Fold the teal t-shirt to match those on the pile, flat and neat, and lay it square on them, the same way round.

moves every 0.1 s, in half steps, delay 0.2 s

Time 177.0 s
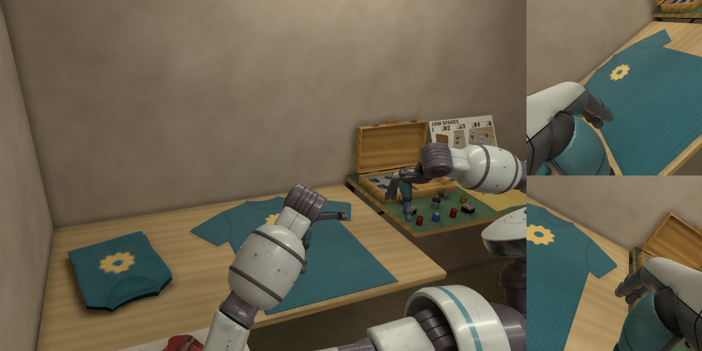C526 R622675552501600500484500599119t521486652i530630654m506630655e739642526 L529675486501600500515500401119t521514652i530370654m506370654e479691387

hold
E491503
E469509
E436519
E401530
E372539
E353544
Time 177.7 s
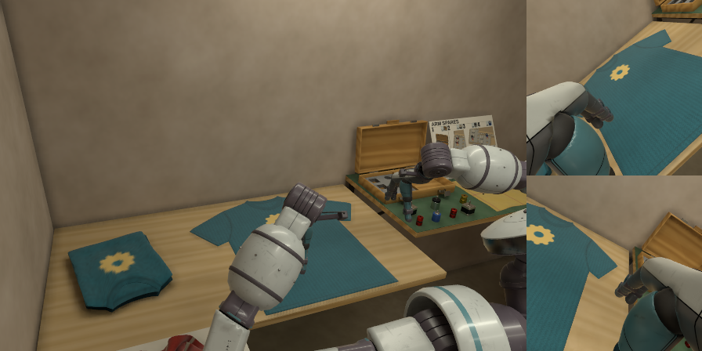C526 R622675552501600500484500599119t521486652i530630654m506630655e739642526 L529675486501600500516500401119t521514652i530370654m506370654e479691387

E349545
E358543
E380536
E413526
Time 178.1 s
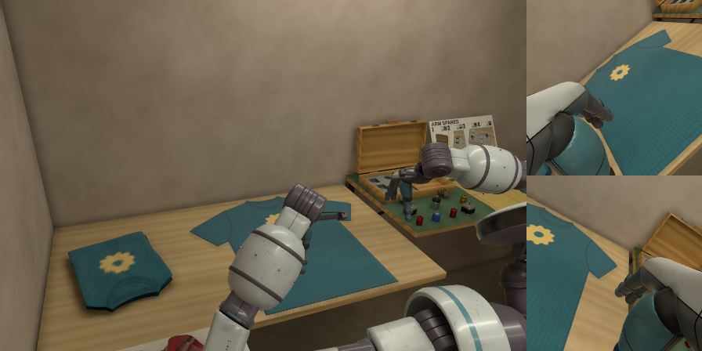C526 R622675552501600500484500599119t521486652i530630654m506630655e739642526 L529675486501600500516500401119t521514652i530370654m506370654e479691387

hold
hold
hold
hold
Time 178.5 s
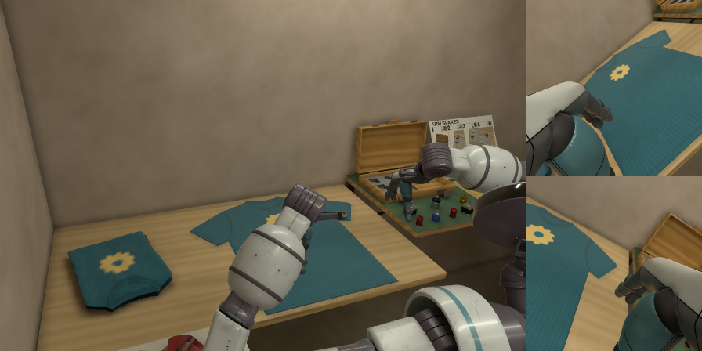C526 R622675552501600500484500599119t521486652i530630654m506630655e739642526 L529675486501600500516500401119t521514652i530370654m506370654e479691387

hold
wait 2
R500498500 L500498500
R500490500e493514505 L500490500e500492500
R499478498e489522509 L499480498e500482500
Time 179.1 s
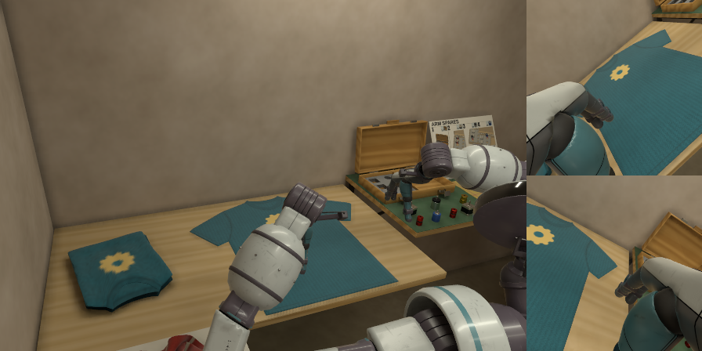C526 R622675552501600500484500599119t521486652i530630654m506630655e739642526 L529675486501600500516500401119t521514652i530370654m506370654e479691387

R499466498e486518508 L499468498e501470497
R502458499e487506505 L502458499e500458496
R500446500e486494502 L500446500e499444496
R499442498e484490502 L502440499e499438496
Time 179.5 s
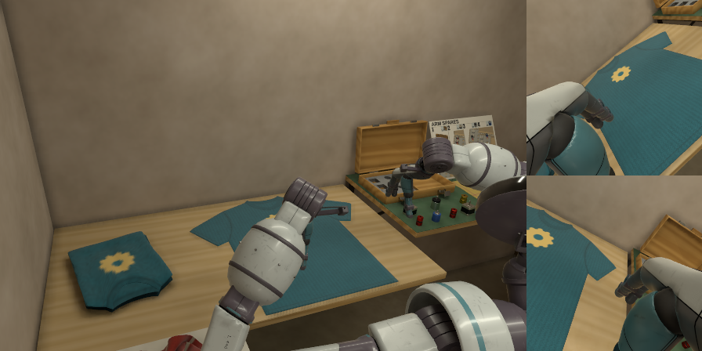C526 R622670552500600500484500599119t521486652i530630654m506630655e738645527 L529670486501600500515500401119t521514652i530370654m506370654e479688387

R500444500502500499500e485484500 L500442500e499440496
R500450500e488478498 L500448500e500446494
R500452500e490476497 L500452500502500499500e500450494
R499458498e490478497 L500458500e500458496
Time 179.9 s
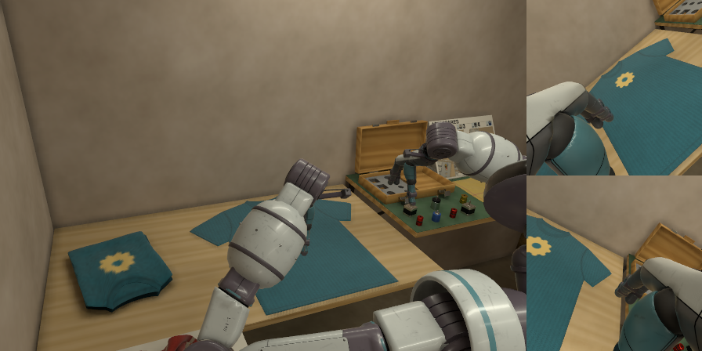C526 R622658552501600500484500599119t521486652i530630654m506630655e735643527 L529658486501600500516500401119t521514652i530370654m506370654e479675387

R500462500e493480499 L500462500e501460497
R500462500e492478497 L500462500e501460497
R501454502e490474497 L500454500e500450496
R500452500e490472497 L500450500e500446496
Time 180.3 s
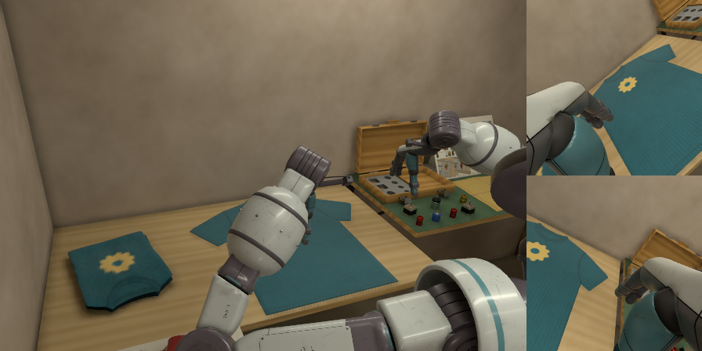C526 R622649552501600500484500599119t521486652i530630654m506630655e733638527 L529650486501600501516501401119t521514652i530370654m506370654e479666386

R500452500e490470497 L500450500e499448498
R499462498e492476497 L500462500e501460497
R500460500e492476497 L500460500e501458497
R500458500e491474495 L500458500e500456496
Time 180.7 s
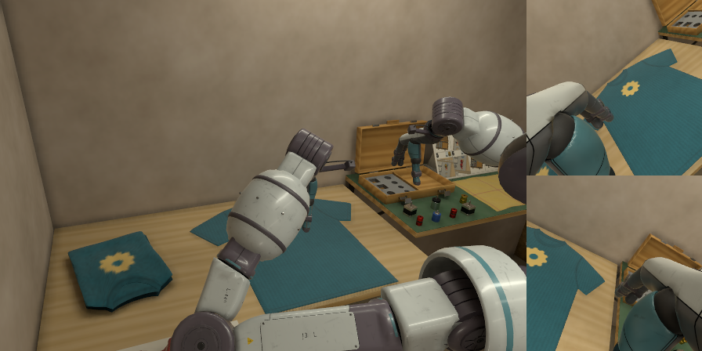C526 R622640552501600500484500599119t521486652i530630654m506630655e731633526 L529640486501600501516501401119t521514652i530370654m506370654e479656385

R500456500e491474495 L500456500e500454496
R500458500e491476493 L500458500e502454495
R501456502e488476492 L500456500e501450493
R500464500e490480491 L500462500e501454493
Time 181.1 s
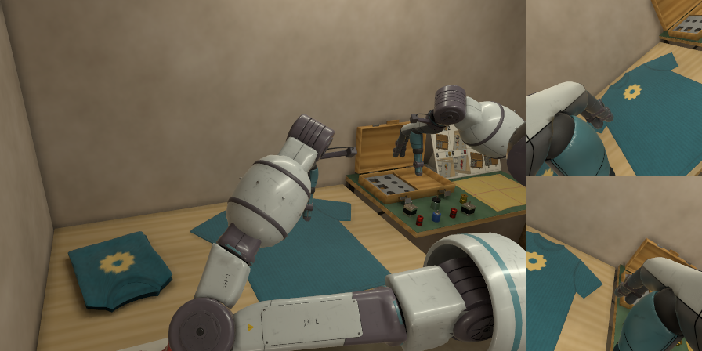C526 R622631552501600501484500599119t521486652i530630654m506630655e730628526 L529632486501600501515501401119t521514652i530370654m506370654e479647384

R498476501e490490491 L500472500e502466495
Re486506493 L501486502498500501500e503480497
R499498503497500499500e486518497 L499496503e502492499
R501504502
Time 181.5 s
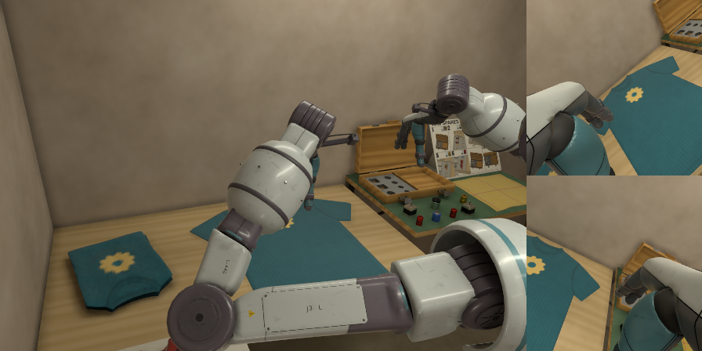C526 R622625552500600500484500599119t521486652i530630654m506630655e728624524 L529625486501600501516501401119t521514652i530370654m506370654e479638383

hold
hold
hold
hold
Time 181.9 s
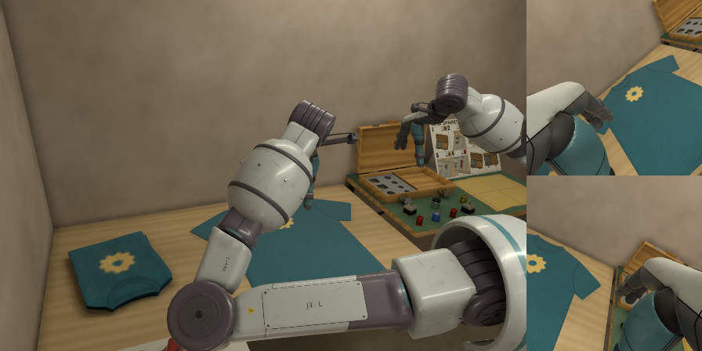C526 R622625552501600499484501599119t521486652i530630654m506630655e726627524 L529625487501600500516500401119t521514652i530370654m506370654e479637383

E508498
E531491
E564480
E599468
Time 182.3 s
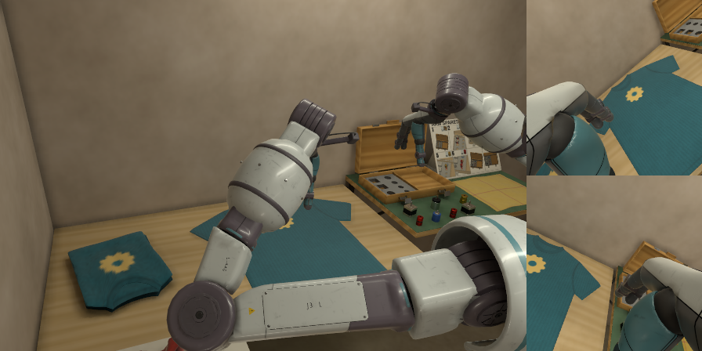C526 R622625552501600499484501599119t521486652i530630654m506630655e726627524 L529625486501600500516500401119t521514652i530370654m506370654e479636383

E628459
E646453
E652452
E643455
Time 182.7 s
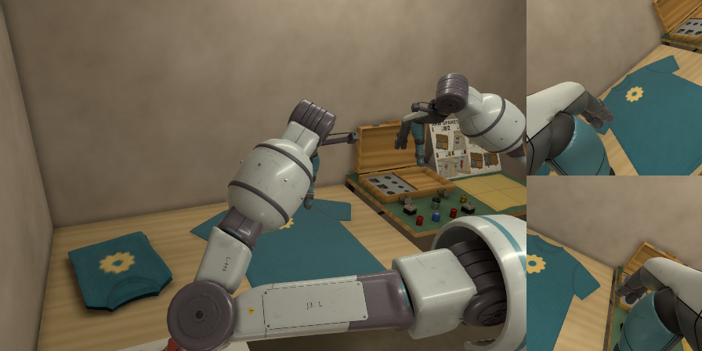C526 R622625552501600499484501599119t521486652i530630654m506630655e726627524 L529625486501600500516500401119t521514652i530370654m506370654e479636383

E620462
E587472
hold
hold
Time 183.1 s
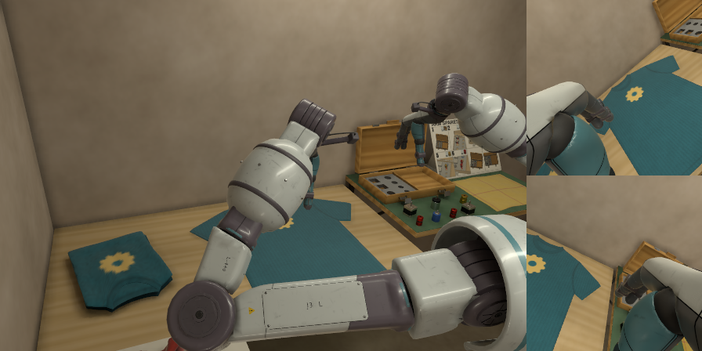C526 R622625552501600499484501599119t521486652i530630654m506630655e726626524 L529625486501600500516500401119t521514652i530370654m506370654e479636383

L500500500
hold
hold
hold
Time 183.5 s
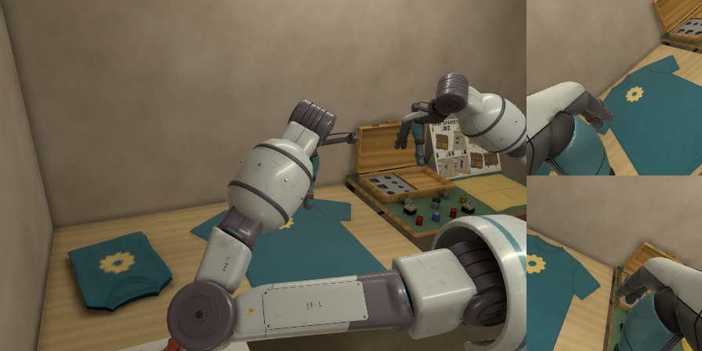C526 R622625552501600499484501599119t521486652i530630654m506630655e726626524 L529625486501600500516500401119t521514652i530370654m506370654e479636383

hold
E505498
E525491
E557480
E593467
E621457
E634452
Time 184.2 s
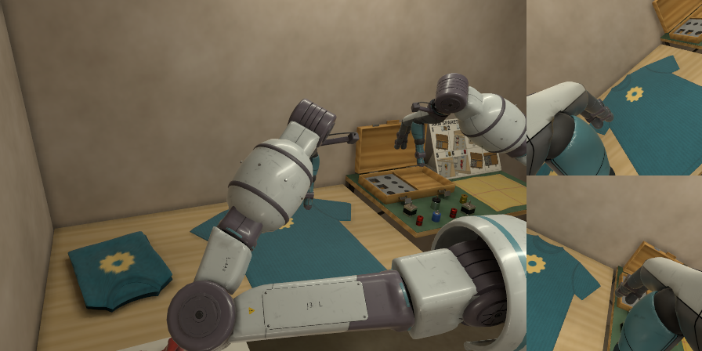C526 R622625552501600499484501599119t521486652i530630654m506630655e726626524 L529625486501600500516500401119t521514652i530370654m506370654e479636383

E630454
E609461
E574474
hold
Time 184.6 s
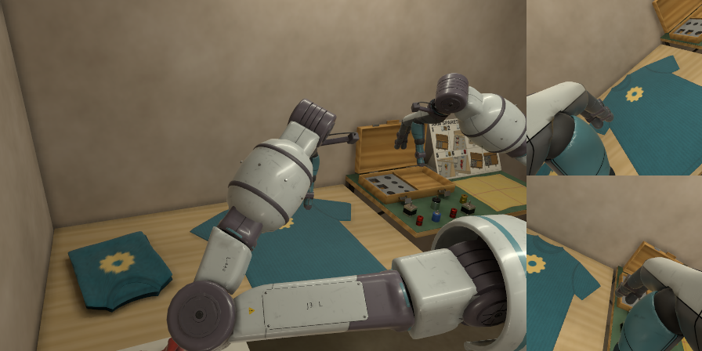C526 R622625552501600499484501599119t521486652i530630654m506630655e726626524 L529625486501600500516500401119t521514652i530370654m506370654e479636383

hold
hold
hold
hold
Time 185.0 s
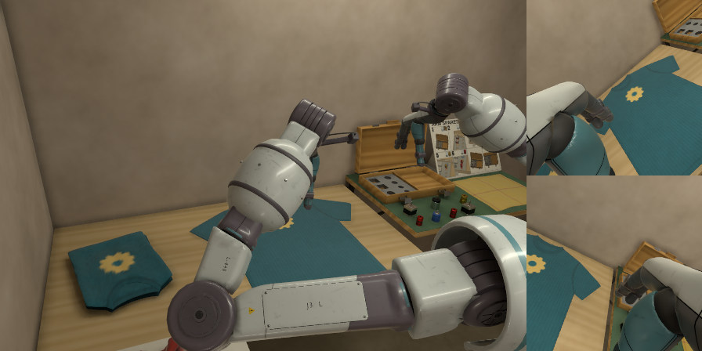C526 R622625552501600499484501599119t521486652i530630654m506630655e726626524 L529625486501600500516500401119t521514652i530370654m506370654e479636383

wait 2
E493502
E475506
E449513
E419520
E390528
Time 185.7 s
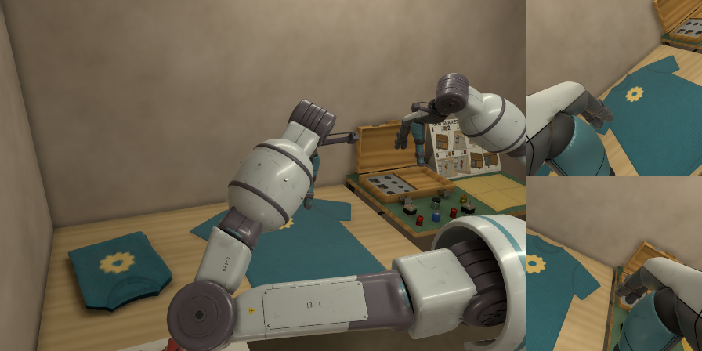C526 R622625552501600499484501599119t521486652i530630654m506630655e726626524 L529625486501600500516500401119t521514652i530370654m506370654e479636383

E365534
E344539
E330543
E321545
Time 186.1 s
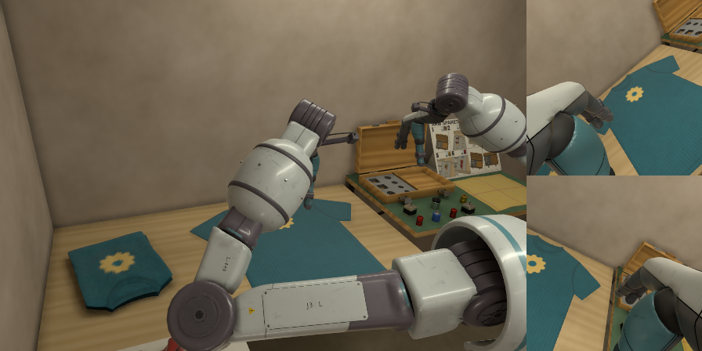C526 R622625552501600499484501599119t521486652i530630654m506630655e726626524 L529625486501600500516500401119t521514652i530370654m506370654e479636383

E320545
E324544
E336541
E353537
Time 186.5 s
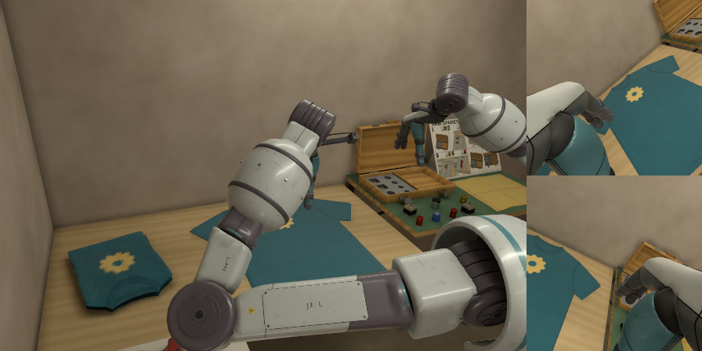C526 R622625552501600499484501599119t521486652i530630654m506630655e726626524 L529625486501600500516500401119t521514652i530370654m506370654e479636383

E376531
E404524
E435516
hold
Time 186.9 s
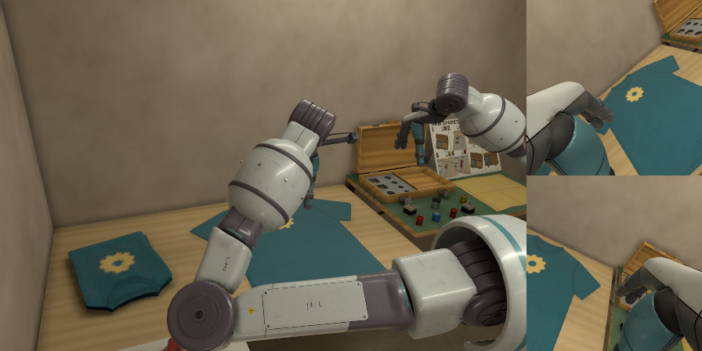C526 R622625552501600499484501599119t521486652i530630654m506630655e726626524 L529625486501600500516500401119t521514652i530370654m506370654e479636383

hold
hold
hold
hold
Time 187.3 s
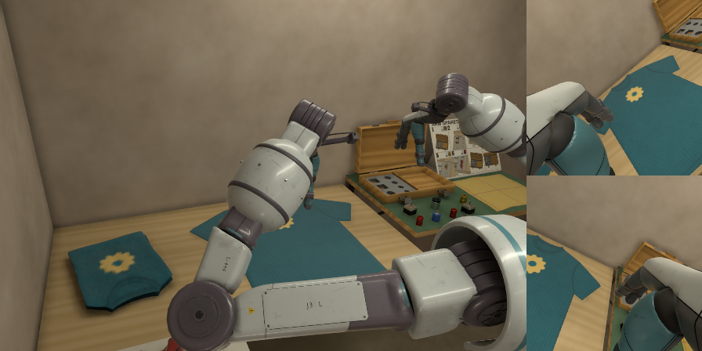C526 R622625552501600499484501599119t521486652i530630654m506630655e726626524 L529625486501600500516500401119t521514652i530370654m506370654e479636383

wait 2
B501500502
B503498507
B506496516
B510493526
B515491535
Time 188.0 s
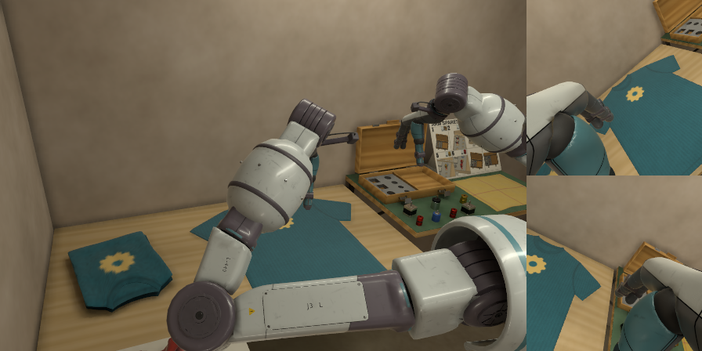C526 R621625552501600499483501599119t521486652i530630654m506630655e725626524 L528625486501600500516500401119t521514652i530370654m506370654e479636382

B519489543
B522487551
B525486559
B528484567
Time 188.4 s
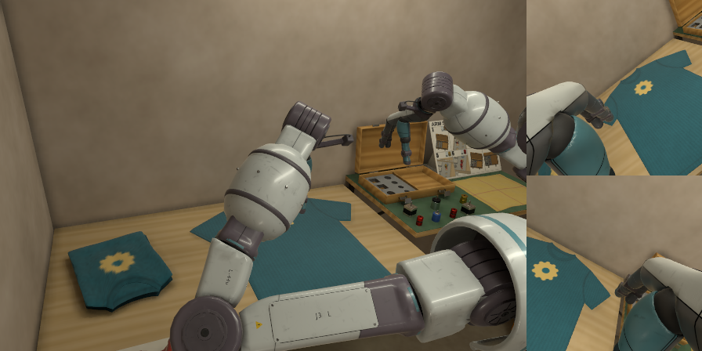C526 R608625554501600500475501597119t521486652i530630654m506630655e714626536 L522625480501600501525500403119t521514652i530370654m506370654e483637372

B531483573
B533482578
B535481581
B536480585
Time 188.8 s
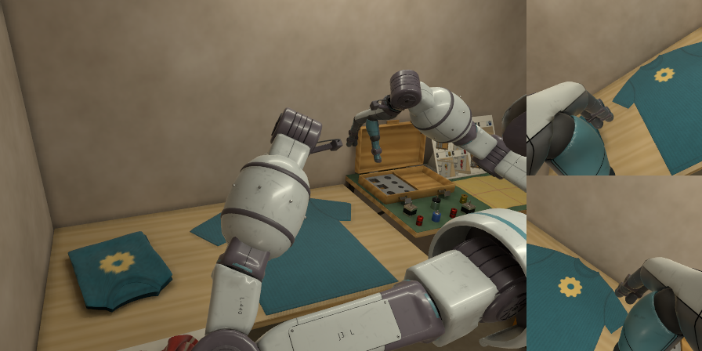C526 R582625556501600500458501591119t521486652i530630654m506630655e690626557 L510625467501600501542500409119t521514652i530370654m506370654e491637354

B537480587
B538480589
B538480589
B538480588
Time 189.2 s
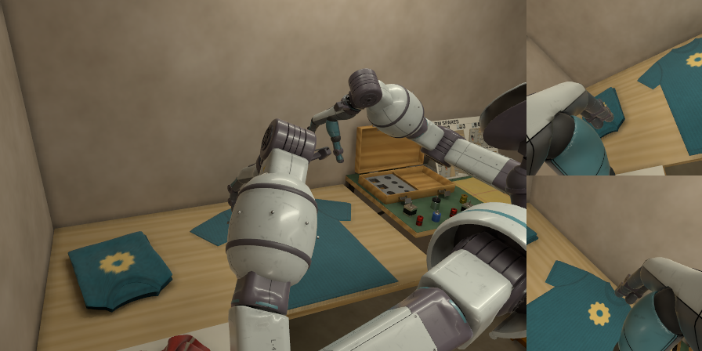C526 R544625549501600500435501576119t521486652i530630654m506630655e642626580 L498625444500600501564500424119t521514652i530370654m506370654e512637328

B537480586
B536481583
B533482579
B531483574
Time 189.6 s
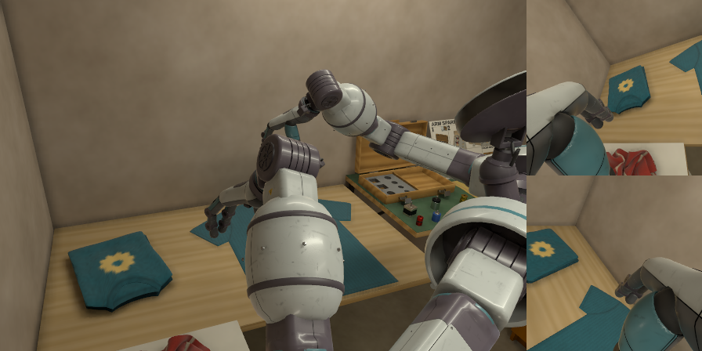C526 R515625536501600500420501560119t521486652i530630654m506630655e610626587 L493625424500600501579500439119t521514652i530370654m506370654e529637315

B529483568
B526485562
B523487555
B520489547
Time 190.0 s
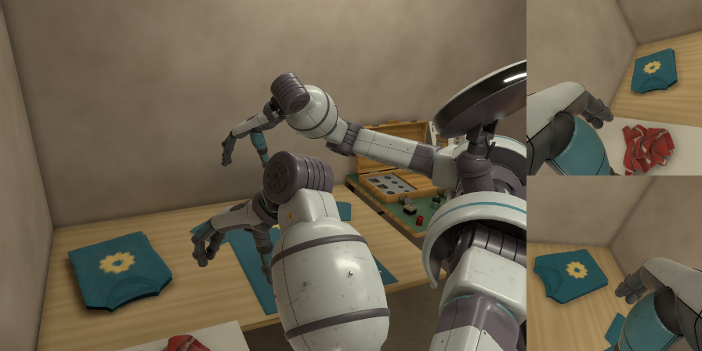C526 R490625517501600500409501542119t521486652i530630654m506630655e572626587 L492625403500600501590500457119t521514652i530370654m506370654e550637304

B516490539
B512492530
B508495520
B504497510
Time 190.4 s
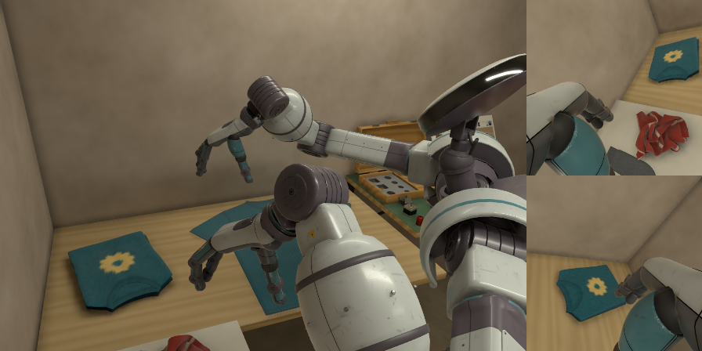C526 R476625503501600501404501529119t521486652i530630654m506630655e548626583 L494625390500600501595500470119t521514652i530370654m506370654e565637300

hold
hold
hold
hold
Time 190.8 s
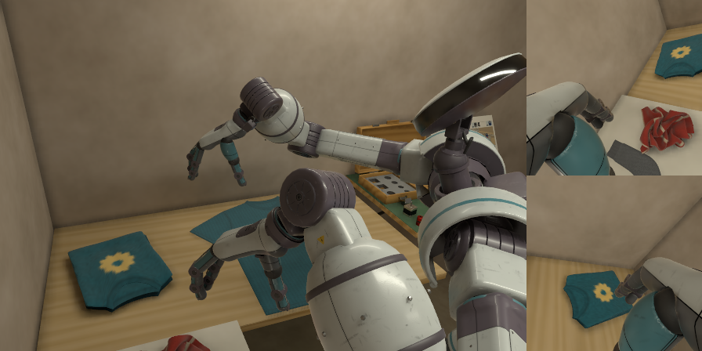C526 R473625499501600501403501526119t521486652i530630654m506630655e542626582 L495625387500600501597500474119t521514652i530370654m506370654e570637299

hold
hold
Le495508503
Le488516508
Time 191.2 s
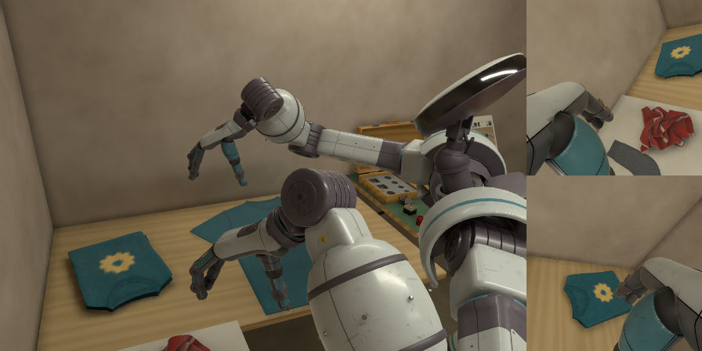C526 R473625499501600501403501526119t521486652i530630654m506630655e542626582 L495625387500600501597500474119t521514652i530370654m506370654e570636299

Le484522510
Le482522511
R500502503t500502501i500498501m500498500 L499502502t500498501i500502501m500502500
R499500513500498500500t500505501i500495501m500494500e511492515 L498500509500504500500t500495501i500505501m500506500
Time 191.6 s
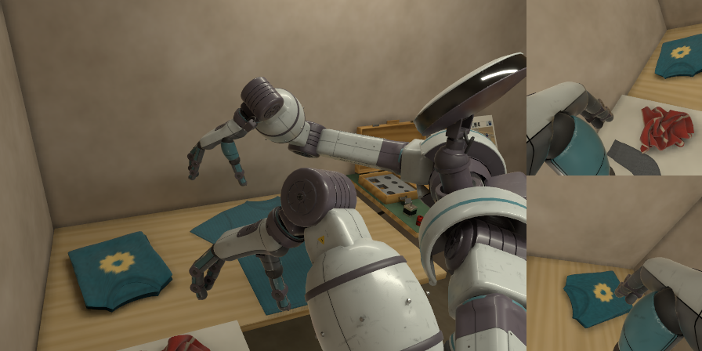C526 R473625499501600501403501526119t521486652i530630654m506630655e542626582 L495625387500600501597500474119t521514652i530370654m506370654e568639301

R500504524t500508501i500492501m500491500e521486531 L500504518500510500500t500492501i500508501m500509500
R500506540500496500500t500510501i500491500m500490500e533478547 L501506530500518500500t500490501i500509500m500510500
R501512554500494500500t500510500i500490500m500490500e547474559 L500512540500524500500t500490500i500510500m500510500e504472493
R499512568499492502500t500511500i500490500m500489500e557476568 L496514550500528500500t500489500i500510500m500511500e505458491
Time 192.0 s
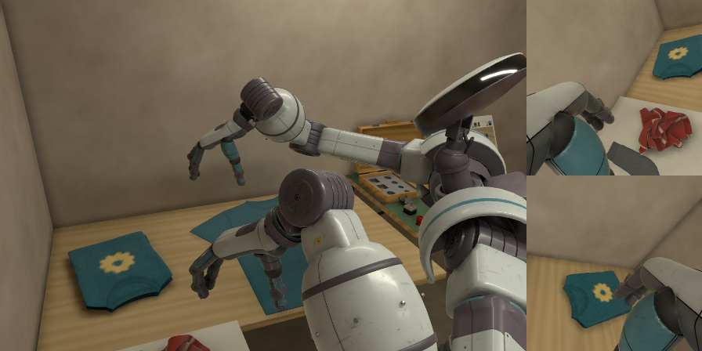C526 R473625501501600501403501525112t522492653i530624655m506625654e544625584 L495625388500600501596500471112t522508653i530376655m506376654e566640301

R501516575499492502500t500511500i500490500m500489500e560496565 L497518556500530500500t500489500i500510500m500511500e504454493
R501520575497492500500t500511500i500489500m500489500e555514556 L500518555500532500500t500489500i500511500m500511500e497464497
R499518571499492502500t500511500i500489500m500489500 L499516552502532501500t500489500i500511500m500511500e496464499
R498520567500492500500t500510500i500489500m500489500 L499520550503530500500t500490500i500511500m500511500e475504510
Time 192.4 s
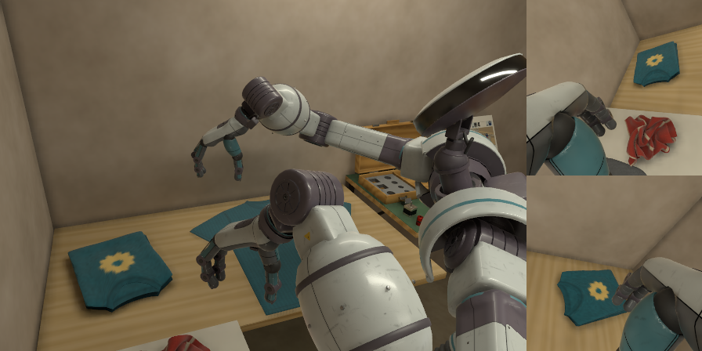C526 R473628513501600501402501520086t522505653i530611655m506611654e554621597 L495628398500600500589500454085t522495653i530389655m506389654e567631300

R499518562500492500500t499500500i500499500m500499500 L501518548503528500500t499500500i500501500m500501500e453542523
R499518562500492500500t500507499i500495499m500497499 L501518551503528500500t500493499i500505499m500503499e439564534
R499528568500492500500t500499500i500498500m500498500 L502524552501530498500t500501500i500502500m500502500e440558538
R500524574499492502500t500503500i500497500m500496500 L504524556500532500500t500497500i500504500m500504500
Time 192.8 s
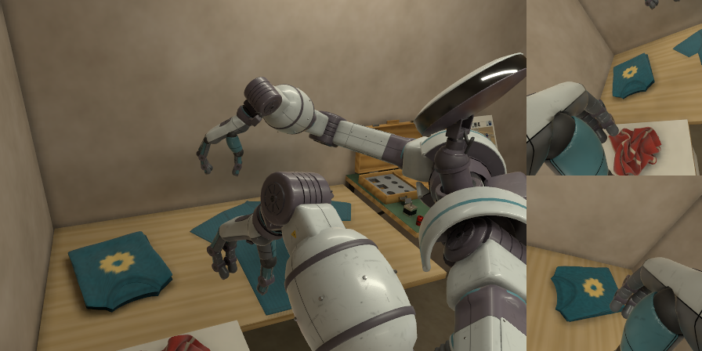C526 R473631527500600501401500514063t521516653i530599655m506599655e564625605 L495632408500600500577500436063t522484653i530401655m506401655e563631301

R500524577499490502500t500504500i500497500m500499500 L507526559500534500500t500496500i500503500m500501500
R503528576498490499500t501515498i500491499m500497499e550532530 L510528559500534500500t501485498i500509499m500503499
R501528575500490500500t500501500i500499500m500499500 L507528556498534499500t500499500i500499500m500501500
R501530572500492500500i500503500 L508528555498534499500i500497500
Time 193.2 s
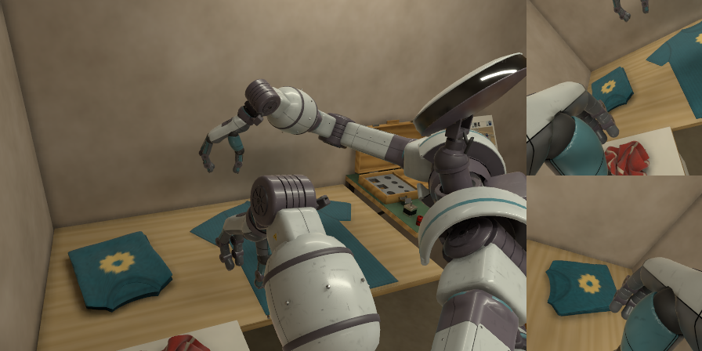C526 R473637541500600501400500508058t521518653i530596655m506597654e574629613 L496637419500600500561501421058t521482653i530404655m506403654e551642309

R501530572500492500500 L508530555500534500500
R501530572499492502500i500502500 L510530556500534500500
R502532574499490502500 L511530555500534500500
R501532572500490500500 L512530556500534500500
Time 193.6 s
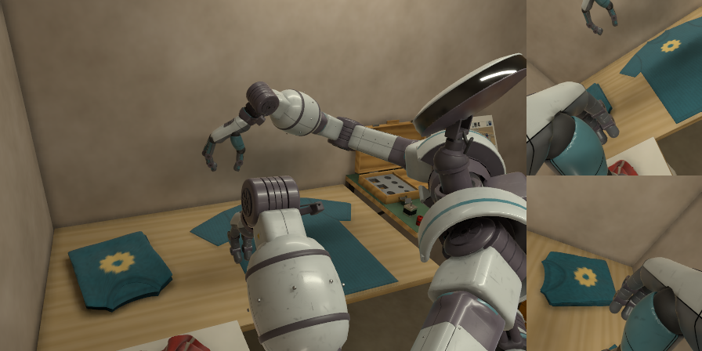C526 R474642555501600500400501502055t521520653i530596654m506596654e584634618 L498643430500600500541500409055t521480653i530404654m506404654e541651319

R502534571500492500500 L511532555501534498500
R501532569500492500500 L511534555500534497500
R501534569500492500500e544504517 L512534553498534499500
R501534569499492502500 L512534553500534500500
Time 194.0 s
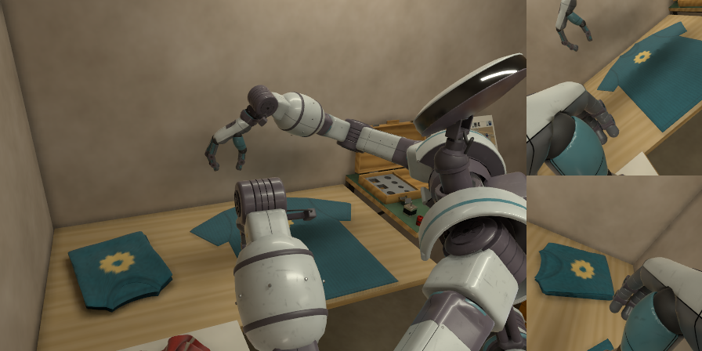C526 R474649570500600500400500495056t521520653i530596654m506596654e594637622 L500649441500600500518500402056t521480653i530404654m506404654e533659329

R504536569500492500500 L514534551500534500500
R505536568500492500500 L516536551500534500500
R503538566502492501500 L518536553500534500500
R502540568502494501500 L518540553500534500500
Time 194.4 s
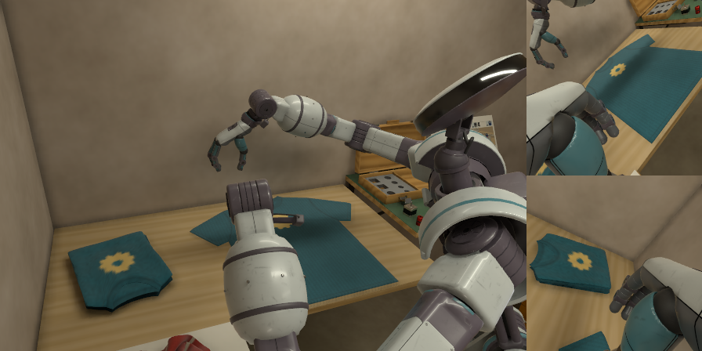C526 R475656584500600500401500489056t521520653i530596654m506596654e601638625 L503656452500600500494500400056t521480653i530404654m506404654e527666339

R503542566500494500500 L521540552500534500500
R503542566500494500500 L524542552500534500500
R503544566500492500500 L524544552501534498500
R502546565500492500500e520504504 L526546552501534498500
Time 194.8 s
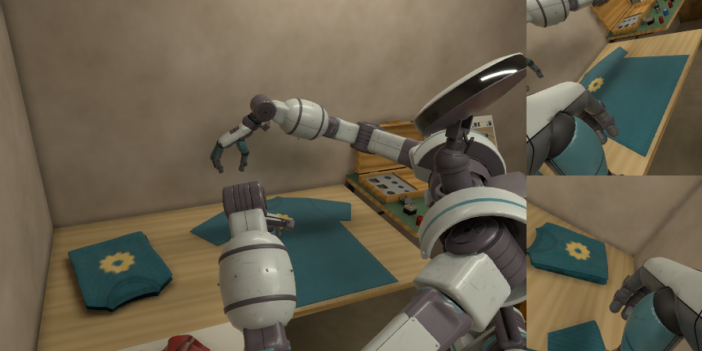C526 R475664597500600500401500484056t521520653i530596654m506596654e607640626 L507664462500600500470500405056t521480653i530404654m506404654e522672351

R502548565500494500500 L528546550500532500500
R503548564502494501500 L528546550500532500500
R506550563502492501500 L529548552500534500500
R505550565500492500500 L532550552500534500500
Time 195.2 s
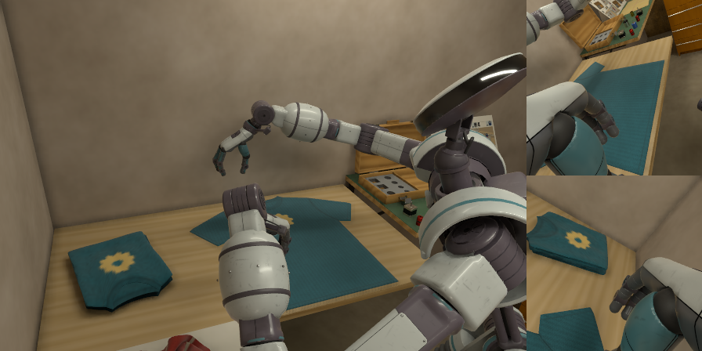C526 R476673610501600500402501479056t521520653i530596654m506596654e611641627 L512673473500600500449500414056t521480653i530404654m506404654e519678362

R503552564500494500500 L532550552500534500500
R503552561500494500500 L533552550500534500500
R506554561502494501500 L535552551500534500500
R506556561502492501500 L536554550500534500500
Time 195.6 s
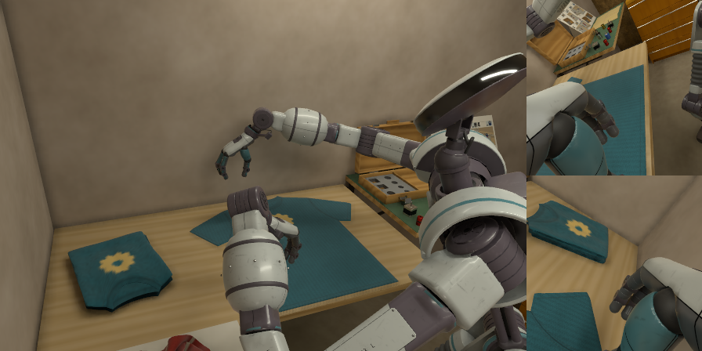C526 R477683623500600500404500474056t521520653i530596654m506596654e612644626 L519683483500600500430500429056t521480653i530404654m506404654e517684374

R506556561500492500500 L536554550500534500500e491510553
R504554556500494500500 L536554547500532500500e483494541
R502548549500496500500e488508495 L531546540500528500500e486494538
R503540539502496501500 L526540534500522500500e497506537
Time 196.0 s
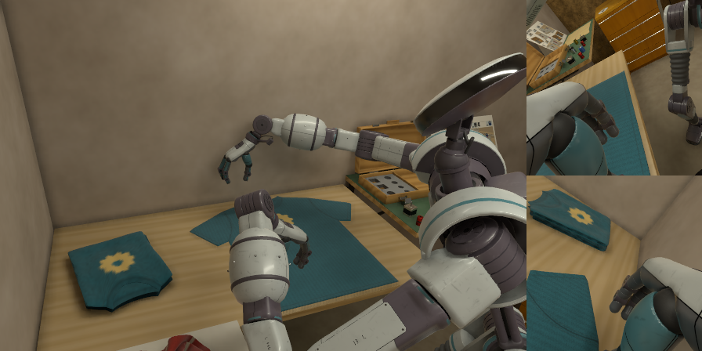C526 R478694636500600500405500468056t521520653i530596654m506596654e611648625 L526694493500600500415500447056t521480653i530404654m506404654e517688385

R502528531502496501500 L520530525500518500500
R503520521 L515520516501512498500
L508508507
R500504503501500498500
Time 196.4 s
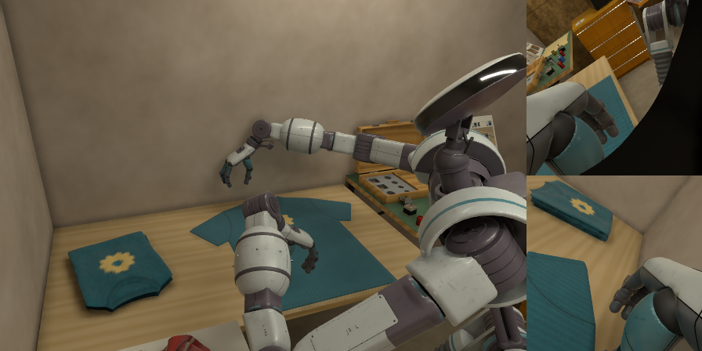C526 R478702644500600499406499465056t521520653i530596654m506596654e609650624 L532703501500600499407500463056t521480653i530404654m506404654e515688393

hold
L500500500
hold
Le485478493
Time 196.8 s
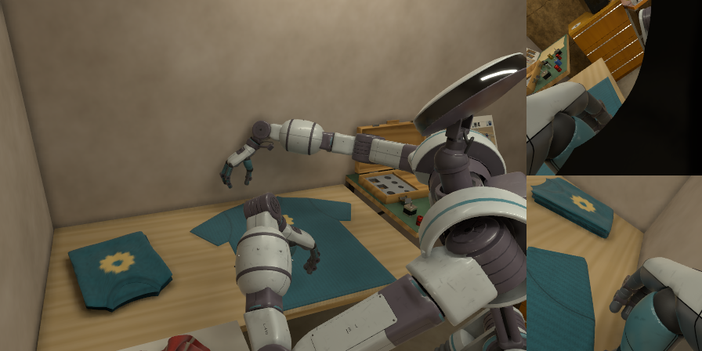C526 R479704646500600500406500465056t521520653i530596654m506596654e608650624 L533704501500600500406500465056t521480653i530404654m506404654e515689394

Le470452482
Le463434476
L498500499500500500500e463432476
Le466430478
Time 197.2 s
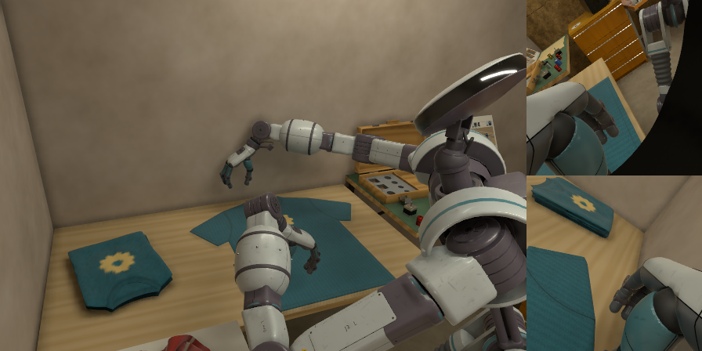C526 R479704646500600500406500465056t521520653i530596654m506596654e608650624 L533704502500600500406500465056t521480653i530404654m506404654e513685393

Le467432480
R500498500 Le470430482
L500502497e473430485
Le475428486
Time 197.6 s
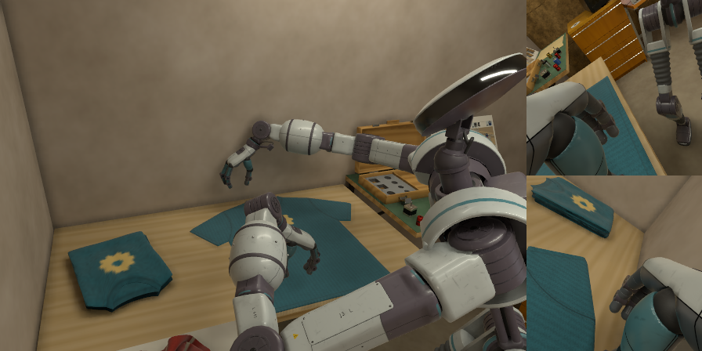C526 R479704646500600500406500465056t521520653i530596654m506596654e608650624 L533704502500600500406500465056t521480653i530404654m506404654e505670389

Le477430490
Le478430494
Le480428496
Le482428500
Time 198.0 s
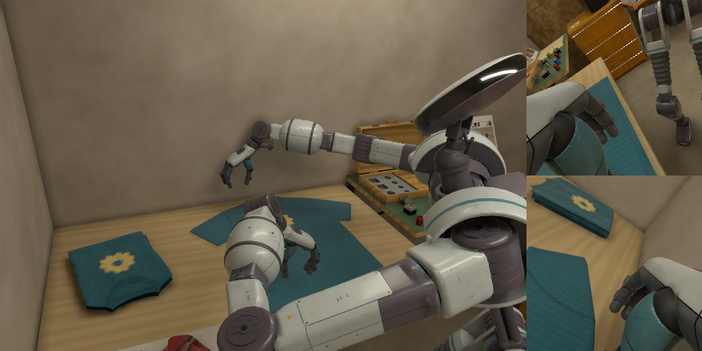C526 R479704645500600500406500465056t521520653i530596654m506596654e608650624 L533704501500600500406500465056t521480653i530404654m506404654e500656386

Le483430501
Le486432504
hold
hold
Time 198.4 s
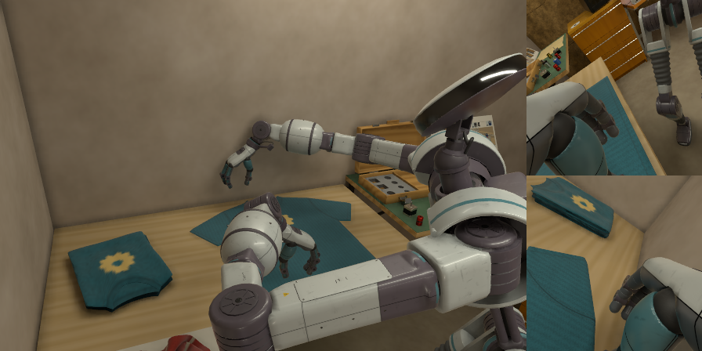C526 R479704646500600500406500465056t521520653i530596654m506596654e608650624 L533704502500600500406500465056t521480653i530404654m506404654e496642386

hold
hold
hold
L501500498
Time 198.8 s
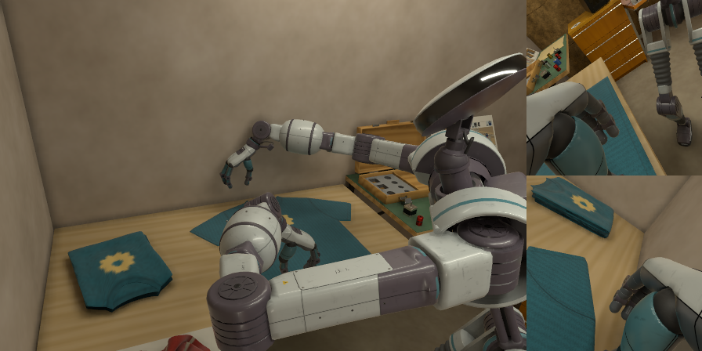C526 R479704646500600500406500465056t521520653i530596654m506596654e608650624 L533704502500600500406500465056t521480653i530404654m506404654e495637387

R500502500 L501502498
R501508498 L500508500
R500516497 L499516502e499502504
R500526497 L499524502e500506503
R500534494 L500532503e502512504
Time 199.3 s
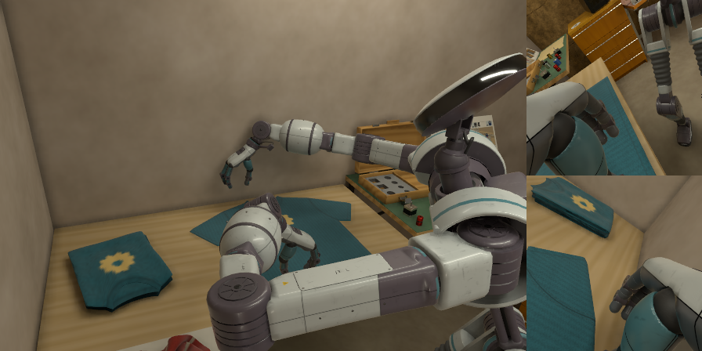C526 R479704645500600500406500465056t521520653i530596654m506596654e608650624 L533704501500600500406500465056t521480653i530404654m506404654e495637386

R500540494 L502540501e503520505
R501546493 L502546501e503524505
R501550493 L499548502e505526504
R501548493 L500546503e503524505
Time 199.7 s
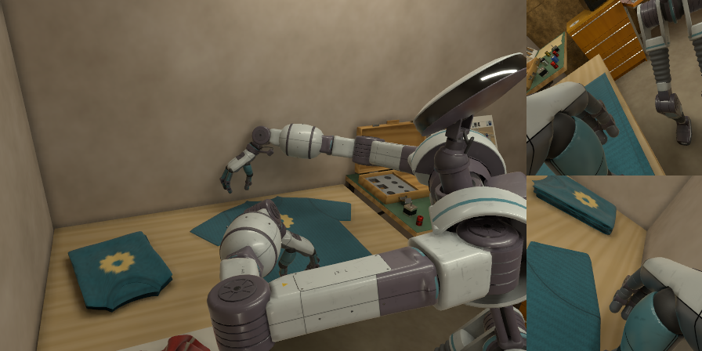C526 R479710644500600500406500465056t521520653i530596654m506596654e608653623 L533711502500600500406500465056t521480653i530404654m506404654e496640387

R500540494 L502540501e503520505
R501536496 L500534500e503518503
R500524497 L499526502e503512503
R500518497 L500518500
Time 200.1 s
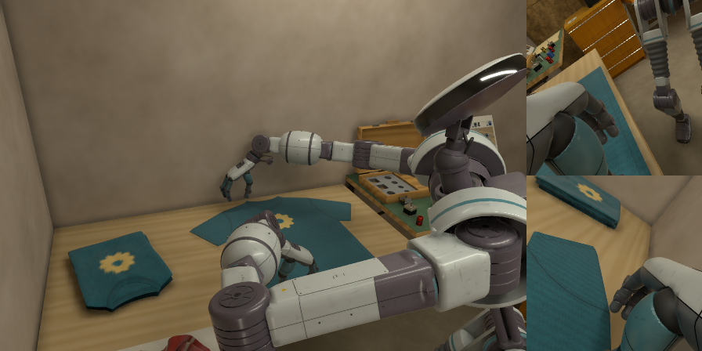C526 R479720643500600500406500465056t521520653i530596654m506596654e608656622 L533720502500600500406500465056t521480653i530404654m506404654e496644388

L500508500
hold
hold
R500502500 L500500500
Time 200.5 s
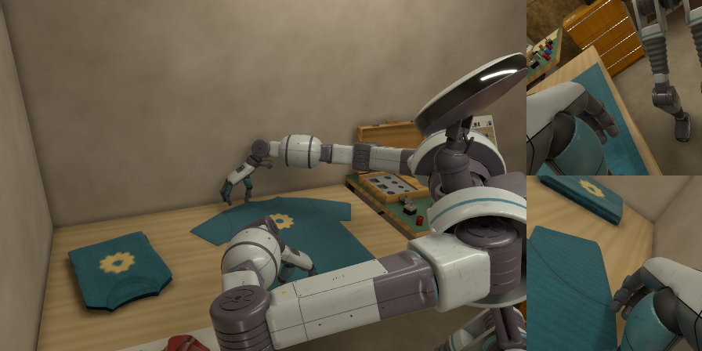C526 R479724643500600500406500465056t521520653i530596654m506596654e608658621 L533724502500600500406500465056t521480653i530404654m506404654e497646389

R500506500 L500504500
R500510500 L500510500
R500514500 L502514501
R501516498 L502516501
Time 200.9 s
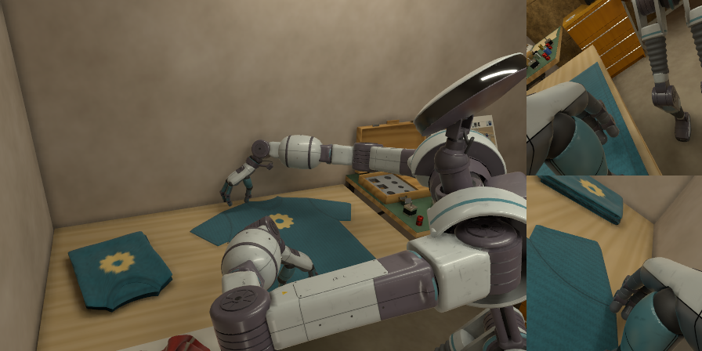C526 R479724642500600500406500465056t521520653i530596654m506596654e608658621 L533724502500600500406500465056t521480653i530404654m506404654e497646389

R503518500 L500516500
R502516501 L500516500
R500514500 L500516500
R500510500 L500512500
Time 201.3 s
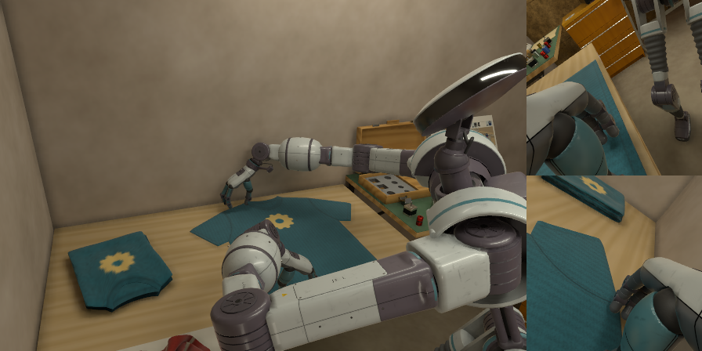C526 R479728642500600500406500465056t521520653i530596654m506596654e608659621 L533727502500600500406500465056t521480653i530404654m506404654e497648389

R500508500 L500508500
hold
R500502500 L500502500
hold
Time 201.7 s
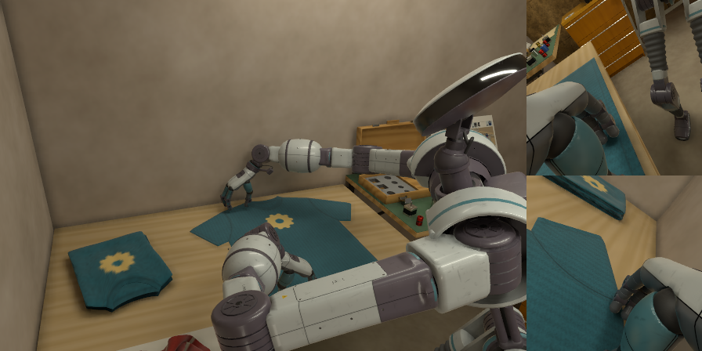C526 R479730642500600500406500465056t521520653i530596654m506596654e608660620 L533730502500600500406500465056t521480653i530404654m506404654e498650389

hold
hold
R500502500 L500502500
R500504500 L500504500
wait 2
R500500500
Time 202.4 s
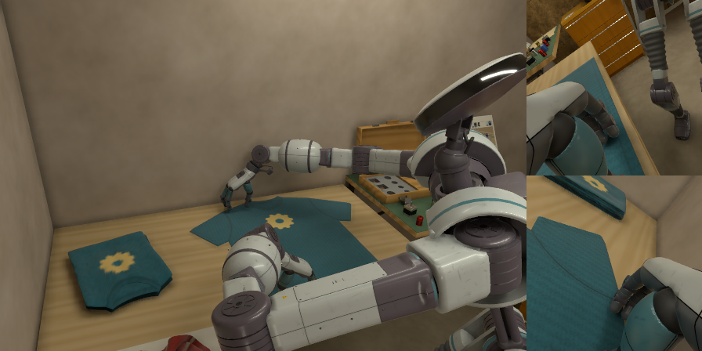C526 R479730642500600500406500465056t521520653i530596654m506596654e607661620 L533730502500600500406500465056t521480653i530404654m506404654e498650389

hold
hold
R500502500 L500502500
R500504500 L500504500
R500504500 L500504500
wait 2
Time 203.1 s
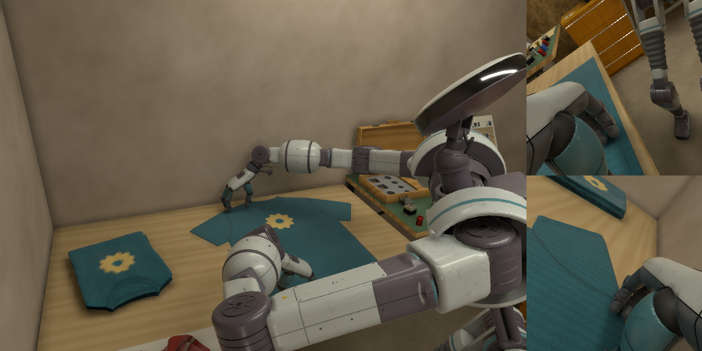C526 R479731642500600500406500465056t521520653i530596654m506596654e607661620 L533731502500600500406500465056t521480653i530404654m506404654e498650389

R500504500 L500504500
R500506500 L500506500
hold
hold
hold
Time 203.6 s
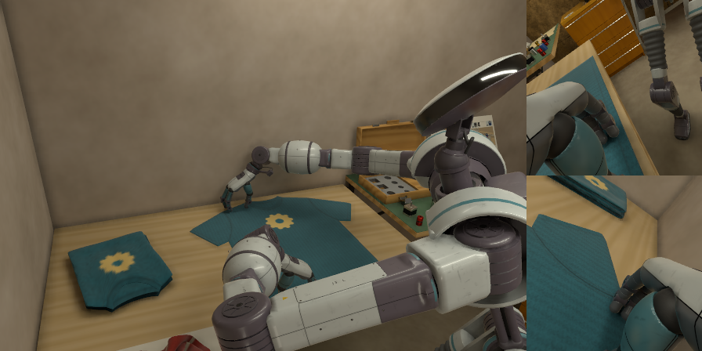C526 R479732643500600500406500465056t521520653i530596654m506596654e607661620 L533732502500600500406500465056t521480653i530404654m506404654e498651389

R500502500 L501502498
R500504500 L500504500
L500504500
R500502500
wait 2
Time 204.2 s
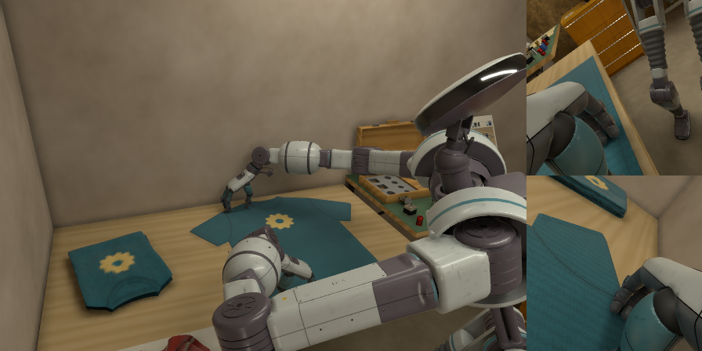C526 R479732643500600500406500465056t521520653i530596654m506596654e607662620 L533732502500600500406500465056t521480653i530404654m506404654e498651389

R500502500 L500506500i500500501
R500504500 L500508500
R500506500
Lt500499500m500499501
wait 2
R500504500499500502500 L500506500500500500500
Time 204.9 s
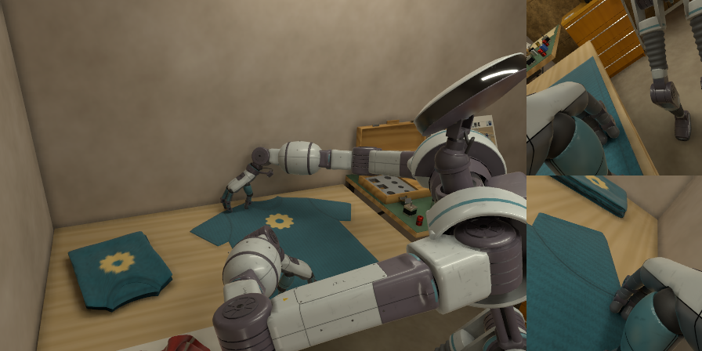C526 R479733642500600500406500465056t521520653i530596654m506596654e607662620 L533732502501600500406501465055t521480653i530405655m506404654e498652389

R500504500499500504500 L498506499500500497500i501499500
Rt500501500 Li501498500
hold
Rt501501500 L499504502
Lm500499500
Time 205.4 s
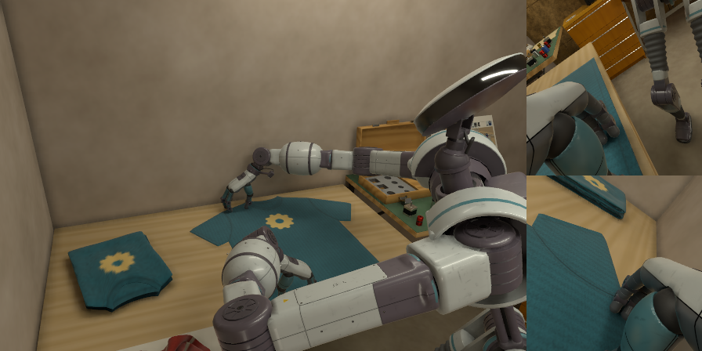C526 R479733642498600500406498465056t521520653i530596654m506596654e608662620 L533732502502600500406502465056t521480653i530404655m506404655e498652389

Li500499499
Rt501504500i500497500m500497500 Lt500496500i499504500m500504500
Rt500505500i500495500m500495500 Lt500495500i499505500m500505500
Lm500505500
Rt500505500i500496500m500495500 Lt500496500i500505500m500505500
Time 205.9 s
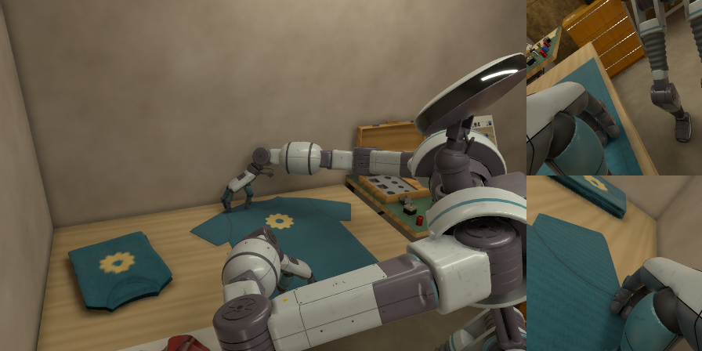C526 R479733642499600500406499465054t521520653i530595654m506595654e608662620 L533732502502600500406502465054t521479653i530405655m506406655e498652389

Ri500496500m500495500 Lt500496500i500506500m500505500
Rt500504500i500496500 Lt500496500m500505500
Rt500505500i500496500m500496500 Lt501495500i500506500m500505500
Ri500496500m500496500 Lt501495500i500506500m500505500
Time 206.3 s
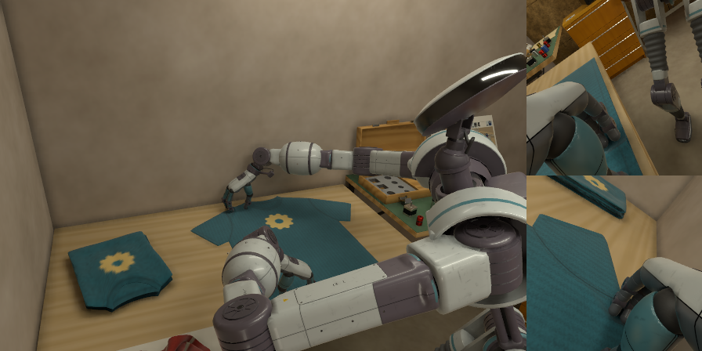C526 R479732642499600500406499465046t521523653i530589654m506588654e608662620 L533732502502600500406502465044t521475653i530411655m506411655e498652389

Rt500506500i500496500m500496500 Lt500495500i500506500m500505500
Rt500506500i500496500m500496500 Lt500495500i500506500m500505500
Rt500506500i500496500m500496500 Lt500495500i500506500m500505500
Rt500507499i500495500m500496500 Lt500494500i500507500m500506500
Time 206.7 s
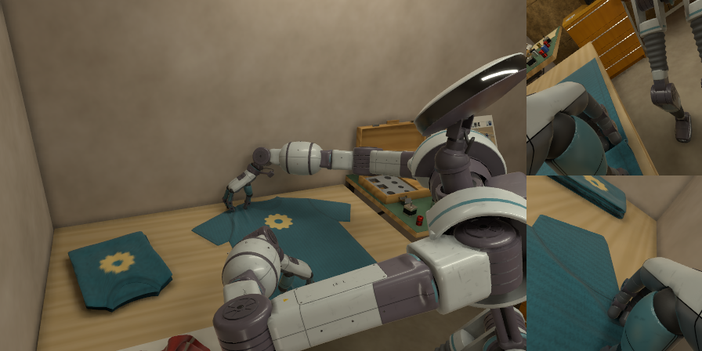C526 R479732642499600500406499465038t521526654i530585654m506584654e608662620 L533732502502600500406502465034t521471654i530418655m506417655e498652389

Rt500507499i500495500m500496500 Lt500494500i500507500m500506500
Rt500507500i500495500m500496500 Lt500494500i500507500m500506500
Ri500495500m500496500 Lt501494500i500507500m500506500
Rt500505500i500495500m500495500 Lt501493499i500508499m500506499
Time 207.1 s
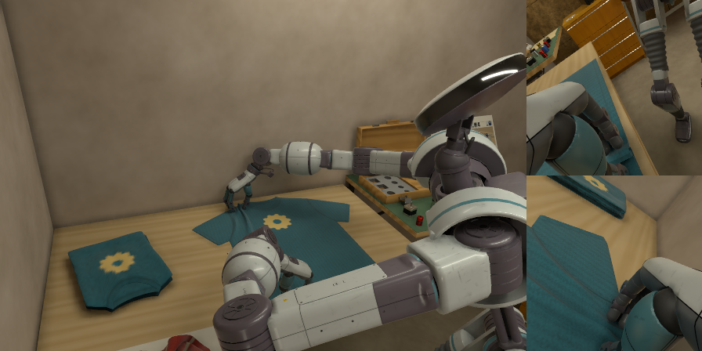C526 R479733642498600500406498465027t521532653i530580655m506579654e608662620 L533732502502600500406502465021t521466654i530425655m506424655e498652389

Rt500507500i500495500m500495500 Lt501493499i500508499m500506499
Rt500507499i500494500m500495500 Lt500494499i500508499m500506499
Rt500507500i500494500m500495500 Lt500495500i500507499m500505500
Rt500507499i500494499m500495500 Lt500494500i500505499m500505500
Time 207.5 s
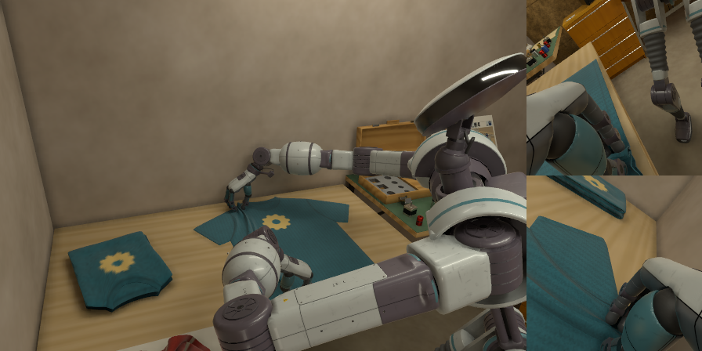C526 R479732642498600500406498465017t521536654i530574655m506573654e608662620 L533732502502600500406502465008t521460653i530432655m506431654e498652389

Rt500506500i500493500m500495500 Lt500494500i500501499m500505500
Rt500507500i500494500m500495500 Lt500498500m500505500
Rt500507500i500494500m500495500 Lt501492498i500505499m500502499
Rt500503499i500493498m500494499 Lt502483494i500512496m501505497
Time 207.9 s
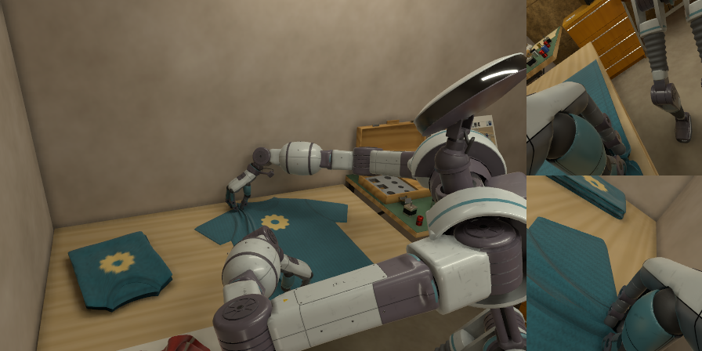C526 R479732642498600500406498465006t521541654i530568655m506567655e608662620 L533732502502600500406502465001t521457654i530436655m506435655e498652389

Rt501509498m500497499 Lt503474491i499518493m501507496
Rt502519494i499487495m500494497 Lt503472490i499518492m501508496
Rt503529490i499483493m501492495
Rt503531489i499480492m501490495
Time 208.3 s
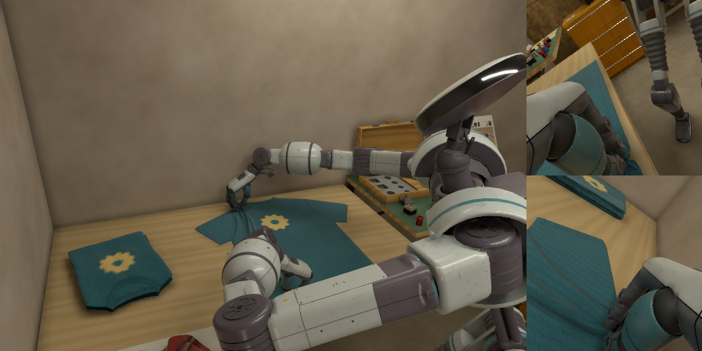C526 R479732642498600500406498465003t521542654i530565655m506565655e608662620 L533732502502600500406502465000t521457654i530440654m506438654e498652389

Lm500506497
Rm500490495
Ri494483493
Ri493484493
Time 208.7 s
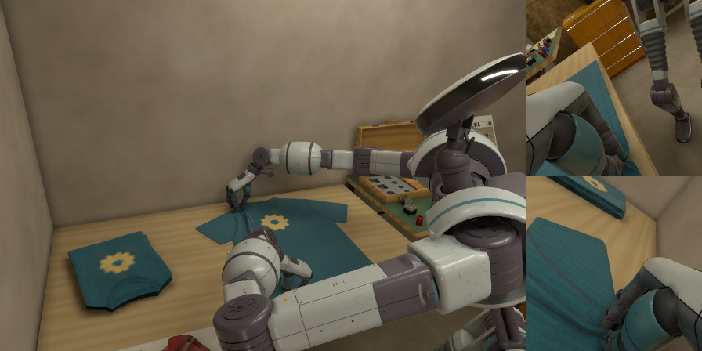C526 R479732642498600500406498465001t522542655i536562655m506565656e608662620 L533732502502600500406502465000t518457654i526440654m506439653e498652389

Rt502532489
hold
Ri497482492
hold
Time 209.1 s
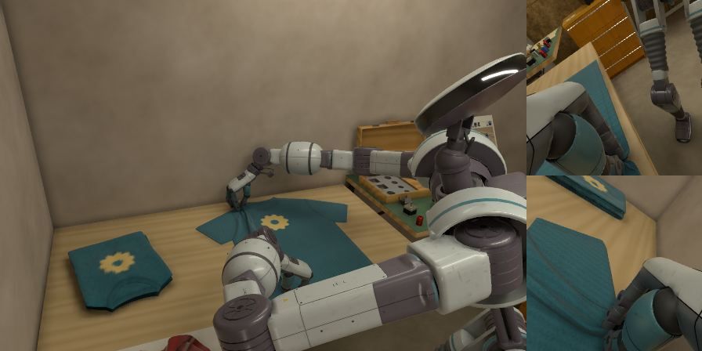C526 R479732642498600500406498465001t521543655i532563655m505565655e608662620 L533732502502600500406502465000t518457654i526440654m506439653e498652389

Rm501489495
Rt503532488i491486494
hold
Ri492485493
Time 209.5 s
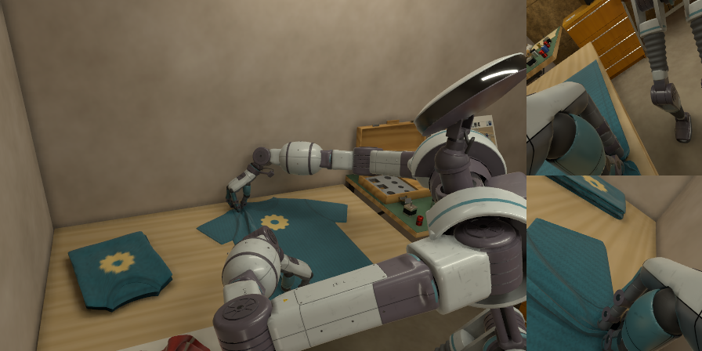C526 R479732642498600500406498465001t521542655i537561655m505565656e608662620 L533732502502600500406502465000t518457654i526440654m506439653e498652389

Ri496483492
Ri498482492
Rt505532488
hold
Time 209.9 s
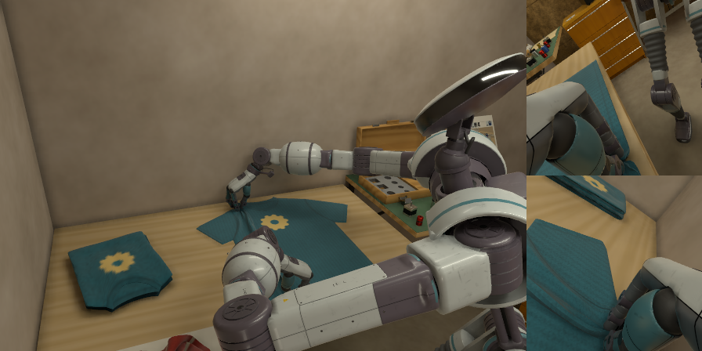C526 R479732642498600499406498465001t519543655i528563655m505565655e608662620 L533732502502600500406502465000t518457654i526440654m506439653e498652389

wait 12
R499500504 L497498500e497492500
R499490504 L497490500e497488497
R499478504499500502500 L497478500e495484496
R499466502 L498468499e497482495
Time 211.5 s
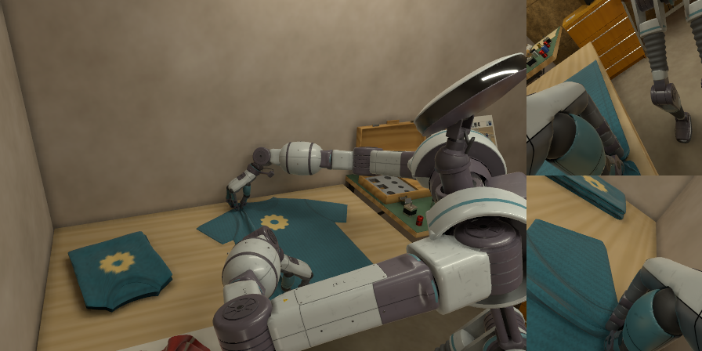C526 R479732642498600499406498465001t518543654i525563655m505565655e608662620 L533732502502600500406502465000t518457654i526440654m506439653e498652389

R502458501499500504500 L498458499e495478493
R502450501499500504500 L497452497e495474493
R500452500498500506500 L495452496e495474493
R496450499496500507500 L494450498e495472493
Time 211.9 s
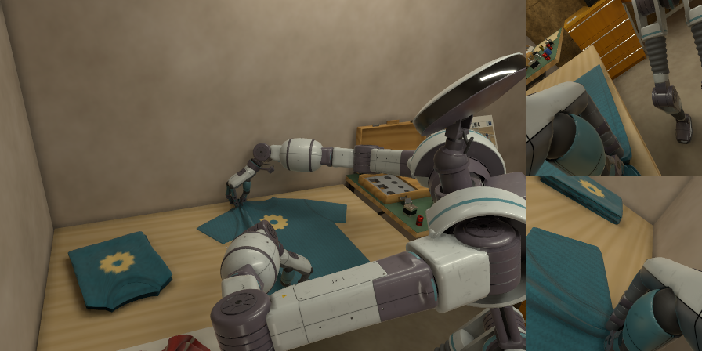C526 R479726643497600499406496465001t518543654i525564655m505565655e609660621 L532726502502600500406502465000t518457654i526440654m506439653e497648389

R494450500496502507500 L493450496499500502500
R494450500496502507500 L493452496
R493450499498502509500 L490450496
R491452495498500509500 L491452495500500500500
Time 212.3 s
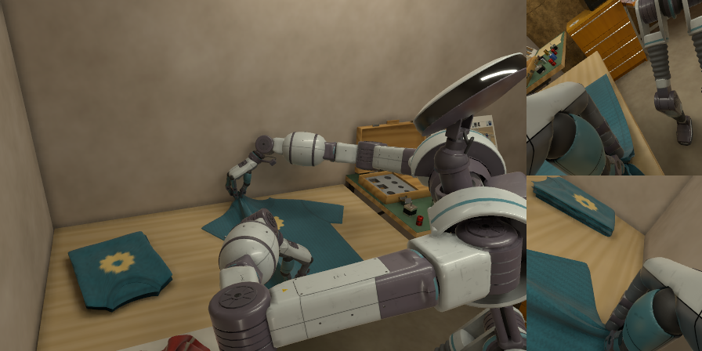C526 R478716643492600497406492466001t518543654i525564655m505565655e612657623 L531716502501600500406501465000t518457654i526440654m506439653e496642387

R490456496496500507500e505486507 L491456495e497472495
R491462498496500507500 L491464495
R493472499 L491472498499500502500
R496480499499500504500 L494480498
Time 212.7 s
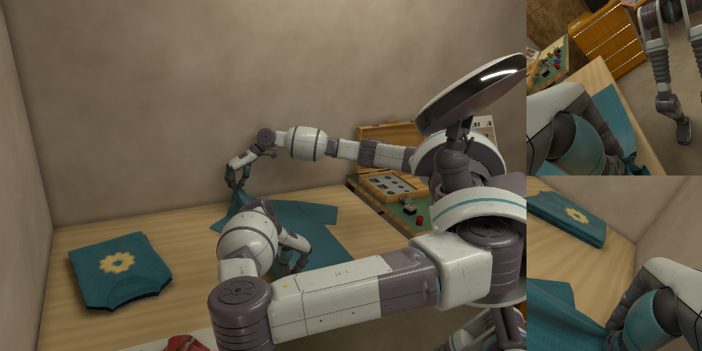C526 R476706642487599495407486466001t518543654i525564655m505565655e614655624 L530706501501600500406501465000t518457654i526440654m506439653e496638386

R496490499
hold
hold
L500500500
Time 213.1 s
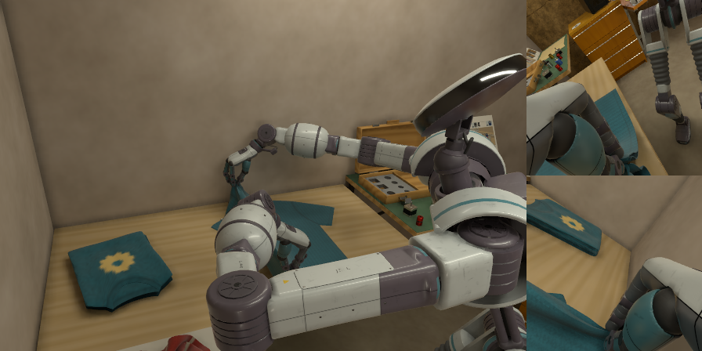C526 R475702642484598494407483467001t518543654i525564655m505565655e614653625 L528701501500600500406500465000t518457654i526440654m506439653e495635385

hold
hold
hold
R500498500 L498498499
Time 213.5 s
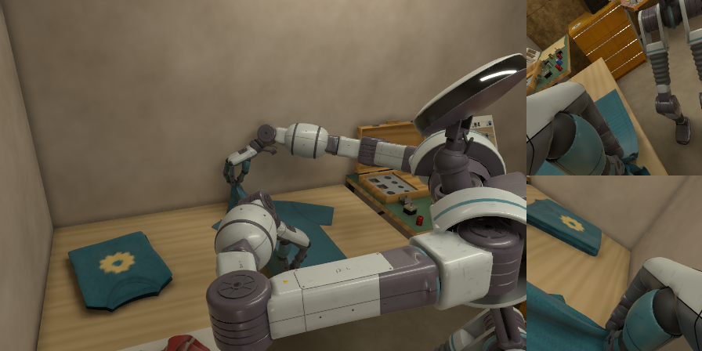C526 R475702641483598494407482467001t518543654i525564655m505565655e614654625 L528701501500600500406500465000t518457654i526440654m506439653e495635385

R494488498 L494490498
R490478496500502503500 L488478495
R482464493498502506500 L482464493
R477452490496502507500 L476454487e501474487
R468438488498502509500 L469440487e500464484
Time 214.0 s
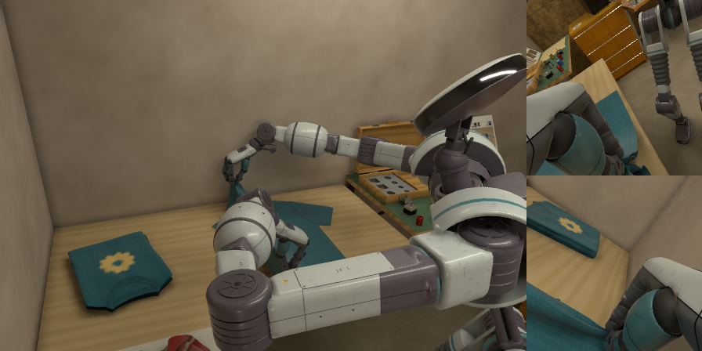C526 R474699641482598494407481467001t518543654i525564655m505565655e614653625 L527698500500600500406500465000t518457654i526440654m506439653e495634385

R464430487498502509500 L463432484e500462484
R464426487496502510500 L461428484e501464487
R462424486496502510500 L461428484e502464489
R462424486496502510500 L461426484e502462489
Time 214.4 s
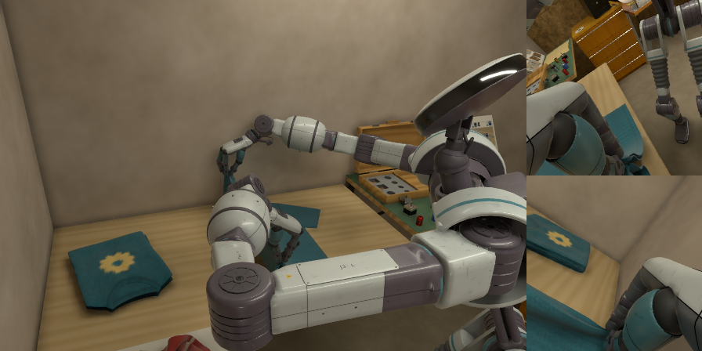C526 R467686638477597492408475469001t518543654i525564655m505565655e611651624 L520686497500600500406500465000t518457654i526440654m506439653e495628382

R463426484496502510500 L461426484e502464491
R463430484498502511500 L461428484e501466493
R462426486497502513500 L459426486e502464491
R461426484495502512500 L459428486m501506497e501464498
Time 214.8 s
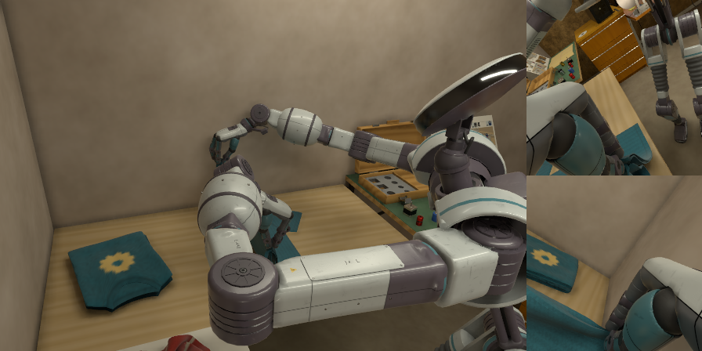C526 R459672635470595490410468471001t518543654i525564655m505565656e605648624 L512671494500600500406500465000t518457654i526440654m506439653e496621379

R462426486496504510500 L459426486e503464497
R462426486498504509500 L461428484e503466497
R461428484498502509500 L459426483e502468501
R461426484498502509500 L460426482e503464500
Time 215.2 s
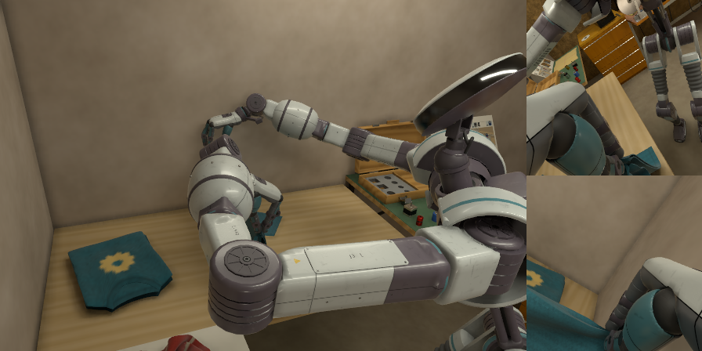C526 R451657633463592489412461474001t518543654i525564655m505565656e599645622 L504656491500600500406500465000t518457654i526440654m506439654e496614378

R461426484499502507500 L459426483e502466504
R461424484499502507500 L459426486e502464507
R461428484499502507500 L459428486e501466511
R461426484499504507500 L461426484e502464510
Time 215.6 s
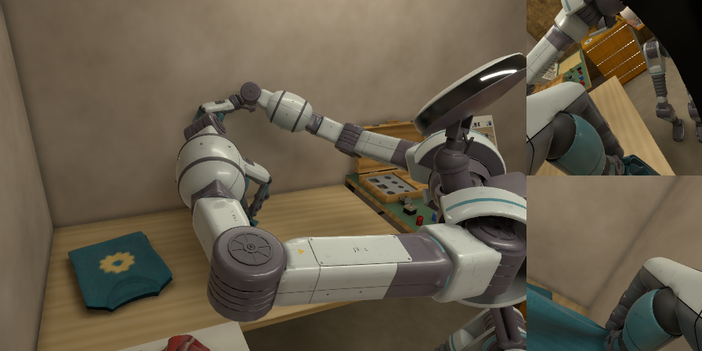C526 R443641629458590488414456475001t518543654i525564655m505565656e591641620 L496641488500600500406500465000t518457654i526440654m507439654e497607378

R461428484499504507500 L461428484e503464508
R460426482499502507500 L461426484
R461426484499502507500 L458426485
R461428484499504507500 L458428485
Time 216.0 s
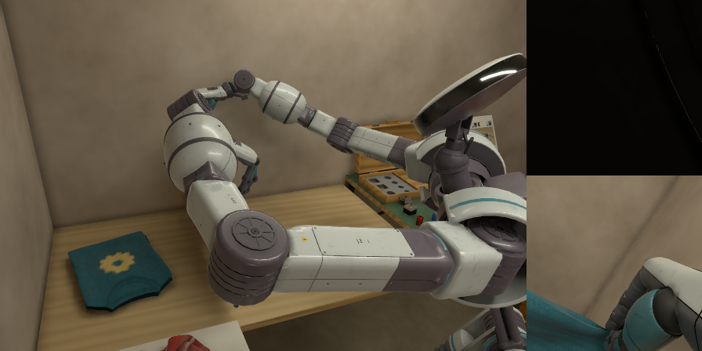C526 R434627626454588487415452477001t518543654i525564655m505565656e582635617 L487627485500600500406501465000t518457654i526440654m507439654e497600379

R461430484499504507500 L461428484e504462517
R465436485499502507500 L465434485e505462515
R471444488500502506500 L471444488e503468518
R478456492500502506500 L478458492e501480514
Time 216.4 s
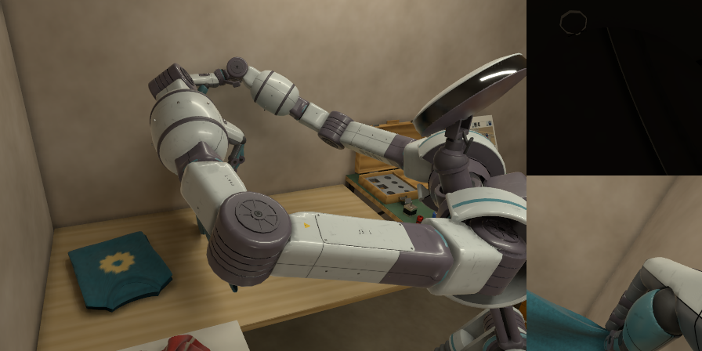C526 R426612623450586487417448479001t518543654i525564655m505565656e573628612 L479612482501600501406501465000t518457654i526440654m507439654e498594383

R484470494 L484470494e499486513
R491484498 L490484496e501492508
R497494497 Le502496501
hold
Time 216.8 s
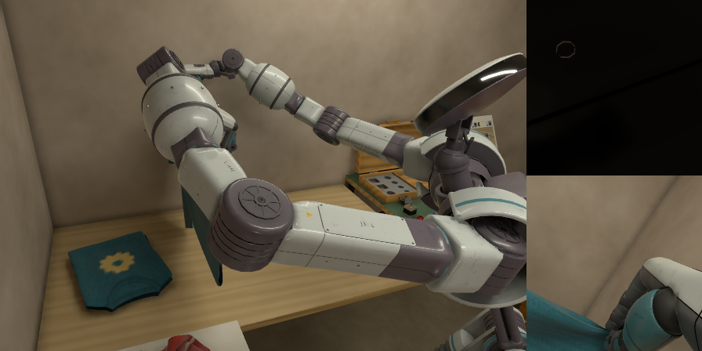C526 R422604621447584487418446480001t518543654i525564655m505565656e568622608 L475604480500600500406500465000t518457654i526440654m507439654e498589386

hold
hold
R500500500
hold
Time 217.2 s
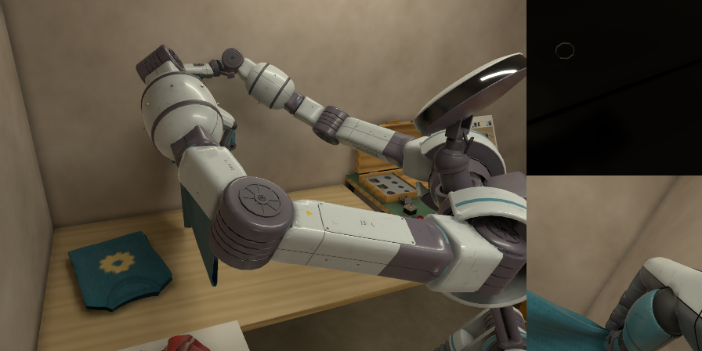C526 R422604621447584487418446480001t518543654i525564655m505565656e567622608 L474604480500600500406500465000t518457654i526440654m507439654e498589386

hold
hold
hold
hold
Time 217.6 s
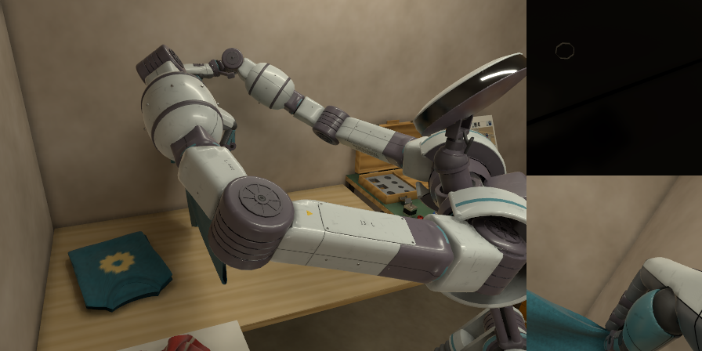C526 R422604621447584487418446480001t518543654i525564655m505565656e567622608 L474604480500600500406500465000t518457654i526440654m507439654e498589386

hold
hold
hold
hold
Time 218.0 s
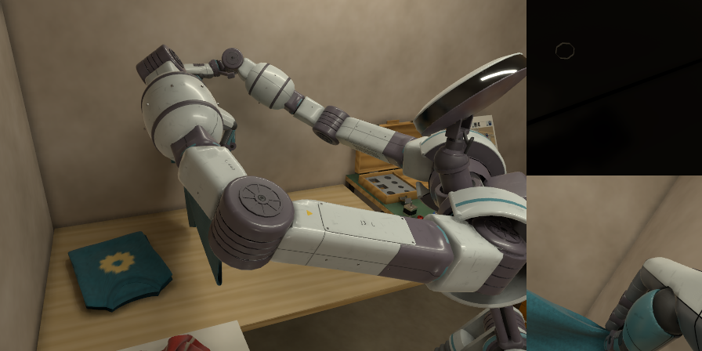C526 R422604621447584487418446480001t518543654i525564655m505565656e567622608 L474604480500600500406500465000t518457654i526440654m507439654e498589386

hold
hold
hold
hold
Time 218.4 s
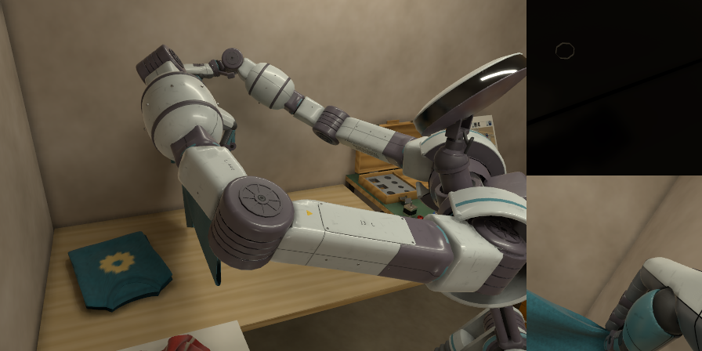C526 R422604621447584487418446480001t518543654i525564655m505565656e567622608 L474604480500600500406500465000t518457654i526440654m507439654e498589386

hold
hold
hold
hold
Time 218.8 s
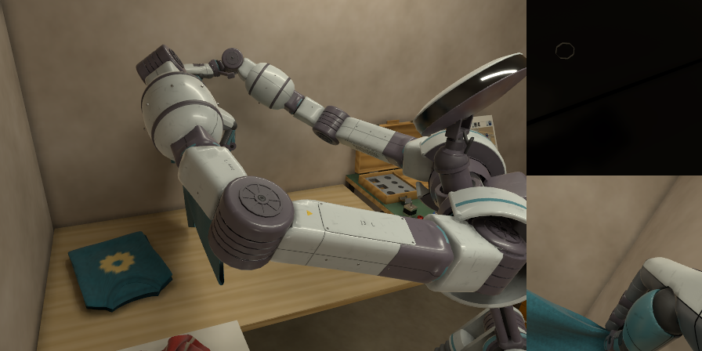C526 R422604621447584487418446480001t518543654i525564655m505565656e567622608 L474604480500600500406500465000t518457654i526440654m507439654e498589386

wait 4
R507504504 L509504502
R518508507 L518508507499500502500
R529516512 L531516511
R538518514499498502500 L538518514499500504500
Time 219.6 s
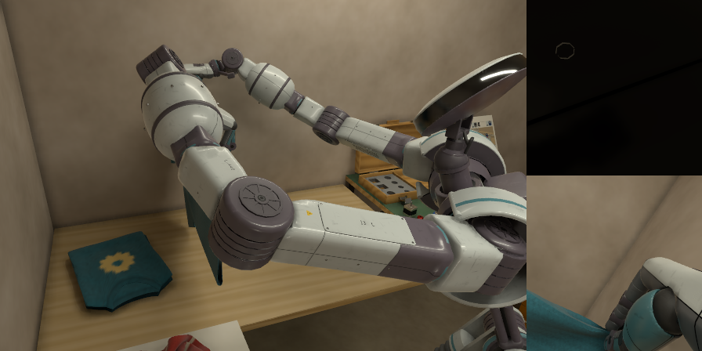C526 R422604621447584487418446480001t518543654i525564655m505565656e568622608 L475604480500600500406500465000t518457654i526440654m507439654e498589386

R547526519 L547526517499500504500e503504484
R553530522 L554528520499500504500e502500486
R557532523500498500500e558526534 L557532520499500504500
R557534523500496500500e558522531 L557534520499500504500
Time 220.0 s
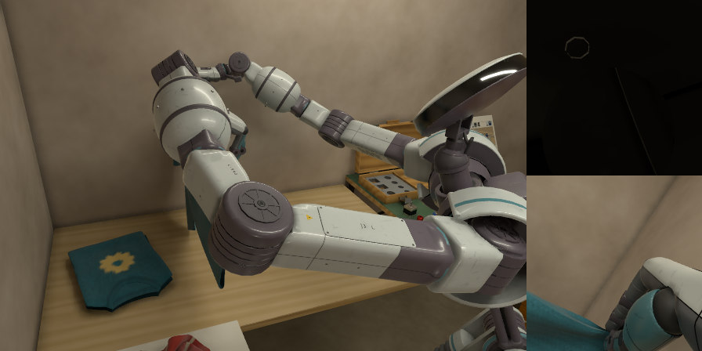C526 R429608624447584487419445480001t518543654i525564655m505565656e575627613 L482608483497600499406497465000t518457654i526440654m507439654e498590384

R555534522 L555534519499500504500
R554536520498496499500 L555536519499500504500
R551538520 L552538519
R551536520 L552538519500500503500
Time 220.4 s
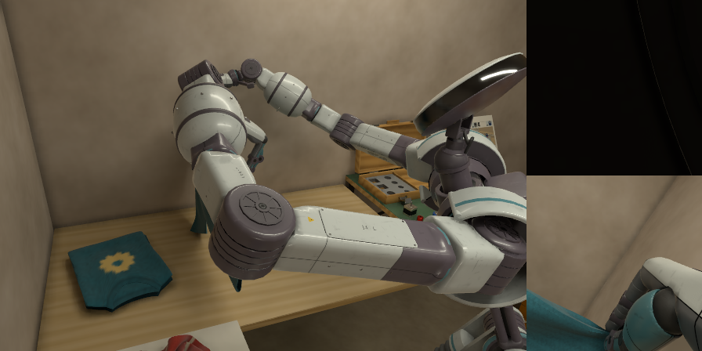C526 R440615628447584487419445478001t518543654i525564655m505565656e587633619 L493615487494600498406493465000t518457654i526440654m507439654e499590382

R550542522501498498500 L551540518499500502500
R550542519 L551540518499500502500e499504502
R550542519500498497500 L550542519
R550542519500498497500 L548542518500500503500
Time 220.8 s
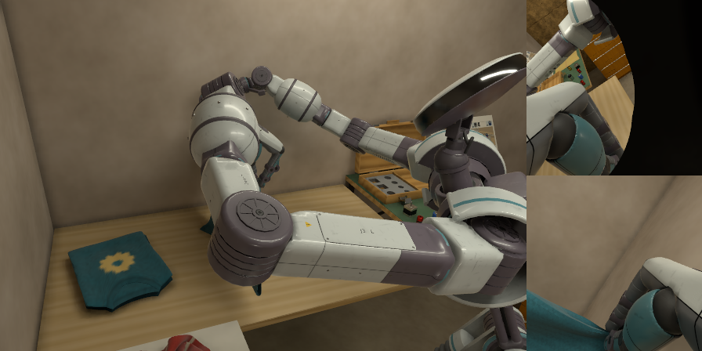C526 R450623632448584486419446477001t518543654i525564655m505565656e598638623 L503623491491600496407490465000t518457654i526440653m507439654e498593382

R547544519 L548544518
R545544518498496499500e552508513 L547544517
R547548519 L547548517500500500500
R547546519500498497500 L547548517500500503500e495512512
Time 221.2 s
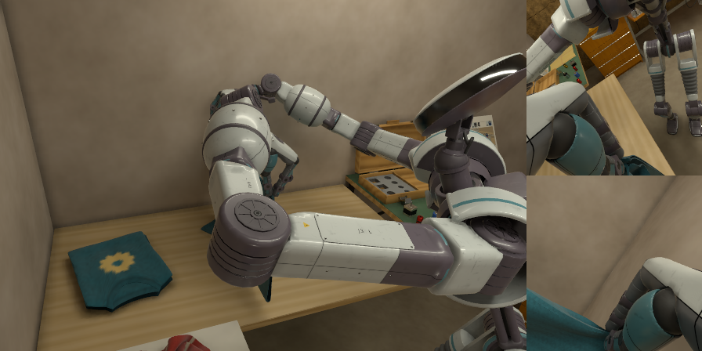C526 R460631635449585486419447476001t518543654i525564655m505565656e609641626 L513631494489599496407488465000t518457654i526440653m507439654e497595383

R545548518501498498500 L547548517e496508510
R544546520501498498500 L547546517500500503500e497504513
R545550518 L545548515
R545550518500498497500 L545548515499500502500
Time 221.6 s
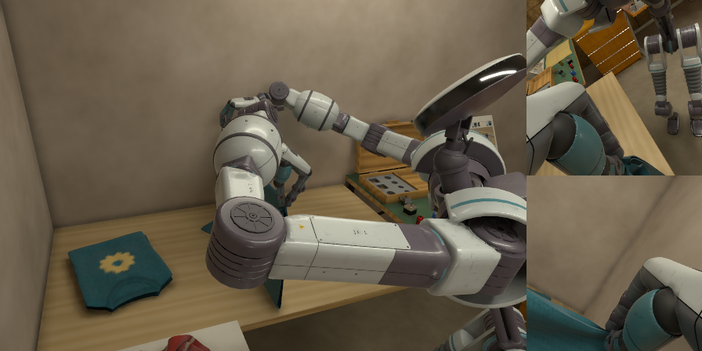C526 R469641639450585485419448475001t518543654i525564655m505565656e620643628 L522641498488599495407487466000t518457654i526440653m507439654e496598386

R544550520 L545548515
R542546518 L545548515
R545550518501498498500 L545550515500500503500e494510522
R544548517 L547548517e495506527
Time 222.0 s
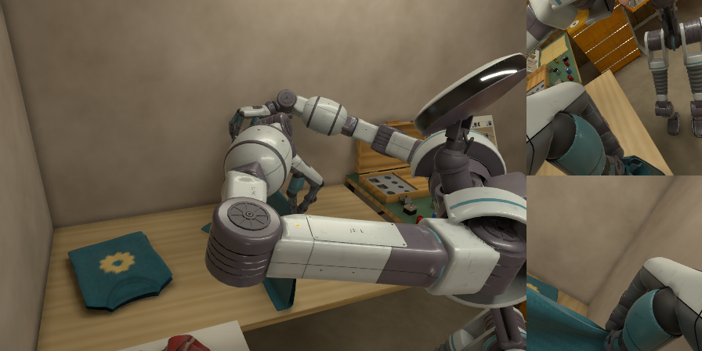C526 R478651642451586485418448474001t518543654i525564655m505565656e630644629 L531650501486599494407485466000t518457654i526440653m507439654e495600390

R545548518500498497500 L545546518500500503500e495506527
R545548518500498497500 L547548517
R544546520 L544546517500500503500
R545550518501498498500 L545548515499500504500
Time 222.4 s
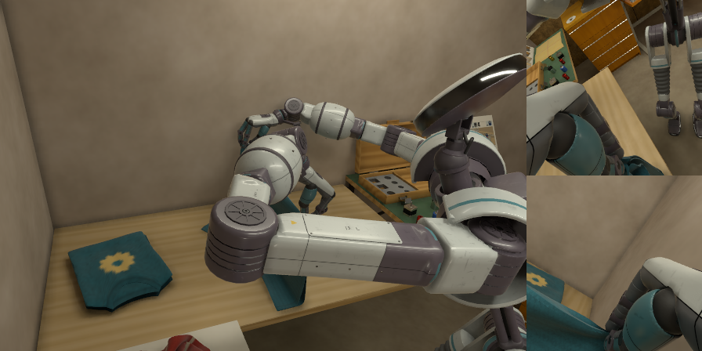C526 R488661645452586485418449473001t518543654i525564655m505565656e639644630 L541660504484599494408483466000t518457654i526440653m507439654e494602395

R545546518 L545546518499500504500
R545546518 L547548517499500504500e496506541
R544548520498498499500e534484500 L547550517499500504500e498504546
R542550518500498497500 L545548515499500504500
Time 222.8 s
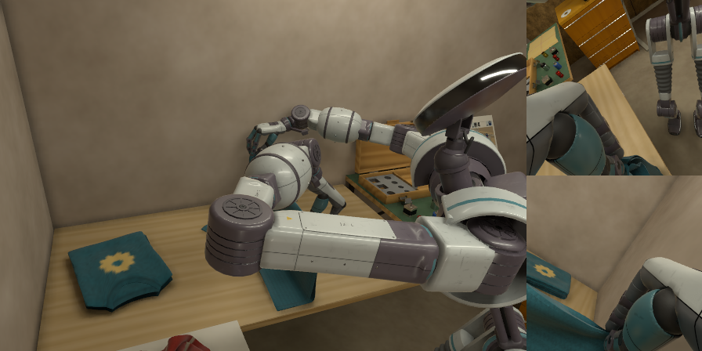C526 R497670649452587485418450472001t518543654i525564655m505565656e648642630 L550670508482598493408481466000t518457654i526440653m507439654e493605403

R542550518 L544548517499500504500
R544550517 L544550517499500504500
R545550518 L544550517500500506500
R544548517 L544550517500500506500e504508556
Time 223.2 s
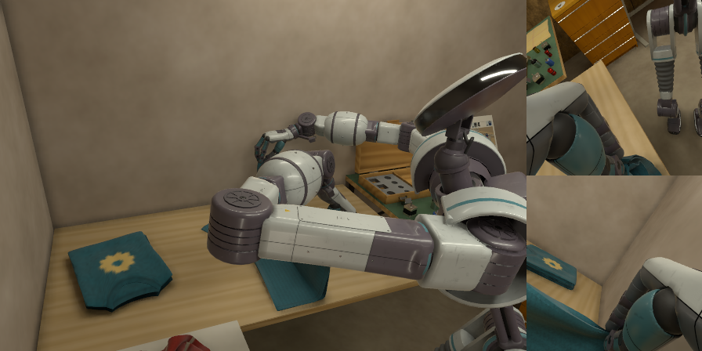C526 R505680652453587484418451472001t518543654i525564655m505565656e654639630 L559680511479597492409477466000t518457654i526440653m507439653e492607413

R544550517501498498500e522508496 L547550517498500506500
R544550517e522526493 L544548517498500506500
R545552518e522542490 L544548517499500504500
R545548518e526550485 L544548517500500506500
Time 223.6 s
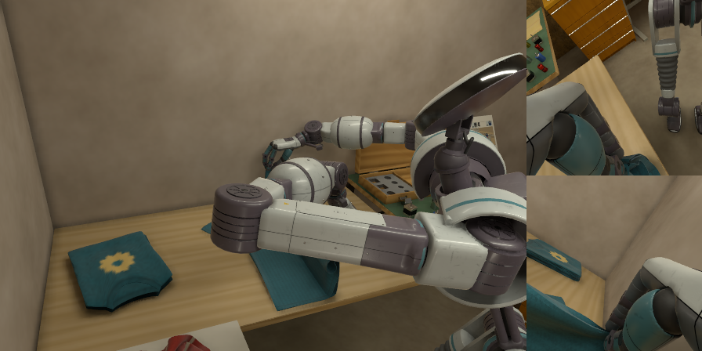C526 R514690656454587484418451471001t518543654i525564655m505565655e660637629 L568690514475596490410473466000t518457654i526440653m507439653e493609424

R545548518500498497500e525562480 L547548517500500506500
R547548517e521568479 L547548517499500504500
R545548518 L545548518499500504500
R545548518 L545548518499500504500
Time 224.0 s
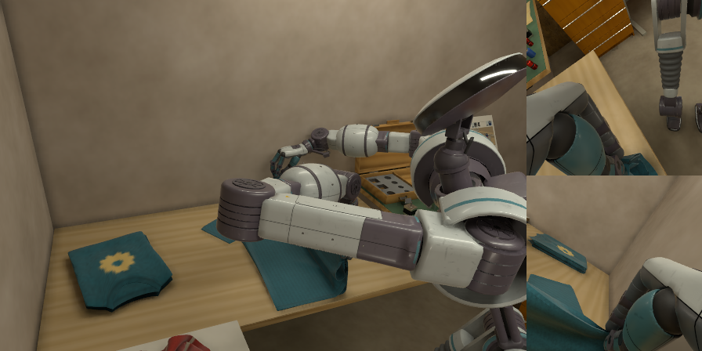C526 R525701659455588484418452470001t518543654i525564655m505564655e666650625 L578701518471595489411469467000t518457654i526440653m507439653e496613440

R545546518 L548546518499500504500
R547546517501498498500 L548546518499500504500e520550557
R547544519 L548544518500500506500e520586547
R545542518 L550544519500500506500e523616538
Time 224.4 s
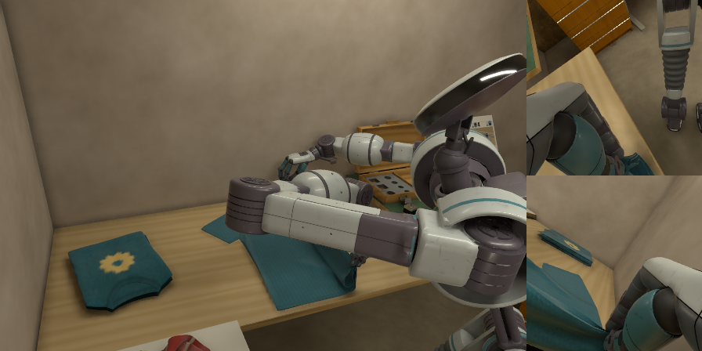C526 R533709662455588483418452470001t518543654i525564655m505564655e669656623 L586709521469594488412467467000t518457654i526440653m507439653e498617450

R548542518500500497500 L550542519499500504500e531628535
R550538519 L551538520498500506500e538626533
R551538520 L553538522499500507500e546626532
R551538520 L555538522499500507500e552622532
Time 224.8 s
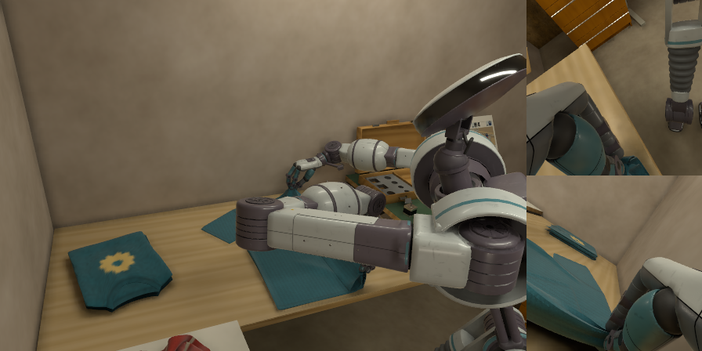C526 R542718666456588484418453469001t518543654i525564655m505564655e673660620 L596718524466593487413463467000t518457654i526440653m507439653e503637458

R548534518 L550532519e553608525
R541526517 L541526517500502506500e550588522
R529518512 L531520513500502506500e541564517
R522514508 L523516510e531546513
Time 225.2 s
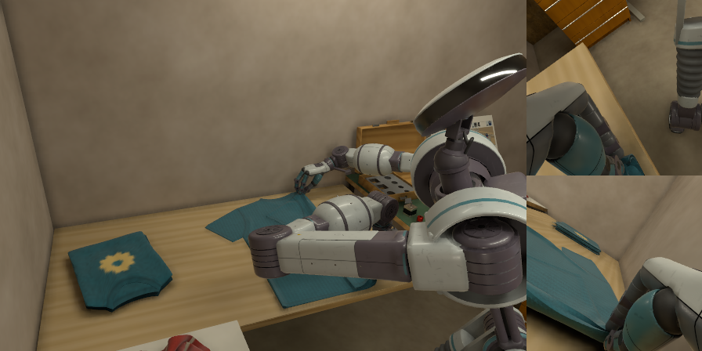C526 R553725670456588483417453469001t518543654i525564655m505564655e676663618 L606725528463592485414460468000t518457654i526440653m507439653e513661464

R512506505 L512508505e518524507
hold
hold
hold
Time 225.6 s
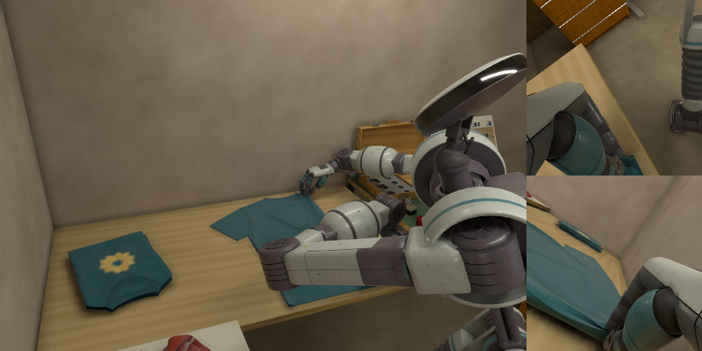C526 R558729672456588483417453469001t518543654i525564655m505564655e677665617 L611728530461591485415458469000t518457654i526441653m507439653e519671466

hold
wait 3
Rt505524492i503486495m502495496 Lt506478492i503509496m500500498
Rt504505497i504504499m501510499 Lt504496497i503492501m499488500
Rt503489499i503518501m501514500 Lt503512500i502477501m499477502
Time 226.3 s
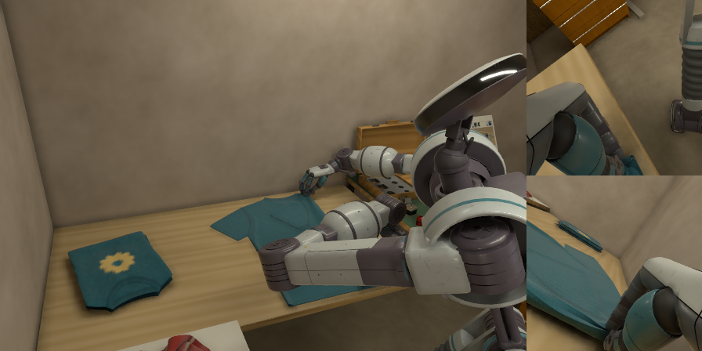C526 R557728672456588483417453469001t518543654i525564655m505564655e677664617 L611728530461591486415458469000t518457654i526441653m507439653e519671466

Rt502485499i502522500m500520500 Lt502517501i501478501m500482501
Rt501482500i501519500m500515500 Lt501517501i501484500m500485501
Rt500492500i501510499 Lt500507500i501491500
Rt500498500i500503499m500502499
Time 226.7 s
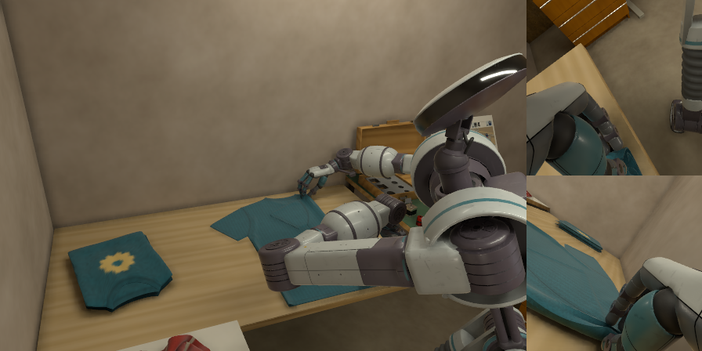C526 R557728672456588483417453469022t521536653i529578655m506579655e677664617 L611728530461591486415458469023t521464653i529422655m506420655e519671466

Rt500501500
Ri500499500
Rt500501500
hold
hold
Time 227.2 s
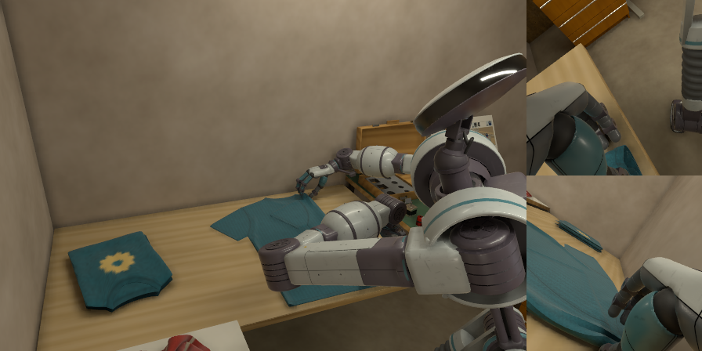C526 R557728672456588483417453469038t521529653i530587654m506587654e677664617 L611728530461591486415458469038t521471653i530413655m506413655e519671466

hold
Rm500500501
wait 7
R506500502 L506498502e509514502
R513498506e505510494 L515496505e519528503
R522494508e509518489 L523494510e532544506
R528490511e512512489 L528490511e540552508
R531486511 L532486512e546558511
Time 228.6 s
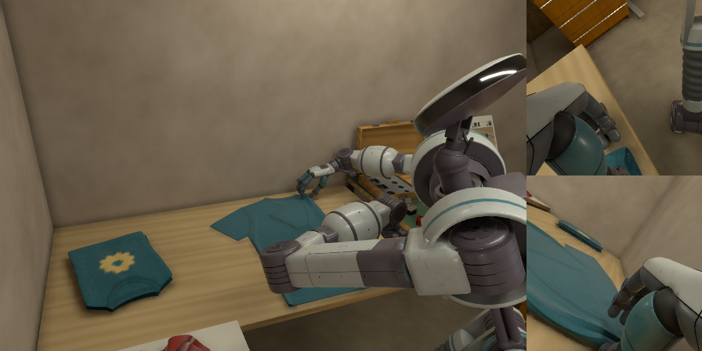C526 R559728672456588484417453469038t521529653i530587654m506587655e677665617 L612728531461591485415458468038t521471653i530413655m506413655e520674466

R531482511 L531480511e548554512
R522476508500500497500 L522476508501500498500e539542504
R515472505502500494500 L513474506502500494500e522528496
R508468499504500493500 L507470504504500493500e498500496
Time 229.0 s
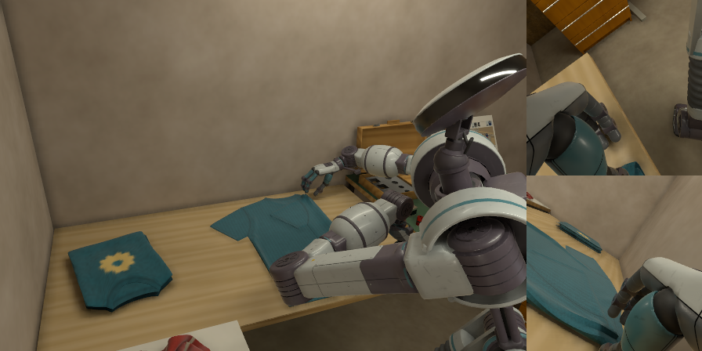C526 R564725674456588484417453469038t521529653i530587654m506587655e680666615 L618725533461591485415458469038t521471653i530413655m506413655e529685468

R506466500504500490500 L504466501504500490500e487490497
R504460498504500490500 L503462500505500488500e487490494
R503458497504498490500 L502460501503500487500
R502458494502498491500 L500462500505500488500
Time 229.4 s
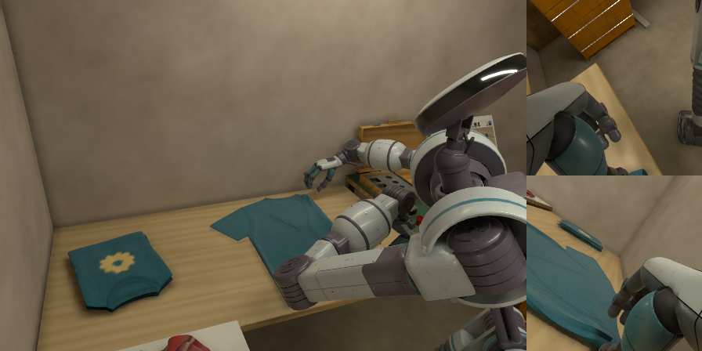C526 R567719675460591486415458468037t521529653i530587654m506587655e684660616 L620719534466593487413463468038t521471653i530413655m506413655e530686467

R501462496504500493500 L500464500504500490500
R501474496502500494500 L500474500502500494500
R500480497501500496500 L500478500501500496500
R501488498
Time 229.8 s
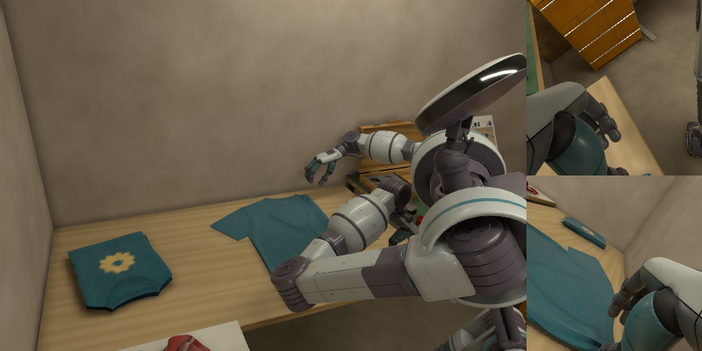C526 R568712674466593488413464467037t521529653i530587654m506587655e686654617 L621711534474596490410472467038t521471653i530413655m506413655e529686465

hold
R500500500
hold
hold
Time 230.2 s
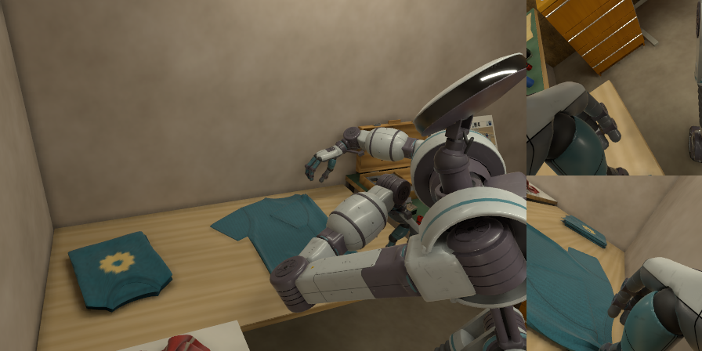C526 R568709674468594488412466467037t521529653i530587654m506587655e687653617 L621709534476597491409474466038t521471653i530413655m506413655e529686465

R490496494501498498500 L491496498501500498500
R478490486e492482509 L481490494
R461484474503496497500 L468486488501500496500
R448482465501494496500 L459484483501500496500
R435480456502492494500 L447482478502500494500e448468453
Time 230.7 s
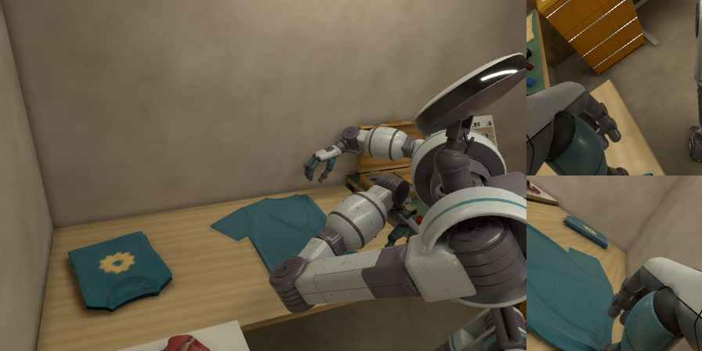C526 R566708673469594488412466466037t521529653i530587654m506587655e686651618 L619708534476597491409475466038t521471653i530413655m506413655e527686463

R424478453504492493500 L440480477501500493500e435448446
R421480447504490493500 L435480478501498493500e428430440
R420480449502490494500 L435482478502498491500e441444433
R420484449504490495500 L434484475502500491500e457468428
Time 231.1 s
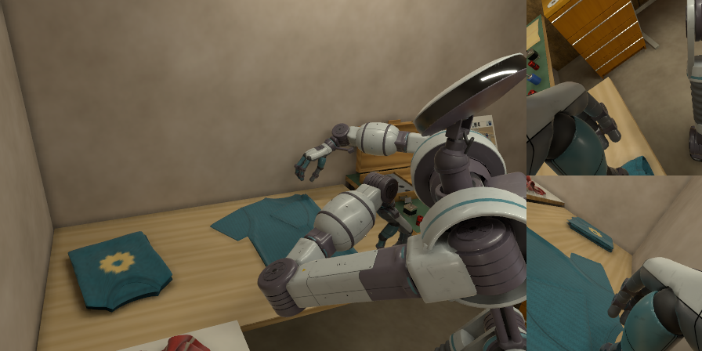C526 R554705665473596488413471461037t521529653i530587654m506587655e680644622 L610704530480598493408479466038t521471653i530413655m506413655e518680455

R421488447505490494500 L437490475502500491500
R421488447505490494500 L437492475501500493500
R421488450502492494500e402372521 L434492475501500493500
R420492452502492494500e396390510 L433494476502500494500
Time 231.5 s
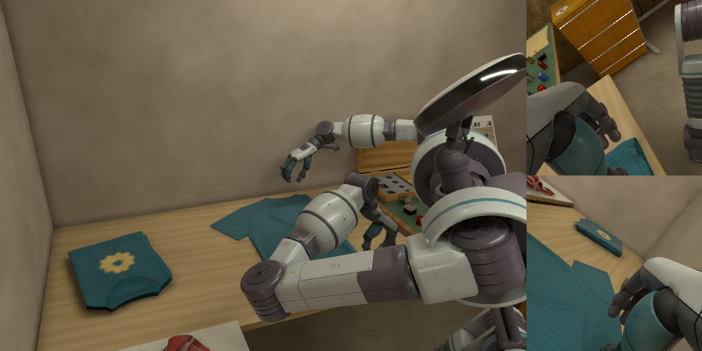C526 R538702654479597489414476454037t521529653i530587654m506587655e668629629 L597701525486599495407485465038t521471653i530413655m506413655e509673441

R421498450504490493500e401430504 L433498476502500494500
R421498450505488494500e409460501 L436500476502500494500e497510434
R423500449504488495500e416482499 L436502476501500496500e504518437
R423504449504488495500e418494497 L437506478501500496500
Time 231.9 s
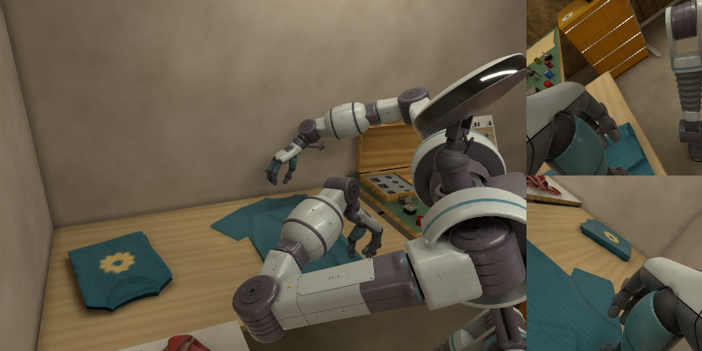C526 R522700645484598490416482448037t521529653i530587654m506587655e647607632 L584700520490599497407490465038t521471653i530413655m506413655e506673426

R420506449504488495500e419502496 L435506478500500497500
R421512450505488494500e417508495 L434512475500500497500
R421512450505488497500e418512490 L433514476500500497500e499494465
R423518449505486497500e414510486 L436520476500500497500e502500446
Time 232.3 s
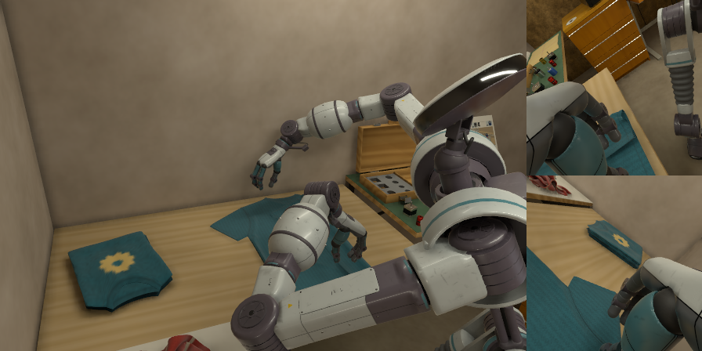C526 R507701635489599492420487441037t521529653i530587654m506587655e629605631 L571701516494600498407494465038t521471653i530413655m506413655e506675413

R424520450505486497500 L436520476501500496500e503498447
R421520450505488497500 L434520475
R424530450505488494500 L434528475500500497500
R421528450505488494500 L433528476501500498500
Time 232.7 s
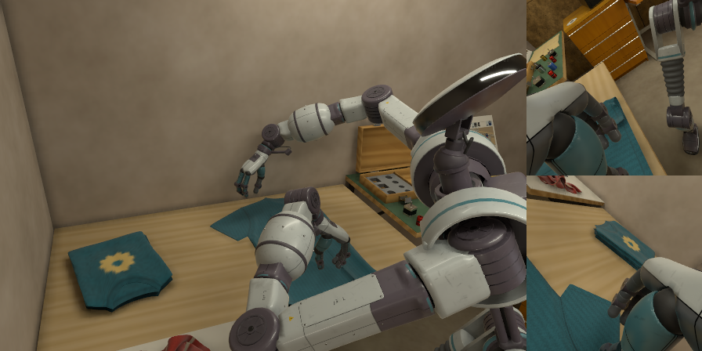C526 R491704625493600495426491433037t521529653i530587654m506587655e611606628 L557704511496600499406496465038t521471653i530413655m506413655e506675402

R423530452505488497500 L433532476503500497500
R433530455505488497500 L440532477
R442526463505490497500 L450526481500500497500
R457520473504492498500e450526475 L464520487
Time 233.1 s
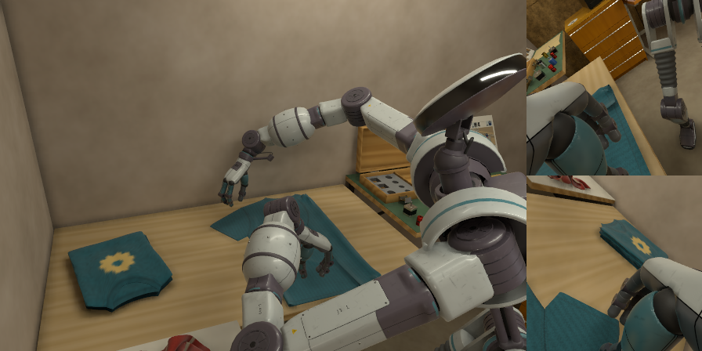C526 R476710615498600497432497427037t521529653i530587654m506587655e591608622 L544710506499600500406499465038t521471653i530413655m506413655e507675393

R469516481501494498500e468526482 L474516491
R484508491 L488508495
L496504499500500500500
R500498500 L500498500
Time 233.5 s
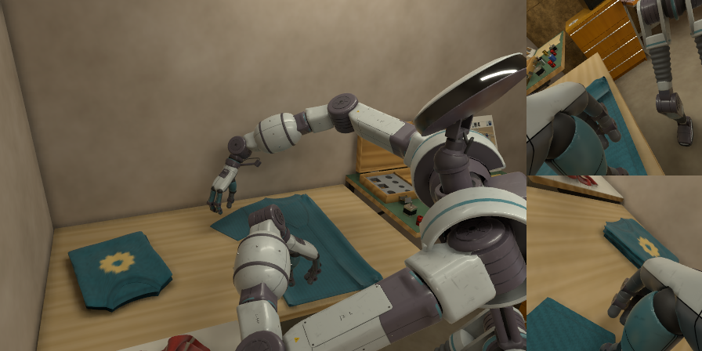C526 R466715609500600500437500423037t521529653i530587654m506587655e579614616 L535715503500600500406500465038t521471653i530413655m506413655e508676388

hold
hold
hold
R500504500 L499506502
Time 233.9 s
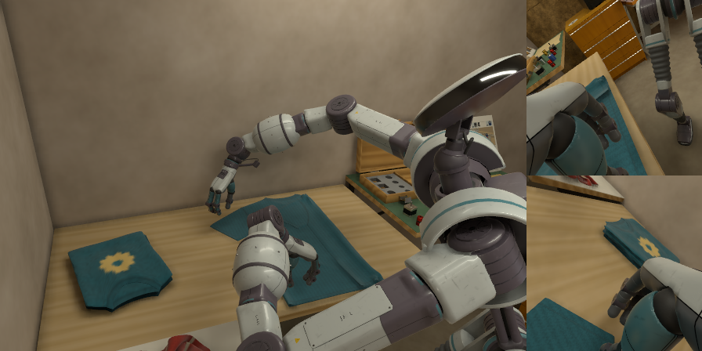C526 R466715609500600500437500423037t521529653i530587654m506587655e579614616 L535715503500600500406500465038t521471653i530413655m506413655e508676388

R500510500 L499512502
R500518500 L499518502
R500524500 L499524502
R500532500 L497530503501500498500
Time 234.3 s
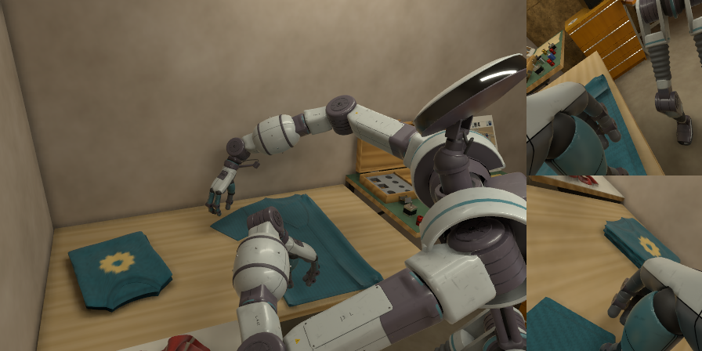C526 R466716609500600500437500423037t521529653i530587654m506587655e579614616 L535716503500600500406500465038t521471653i530413655m506413655e508677389

R500536500 L497534503
R499538502499500502500 L497536503
R500536500 L497536503
R502534501 L499534502e506508500
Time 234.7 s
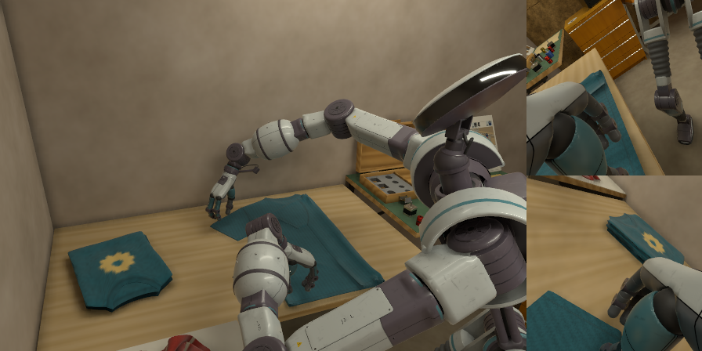C526 R465723609500600500437500422037t521529653i530587654m506587655e577618615 L535723504501600500406501465038t521471653i530413655m506413655e510679388

R502528501 L499528502501500498500e506504500
R500522500 L499520502
R500516500499500502500 L499514502
L499508502
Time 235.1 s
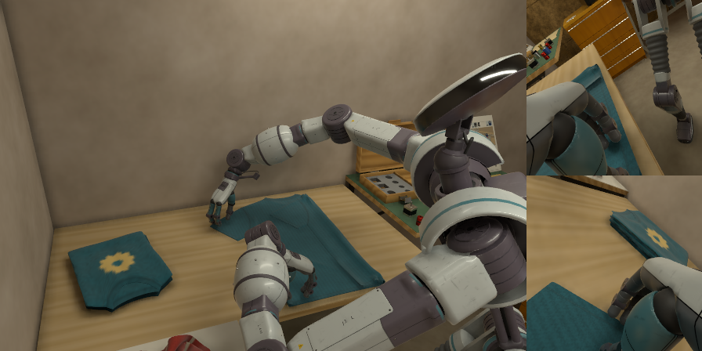C526 R466729609499600499437499422037t521529653i530587654m506587655e576622614 L534729504502600500406502465038t521471653i530413655m506413655e511681388

hold
hold
hold
R500504500 L501504498t501499500
R500510500 L500508500
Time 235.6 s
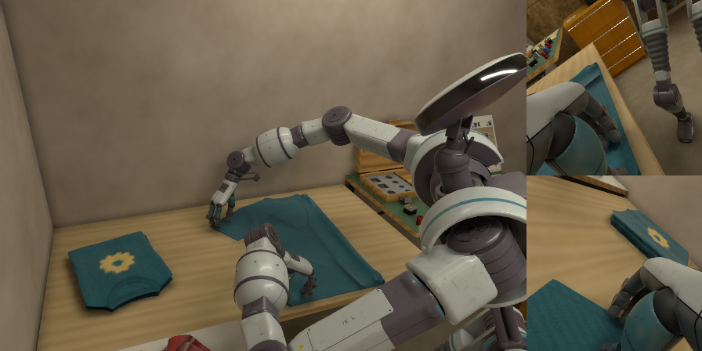C526 R466730609499600498437498423037t521529653i530587654m506587655e576624614 L534730504502600501406502465038t521471653i530413655m506413655e512682389

R500512500 L500512500
R498512499 L500510500
L500506500
Lt500501500
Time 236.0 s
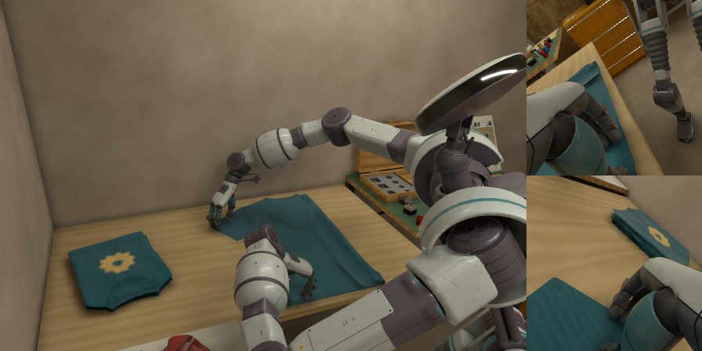C526 R466732609499600498437498423037t521529653i530587654m506587655e576625614 L534732504502600501406502465037t522470653i530413655m506413655e512683388

hold
R500502500 Li499500500
hold
R500502500
R500504500
Rt500501500
R500504500 Lt499501501
hold
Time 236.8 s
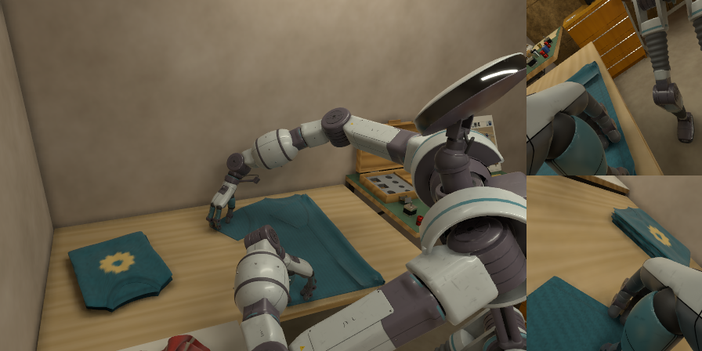C526 R466733609499600499437498423037t521529653i530587654m506587655e575626614 L534732504502600501406502465037t521471653i529413655m506413655e512683388

Li501500500
Lm500500499
Rt500502500i500499500m500498499 Lt500497500i500502500m500502500
Rt500505500i500496500m500494500 L502504501t500494500i500505500m500505500
R502504501 L504504501t500493499i500505500
R502504504i500495500m500495500 L506504502t500494499i500506500m500505500
R503504505t500504500i500495500m500494500 L506504502t500494500i500506500m500505500
Rt500504500 L506504502t500496500i500506500m500505500
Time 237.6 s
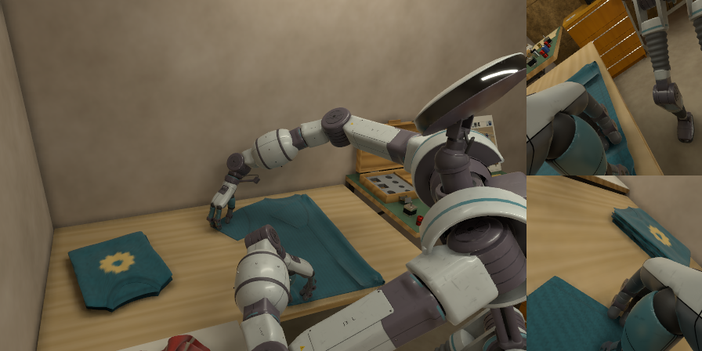C526 R466733609499600499437498423031t521532653i530584654m506582655e576626614 L535732504502600501406502465029t521466654i530417655m506417655e513683389

R503504503t500504500i500495500m500495500 L504504501t500496500i500506500m500505500
R502504504t500504500i500495500m500494500 L504504501t500495500i500506500m500505500
R502504504t500505500i500495500m500494500 L504504501t500495500i500506500m500505500
R502506504t500505500i500495500m500494500 L506504502t500495500i500507500m500505500
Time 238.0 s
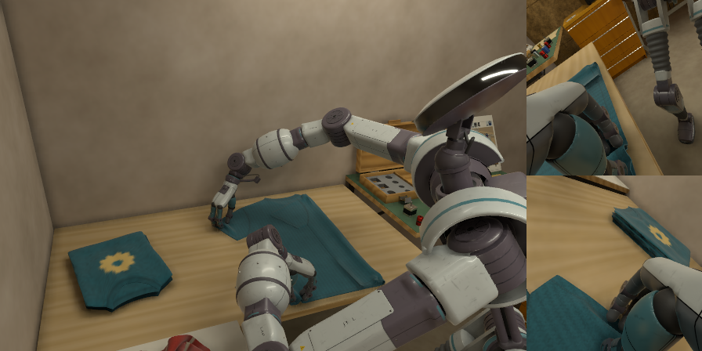C526 R466733610499600499437498423021t521536653i530578655m506576655e576626614 L536732505502600501406502465018t521461653i530423655m506423655e513683389

Rt500505500i500495500m500494500 L505504504t500494500i500507500m500505500
R502504504t500505500i500495500m500494500 L503504503t500494500i500508500m500506500
R502506504t500506500i500495500m500494500 L503504503t500494500i500508499m500506500
R502506504t500506500i500494500m500494500 L504506501t501493499i500508498m500506499
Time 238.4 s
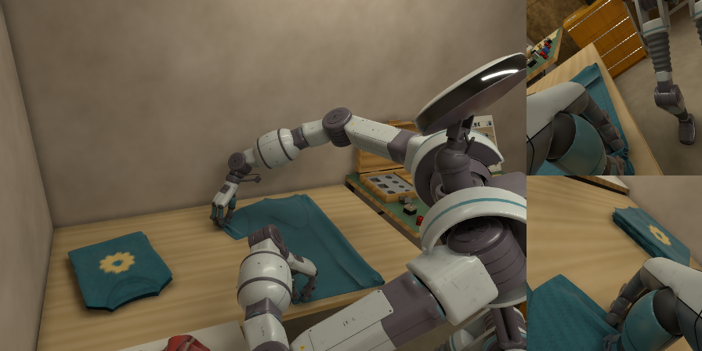C526 R467733610499600499437498423010t521540653i530572655m506569655e576626614 L537732505502600501406502465006t521456654i530430656m506429655e513684389

R502506504t500502499i500494499m500495499 L506506502t501496499m500507499
Rt500501499i500493499 Lt501497499i500504499m500506500
Rt500504499i500497500 Lt501490498i499506498m500502499
Rt501512497i500494498m500496498 Lt502480494i499512496m501504497
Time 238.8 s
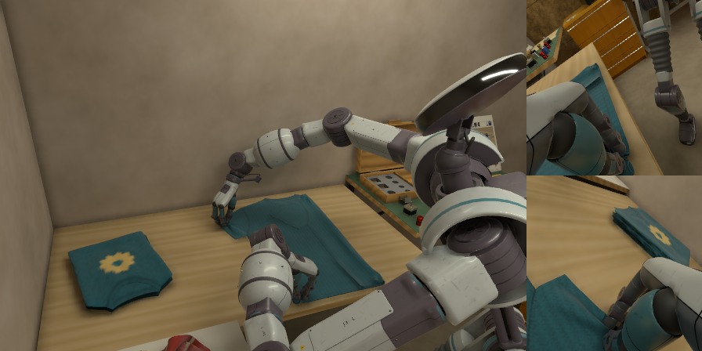C526 R467733611499600499437498422000t521544654i530566655m506562655e577626614 L538732506502600501406502465000t521455655i530435656m506434655e513684390

Rt502521494i499489495m501494497 Lt503471490i499518493m501507495
Rt503527490i499485492m501491495 Lt504469488i499520491m501509495
hold
Li496519492
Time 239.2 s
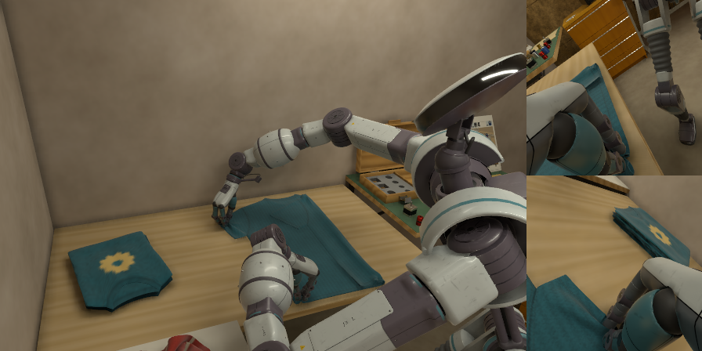C526 R467733611499600499437498422000t522546653i530565655m506561654e577626614 L538732506502600501406502465000t521454655i531436655m506435655e513684390

Rm501492496
Ri499483493
Li501521491
hold
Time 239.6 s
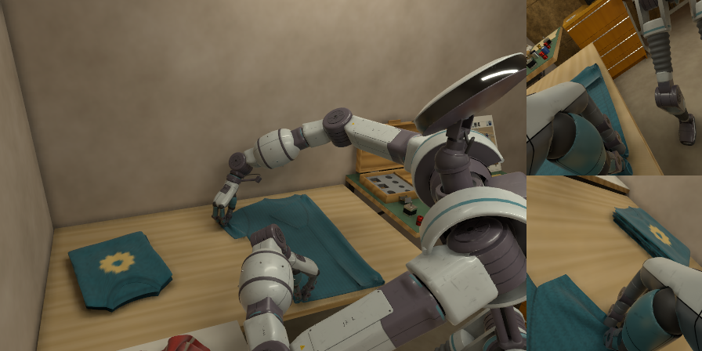C526 R467733611499600498437498422000t522547653i530566655m506561654e577626614 L539732506502600501406502465000t519453654i528435656m506436654e513684390

hold
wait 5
R502504501
R505498504500502500500 L500502500499500502500
R509492505499506502500e512484510 L500500500
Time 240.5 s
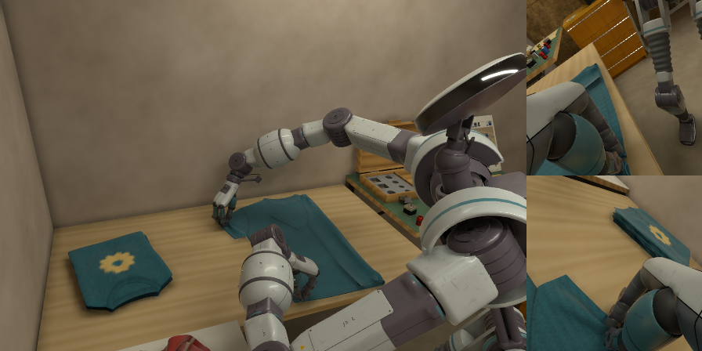C526 R467733611499600498437498422000t521547653i529566655m506561654e577626614 L539732506502600501406502465000t518453654i525434655m506436654e513684390

R515484507499508502500 L502498501497500503500
R521478510497510503500 L506494502499500504500
R528468511496512505500 L509490502499500504500
R534466513496514505500 L509488502499500504500
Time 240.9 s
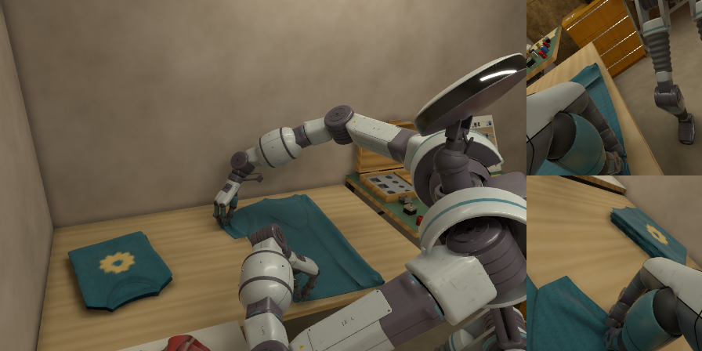C526 R469732612498600498434497425000t521547653i529566655m506561654e580623616 L539732506501600500406501465000t518453654i525434655m506436654e513684390

R534462513496514505500 L510488504498500506500
R534464513495514503500 L510488504498500506500
R534466513495514503500 L510488504498500506500
R535466515493514505500 L509488505498500506500
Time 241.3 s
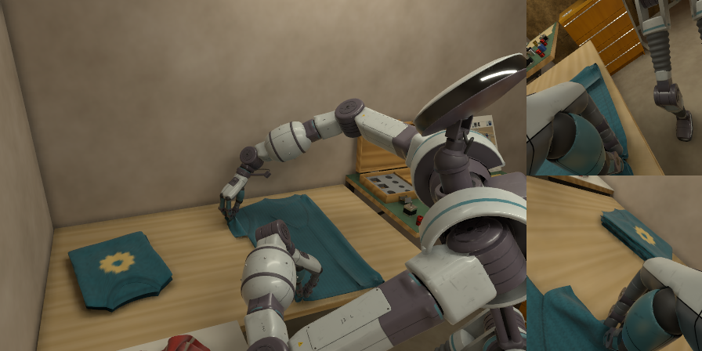C526 R475725614495600496428494431000t521547653i529566655m506561654e590618622 L540730506497600499406497465000t518453654i525434655m506436654e512683392

R535466515495514506500 L512488505498500506500
R537468516495514506500 L512488505496500507500
R535466515495514506500 L512488505496500507500
R538468514495514506500 L510490504498500509500
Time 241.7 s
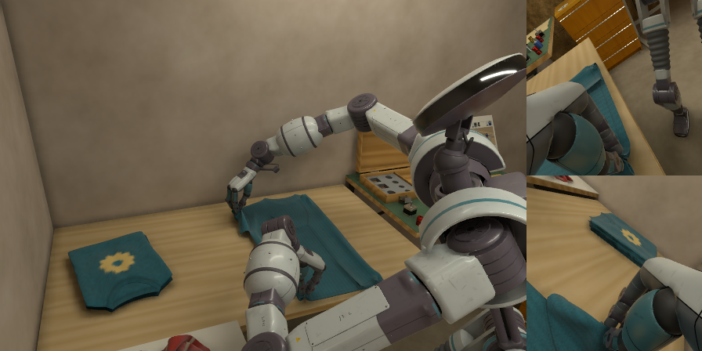C526 R482718617491599493422489439000t521547653i529566655m506561654e603614626 L542727507493600497407493465000t518453654i525434655m506436654e510681394

R536468513496514507500 L510490504498500509500
R538468514498514506500 L513490503498500509500
R537468516496514505500 L512488505496500507500
R537468516495514506500 L515490505496500507500
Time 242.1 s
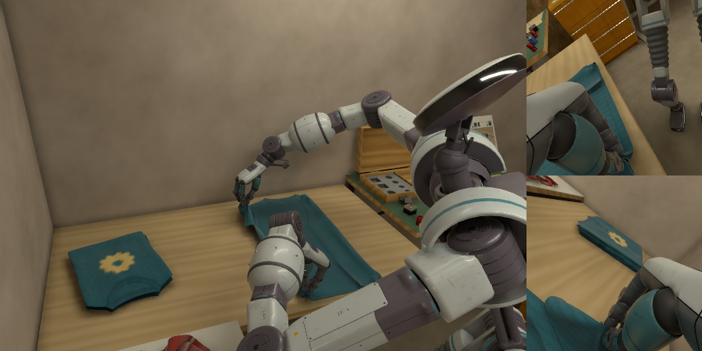C526 R489711619486599492417483447000t521547653i529566655m506561654e616611630 L544725508487599495407487465000t518453654i525434655m506436654e509680396

R539470516495514506500 L512490505496500507500
R539472516495516506500 L513490503496500507500
R534472513498514506500 L512490505498500506500
R528478511498512506500 L510492504498500506500
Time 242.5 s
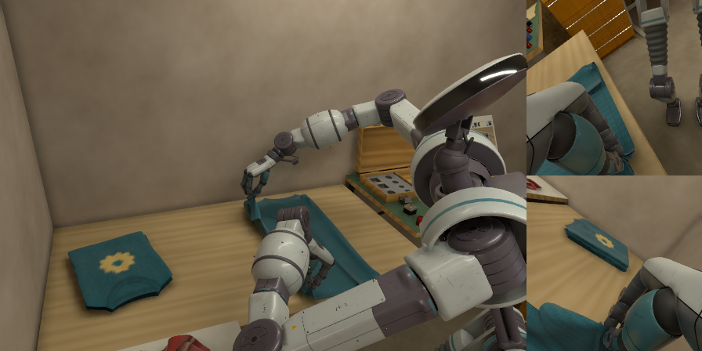C526 R497704623480598491412478458000t521547653i529566655m506561654e633611632 L547723509482598493408480466000t518453654i525434655m506436654e508678401

R520484507497508503500 L507494504499500504500
R516490506497506503500
R509494502 L502498501499500502500
L500500500
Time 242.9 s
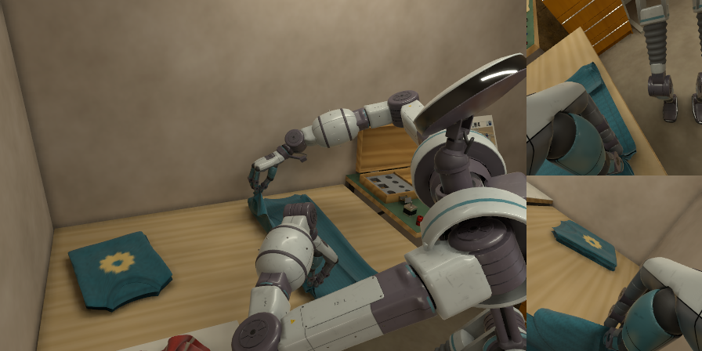C526 R502700624476597491410475465000t521547653i529566655m506561654e641611632 L548721509478597492409477466000t518453654i525434655m506436654e507677403

hold
hold
hold
hold
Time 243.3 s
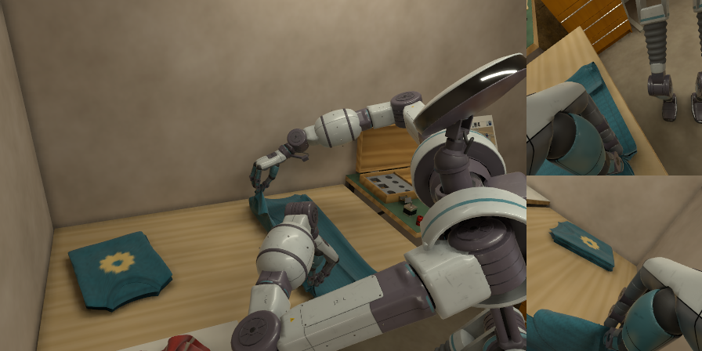C526 R503699625475596491410474466000t521547653i529566655m506561654e643612632 L549721510477597491409476466000t518453654i525434655m506436654e507677404

hold
R502500501
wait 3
R506502502500502500500 L503500500
R513506506499504502500 L504500501500500503500
R522510508499508504500 L506500502499500507500e495490509
R528512511499510504500 L506500502498500509500
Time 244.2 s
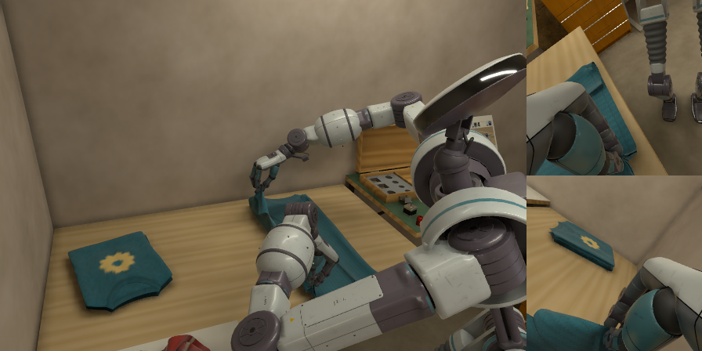C526 R504699625475596491409474467000t521547653i529566655m506561654e644612632 L549721510477597491409476466000t518453654i525434655m506436654e507677404

R532514512499512507500 L507502504496500510500
R538520514499512507500 L510502504496500510500
R541522514498514509500 L509502505496500510500
R539522516498514509500 L507502504496500510500
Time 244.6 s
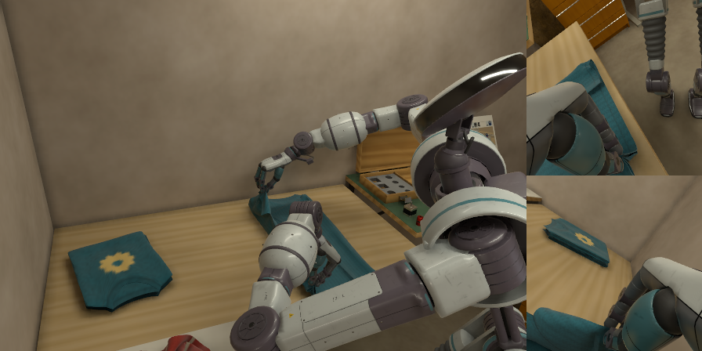C526 R508701627472596492408471472000t521547653i529566655m506561654e651615632 L550721510472596490410471466000t518453654i525434655m506436654e506676406

R538524514498514509500 L507504504495500512500
R536524513499514507500 L509504502495500512500
R536526513498516506500 L509506502496500510500
R536526513499516507500 L506504502496500510500
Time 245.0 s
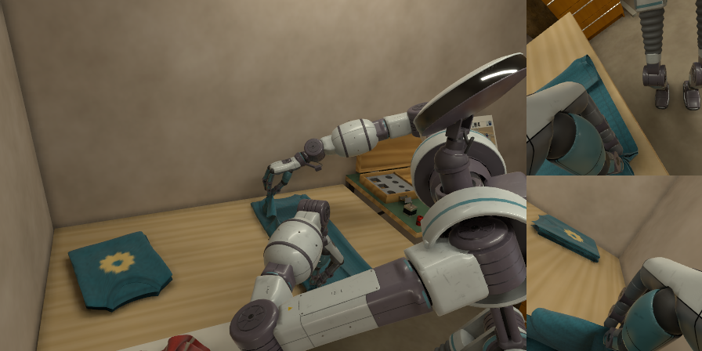C526 R516705630466594494408465482000t521547653i529566655m506561654e662622630 L551721511465593487413463467000t518453654i525434655m506436654e505675410

R538526511499514507500 L506504502496500510500
R536526510499512507500 L506506502496500510500
R535530512499512507500 L506508502496500510500
R534530513501514508500 L504506501496500510500
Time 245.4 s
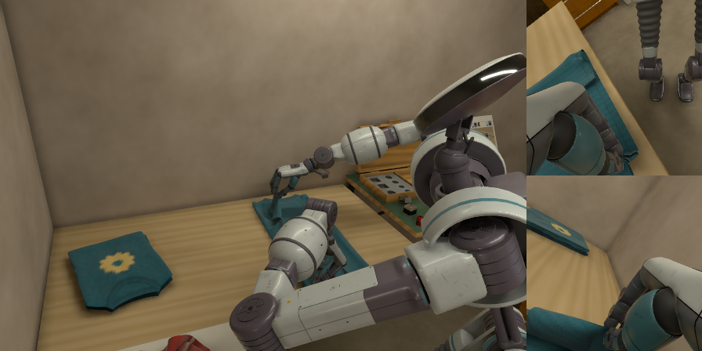C526 R523711632461592497408461492000t521547653i529565655m506561654e671627628 L552722511459590485416456469000t518453654i525434655m506436654e505674415

R532532512501514508500 L504508501495500509500
R533532510499512507500 L506508502495500509500
R532534509499512507500 L506510502496500510500
R531534511500512506500 L504508501498500509500
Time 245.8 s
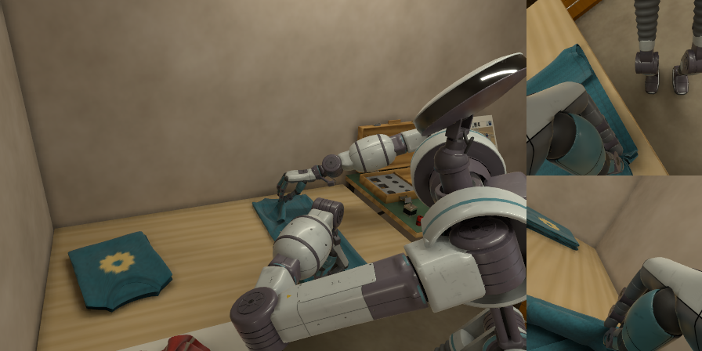C526 R529716635456590501410456500000t521547653i529565655m506561654e679633625 L553724511453586482419449470000t518453654i525434655m506436654e505673418

R526532509500512506500 L503508500498500509500
R522524508500510506500 L502508501498500506500
R517520504502508504500 L503508500498500506500
R513516503500506503500
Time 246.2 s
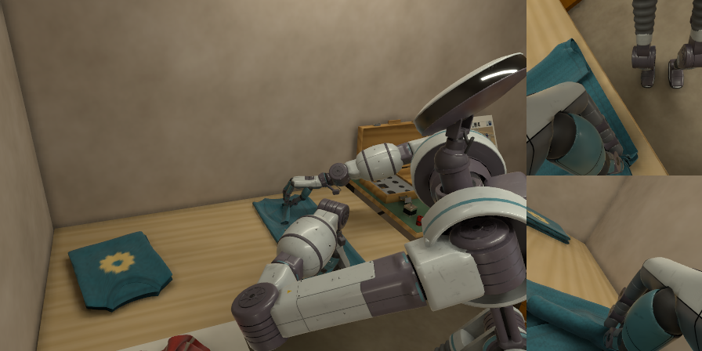C526 R535723637452588504413452507000t521547653i529565655m506561654e686640621 L553725511447583480423444471000t518453654i525434655m506436654e505673422

L500502500
hold
R500500500
hold
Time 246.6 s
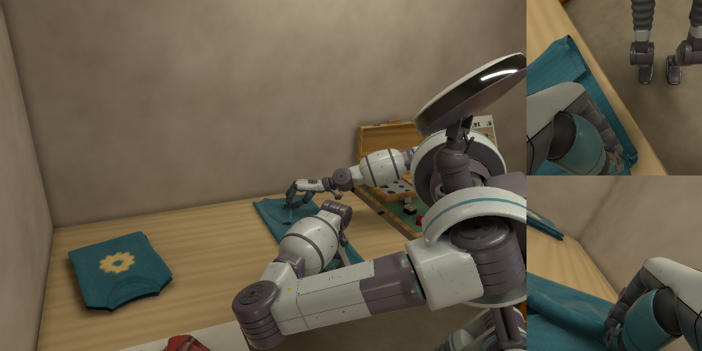C526 R538726638450587506414450511000t521547653i529565655m506561654e689644619 L554726511445581479424441472000t518453654i525434655m506436654e505673424

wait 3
Rt502517493i501490495m500498497 Lt505478492i504515494m500502498
Rt501500498i501505499m500512500 Lt504498497i504497499m500490500
Rt500485501i501516501m500522501 Lt503516500i503483500m500486500
Rt500480501i500519500m501519501 Lt501521500i501480499m500480500
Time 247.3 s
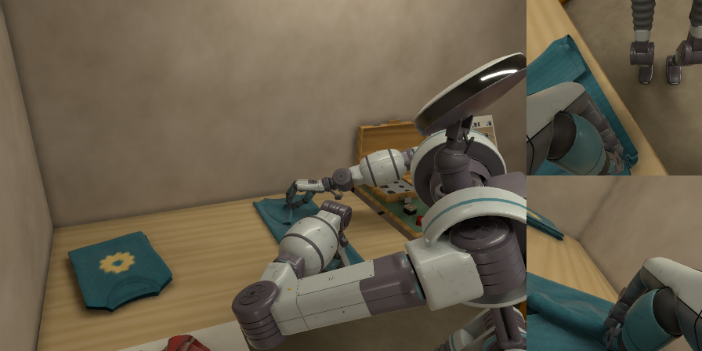C526 R538726638450587506414450511000t521547653i529566655m506561654e689644619 L554726511445581480424442472000t519453654i526434655m506436654e505673423

Ri500517500m500514500 Li500481499
Ri500508500m500508500 Lt500508500i500492500
Rt500498500 Lt500501500i500498500
Rm500502500
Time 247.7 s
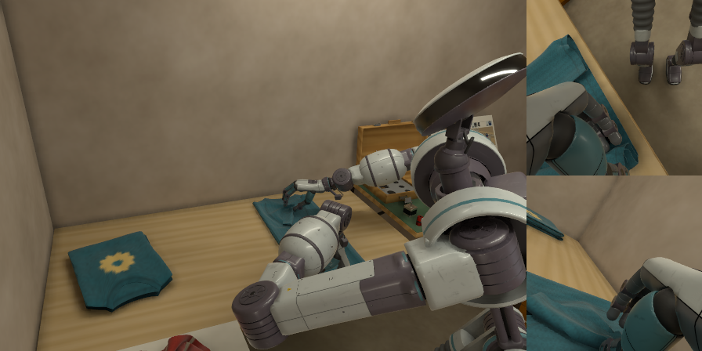C526 R538726638450587506414450511032t522531653i530584654m506582655e689644619 L554726511445581480424441472034t521470653i530415654m506416654e505673423

hold
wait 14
R500496500500498497500t500497500i500503500m500503500 L500498500500500497500t500502500i500498500m500497501
R500492500501496493500t500494500i500506500m500506500 L497494500502500494500t500506500i500494500m500494501
R500488500501494490500t500491500i500509500m500509500 L497492500505500491500t500509500i500491500m500491500
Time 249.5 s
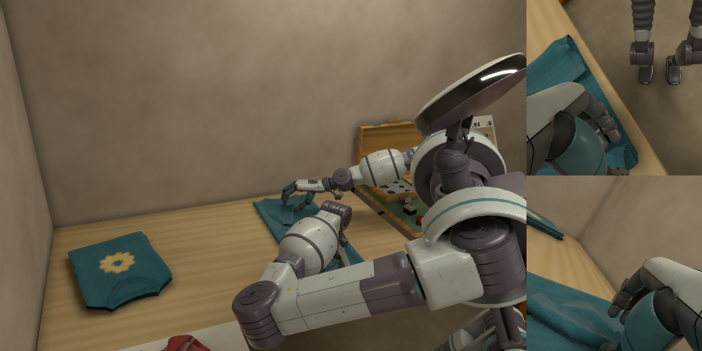C526 R538726638450587506414450511038t522529653i530587655m506587654e689644619 L554726511445581480424442472037t521471653i530413654m506413654e505673423

R498486496501492487500i500506500 L496494499504500490500
R497488495501492487500 L496494499504500490500
R495490496501494490500 L497494500504500490500
R495496496499494492500 L498496499504500490500
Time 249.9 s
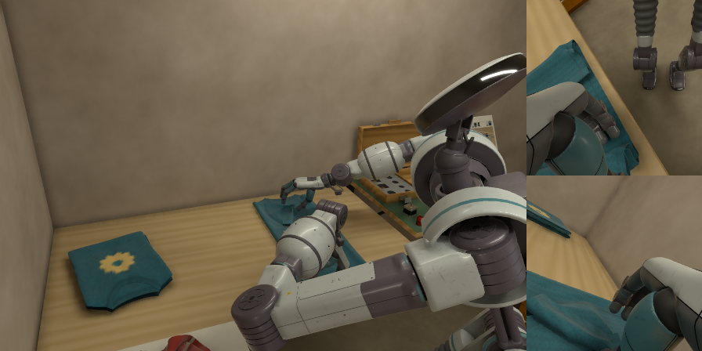C526 R538723638456590504410456507055t522521653i530596655m506596654e685635622 L553725511450585481421447470054t521479653i530405654m506405654e505674421

R495494493499494492500 L498496499502500491500
R495492493499494492500 L497494500502500494500
R497494495501494490500 L497494500504500493500
R495494493499492486500 L496494499505500488500
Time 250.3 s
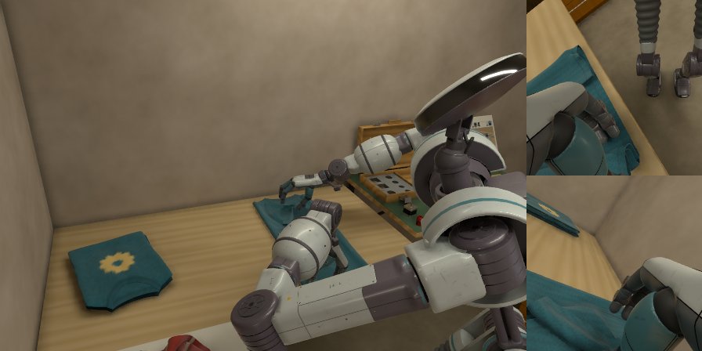C526 R538722636461592503408461503056t522520653i530596655m506596654e681627625 L553724511456588483417453469055t521480653i530404654m506404654e505674417

R495490493501490480500e489502501 L493492499507500482500
R494488492501488477500e487508502 L493492499507500480500
R492490491501486474500e480508504 L493494499508500478500
R492492488500486476500e472504508 L491496498508500478500
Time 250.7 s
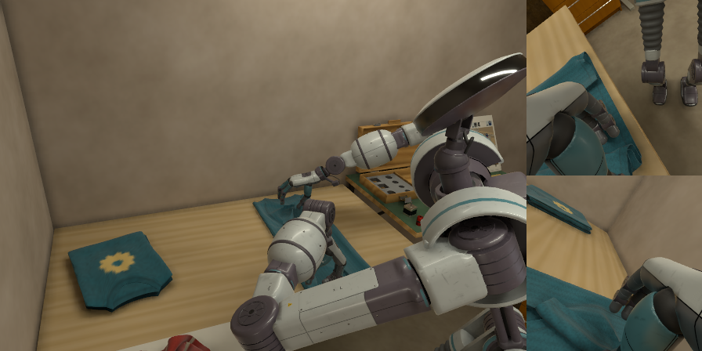C526 R537721635471596501404471497056t522520653i530596655m506596654e677623626 L552723512464592487413462468055t521480653i530404654m506404654e506675413

R491496489501486477500e468500509 L491498498510500477500
R491500486503486476500e461496508 L491500498508500475500
R489502485504484477500e457496510 L493500499508500475500
R488500484506484478500 L491500498508500475500
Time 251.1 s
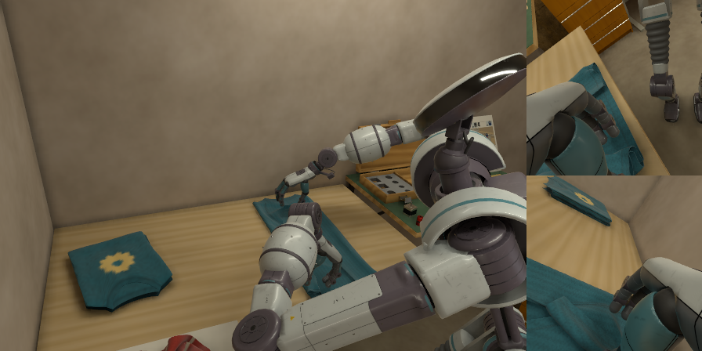C526 R536720632490599499402490486056t522520653i530596655m506596654e671624628 L552722511482598493408481466055t521480653i530404654m506404654e508679404

R490508484504484477500 L491502498509500474500
R486506483506484478500 L491502498509500474500
R483510483506484478500e433474513 L491502498511500475500
R485512484506486478500 L493504499508500478500
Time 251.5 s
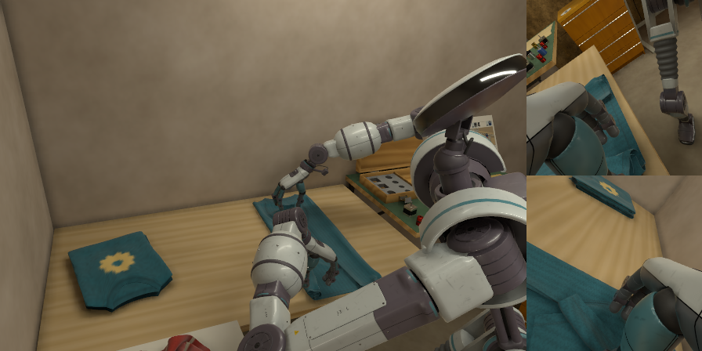C526 R535721629503600502403503476056t522520653i530596655m506596654e664623630 L551722511497600499406497465055t521480653i530404654m506404654e510682399

R485508487506488481500 L493502499509500481500
R492512488505492485500 L496506499506500484500
R494508492502494491500 L497504497505500488500
R497504495500496494500
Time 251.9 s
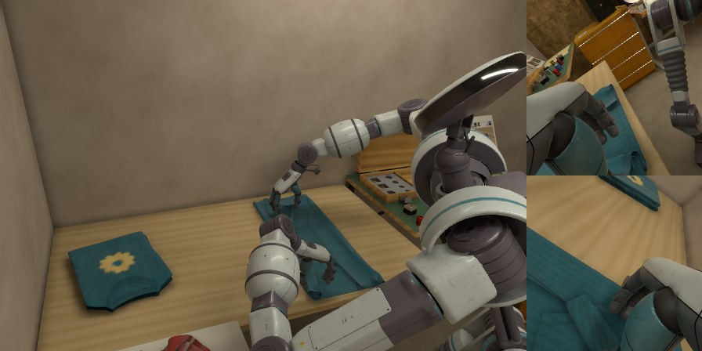C526 R533723627516598506407517467056t522520653i530596655m506596654e651618632 L550723511512599505407513466055t521480653i530404654m506404654e514686395

R500502497500498497500 L500500500
hold
R500500500
hold
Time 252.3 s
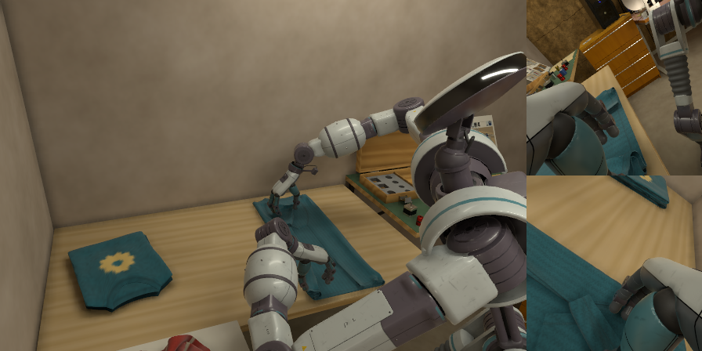C526 R532724626519598507408521465056t522520653i530596655m506596654e647617632 L550723511516599506408517466055t521480653i530404654m506404654e515687393

hold
hold
R498500499
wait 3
R500504500 L490502505
R498506499 L484506510
R497508500 L478506513
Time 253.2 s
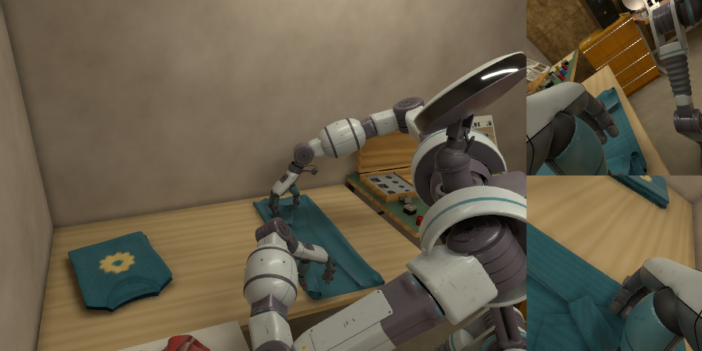C526 R532724626519598507408521465056t522520653i530596655m506596654e647617632 L550723511516599506408517466055t521480653i530404654m506404654e515687393

R497508500 L478508513
R503510500 L486512509
R507512498 L498518506
R514510499 L509516505500500500500
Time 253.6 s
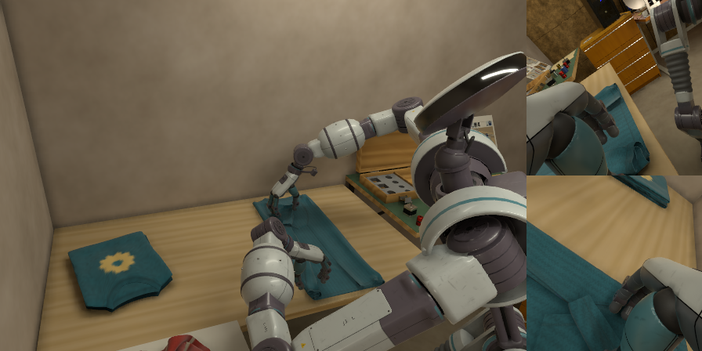C526 R532725626519598507408521465056t522520653i530596655m506596654e646617632 L546724513516599506408517466055t521480653i530404654m506404654e514687395

R520504499 L516508506
R525502498 L522504508e498504506
R527500500 L525502508
R528500501 L523500510
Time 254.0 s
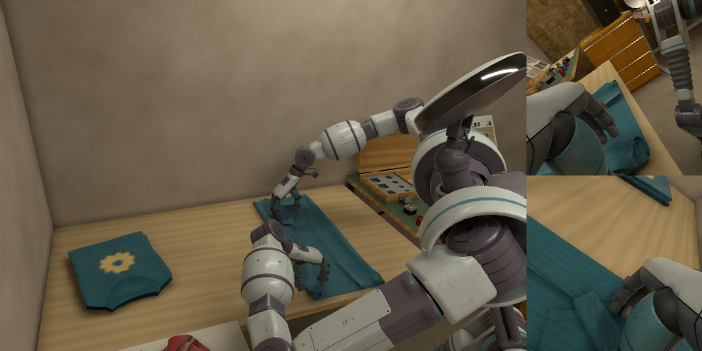C526 R534727625519598507408521466056t522520653i530596655m506596654e648618632 L547727515516598506408517466055t521480653i530404654m506404654e515689397

R525498498 L522498508
R525500498 L523500510
R525502498 L525502508
R527500500 L523500510
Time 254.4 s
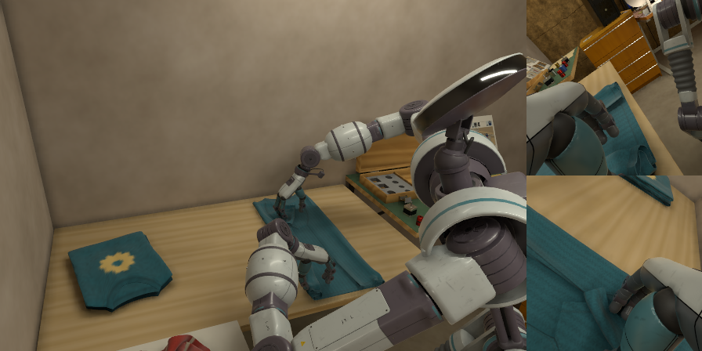C526 R540727625519598507408520465056t522520653i530596655m506596654e654620631 L551727517516599506408517466055t521480653i530404654m506404654e515689398

R527502500 L525502508
R527500500 L525500511
R525500498 L525502508
R524500500 L523500510
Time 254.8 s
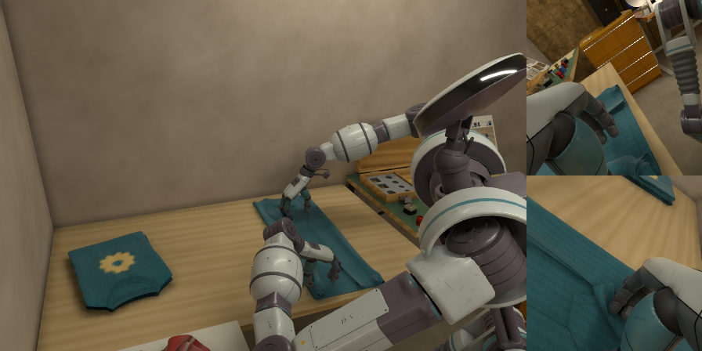C526 R545727625519598507408520466056t522520653i530596655m506596654e660622631 L556727518516599506408517466055t521480653i530404654m506404654e516691400

R523500498 L525502508
R523500498 L526502509
R523500498 L525502508
R523500498 L523500510
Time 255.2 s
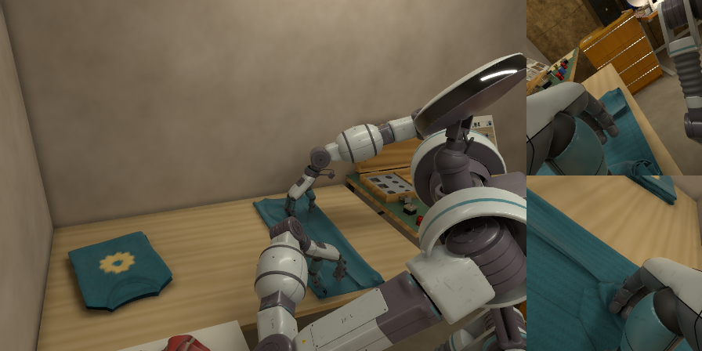C526 R550727624519598507408520465056t522520653i530596655m506596654e666623629 L561727520516599506408517466055t521480653i530404654m506404654e517692402

R523502498 L523500510
R523502498 L523502510
R524502500 L523502510
R523500498 L523500510
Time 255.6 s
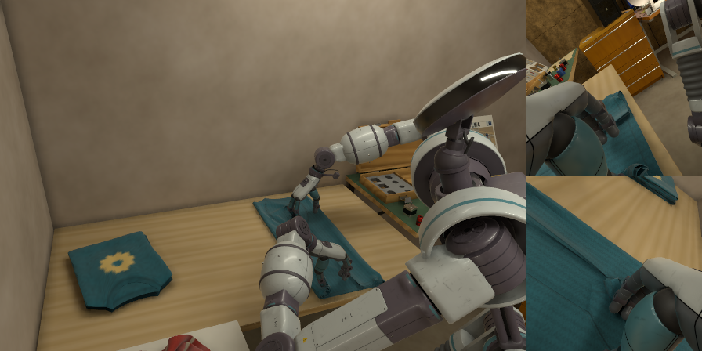C526 R554727624519598507408520465056t522520653i530596655m506596654e671625628 L566728522516599506408517466056t521480653i530404654m506404654e518694405

R523500498 L526500509e501502511
R523500498 L526502509
R521498500 L525500508
R518492500 L519494506
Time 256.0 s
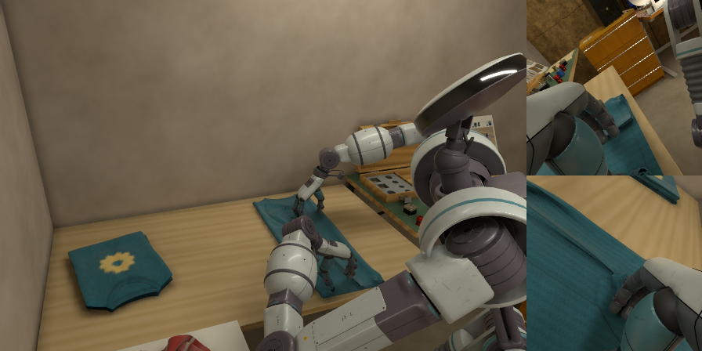C526 R559727624519598507408520465056t522520653i530596655m506596654e676627626 L571728524516599506408517466056t521480653i530404654m506404654e519695407

R514484499 L515486505
R511478499 L512480505
R510476501 L512476505
R510476501 L509476505
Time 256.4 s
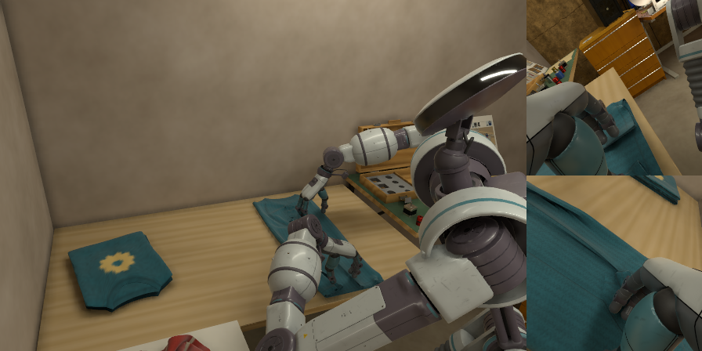C526 R563726623519598507408520465056t522520653i530596655m506596654e681629625 L575727525516599506408517466056t521480653i530404654m506404654e519695409

R510478501 L507478504
R506486500 L504486501
L503494500
hold
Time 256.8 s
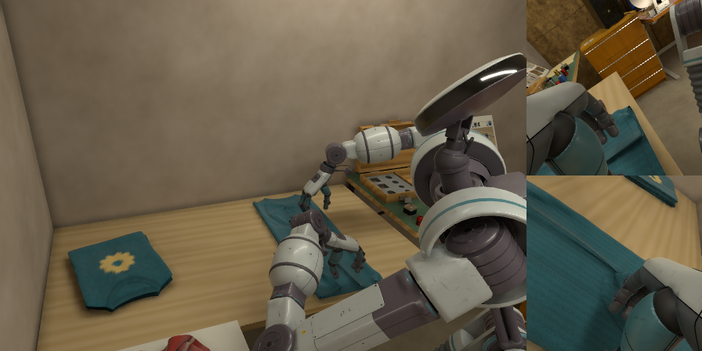C526 R565721624519598507408520465056t522520653i530596655m506596654e685631623 L577722526516599506408517466056t521480653i530404654m506404654e518694412

hold
hold
R494498500500502500500t500505500i500496500m500496500
R487496499499504502500t500508500i500492500m500493500
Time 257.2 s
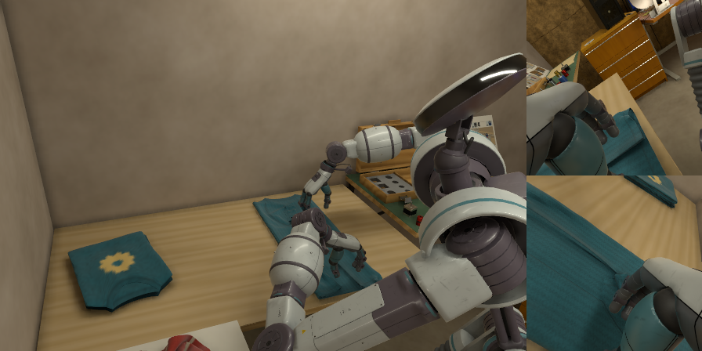C526 R565720623519598507408520465056t522520653i530596655m506596654e685631623 L578721526516598506408517466056t521480653i530404654m506404654e518694412

R479496500499506504500t500511500i500489500m500490500
R473496500499508504500t500511500i500489500m500490500
R466494500499510504500t500510500i500489500m500489500
R460494500499512507500t500509500i500489500m500489500
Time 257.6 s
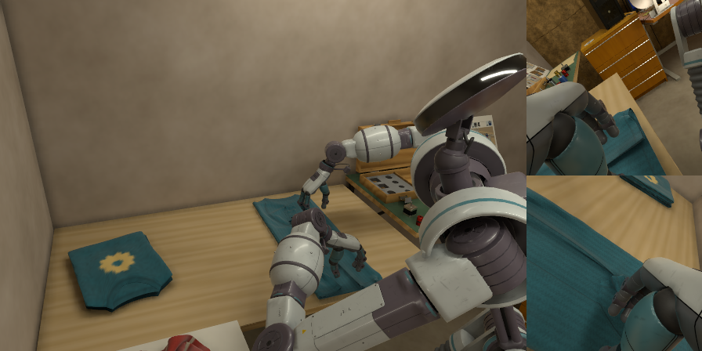C526 R563720623518598506407519468042t522527653i530588655m506590655e684630623 L578721526516598506408517466056t521480653i530404654m506404654e518694412

R459496502498512509500t500509500i500493500m500489500
R459496502498512509500t499508500i500494499m500495500
R459498502498512509500t499503500m500496500
R459498502499512507500t500499500m500499500
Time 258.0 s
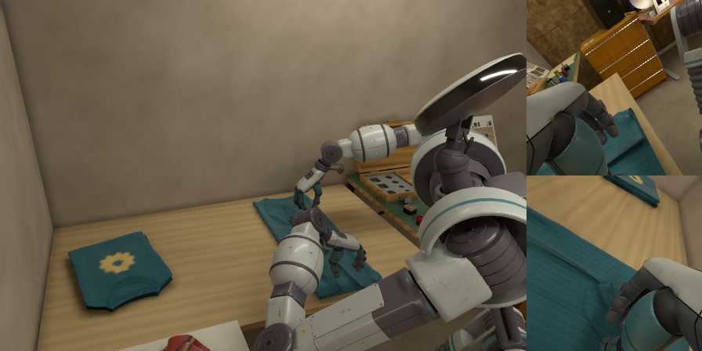C526 R555719623515599504404515475017t522539653i530575655m506576655e679629625 L578721526516598506408517466056t521480653i530404654m506404654e518694412

R459498502499512507500t501503499i500496499m500497499
R459498499499514507500t500501500i500500501m500499500
R459502499501514508500t500502500i500499500m500499500
R459502499501514508500t500507498i500496499m500497499
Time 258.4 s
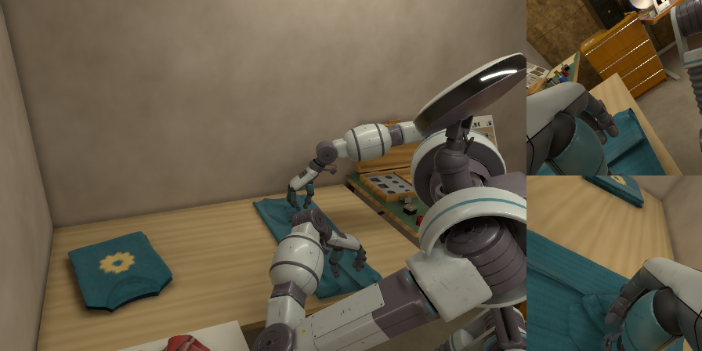C526 R546718624510599502402510483010t522542653i530572654m506572655e674627627 L578721526516598506408517466056t521480653i530404654m506404654e518694412

R460504500501512508500t499500500i500499500m500500499
R460506500501512508500i500502500m500501500
R460508500501514508500t500497501i500503501
R460510500499514507500
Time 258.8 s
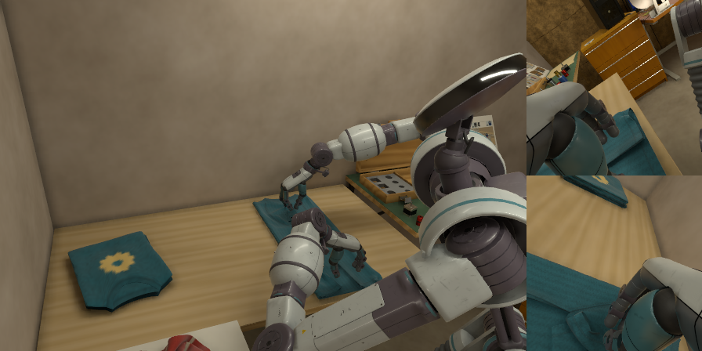C526 R538719624505600501400505493002t522547652i530569654m506570654e668624629 L578721526516598506408517466056t521480653i530404654m506404654e518694412

R465510501499512507500
R470510501500510506500
R477506499500508506500
R484504500
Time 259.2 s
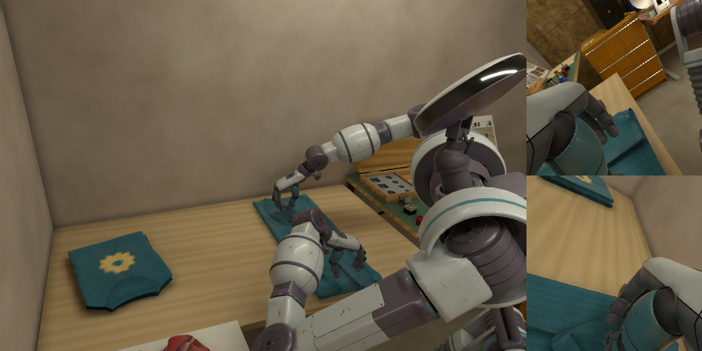C526 R530721624501600500400501502007t521544653i530572655m506572654e660621630 L578721526516598506408517466056t521480653i530404654m506404654e518694412

R492502501500502503500
hold
hold
hold
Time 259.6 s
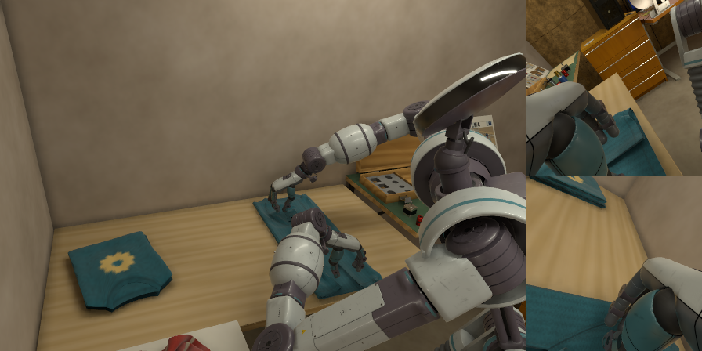C526 R526722624498600500400498505007t521544653i530572655m506572654e657620631 L578721526516598506408517466056t521480653i530404654m506404654e518694412

R500500500
hold
R499502502
R499506504
R495512509
R495516512
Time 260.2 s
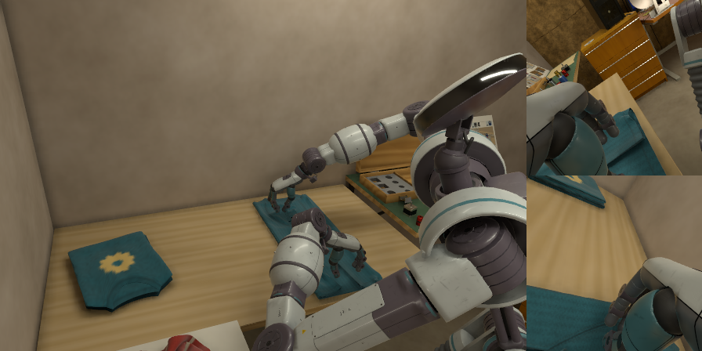C526 R526722624498600500400498506007t521544653i530572655m506572654e657620631 L578721526516598506408517466056t521480653i530404654m506404654e518694412

R494516513502500501500
R494516513500500503500
R494516513
R494516513
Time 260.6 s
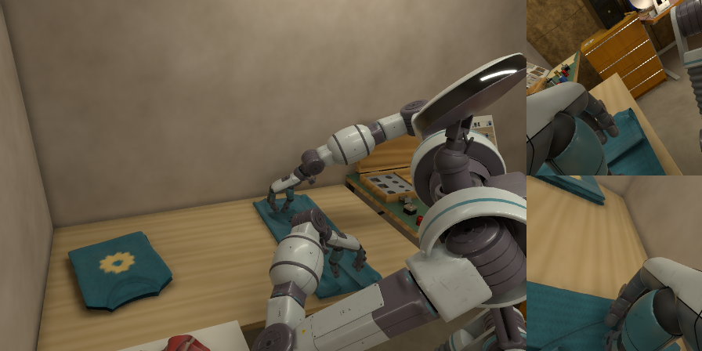C526 R525725626498600500400498506007t521544653i530572655m506572654e654620631 L578721526516598506408517466056t521480653i530404654m506404654e518694412

R495514509
R496510507
hold
hold
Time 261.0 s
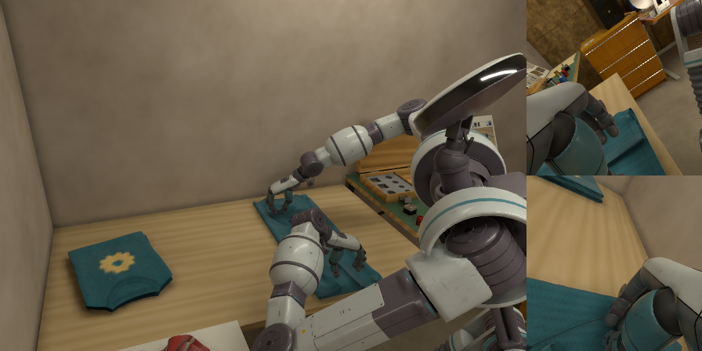C526 R524728629497600500400497506007t521544653i530572655m506572654e651619632 L578721526516598506408517466056t521480653i530404654m506404654e518694412

hold
R500504500
R500508500
R500512500
R498510499
R500510500
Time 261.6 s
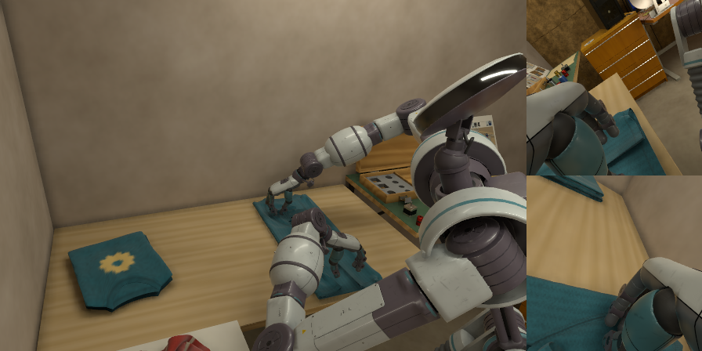C526 R524729629497600500400497506007t521544653i530572655m506572654e650619632 L578721526516598506408517466056t521480653i530404654m506404654e518694412

R500510500
hold
hold
hold
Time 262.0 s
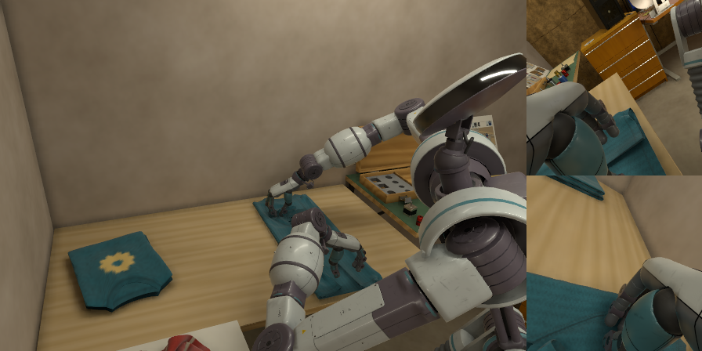C526 R524731629497600500400497506007t521544653i530572655m506572654e649619632 L578721526516598506408517466056t521480653i530404654m506404654e518694412

R503502500t500496500i500504499m500504500
R506502500t500491500i500509499m500507500
R507502501t500486500i500514499m500510500
R507500501t500482500i500517500m500513500
R508500499t500480500i500514500m500514500
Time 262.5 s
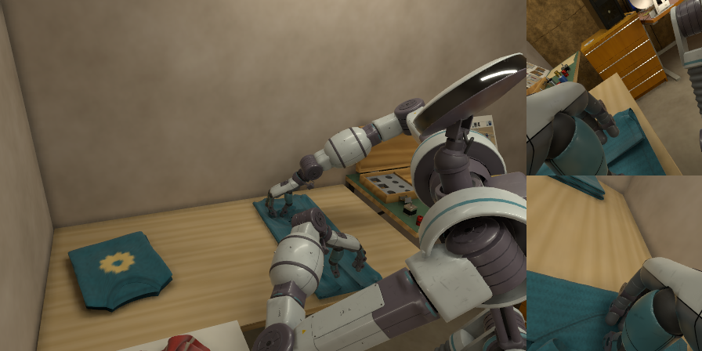C526 R524731629497600500400497506013t521542653i530575654m506575654e649619632 L578721526516598506408517466056t521480653i530404654m506404654e518694412

R508500499t500479500i500509501m500513501
R508502499t500480499i500507501m500510500
R506502500t501481499i500507501m500509501
R506502500t501483498i500509500m500510500
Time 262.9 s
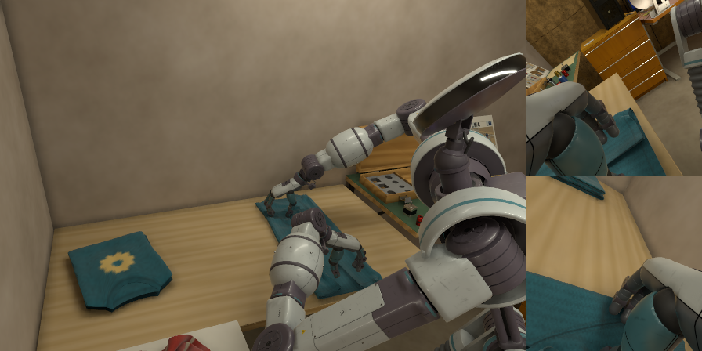C526 R526731629497600500400497506050t521521653i530593654m506591654e651619632 L578721526516598506408517466056t521480653i530404654m506404654e518694412

R506500500t500484498i500510500m500511500
R508500499t500486499i500513500m500511500
R507500501t500489499i500515500m500511500
R507502501t500488499i500515499m500511500
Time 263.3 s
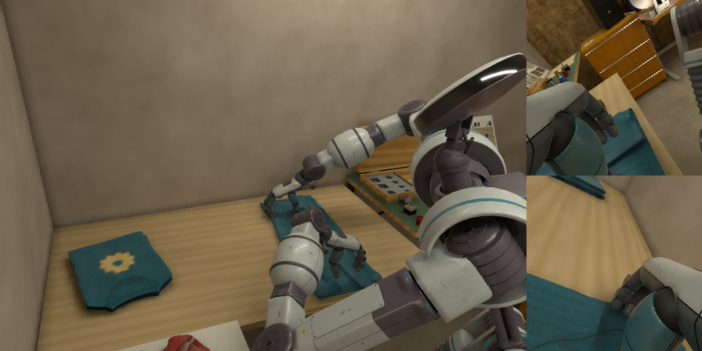C526 R527731629497600500400497506082t522501651i530602655m506603655e653620632 L578721526516598506408517466056t521480653i530404654m506404654e518694412

R506500500t500490500i500510500m500511500
R506500500t500489499i500508500m500510500
R507500501t500494499
R508500499t500498500
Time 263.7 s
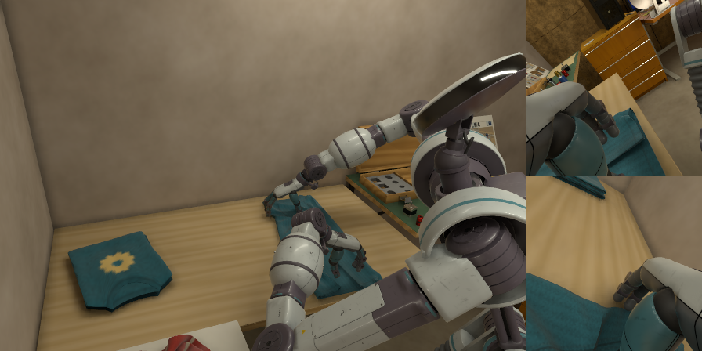C526 R528732628497600500400497506112t522487650i530620654m506617655e654620631 L578721526516598506408517466056t521480653i530404654m506404654e518694412

R508500499t500502501
R506500500t499505502
R506500500t499506502
R506500500t499506502
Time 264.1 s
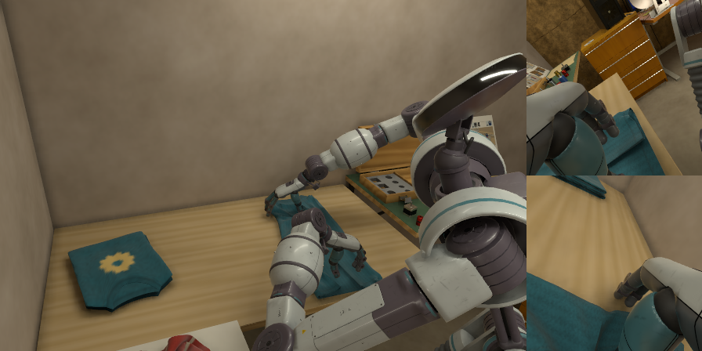C526 R530731628497600500400497506119t522482650i530625655m506624655e656621631 L578721526516598506408517466056t521480653i530404654m506404654e518694412

R508500499t500506502
Rt500505501
R507502501t500504501
R506502500
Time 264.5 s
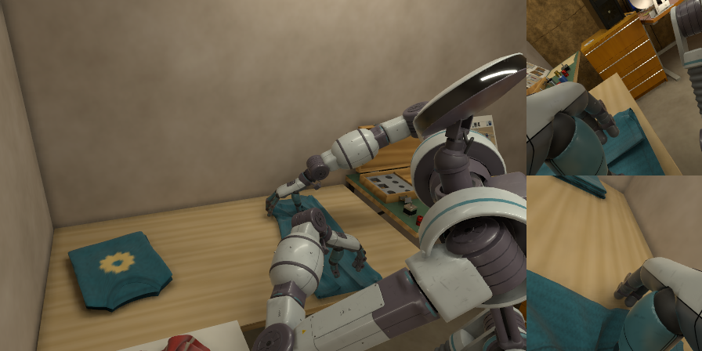C526 R531731628497600500400497506115t521489653i530625655m506624655e658621631 L578721526516598506408517466056t521480653i530404654m506404654e518694412

R508502499t500502500
Rt499501500
R507502501
R507502501t500499500
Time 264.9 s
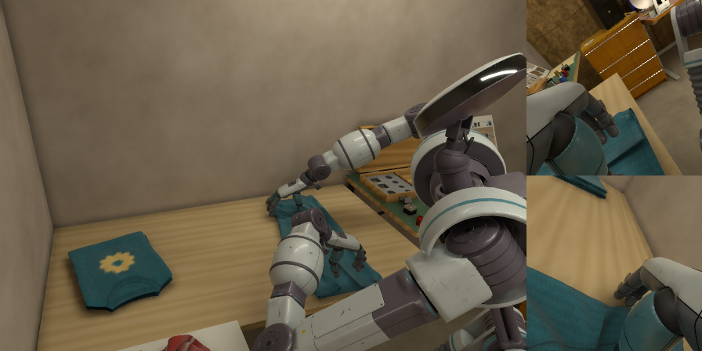C526 R532731628497600500400497506111t521493654i530625655m506624655e659622631 L578721526516598506408517466056t521480653i530404654m506404654e518694412

R510502501t500498500
R508502499
R508502499t500497499
R506502500
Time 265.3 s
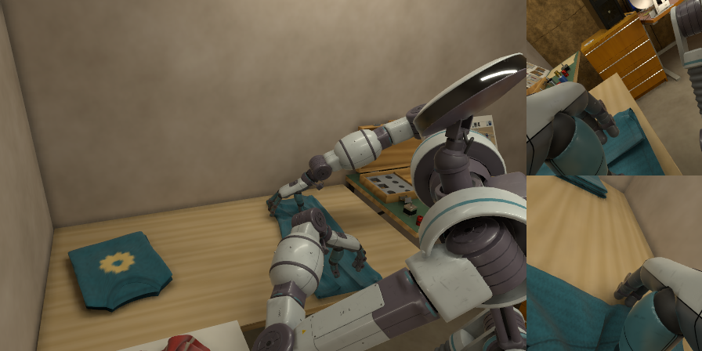C526 R534731628497600500400497506110t521494654i530625655m506624655e661623630 L578721526516598506408517466056t521480653i530404654m506404654e518694412

R506502500
R506500500
R508500499t501498499
R508500499
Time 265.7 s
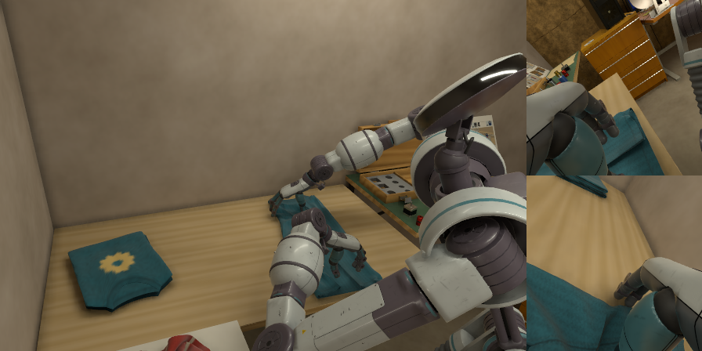C526 R535731628497600500400497506111t521493653i530625655m506624655e663623630 L578721526516598506408517466056t521480653i530404654m506404654e518694412

R507502501t501498500
hold
Rt500498500
hold
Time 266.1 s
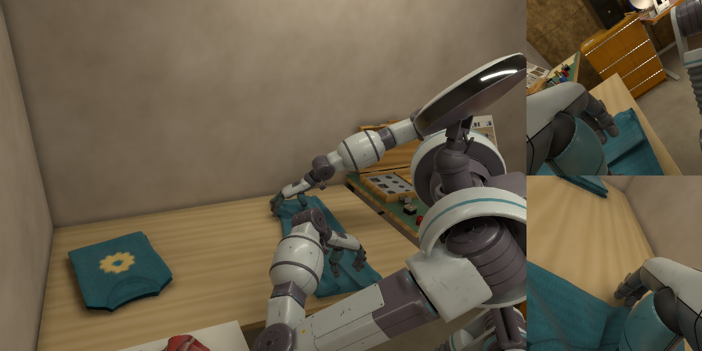C526 R536731628497600500400497506112t522492653i530625655m506624655e665624630 L578721526516598506408517466056t521480653i530404654m506404654e518694412

hold
R497500500
R494500500
R492500501t500500499
R487502499t500501500
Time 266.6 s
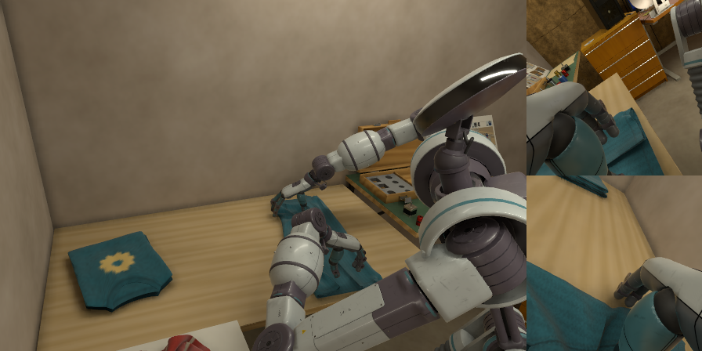C526 R536731628497600500400497506113t522490653i530625655m506624655e664624630 L578721526516598506408517466056t521480653i530404654m506404654e518694412

R483502501
R480500501
R479500500t500502501
R479500500
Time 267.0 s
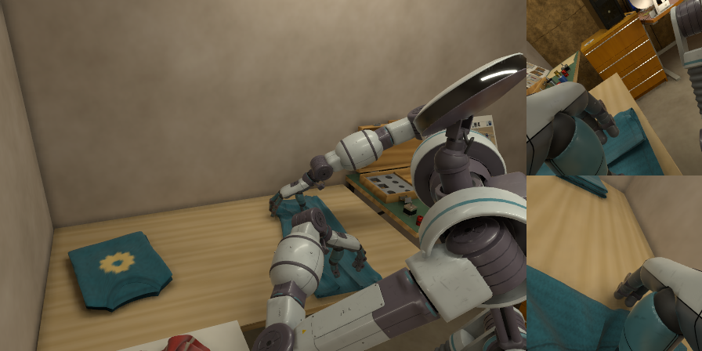C526 R534731628497600500400497506114t522490653i530625655m506624655e661623630 L578721526516598506408517466056t521480653i530404654m506404654e518694412

R477500502t500503501
R479500503
R480500501t500503501
R479500500t500503500
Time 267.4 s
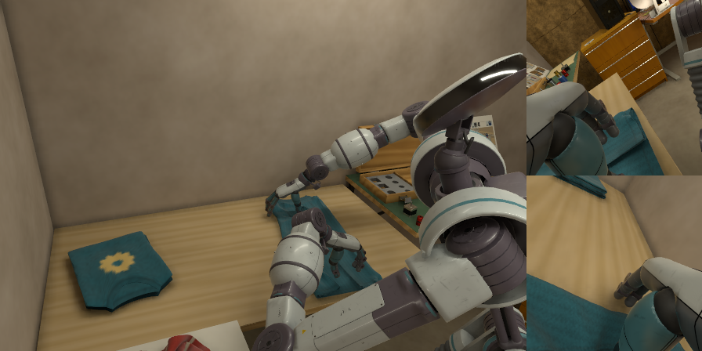C526 R530731628497600500400497506114t521490653i530625655m506624655e656621631 L578721526516598506408517466056t521480653i530404654m506404654e518694412

R477500502
R479502503
R480502501t500503500
R480500501
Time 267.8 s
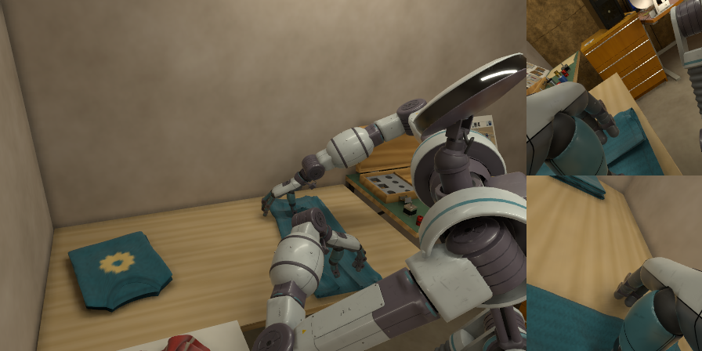C526 R526731629497600500400497506112t521491653i530625655m506624655e651619632 L578721526516598506408517466056t521480653i530404654m506404654e518694412

R479500500t500498499
R477500502t501494498
R479500500t502491497
R479500500t502494497
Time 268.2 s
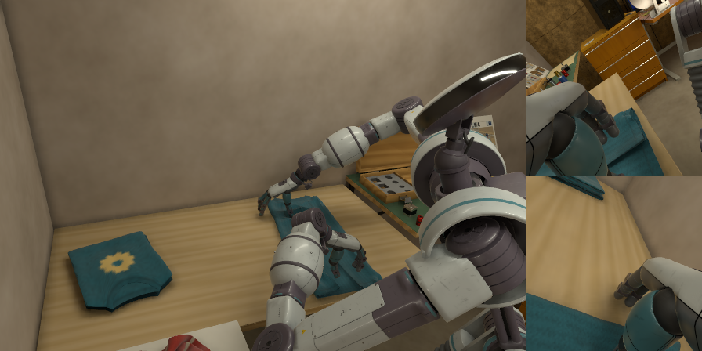C526 R522731629497600500400497506111t521493652i530625655m506624655e646617632 L578721526516598506408517466056t521480653i530404654m506404654e518694412

R480500501t501498498
R480500501t499504502
R482500503t497506504
R486500501t497506504
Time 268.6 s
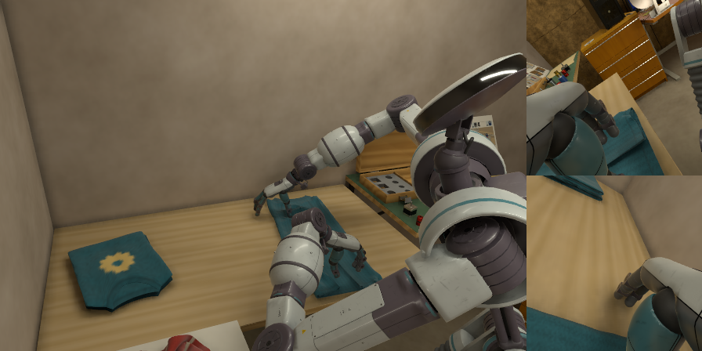C526 R517732629497600500400497506119t523485649i530625655m506624655e640616632 L578721526516598506408517466056t521480653i530404654m506404654e518694412

R489500501t502505502
R492500501t501504501
Rt501504501
hold
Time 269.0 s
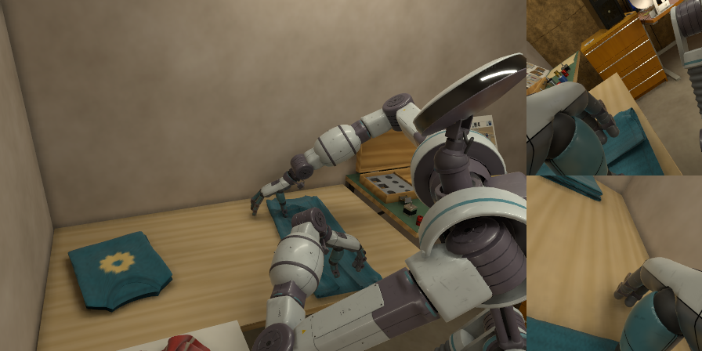C526 R514731629497600500400497506113t522490653i530625655m506624655e636615632 L578721526516598506408517466056t521480653i530404654m506404654e518694412

hold
Rt500502500
Ri500499500
R500494500t500504500i500496500m500496500
R500486500t499507500i500492500m500493500
R501474498t499510500i500490500m500490500
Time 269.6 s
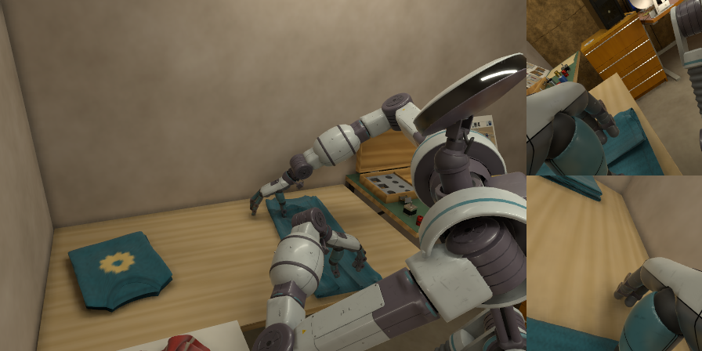C526 R514731629497600500400497506111t522492653i530624655m506624655e636614632 L578721526516598506408517466056t521480653i530404654m506404654e518694412

R504466498t500510500i500490500m500490500
R507464498t500510500i500490500m500489500
R511468496500498500500t500511500i500490500m500489500
R514474496t500511500i500489500m500489500
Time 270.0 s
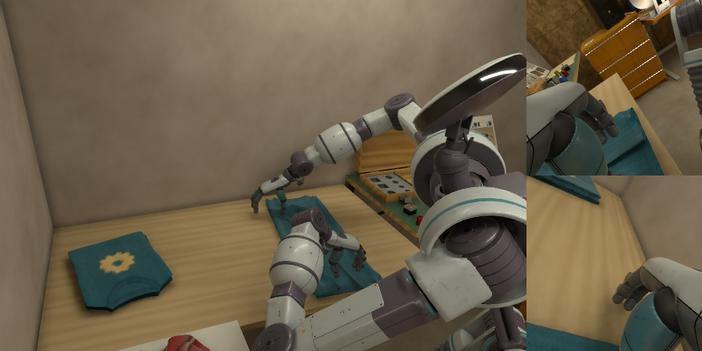C526 R514727629497600500400497506091t521503653i530613655m506614655e639614632 L578721526516598506408517466056t521480653i530404654m506404654e518694412

R520478496500496500500t500510500i500489500m500489500
R527484494t500510500i500489500m500489500
R532484493498496499500t500509500i500489500m500489500
R538486493500496497500t500509500i500495500m500494500
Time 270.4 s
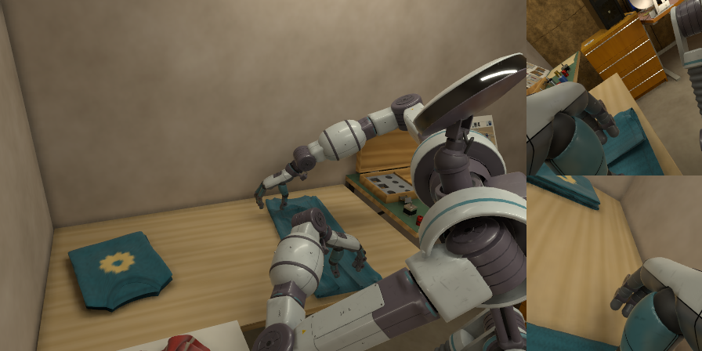C526 R517721628497600501400497504064t521515653i530600655m506600655e646615632 L578721526516598506408517466056t521480653i530404654m506404654e518694412

R542486491500496497500t500508500i500495500m500494500
R548488491500496497500t500501499i500497499m500498499
R553490491498496499500t500499500i500499500m500499500
R559492490498496499500t500501500i500498500m500499500
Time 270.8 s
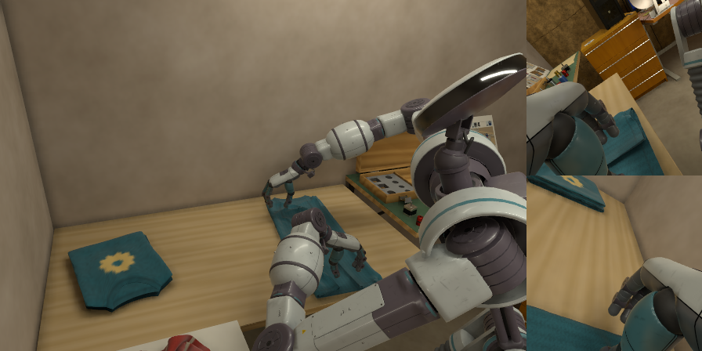C526 R524718627498600500400498502043t521526653i530590655m506589655e656619631 L578721526516598506408517466056t521480653i530404654m506404654e518694412

R563492488500496497500t500506500i500497500m500498500e577540482
R567492487500496497500t500501500i500499500m500499500e579544476
R573496486500496497500t500501500e583542471
R571498488i500501500
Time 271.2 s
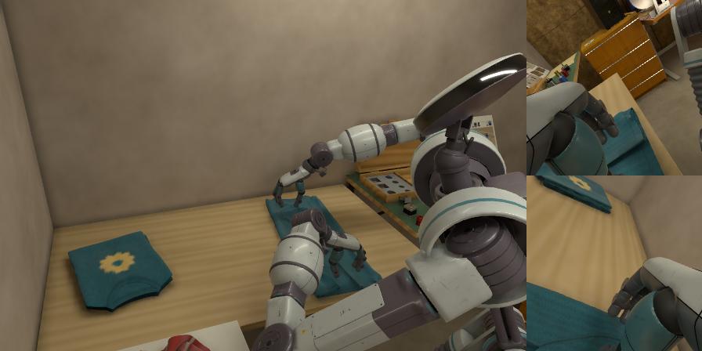C526 R536716625499600500400499499039t521528653i530587655m506587655e671627628 L578721526516598506408517466056t521480653i530404654m506404654e518694412

R566498488498496499500
R552500489
R538500493
R522502496
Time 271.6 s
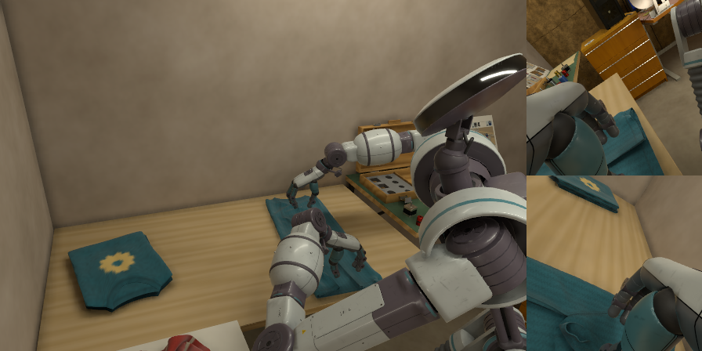C526 R550715622499600500400499496038t521528653i530587654m506587655e687636621 L578721526516598506408517466056t521480653i530404654m506404654e518694412

hold
hold
hold
R493500496500500500500t500499500i500501500m500501500
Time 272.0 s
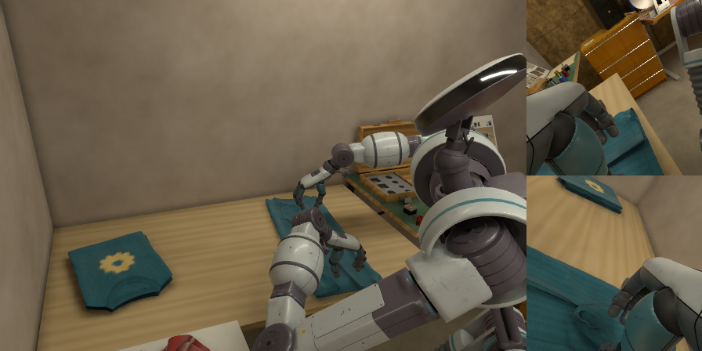C526 R555715621499600500400499496038t521529653i530587654m506587655e692639618 L578721526516598506408517466056t521480653i530404654m506404654e518694412

R484500494500498503500t500496500i500504500m500505500
R474500488500498506500t500493500i500508500m500508500
R465500485501498508500t500492500i500508500m500508500
R456500480499498510500
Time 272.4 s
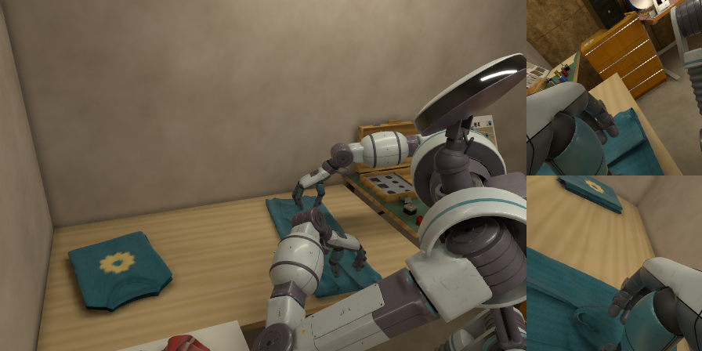C526 R554715620499600500400499495041t521527653i530588654m506588655e691638619 L578721526516598506408517466056t521480653i530404654m506404654e518694412

R455500479499498513500
R455502479498498514500
R459502480498498514500
R462502483498498514500
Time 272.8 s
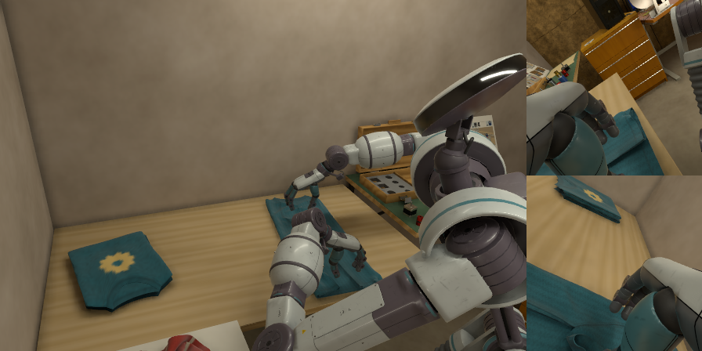C526 R545715617493600500400493494056t521520653i530596654m506596655e685636622 L578721526516598506408517466056t521480653i530404654m506404654e518694412

R468504482498498514500e478484510
R472504486498498514500
R478504489501498514500
R481504491501498514500
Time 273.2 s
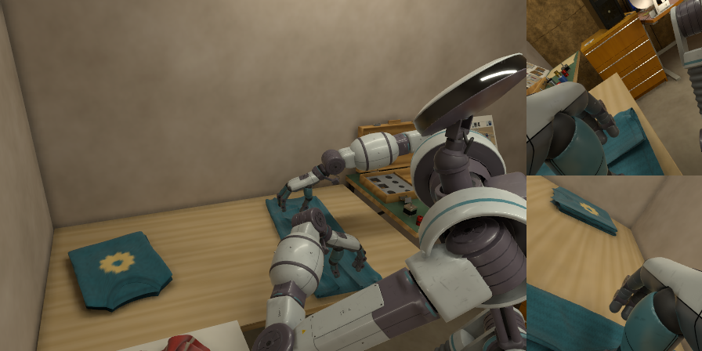C526 R537716613483599498402483493056t521520653i530596654m506596655e680633624 L578721526516598506408517466056t521480653i530404654m506404654e518694412

R488504492498498514500
R494506495498498511500
R497510497499498510500
R498518499
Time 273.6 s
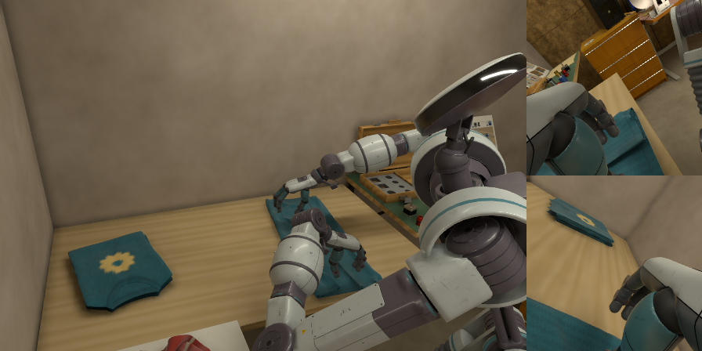C526 R532716611474597498404474491056t521520653i530596654m506596655e678632625 L578721526516598506408517466056t521480653i530404654m506404654e518694412

R500528500
R500532500499500502500
R503532500
R503526500
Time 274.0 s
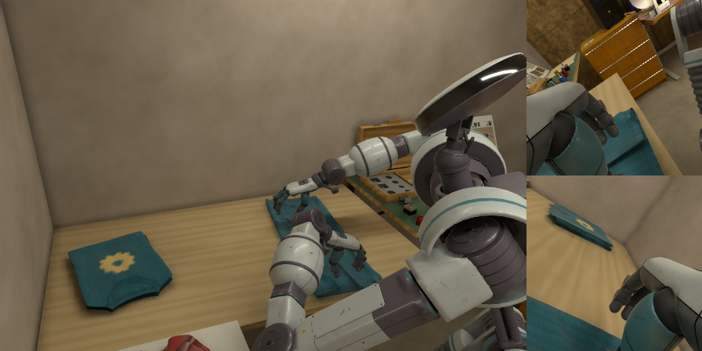C526 R532720610470595497405470491056t521520653i530596654m506596655e678632625 L578721526516598506408517466056t521480653i530404654m506404654e518694412

R503520500
hold
hold
hold
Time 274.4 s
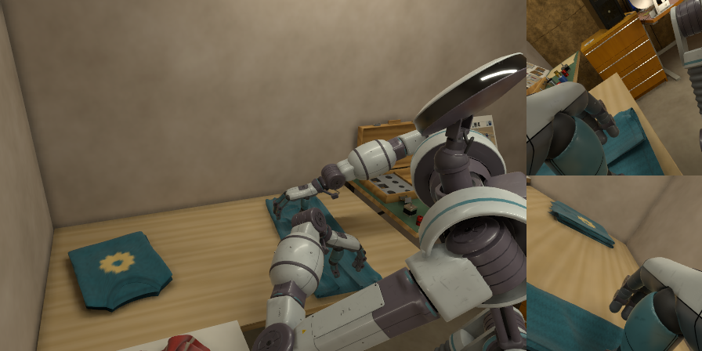C526 R532725610469595497405469491056t521520653i530596654m506596655e675632626 L578721526516598506408517466056t521480653i530404654m506404654e518694412

R504502501
R507502501
R511502502
R516500503
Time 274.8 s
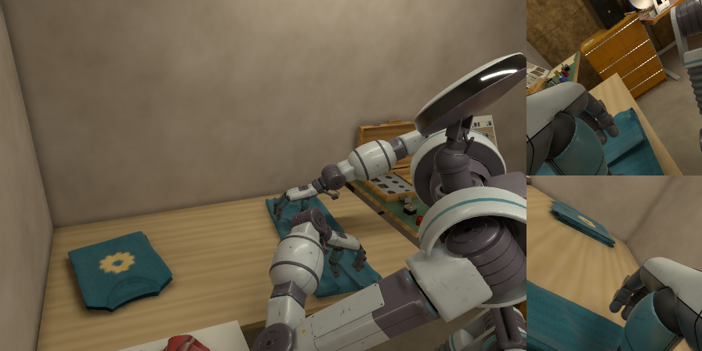C526 R533726611469595497405469491056t521520653i530596654m506596655e675632626 L578721526516598506408517466056t521480653i530404654m506404654e518694412

R519502503
R521502503
R520502504
R520502504
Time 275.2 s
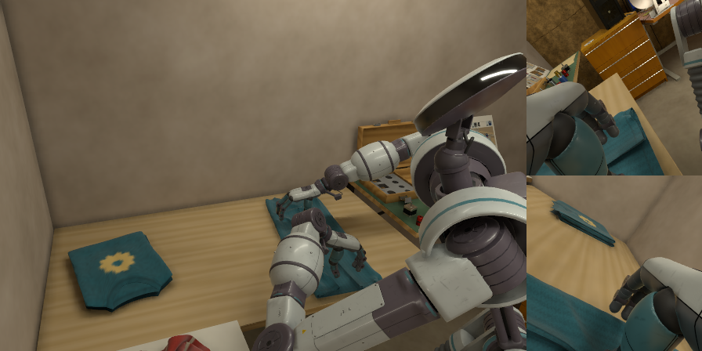C526 R536726611469595497405469491056t521520653i530596654m506596655e679633625 L578721526516598506408517466056t521480653i530404654m506404654e518694412

R516502503
R514500502
R514502502
R513500503
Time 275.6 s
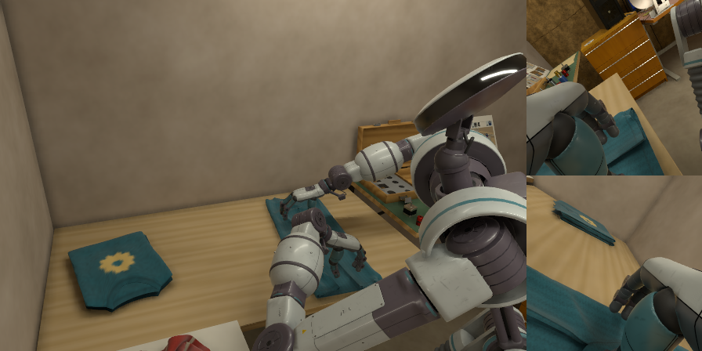C526 R540726612469595497405469491056t521520653i530596654m506596655e683633623 L578721526516598506408517466056t521480653i530404654m506404654e518694412

R512502508
R509500514
R507502519e507498498
R506500521
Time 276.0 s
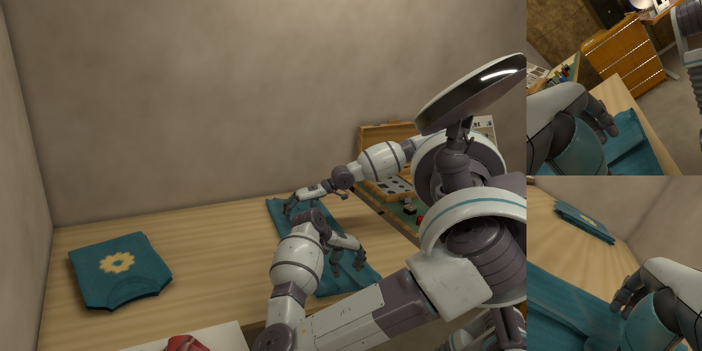C526 R542726613469595497405469491056t521520653i530596654m506596655e685633622 L578721526516598506408517466056t521480653i530404654m506404654e518694412

R504500522
R504500520e507510495
R503500515e504514495
R502500510e504514495
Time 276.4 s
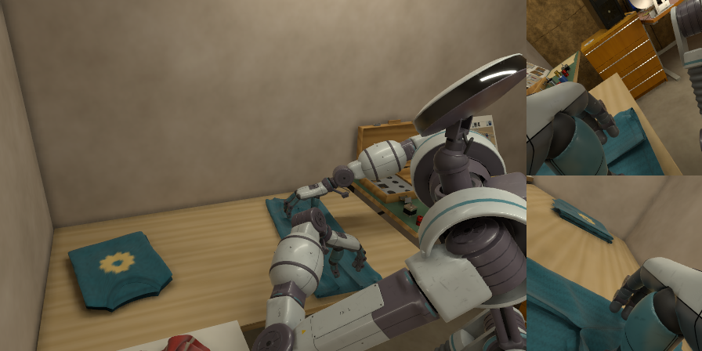C526 R544726617469595497405469491056t521520653i530596654m506596655e686633622 L578721526516598506408517466056t521480653i530404654m506404654e518694412

Re505508497
hold
hold
hold
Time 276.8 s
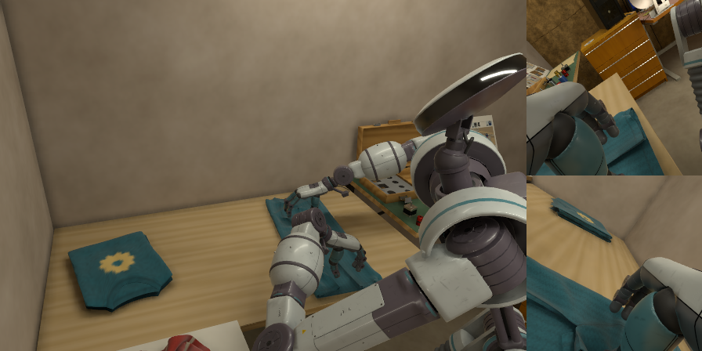C526 R544726618469595497405469491056t521520653i530596654m506596655e687635621 L578721526516598506408517466056t521480653i530404654m506404654e518694412

R500500503
R502500507
R504500511
R505500512
R507500517
R508500518
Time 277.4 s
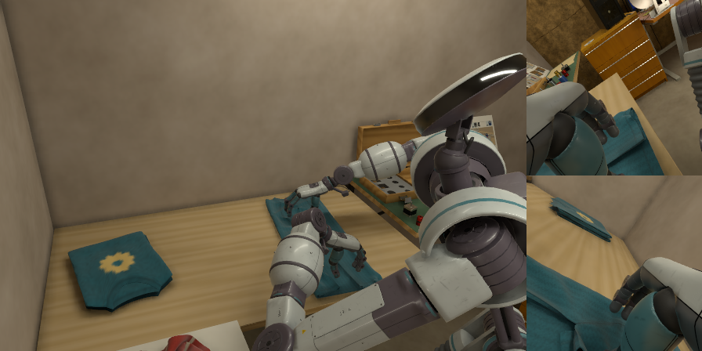C526 R544726620469595497405469491056t521520653i530596654m506596655e688636621 L578721526516598506408517466056t521480653i530404654m506404654e518694412

R510500519
R509500521
R509500521
R510500519
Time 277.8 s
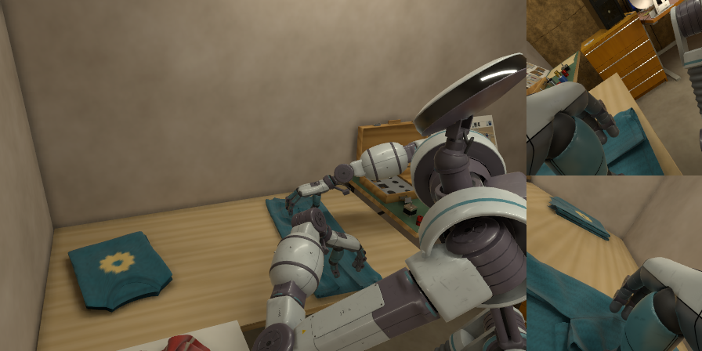C526 R546726623469595497405469491056t521520653i530596654m506596655e690639619 L578721526516598506408517466056t521480653i530404654m506404654e518694412

R510500519
R510500519
R509500521e507506495
R509500521e507506495
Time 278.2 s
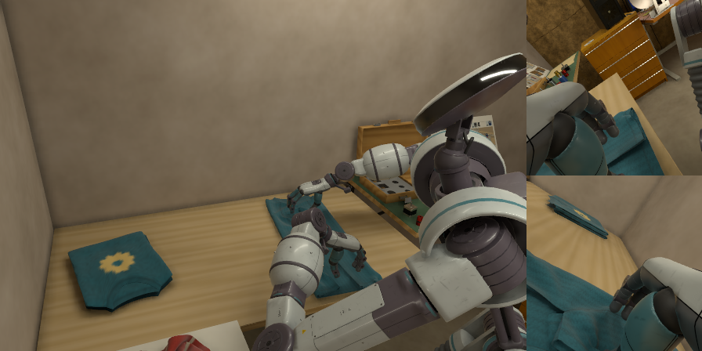C526 R548726627469595497405469490056t521520653i530596654m506596655e693642617 L578721526516598506408517466056t521480653i530404654m506404654e518694412

R509500521
R509502521
R509500521
R509500521
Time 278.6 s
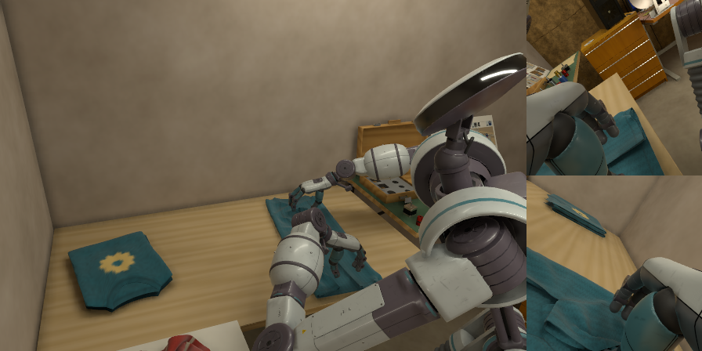C526 R550726631469595497405469491056t521520653i530596654m506596655e694644616 L578721526516598506408517466056t521480653i530404654m506404654e518694412

R510500519
R511500518
R512500516
R514500515
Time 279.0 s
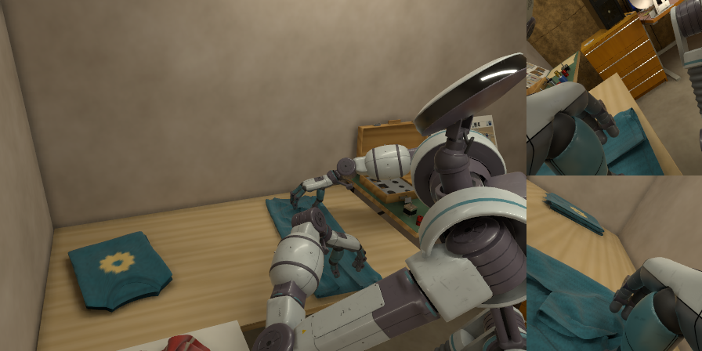C526 R551726635469595497405469490056t521520653i530596654m506596655e696647614 L578721526516598506408517466056t521480653i530404654m506404654e518694412

R517500514
R517498514
R516498512
R513498509e508496497
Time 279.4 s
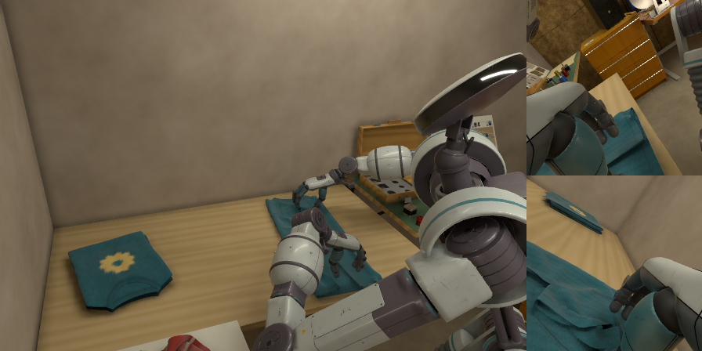C526 R554726638469595497405469490056t521520653i530596654m506596655e698650613 L578721526516598506408517466056t521480653i530404654m506404654e518694412

R510500506e507494498
R507500504e504498498
Re501502498
hold
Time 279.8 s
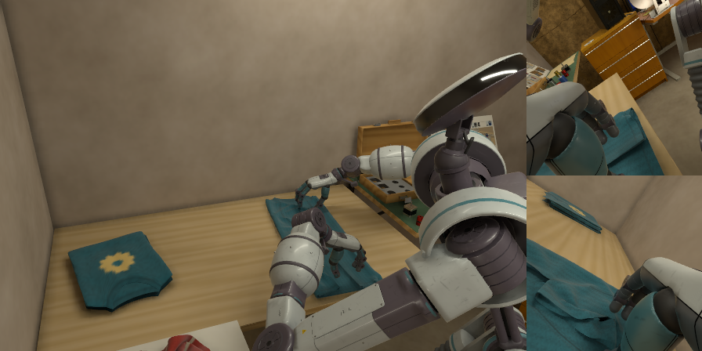C526 R557726640469595497406469490056t521520653i530596654m506596655e700650611 L578721526516598506408517466056t521480653i530404654m506404654e518694412

hold
R497494500
R496488499
R490478499
R487472499
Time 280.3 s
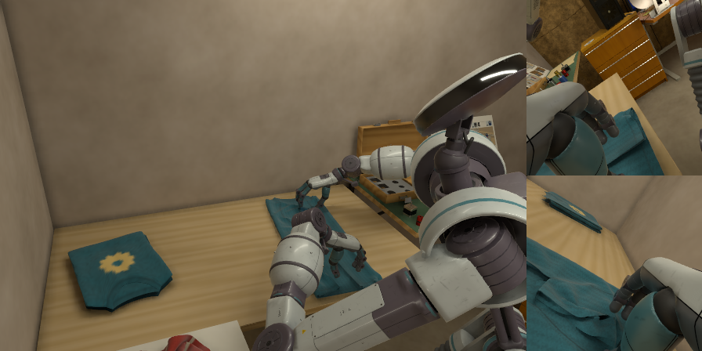C526 R557726640469595497405469491056t521520653i530596654m506596655e700651611 L578721526516598506408517466056t521480653i530404654m506404654e518694412

R481470497
R479474497
R471482496
R469492497
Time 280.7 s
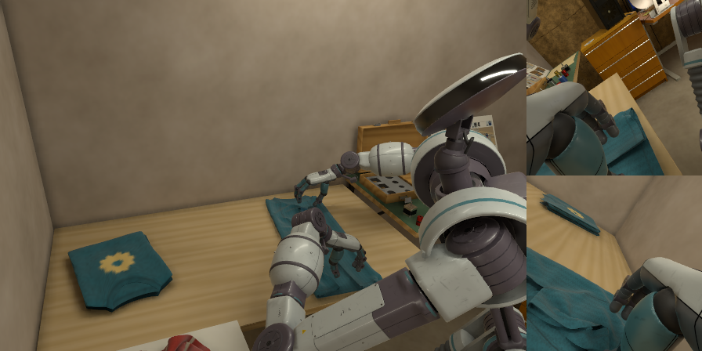C526 R555721640469595497405469491056t521520653i530596654m506596655e699648612 L578721526516598506408517466056t521480653i530404654m506404654e518694412

R464500493
R458500493
R454498492e457466529
R454498492e451466529
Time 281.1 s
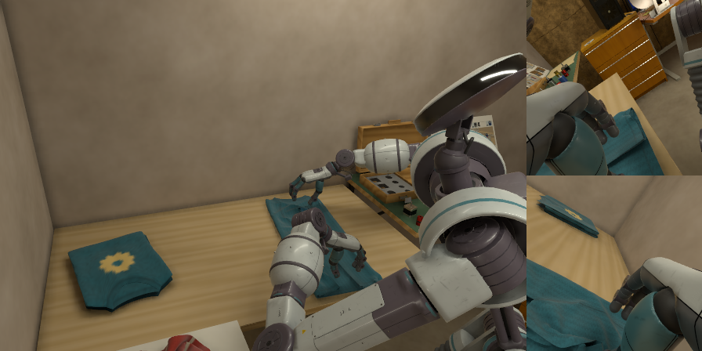C526 R549719639469595497405469491056t521520653i530596654m506596655e694645616 L578721526516598506408517466056t521480653i530404654m506404654e518694412

R457500492
R457500495
R463500494
R470500492
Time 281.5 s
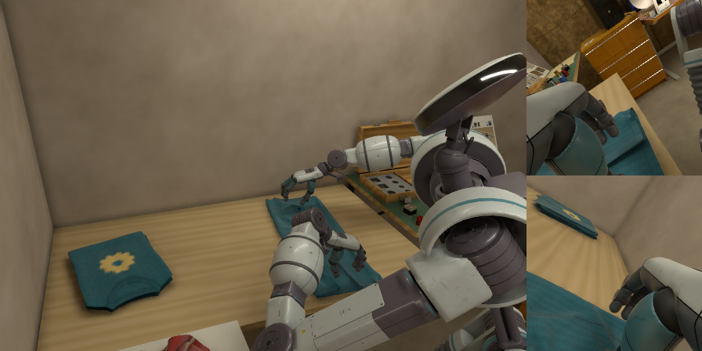C526 R540718638469595496405469491056t521520653i530596654m506596655e685639621 L578721526516598506408517466056t521480653i530404654m506404654e518694412

R477508493
R485518495
R489526498
R493532499
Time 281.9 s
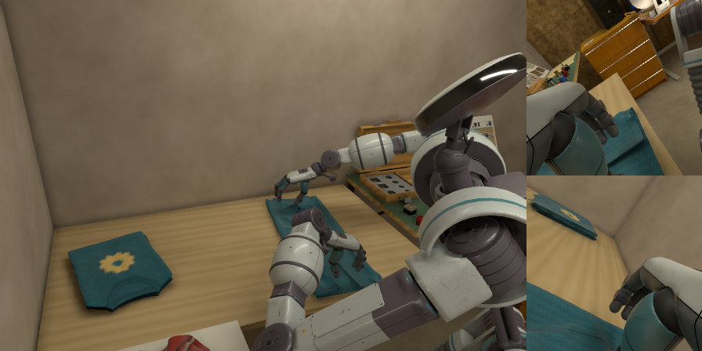C526 R533719636469595496405469491056t521520653i530596654m506596655e678635625 L578721526516598506408517466056t521480653i530404654m506404654e518694412

R494528498
R498520499
R503510500
R507504501
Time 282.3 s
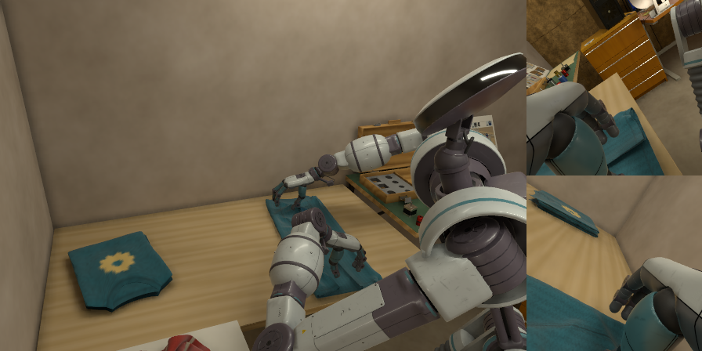C526 R532725636469595497405469491056t521520653i530596654m506596655e674633627 L578721526516598506408517466056t521480653i530404654m506404654e518694412

R511502502
R515502505
R516500506e515506495
R522502506e519506493
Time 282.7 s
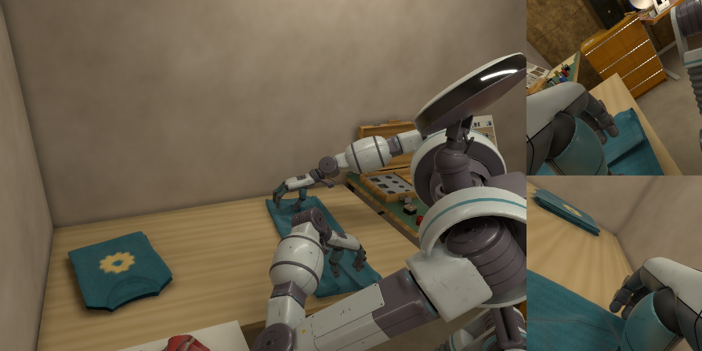C526 R533726636469595497405469491056t521520653i530596654m506596655e675635626 L578721526516598506408517466056t521480653i530404654m506404654e518694412

R523502507e525512490
R523502507e526518488
R523500507e526518488
R524502505e526514488
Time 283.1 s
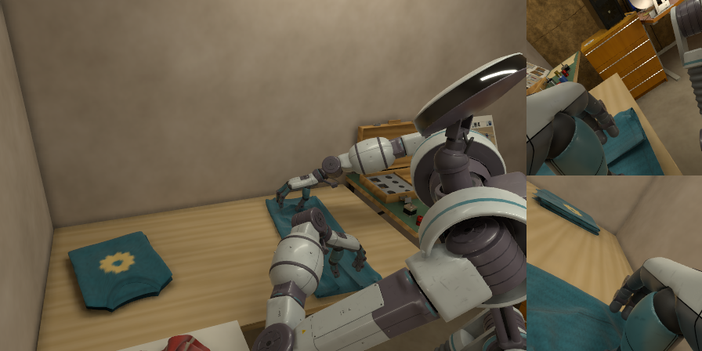C526 R537726637469595497405469491056t521520653i530596654m506596655e679637624 L578721526516598506408517466056t521480653i530404654m506404654e518694412

R522500506e523514488
R522500506e525516487
R522500506
R523500504
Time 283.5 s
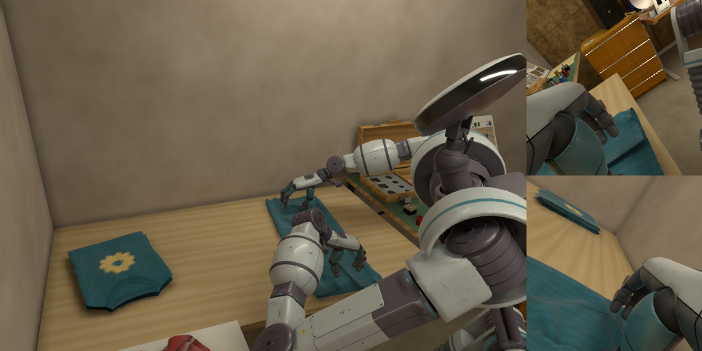C526 R541726639469595497405469491056t521520653i530596654m506596655e684640622 L578721526516598506408517466056t521480653i530404654m506404654e518694412

R523500504
R526502504
R526500504
R526500504
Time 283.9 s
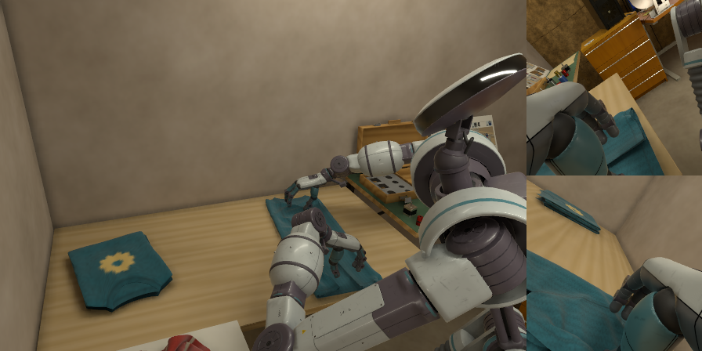C526 R546726639469595497405469490056t521520653i530596654m506596655e689643619 L578721526516598506408517466056t521480653i530404654m506404654e518694412

R526500504
R526502507
R527502505
R526500504
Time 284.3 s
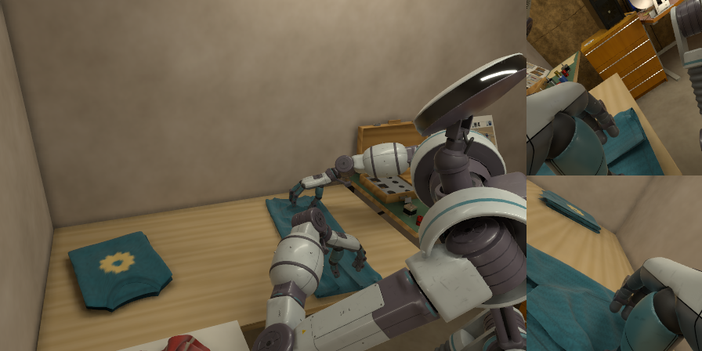C526 R551726640469595497405469491056t521520653i530596654m506596655e694646616 L578721526516598506408517466056t521480653i530404654m506404654e518694412

R524500503e520500489
R523500504e516500490
R520500504e516500490
R520500504e516510488
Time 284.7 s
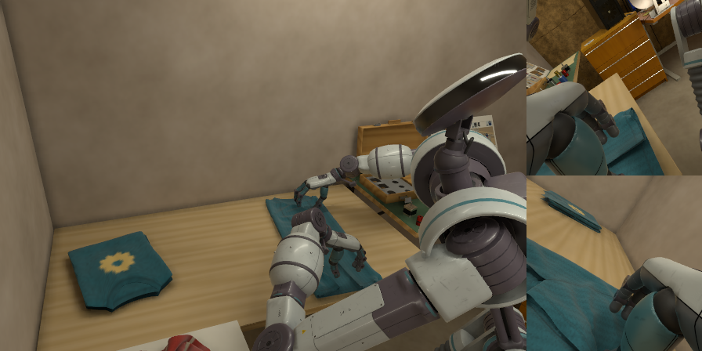C526 R556726641469595497405469491056t521520653i530596654m506596655e698649613 L578721526516598506408517466056t521480653i530404654m506404654e518694412

R517500502
R514500502
R513496501
R513492501
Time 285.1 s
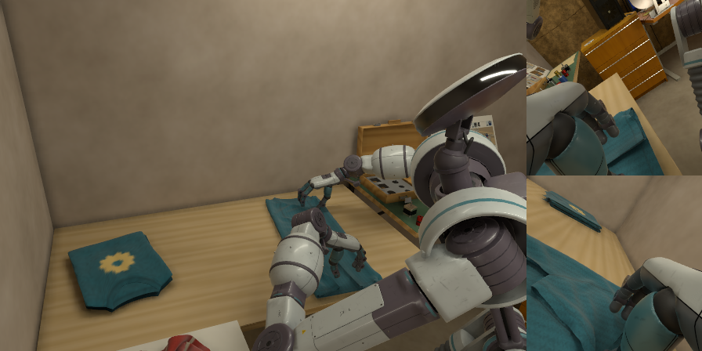C526 R560726642469595497405469491056t521520653i530596654m506596655e702650610 L578721526516598506408517466056t521480653i530404654m506404654e518694412

R511484496
R510480495
R508478494
R507480495
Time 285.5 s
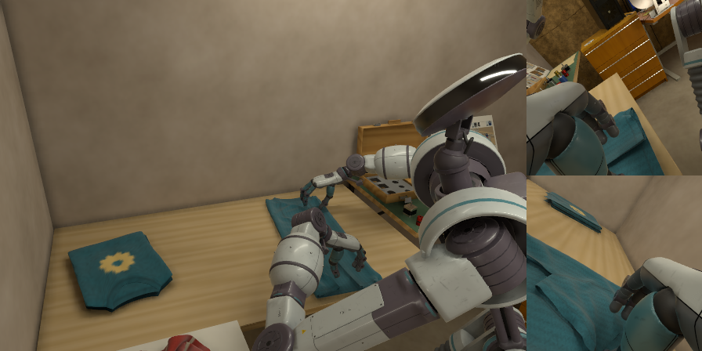C526 R563725642469595497405469490056t521520653i530596654m506596655e704650609 L578721526516598506408517466056t521480653i530404654m506404654e518694412

R504484495
R503490497
R501496498
hold
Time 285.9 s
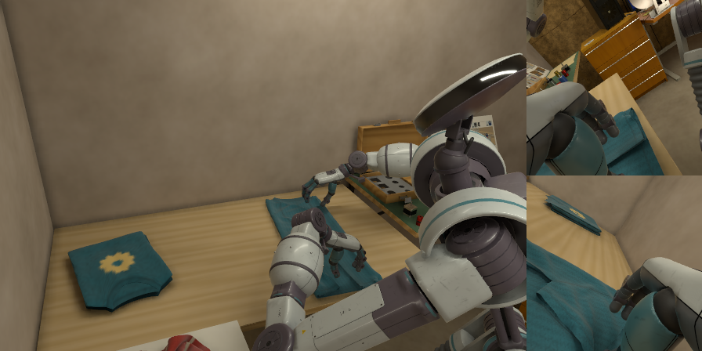C526 R564721640469595497405469490056t521520653i530596654m506596655e706649607 L578721526516598506408517466056t521480653i530404654m506404654e518694412

hold
R491488495501502498500t500504500i500498500m500498500 L497488500500494500500t500495500i500502500m500501500
R481476489501502496500t500506500i500495500m500495500e491466516 L494476498499490502500i500505500m500505500
R470462479501502496500t500505500m500495500e485450524 L488460495499484504500
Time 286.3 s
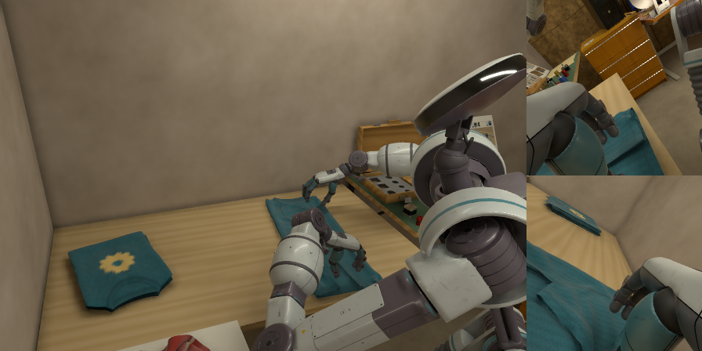C526 R564720640469595497405469491056t521520653i530596654m506596655e707649607 L578721526516598506408517466055t521480653i530404654m506404654e518694412

R463456473500504494500i500499500m500499500 L485452493499480504500t500499500i500499500m500500501
R455456466501506493500t501509498i500495499m500497499 L478450492497474503500t501494499i500502500m500501500
R451462462501506493500t500501500i500499500m500499500 L474456488497470503500t500499500i500501500
R449472458500504494500t500506499i500495499m500496499e466480524 L468466485497468503500t500497500i500503500
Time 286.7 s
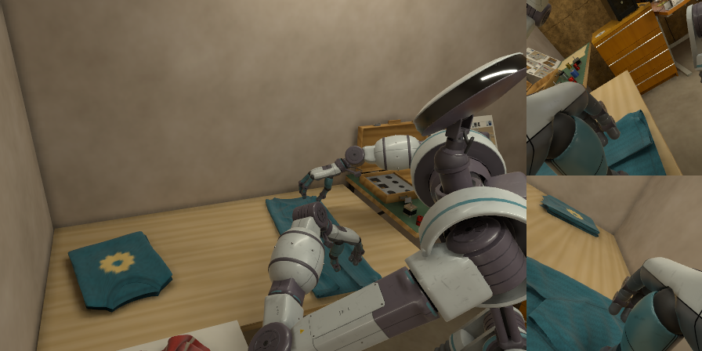C526 R558712636472596498404472493047t521525653i530592654m506592655e704641611 L575713525513599507412515454048t521475653i530407654m506407655e516691410

R450476457500504494500t499496501i500501501m500500501e463494521 L466472484497466503500t500502500i500501500m500501500
R452478458500506494500e460494521 L462476483496466502500m500501500
R450480457501506496500e459486523 L460476482496466502500t500502500
R451482455501506496500e456484523 L456480480497468503500
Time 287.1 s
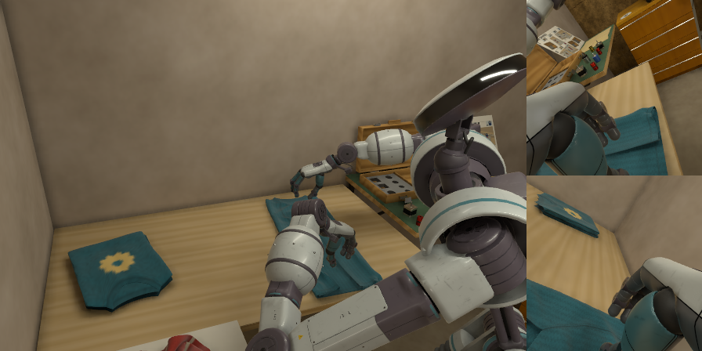C526 R548707628477597499403477496041t521528653i530589654m506590654e697635617 L568706522510599507425512435043t521473653i530410654m506409654e514688402

R450482454501506496500e452478525 L456480478497468503500
R453484454500506494500e449478525 L454482476497466503500
R454486452500506494500 L452482477496466502500e497482452
R457488452498504496500 L452486477496466502500e498480453
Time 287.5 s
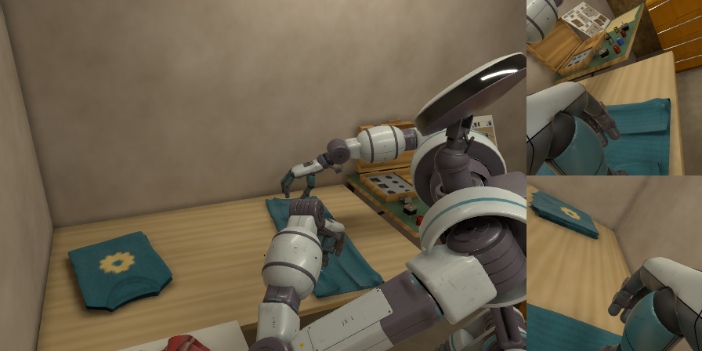C526 R539703619480598500402480501044t521526653i530590655m506591655e687632622 L559702518507600506441509419045t521474653i530410654m506409654e513685393

R457486452500504497500 L450484475497468503500
R463492452500506494500 L453490472497468503500
R462488449501506496500 L451488474497468503500
R464490450501506496500 L451490474496466502500
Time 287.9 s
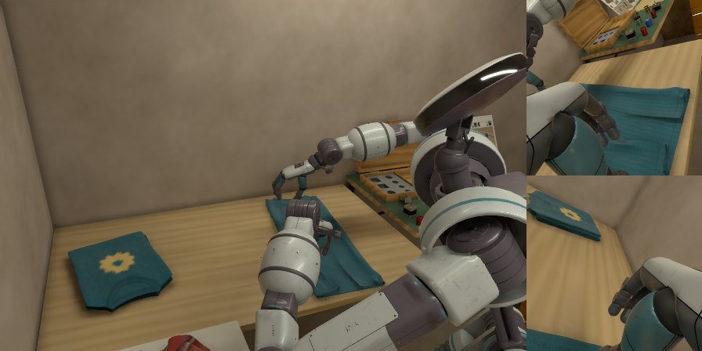C526 R530701610484599500401484504044t521526653i530590655m506591655e677627626 L549699513504600505462506408045t521474653i530410654m506409654e512681384

R468496448500504494500 L453492472496466502500
R471494448500504494500 L454494473497466503500
R475496449500506494500 L457494473496466505500
R479496450500506494500 L460496473495468503500
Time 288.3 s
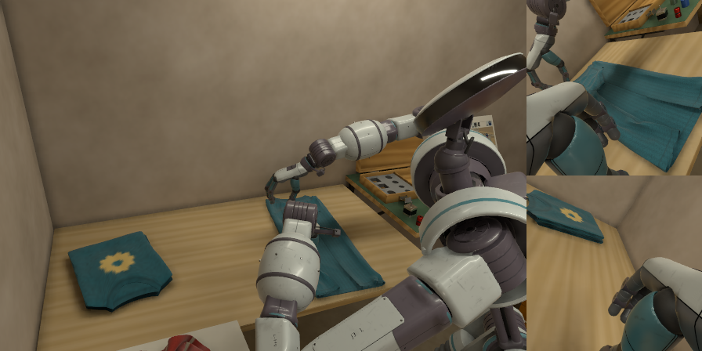C526 R523700600488599501401487508044t521526653i530590655m506591655e665622630 L539697508502600503484503401045t521474653i530410654m506409654e514679376

R482498447500506494500 L461496474496468502500
R485498447 L463498476497466503500
R489500445500504497500 L466500476499466502500
R492500445500506497500 L467500474499466502500
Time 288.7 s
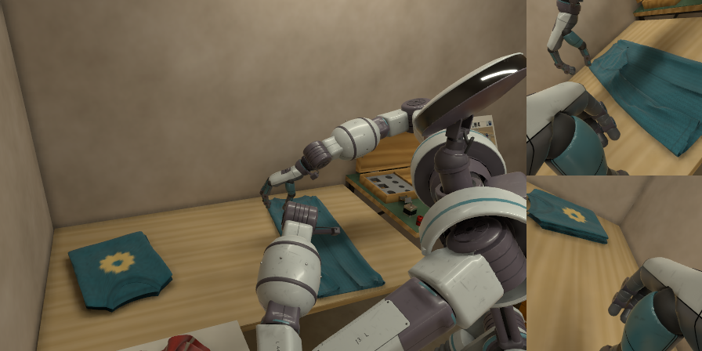C526 R519699590491600501401491513044t521526653i530590655m506591655e653617632 L531696502501600500507500400045t521474653i530410654m506409654e515677370

R493500444500506497500 L467502471499466502500
R493500441500504497500 L468502472500468503500
R493502441500504497500 L468502472502468501500
R494502437500504497500e442488497 L470502474502466501500
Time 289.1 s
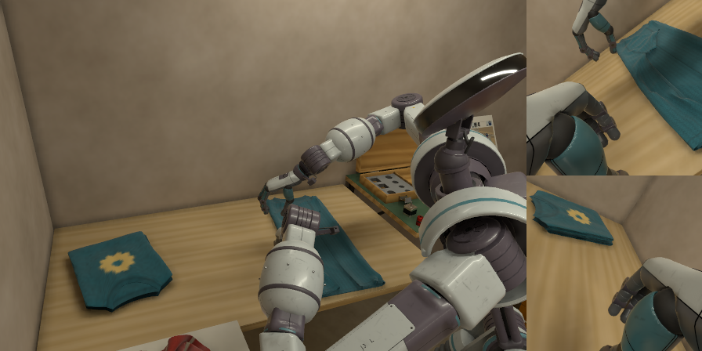C526 R518699578493600501402493516044t521526653i530590655m506591655e643613632 L524696497500600500531500405045t521474653i530410654m506409654e517678365

R496502438500506497500 L471504472500466500500
R497504436 L470504471499466502500
R495504435498504499500 L471506469499466502500
R498504432500504497500 L472506471499468502500e507500485
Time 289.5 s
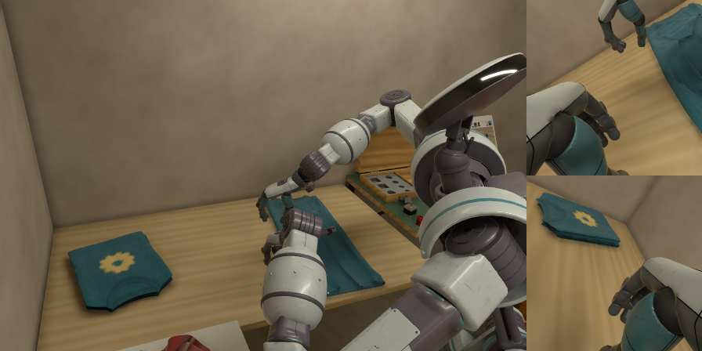C526 R517699566495600501402495520044t521526653i530590655m506591655e632610632 L518697492501600500552500415045t521474653i530410654m506409654e520679360

R498504432500506497500 L474508472500468500500e509500487
R499506431500506497500 L472506471499466502500e508506491
R501508429498504496500 L474510469499466502500e511508491
R502508428498504496500e413476472 L477510469499466502500e511508491
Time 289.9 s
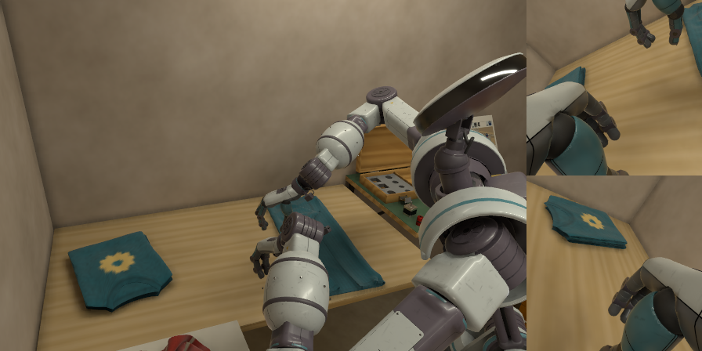C526 R516700553496600501403496523044t521526653i530590655m506591655e618607630 L512698486501600500571500429045t521474653i530410654m506409654e523679357

R502506428500504497500e410470467 L477510469499466502500e511508491
R505508427500504497500e408478463 L477512469500466500500e511510494
R508512427500506497500 L477514469500468500500e510510495
R507510434 L481514473499472502500
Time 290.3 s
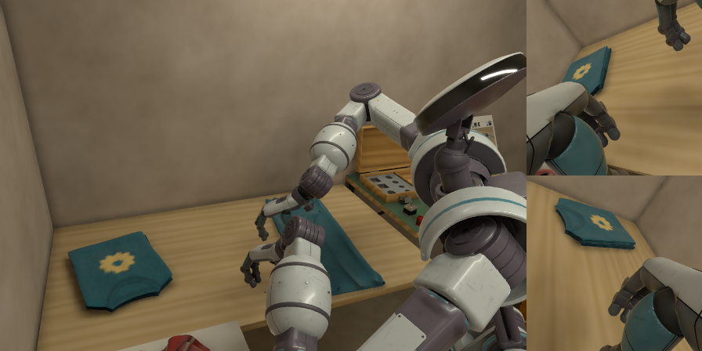C526 R517701538498600501404498526044t521526653i530590655m506591655e600603625 L507700479500600500585500448045t521474653i530410654m506409654e525681355

R506508441498504499500 L486512477499476502500
R505506457 L490508484499480502500
R503506469 L492506488499486502500
R502502483 L497504495499492502500
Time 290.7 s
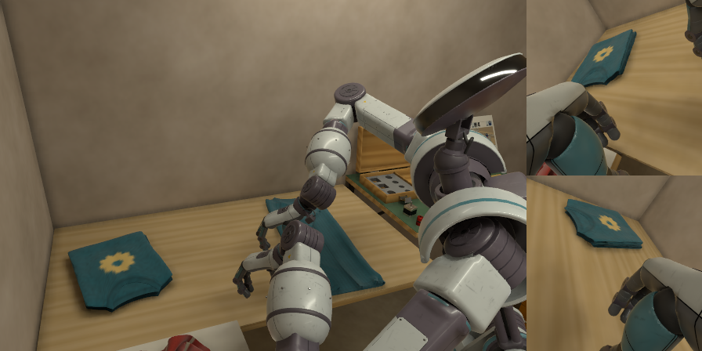C526 R518703526499600500404499530044t521526653i530590655m506591655e585603618 L503703474500600500594500465045t521474653i530410654m506409654e527683354

hold
L500500500500500500500
L500500500
hold
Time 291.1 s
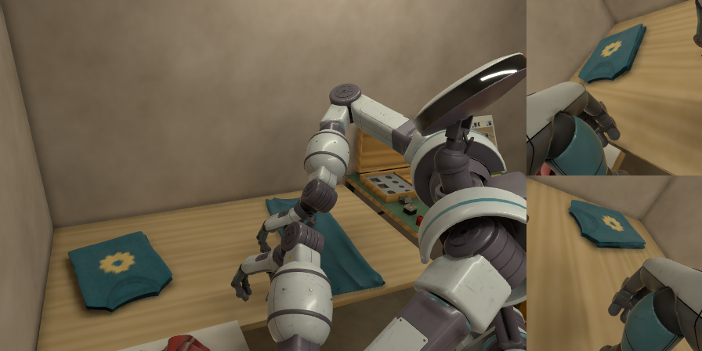C526 R518704523499600500404499530044t521526653i530590655m506591655e580603615 L502704473500600500595500470045t521474653i530410654m506409654e528684355

Le493486496
Le481464489
Le473446485
Le472442484
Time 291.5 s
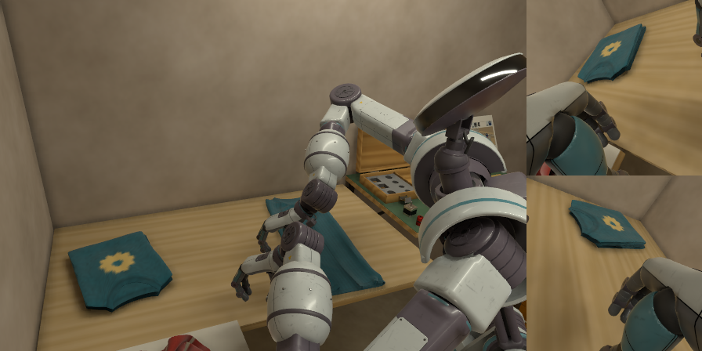C526 R518704523499600500404499529044t521526653i530590655m506591655e580603615 L503704473500600500595500470045t521474653i530410654m506409654e527683354

Le473442485
Le474444488
Le475442489
Le477442490
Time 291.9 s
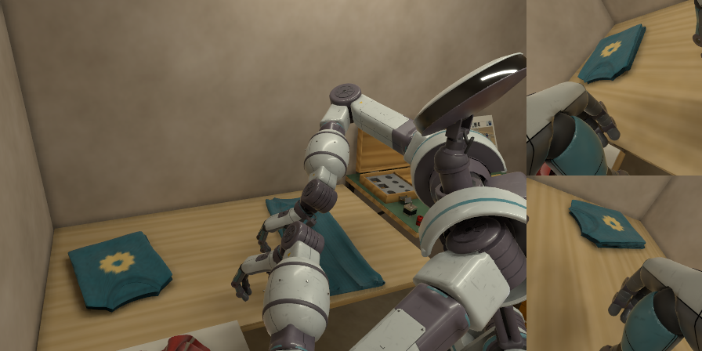C526 R518704523499600500404500529044t521526653i530590655m506591655e580603615 L503704473500600500595500470045t521474653i530410654m506409654e522672351

Le477442493
Le478442494
Le480444496
Le480442496
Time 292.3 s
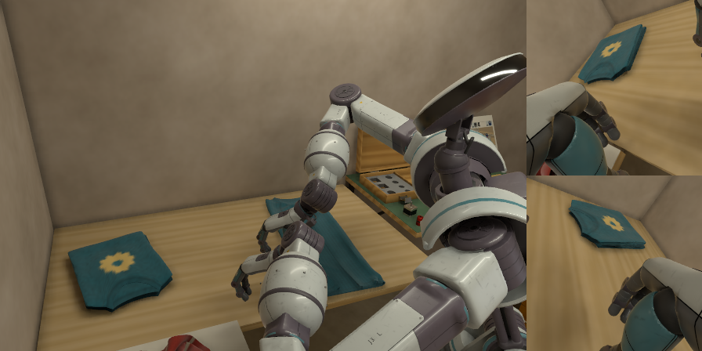C526 R518704523499600500404500529044t521526653i530590655m506591655e580603615 L502704473500600500595500470045t521474653i530410654m506409654e517661350

Le482444500
L500500500e482444500
Le483444501
Le483444504
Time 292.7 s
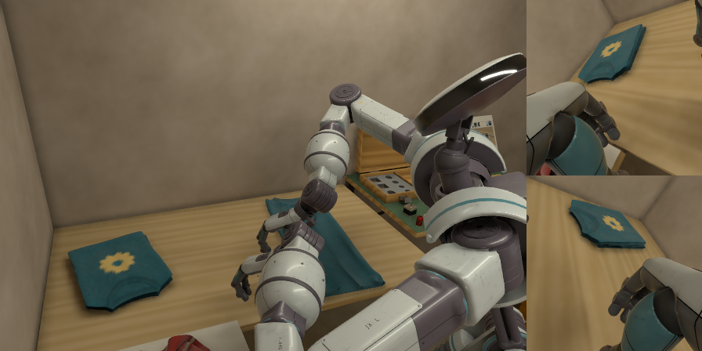C526 R518704523499600500404499529044t521526653i530590655m506591655e580603615 L502704473500600500595500470045t521474653i530410654m506409654e513649350

L498498499e485442505
Le490460502
hold
hold
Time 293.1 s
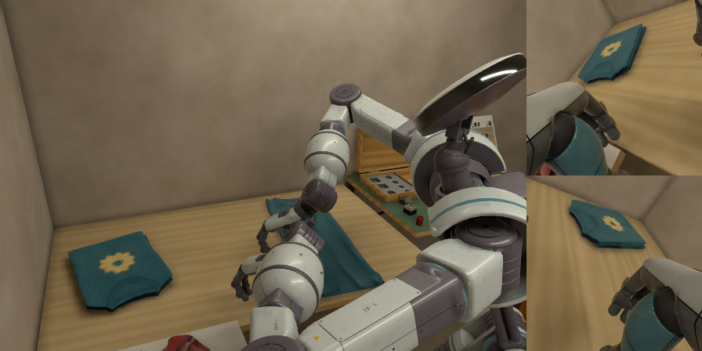C526 R518704523499600500404500529044t521526653i530590655m506591655e580603615 L502704473500600500595500470045t521474653i530410654m506409654e509638350

E501500
E516500
E544500
E579500
E608500
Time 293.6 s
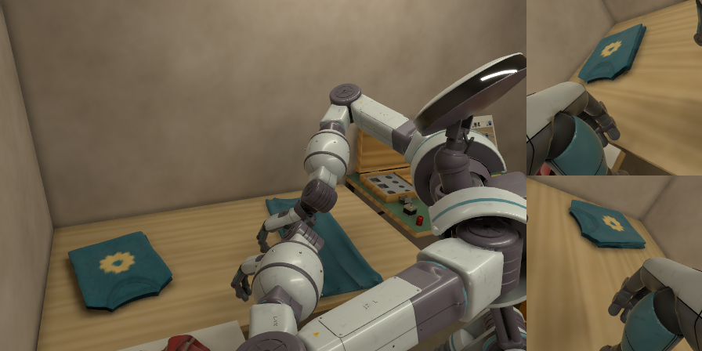C526 R518704523499600500404500529044t521526653i530590655m506591655e580603615 L502704473500600500595500470045t521474653i530410654m506409654e509636351

E622500
E617500
E592500
E557500
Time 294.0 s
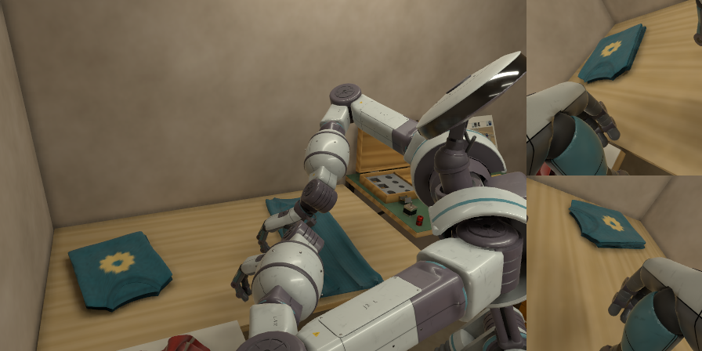C526 R518704523499600500404499529044t521526653i530590655m506591655e580603615 L502704473500600500595500470045t521474653i530410654m506409654e509636351

hold
hold
hold
hold
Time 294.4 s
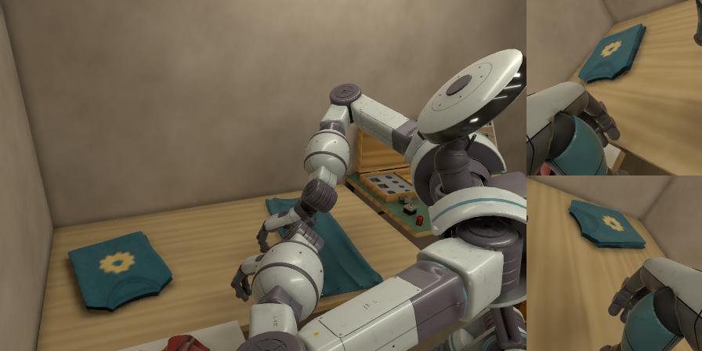C526 R518704523499600500404499529044t521526653i530590655m506591655e580603615 L502704473500600500595500470045t521474653i530410654m506409654e509636351

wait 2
B500501499
B499503494
B497507485
B495512474
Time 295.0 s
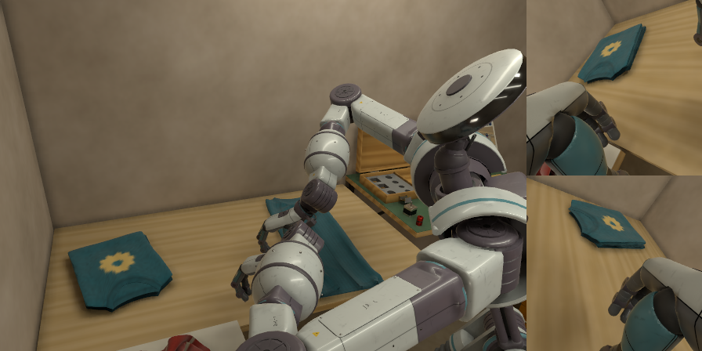C526 R518704523499600500404499530044t521526653i530590655m506591655e580603615 L502704473500600500595500470045t521474653i530410654m506409654e509636351

B493517463
L502498498 B492521454
B491525445
B490529438
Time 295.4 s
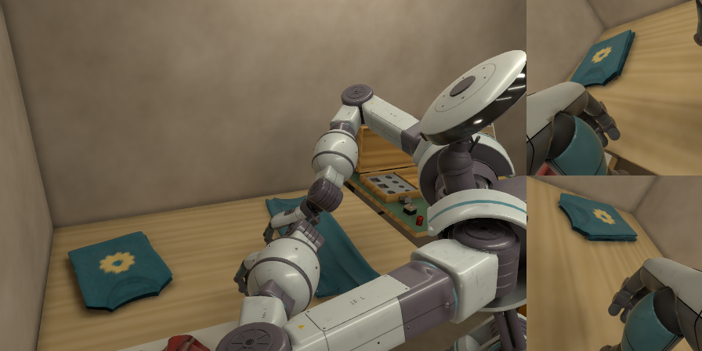C526 R525704527499600500407500537044t521526653i530590655m506591655e591603614 L505704478500600500593500462045t521474653i530410654m506409654e503636355

B489533431
B489535425
B488537420
B488539416
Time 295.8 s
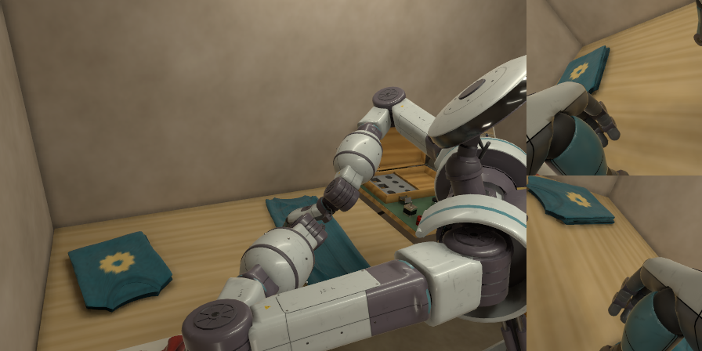C526 R539704534499600500415500553044t521526653i530590655m506591655e618603609 L511704490500600500584500446045t521474653i530410654m506409654e488636367

B487541414
B487541413
B487541413
B488540414
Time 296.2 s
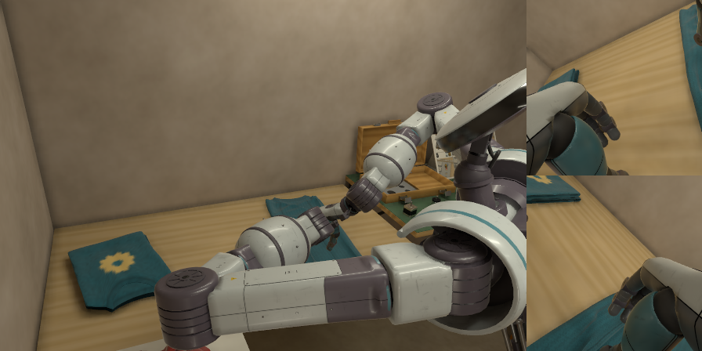C526 R560704539499600500430499571044t521526653i530590655m506591655e654603593 L522704502500600500569500428045t521474653i530410654m506409654e472636389

B488539417
B488537421
B488534426
B489531432
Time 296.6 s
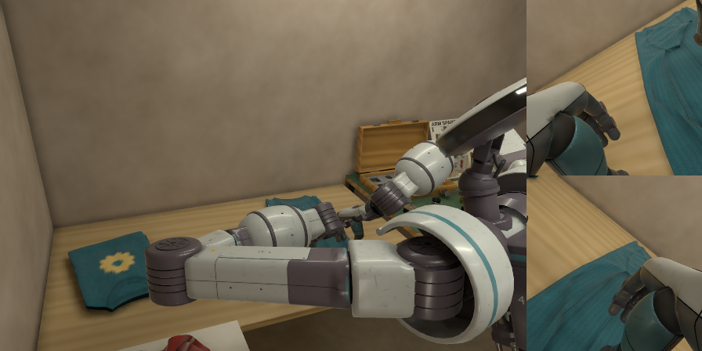C526 R581704539499600500449499586044t521526653i530590655m506591655e686603569 L536704512500600500550500414045t521474653i530410654m506409654e460636414

B491528439
B492525447
B493520456
B494515466
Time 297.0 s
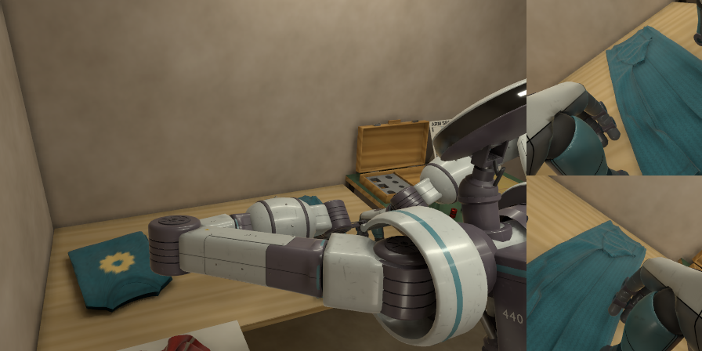C526 R598704535499600501466499594044t521526653i530590655m506591655e707603545 L549703518500600500534500406045t521474653i530410654m506409654e456636437

B496511476
B497506486
hold
hold
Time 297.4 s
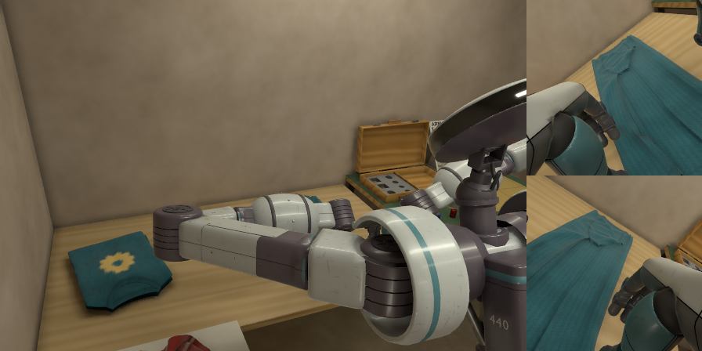C526 R606704533499600501474499597044t521526653i530590655m506591655e717603530 L555704519500600500525500403045t521474653i530410654m506409654e455636449

hold
R496522498500498500500t500503500i500496500m500496500 L498522499500498500500t500497500i500503500m500503500
R493542497t501506499i500495499m500497499 L495542496502496501500i500501500m500501500
R489556495500496500500t500501500i500498500 L492556492t501490498i500506499m500503499
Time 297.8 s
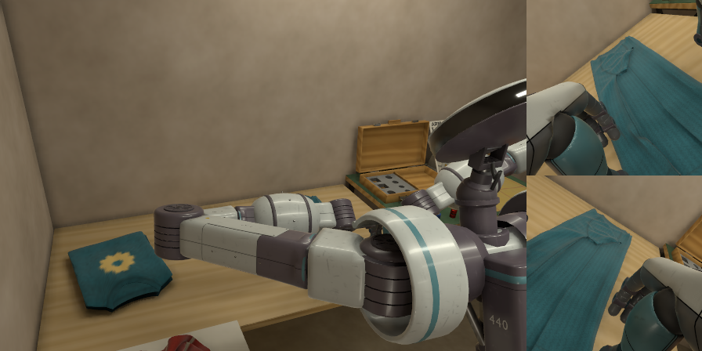C526 R606704533500600500475499597044t521526653i530590655m506590655e717603529 L555704520500600500525500403044t521474653i530410654m506409654e455636450

R489552500502496501500t500503499i500497499m500498499 L493552495503496499500t500498500i500502500m500502500e501526492
R490554498t500499500i500501500m500499500 L494554493503496499500t500495499i500504500m500502500e501524492
R491550496502498501500 L496550494502496501500t499503501i500499501m500500501
R494532498 L495532496m500500501
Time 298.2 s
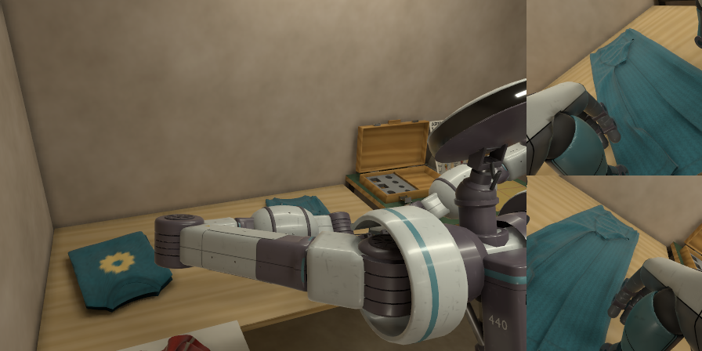C526 R604715532500600501472499596036t521530653i530586654m506587654e714609532 L554714519500600501527501404035t522468652i530414654m506413654e455642448

R498512499 L498512499
Lm500501500
Lt500501500
hold
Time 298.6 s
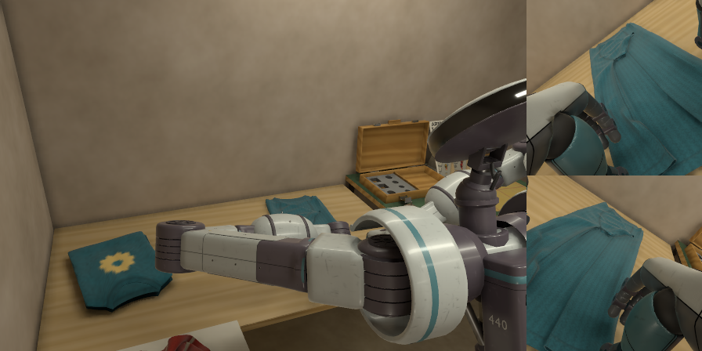C526 R603720532499600501472498596037t521529653i530587654m506586654e711613533 L553720518499600502529502404037t521470653i530413655m506413655e456645447

R500502500 L500502500
R500506500 L500506500
R500512500 L500512500
R500518500 L500518500
R500522500 L500522500
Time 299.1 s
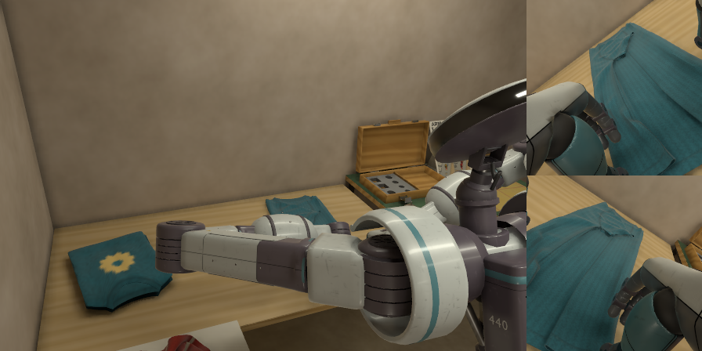C526 R603720532499600501472498596037t521529653i530587654m506586654e711614533 L554720518499600502529502404037t521471653i530413655m506413655e456645447

R500524500 L500524500
R500526500 L500524500
R500526500e487506505 L500526500
R500522500e482496507 L500522500
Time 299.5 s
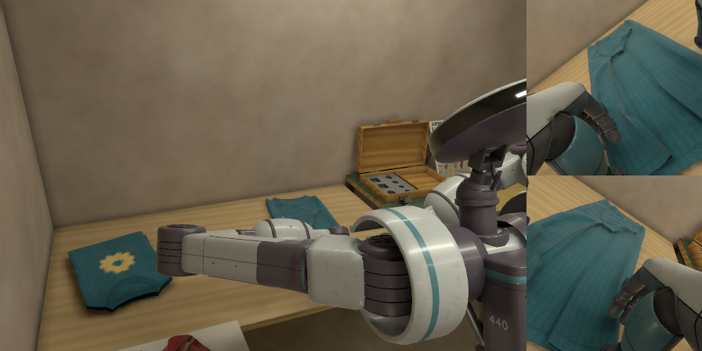C526 R603724531499600501472498596038t521529653i530587654m506586654e710616534 L554724518499600501529502404037t521471653i530413655m506413655e456648447

R500514500e482486507 L500514500
R500508500e485492505 L500508500
Rt500503500i500498500m500499500e490492502
Rt500507499i500496499m500498499
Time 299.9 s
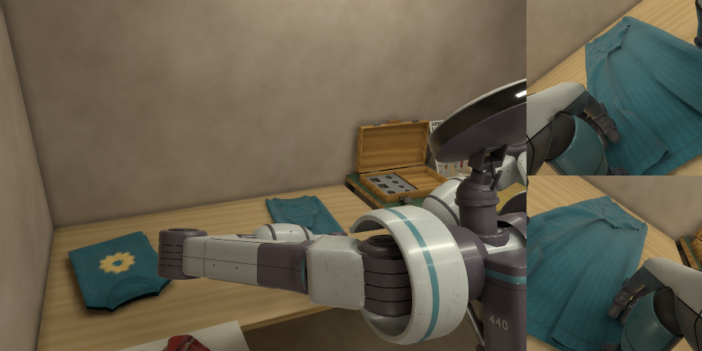C526 R603729531499600501472499596038t521529653i530587654m506586654e707616535 L554729518499600501529501404037t521471653i530413655m506413655e457650447

R500500500t501508499i500495499
Rm500498500
Rt500501500i500499500
R500502500t500497501i500501501 L498502499
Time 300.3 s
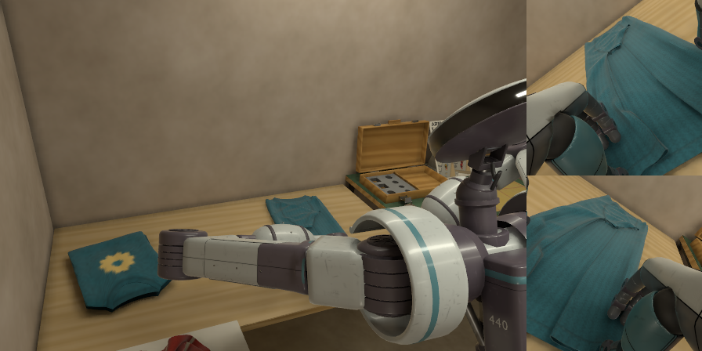C526 R603729532499600501472498596030t522534652i530584654m506585653e706615535 L554729518499600502529502404037t521471653i530413655m506413655e457650447

R500506500 L498506499
R500510500 L500510500
R500510500m500499500 L502510501
R500510500 L500510500e501500503
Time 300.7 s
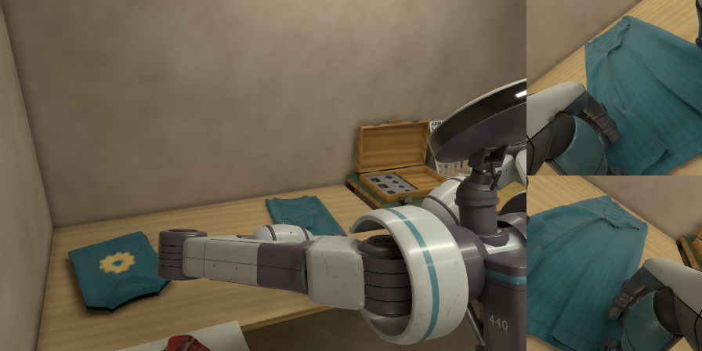C526 R603730532499600501472498596029t522534653i530584654m506584654e705616536 L553729518499600502529502404037t521471653i530413655m506413655e457650447

R500512500 L500508500e501498503
R500510500 L500508500
Rt500499500
hold
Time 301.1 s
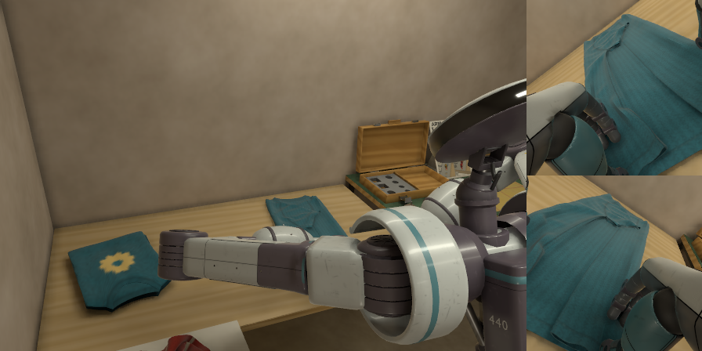C526 R603732532499600502472498596029t522534653i530583654m506583654e705617536 L554731518499600502529502404037t521471653i530413655m506413655e457651447

R500506500
hold
Ri500499500 Lt501499501i500503500m500502500
R501506503t500507499i500495499m500498500 L499504502t500496500i500506500m500505500
R500506504t501515497i500490498m500495499 L498504504t500495500i500506500m500505500
R500506506t502522494i500486496m500492498 L498504506t500494500i500507500m500505500
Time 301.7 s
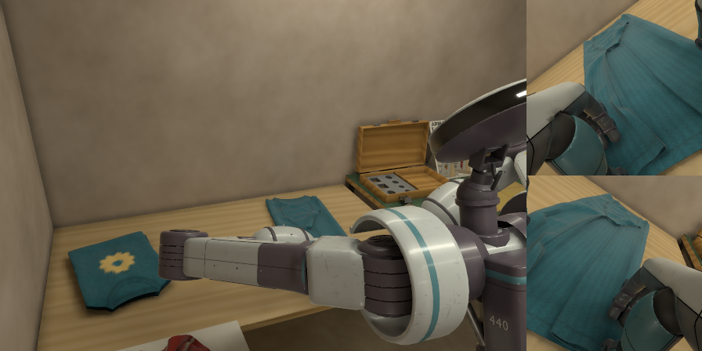C526 R603732531499600501472498596029t522534652i530583654m506583654e705617536 L554731518499600501529501404037t521471653i530414655m506414655e457651447

R498504506t502519494i500488496m500493498 L497504507i500507500m500505500
R498502506t501513496i500491498m500494499 L497504507t501495500i500507500m500505500
R498500506 L498504506t501494500i500507500m500505500
R498502506t501509497i499492498m500495499 L498504506t500494500i500508500m500505500
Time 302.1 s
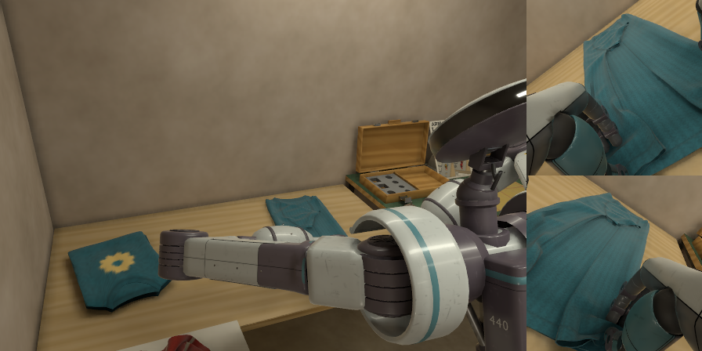C526 R603732532499600501472498596003t523550649i530572652m506576652e705617536 L553731519499600501529501404025t521467654i530422655m506420655e457651447

R498502506t501511496i499491497m500494498 L498504506t500493499i500508499m500505499
R498502506t501512496i500491497m500494499 L497506507t500493499i500508499m500506500
R500502506i500490497 L497506507t500493499i500508499m500505500
R500502506t501513496 L498504506i500507499m500505500
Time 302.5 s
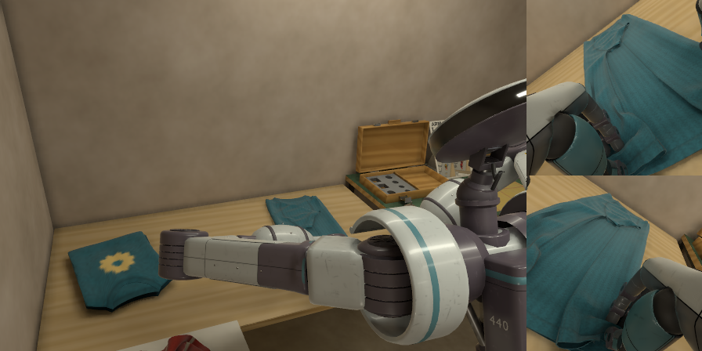C526 R603732533499600501472498596001t523550649i529571652m506573652e705617536 L553731520499600501529501404014t521462654i530430656m506426655e457651447

R500502506t501514495i499489496m501494498 L498504506t501499500i500506499m500506500
R497502507 L497506507m500506500
R497502507t501515495 L497506507i500502499m500506499
Ri500488496 Lt500495499i500502499m500503499
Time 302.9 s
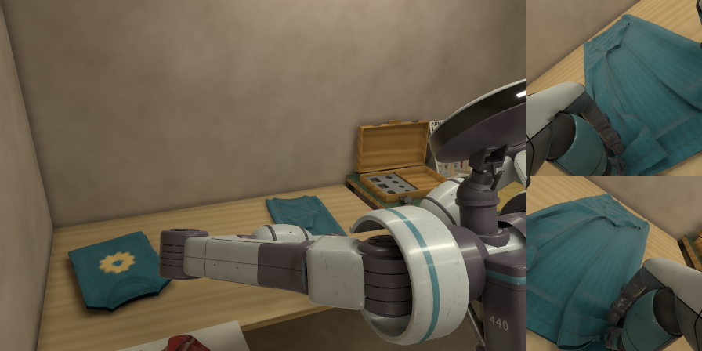C526 R602732534499600501471498596001t523550650i529571653m506572653e705616536 L553731521499600501529502404006t521460654i530436655m506432655e457650448

Lt501486496i499507497m500503498
Rm500494498 Lt502476493i499511495m500505497
Rt501516494i500487496m500493498 Lt503469489i499515493m501507496
hold
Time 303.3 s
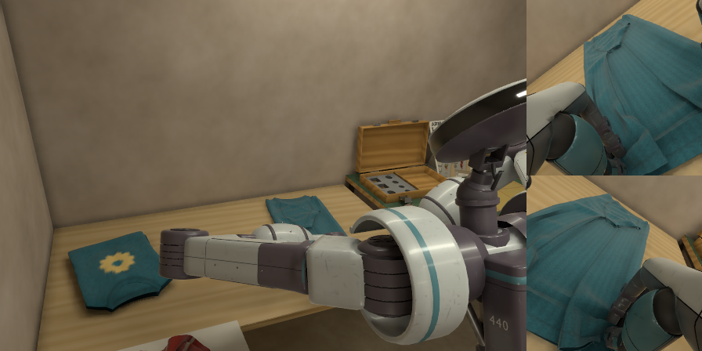C526 R602732535499600501471498596000t523551651i529571653m506572653e704616536 L553731521500600501529501404003t521462654i530441654m506436654e458650448

hold
Rt501517494i500487495m501493497 Lm500506497
hold
Rt501518493 Lt504469490
Ri500486495
Rm500492497
hold
Lm501506497
hold
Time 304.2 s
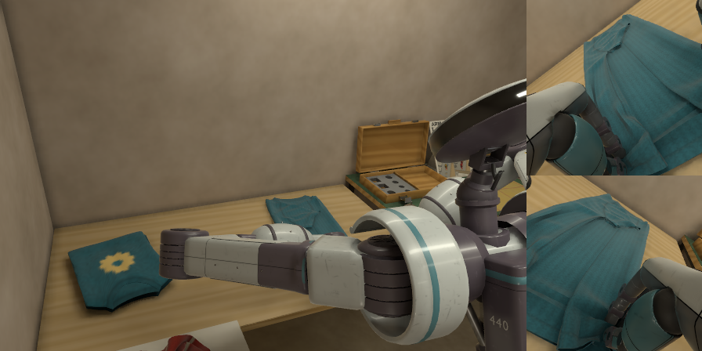C526 R602732535499600502472498596000t523550651i531570654m506570654e704616536 L553731522500600501529501404001t521461654i529442653m506438653e458650448

R500502504 L497502503
R500496506t501519493 L496498505
R497486512 L496490509500500500500
R496478516498500499500 L495480513e498482506
R493470521i498485494m500492496 L494470519498500499500
R493464523 L493462523
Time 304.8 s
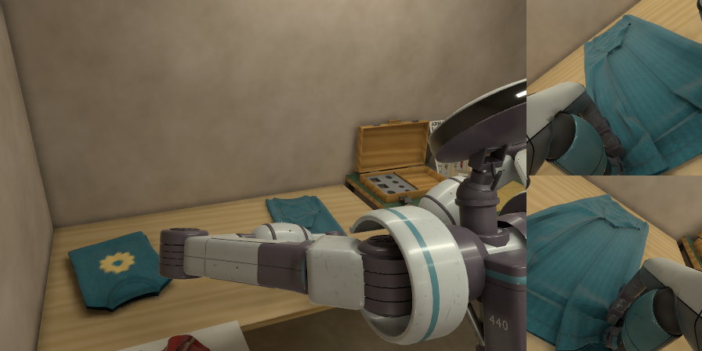C526 R602731536499600501472498596000t523550652i531570654m506570654e705615536 L552730522500600501529501404001t521461654i529442653m507438653e457650448

R493458527498500499500i499485494 L492460525498500499500
R493458527 L491458527
R492458529 L492460529e500472511
R491460531 L491460531
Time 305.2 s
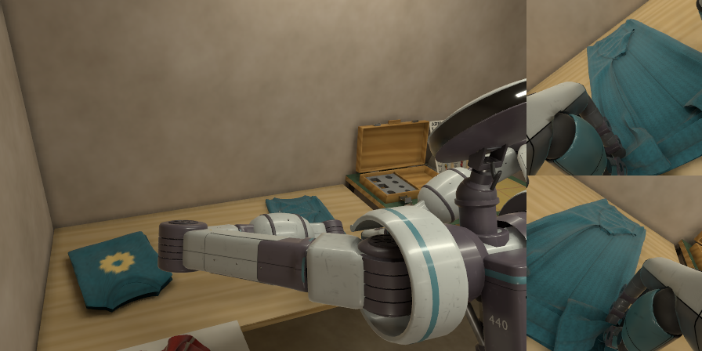C526 R601724540500600500472500596000t523551652i529570654m505568653e705609535 L551723527500600500529500404000t521461654i529442653m507439653e457645449

R490460533 L491460531
R491462531 L491464531
R491464531 L491464531
R493468527 L491470527
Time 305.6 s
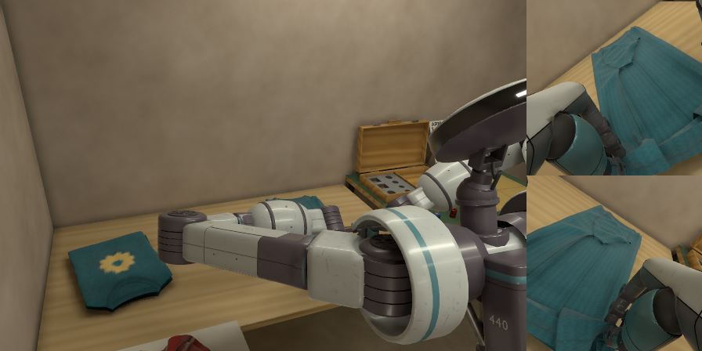C526 R599716547500600500471500596000t523551651i530570654m506565652e706602534 L549715533500600500529500404000t521461654i529442653m507439653e457640451

R493476523 L493476523
R495482517 L495482517e501484507
R496488514 L497488512
L498494506
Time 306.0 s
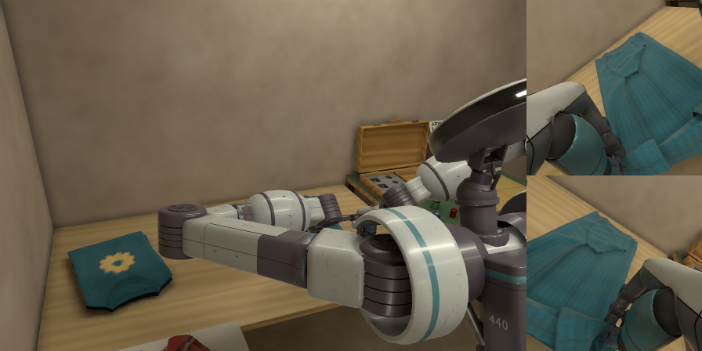C526 R598709552500600500471500596000t523551651i530570654m506565652e706597533 L548709538500600500529500404000t521461654i529442653m507439653e457637452

R500498500
hold
hold
hold
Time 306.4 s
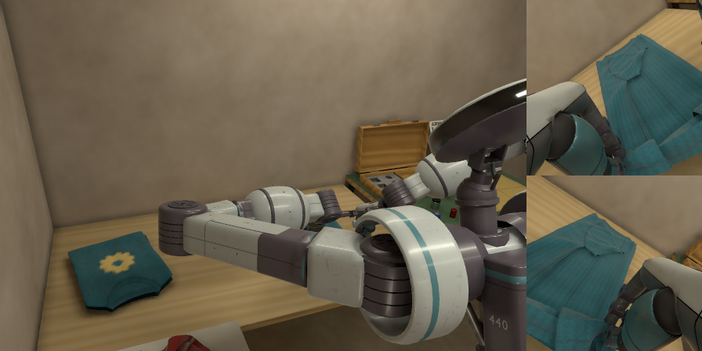C526 R597708554500600500471500596000t523551651i530570654m506565652e706596533 L547707540500600500529500404000t521461654i529442653m507439653e457635453

hold
R498494506 L500494506
R495486513 L496486514
R493476523 L493474523
R490470528 L490470528
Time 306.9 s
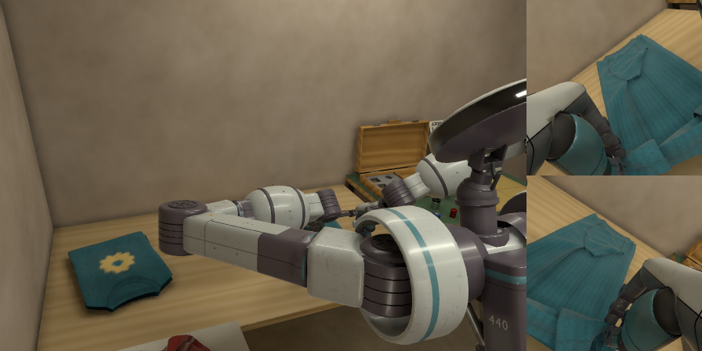C526 R597707554500600500471500596000t523551651i530570654m506565652e706596533 L547707540500600500529500404000t521461654i529442653m507439653e457635453

R488460538 L489462537
R487454542 L488458543500502500500e506472516
R485452546500502500500 L486452548
R485454546 L486454548
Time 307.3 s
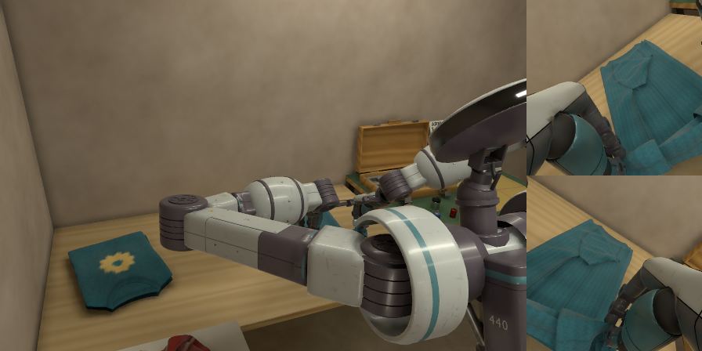C526 R595700561500600500471500596000t523551651i530570654m506565652e705592532 L545700547500600500529500404000t521461654i529442653m507439653e457633455

R483456549 L484456548
R485456550e494484498 L484458548
R483458549 L483458549500502500500
R485458550502502501500e499504502 L485458552
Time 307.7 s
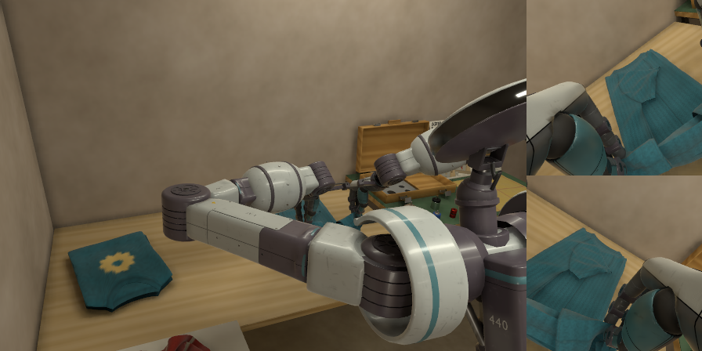C526 R592691570500600500472500596000t523551651i530570654m506565652e703586532 L542691556500600500528500404000t521461654i529442653m507439653e459628458

R485460550e500516504 L485460550e511476520
R485462550e496510505 L485460552
R485458552e486492503 L484458554502502501500
R483460551e481488503 L483464551
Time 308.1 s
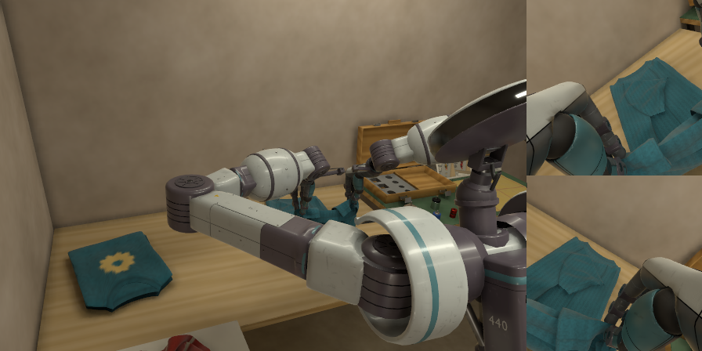C526 R589683580500600500473500596000t523551651i530570654m506565652e702586532 L539683567500600500527500404000t521461654i529442653m507439653e461624461

R483464551500502500500 L483466551
R484464554 L484462554
R485468550 L485468550
R489476541 L487474542
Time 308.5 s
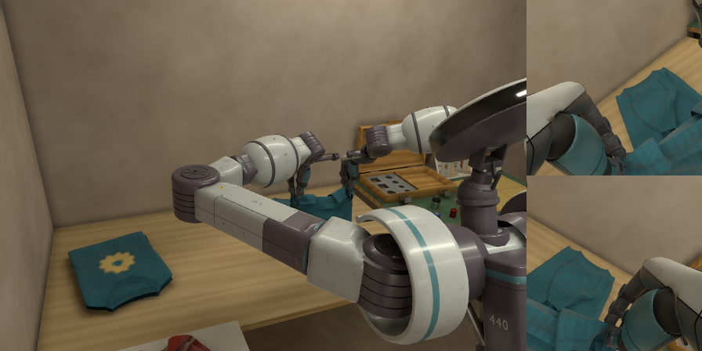C526 R585675591500600500474500596000t523551651i530570654m506565652e699585533 L536675578500600500526500403000t521461654i529442653m507439653e464619465

R491480531 L490480533502502501500
R493484521502502501500 L492486523
R495492511 L495492511
hold
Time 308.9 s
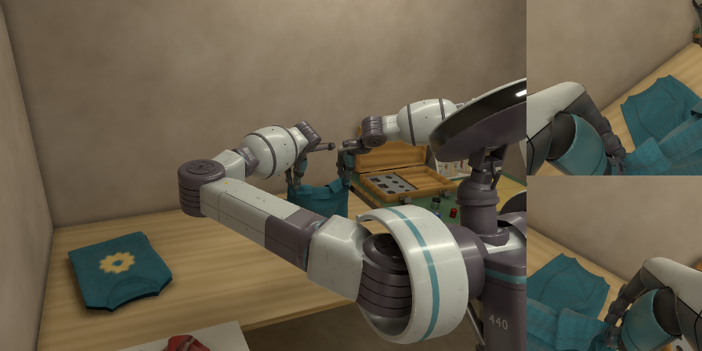C526 R583671599500600500474500597000t523551651i530570654m506565652e695583533 L534670586500600500525500403000t521461654i529442653m507439653e467617469

hold
hold
hold
hold
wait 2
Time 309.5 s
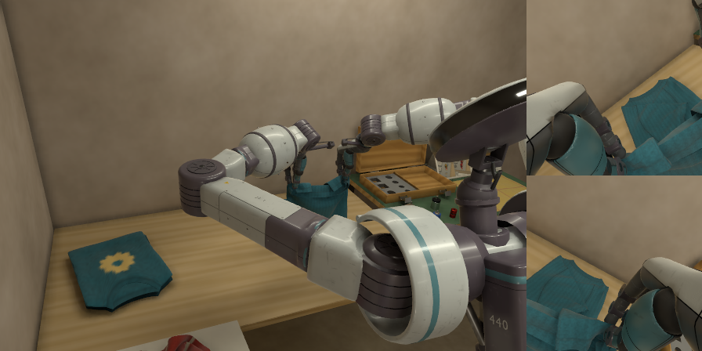C526 R583670600500600500475500597000t523551651i530570654m506565652e694582534 L533670587500600501525501403000t521461654i529442653m507439653e467617470

hold
R503500497 L503500497 B501500500
R506500496 L506500496 B502501500
R509500495 L509500495 B504501501
R509500493 L509500495 B505501502
R511500489 L509500493498502499500 B506501503
R515500489498502499500 L514502493 B507501503
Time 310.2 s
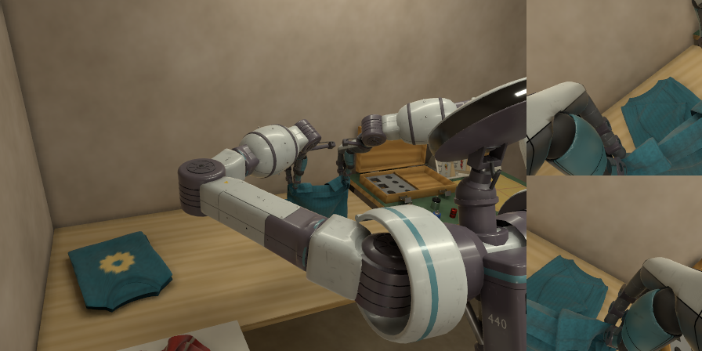C526 R583670600500600500475500597000t523551651i530570654m506565652e694582534 L534669586500600501525501403000t521461654i529442653m507439653e467617470

R518500488 L517500490 B508501503
R519500486e522504494 L521500487e501492503 B509501504
R521502483500502500500 L522500485500502500500 B510502504
R523500482 L522500485 B511502505
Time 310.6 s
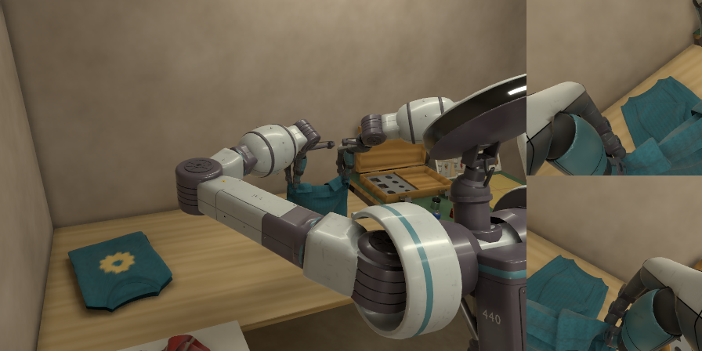C526 R583670600500600500474500597000t523551651i530570654m506565652e695582537 L534670586500600500526500403000t521461654i529442653m507439653e465617472

R523498482500502500500 L522500486500502500500 B512502505
R524500480 L523500482500502500500 B513502505
R528502477498502499500 L526502481 B514502505
R532500477 L529500480498504499500 B515502506
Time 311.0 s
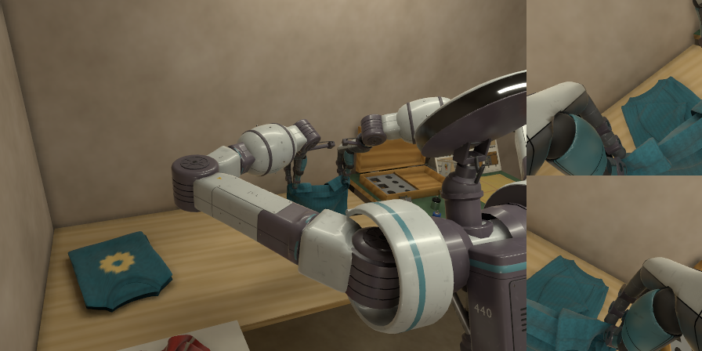C526 R583670600500600500474500597000t523551651i530570654m506565652e696582539 L533670586500600500526500403000t521461654i529442653m507439653e462616474

R531500475500504500500 L531500481 B515502506
R533500476 L532500479500504500500 B516503506
R532500473 L533500478e505494504 B516503506
R533500473498502499500e537506487 L533500478500502500500e503492504 B517503507
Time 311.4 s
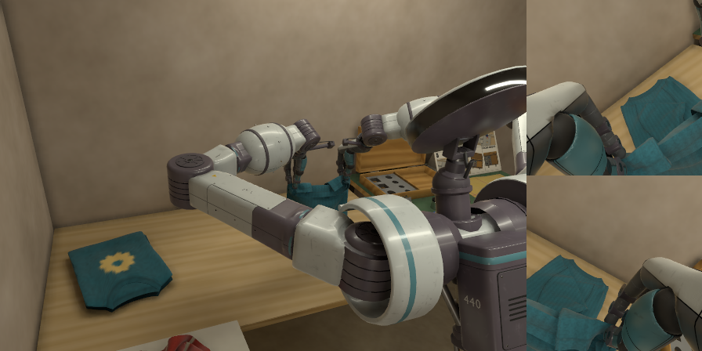C526 R584670600500600500475500597000t523551651i530570654m506565652e698582543 L534670587500600500525500403000t521461654i529442653m507439653e459617477

R533500472498504499500 L533500478 B517503507
R538504472 L534504476497504501500 B518503508
R536500473500502500500 L536500477 B518503507
R537500471500502500500 L536498478500504500500 B518503508
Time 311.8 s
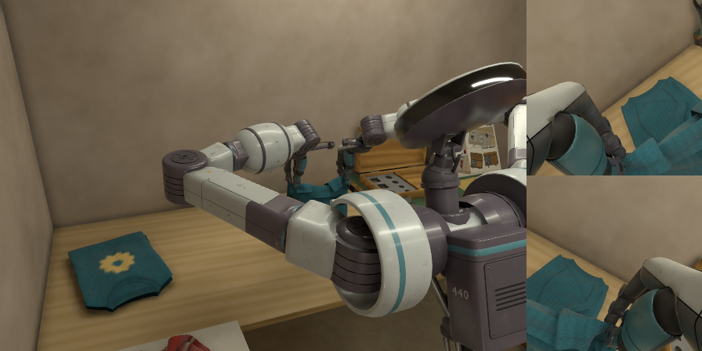C526 R584670600500600500475500597000t523551651i530570654m506565652e699582548 L534670586500600500526500403000t521461654i529442653m507439653e455616481

R538502470498504499500 L535500475 B518503507
R538500470 L533500474500502500500 B518503508
R536498469500504500500 L536500474498504499500e507494508 B518503507
R538500470 L537500477498504499500e505492507 B518503507
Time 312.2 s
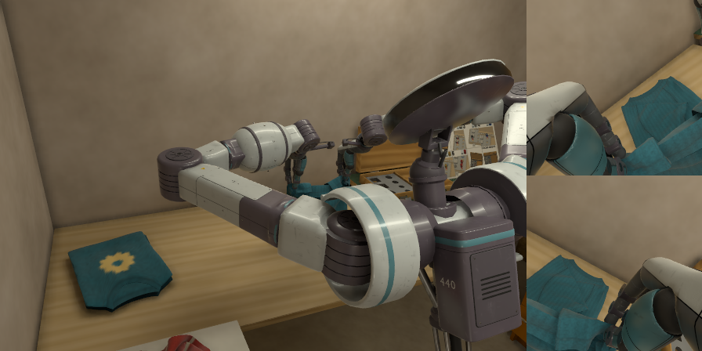C526 R583670600500600500475500597000t523551651i530570654m506565652e700583553 L533670587500600500526500403000t521461654i529442653m507439653e451616486

R537500472 L537498477 B518503507
R536502471498502499500e535512482 L536502476500502500500 B518502508
R536500472498504499500e535516482 L534500475500504500500 B518502508
R534500471e533512482 L533500477 B518503507
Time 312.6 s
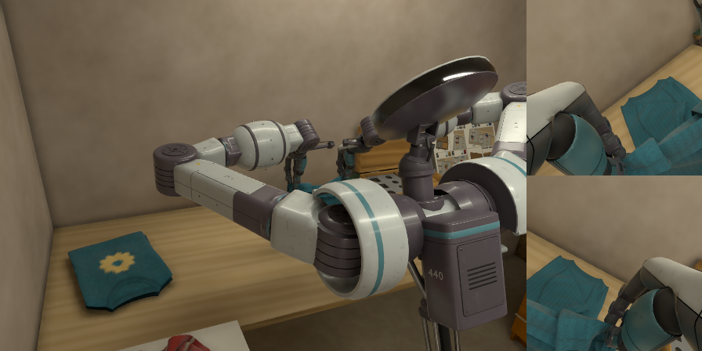C526 R583670600499600500474500597000t523551651i530570654m506565652e702584557 L534670587500600500526500403000t521461654i529442653m507439653e447616491

R533500473e534510480 L532498479 B517503506
R531500474500502500500 L531500478500502500500 B516503506
R533502475498504499500 L531500478499504502500 B515502507
R533500475 L531498479 B515502506
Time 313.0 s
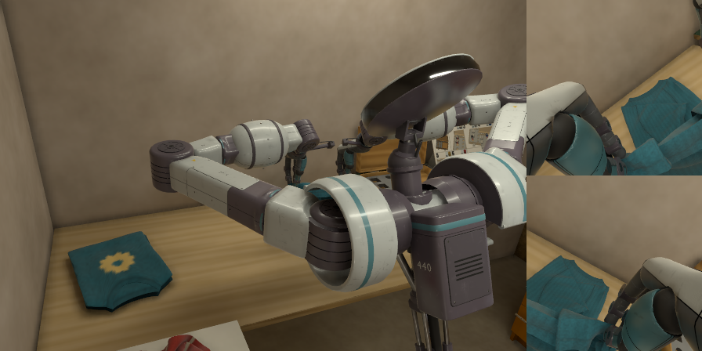C526 R583670600500600500474500597000t523551651i530570654m506565652e703586561 L533670587500600500526500403000t521461654i529442653m507439653e443616496

R529500478500502500500 L527500481498502499500 B514502506
R528500480500502500500 L526502483498502499500e507496509 B514503505
R526500480 L524500484500502500500e507492509 B513502505
R522498478499502497500 L524498484500502500500 B512502505
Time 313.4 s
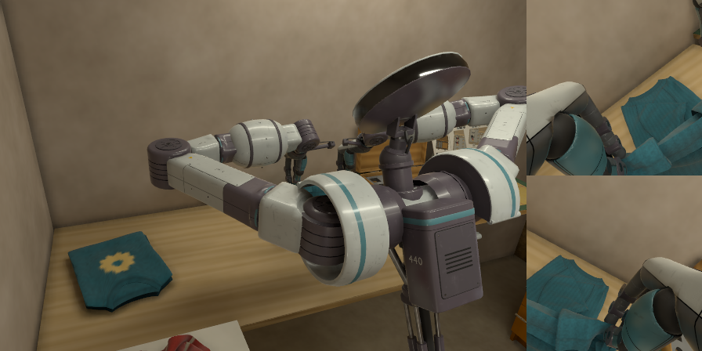C526 R583670600499600500474500597000t523551651i530570654m506565652e704588565 L534670587500600500525500403000t521461654i529442653m507439653e441616501

R523502481 L521500485500502500500 B511502505
R521500485500502500500 L520498486500502500500 B510502504
R518500485 L516500489500502500500 B509501503
R516500486500502500500 L515500491 B507501503
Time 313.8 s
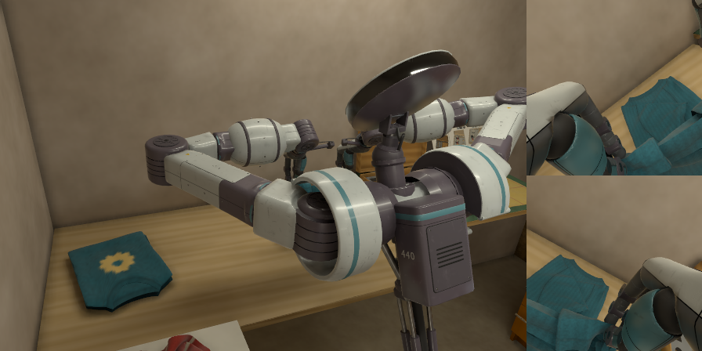C526 R583670600500600500474500597000t523551651i530570654m506565652e703590567 L533670587500600500525500403000t521461654i529442653m507439653e438615505

R515500488 L515500491 B506501503
R512500491 L512500491 B506501502
R509498494 L509500494500502500500 B505501502
R505500496 L505500496 B504501502
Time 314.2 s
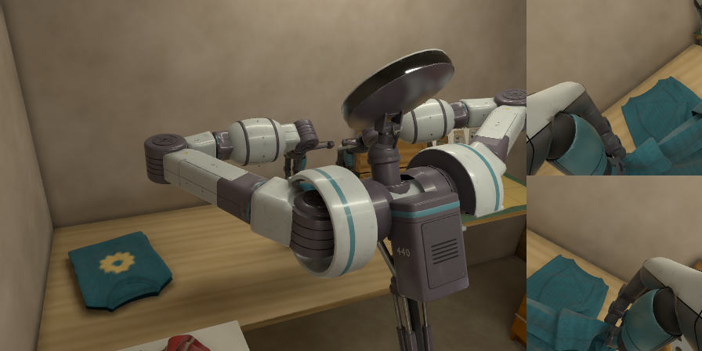C526 R583670600500600500475500597000t523551651i530570654m506565652e704592568 L534670587500600500526500403000t521461654i529442653m507439653e437615507

R502500497 L504500498
R502498497
hold
hold
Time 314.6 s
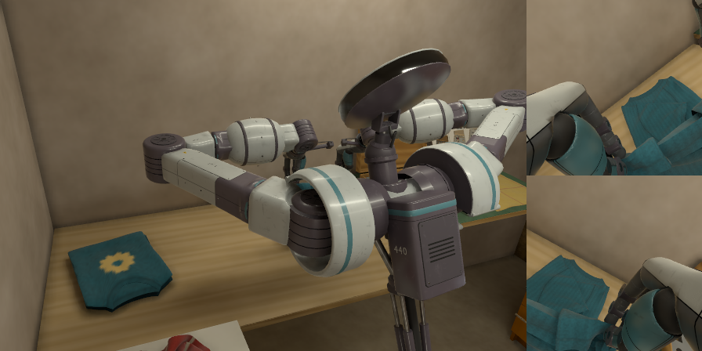C526 R583670601500600500474500597000t523551651i530570654m506565652e704592569 L533670587500600500525500403000t521461654i529442653m507439653e436615508

hold
hold
hold
hold
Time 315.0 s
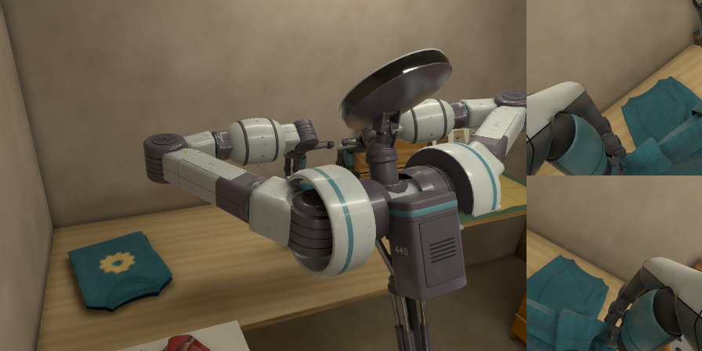C526 R583670600500600500474500597000t523551651i530570654m506565652e704592569 L533670587500600500525500403000t521461654i529442653m507439653e436615508

hold
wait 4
R498504506 L498504506
R496508514498500499500 L496508514498500499500
R495514523496500500500 L494514525496500500500
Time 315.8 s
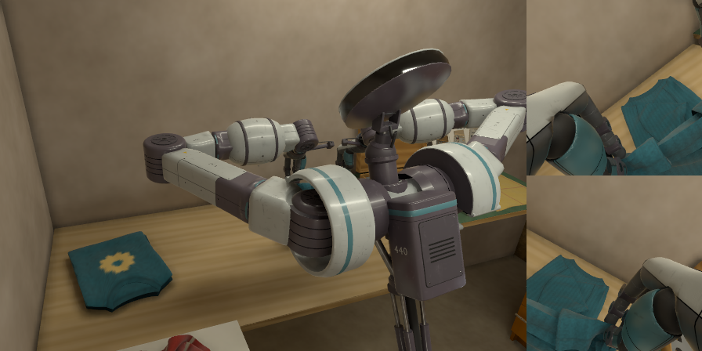C526 R583670600500600500474500597000t523551651i530570654m506565652e704592569 L533670587500600500525500403000t521461654i529442653m507439653e436615508

R492518531496502500500 L491518532494502498500
R490524539494502498500 L488526542494502498500
R489530543494502498500 L487530546494502498500
R488532545494502498500 L486532548494500498500e512512515
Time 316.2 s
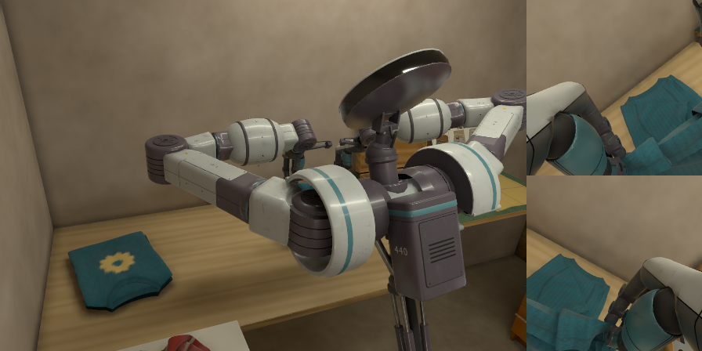C526 R582672604501600498475502597000t523551651i530570654m506565652e702592571 L532672591501600497525497403000t521461654i529442653m507439653e437617510

R488532545494502498500 L486532548494500498500e512510515
R488530545494502498500 L489532547495502497500e512512515
R488532545494502498500 L488534545495502497500
R488534545494500498500 L488534545495500497500
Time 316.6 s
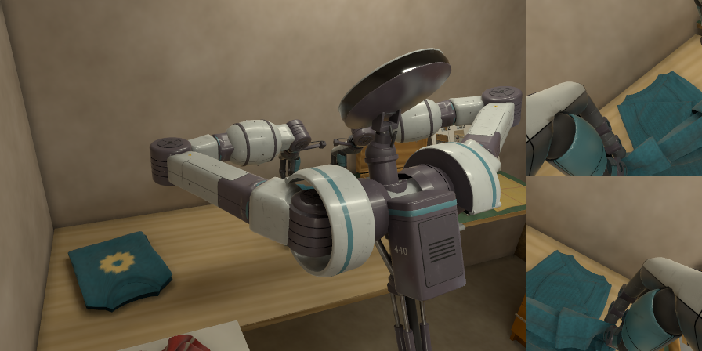C526 R580678613502600493476508597000t523551651i530570654m506565652e697591575 L530678601501600492524492403000t521461654i529442653m507439653e440620513

R488534545494500498500 L488534545494500498500
R489538543496500500500 L489538543494500498500
R490538541496500500500e476516520 L489538543496500500500
R492540542494500498500e473518521 L489538543496500500500
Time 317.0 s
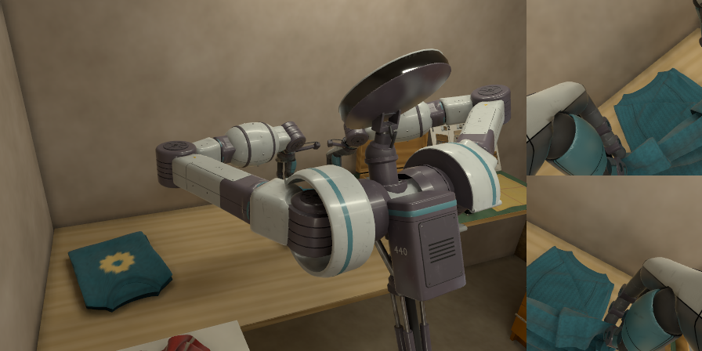C526 R578685622504599487477513596000t523551651i530570654m506565652e690591579 L528685609503599487523487404000t521461654i529442653m507439653e443624516

R490540541493500500500e471512520 L489538543496500500500
R491542541496500500500e468512520 L490546539494500498500
R489538543496500500500 L490540541495500497500
R489540543496500500500 L491538541495500497500
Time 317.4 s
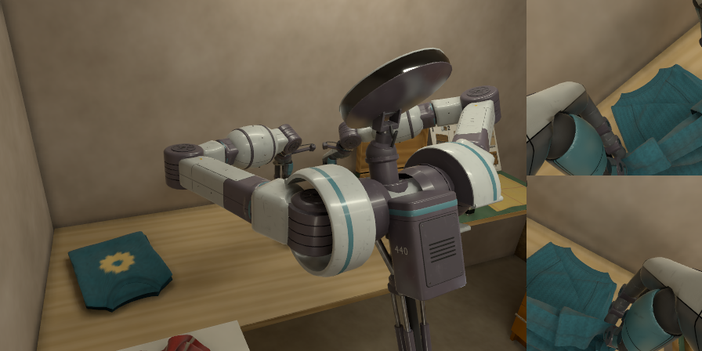C526 R576694630505598483477518596000t523551651i530570654m506565652e684594584 L526693618504598483523482404000t521461654i529442653m507439653e447627520

R490544541494500498500 L490544541494500498500
R490540541496500500500 L490542541496500500500
R490540541496500500500 L489538543496500500500
R490540541494500498500 L489540540496500500500e527516524
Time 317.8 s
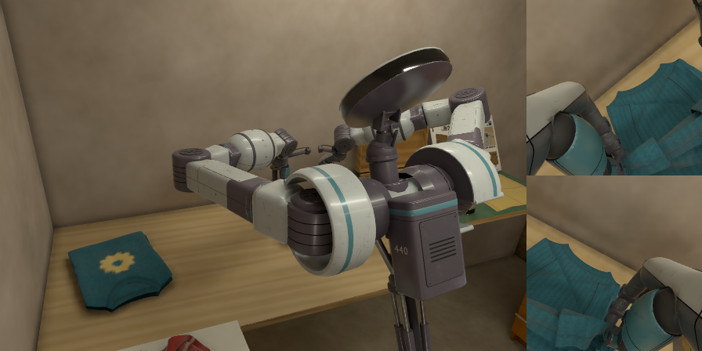C526 R574702638506598479477522595000t523551651i530570654m506565652e677596588 L524702626505597478523477405000t521461654i529442653m507439653e452632524

R489538543494500498500 L490540541494500498500e530514524
R489538543494500498500 L490540541495500497500
R489536543496500500500 L491536544495500497500
R489542540496500500500 L488540542496500500500
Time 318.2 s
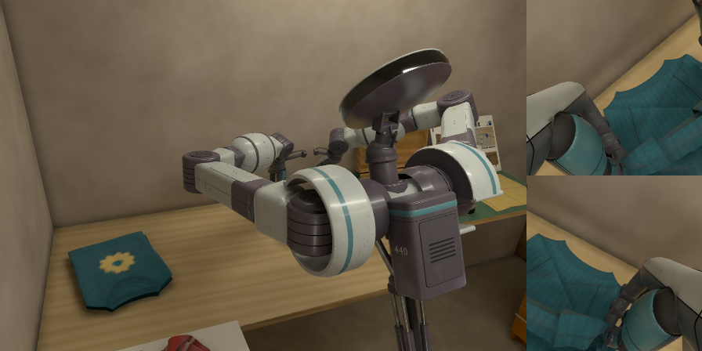C526 R572710646507596474477527593000t523551651i530570654m506565652e670600592 L522710634506596474522473406000t521461654i529442653m507439653e458635529

R492542540494502498500 L490540541496500500500
R491536537 L491534537496500500500
R494530532496500500500 L492530531496500500500
R495522523 L495522523
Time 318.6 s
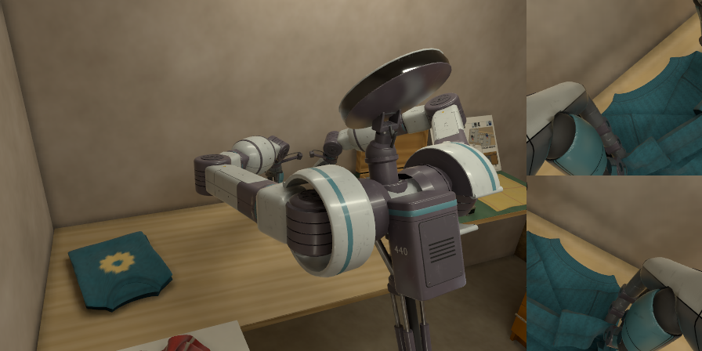C526 R570718655507595469478532592000t523551651i530570654m506565652e661604595 L520718642508595469522468408000t521461654i529442653m507440653e467640534

R497516517498500499500 L497516517500500500500
R496508510 L499508509500500500500
hold
hold
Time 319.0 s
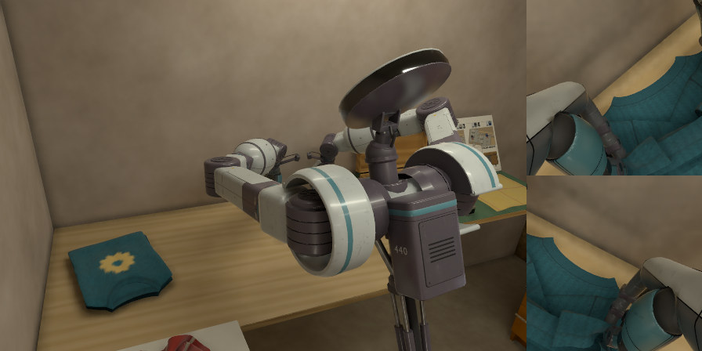C526 R569723660508594467478534591000t523551651i530570654m506565652e656608597 L519723648508594467522466409000t521461654i529442653m507440653e473643537

L500498500
hold
hold
hold
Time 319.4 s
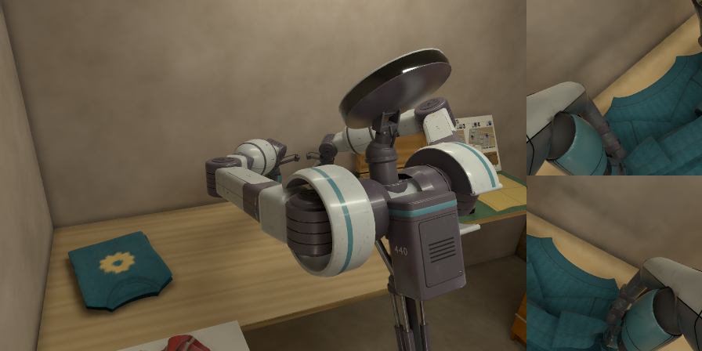C526 R569723660508594467478534591000t523551651i530570654m506565652e656608598 L519723648508594467522466409000t521461654i529442653m507440653e474643538

R501502498 L499504497
R502506494 L500506496
R502508494 L502508494
R502508494 L500506496
hold
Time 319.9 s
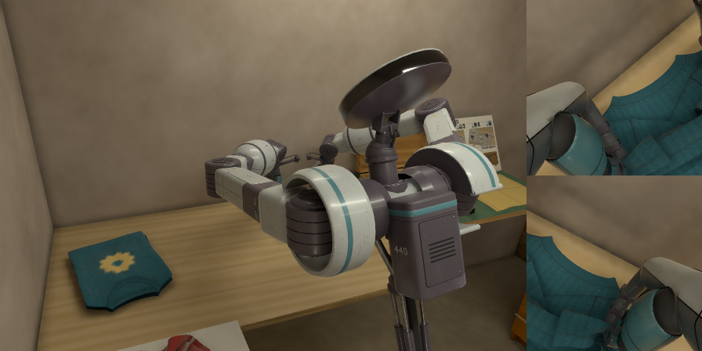C526 R569724660508594467478534591000t523551651i530570654m506565652e656608598 L519724647508594467522466409000t521461654i529442653m507440653e473644537

L501502498
hold
hold
hold
Rt501515494i499488495m501499500 Lt503472491i500510496m499502499
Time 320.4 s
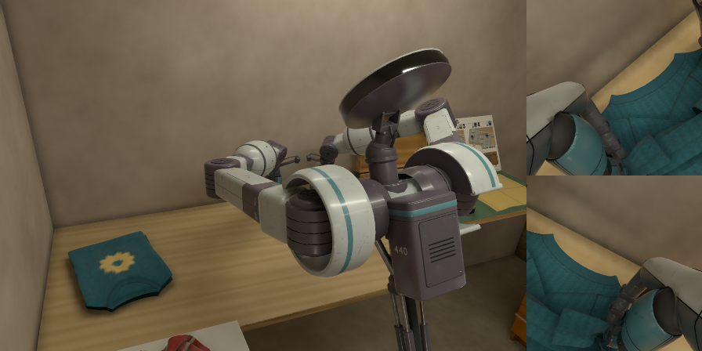C526 R569725659508594467478534591000t523551651i530570654m506565652e656609597 L519725647508594467522466409000t521461654i529442653m507440653e473644537

Rt499501499i500499499m500508502 Lt502487496i501493502m499491501
Rt499484501i500512500m500518502 Lt501504499i501478502m499480502
Rt499478502i500516501m500515502 Lt501512500i500474501m500476502
Rt499478502i500516501m500515501 Lt500517500i500476498m500483500
Rt499489501i500508501m500507501 Lt500509500i500487499m500491500
Rt500497500i500502500 Li500496500
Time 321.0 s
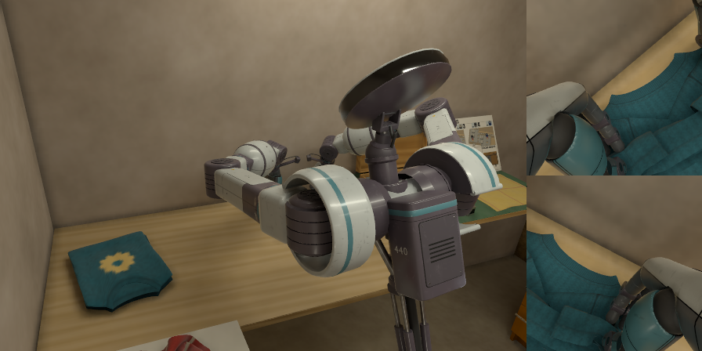C526 R569725659508594467478534591020t522539652i530580654m506580654e656609597 L519725647508594467522466409019t522462653i530425656m506422655e473644537

Rm500501500
Rt500501500 Li500501500
Li500501500
hold
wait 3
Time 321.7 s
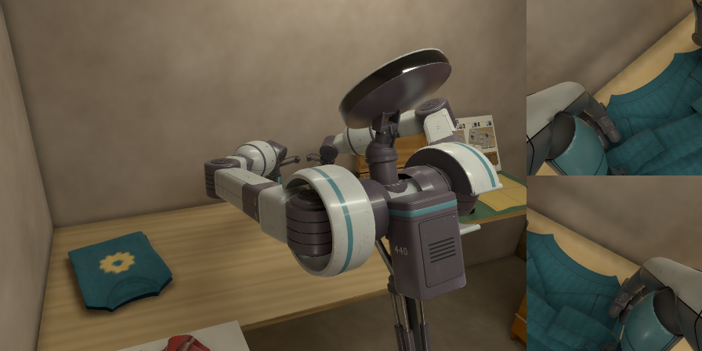C526 R569725659508594467478534591038t521529653i530587655m506587654e656609597 L519725647508594467522466409038t522471653i530413655m506413655e473644537

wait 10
R501496503502500501500 L498496503
R498488506 L497490508502500501500e499488502
R498480511504500500500 L497480512506500502500e496482502
R497476512506500502500 L497474512508500503500
R496468510510500504500 L496468510509500501500
R498464506511500502500 L500466504511500502500
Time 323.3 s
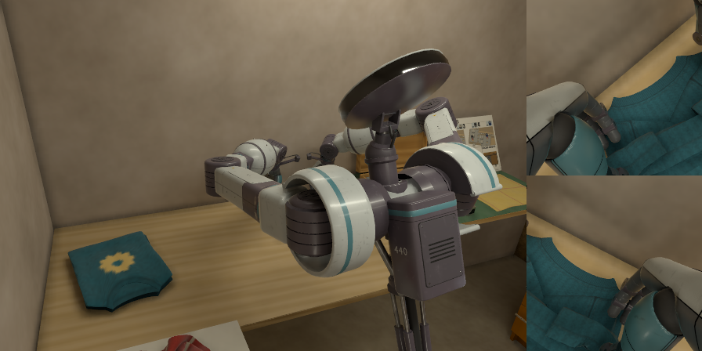C526 R569723660508594468478533592038t521529653i530587655m506587654e656608597 L519723648507595468522467408038t522471653i530413655m506413655e473642538

R500460500512500503500 L500462500512500503500
R502462494514500504500e527484491 L503460495514500504500
R502462489514500504500 L502462489514500504500
R504462486515500502500 L505462484515500502500
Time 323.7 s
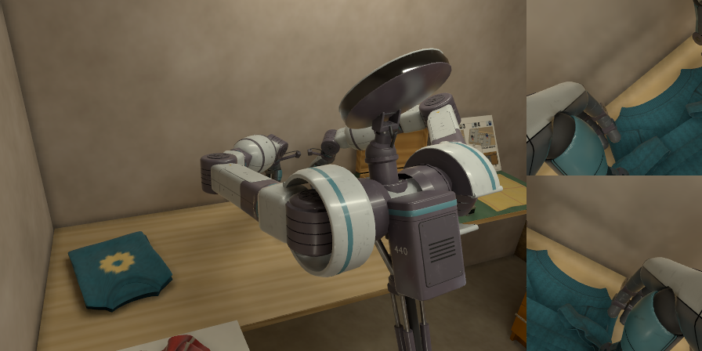C526 R568716662506597475477526594038t521529653i530587655m506587654e659604596 L518716650506597475522475406038t522471653i530413655m506413655e469639536

R503464483512500503500 L505466484513500501500e467478481
R505470482511500502500 L503470483511500502500e473480483
R503478483508500503500 L502478485508500503500
R504484490506500502500 L503484488506500502500
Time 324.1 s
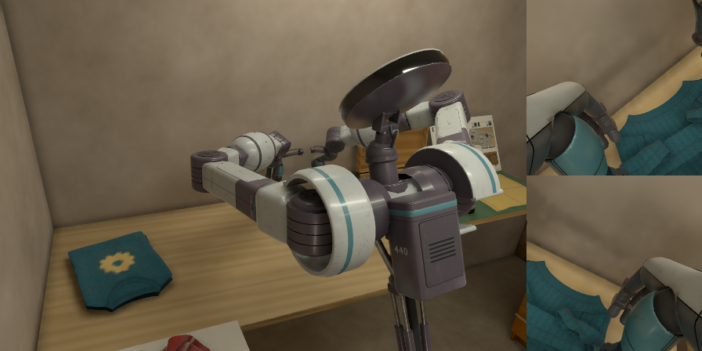C526 R569708660504599485477515596038t521529653i530587655m506587654e666600593 L519709648504599485523485404038t522471653i530413655m506413655e462635532

R503496495
R499498497
R498500499500500500500 L500500500
hold
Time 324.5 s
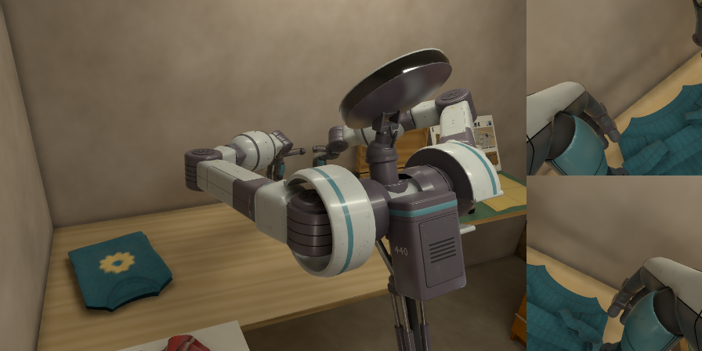C526 R570705658502599490477510597038t521529653i530587655m506587654e669598592 L519705645503599490523490403038t522471653i530413655m506413655e459634530

hold
hold
R509496494t500498500i500501500m500502500 L502500489502500501500t500501500i500498500m500498500
R517492485502500501500t500495500i500505500m500505500 L505500477t500504500i500495500m500495500
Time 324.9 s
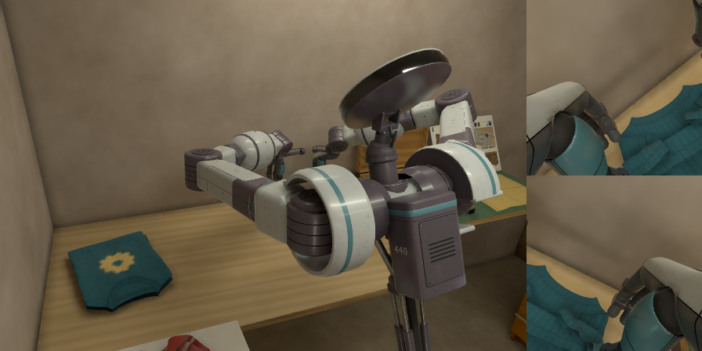C526 R569705658502599490477510597038t521529653i530587655m506587654e669598592 L519705645503599490523490403038t522471653i530413655m506413655e459634530

R530486472504500500500 L508500460504500500500
R539482461506500502500i500503500 L514498447506500502500e468500473
R549480453506498502500 L516498434508498503500e464496470
R555476447506498502500 L519498425510498504500t500501500e462498467
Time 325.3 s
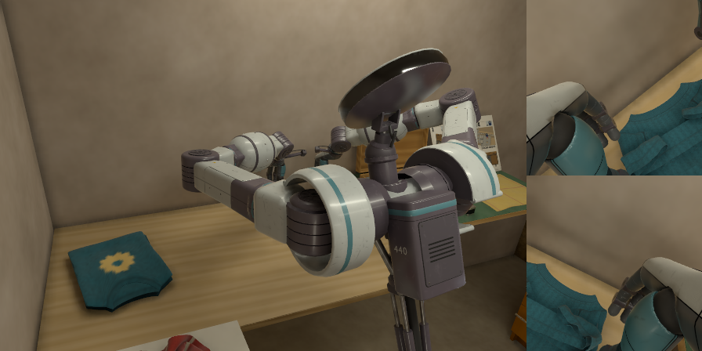C526 R572704655502600491477509597045t521525653i530591655m506591655e673598590 L520705642502600492523491403045t521474653i530409655m506409655e456634528

R561476444506500502500 L519498422510498504500e463502465
R560474443506500502500 L520500420509500501500e464504463
R560476443506500502500 L519498422509500501500
R559476445504500500500 L518500419508500503500
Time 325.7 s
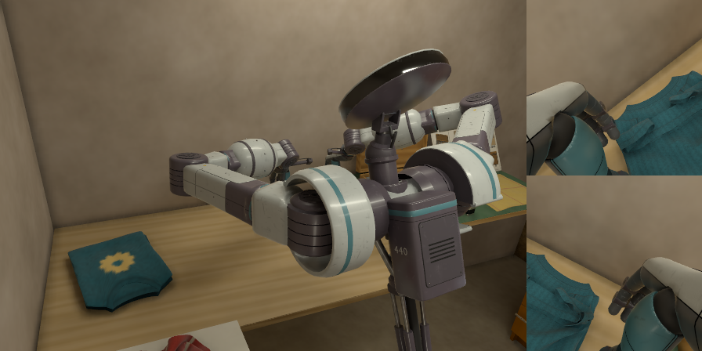C526 R583699645501600497476503597047t521524653i530592655m506592655e689598582 L524705627500600499525499403047t521475653i530408655m506408655e448634521

R559476445504500500500 L520500420508500503500e476508471
R559474445506498502500 L520500420508500503500e478506472
R561476444506498502500 L519500422508498503500e481508474
R559476445506500502500 L519500422508498503500e484510476
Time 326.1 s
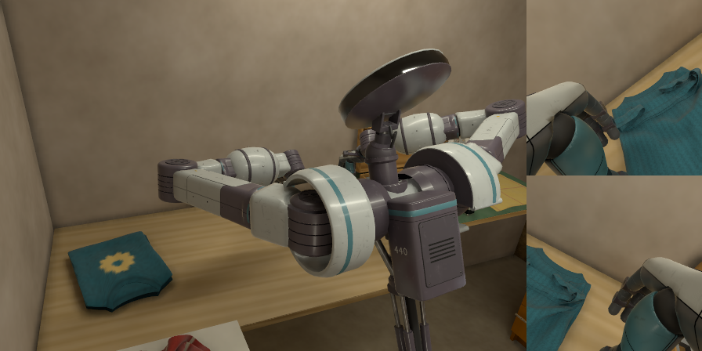C526 R594694634499600501476498597047t521524653i530592655m506592655e705601570 L527704612499600506525506403047t521476653i530408655m506408655e442635513

R553478450504500500500 L518500431508498503500e487510480
R544482457504500500500 L514500440505500503500e490508486
R534488469503500499500 L511500457503500502500
R523492479 L508500469502500501500
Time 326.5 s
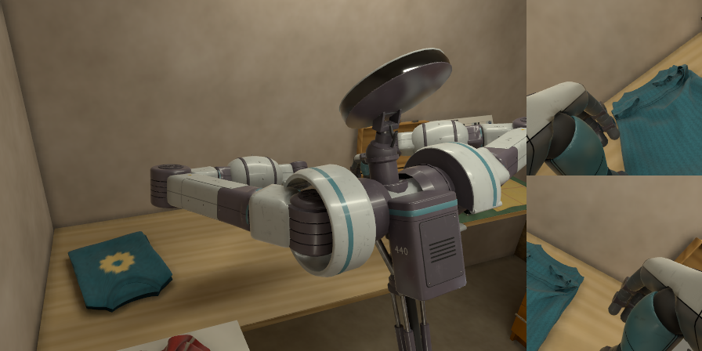C526 R606688623498600507475493597047t521524653i530592655m506592655e721610555 L531704596497599513526513404047t521476653i530408655m506408655e438637508

R513494491
R503498495500500500500 L500502496
R500500500
hold
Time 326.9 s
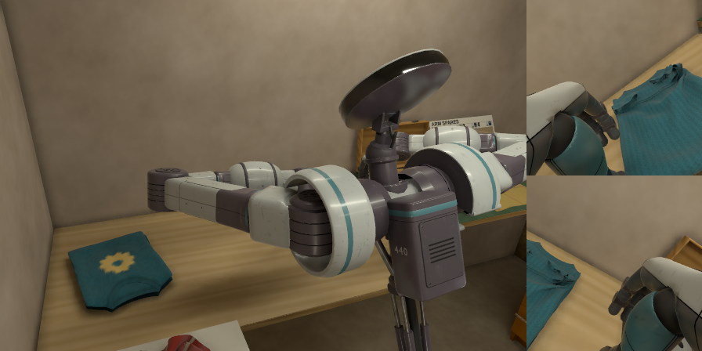C526 R611686618498600508475491597047t521524653i530592655m506592655e727616547 L532703589497599515525516405047t521476653i530408655m506408655e436639506

hold
L500500500
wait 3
R502502501
R503502499
R504502500
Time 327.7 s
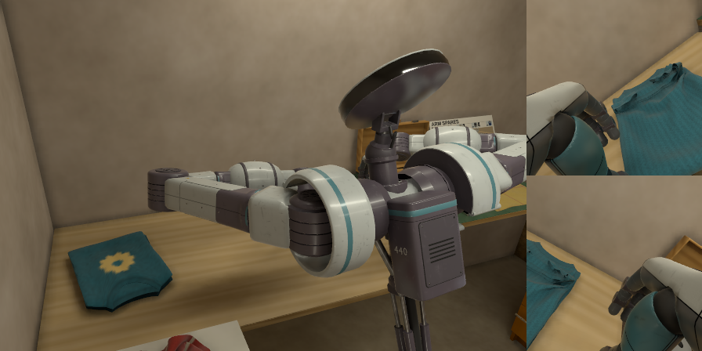C526 R611686618498600508475491597047t521524653i530592655m506592655e727616547 L532704589496599515525515404047t521476653i530408655m506408655e437639506

R506500499
R506502499500502500500
R506502499
R506504502500502500500
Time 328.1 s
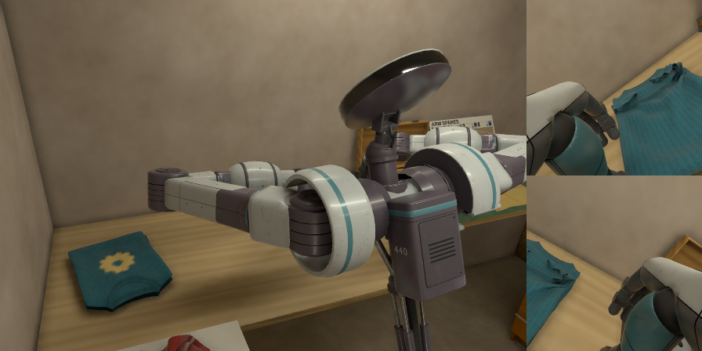C526 R612686618498600508475491597047t521524653i530592655m506592655e727617546 L532704589496599515525515404047t521476653i530408655m506408655e437639506

R507504500500502500500
R507504500500504500500
R510504499
R510504499500504500500e505498496
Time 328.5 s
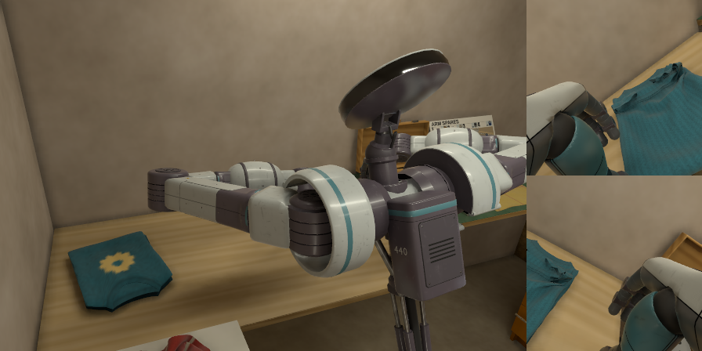C526 R613687617498600508477491597047t521524653i530592655m506592655e728618545 L532704590496599515525515404047t521476653i530408655m506408655e437639506

R510504499
R510504499500504500500
R511508498
R509508496500504500500
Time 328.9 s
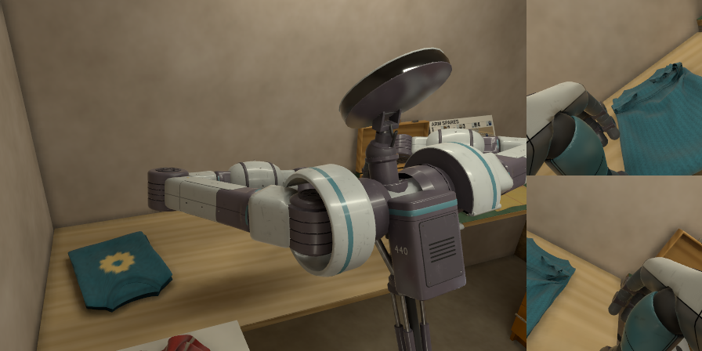C526 R615687617498600509479491597047t521524653i530592655m506592655e729618544 L532703590496599515525515405047t521476653i530408655m506408655e437638506

R508508498500504500500
R508508498500504500500
R509508496500504500500
R508508495500504500500
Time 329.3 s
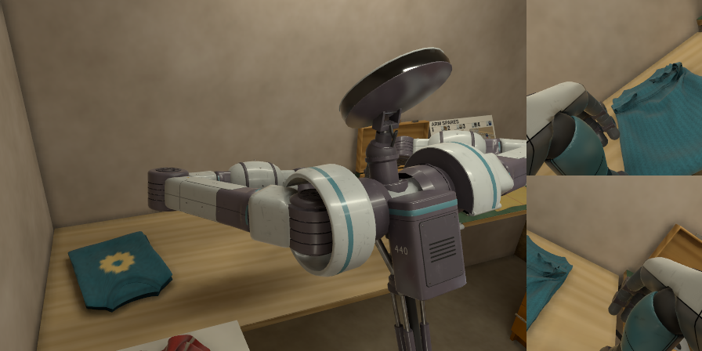C526 R617689617498600509482491598047t521524653i530592655m506592655e730619543 L532704589496599515525515404047t521476653i530408655m506408655e437638506

R508510495499504502500e504512493
R505510496499504502500e504514493
R505510496499504502500e503516495
R502508497e501502498
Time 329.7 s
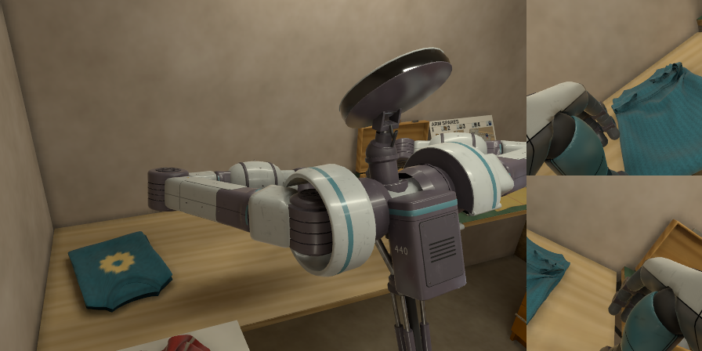C526 R618691616498600509485491598047t521524653i530592655m506592655e730620542 L532704590496599515525515404047t521476653i530408655m506408655e437639506

R503510495499504502500e500498500
R502512494e499496502
R500514493499504502500e499500502 L501504498500500500500
R496512495499502502500e498498503 L500500500
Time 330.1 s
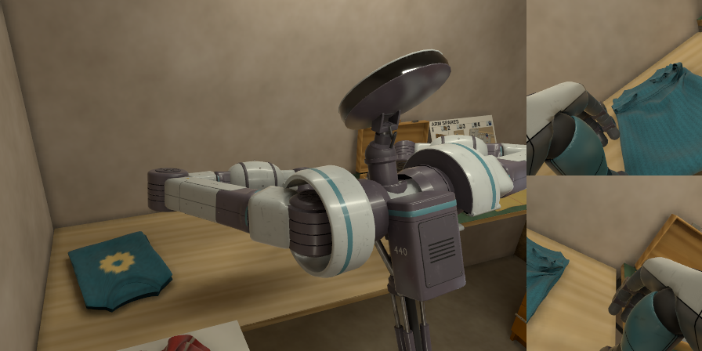C526 R619693615497600508488492599047t521524653i530592655m506592655e731622541 L532703590496599515525515405047t521476653i530408655m506408655e437639506

R494512494499502502500e496494507
R493514493499502502500e495492508
R491512492500502504500e495490511
R488512493e494488513
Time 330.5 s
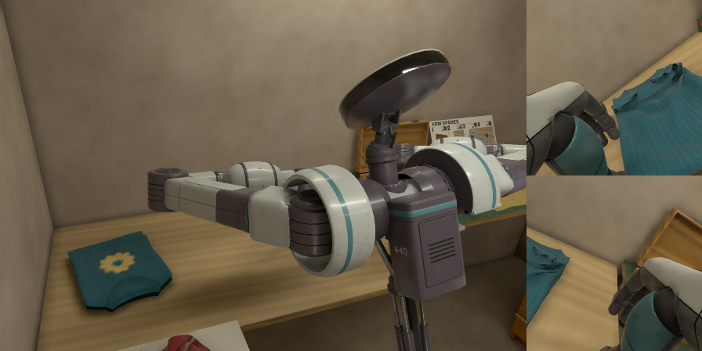C526 R619695614496600507489492599047t521524653i530592655m506592655e730621542 L532704589496599515525515405047t521476653i530408655m506408655e437639506

R487510494499502502500e491482518
R486514491499502502500e501604487 Le499500502
R484512492e502620482
R474512488500498504500e502624482
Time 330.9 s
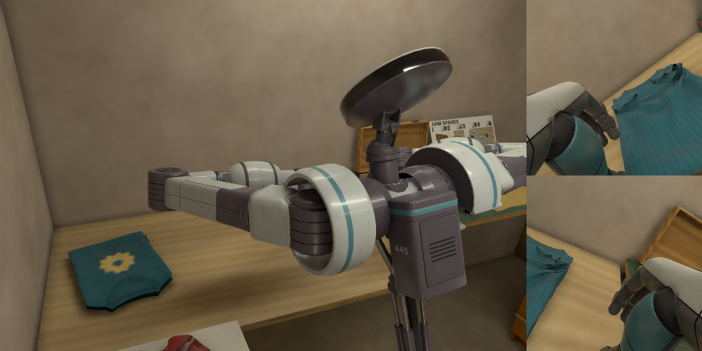C526 R616698612494600507491493599047t521524653i530592655m506592655e729619544 L532704589496599515525515405047t521476653i530408655m506408655e437638506

R451510483500496507500e491618499
R435518480e481614514
R420520478497492508500e471608527
R408520477e464602539
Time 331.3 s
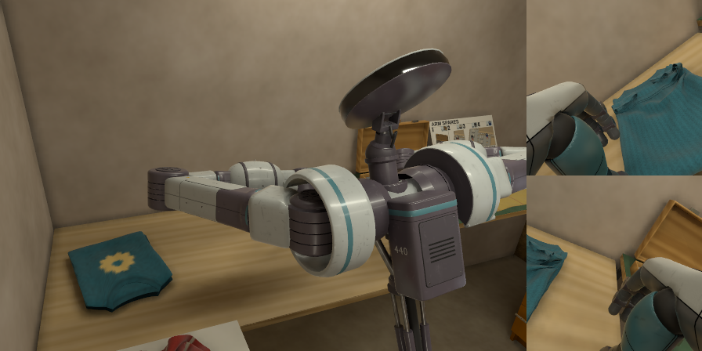C526 R620699613495600507494493600047t521524653i530592655m506592655e731623541 L532704589496599515525515405047t521476653i530408655m506408655e437638506

R402522476497488508500e460592545
R398520474e458582552
R396518474500486507500e452570557
R400518475e451558559
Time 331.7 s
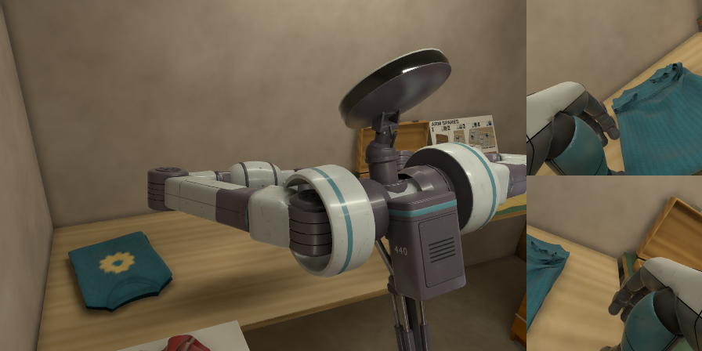C526 R618701611493600507495493600047t521524653i530592655m506592655e731630540 L532704589496599515526515405047t521476653i530408655m506408655e437638506

R406512476502488504500e454542558
R414508479502488504500e456532555
R427508480502490501500e461522551
R440506483502490501500e466514542
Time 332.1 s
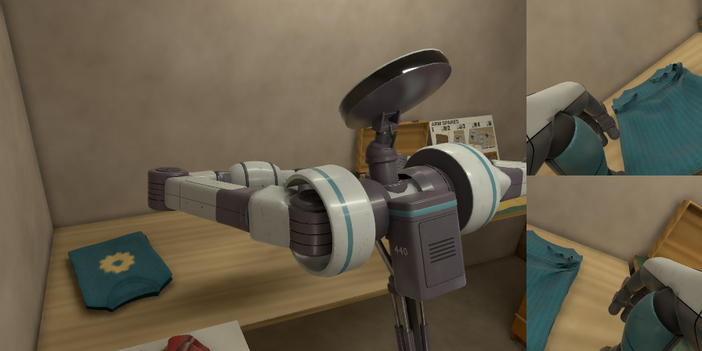C526 R609703609491599506492493599047t521524653i530592655m506592655e727638545 L532704590496599515525515405047t521476653i530408655m506408655e437638507

R455502488e473502535
R470504491500496500500e480502525
R480502494501496498500e485498519
R478500493503496499500e486496519
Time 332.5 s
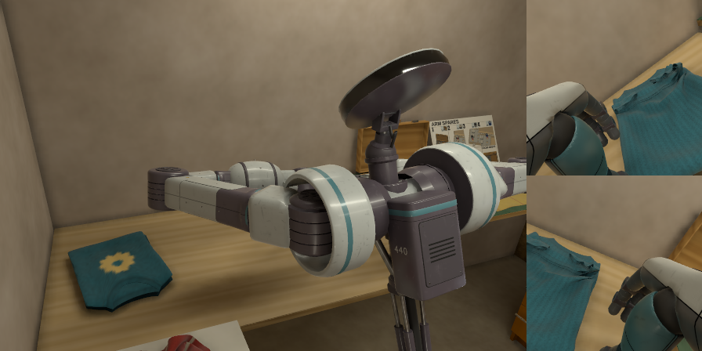C526 R597704606490599507486492599047t521524653i530592655m506592655e720641554 L532704589496599515526515405047t521476653i530408655m506408655e437639507

R478500493503496499500e486496519
R480498494503496499500e487494518
R482500495501496498500e487494518
R482500495501496498500e486492519
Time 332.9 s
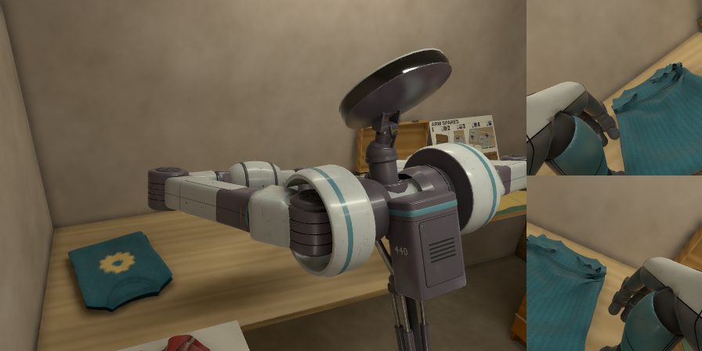C526 R593704605490599508484490598047t521524653i530592655m506592655e717641557 L532704589496599515525515405047t521476653i530408655m506408655e437638506

R484498495503496499500e485490516
R484498495504496498500e488492516
R486498496e488492516
R486498496501498498500e485494516
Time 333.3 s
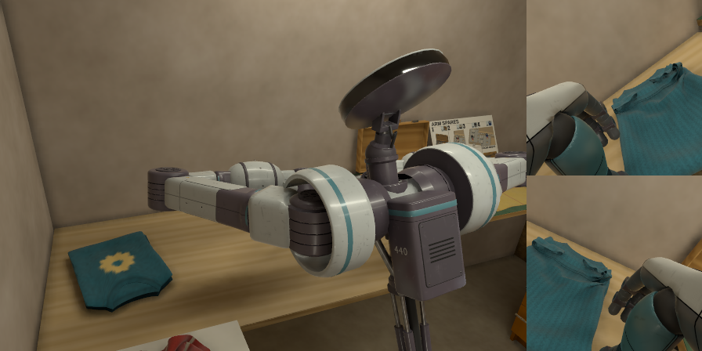C526 R590704604491599509481489598047t521524653i530592655m506592655e715639560 L532704589496599515526515405047t521476653i530408655m506408655e437638506

R489498498502498497500e490490515
R489498498502496497500e489488514
R491498499e490488512
R492498497503498499500e491490511
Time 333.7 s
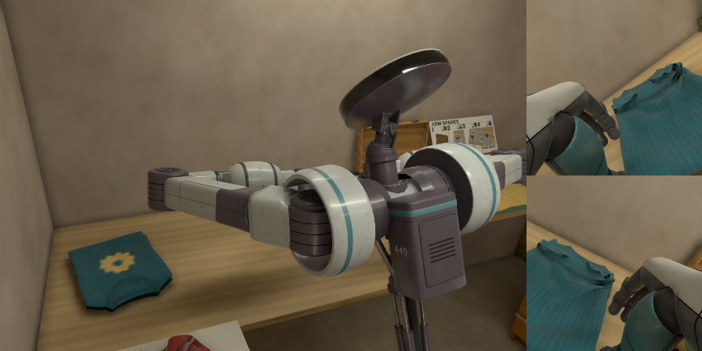C526 R587704603492599511479488597047t521524653i530592655m506592655e712638564 L532704589496599515526515405047t521476653i530408655m506408655e437638506

R494498498504498498500e491490511
R494496498e491488511
R494496498501498498500e492490509
R496498500501498498500e493492507
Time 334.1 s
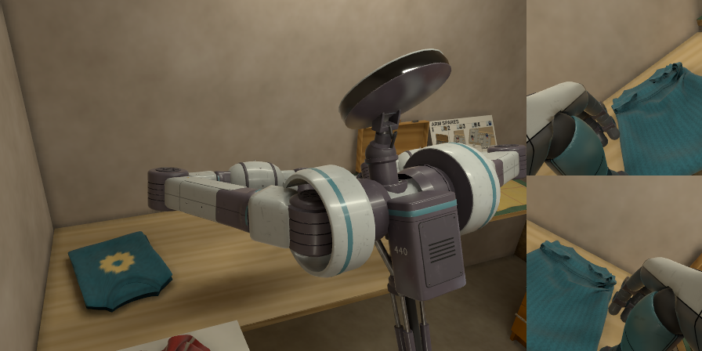C526 R586703603494599513477486596047t521524653i530592655m506592655e710635566 L532704589496599515525515405047t521476653i530408655m506408655e437638506

R496498500e491496506
R497498501503498499500e495492504
R498500499e495490504
R498498499501500498500
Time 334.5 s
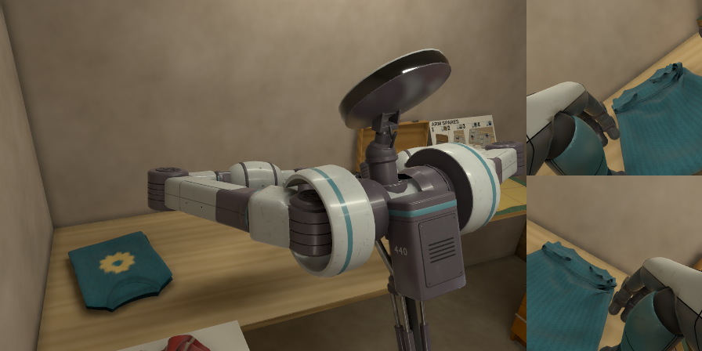C526 R584703603495599514476486596047t521524653i530592655m506592655e709634568 L532704589496599515525515405047t521476653i530408655m506408655e437638506

R498498499501500498500
R497498501
hold
hold
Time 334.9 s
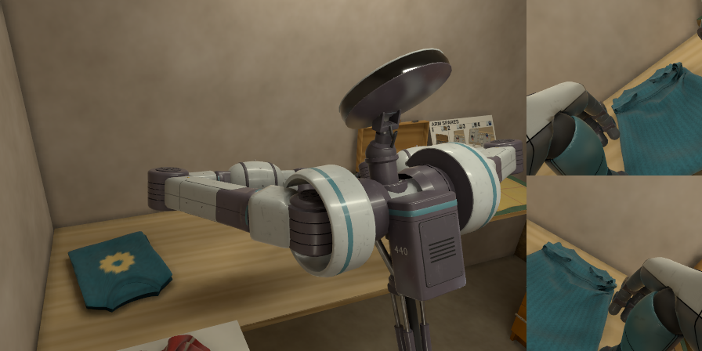C526 R584702603495599515475485596047t521524653i530592655m506592655e708632569 L532704589496599515525515405047t521476653i530408655m506408655e437638506

hold
R501520498t500503500i500497500m500498500 L500518500t500498500i500503500m500502500
R500540496i500498500m500499500 L500536500t500497500i500502500m500501500
R502552494t500509499i500494499m500497499e492512505 L500548500t501490499i500507499m500503499
R500550496t500501500i500499500m500499500e492512505 L500544500t500498500i500501500m500502500
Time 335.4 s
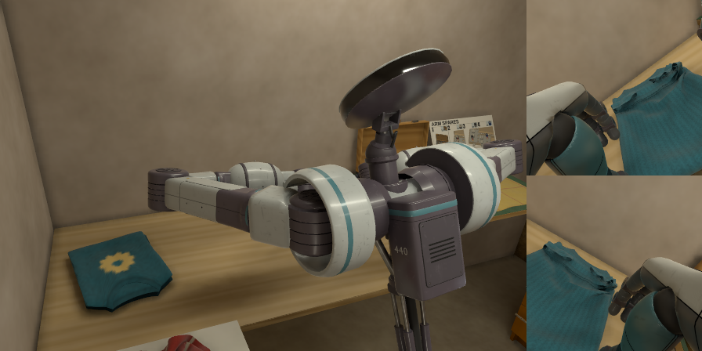C526 R584705603496599515475484596045t521526653i530590655m506591655e708633569 L532706589496599515526515405045t521475653i530410655m506409655e437639506

R500548496501500498500m500498500 L500544500t500495499i500505499m500503499
R502548494 L500542500t499504500i500498500m500501500
R502530497 L500528500
L500512500
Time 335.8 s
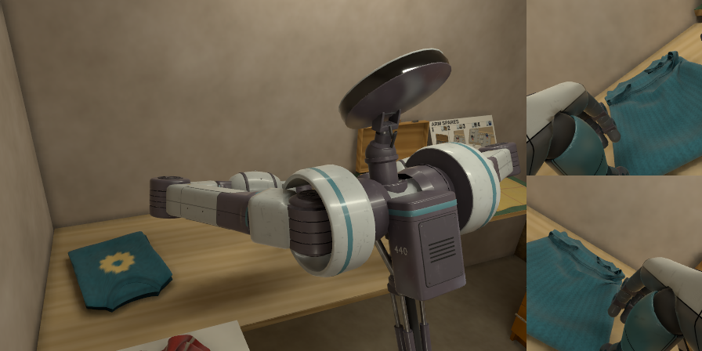C526 R584715602496599515475484595040t521528653i530588655m506589654e706636570 L532715590496599515525515405036t522469653i530414654m506412654e438645506

Le501494503
L501500498
hold
hold
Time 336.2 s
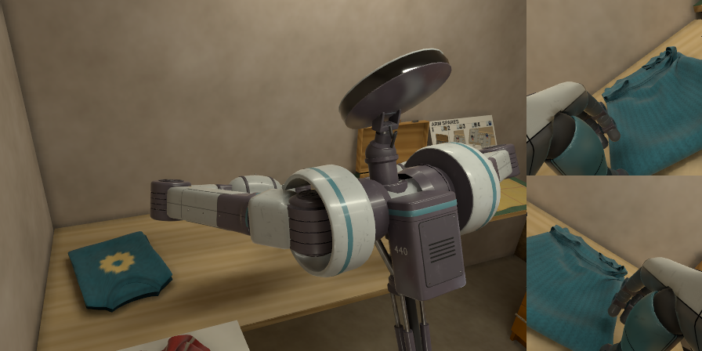C526 R584717601496599515475484595041t521528653i530589655m506588654e706638570 L532718589496599515526515405041t521473653i530412654m506411654e438647505

R500504500 L500504500
R500508500 L500508500
R500516500 L500516500
R500522500 L500522500
R500528500 L500526500
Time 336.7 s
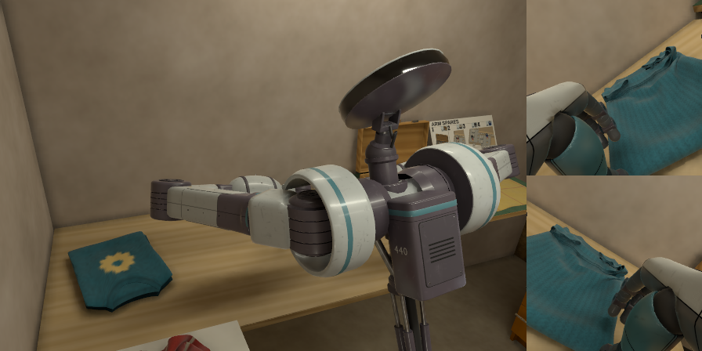C526 R584718601496599515475484595041t521528653i530589655m506588654e705638570 L532719589496599515526515405041t521473653i530412654m506411654e438647506

R500526500 L500526500
R498526499 L499526502e504510500
R500524500 L500526500e504508500
R500520500 L500520500
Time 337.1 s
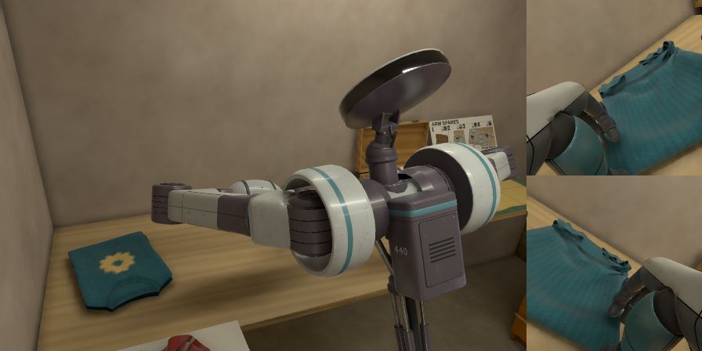C526 R584723601496599515475484595041t521528653i530589655m506588654e705640570 L532723589496599515526515405041t521473653i530412654m506411654e439650505

R502512501 L500512500
hold
L500502500
hold
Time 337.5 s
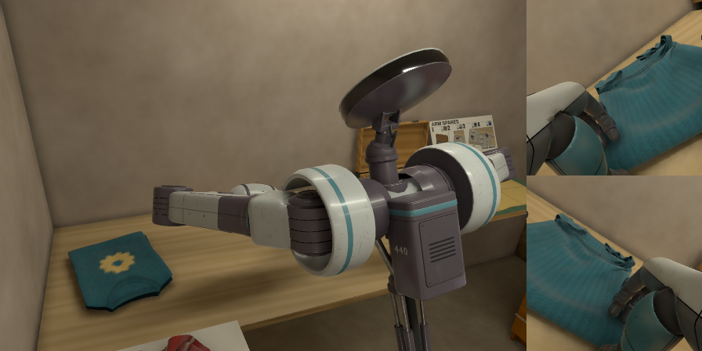C526 R584727601496599515475484595041t521528653i530589655m506588654e704642570 L532727589496599515525515405041t521473653i530412654m506411654e439652505

hold
R500506500 L500504500
R500510500 L500508500
R500512500 L500510500
R500510500 L500510500
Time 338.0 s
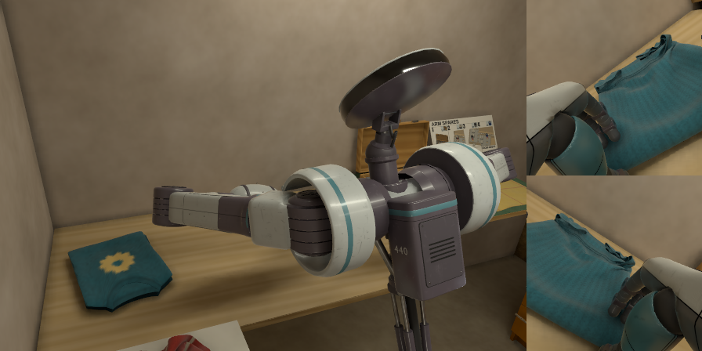C526 R584727601496599515475484595041t521528653i530589655m506588654e704642570 L532727589496599515525515405041t521473653i530412654m506411654e439652505

R500510500 L500510500
R498510499 L500510500
R500510500 L500510500
R500510500 L500510500
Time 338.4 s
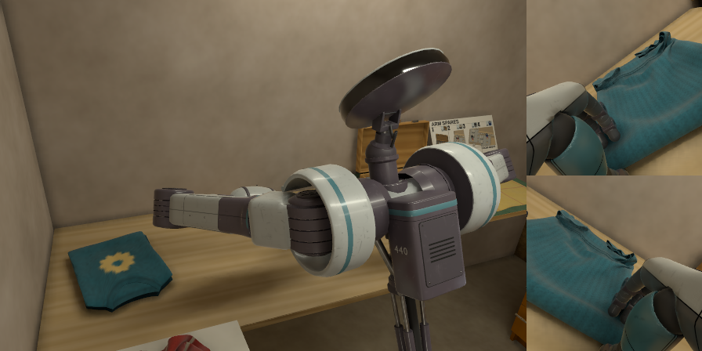C526 R585730601496599515475484595041t521528653i530589655m506588654e704643570 L532730589496599515526515405041t521473653i530412654m506411654e440653505

R500508500
Lm500500501
hold
hold
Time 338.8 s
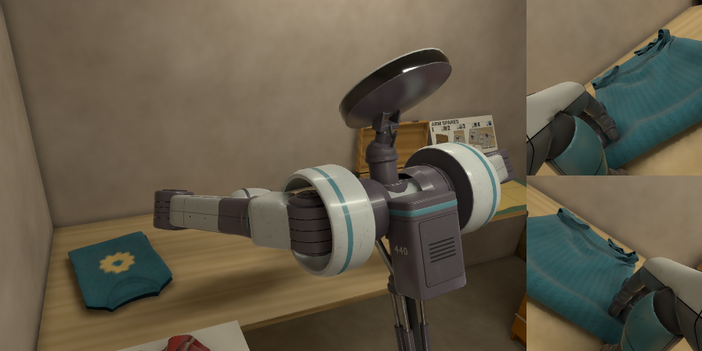C526 R584731601496599515475484595040t521528653i530589655m506588654e703644570 L532731590496599515526515405041t521473653i530412654m506411654e440654505

R500504500 L500504500
R500506500t500499500m500501500 Li500500501
hold
Lt500500501
Rt501498500
Rm500500501
hold
Ri500498500 Lt500499500i500503499m500502499
R499504502t500503501i500495500m500496500 L499504502t500495500i500507500m500505500
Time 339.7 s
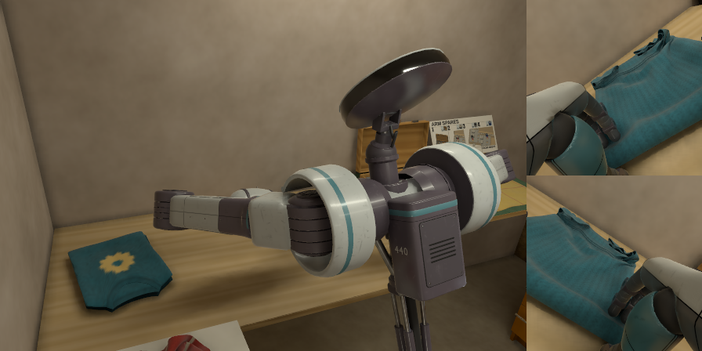C526 R584731601496599515475484595041t521528653i530589655m506589655e703644570 L532731589496599515526515405041t521472653i530412655m506411655e440654504

R500504504i500494500m500494500e500494504 L498504503m500506500
Ri500494500m500494500 L497504505t500494500i500506500m500505500
R498504506t501506500i500494500m500494500 L498502506t500495500i500507500m500506500
R500504504t500506500i500493500m500494500 Lt500495500i500508500m500506500
R500504504t500506500i500493500m500494500 L500502504t500495500i500507500m500505500e501494506
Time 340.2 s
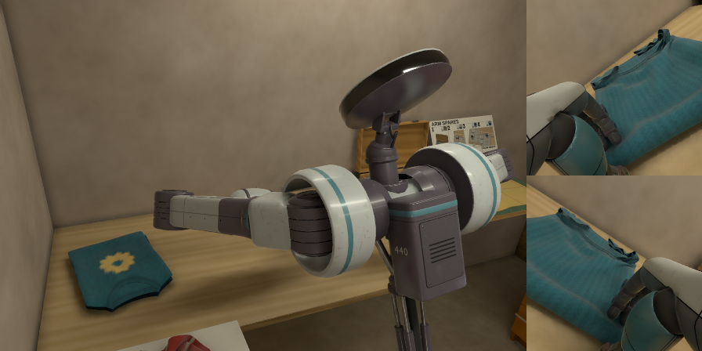C526 R584731602496599515475484595034t521530654i530584655m506584655e703643571 L532731590496599515525515405031t521468653i530417655m506416655e440655505

R501504503t500505499i500493499m500494499 L498502503t500495500i500509499m500506500
R501502503t500506499i500492499m500493499 L498502503t500495500i500509499m500506500
R501502503t500506499i500492499m500494499 L498502503t500494500i500509499m500506500
R500502504t500505500m500494500 L498502503t500494499i500508499m500507499
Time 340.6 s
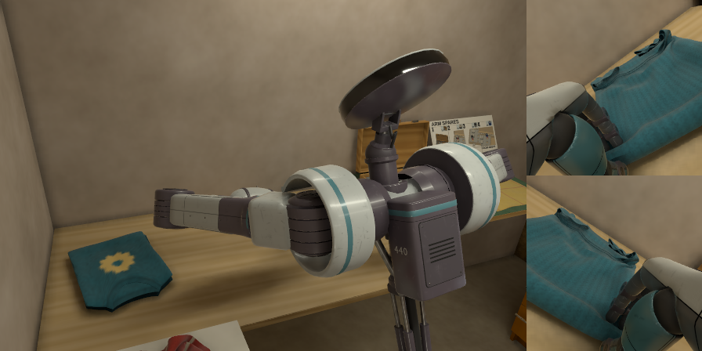C526 R584731603496599515475484595023t521535654i530577655m506578655e703643571 L532731591496599515525516405019t521462654i530424656m506422655e440654505

Rt500501500i500493499m500494500 L498504503t500493499i500509499m500507499
R499504502i500498500m500494500 L498504503t500497499i500503499m500507499
R501504503i500499499m500493499 L500504504m500506499
R500504504t500502499m500492499 L498504506m500507499
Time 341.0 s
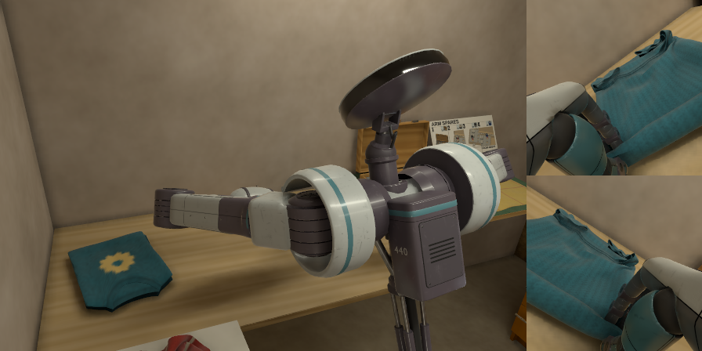C526 R584731603496599516475484595015t521537654i530572655m506573655e703643571 L532731591496599515525516405010t522460654i530430656m505429655e440654505

Rt501511498i499492498m500496498 Lt500494499i500506499m501502499
Rt502520495i499487496m501494496 Lt501484495i500512496m501504497
Rt503528492i499482494m501492495 Lt502475492i499517494m501507496
Rt502524492i500483494m501492496 Lt503471490i499519492m500509496
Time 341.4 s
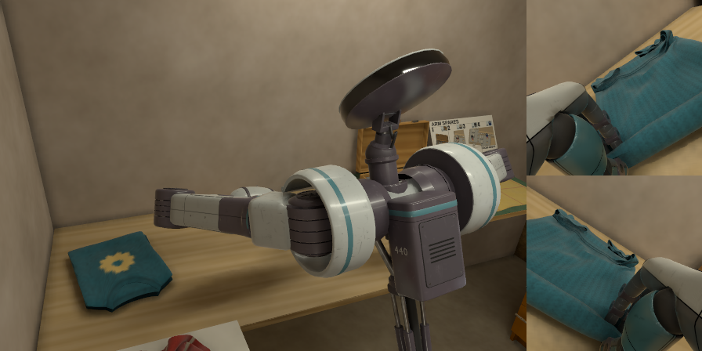C526 R584731604496599516475484595014t521536654i530571655m505568656e702643571 L532731592496599515525516405009t522461654i530431656m505432656e440654506

hold
Rt501522492i499483493m500492497
Rt501523492
Ri498483493m500491497 Lm501509496
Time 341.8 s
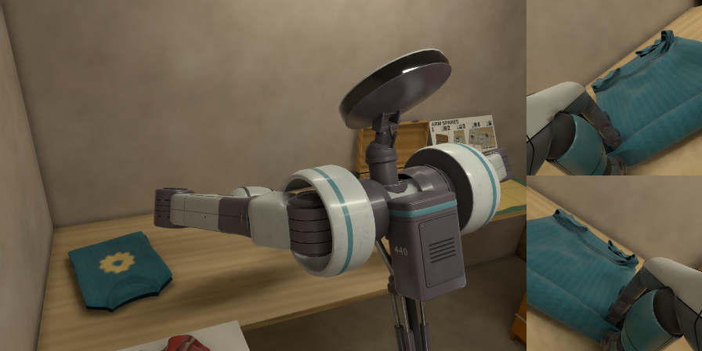C526 R584731604496599516475484595004t523543653i531567655m506567654e702643571 L532731592496599515525516405004t522457653i531433655m505433655e440653506

hold
Rt501524491i500482493 L500504500
Rm501492496
hold
Ri499482493m501491496
Rt501525491
hold
Ri500481492
Rt502526491m501491496
R503502499 L499500502
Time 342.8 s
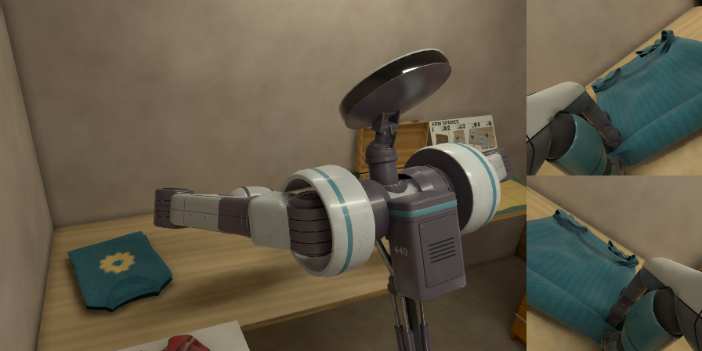C526 R583731604496599516475484595003t523542653i529566655m505565655e702643571 L532731592496599515525516405004t522457653i531433655m505433655e440653506

R500496500 L499494502
R499486502 L498486503
R498478503 L497480505
R497470505 L496470507i497519492e495478504
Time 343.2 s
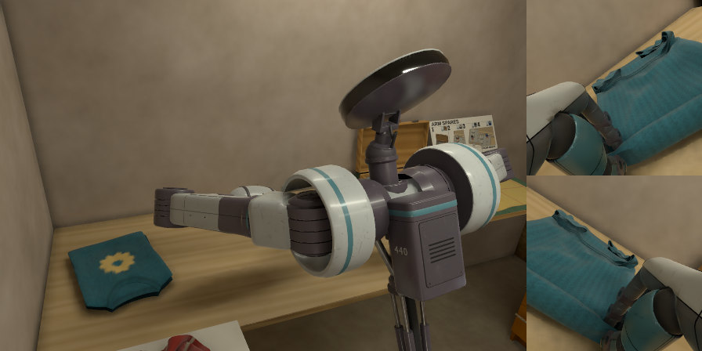C526 R584730604496599515475484595003t524542653i531566655m505565655e703643571 L532730592496599515525515405004t522457653i531433655m505433655e440653506

R496464507 L496462507e495472504
R495460508 L496458507e495472504
R495458508 L493458507e494474501
R496460507 L493462507e494476501
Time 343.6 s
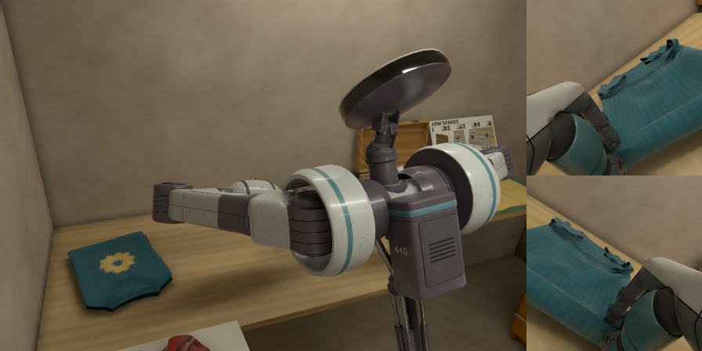C526 R583724605496599515475484595003t524542653i531566655m505564655e703641571 L531723593496599515526515405003t521457653i527433655m505434654e439650506

R495458508 L493460507e494476501
R495460508 L495460508e495476504
R494460510 L495460508e496476502
R495464508 L494462510e496478502
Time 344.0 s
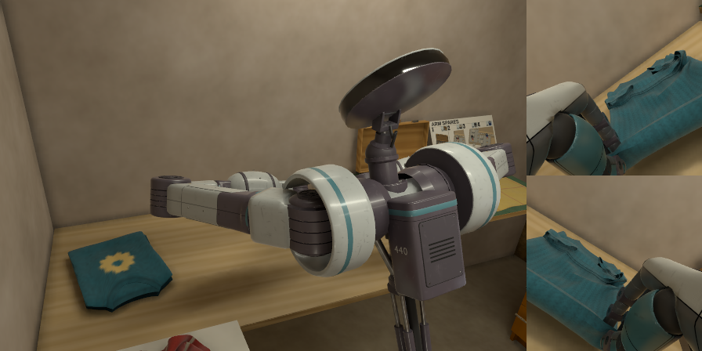C526 R582715607496599515475484595003t524542653i531566655m505564655e704638572 L529715595496599515526515405003t521457653i527433655m505434654e438644506

R493466507 L493468507e497480501
R495478504 L495478504
R497480505 L497480505
R499490502 L498490503
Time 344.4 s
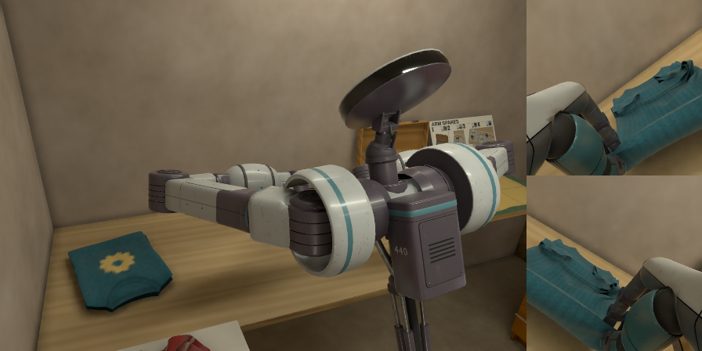C526 R581708608496599515475484595003t524542653i531566655m505564655e703635572 L528709597496599515525515405003t521457653i527433655m505434654e437640507

hold
L500498500
R500500500
hold
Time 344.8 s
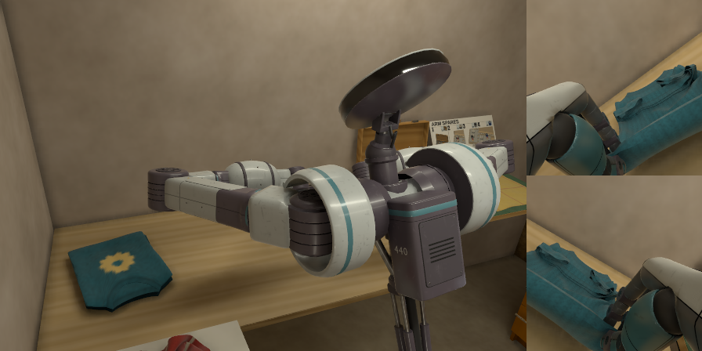C526 R580706609496599515475484595003t524542653i531566655m505564655e703634572 L528706597496599515525515405003t521457653i527433655m505434654e437639506

hold
R498492503 L499494502
R497482508 L497484505
R494470513 L495470508
R493462515499498502500 L494462510500498500500e498474503
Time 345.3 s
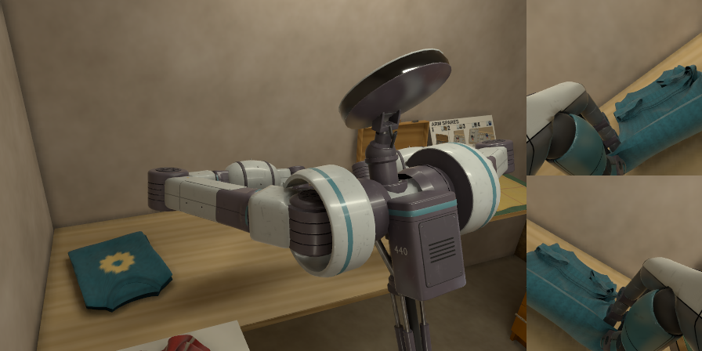C526 R580705609496599515475484595003t524542653i531566655m505564655e703634573 L528705597496599515525515405003t521457653i527433655m505434654e437639507

R489450517 L491452514e498466503
R489444521 L488444516e496464502
R487440520e491474511 L488442516500498500500e494466501
R486440519500498500500 L486442515e497466501
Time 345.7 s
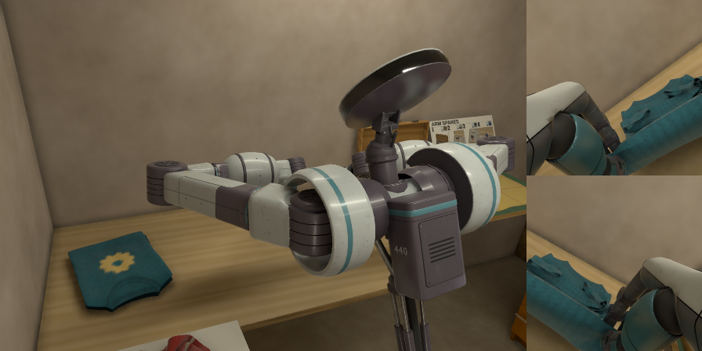C526 R578697612495599515474484595003t524542653i531566655m505564655e703632573 L526697600496599515526516405003t521457653i527433655m505434654e436634507

R484436518 L487438513500498500500e495464497
R485440516 L486440510e497464498
R486442515 L487442509e497468498
R487440513500498500500 L487440509500498500500e495466497
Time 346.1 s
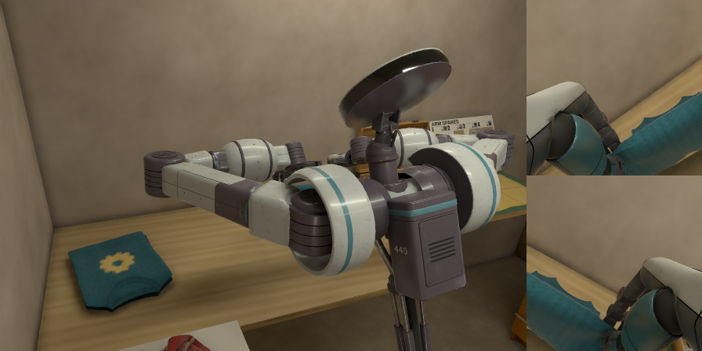C526 R575685617495599515473484595003t524542653i531566655m505564655e701626575 L524685603496599515527516405003t521457653i527433655m505434654e435627507

R485436512 L486438508e496464495
R485440509 L486440503499498502500e496466495
R483436508500498500500 L486438503e498466496
R484438507 L486442500500498500500e495468492
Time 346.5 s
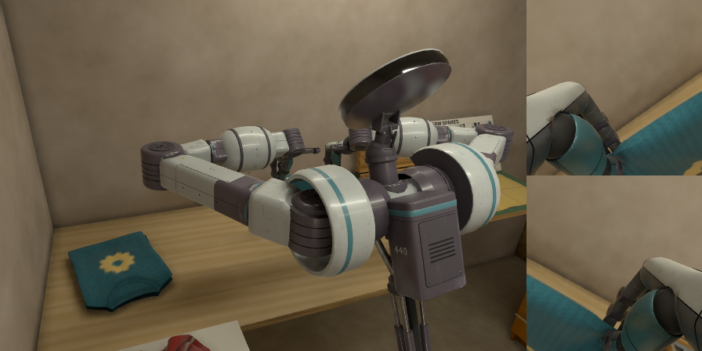C526 R573673619495599515472484595003t524542653i531566655m505564655e699623577 L521673604496599515528516405003t521457653i527433655m505434654e434620506

R484438507500498500500 L486440500500496500500e497468493
R484438507500498500500 L486438500e495464490
R484440507 L486438500
R482440505500496500500 L483440501500498500500
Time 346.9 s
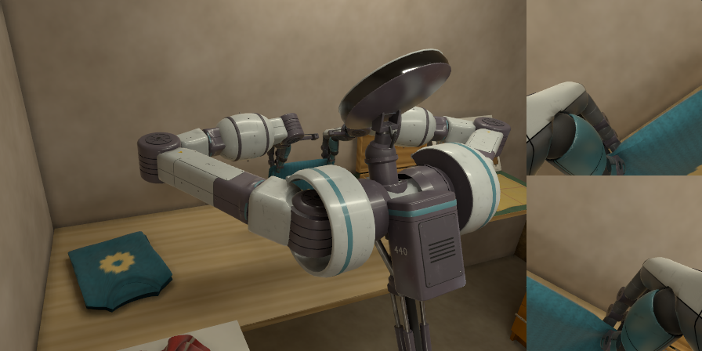C526 R569660621495599515471484594003t524542653i531566655m505564655e696619579 L518661605495599515530516406003t521457653i527433655m505434654e433614505

R481438504 L481438500500496500500
R482438503 L481440500
R480436502500498500500 L482438498500498500500e498466489
R481440500 L482440498500498500500e495462485
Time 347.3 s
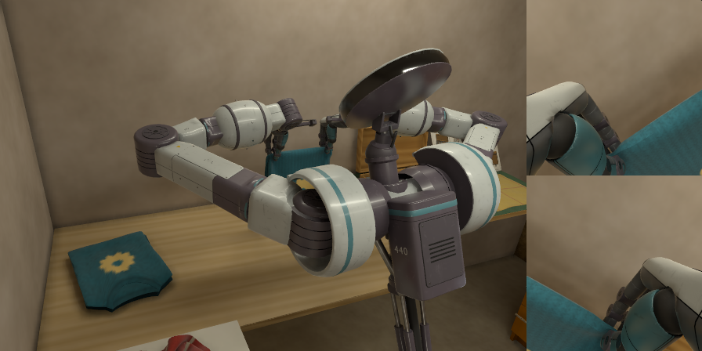C526 R566648622495599515469484594003t524542653i531566655m505564655e693614582 L515649605495599515531516406003t520457653i527433655m505434654e433608503

R484444499500498500500 L485444498500498500500
R485452498500498500500 L487452499500498500500
R488466500e484480507 L489466498
R490474501 L491474499500498500500
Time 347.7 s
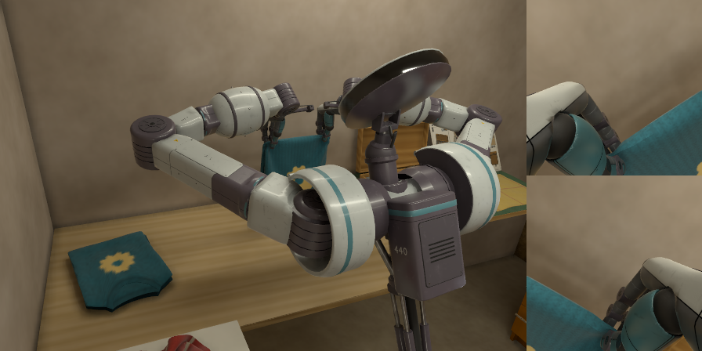C526 R562637622495599514468485593003t524542653i531566655m505564655e688610584 L512637604495599515532516407003t520457653i527433655m505434654e432601500

hold
hold
L500500500
hold
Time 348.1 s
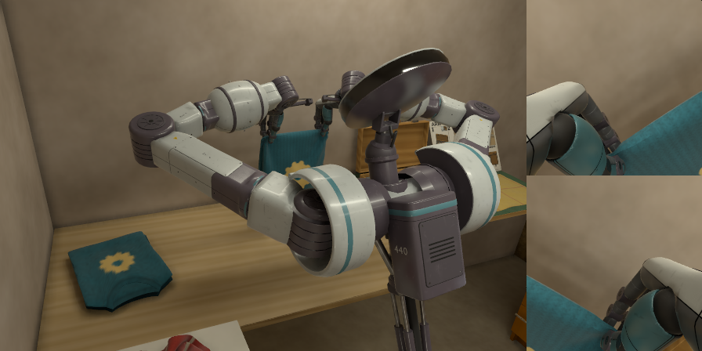C526 R560632622495599514467485593003t524542653i531566655m505564655e686607585 L510633604495599515533516407003t520457653i527433655m505434654e432598499

R500498500
hold
hold
R500498500
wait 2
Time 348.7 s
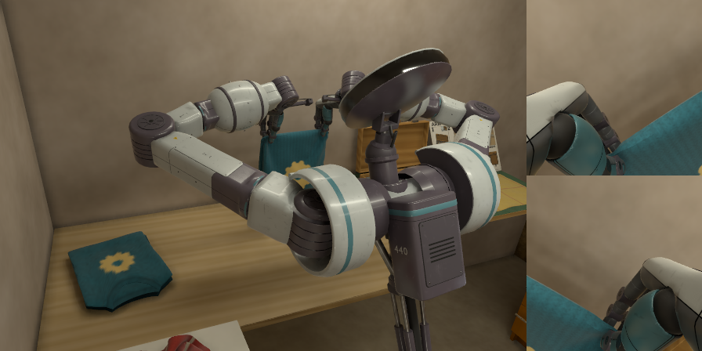C526 R561632622495599514467485593003t524542653i531566655m505564655e686607585 L510633604495599515533516407003t520457653i527433655m505434654e432598499

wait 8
E503500
E520497
E547493
E569489
E572489
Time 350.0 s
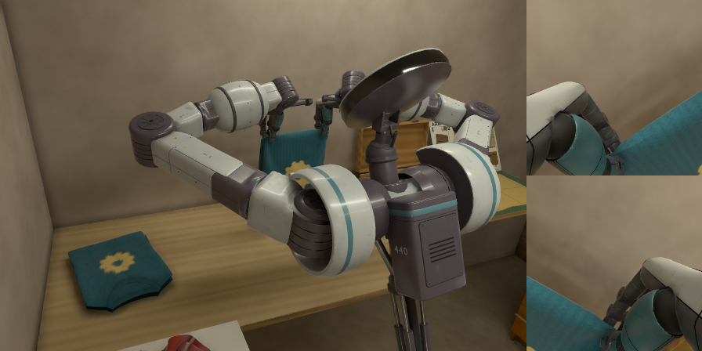C526 R561632622495599514467485593003t524542653i531566655m505564655e686607585 L510633604495599515533516407003t520457653i527433655m505434654e432598499

E553492
hold
hold
hold
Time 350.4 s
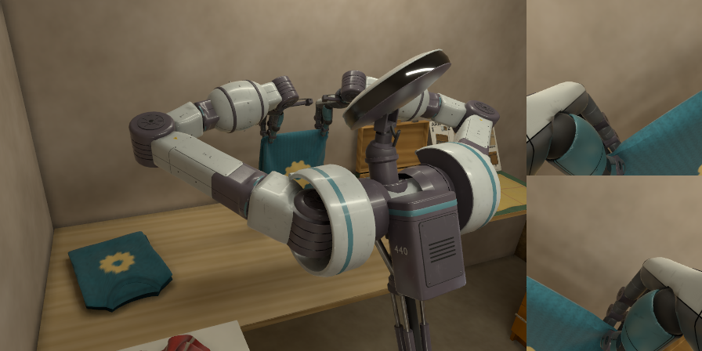C526 R561632622495599514467485593003t524542653i531566655m505564655e686607585 L510633604495599515533516407003t520457653i527433655m505434654e432598499

hold
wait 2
B500500501
B503503510
B507509526
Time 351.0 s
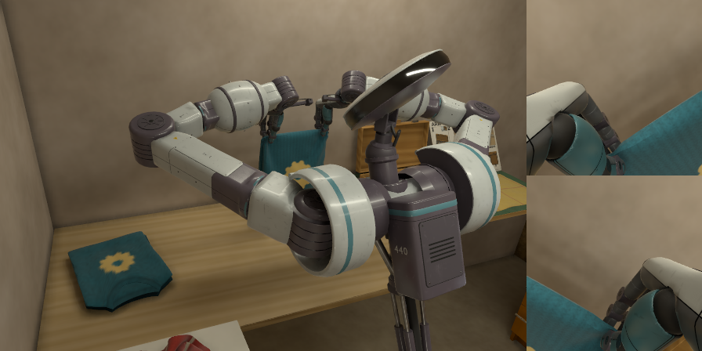C526 R561632622495599514467485593003t524542653i531566655m505564655e686607585 L510633604495599515533516407003t520457653i527433655m505434654e432598499

B512515545
B515520560
B518522568
B518522568
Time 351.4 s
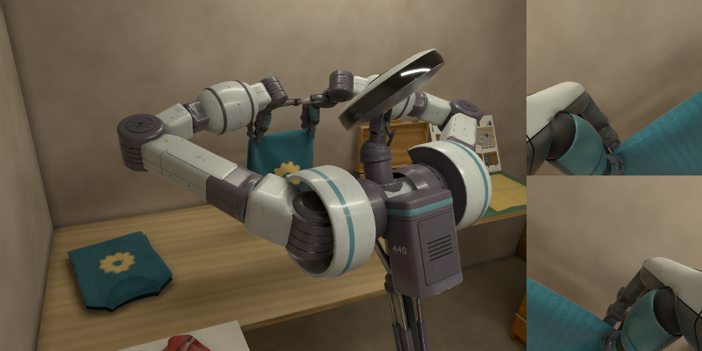C526 R536632620493599514458485589003t524542653i531566655m505564655e664607597 L488632597493599514543516411003t520457653i527433655m505434654e421598484

B516520560
B512515546
B507509527
R509498501501498502500
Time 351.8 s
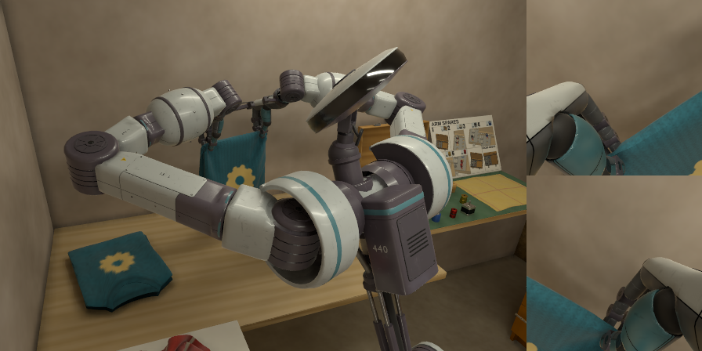C526 R498632611492599512444485582003t524542653i531566655m505564655e633607608 L454633581492599513557515419003t520457653i527433655m505434654e408598462

hold
hold
hold
R497500499
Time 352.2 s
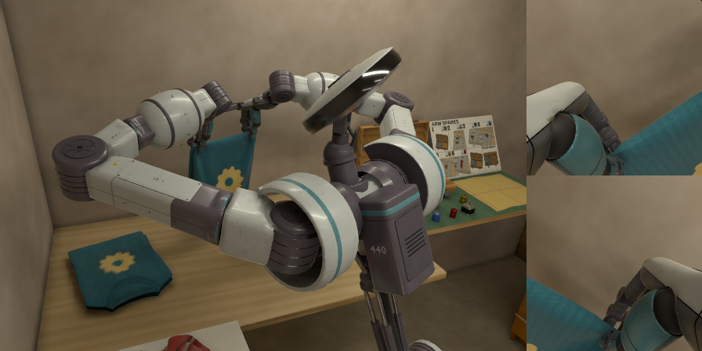C526 R492632609491599513441484579003t524542653i531566655m505564654e622607611 L449633577491599513559516421003t519457653i527433655m505434654e405599454

Lt505473490
hold
hold
hold
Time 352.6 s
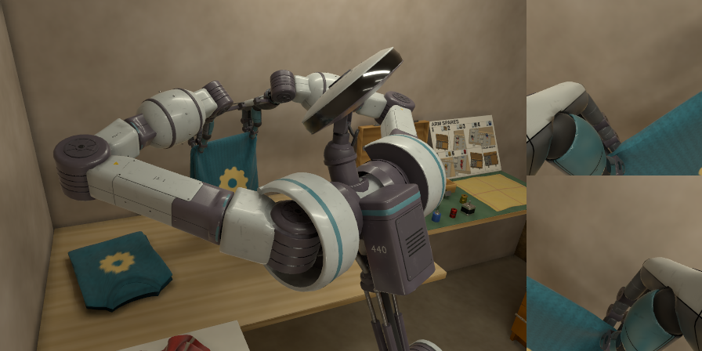C526 R492632609491599513441484579002t524542653i531566655m505564654e623607610 L449633577491599513559516421003t519457653i527433655m505434654e405598454

hold
hold
hold
hold
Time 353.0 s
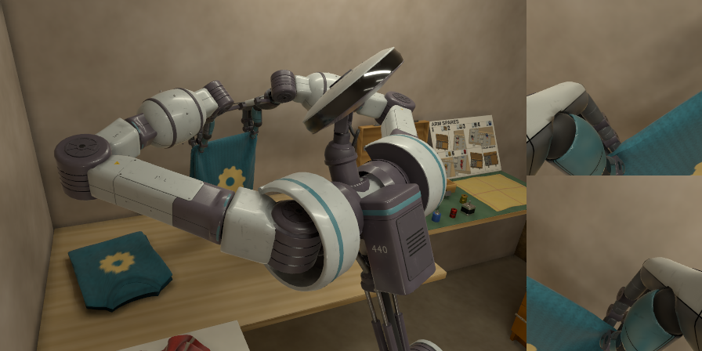C526 R492632609491599512441484579002t524542653i531566655m505564654e623607610 L449633578491599513559516421003t519457653i527433655m505434654e405598454

hold
hold
hold
hold
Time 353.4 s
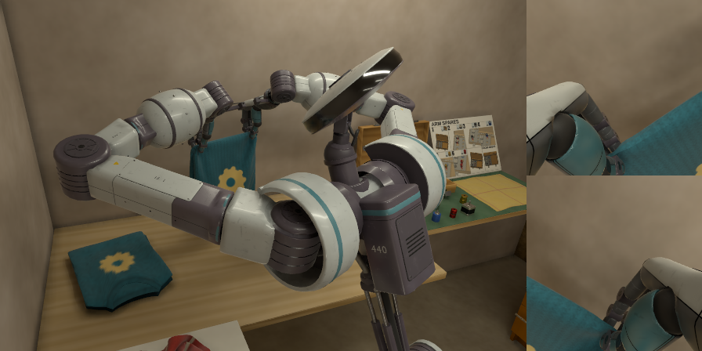C526 R492632609491599513441484579002t524542653i531566655m505564654e623607610 L449633577491599513559516421003t519457653i527433655m505434654e405598454

hold
hold
hold
hold
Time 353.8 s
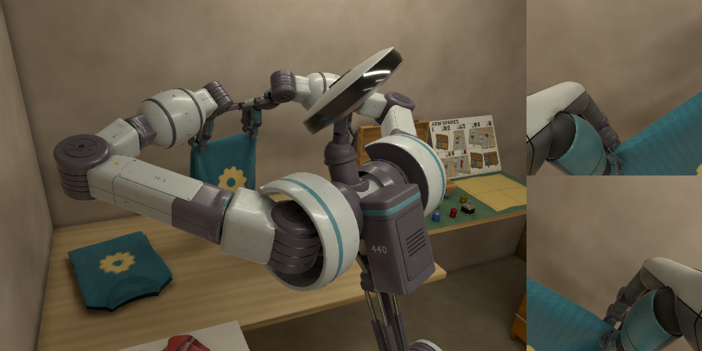C526 R492632609491599513441484579002t524542653i531566655m505564654e623607610 L449633577491599513559516421003t519457653i527433655m505434654e405598454

hold
hold
hold
hold
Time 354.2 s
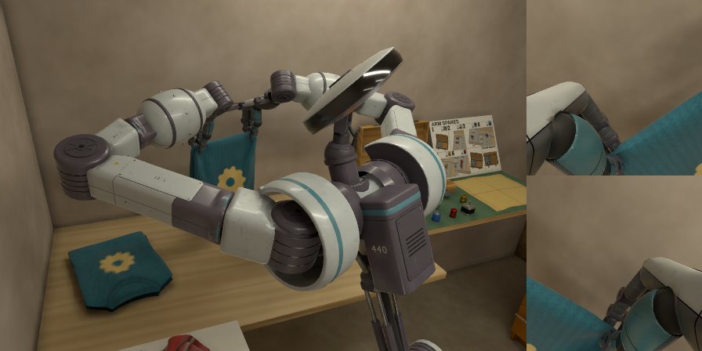C526 R492632609491599513441484579002t524542653i531566655m505564654e623607610 L449633577491599513559516421003t519457653i527433655m505434654e405598454

hold
hold
hold
hold
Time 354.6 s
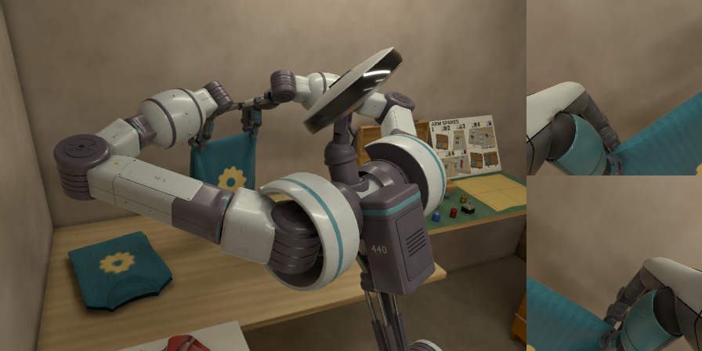C526 R492632609491599513441484579002t524542653i531566655m505564654e623607610 L449633577491599513559516421003t519457653i527433655m505434654e405598454

hold
hold
hold
hold
R499500498 L499500498
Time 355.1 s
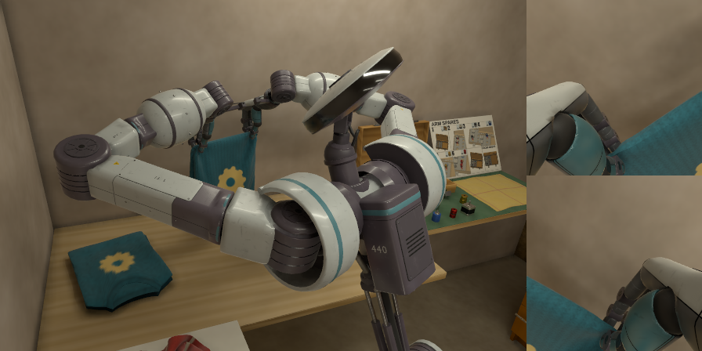C526 R492632609491599513441484579002t524542653i531566655m505564654e623607610 L449633577491599513559516421003t519457653i527433655m505434654e405598454

R495500493 L495500493
R489498485 L489498485
R482498473m501492496 L482496473
R477496464 L477496464
R471496456 L471498456
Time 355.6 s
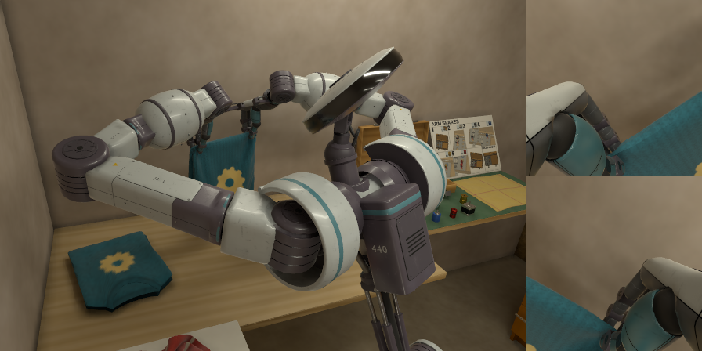C526 R491632607491599512441484579002t524542653i531566655m505564654e621607611 L448632576491599513559516421003t519457653i527433655m505434654e404599452

R466496449 L467498451e488504440
R465498445 L463496446e489500431
R465496445e441480503 L465494445500502500500
R466496445499502498500 L466496445
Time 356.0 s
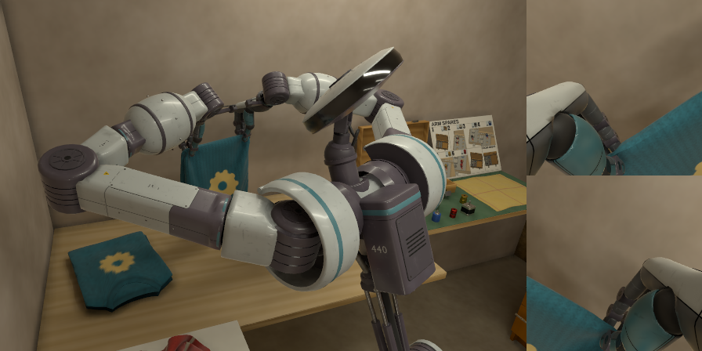C526 R485632598490599513441484579002t524542653i531566655m506564654e613606612 L442632567491599513559516421003t519457653i527433655m505434654e402600443

R466494445 L467496446
R468498444 L467496446
R466498445 L467496446
R466498445e440484497 L467496446
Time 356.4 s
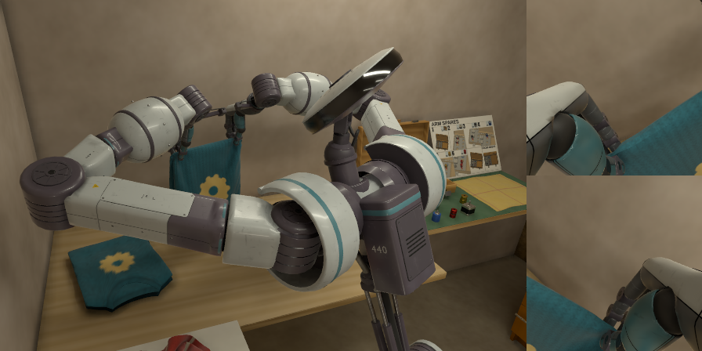C526 R477631586491599513442485580002t524542653i531566655m506564654e597602613 L434631555490599513558516420003t519457653i527433655m505434654e400602425

R468496444e439478493 L467498446
R470496443 L469496446e504504431
R470500443500502500500 L471498445497502499500e505504429
R469496446 L469494446
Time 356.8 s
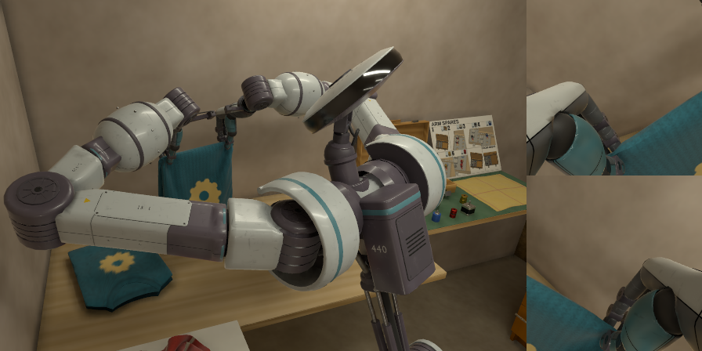C526 R471630576491599513442485580002t524542653i531566655m506564654e588600612 L428631545490599513558516420003t519457653i527433655m505434654e400603415

R471498445 L468500444
R470498443e439478484 L469500446
R470498443e448452478 L469498446
R470498443e450452477 L471498445
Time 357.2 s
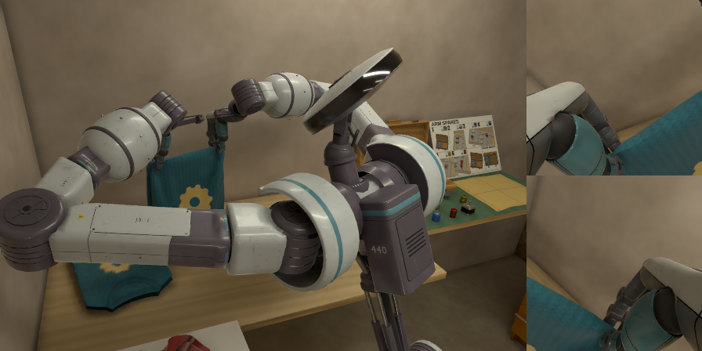C526 R465630565491599513443484580002t524542653i531566655m506564654e575597610 L422630534491599512557516420003t519457653i527433655m505434654e401605401

R472498442e450446473 L472498442
R474504442e451450470 L475502443
R472496442e450450469 L471498445
R474502442e452444463 L473504444499502498500
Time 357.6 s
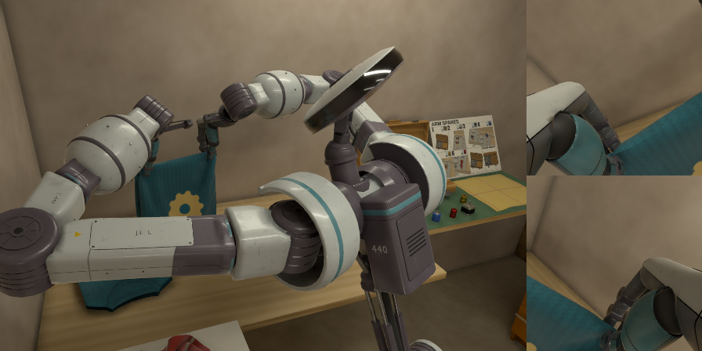C526 R459630554491599513443484580002t524542653i531566655m506564654e564589606 L416630523491599512557516420003t519457653i527433655m505434654e404607388

R472496442500502500500e452444462 L471498445
R474496442e448460463 L475498443
R476502441e445480466 L474500442
R474496442e454454456 L473498444
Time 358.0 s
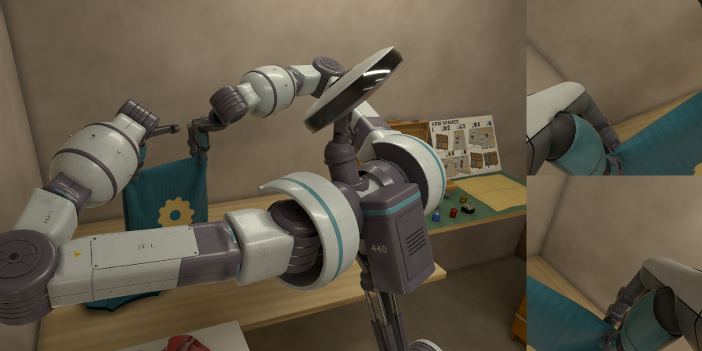C526 R454630542491599513443484581002t524542653i531566655m506564654e554577598 L410630512491599513557515419003t519457653i527433655m505434654e409609375

R474500442e458450455 L475502443
R474496442e454464456 L476498443500502500500
R477500440498502501500e450486462 L476500441
R476500441e447492461 L475500443
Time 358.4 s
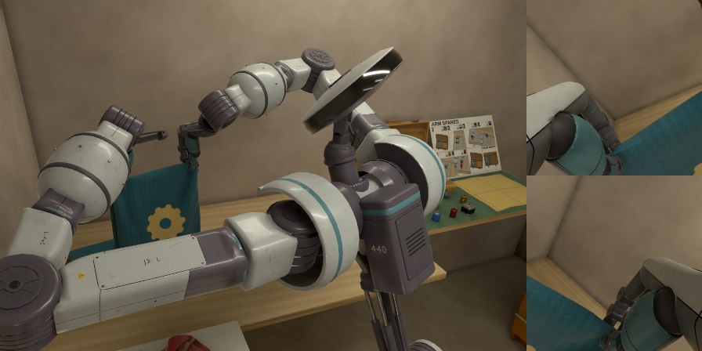C526 R448630531491599513443484581002t524542653i531566655m506564654e544569590 L404630500491599513557515419003t519457653i527433655m505434654e415612362

R476500441e456470451 L475500443
R476498441e463452442 L475498443
R477498440e462462444 L477500440
R479498437e458480450 L477498440
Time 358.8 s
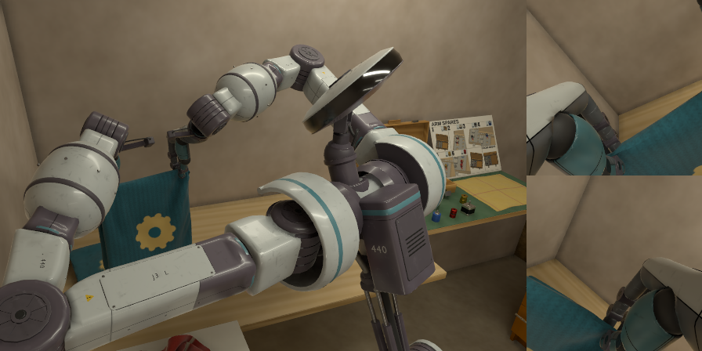C526 R443630519491599513444484582002t524542653i531566655m506564654e534565581 L399630489491599513556516418003t519457653i527433655m505434654e422614351

R480500441 L476500443499502498500
R481500449 L479500450
R484500457 L482500457
R488500466500502500500 L489500468500500500500
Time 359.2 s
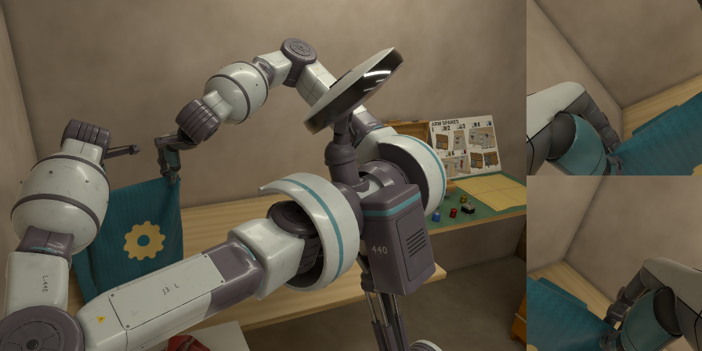C526 R439630507491599513444484582002t524542653i531566655m506564654e525560571 L394630477492599513555515418003t519457653i527433655m505434654e430616342

R492500475 L493500477
R497500486 L497500488
hold
hold
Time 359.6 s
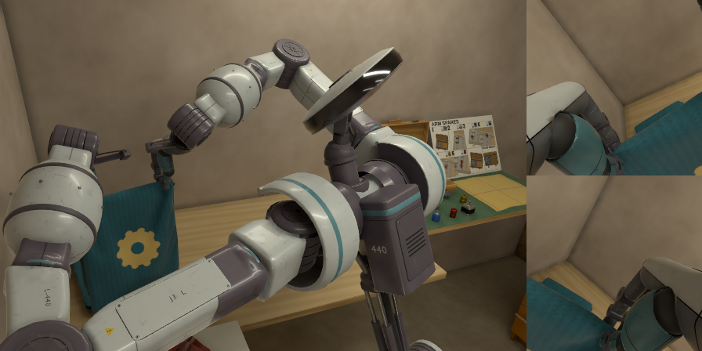C526 R436630500492599513445484582002t524542653i531566655m506564654e519560565 L392630471492599513555515418003t519457653i527433655m505434654e435618337

hold
hold
hold
hold
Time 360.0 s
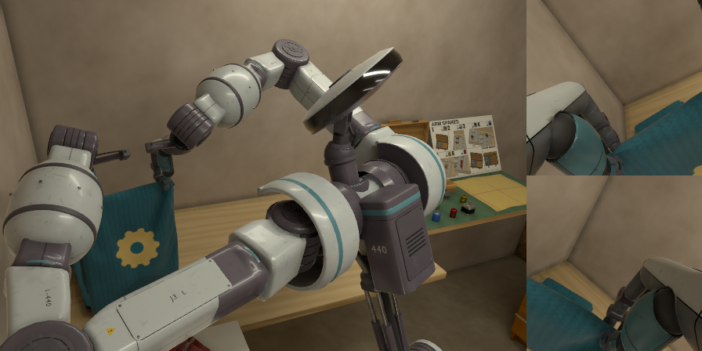C526 R436630501492599513445484582002t524542653i531566655m506564654e519560565 L392630471492599513555515418003t519457653i527433655m505434654e435618336

hold
hold
hold
hold
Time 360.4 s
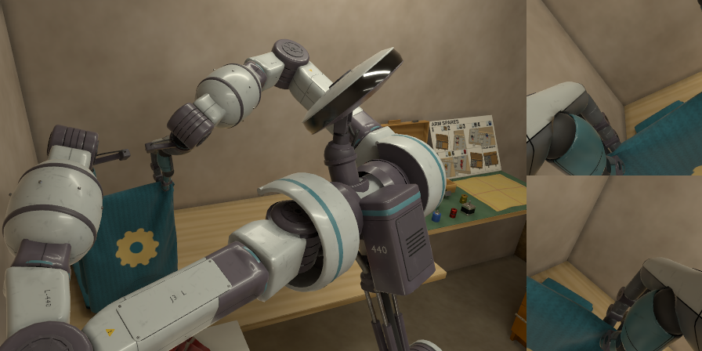C526 R436630500491599513445484582002t524542653i531566655m506564654e519560565 L392630471492599513555515418003t519457653i527433655m505434654e435618336

hold
hold
hold
hold
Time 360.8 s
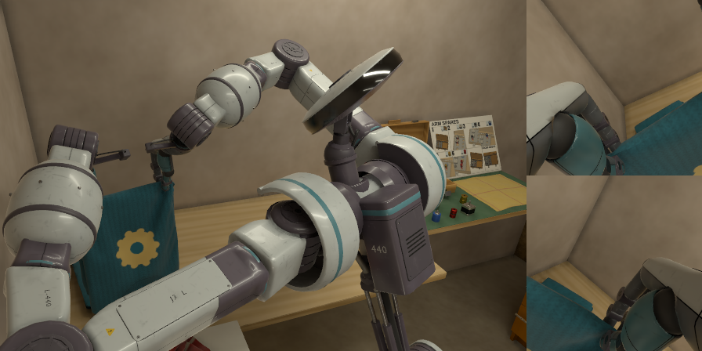C526 R436630500491599513445484582002t524542653i531566655m506564654e519560565 L392630471492599513555515418003t519457653i527433655m505434654e435618336

hold
hold
hold
hold
hold
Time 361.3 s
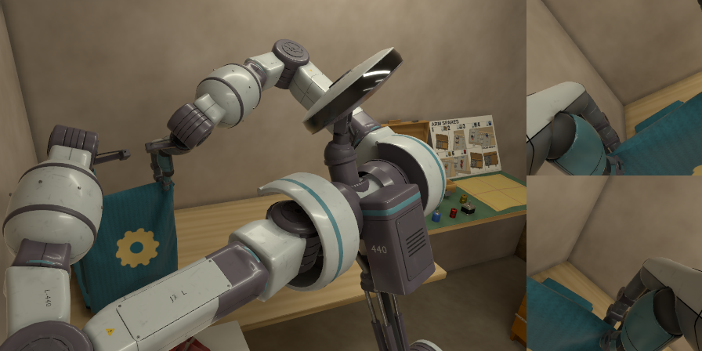C526 R436630500491599513445484582002t524542653i531566655m506564654e519560565 L392630471492599513555515418003t519457653i527433655m505434654e435618336

hold
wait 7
L499500498
R501506497 L501506497
R502514495 L502514495
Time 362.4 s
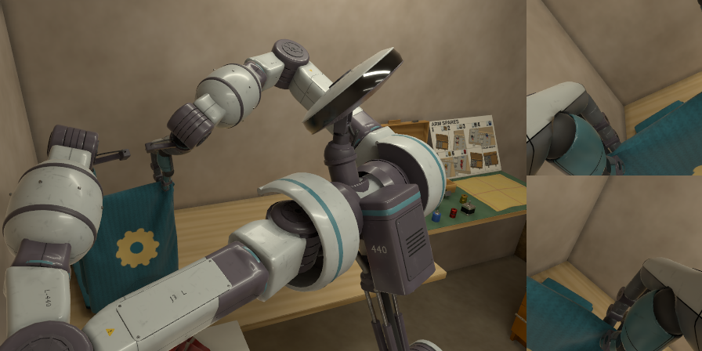C526 R436630500491599513445484582002t524542653i531566655m506564654e519560565 L392630471492599513555515418003t519457653i527433655m505434654e435618336

R504524494 L504524494
R504532494e492506497 L506532493
R506540493 L506540493
R504542494 L504542494
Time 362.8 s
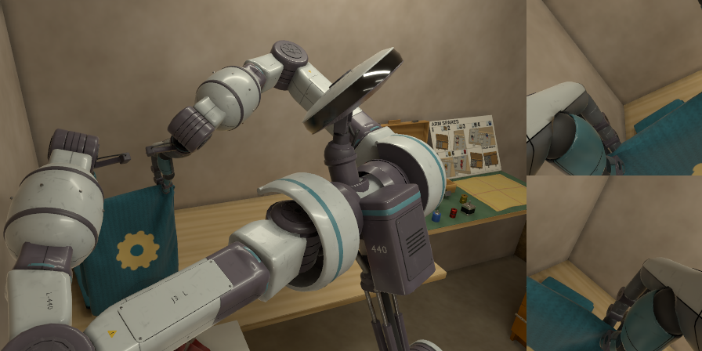C526 R437633500492599513445484582002t524542653i531566655m506564654e518561564 L392633470492599513555515418003t519457653i527433655m505434654e436618335

R501542497 L501542497
R497540503497500499500 L498540505
R494538511 L494540511497500499500
R490538517497500499500 L490536517497500497500
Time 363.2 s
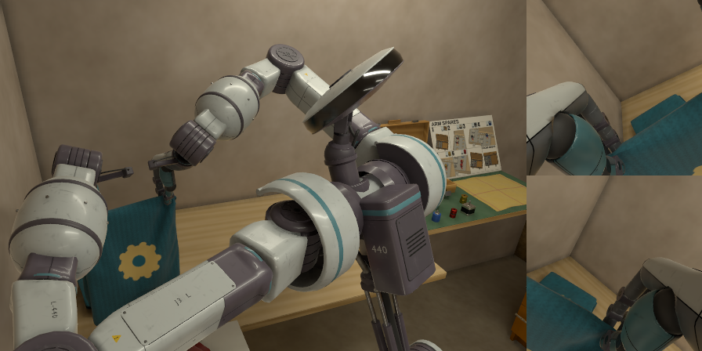C526 R437641498492599513445484582002t524542653i531566655m506564654e515564564 L393641469491599513555515418003t519457653i527433655m505434654e439618332

R486536523497500497500 L485534521
R481534527e502518514 L482534525497500499500
R480532530497500499500 L479532528497500499500
R479532533497500499500 L479532533
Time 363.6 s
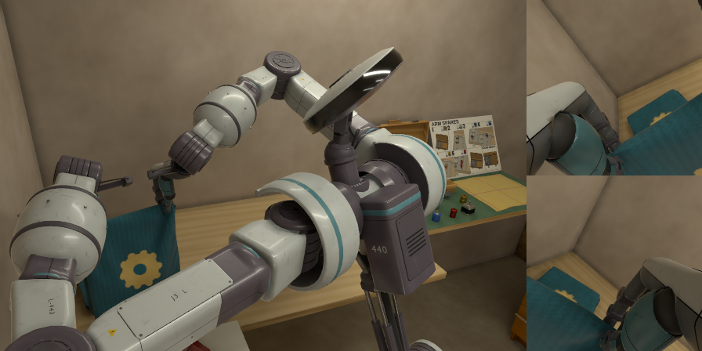C526 R436649501493599511445487582002t524542653i531566655m506563654e514569566 L391649472493599511555513418003t519457653i527433655m505434654e437618334

R476532536497500499500 L476532536497500499500
R475530539497500499500 L475532539497500499500
R475532539497500499500e506522519 L475530539497500499500
R473530539496500500500e508520520 L475530539497500499500
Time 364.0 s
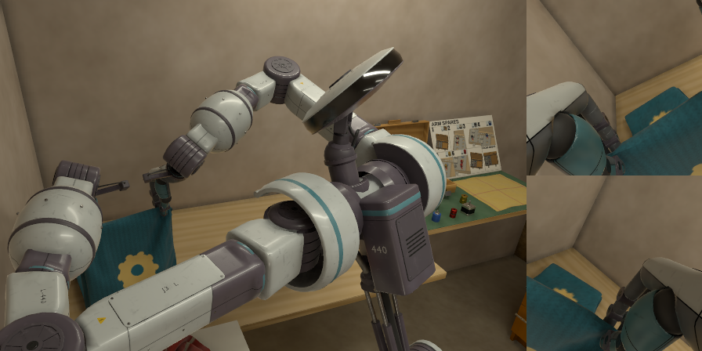C526 R431655508494599510445489583002t524542653i531566655m506563654e515574570 L387655478494599509555511417003t519457653i527433655m505434654e431618340

R473530539e507518517 L474530537
R475532539497500499500e504522516 L474530537497498499500
R476532536497500499500 L476532536
R477528533 L475530534497500499500
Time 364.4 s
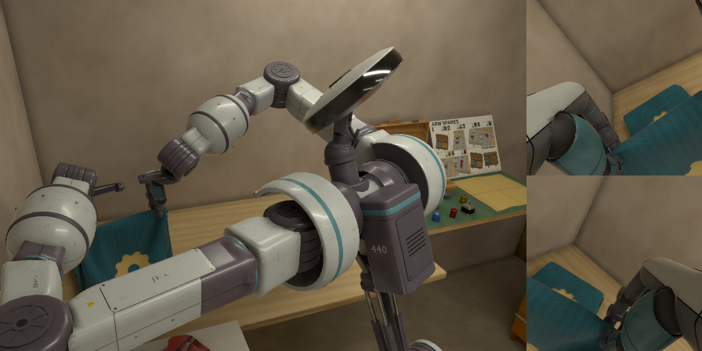C526 R426662516495600507445491583002t524542653i531566655m506563654e516578573 L382661486495600507555509417003t519457653i527433655m505434654e424618348

R479534533497500499500 L478536531497500499500
R480534530497500499500 L480534530497500497500e475498534
R480534530495500498500 L482534529
R482534529 L482532529497500499500
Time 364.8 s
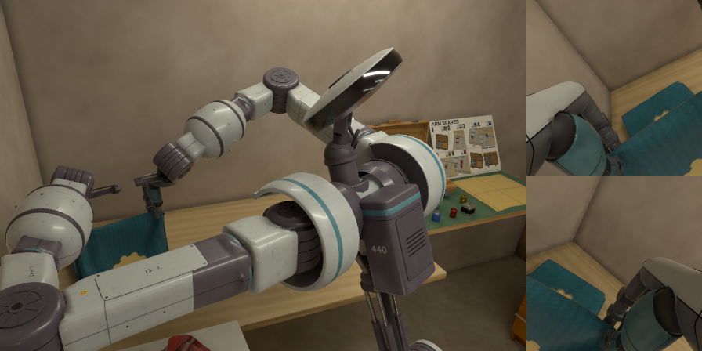C526 R422668522497600506445494583002t524542653i531566655m506563654e516584576 L377668493497600505556506417003t519457653i527433655m505434654e419619356

R482536529495500498500 L481536527495500498500
R482536529e501520508 L479534528i502519492
R482538529495500498500 L480536530497500497500
R479536528t500527490 L481536527497500497500
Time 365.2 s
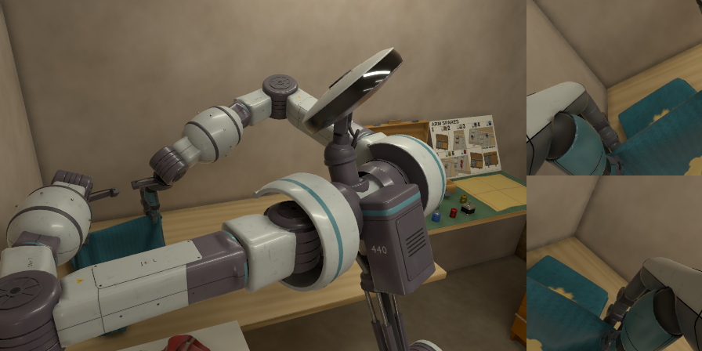C526 R418675528499600503445497583002t524542653i531566655m506563654e516589578 L373675498499600503556503417003t519457653i527433655m505434654e414619363

R481538527495500498500 L482536529495500498500
R482536529 L481536527
R480534530497500497500 L482538529497500499500
R482536529497500497500e497524503 L481538527497500497500
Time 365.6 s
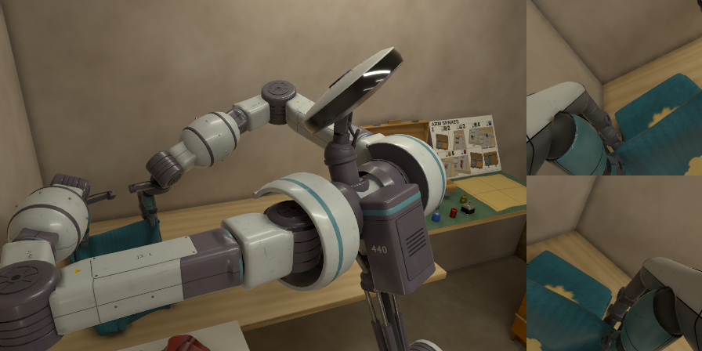C526 R414683534501600500444501583002t524542653i531566655m506563654e516595580 L369683504501600500556499417003t521457653i531434655m505434654e410620371

R479536528496500500500e500522504 L479536528497500497500
R481536527496500500500 L479536528495500498500
R480536530495500498500 L480534530
R480536530 L482534531497500497500
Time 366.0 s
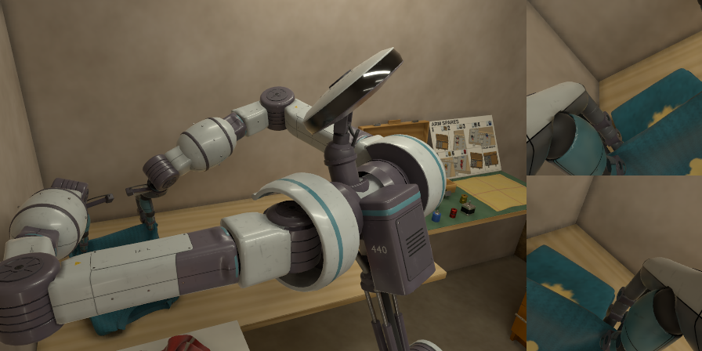C526 R410690539503600497445504583002t524542653i531566655m506563654e515600581 L366690510503600497556496417003t521457653i531434655m505434654e407622379

R481534532497500499500 L480532530497500497500
R482532529497500499500 L480532530497500497500
R480530530495500498500e496522500 L480532530496500500500
R480532530e495520498 L480530530496500500500e489504546
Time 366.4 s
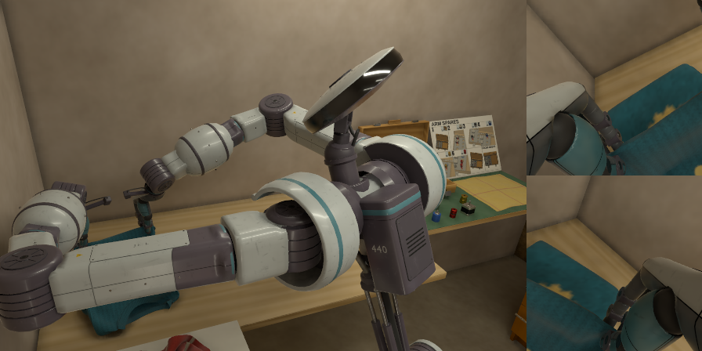C526 R406698546505600494445507583002t524542654i531566655m506563654e515607581 L361698516505600494555492417003t521457653i531434655m505434654e403625390

R478530531495500498500m501492496 L478528531497500499500e489502546
R479528533 L476526531497500497500
R479528533497500497500 L478530531
R479526533497500499500 L479526533495500498500
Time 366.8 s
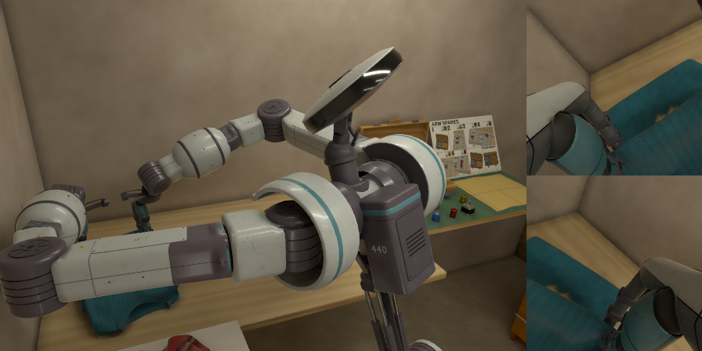C526 R402704551506599491445511583002t524542654i531566655m506563654e514610581 L358703522506599492555490417003t521457653i531434655m505434654e402626397

R478524535496500500500 L477524533
R478524535495500498500e492518492 L478522535495500498500
R476522536495500498500 L478522535495500498500
R474518537495500498500 L477520538495500498500
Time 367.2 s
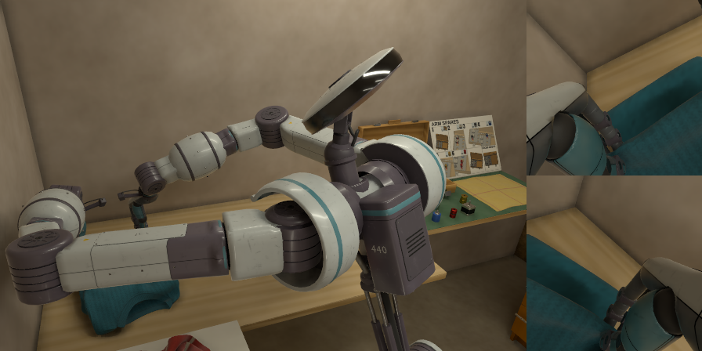C526 R398709558508599488445514582002t524542654i531565655m506563654e513616580 L353709528508599488555486418003t521457653i531434655m505434654e400628407

R477522538495500498500 L474522537495500498500
R475520539497500497500 L473518539495500498500
R473518539497500497500 L473516539495500498500
R475518539495500498500 L475516539497500497500e501506566
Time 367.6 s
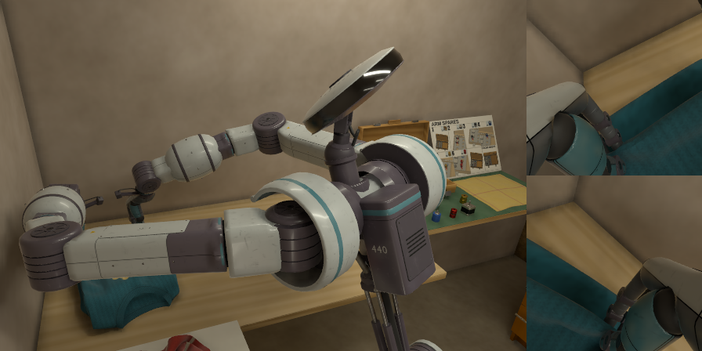C526 R393714565511598484445519582002t524542654i531565655m506563654e510621578 L349714535511598485555481418003t521457653i531434655m505434654e399631419

R478516535 L478516535497500497500
R480510530497500499500 L478512531496500500500
R486508523e490528487 L484508524
R489506515497500499500e494528490 L489506515498500501500
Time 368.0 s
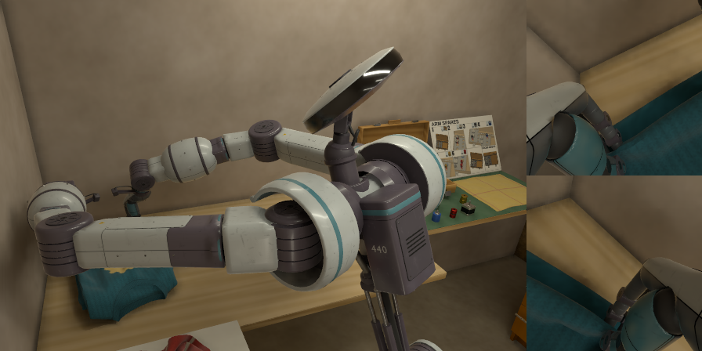C526 R388717572513597481446523581002t524542654i531565655m506563654e507626574 L344717543513597482554477419003t521457653i531434655m505434654e400633432

R495506509e498518496 L494502507
Re499506498
R499498503503500501500
L500500500
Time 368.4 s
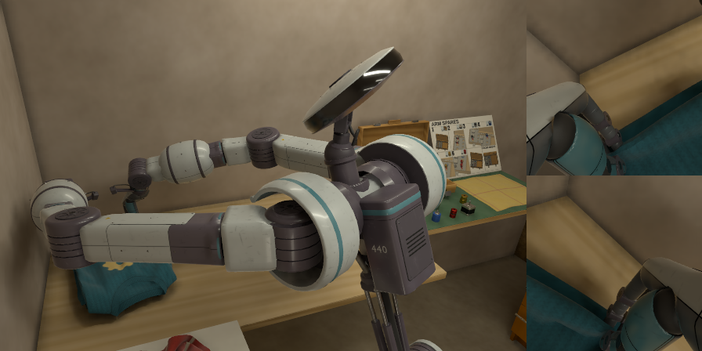C526 R386719576514597479446525580002t524542654i531565655m506563654e506631572 L341718546514597480554476419003t521457653i531434655m505434654e401634438

hold
hold
hold
R498502501
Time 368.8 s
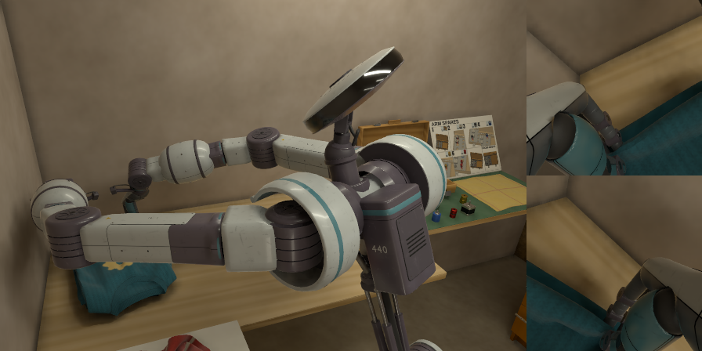C526 R386718576514597480446524581002t524542654i531565655m506563654e506631572 L341718546513597480554476419003t521457653i531434655m505434654e401634438

hold
hold
hold
hold
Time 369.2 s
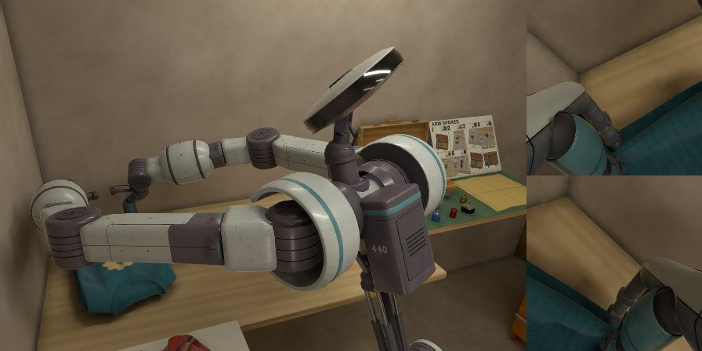C526 R385719576514597480446524581002t524542654i531565655m506563654e505631571 L341718546513597480554476419003t521457653i531434655m505434654e401634438

R499500503 L499500503
R497502503e499514498 L498502505
R496502506e501520497 L494502507
R495506509e500522496 L493504509
R494502511e498518494 L491502510
R493504514e496518491 L492504512
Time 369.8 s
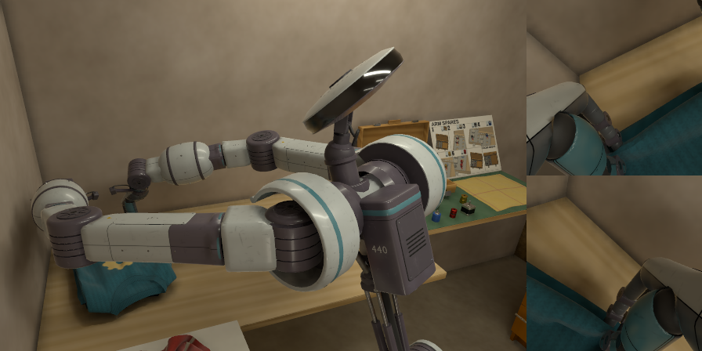C526 R385719577514597480446524580002t524542654i531565655m506563654e505634571 L341719547513597480554476419003t521457653i531434655m505434654e401634439

R493504514e496518491 L490504513
R490506513e493516488 L491504515
R492508512e491512489 L493506514
R490504513 L490504513
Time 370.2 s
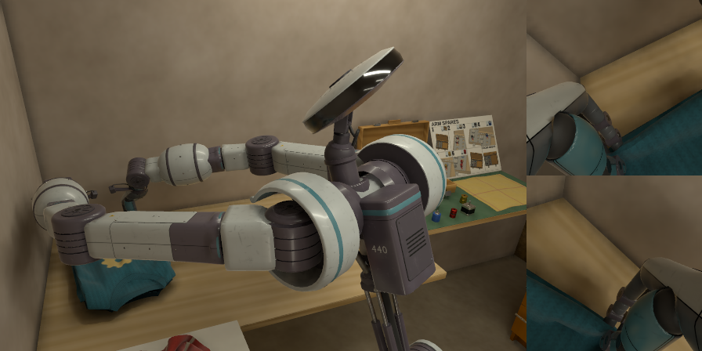C526 R383719579514597480446524580002t524542654i531565655m506563654e505637569 L339719550513597480554476419003t521457653i531434655m505434654e402635443

R492502512 L492502512
R494504511 L493504509
R495506509 L495504509
R496504506 L494502507
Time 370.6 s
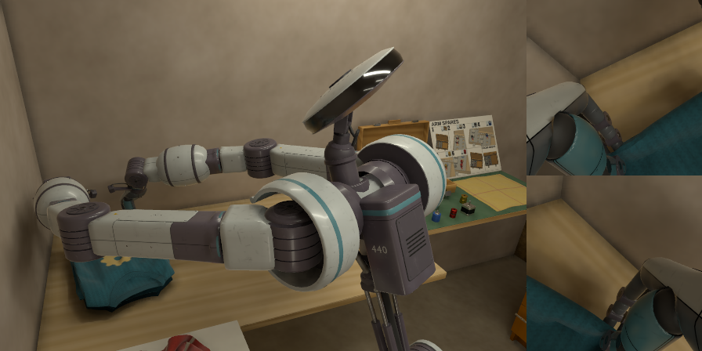C526 R382720582514597480446524580002t524542654i531565655m506563654e503639567 L338720552514597480554476419003t521458653i531434655m505434654e403636447

hold
hold
hold
hold
R498502501
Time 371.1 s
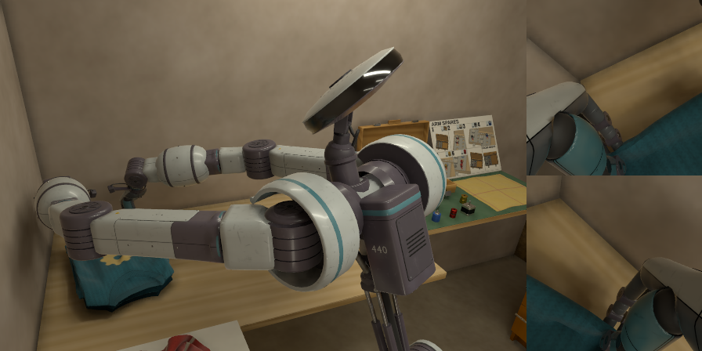C526 R381721583514597480446524580002t524542654i531565655m506563654e502639566 L337720553513597480554476419003t521458653i531434655m505434654e403637449

R498502501500502500500 L496502502
R497504499 L494504502500502500500
R497506499500502500500 L492506501
R495506498500502500500 L492506501500504500500
R495506498500504500500 L489506500t503473490
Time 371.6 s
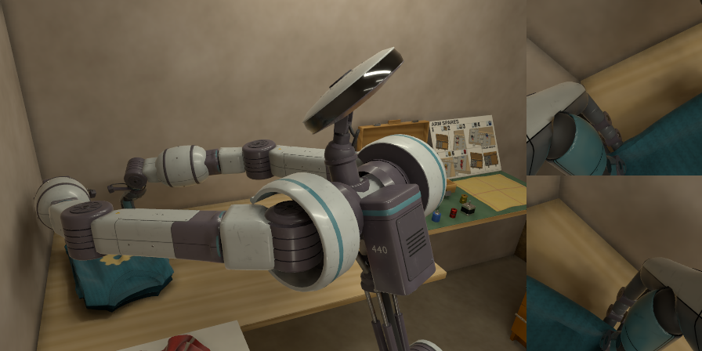C526 R381721582513597480446524581002t524542654i531565655m506563654e502639565 L336720553513597480554476419003t521458653i531434655m505434654e403637450

R495506498 L489506500500502500500
R497506499 L491506499500502500500
R497506499500502500500 L494504500
R497506499 L494504500500502500500
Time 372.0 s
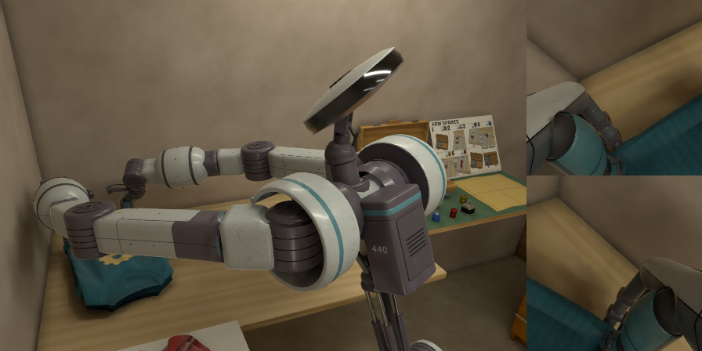C526 R380721582513597479448524582002t524542654i531565655m506563654e501640564 L335721553513597480552476418003t521458653i531434655m505434655e404638452

hold
hold
L498504501
hold
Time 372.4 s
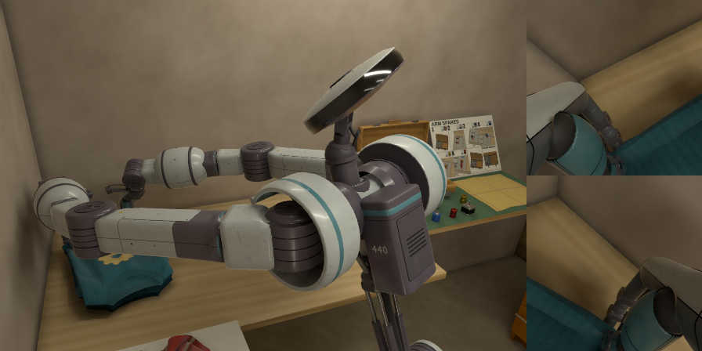C526 R380722582513597479449525582002t524542654i531565655m506563654e500640563 L334721553513597479551476418003t521458653i531434655m505434654e404638453

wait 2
R498504501t500521493i498488495m500498497 L496502502t502480493i498512495m501503497
R496502502t499504498i498506500m500511500 Lt501496498i499496499m500491500
Rt498490500i499517500m500517500 L496502502t500510500i499485501m500484500
R496500502t498486500i499520499m500521500 L496500502t500514500i500482499m500487499
Rt498485500i500518499m500516500 Lt500516500i500482499m500486500
R499496503t499489500i500508500m500508501 L499496503t500512500i500491499m500493500
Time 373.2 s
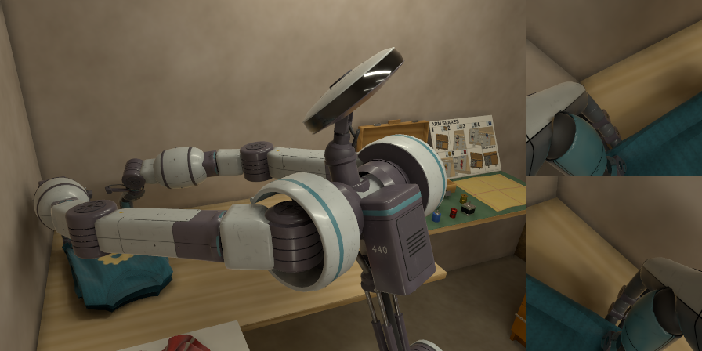C526 R380722582513597479449525582011t523541653i530572655m506573654e500640563 L334721553513597479551476418012t522458653i530428655m505425654e404638453

Rt499493500i500501501 Lt500503500i500497500
Rt500497500i500498500m500499500 L499498503t500499500i500501500
R498498501t500502500 Lt500497500
Rt501504500 L499498503i500501500
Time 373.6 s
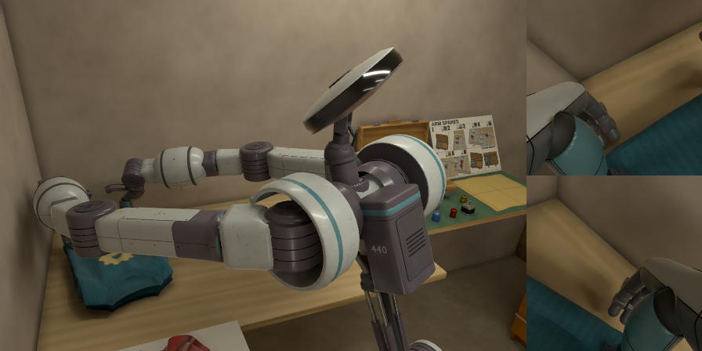C526 R380721582513597479449524582042t521526653i530588655m506588655e500640563 L333721553513597479551476418042t521474653i530412654m505413654e405638454

R498498501
Rt500502500
R501498502 L500498500
hold
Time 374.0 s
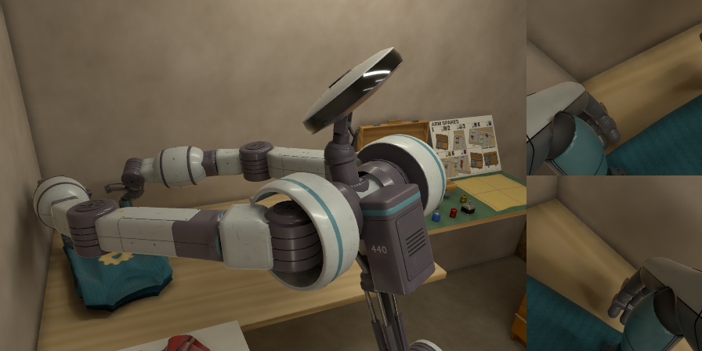C526 R379721583513597479449524582038t521528653i530586654m506587654e500640562 L333721554513597479551476418038t522472653i530413654m505413654e405638454

hold
hold
R498496501t500498500i500503500m500503500 L501496502t500502500i500497500m500497500
R499490503503500501500t500494500i500506500m500506500 L499492503503500501500t500506500i500494500m500494500
R497482503t500491500i500509500m500509500 L499484503t500509500i500491500m500491500
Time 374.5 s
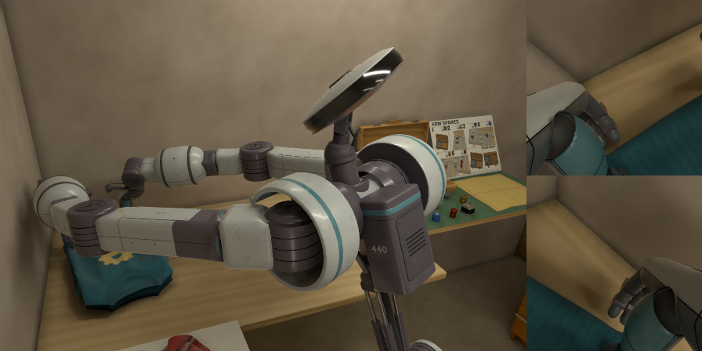C526 R379721583513597479449524582037t521529653i530586654m506587654e500640562 L333720554513597479551476418038t522471653i530413654m505413654e405638454

R500478504503500503500t500489500i500511500m500510500 L498478501503498503500t500511500i500490500m500490500
R499472503503498503500t500489500i500511500m500511500 L499472503503498503500t500511500i500489500m500489500
R502470504505498502500t500490500i500510500m500510500 L501468502503500503500t500510500i500490500m500491500
R500468500i500506500m500506500 L503468501505500502500i500494500e492478480
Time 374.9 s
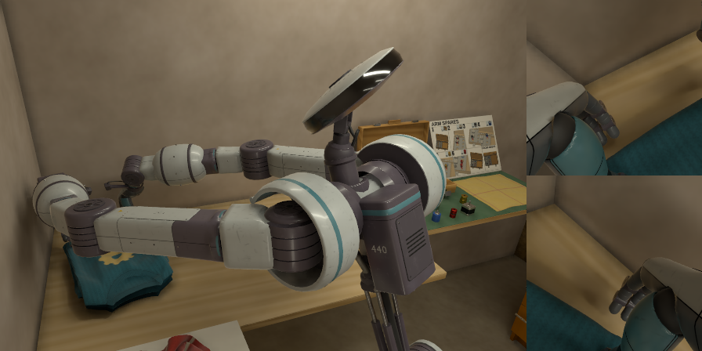C526 R379718583512597481449523583055t521521653i530596654m506596654e500638563 L333717555512597481552478417055t521480653i530404654m505404654e404637453

R500466500503500501500 L504468498
R502466499503500503500 L503468497503498501500
R504466498 L506466500503500501500
R506466500503500501500e512476519 L506466498503500501500
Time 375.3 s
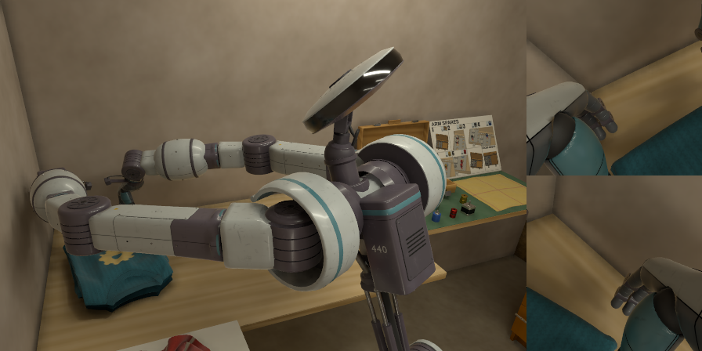C526 R379711584511598484448520583074t521511653i530605654m506605654e502635566 L333711555510598484553481417074t521489653i530395654m505395654e403633449

R506466498503498501500e509474516 L507466497503500501500
R507468497503498501500e511476517 L509466496503498501500
R507466495503500501500 L509466496503498503500
R507470497501500502500 L508472494503500501500
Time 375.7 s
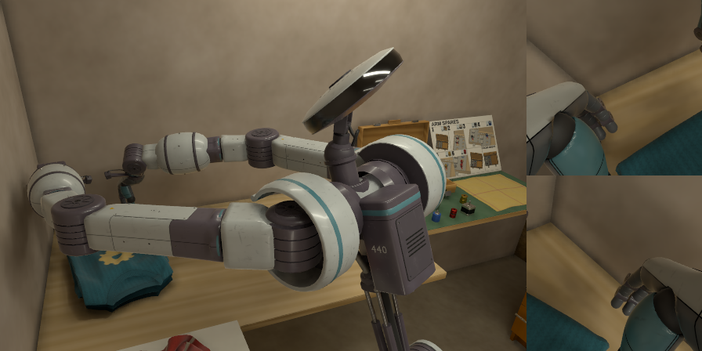C526 R380705584509599486447517583074t521511653i530605654m506605654e504630570 L334704554509599485553483417074t521489653i530395654m505395654e401630445

R507476497501500502500 L508478494503500501500
R506482498 L505482496
R503486497 L506486498
R501492497500500500500
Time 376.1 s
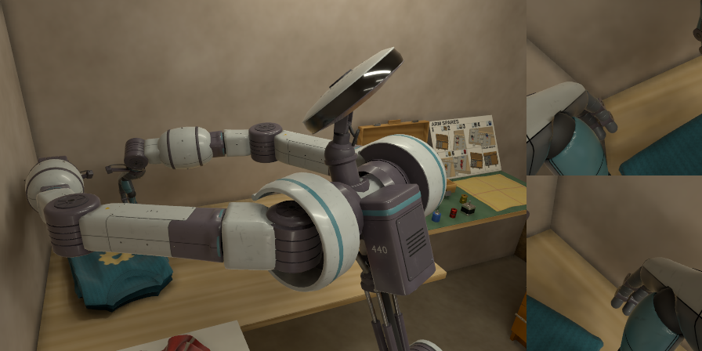C526 R381698583508599488447515583074t521511653i530605654m506605654e507627573 L336698554508599488554485417074t521489653i530395654m505395654e400627440

hold
hold
hold
R508496494 L508496494i500499500m500499500
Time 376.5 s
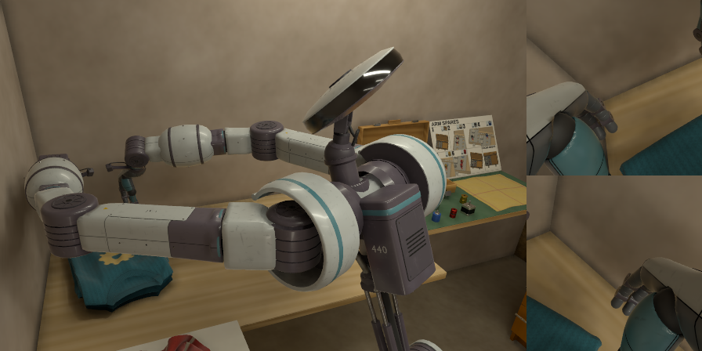C526 R382697583508599488446514583074t521511653i530605654m506605654e507626574 L336696553508599488554486417074t521489653i530395654m505395654e400626439

R519490488t500496500i500504500m500504500 L520490485503500501500t500504500i500496500m500496500
R531480481503498501500t500492500i500507500m500508500 L531480474t500507500i500492500m500492500
R539474473t500490500i500510500m500510500e532476535 L540474466t500510500i500490500m500490500e495480441
R549470467503500501500t500489500i500511500m500511500 L551470462t500511500i500489500m500489500e497476434
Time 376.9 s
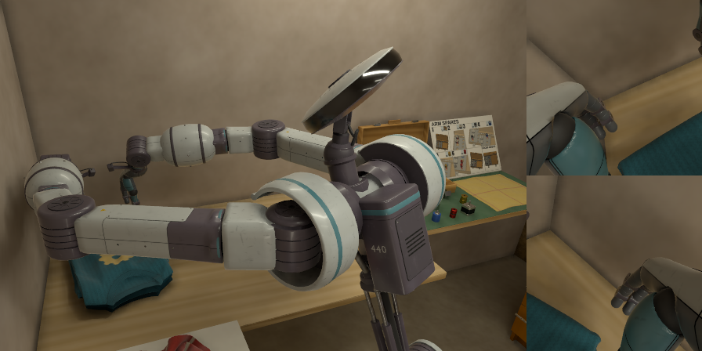C526 R384695581508599488447514583078t521509653i530607654m506607654e509625576 L339695552507599489554487417078t521491653i530393655m505393654e400626436

R556470464t500489500i500509500m500511500 L559470459503500501500t500511500i500490500m501489500e497478425
R563470463500500500500t500489500i500507501m500511500 L560470456t500511499i500491500m501489500
R565472464500498500500t500489499i500507500m500511500 L562474455502500499500t500510499i500490499m500489500
R565472464502498499500i500505500e544476534 L562474457502498499500t500507499
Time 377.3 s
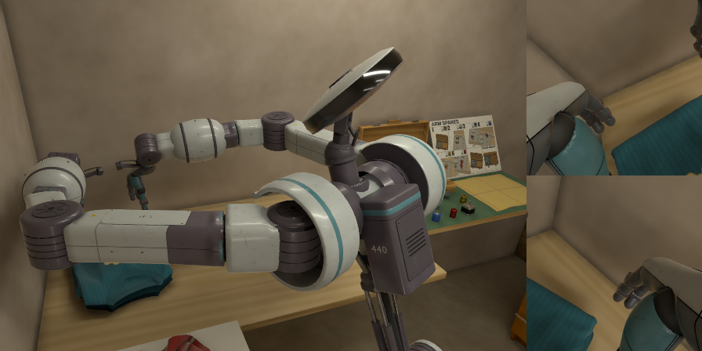C526 R394690575506599490446511583106t521495653i530620655m506621654e517620584 L349689544506599490554489417106t521505653i530378655m506379654e399621422

R567478464i500506498e540476529 L563478459
R567480464e539480527 L563480459m500499500
R570486465499498498500i500503499e543486530 L563484459499500498500
R570482469500498500500e542486528 L561482460502498499500
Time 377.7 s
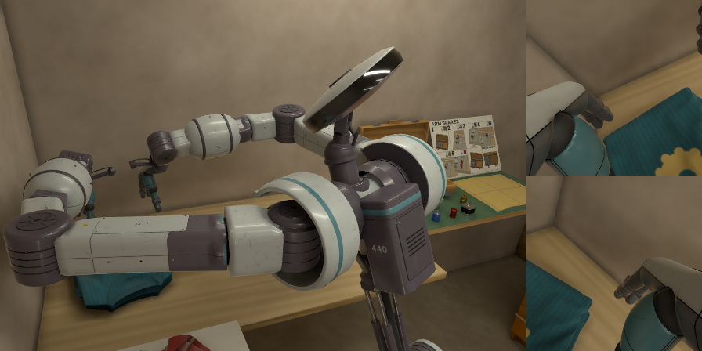C526 R407684567505600492445509583119t521487652i530626655m506630654e526616591 L361684535505600492555490417119t521514652i530370653m506370654e400619408

R571482468e541486526 L562482461
R573482468499498498500e540484523 L563482463
R575486467501498497500 L565486463500498500500
R574486470 L562486461
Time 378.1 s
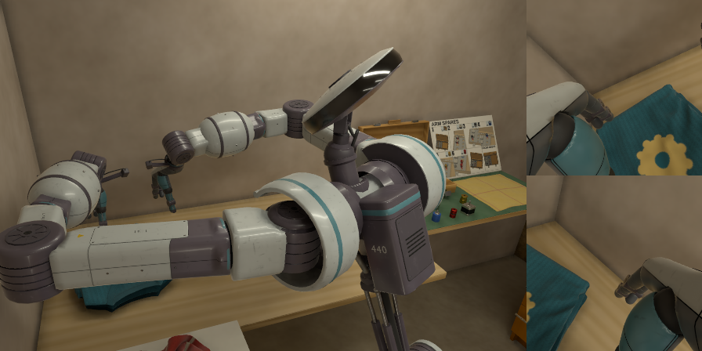C526 R421680561504600493444508583119t521486652i530629654m506630654e535613597 L374680527505600493556492418119t521514652i530370653m506370654e401618396

R576490469499498498500 L563488463
R577490471499498498500e543486521 L563490463
R577492472500498500500 L562490466500498500500
R570492476 L555492471
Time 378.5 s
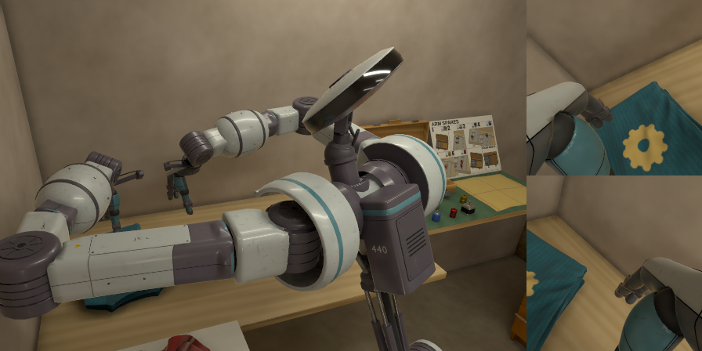C526 R437678554504600493443508582119t521486652i530629654m506630654e543611601 L387678520504600494557492418119t521514652i530370653m506370654e404617387

R561498479501498497500 L548496476
R546498485 L535498481e507494480
R532500489 L524500486499500498500e506492482
R517500495 L512500493
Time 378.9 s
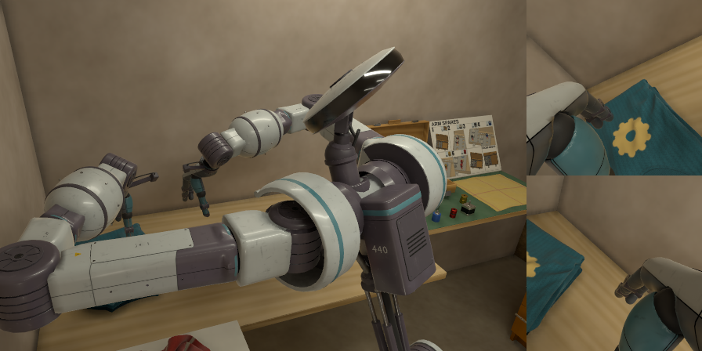C526 R450676549503600495442506581119t521486652i530629654m506630654e551610605 L398676514504600494558493419119t521514652i530370653m506370654e406618380

hold
R500502500 L500502500500500500500
hold
L500500500
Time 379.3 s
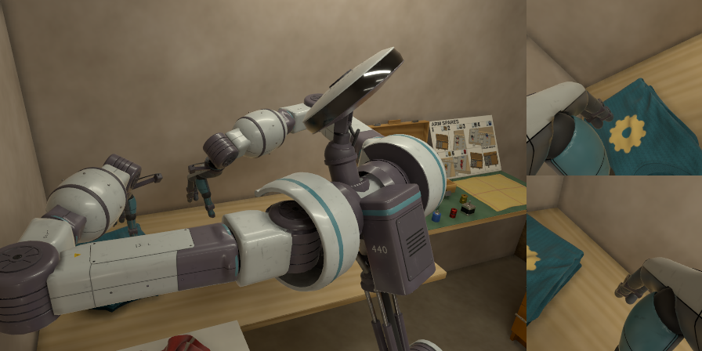C526 R454676548504600494442507581119t521486652i530629654m506630654e554609606 L400676512504600494558493419119t521514652i530370653m506370654e407617378

hold
hold
hold
hold
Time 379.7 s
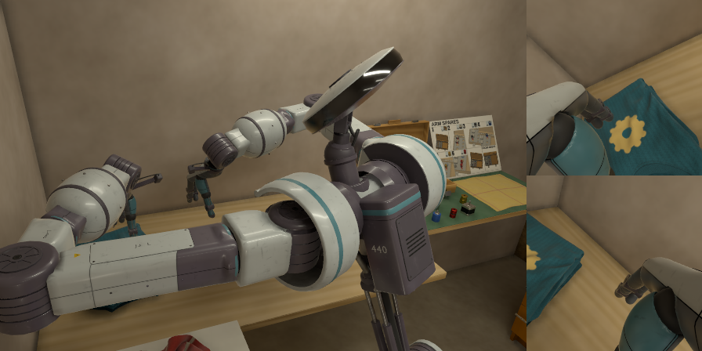C526 R453676548505600494442507581119t521486652i530629654m506630654e553609606 L400676512504600494558493419119t521514652i530370653m506370654e407617378

hold
hold
hold
hold
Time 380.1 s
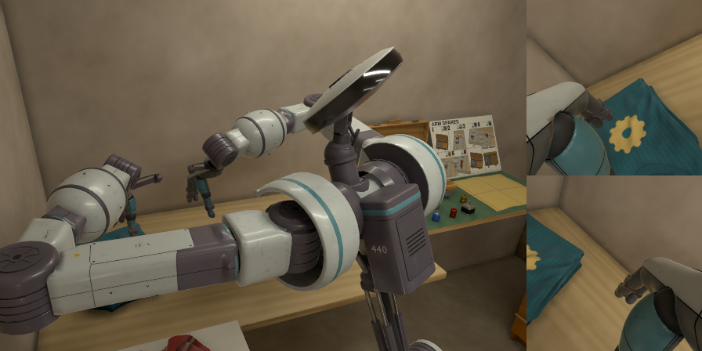C526 R453676548505600494442507581119t521486652i530629654m506630654e553609606 L400676512504600494558493419119t521514652i530370653m506370654e407617378

done
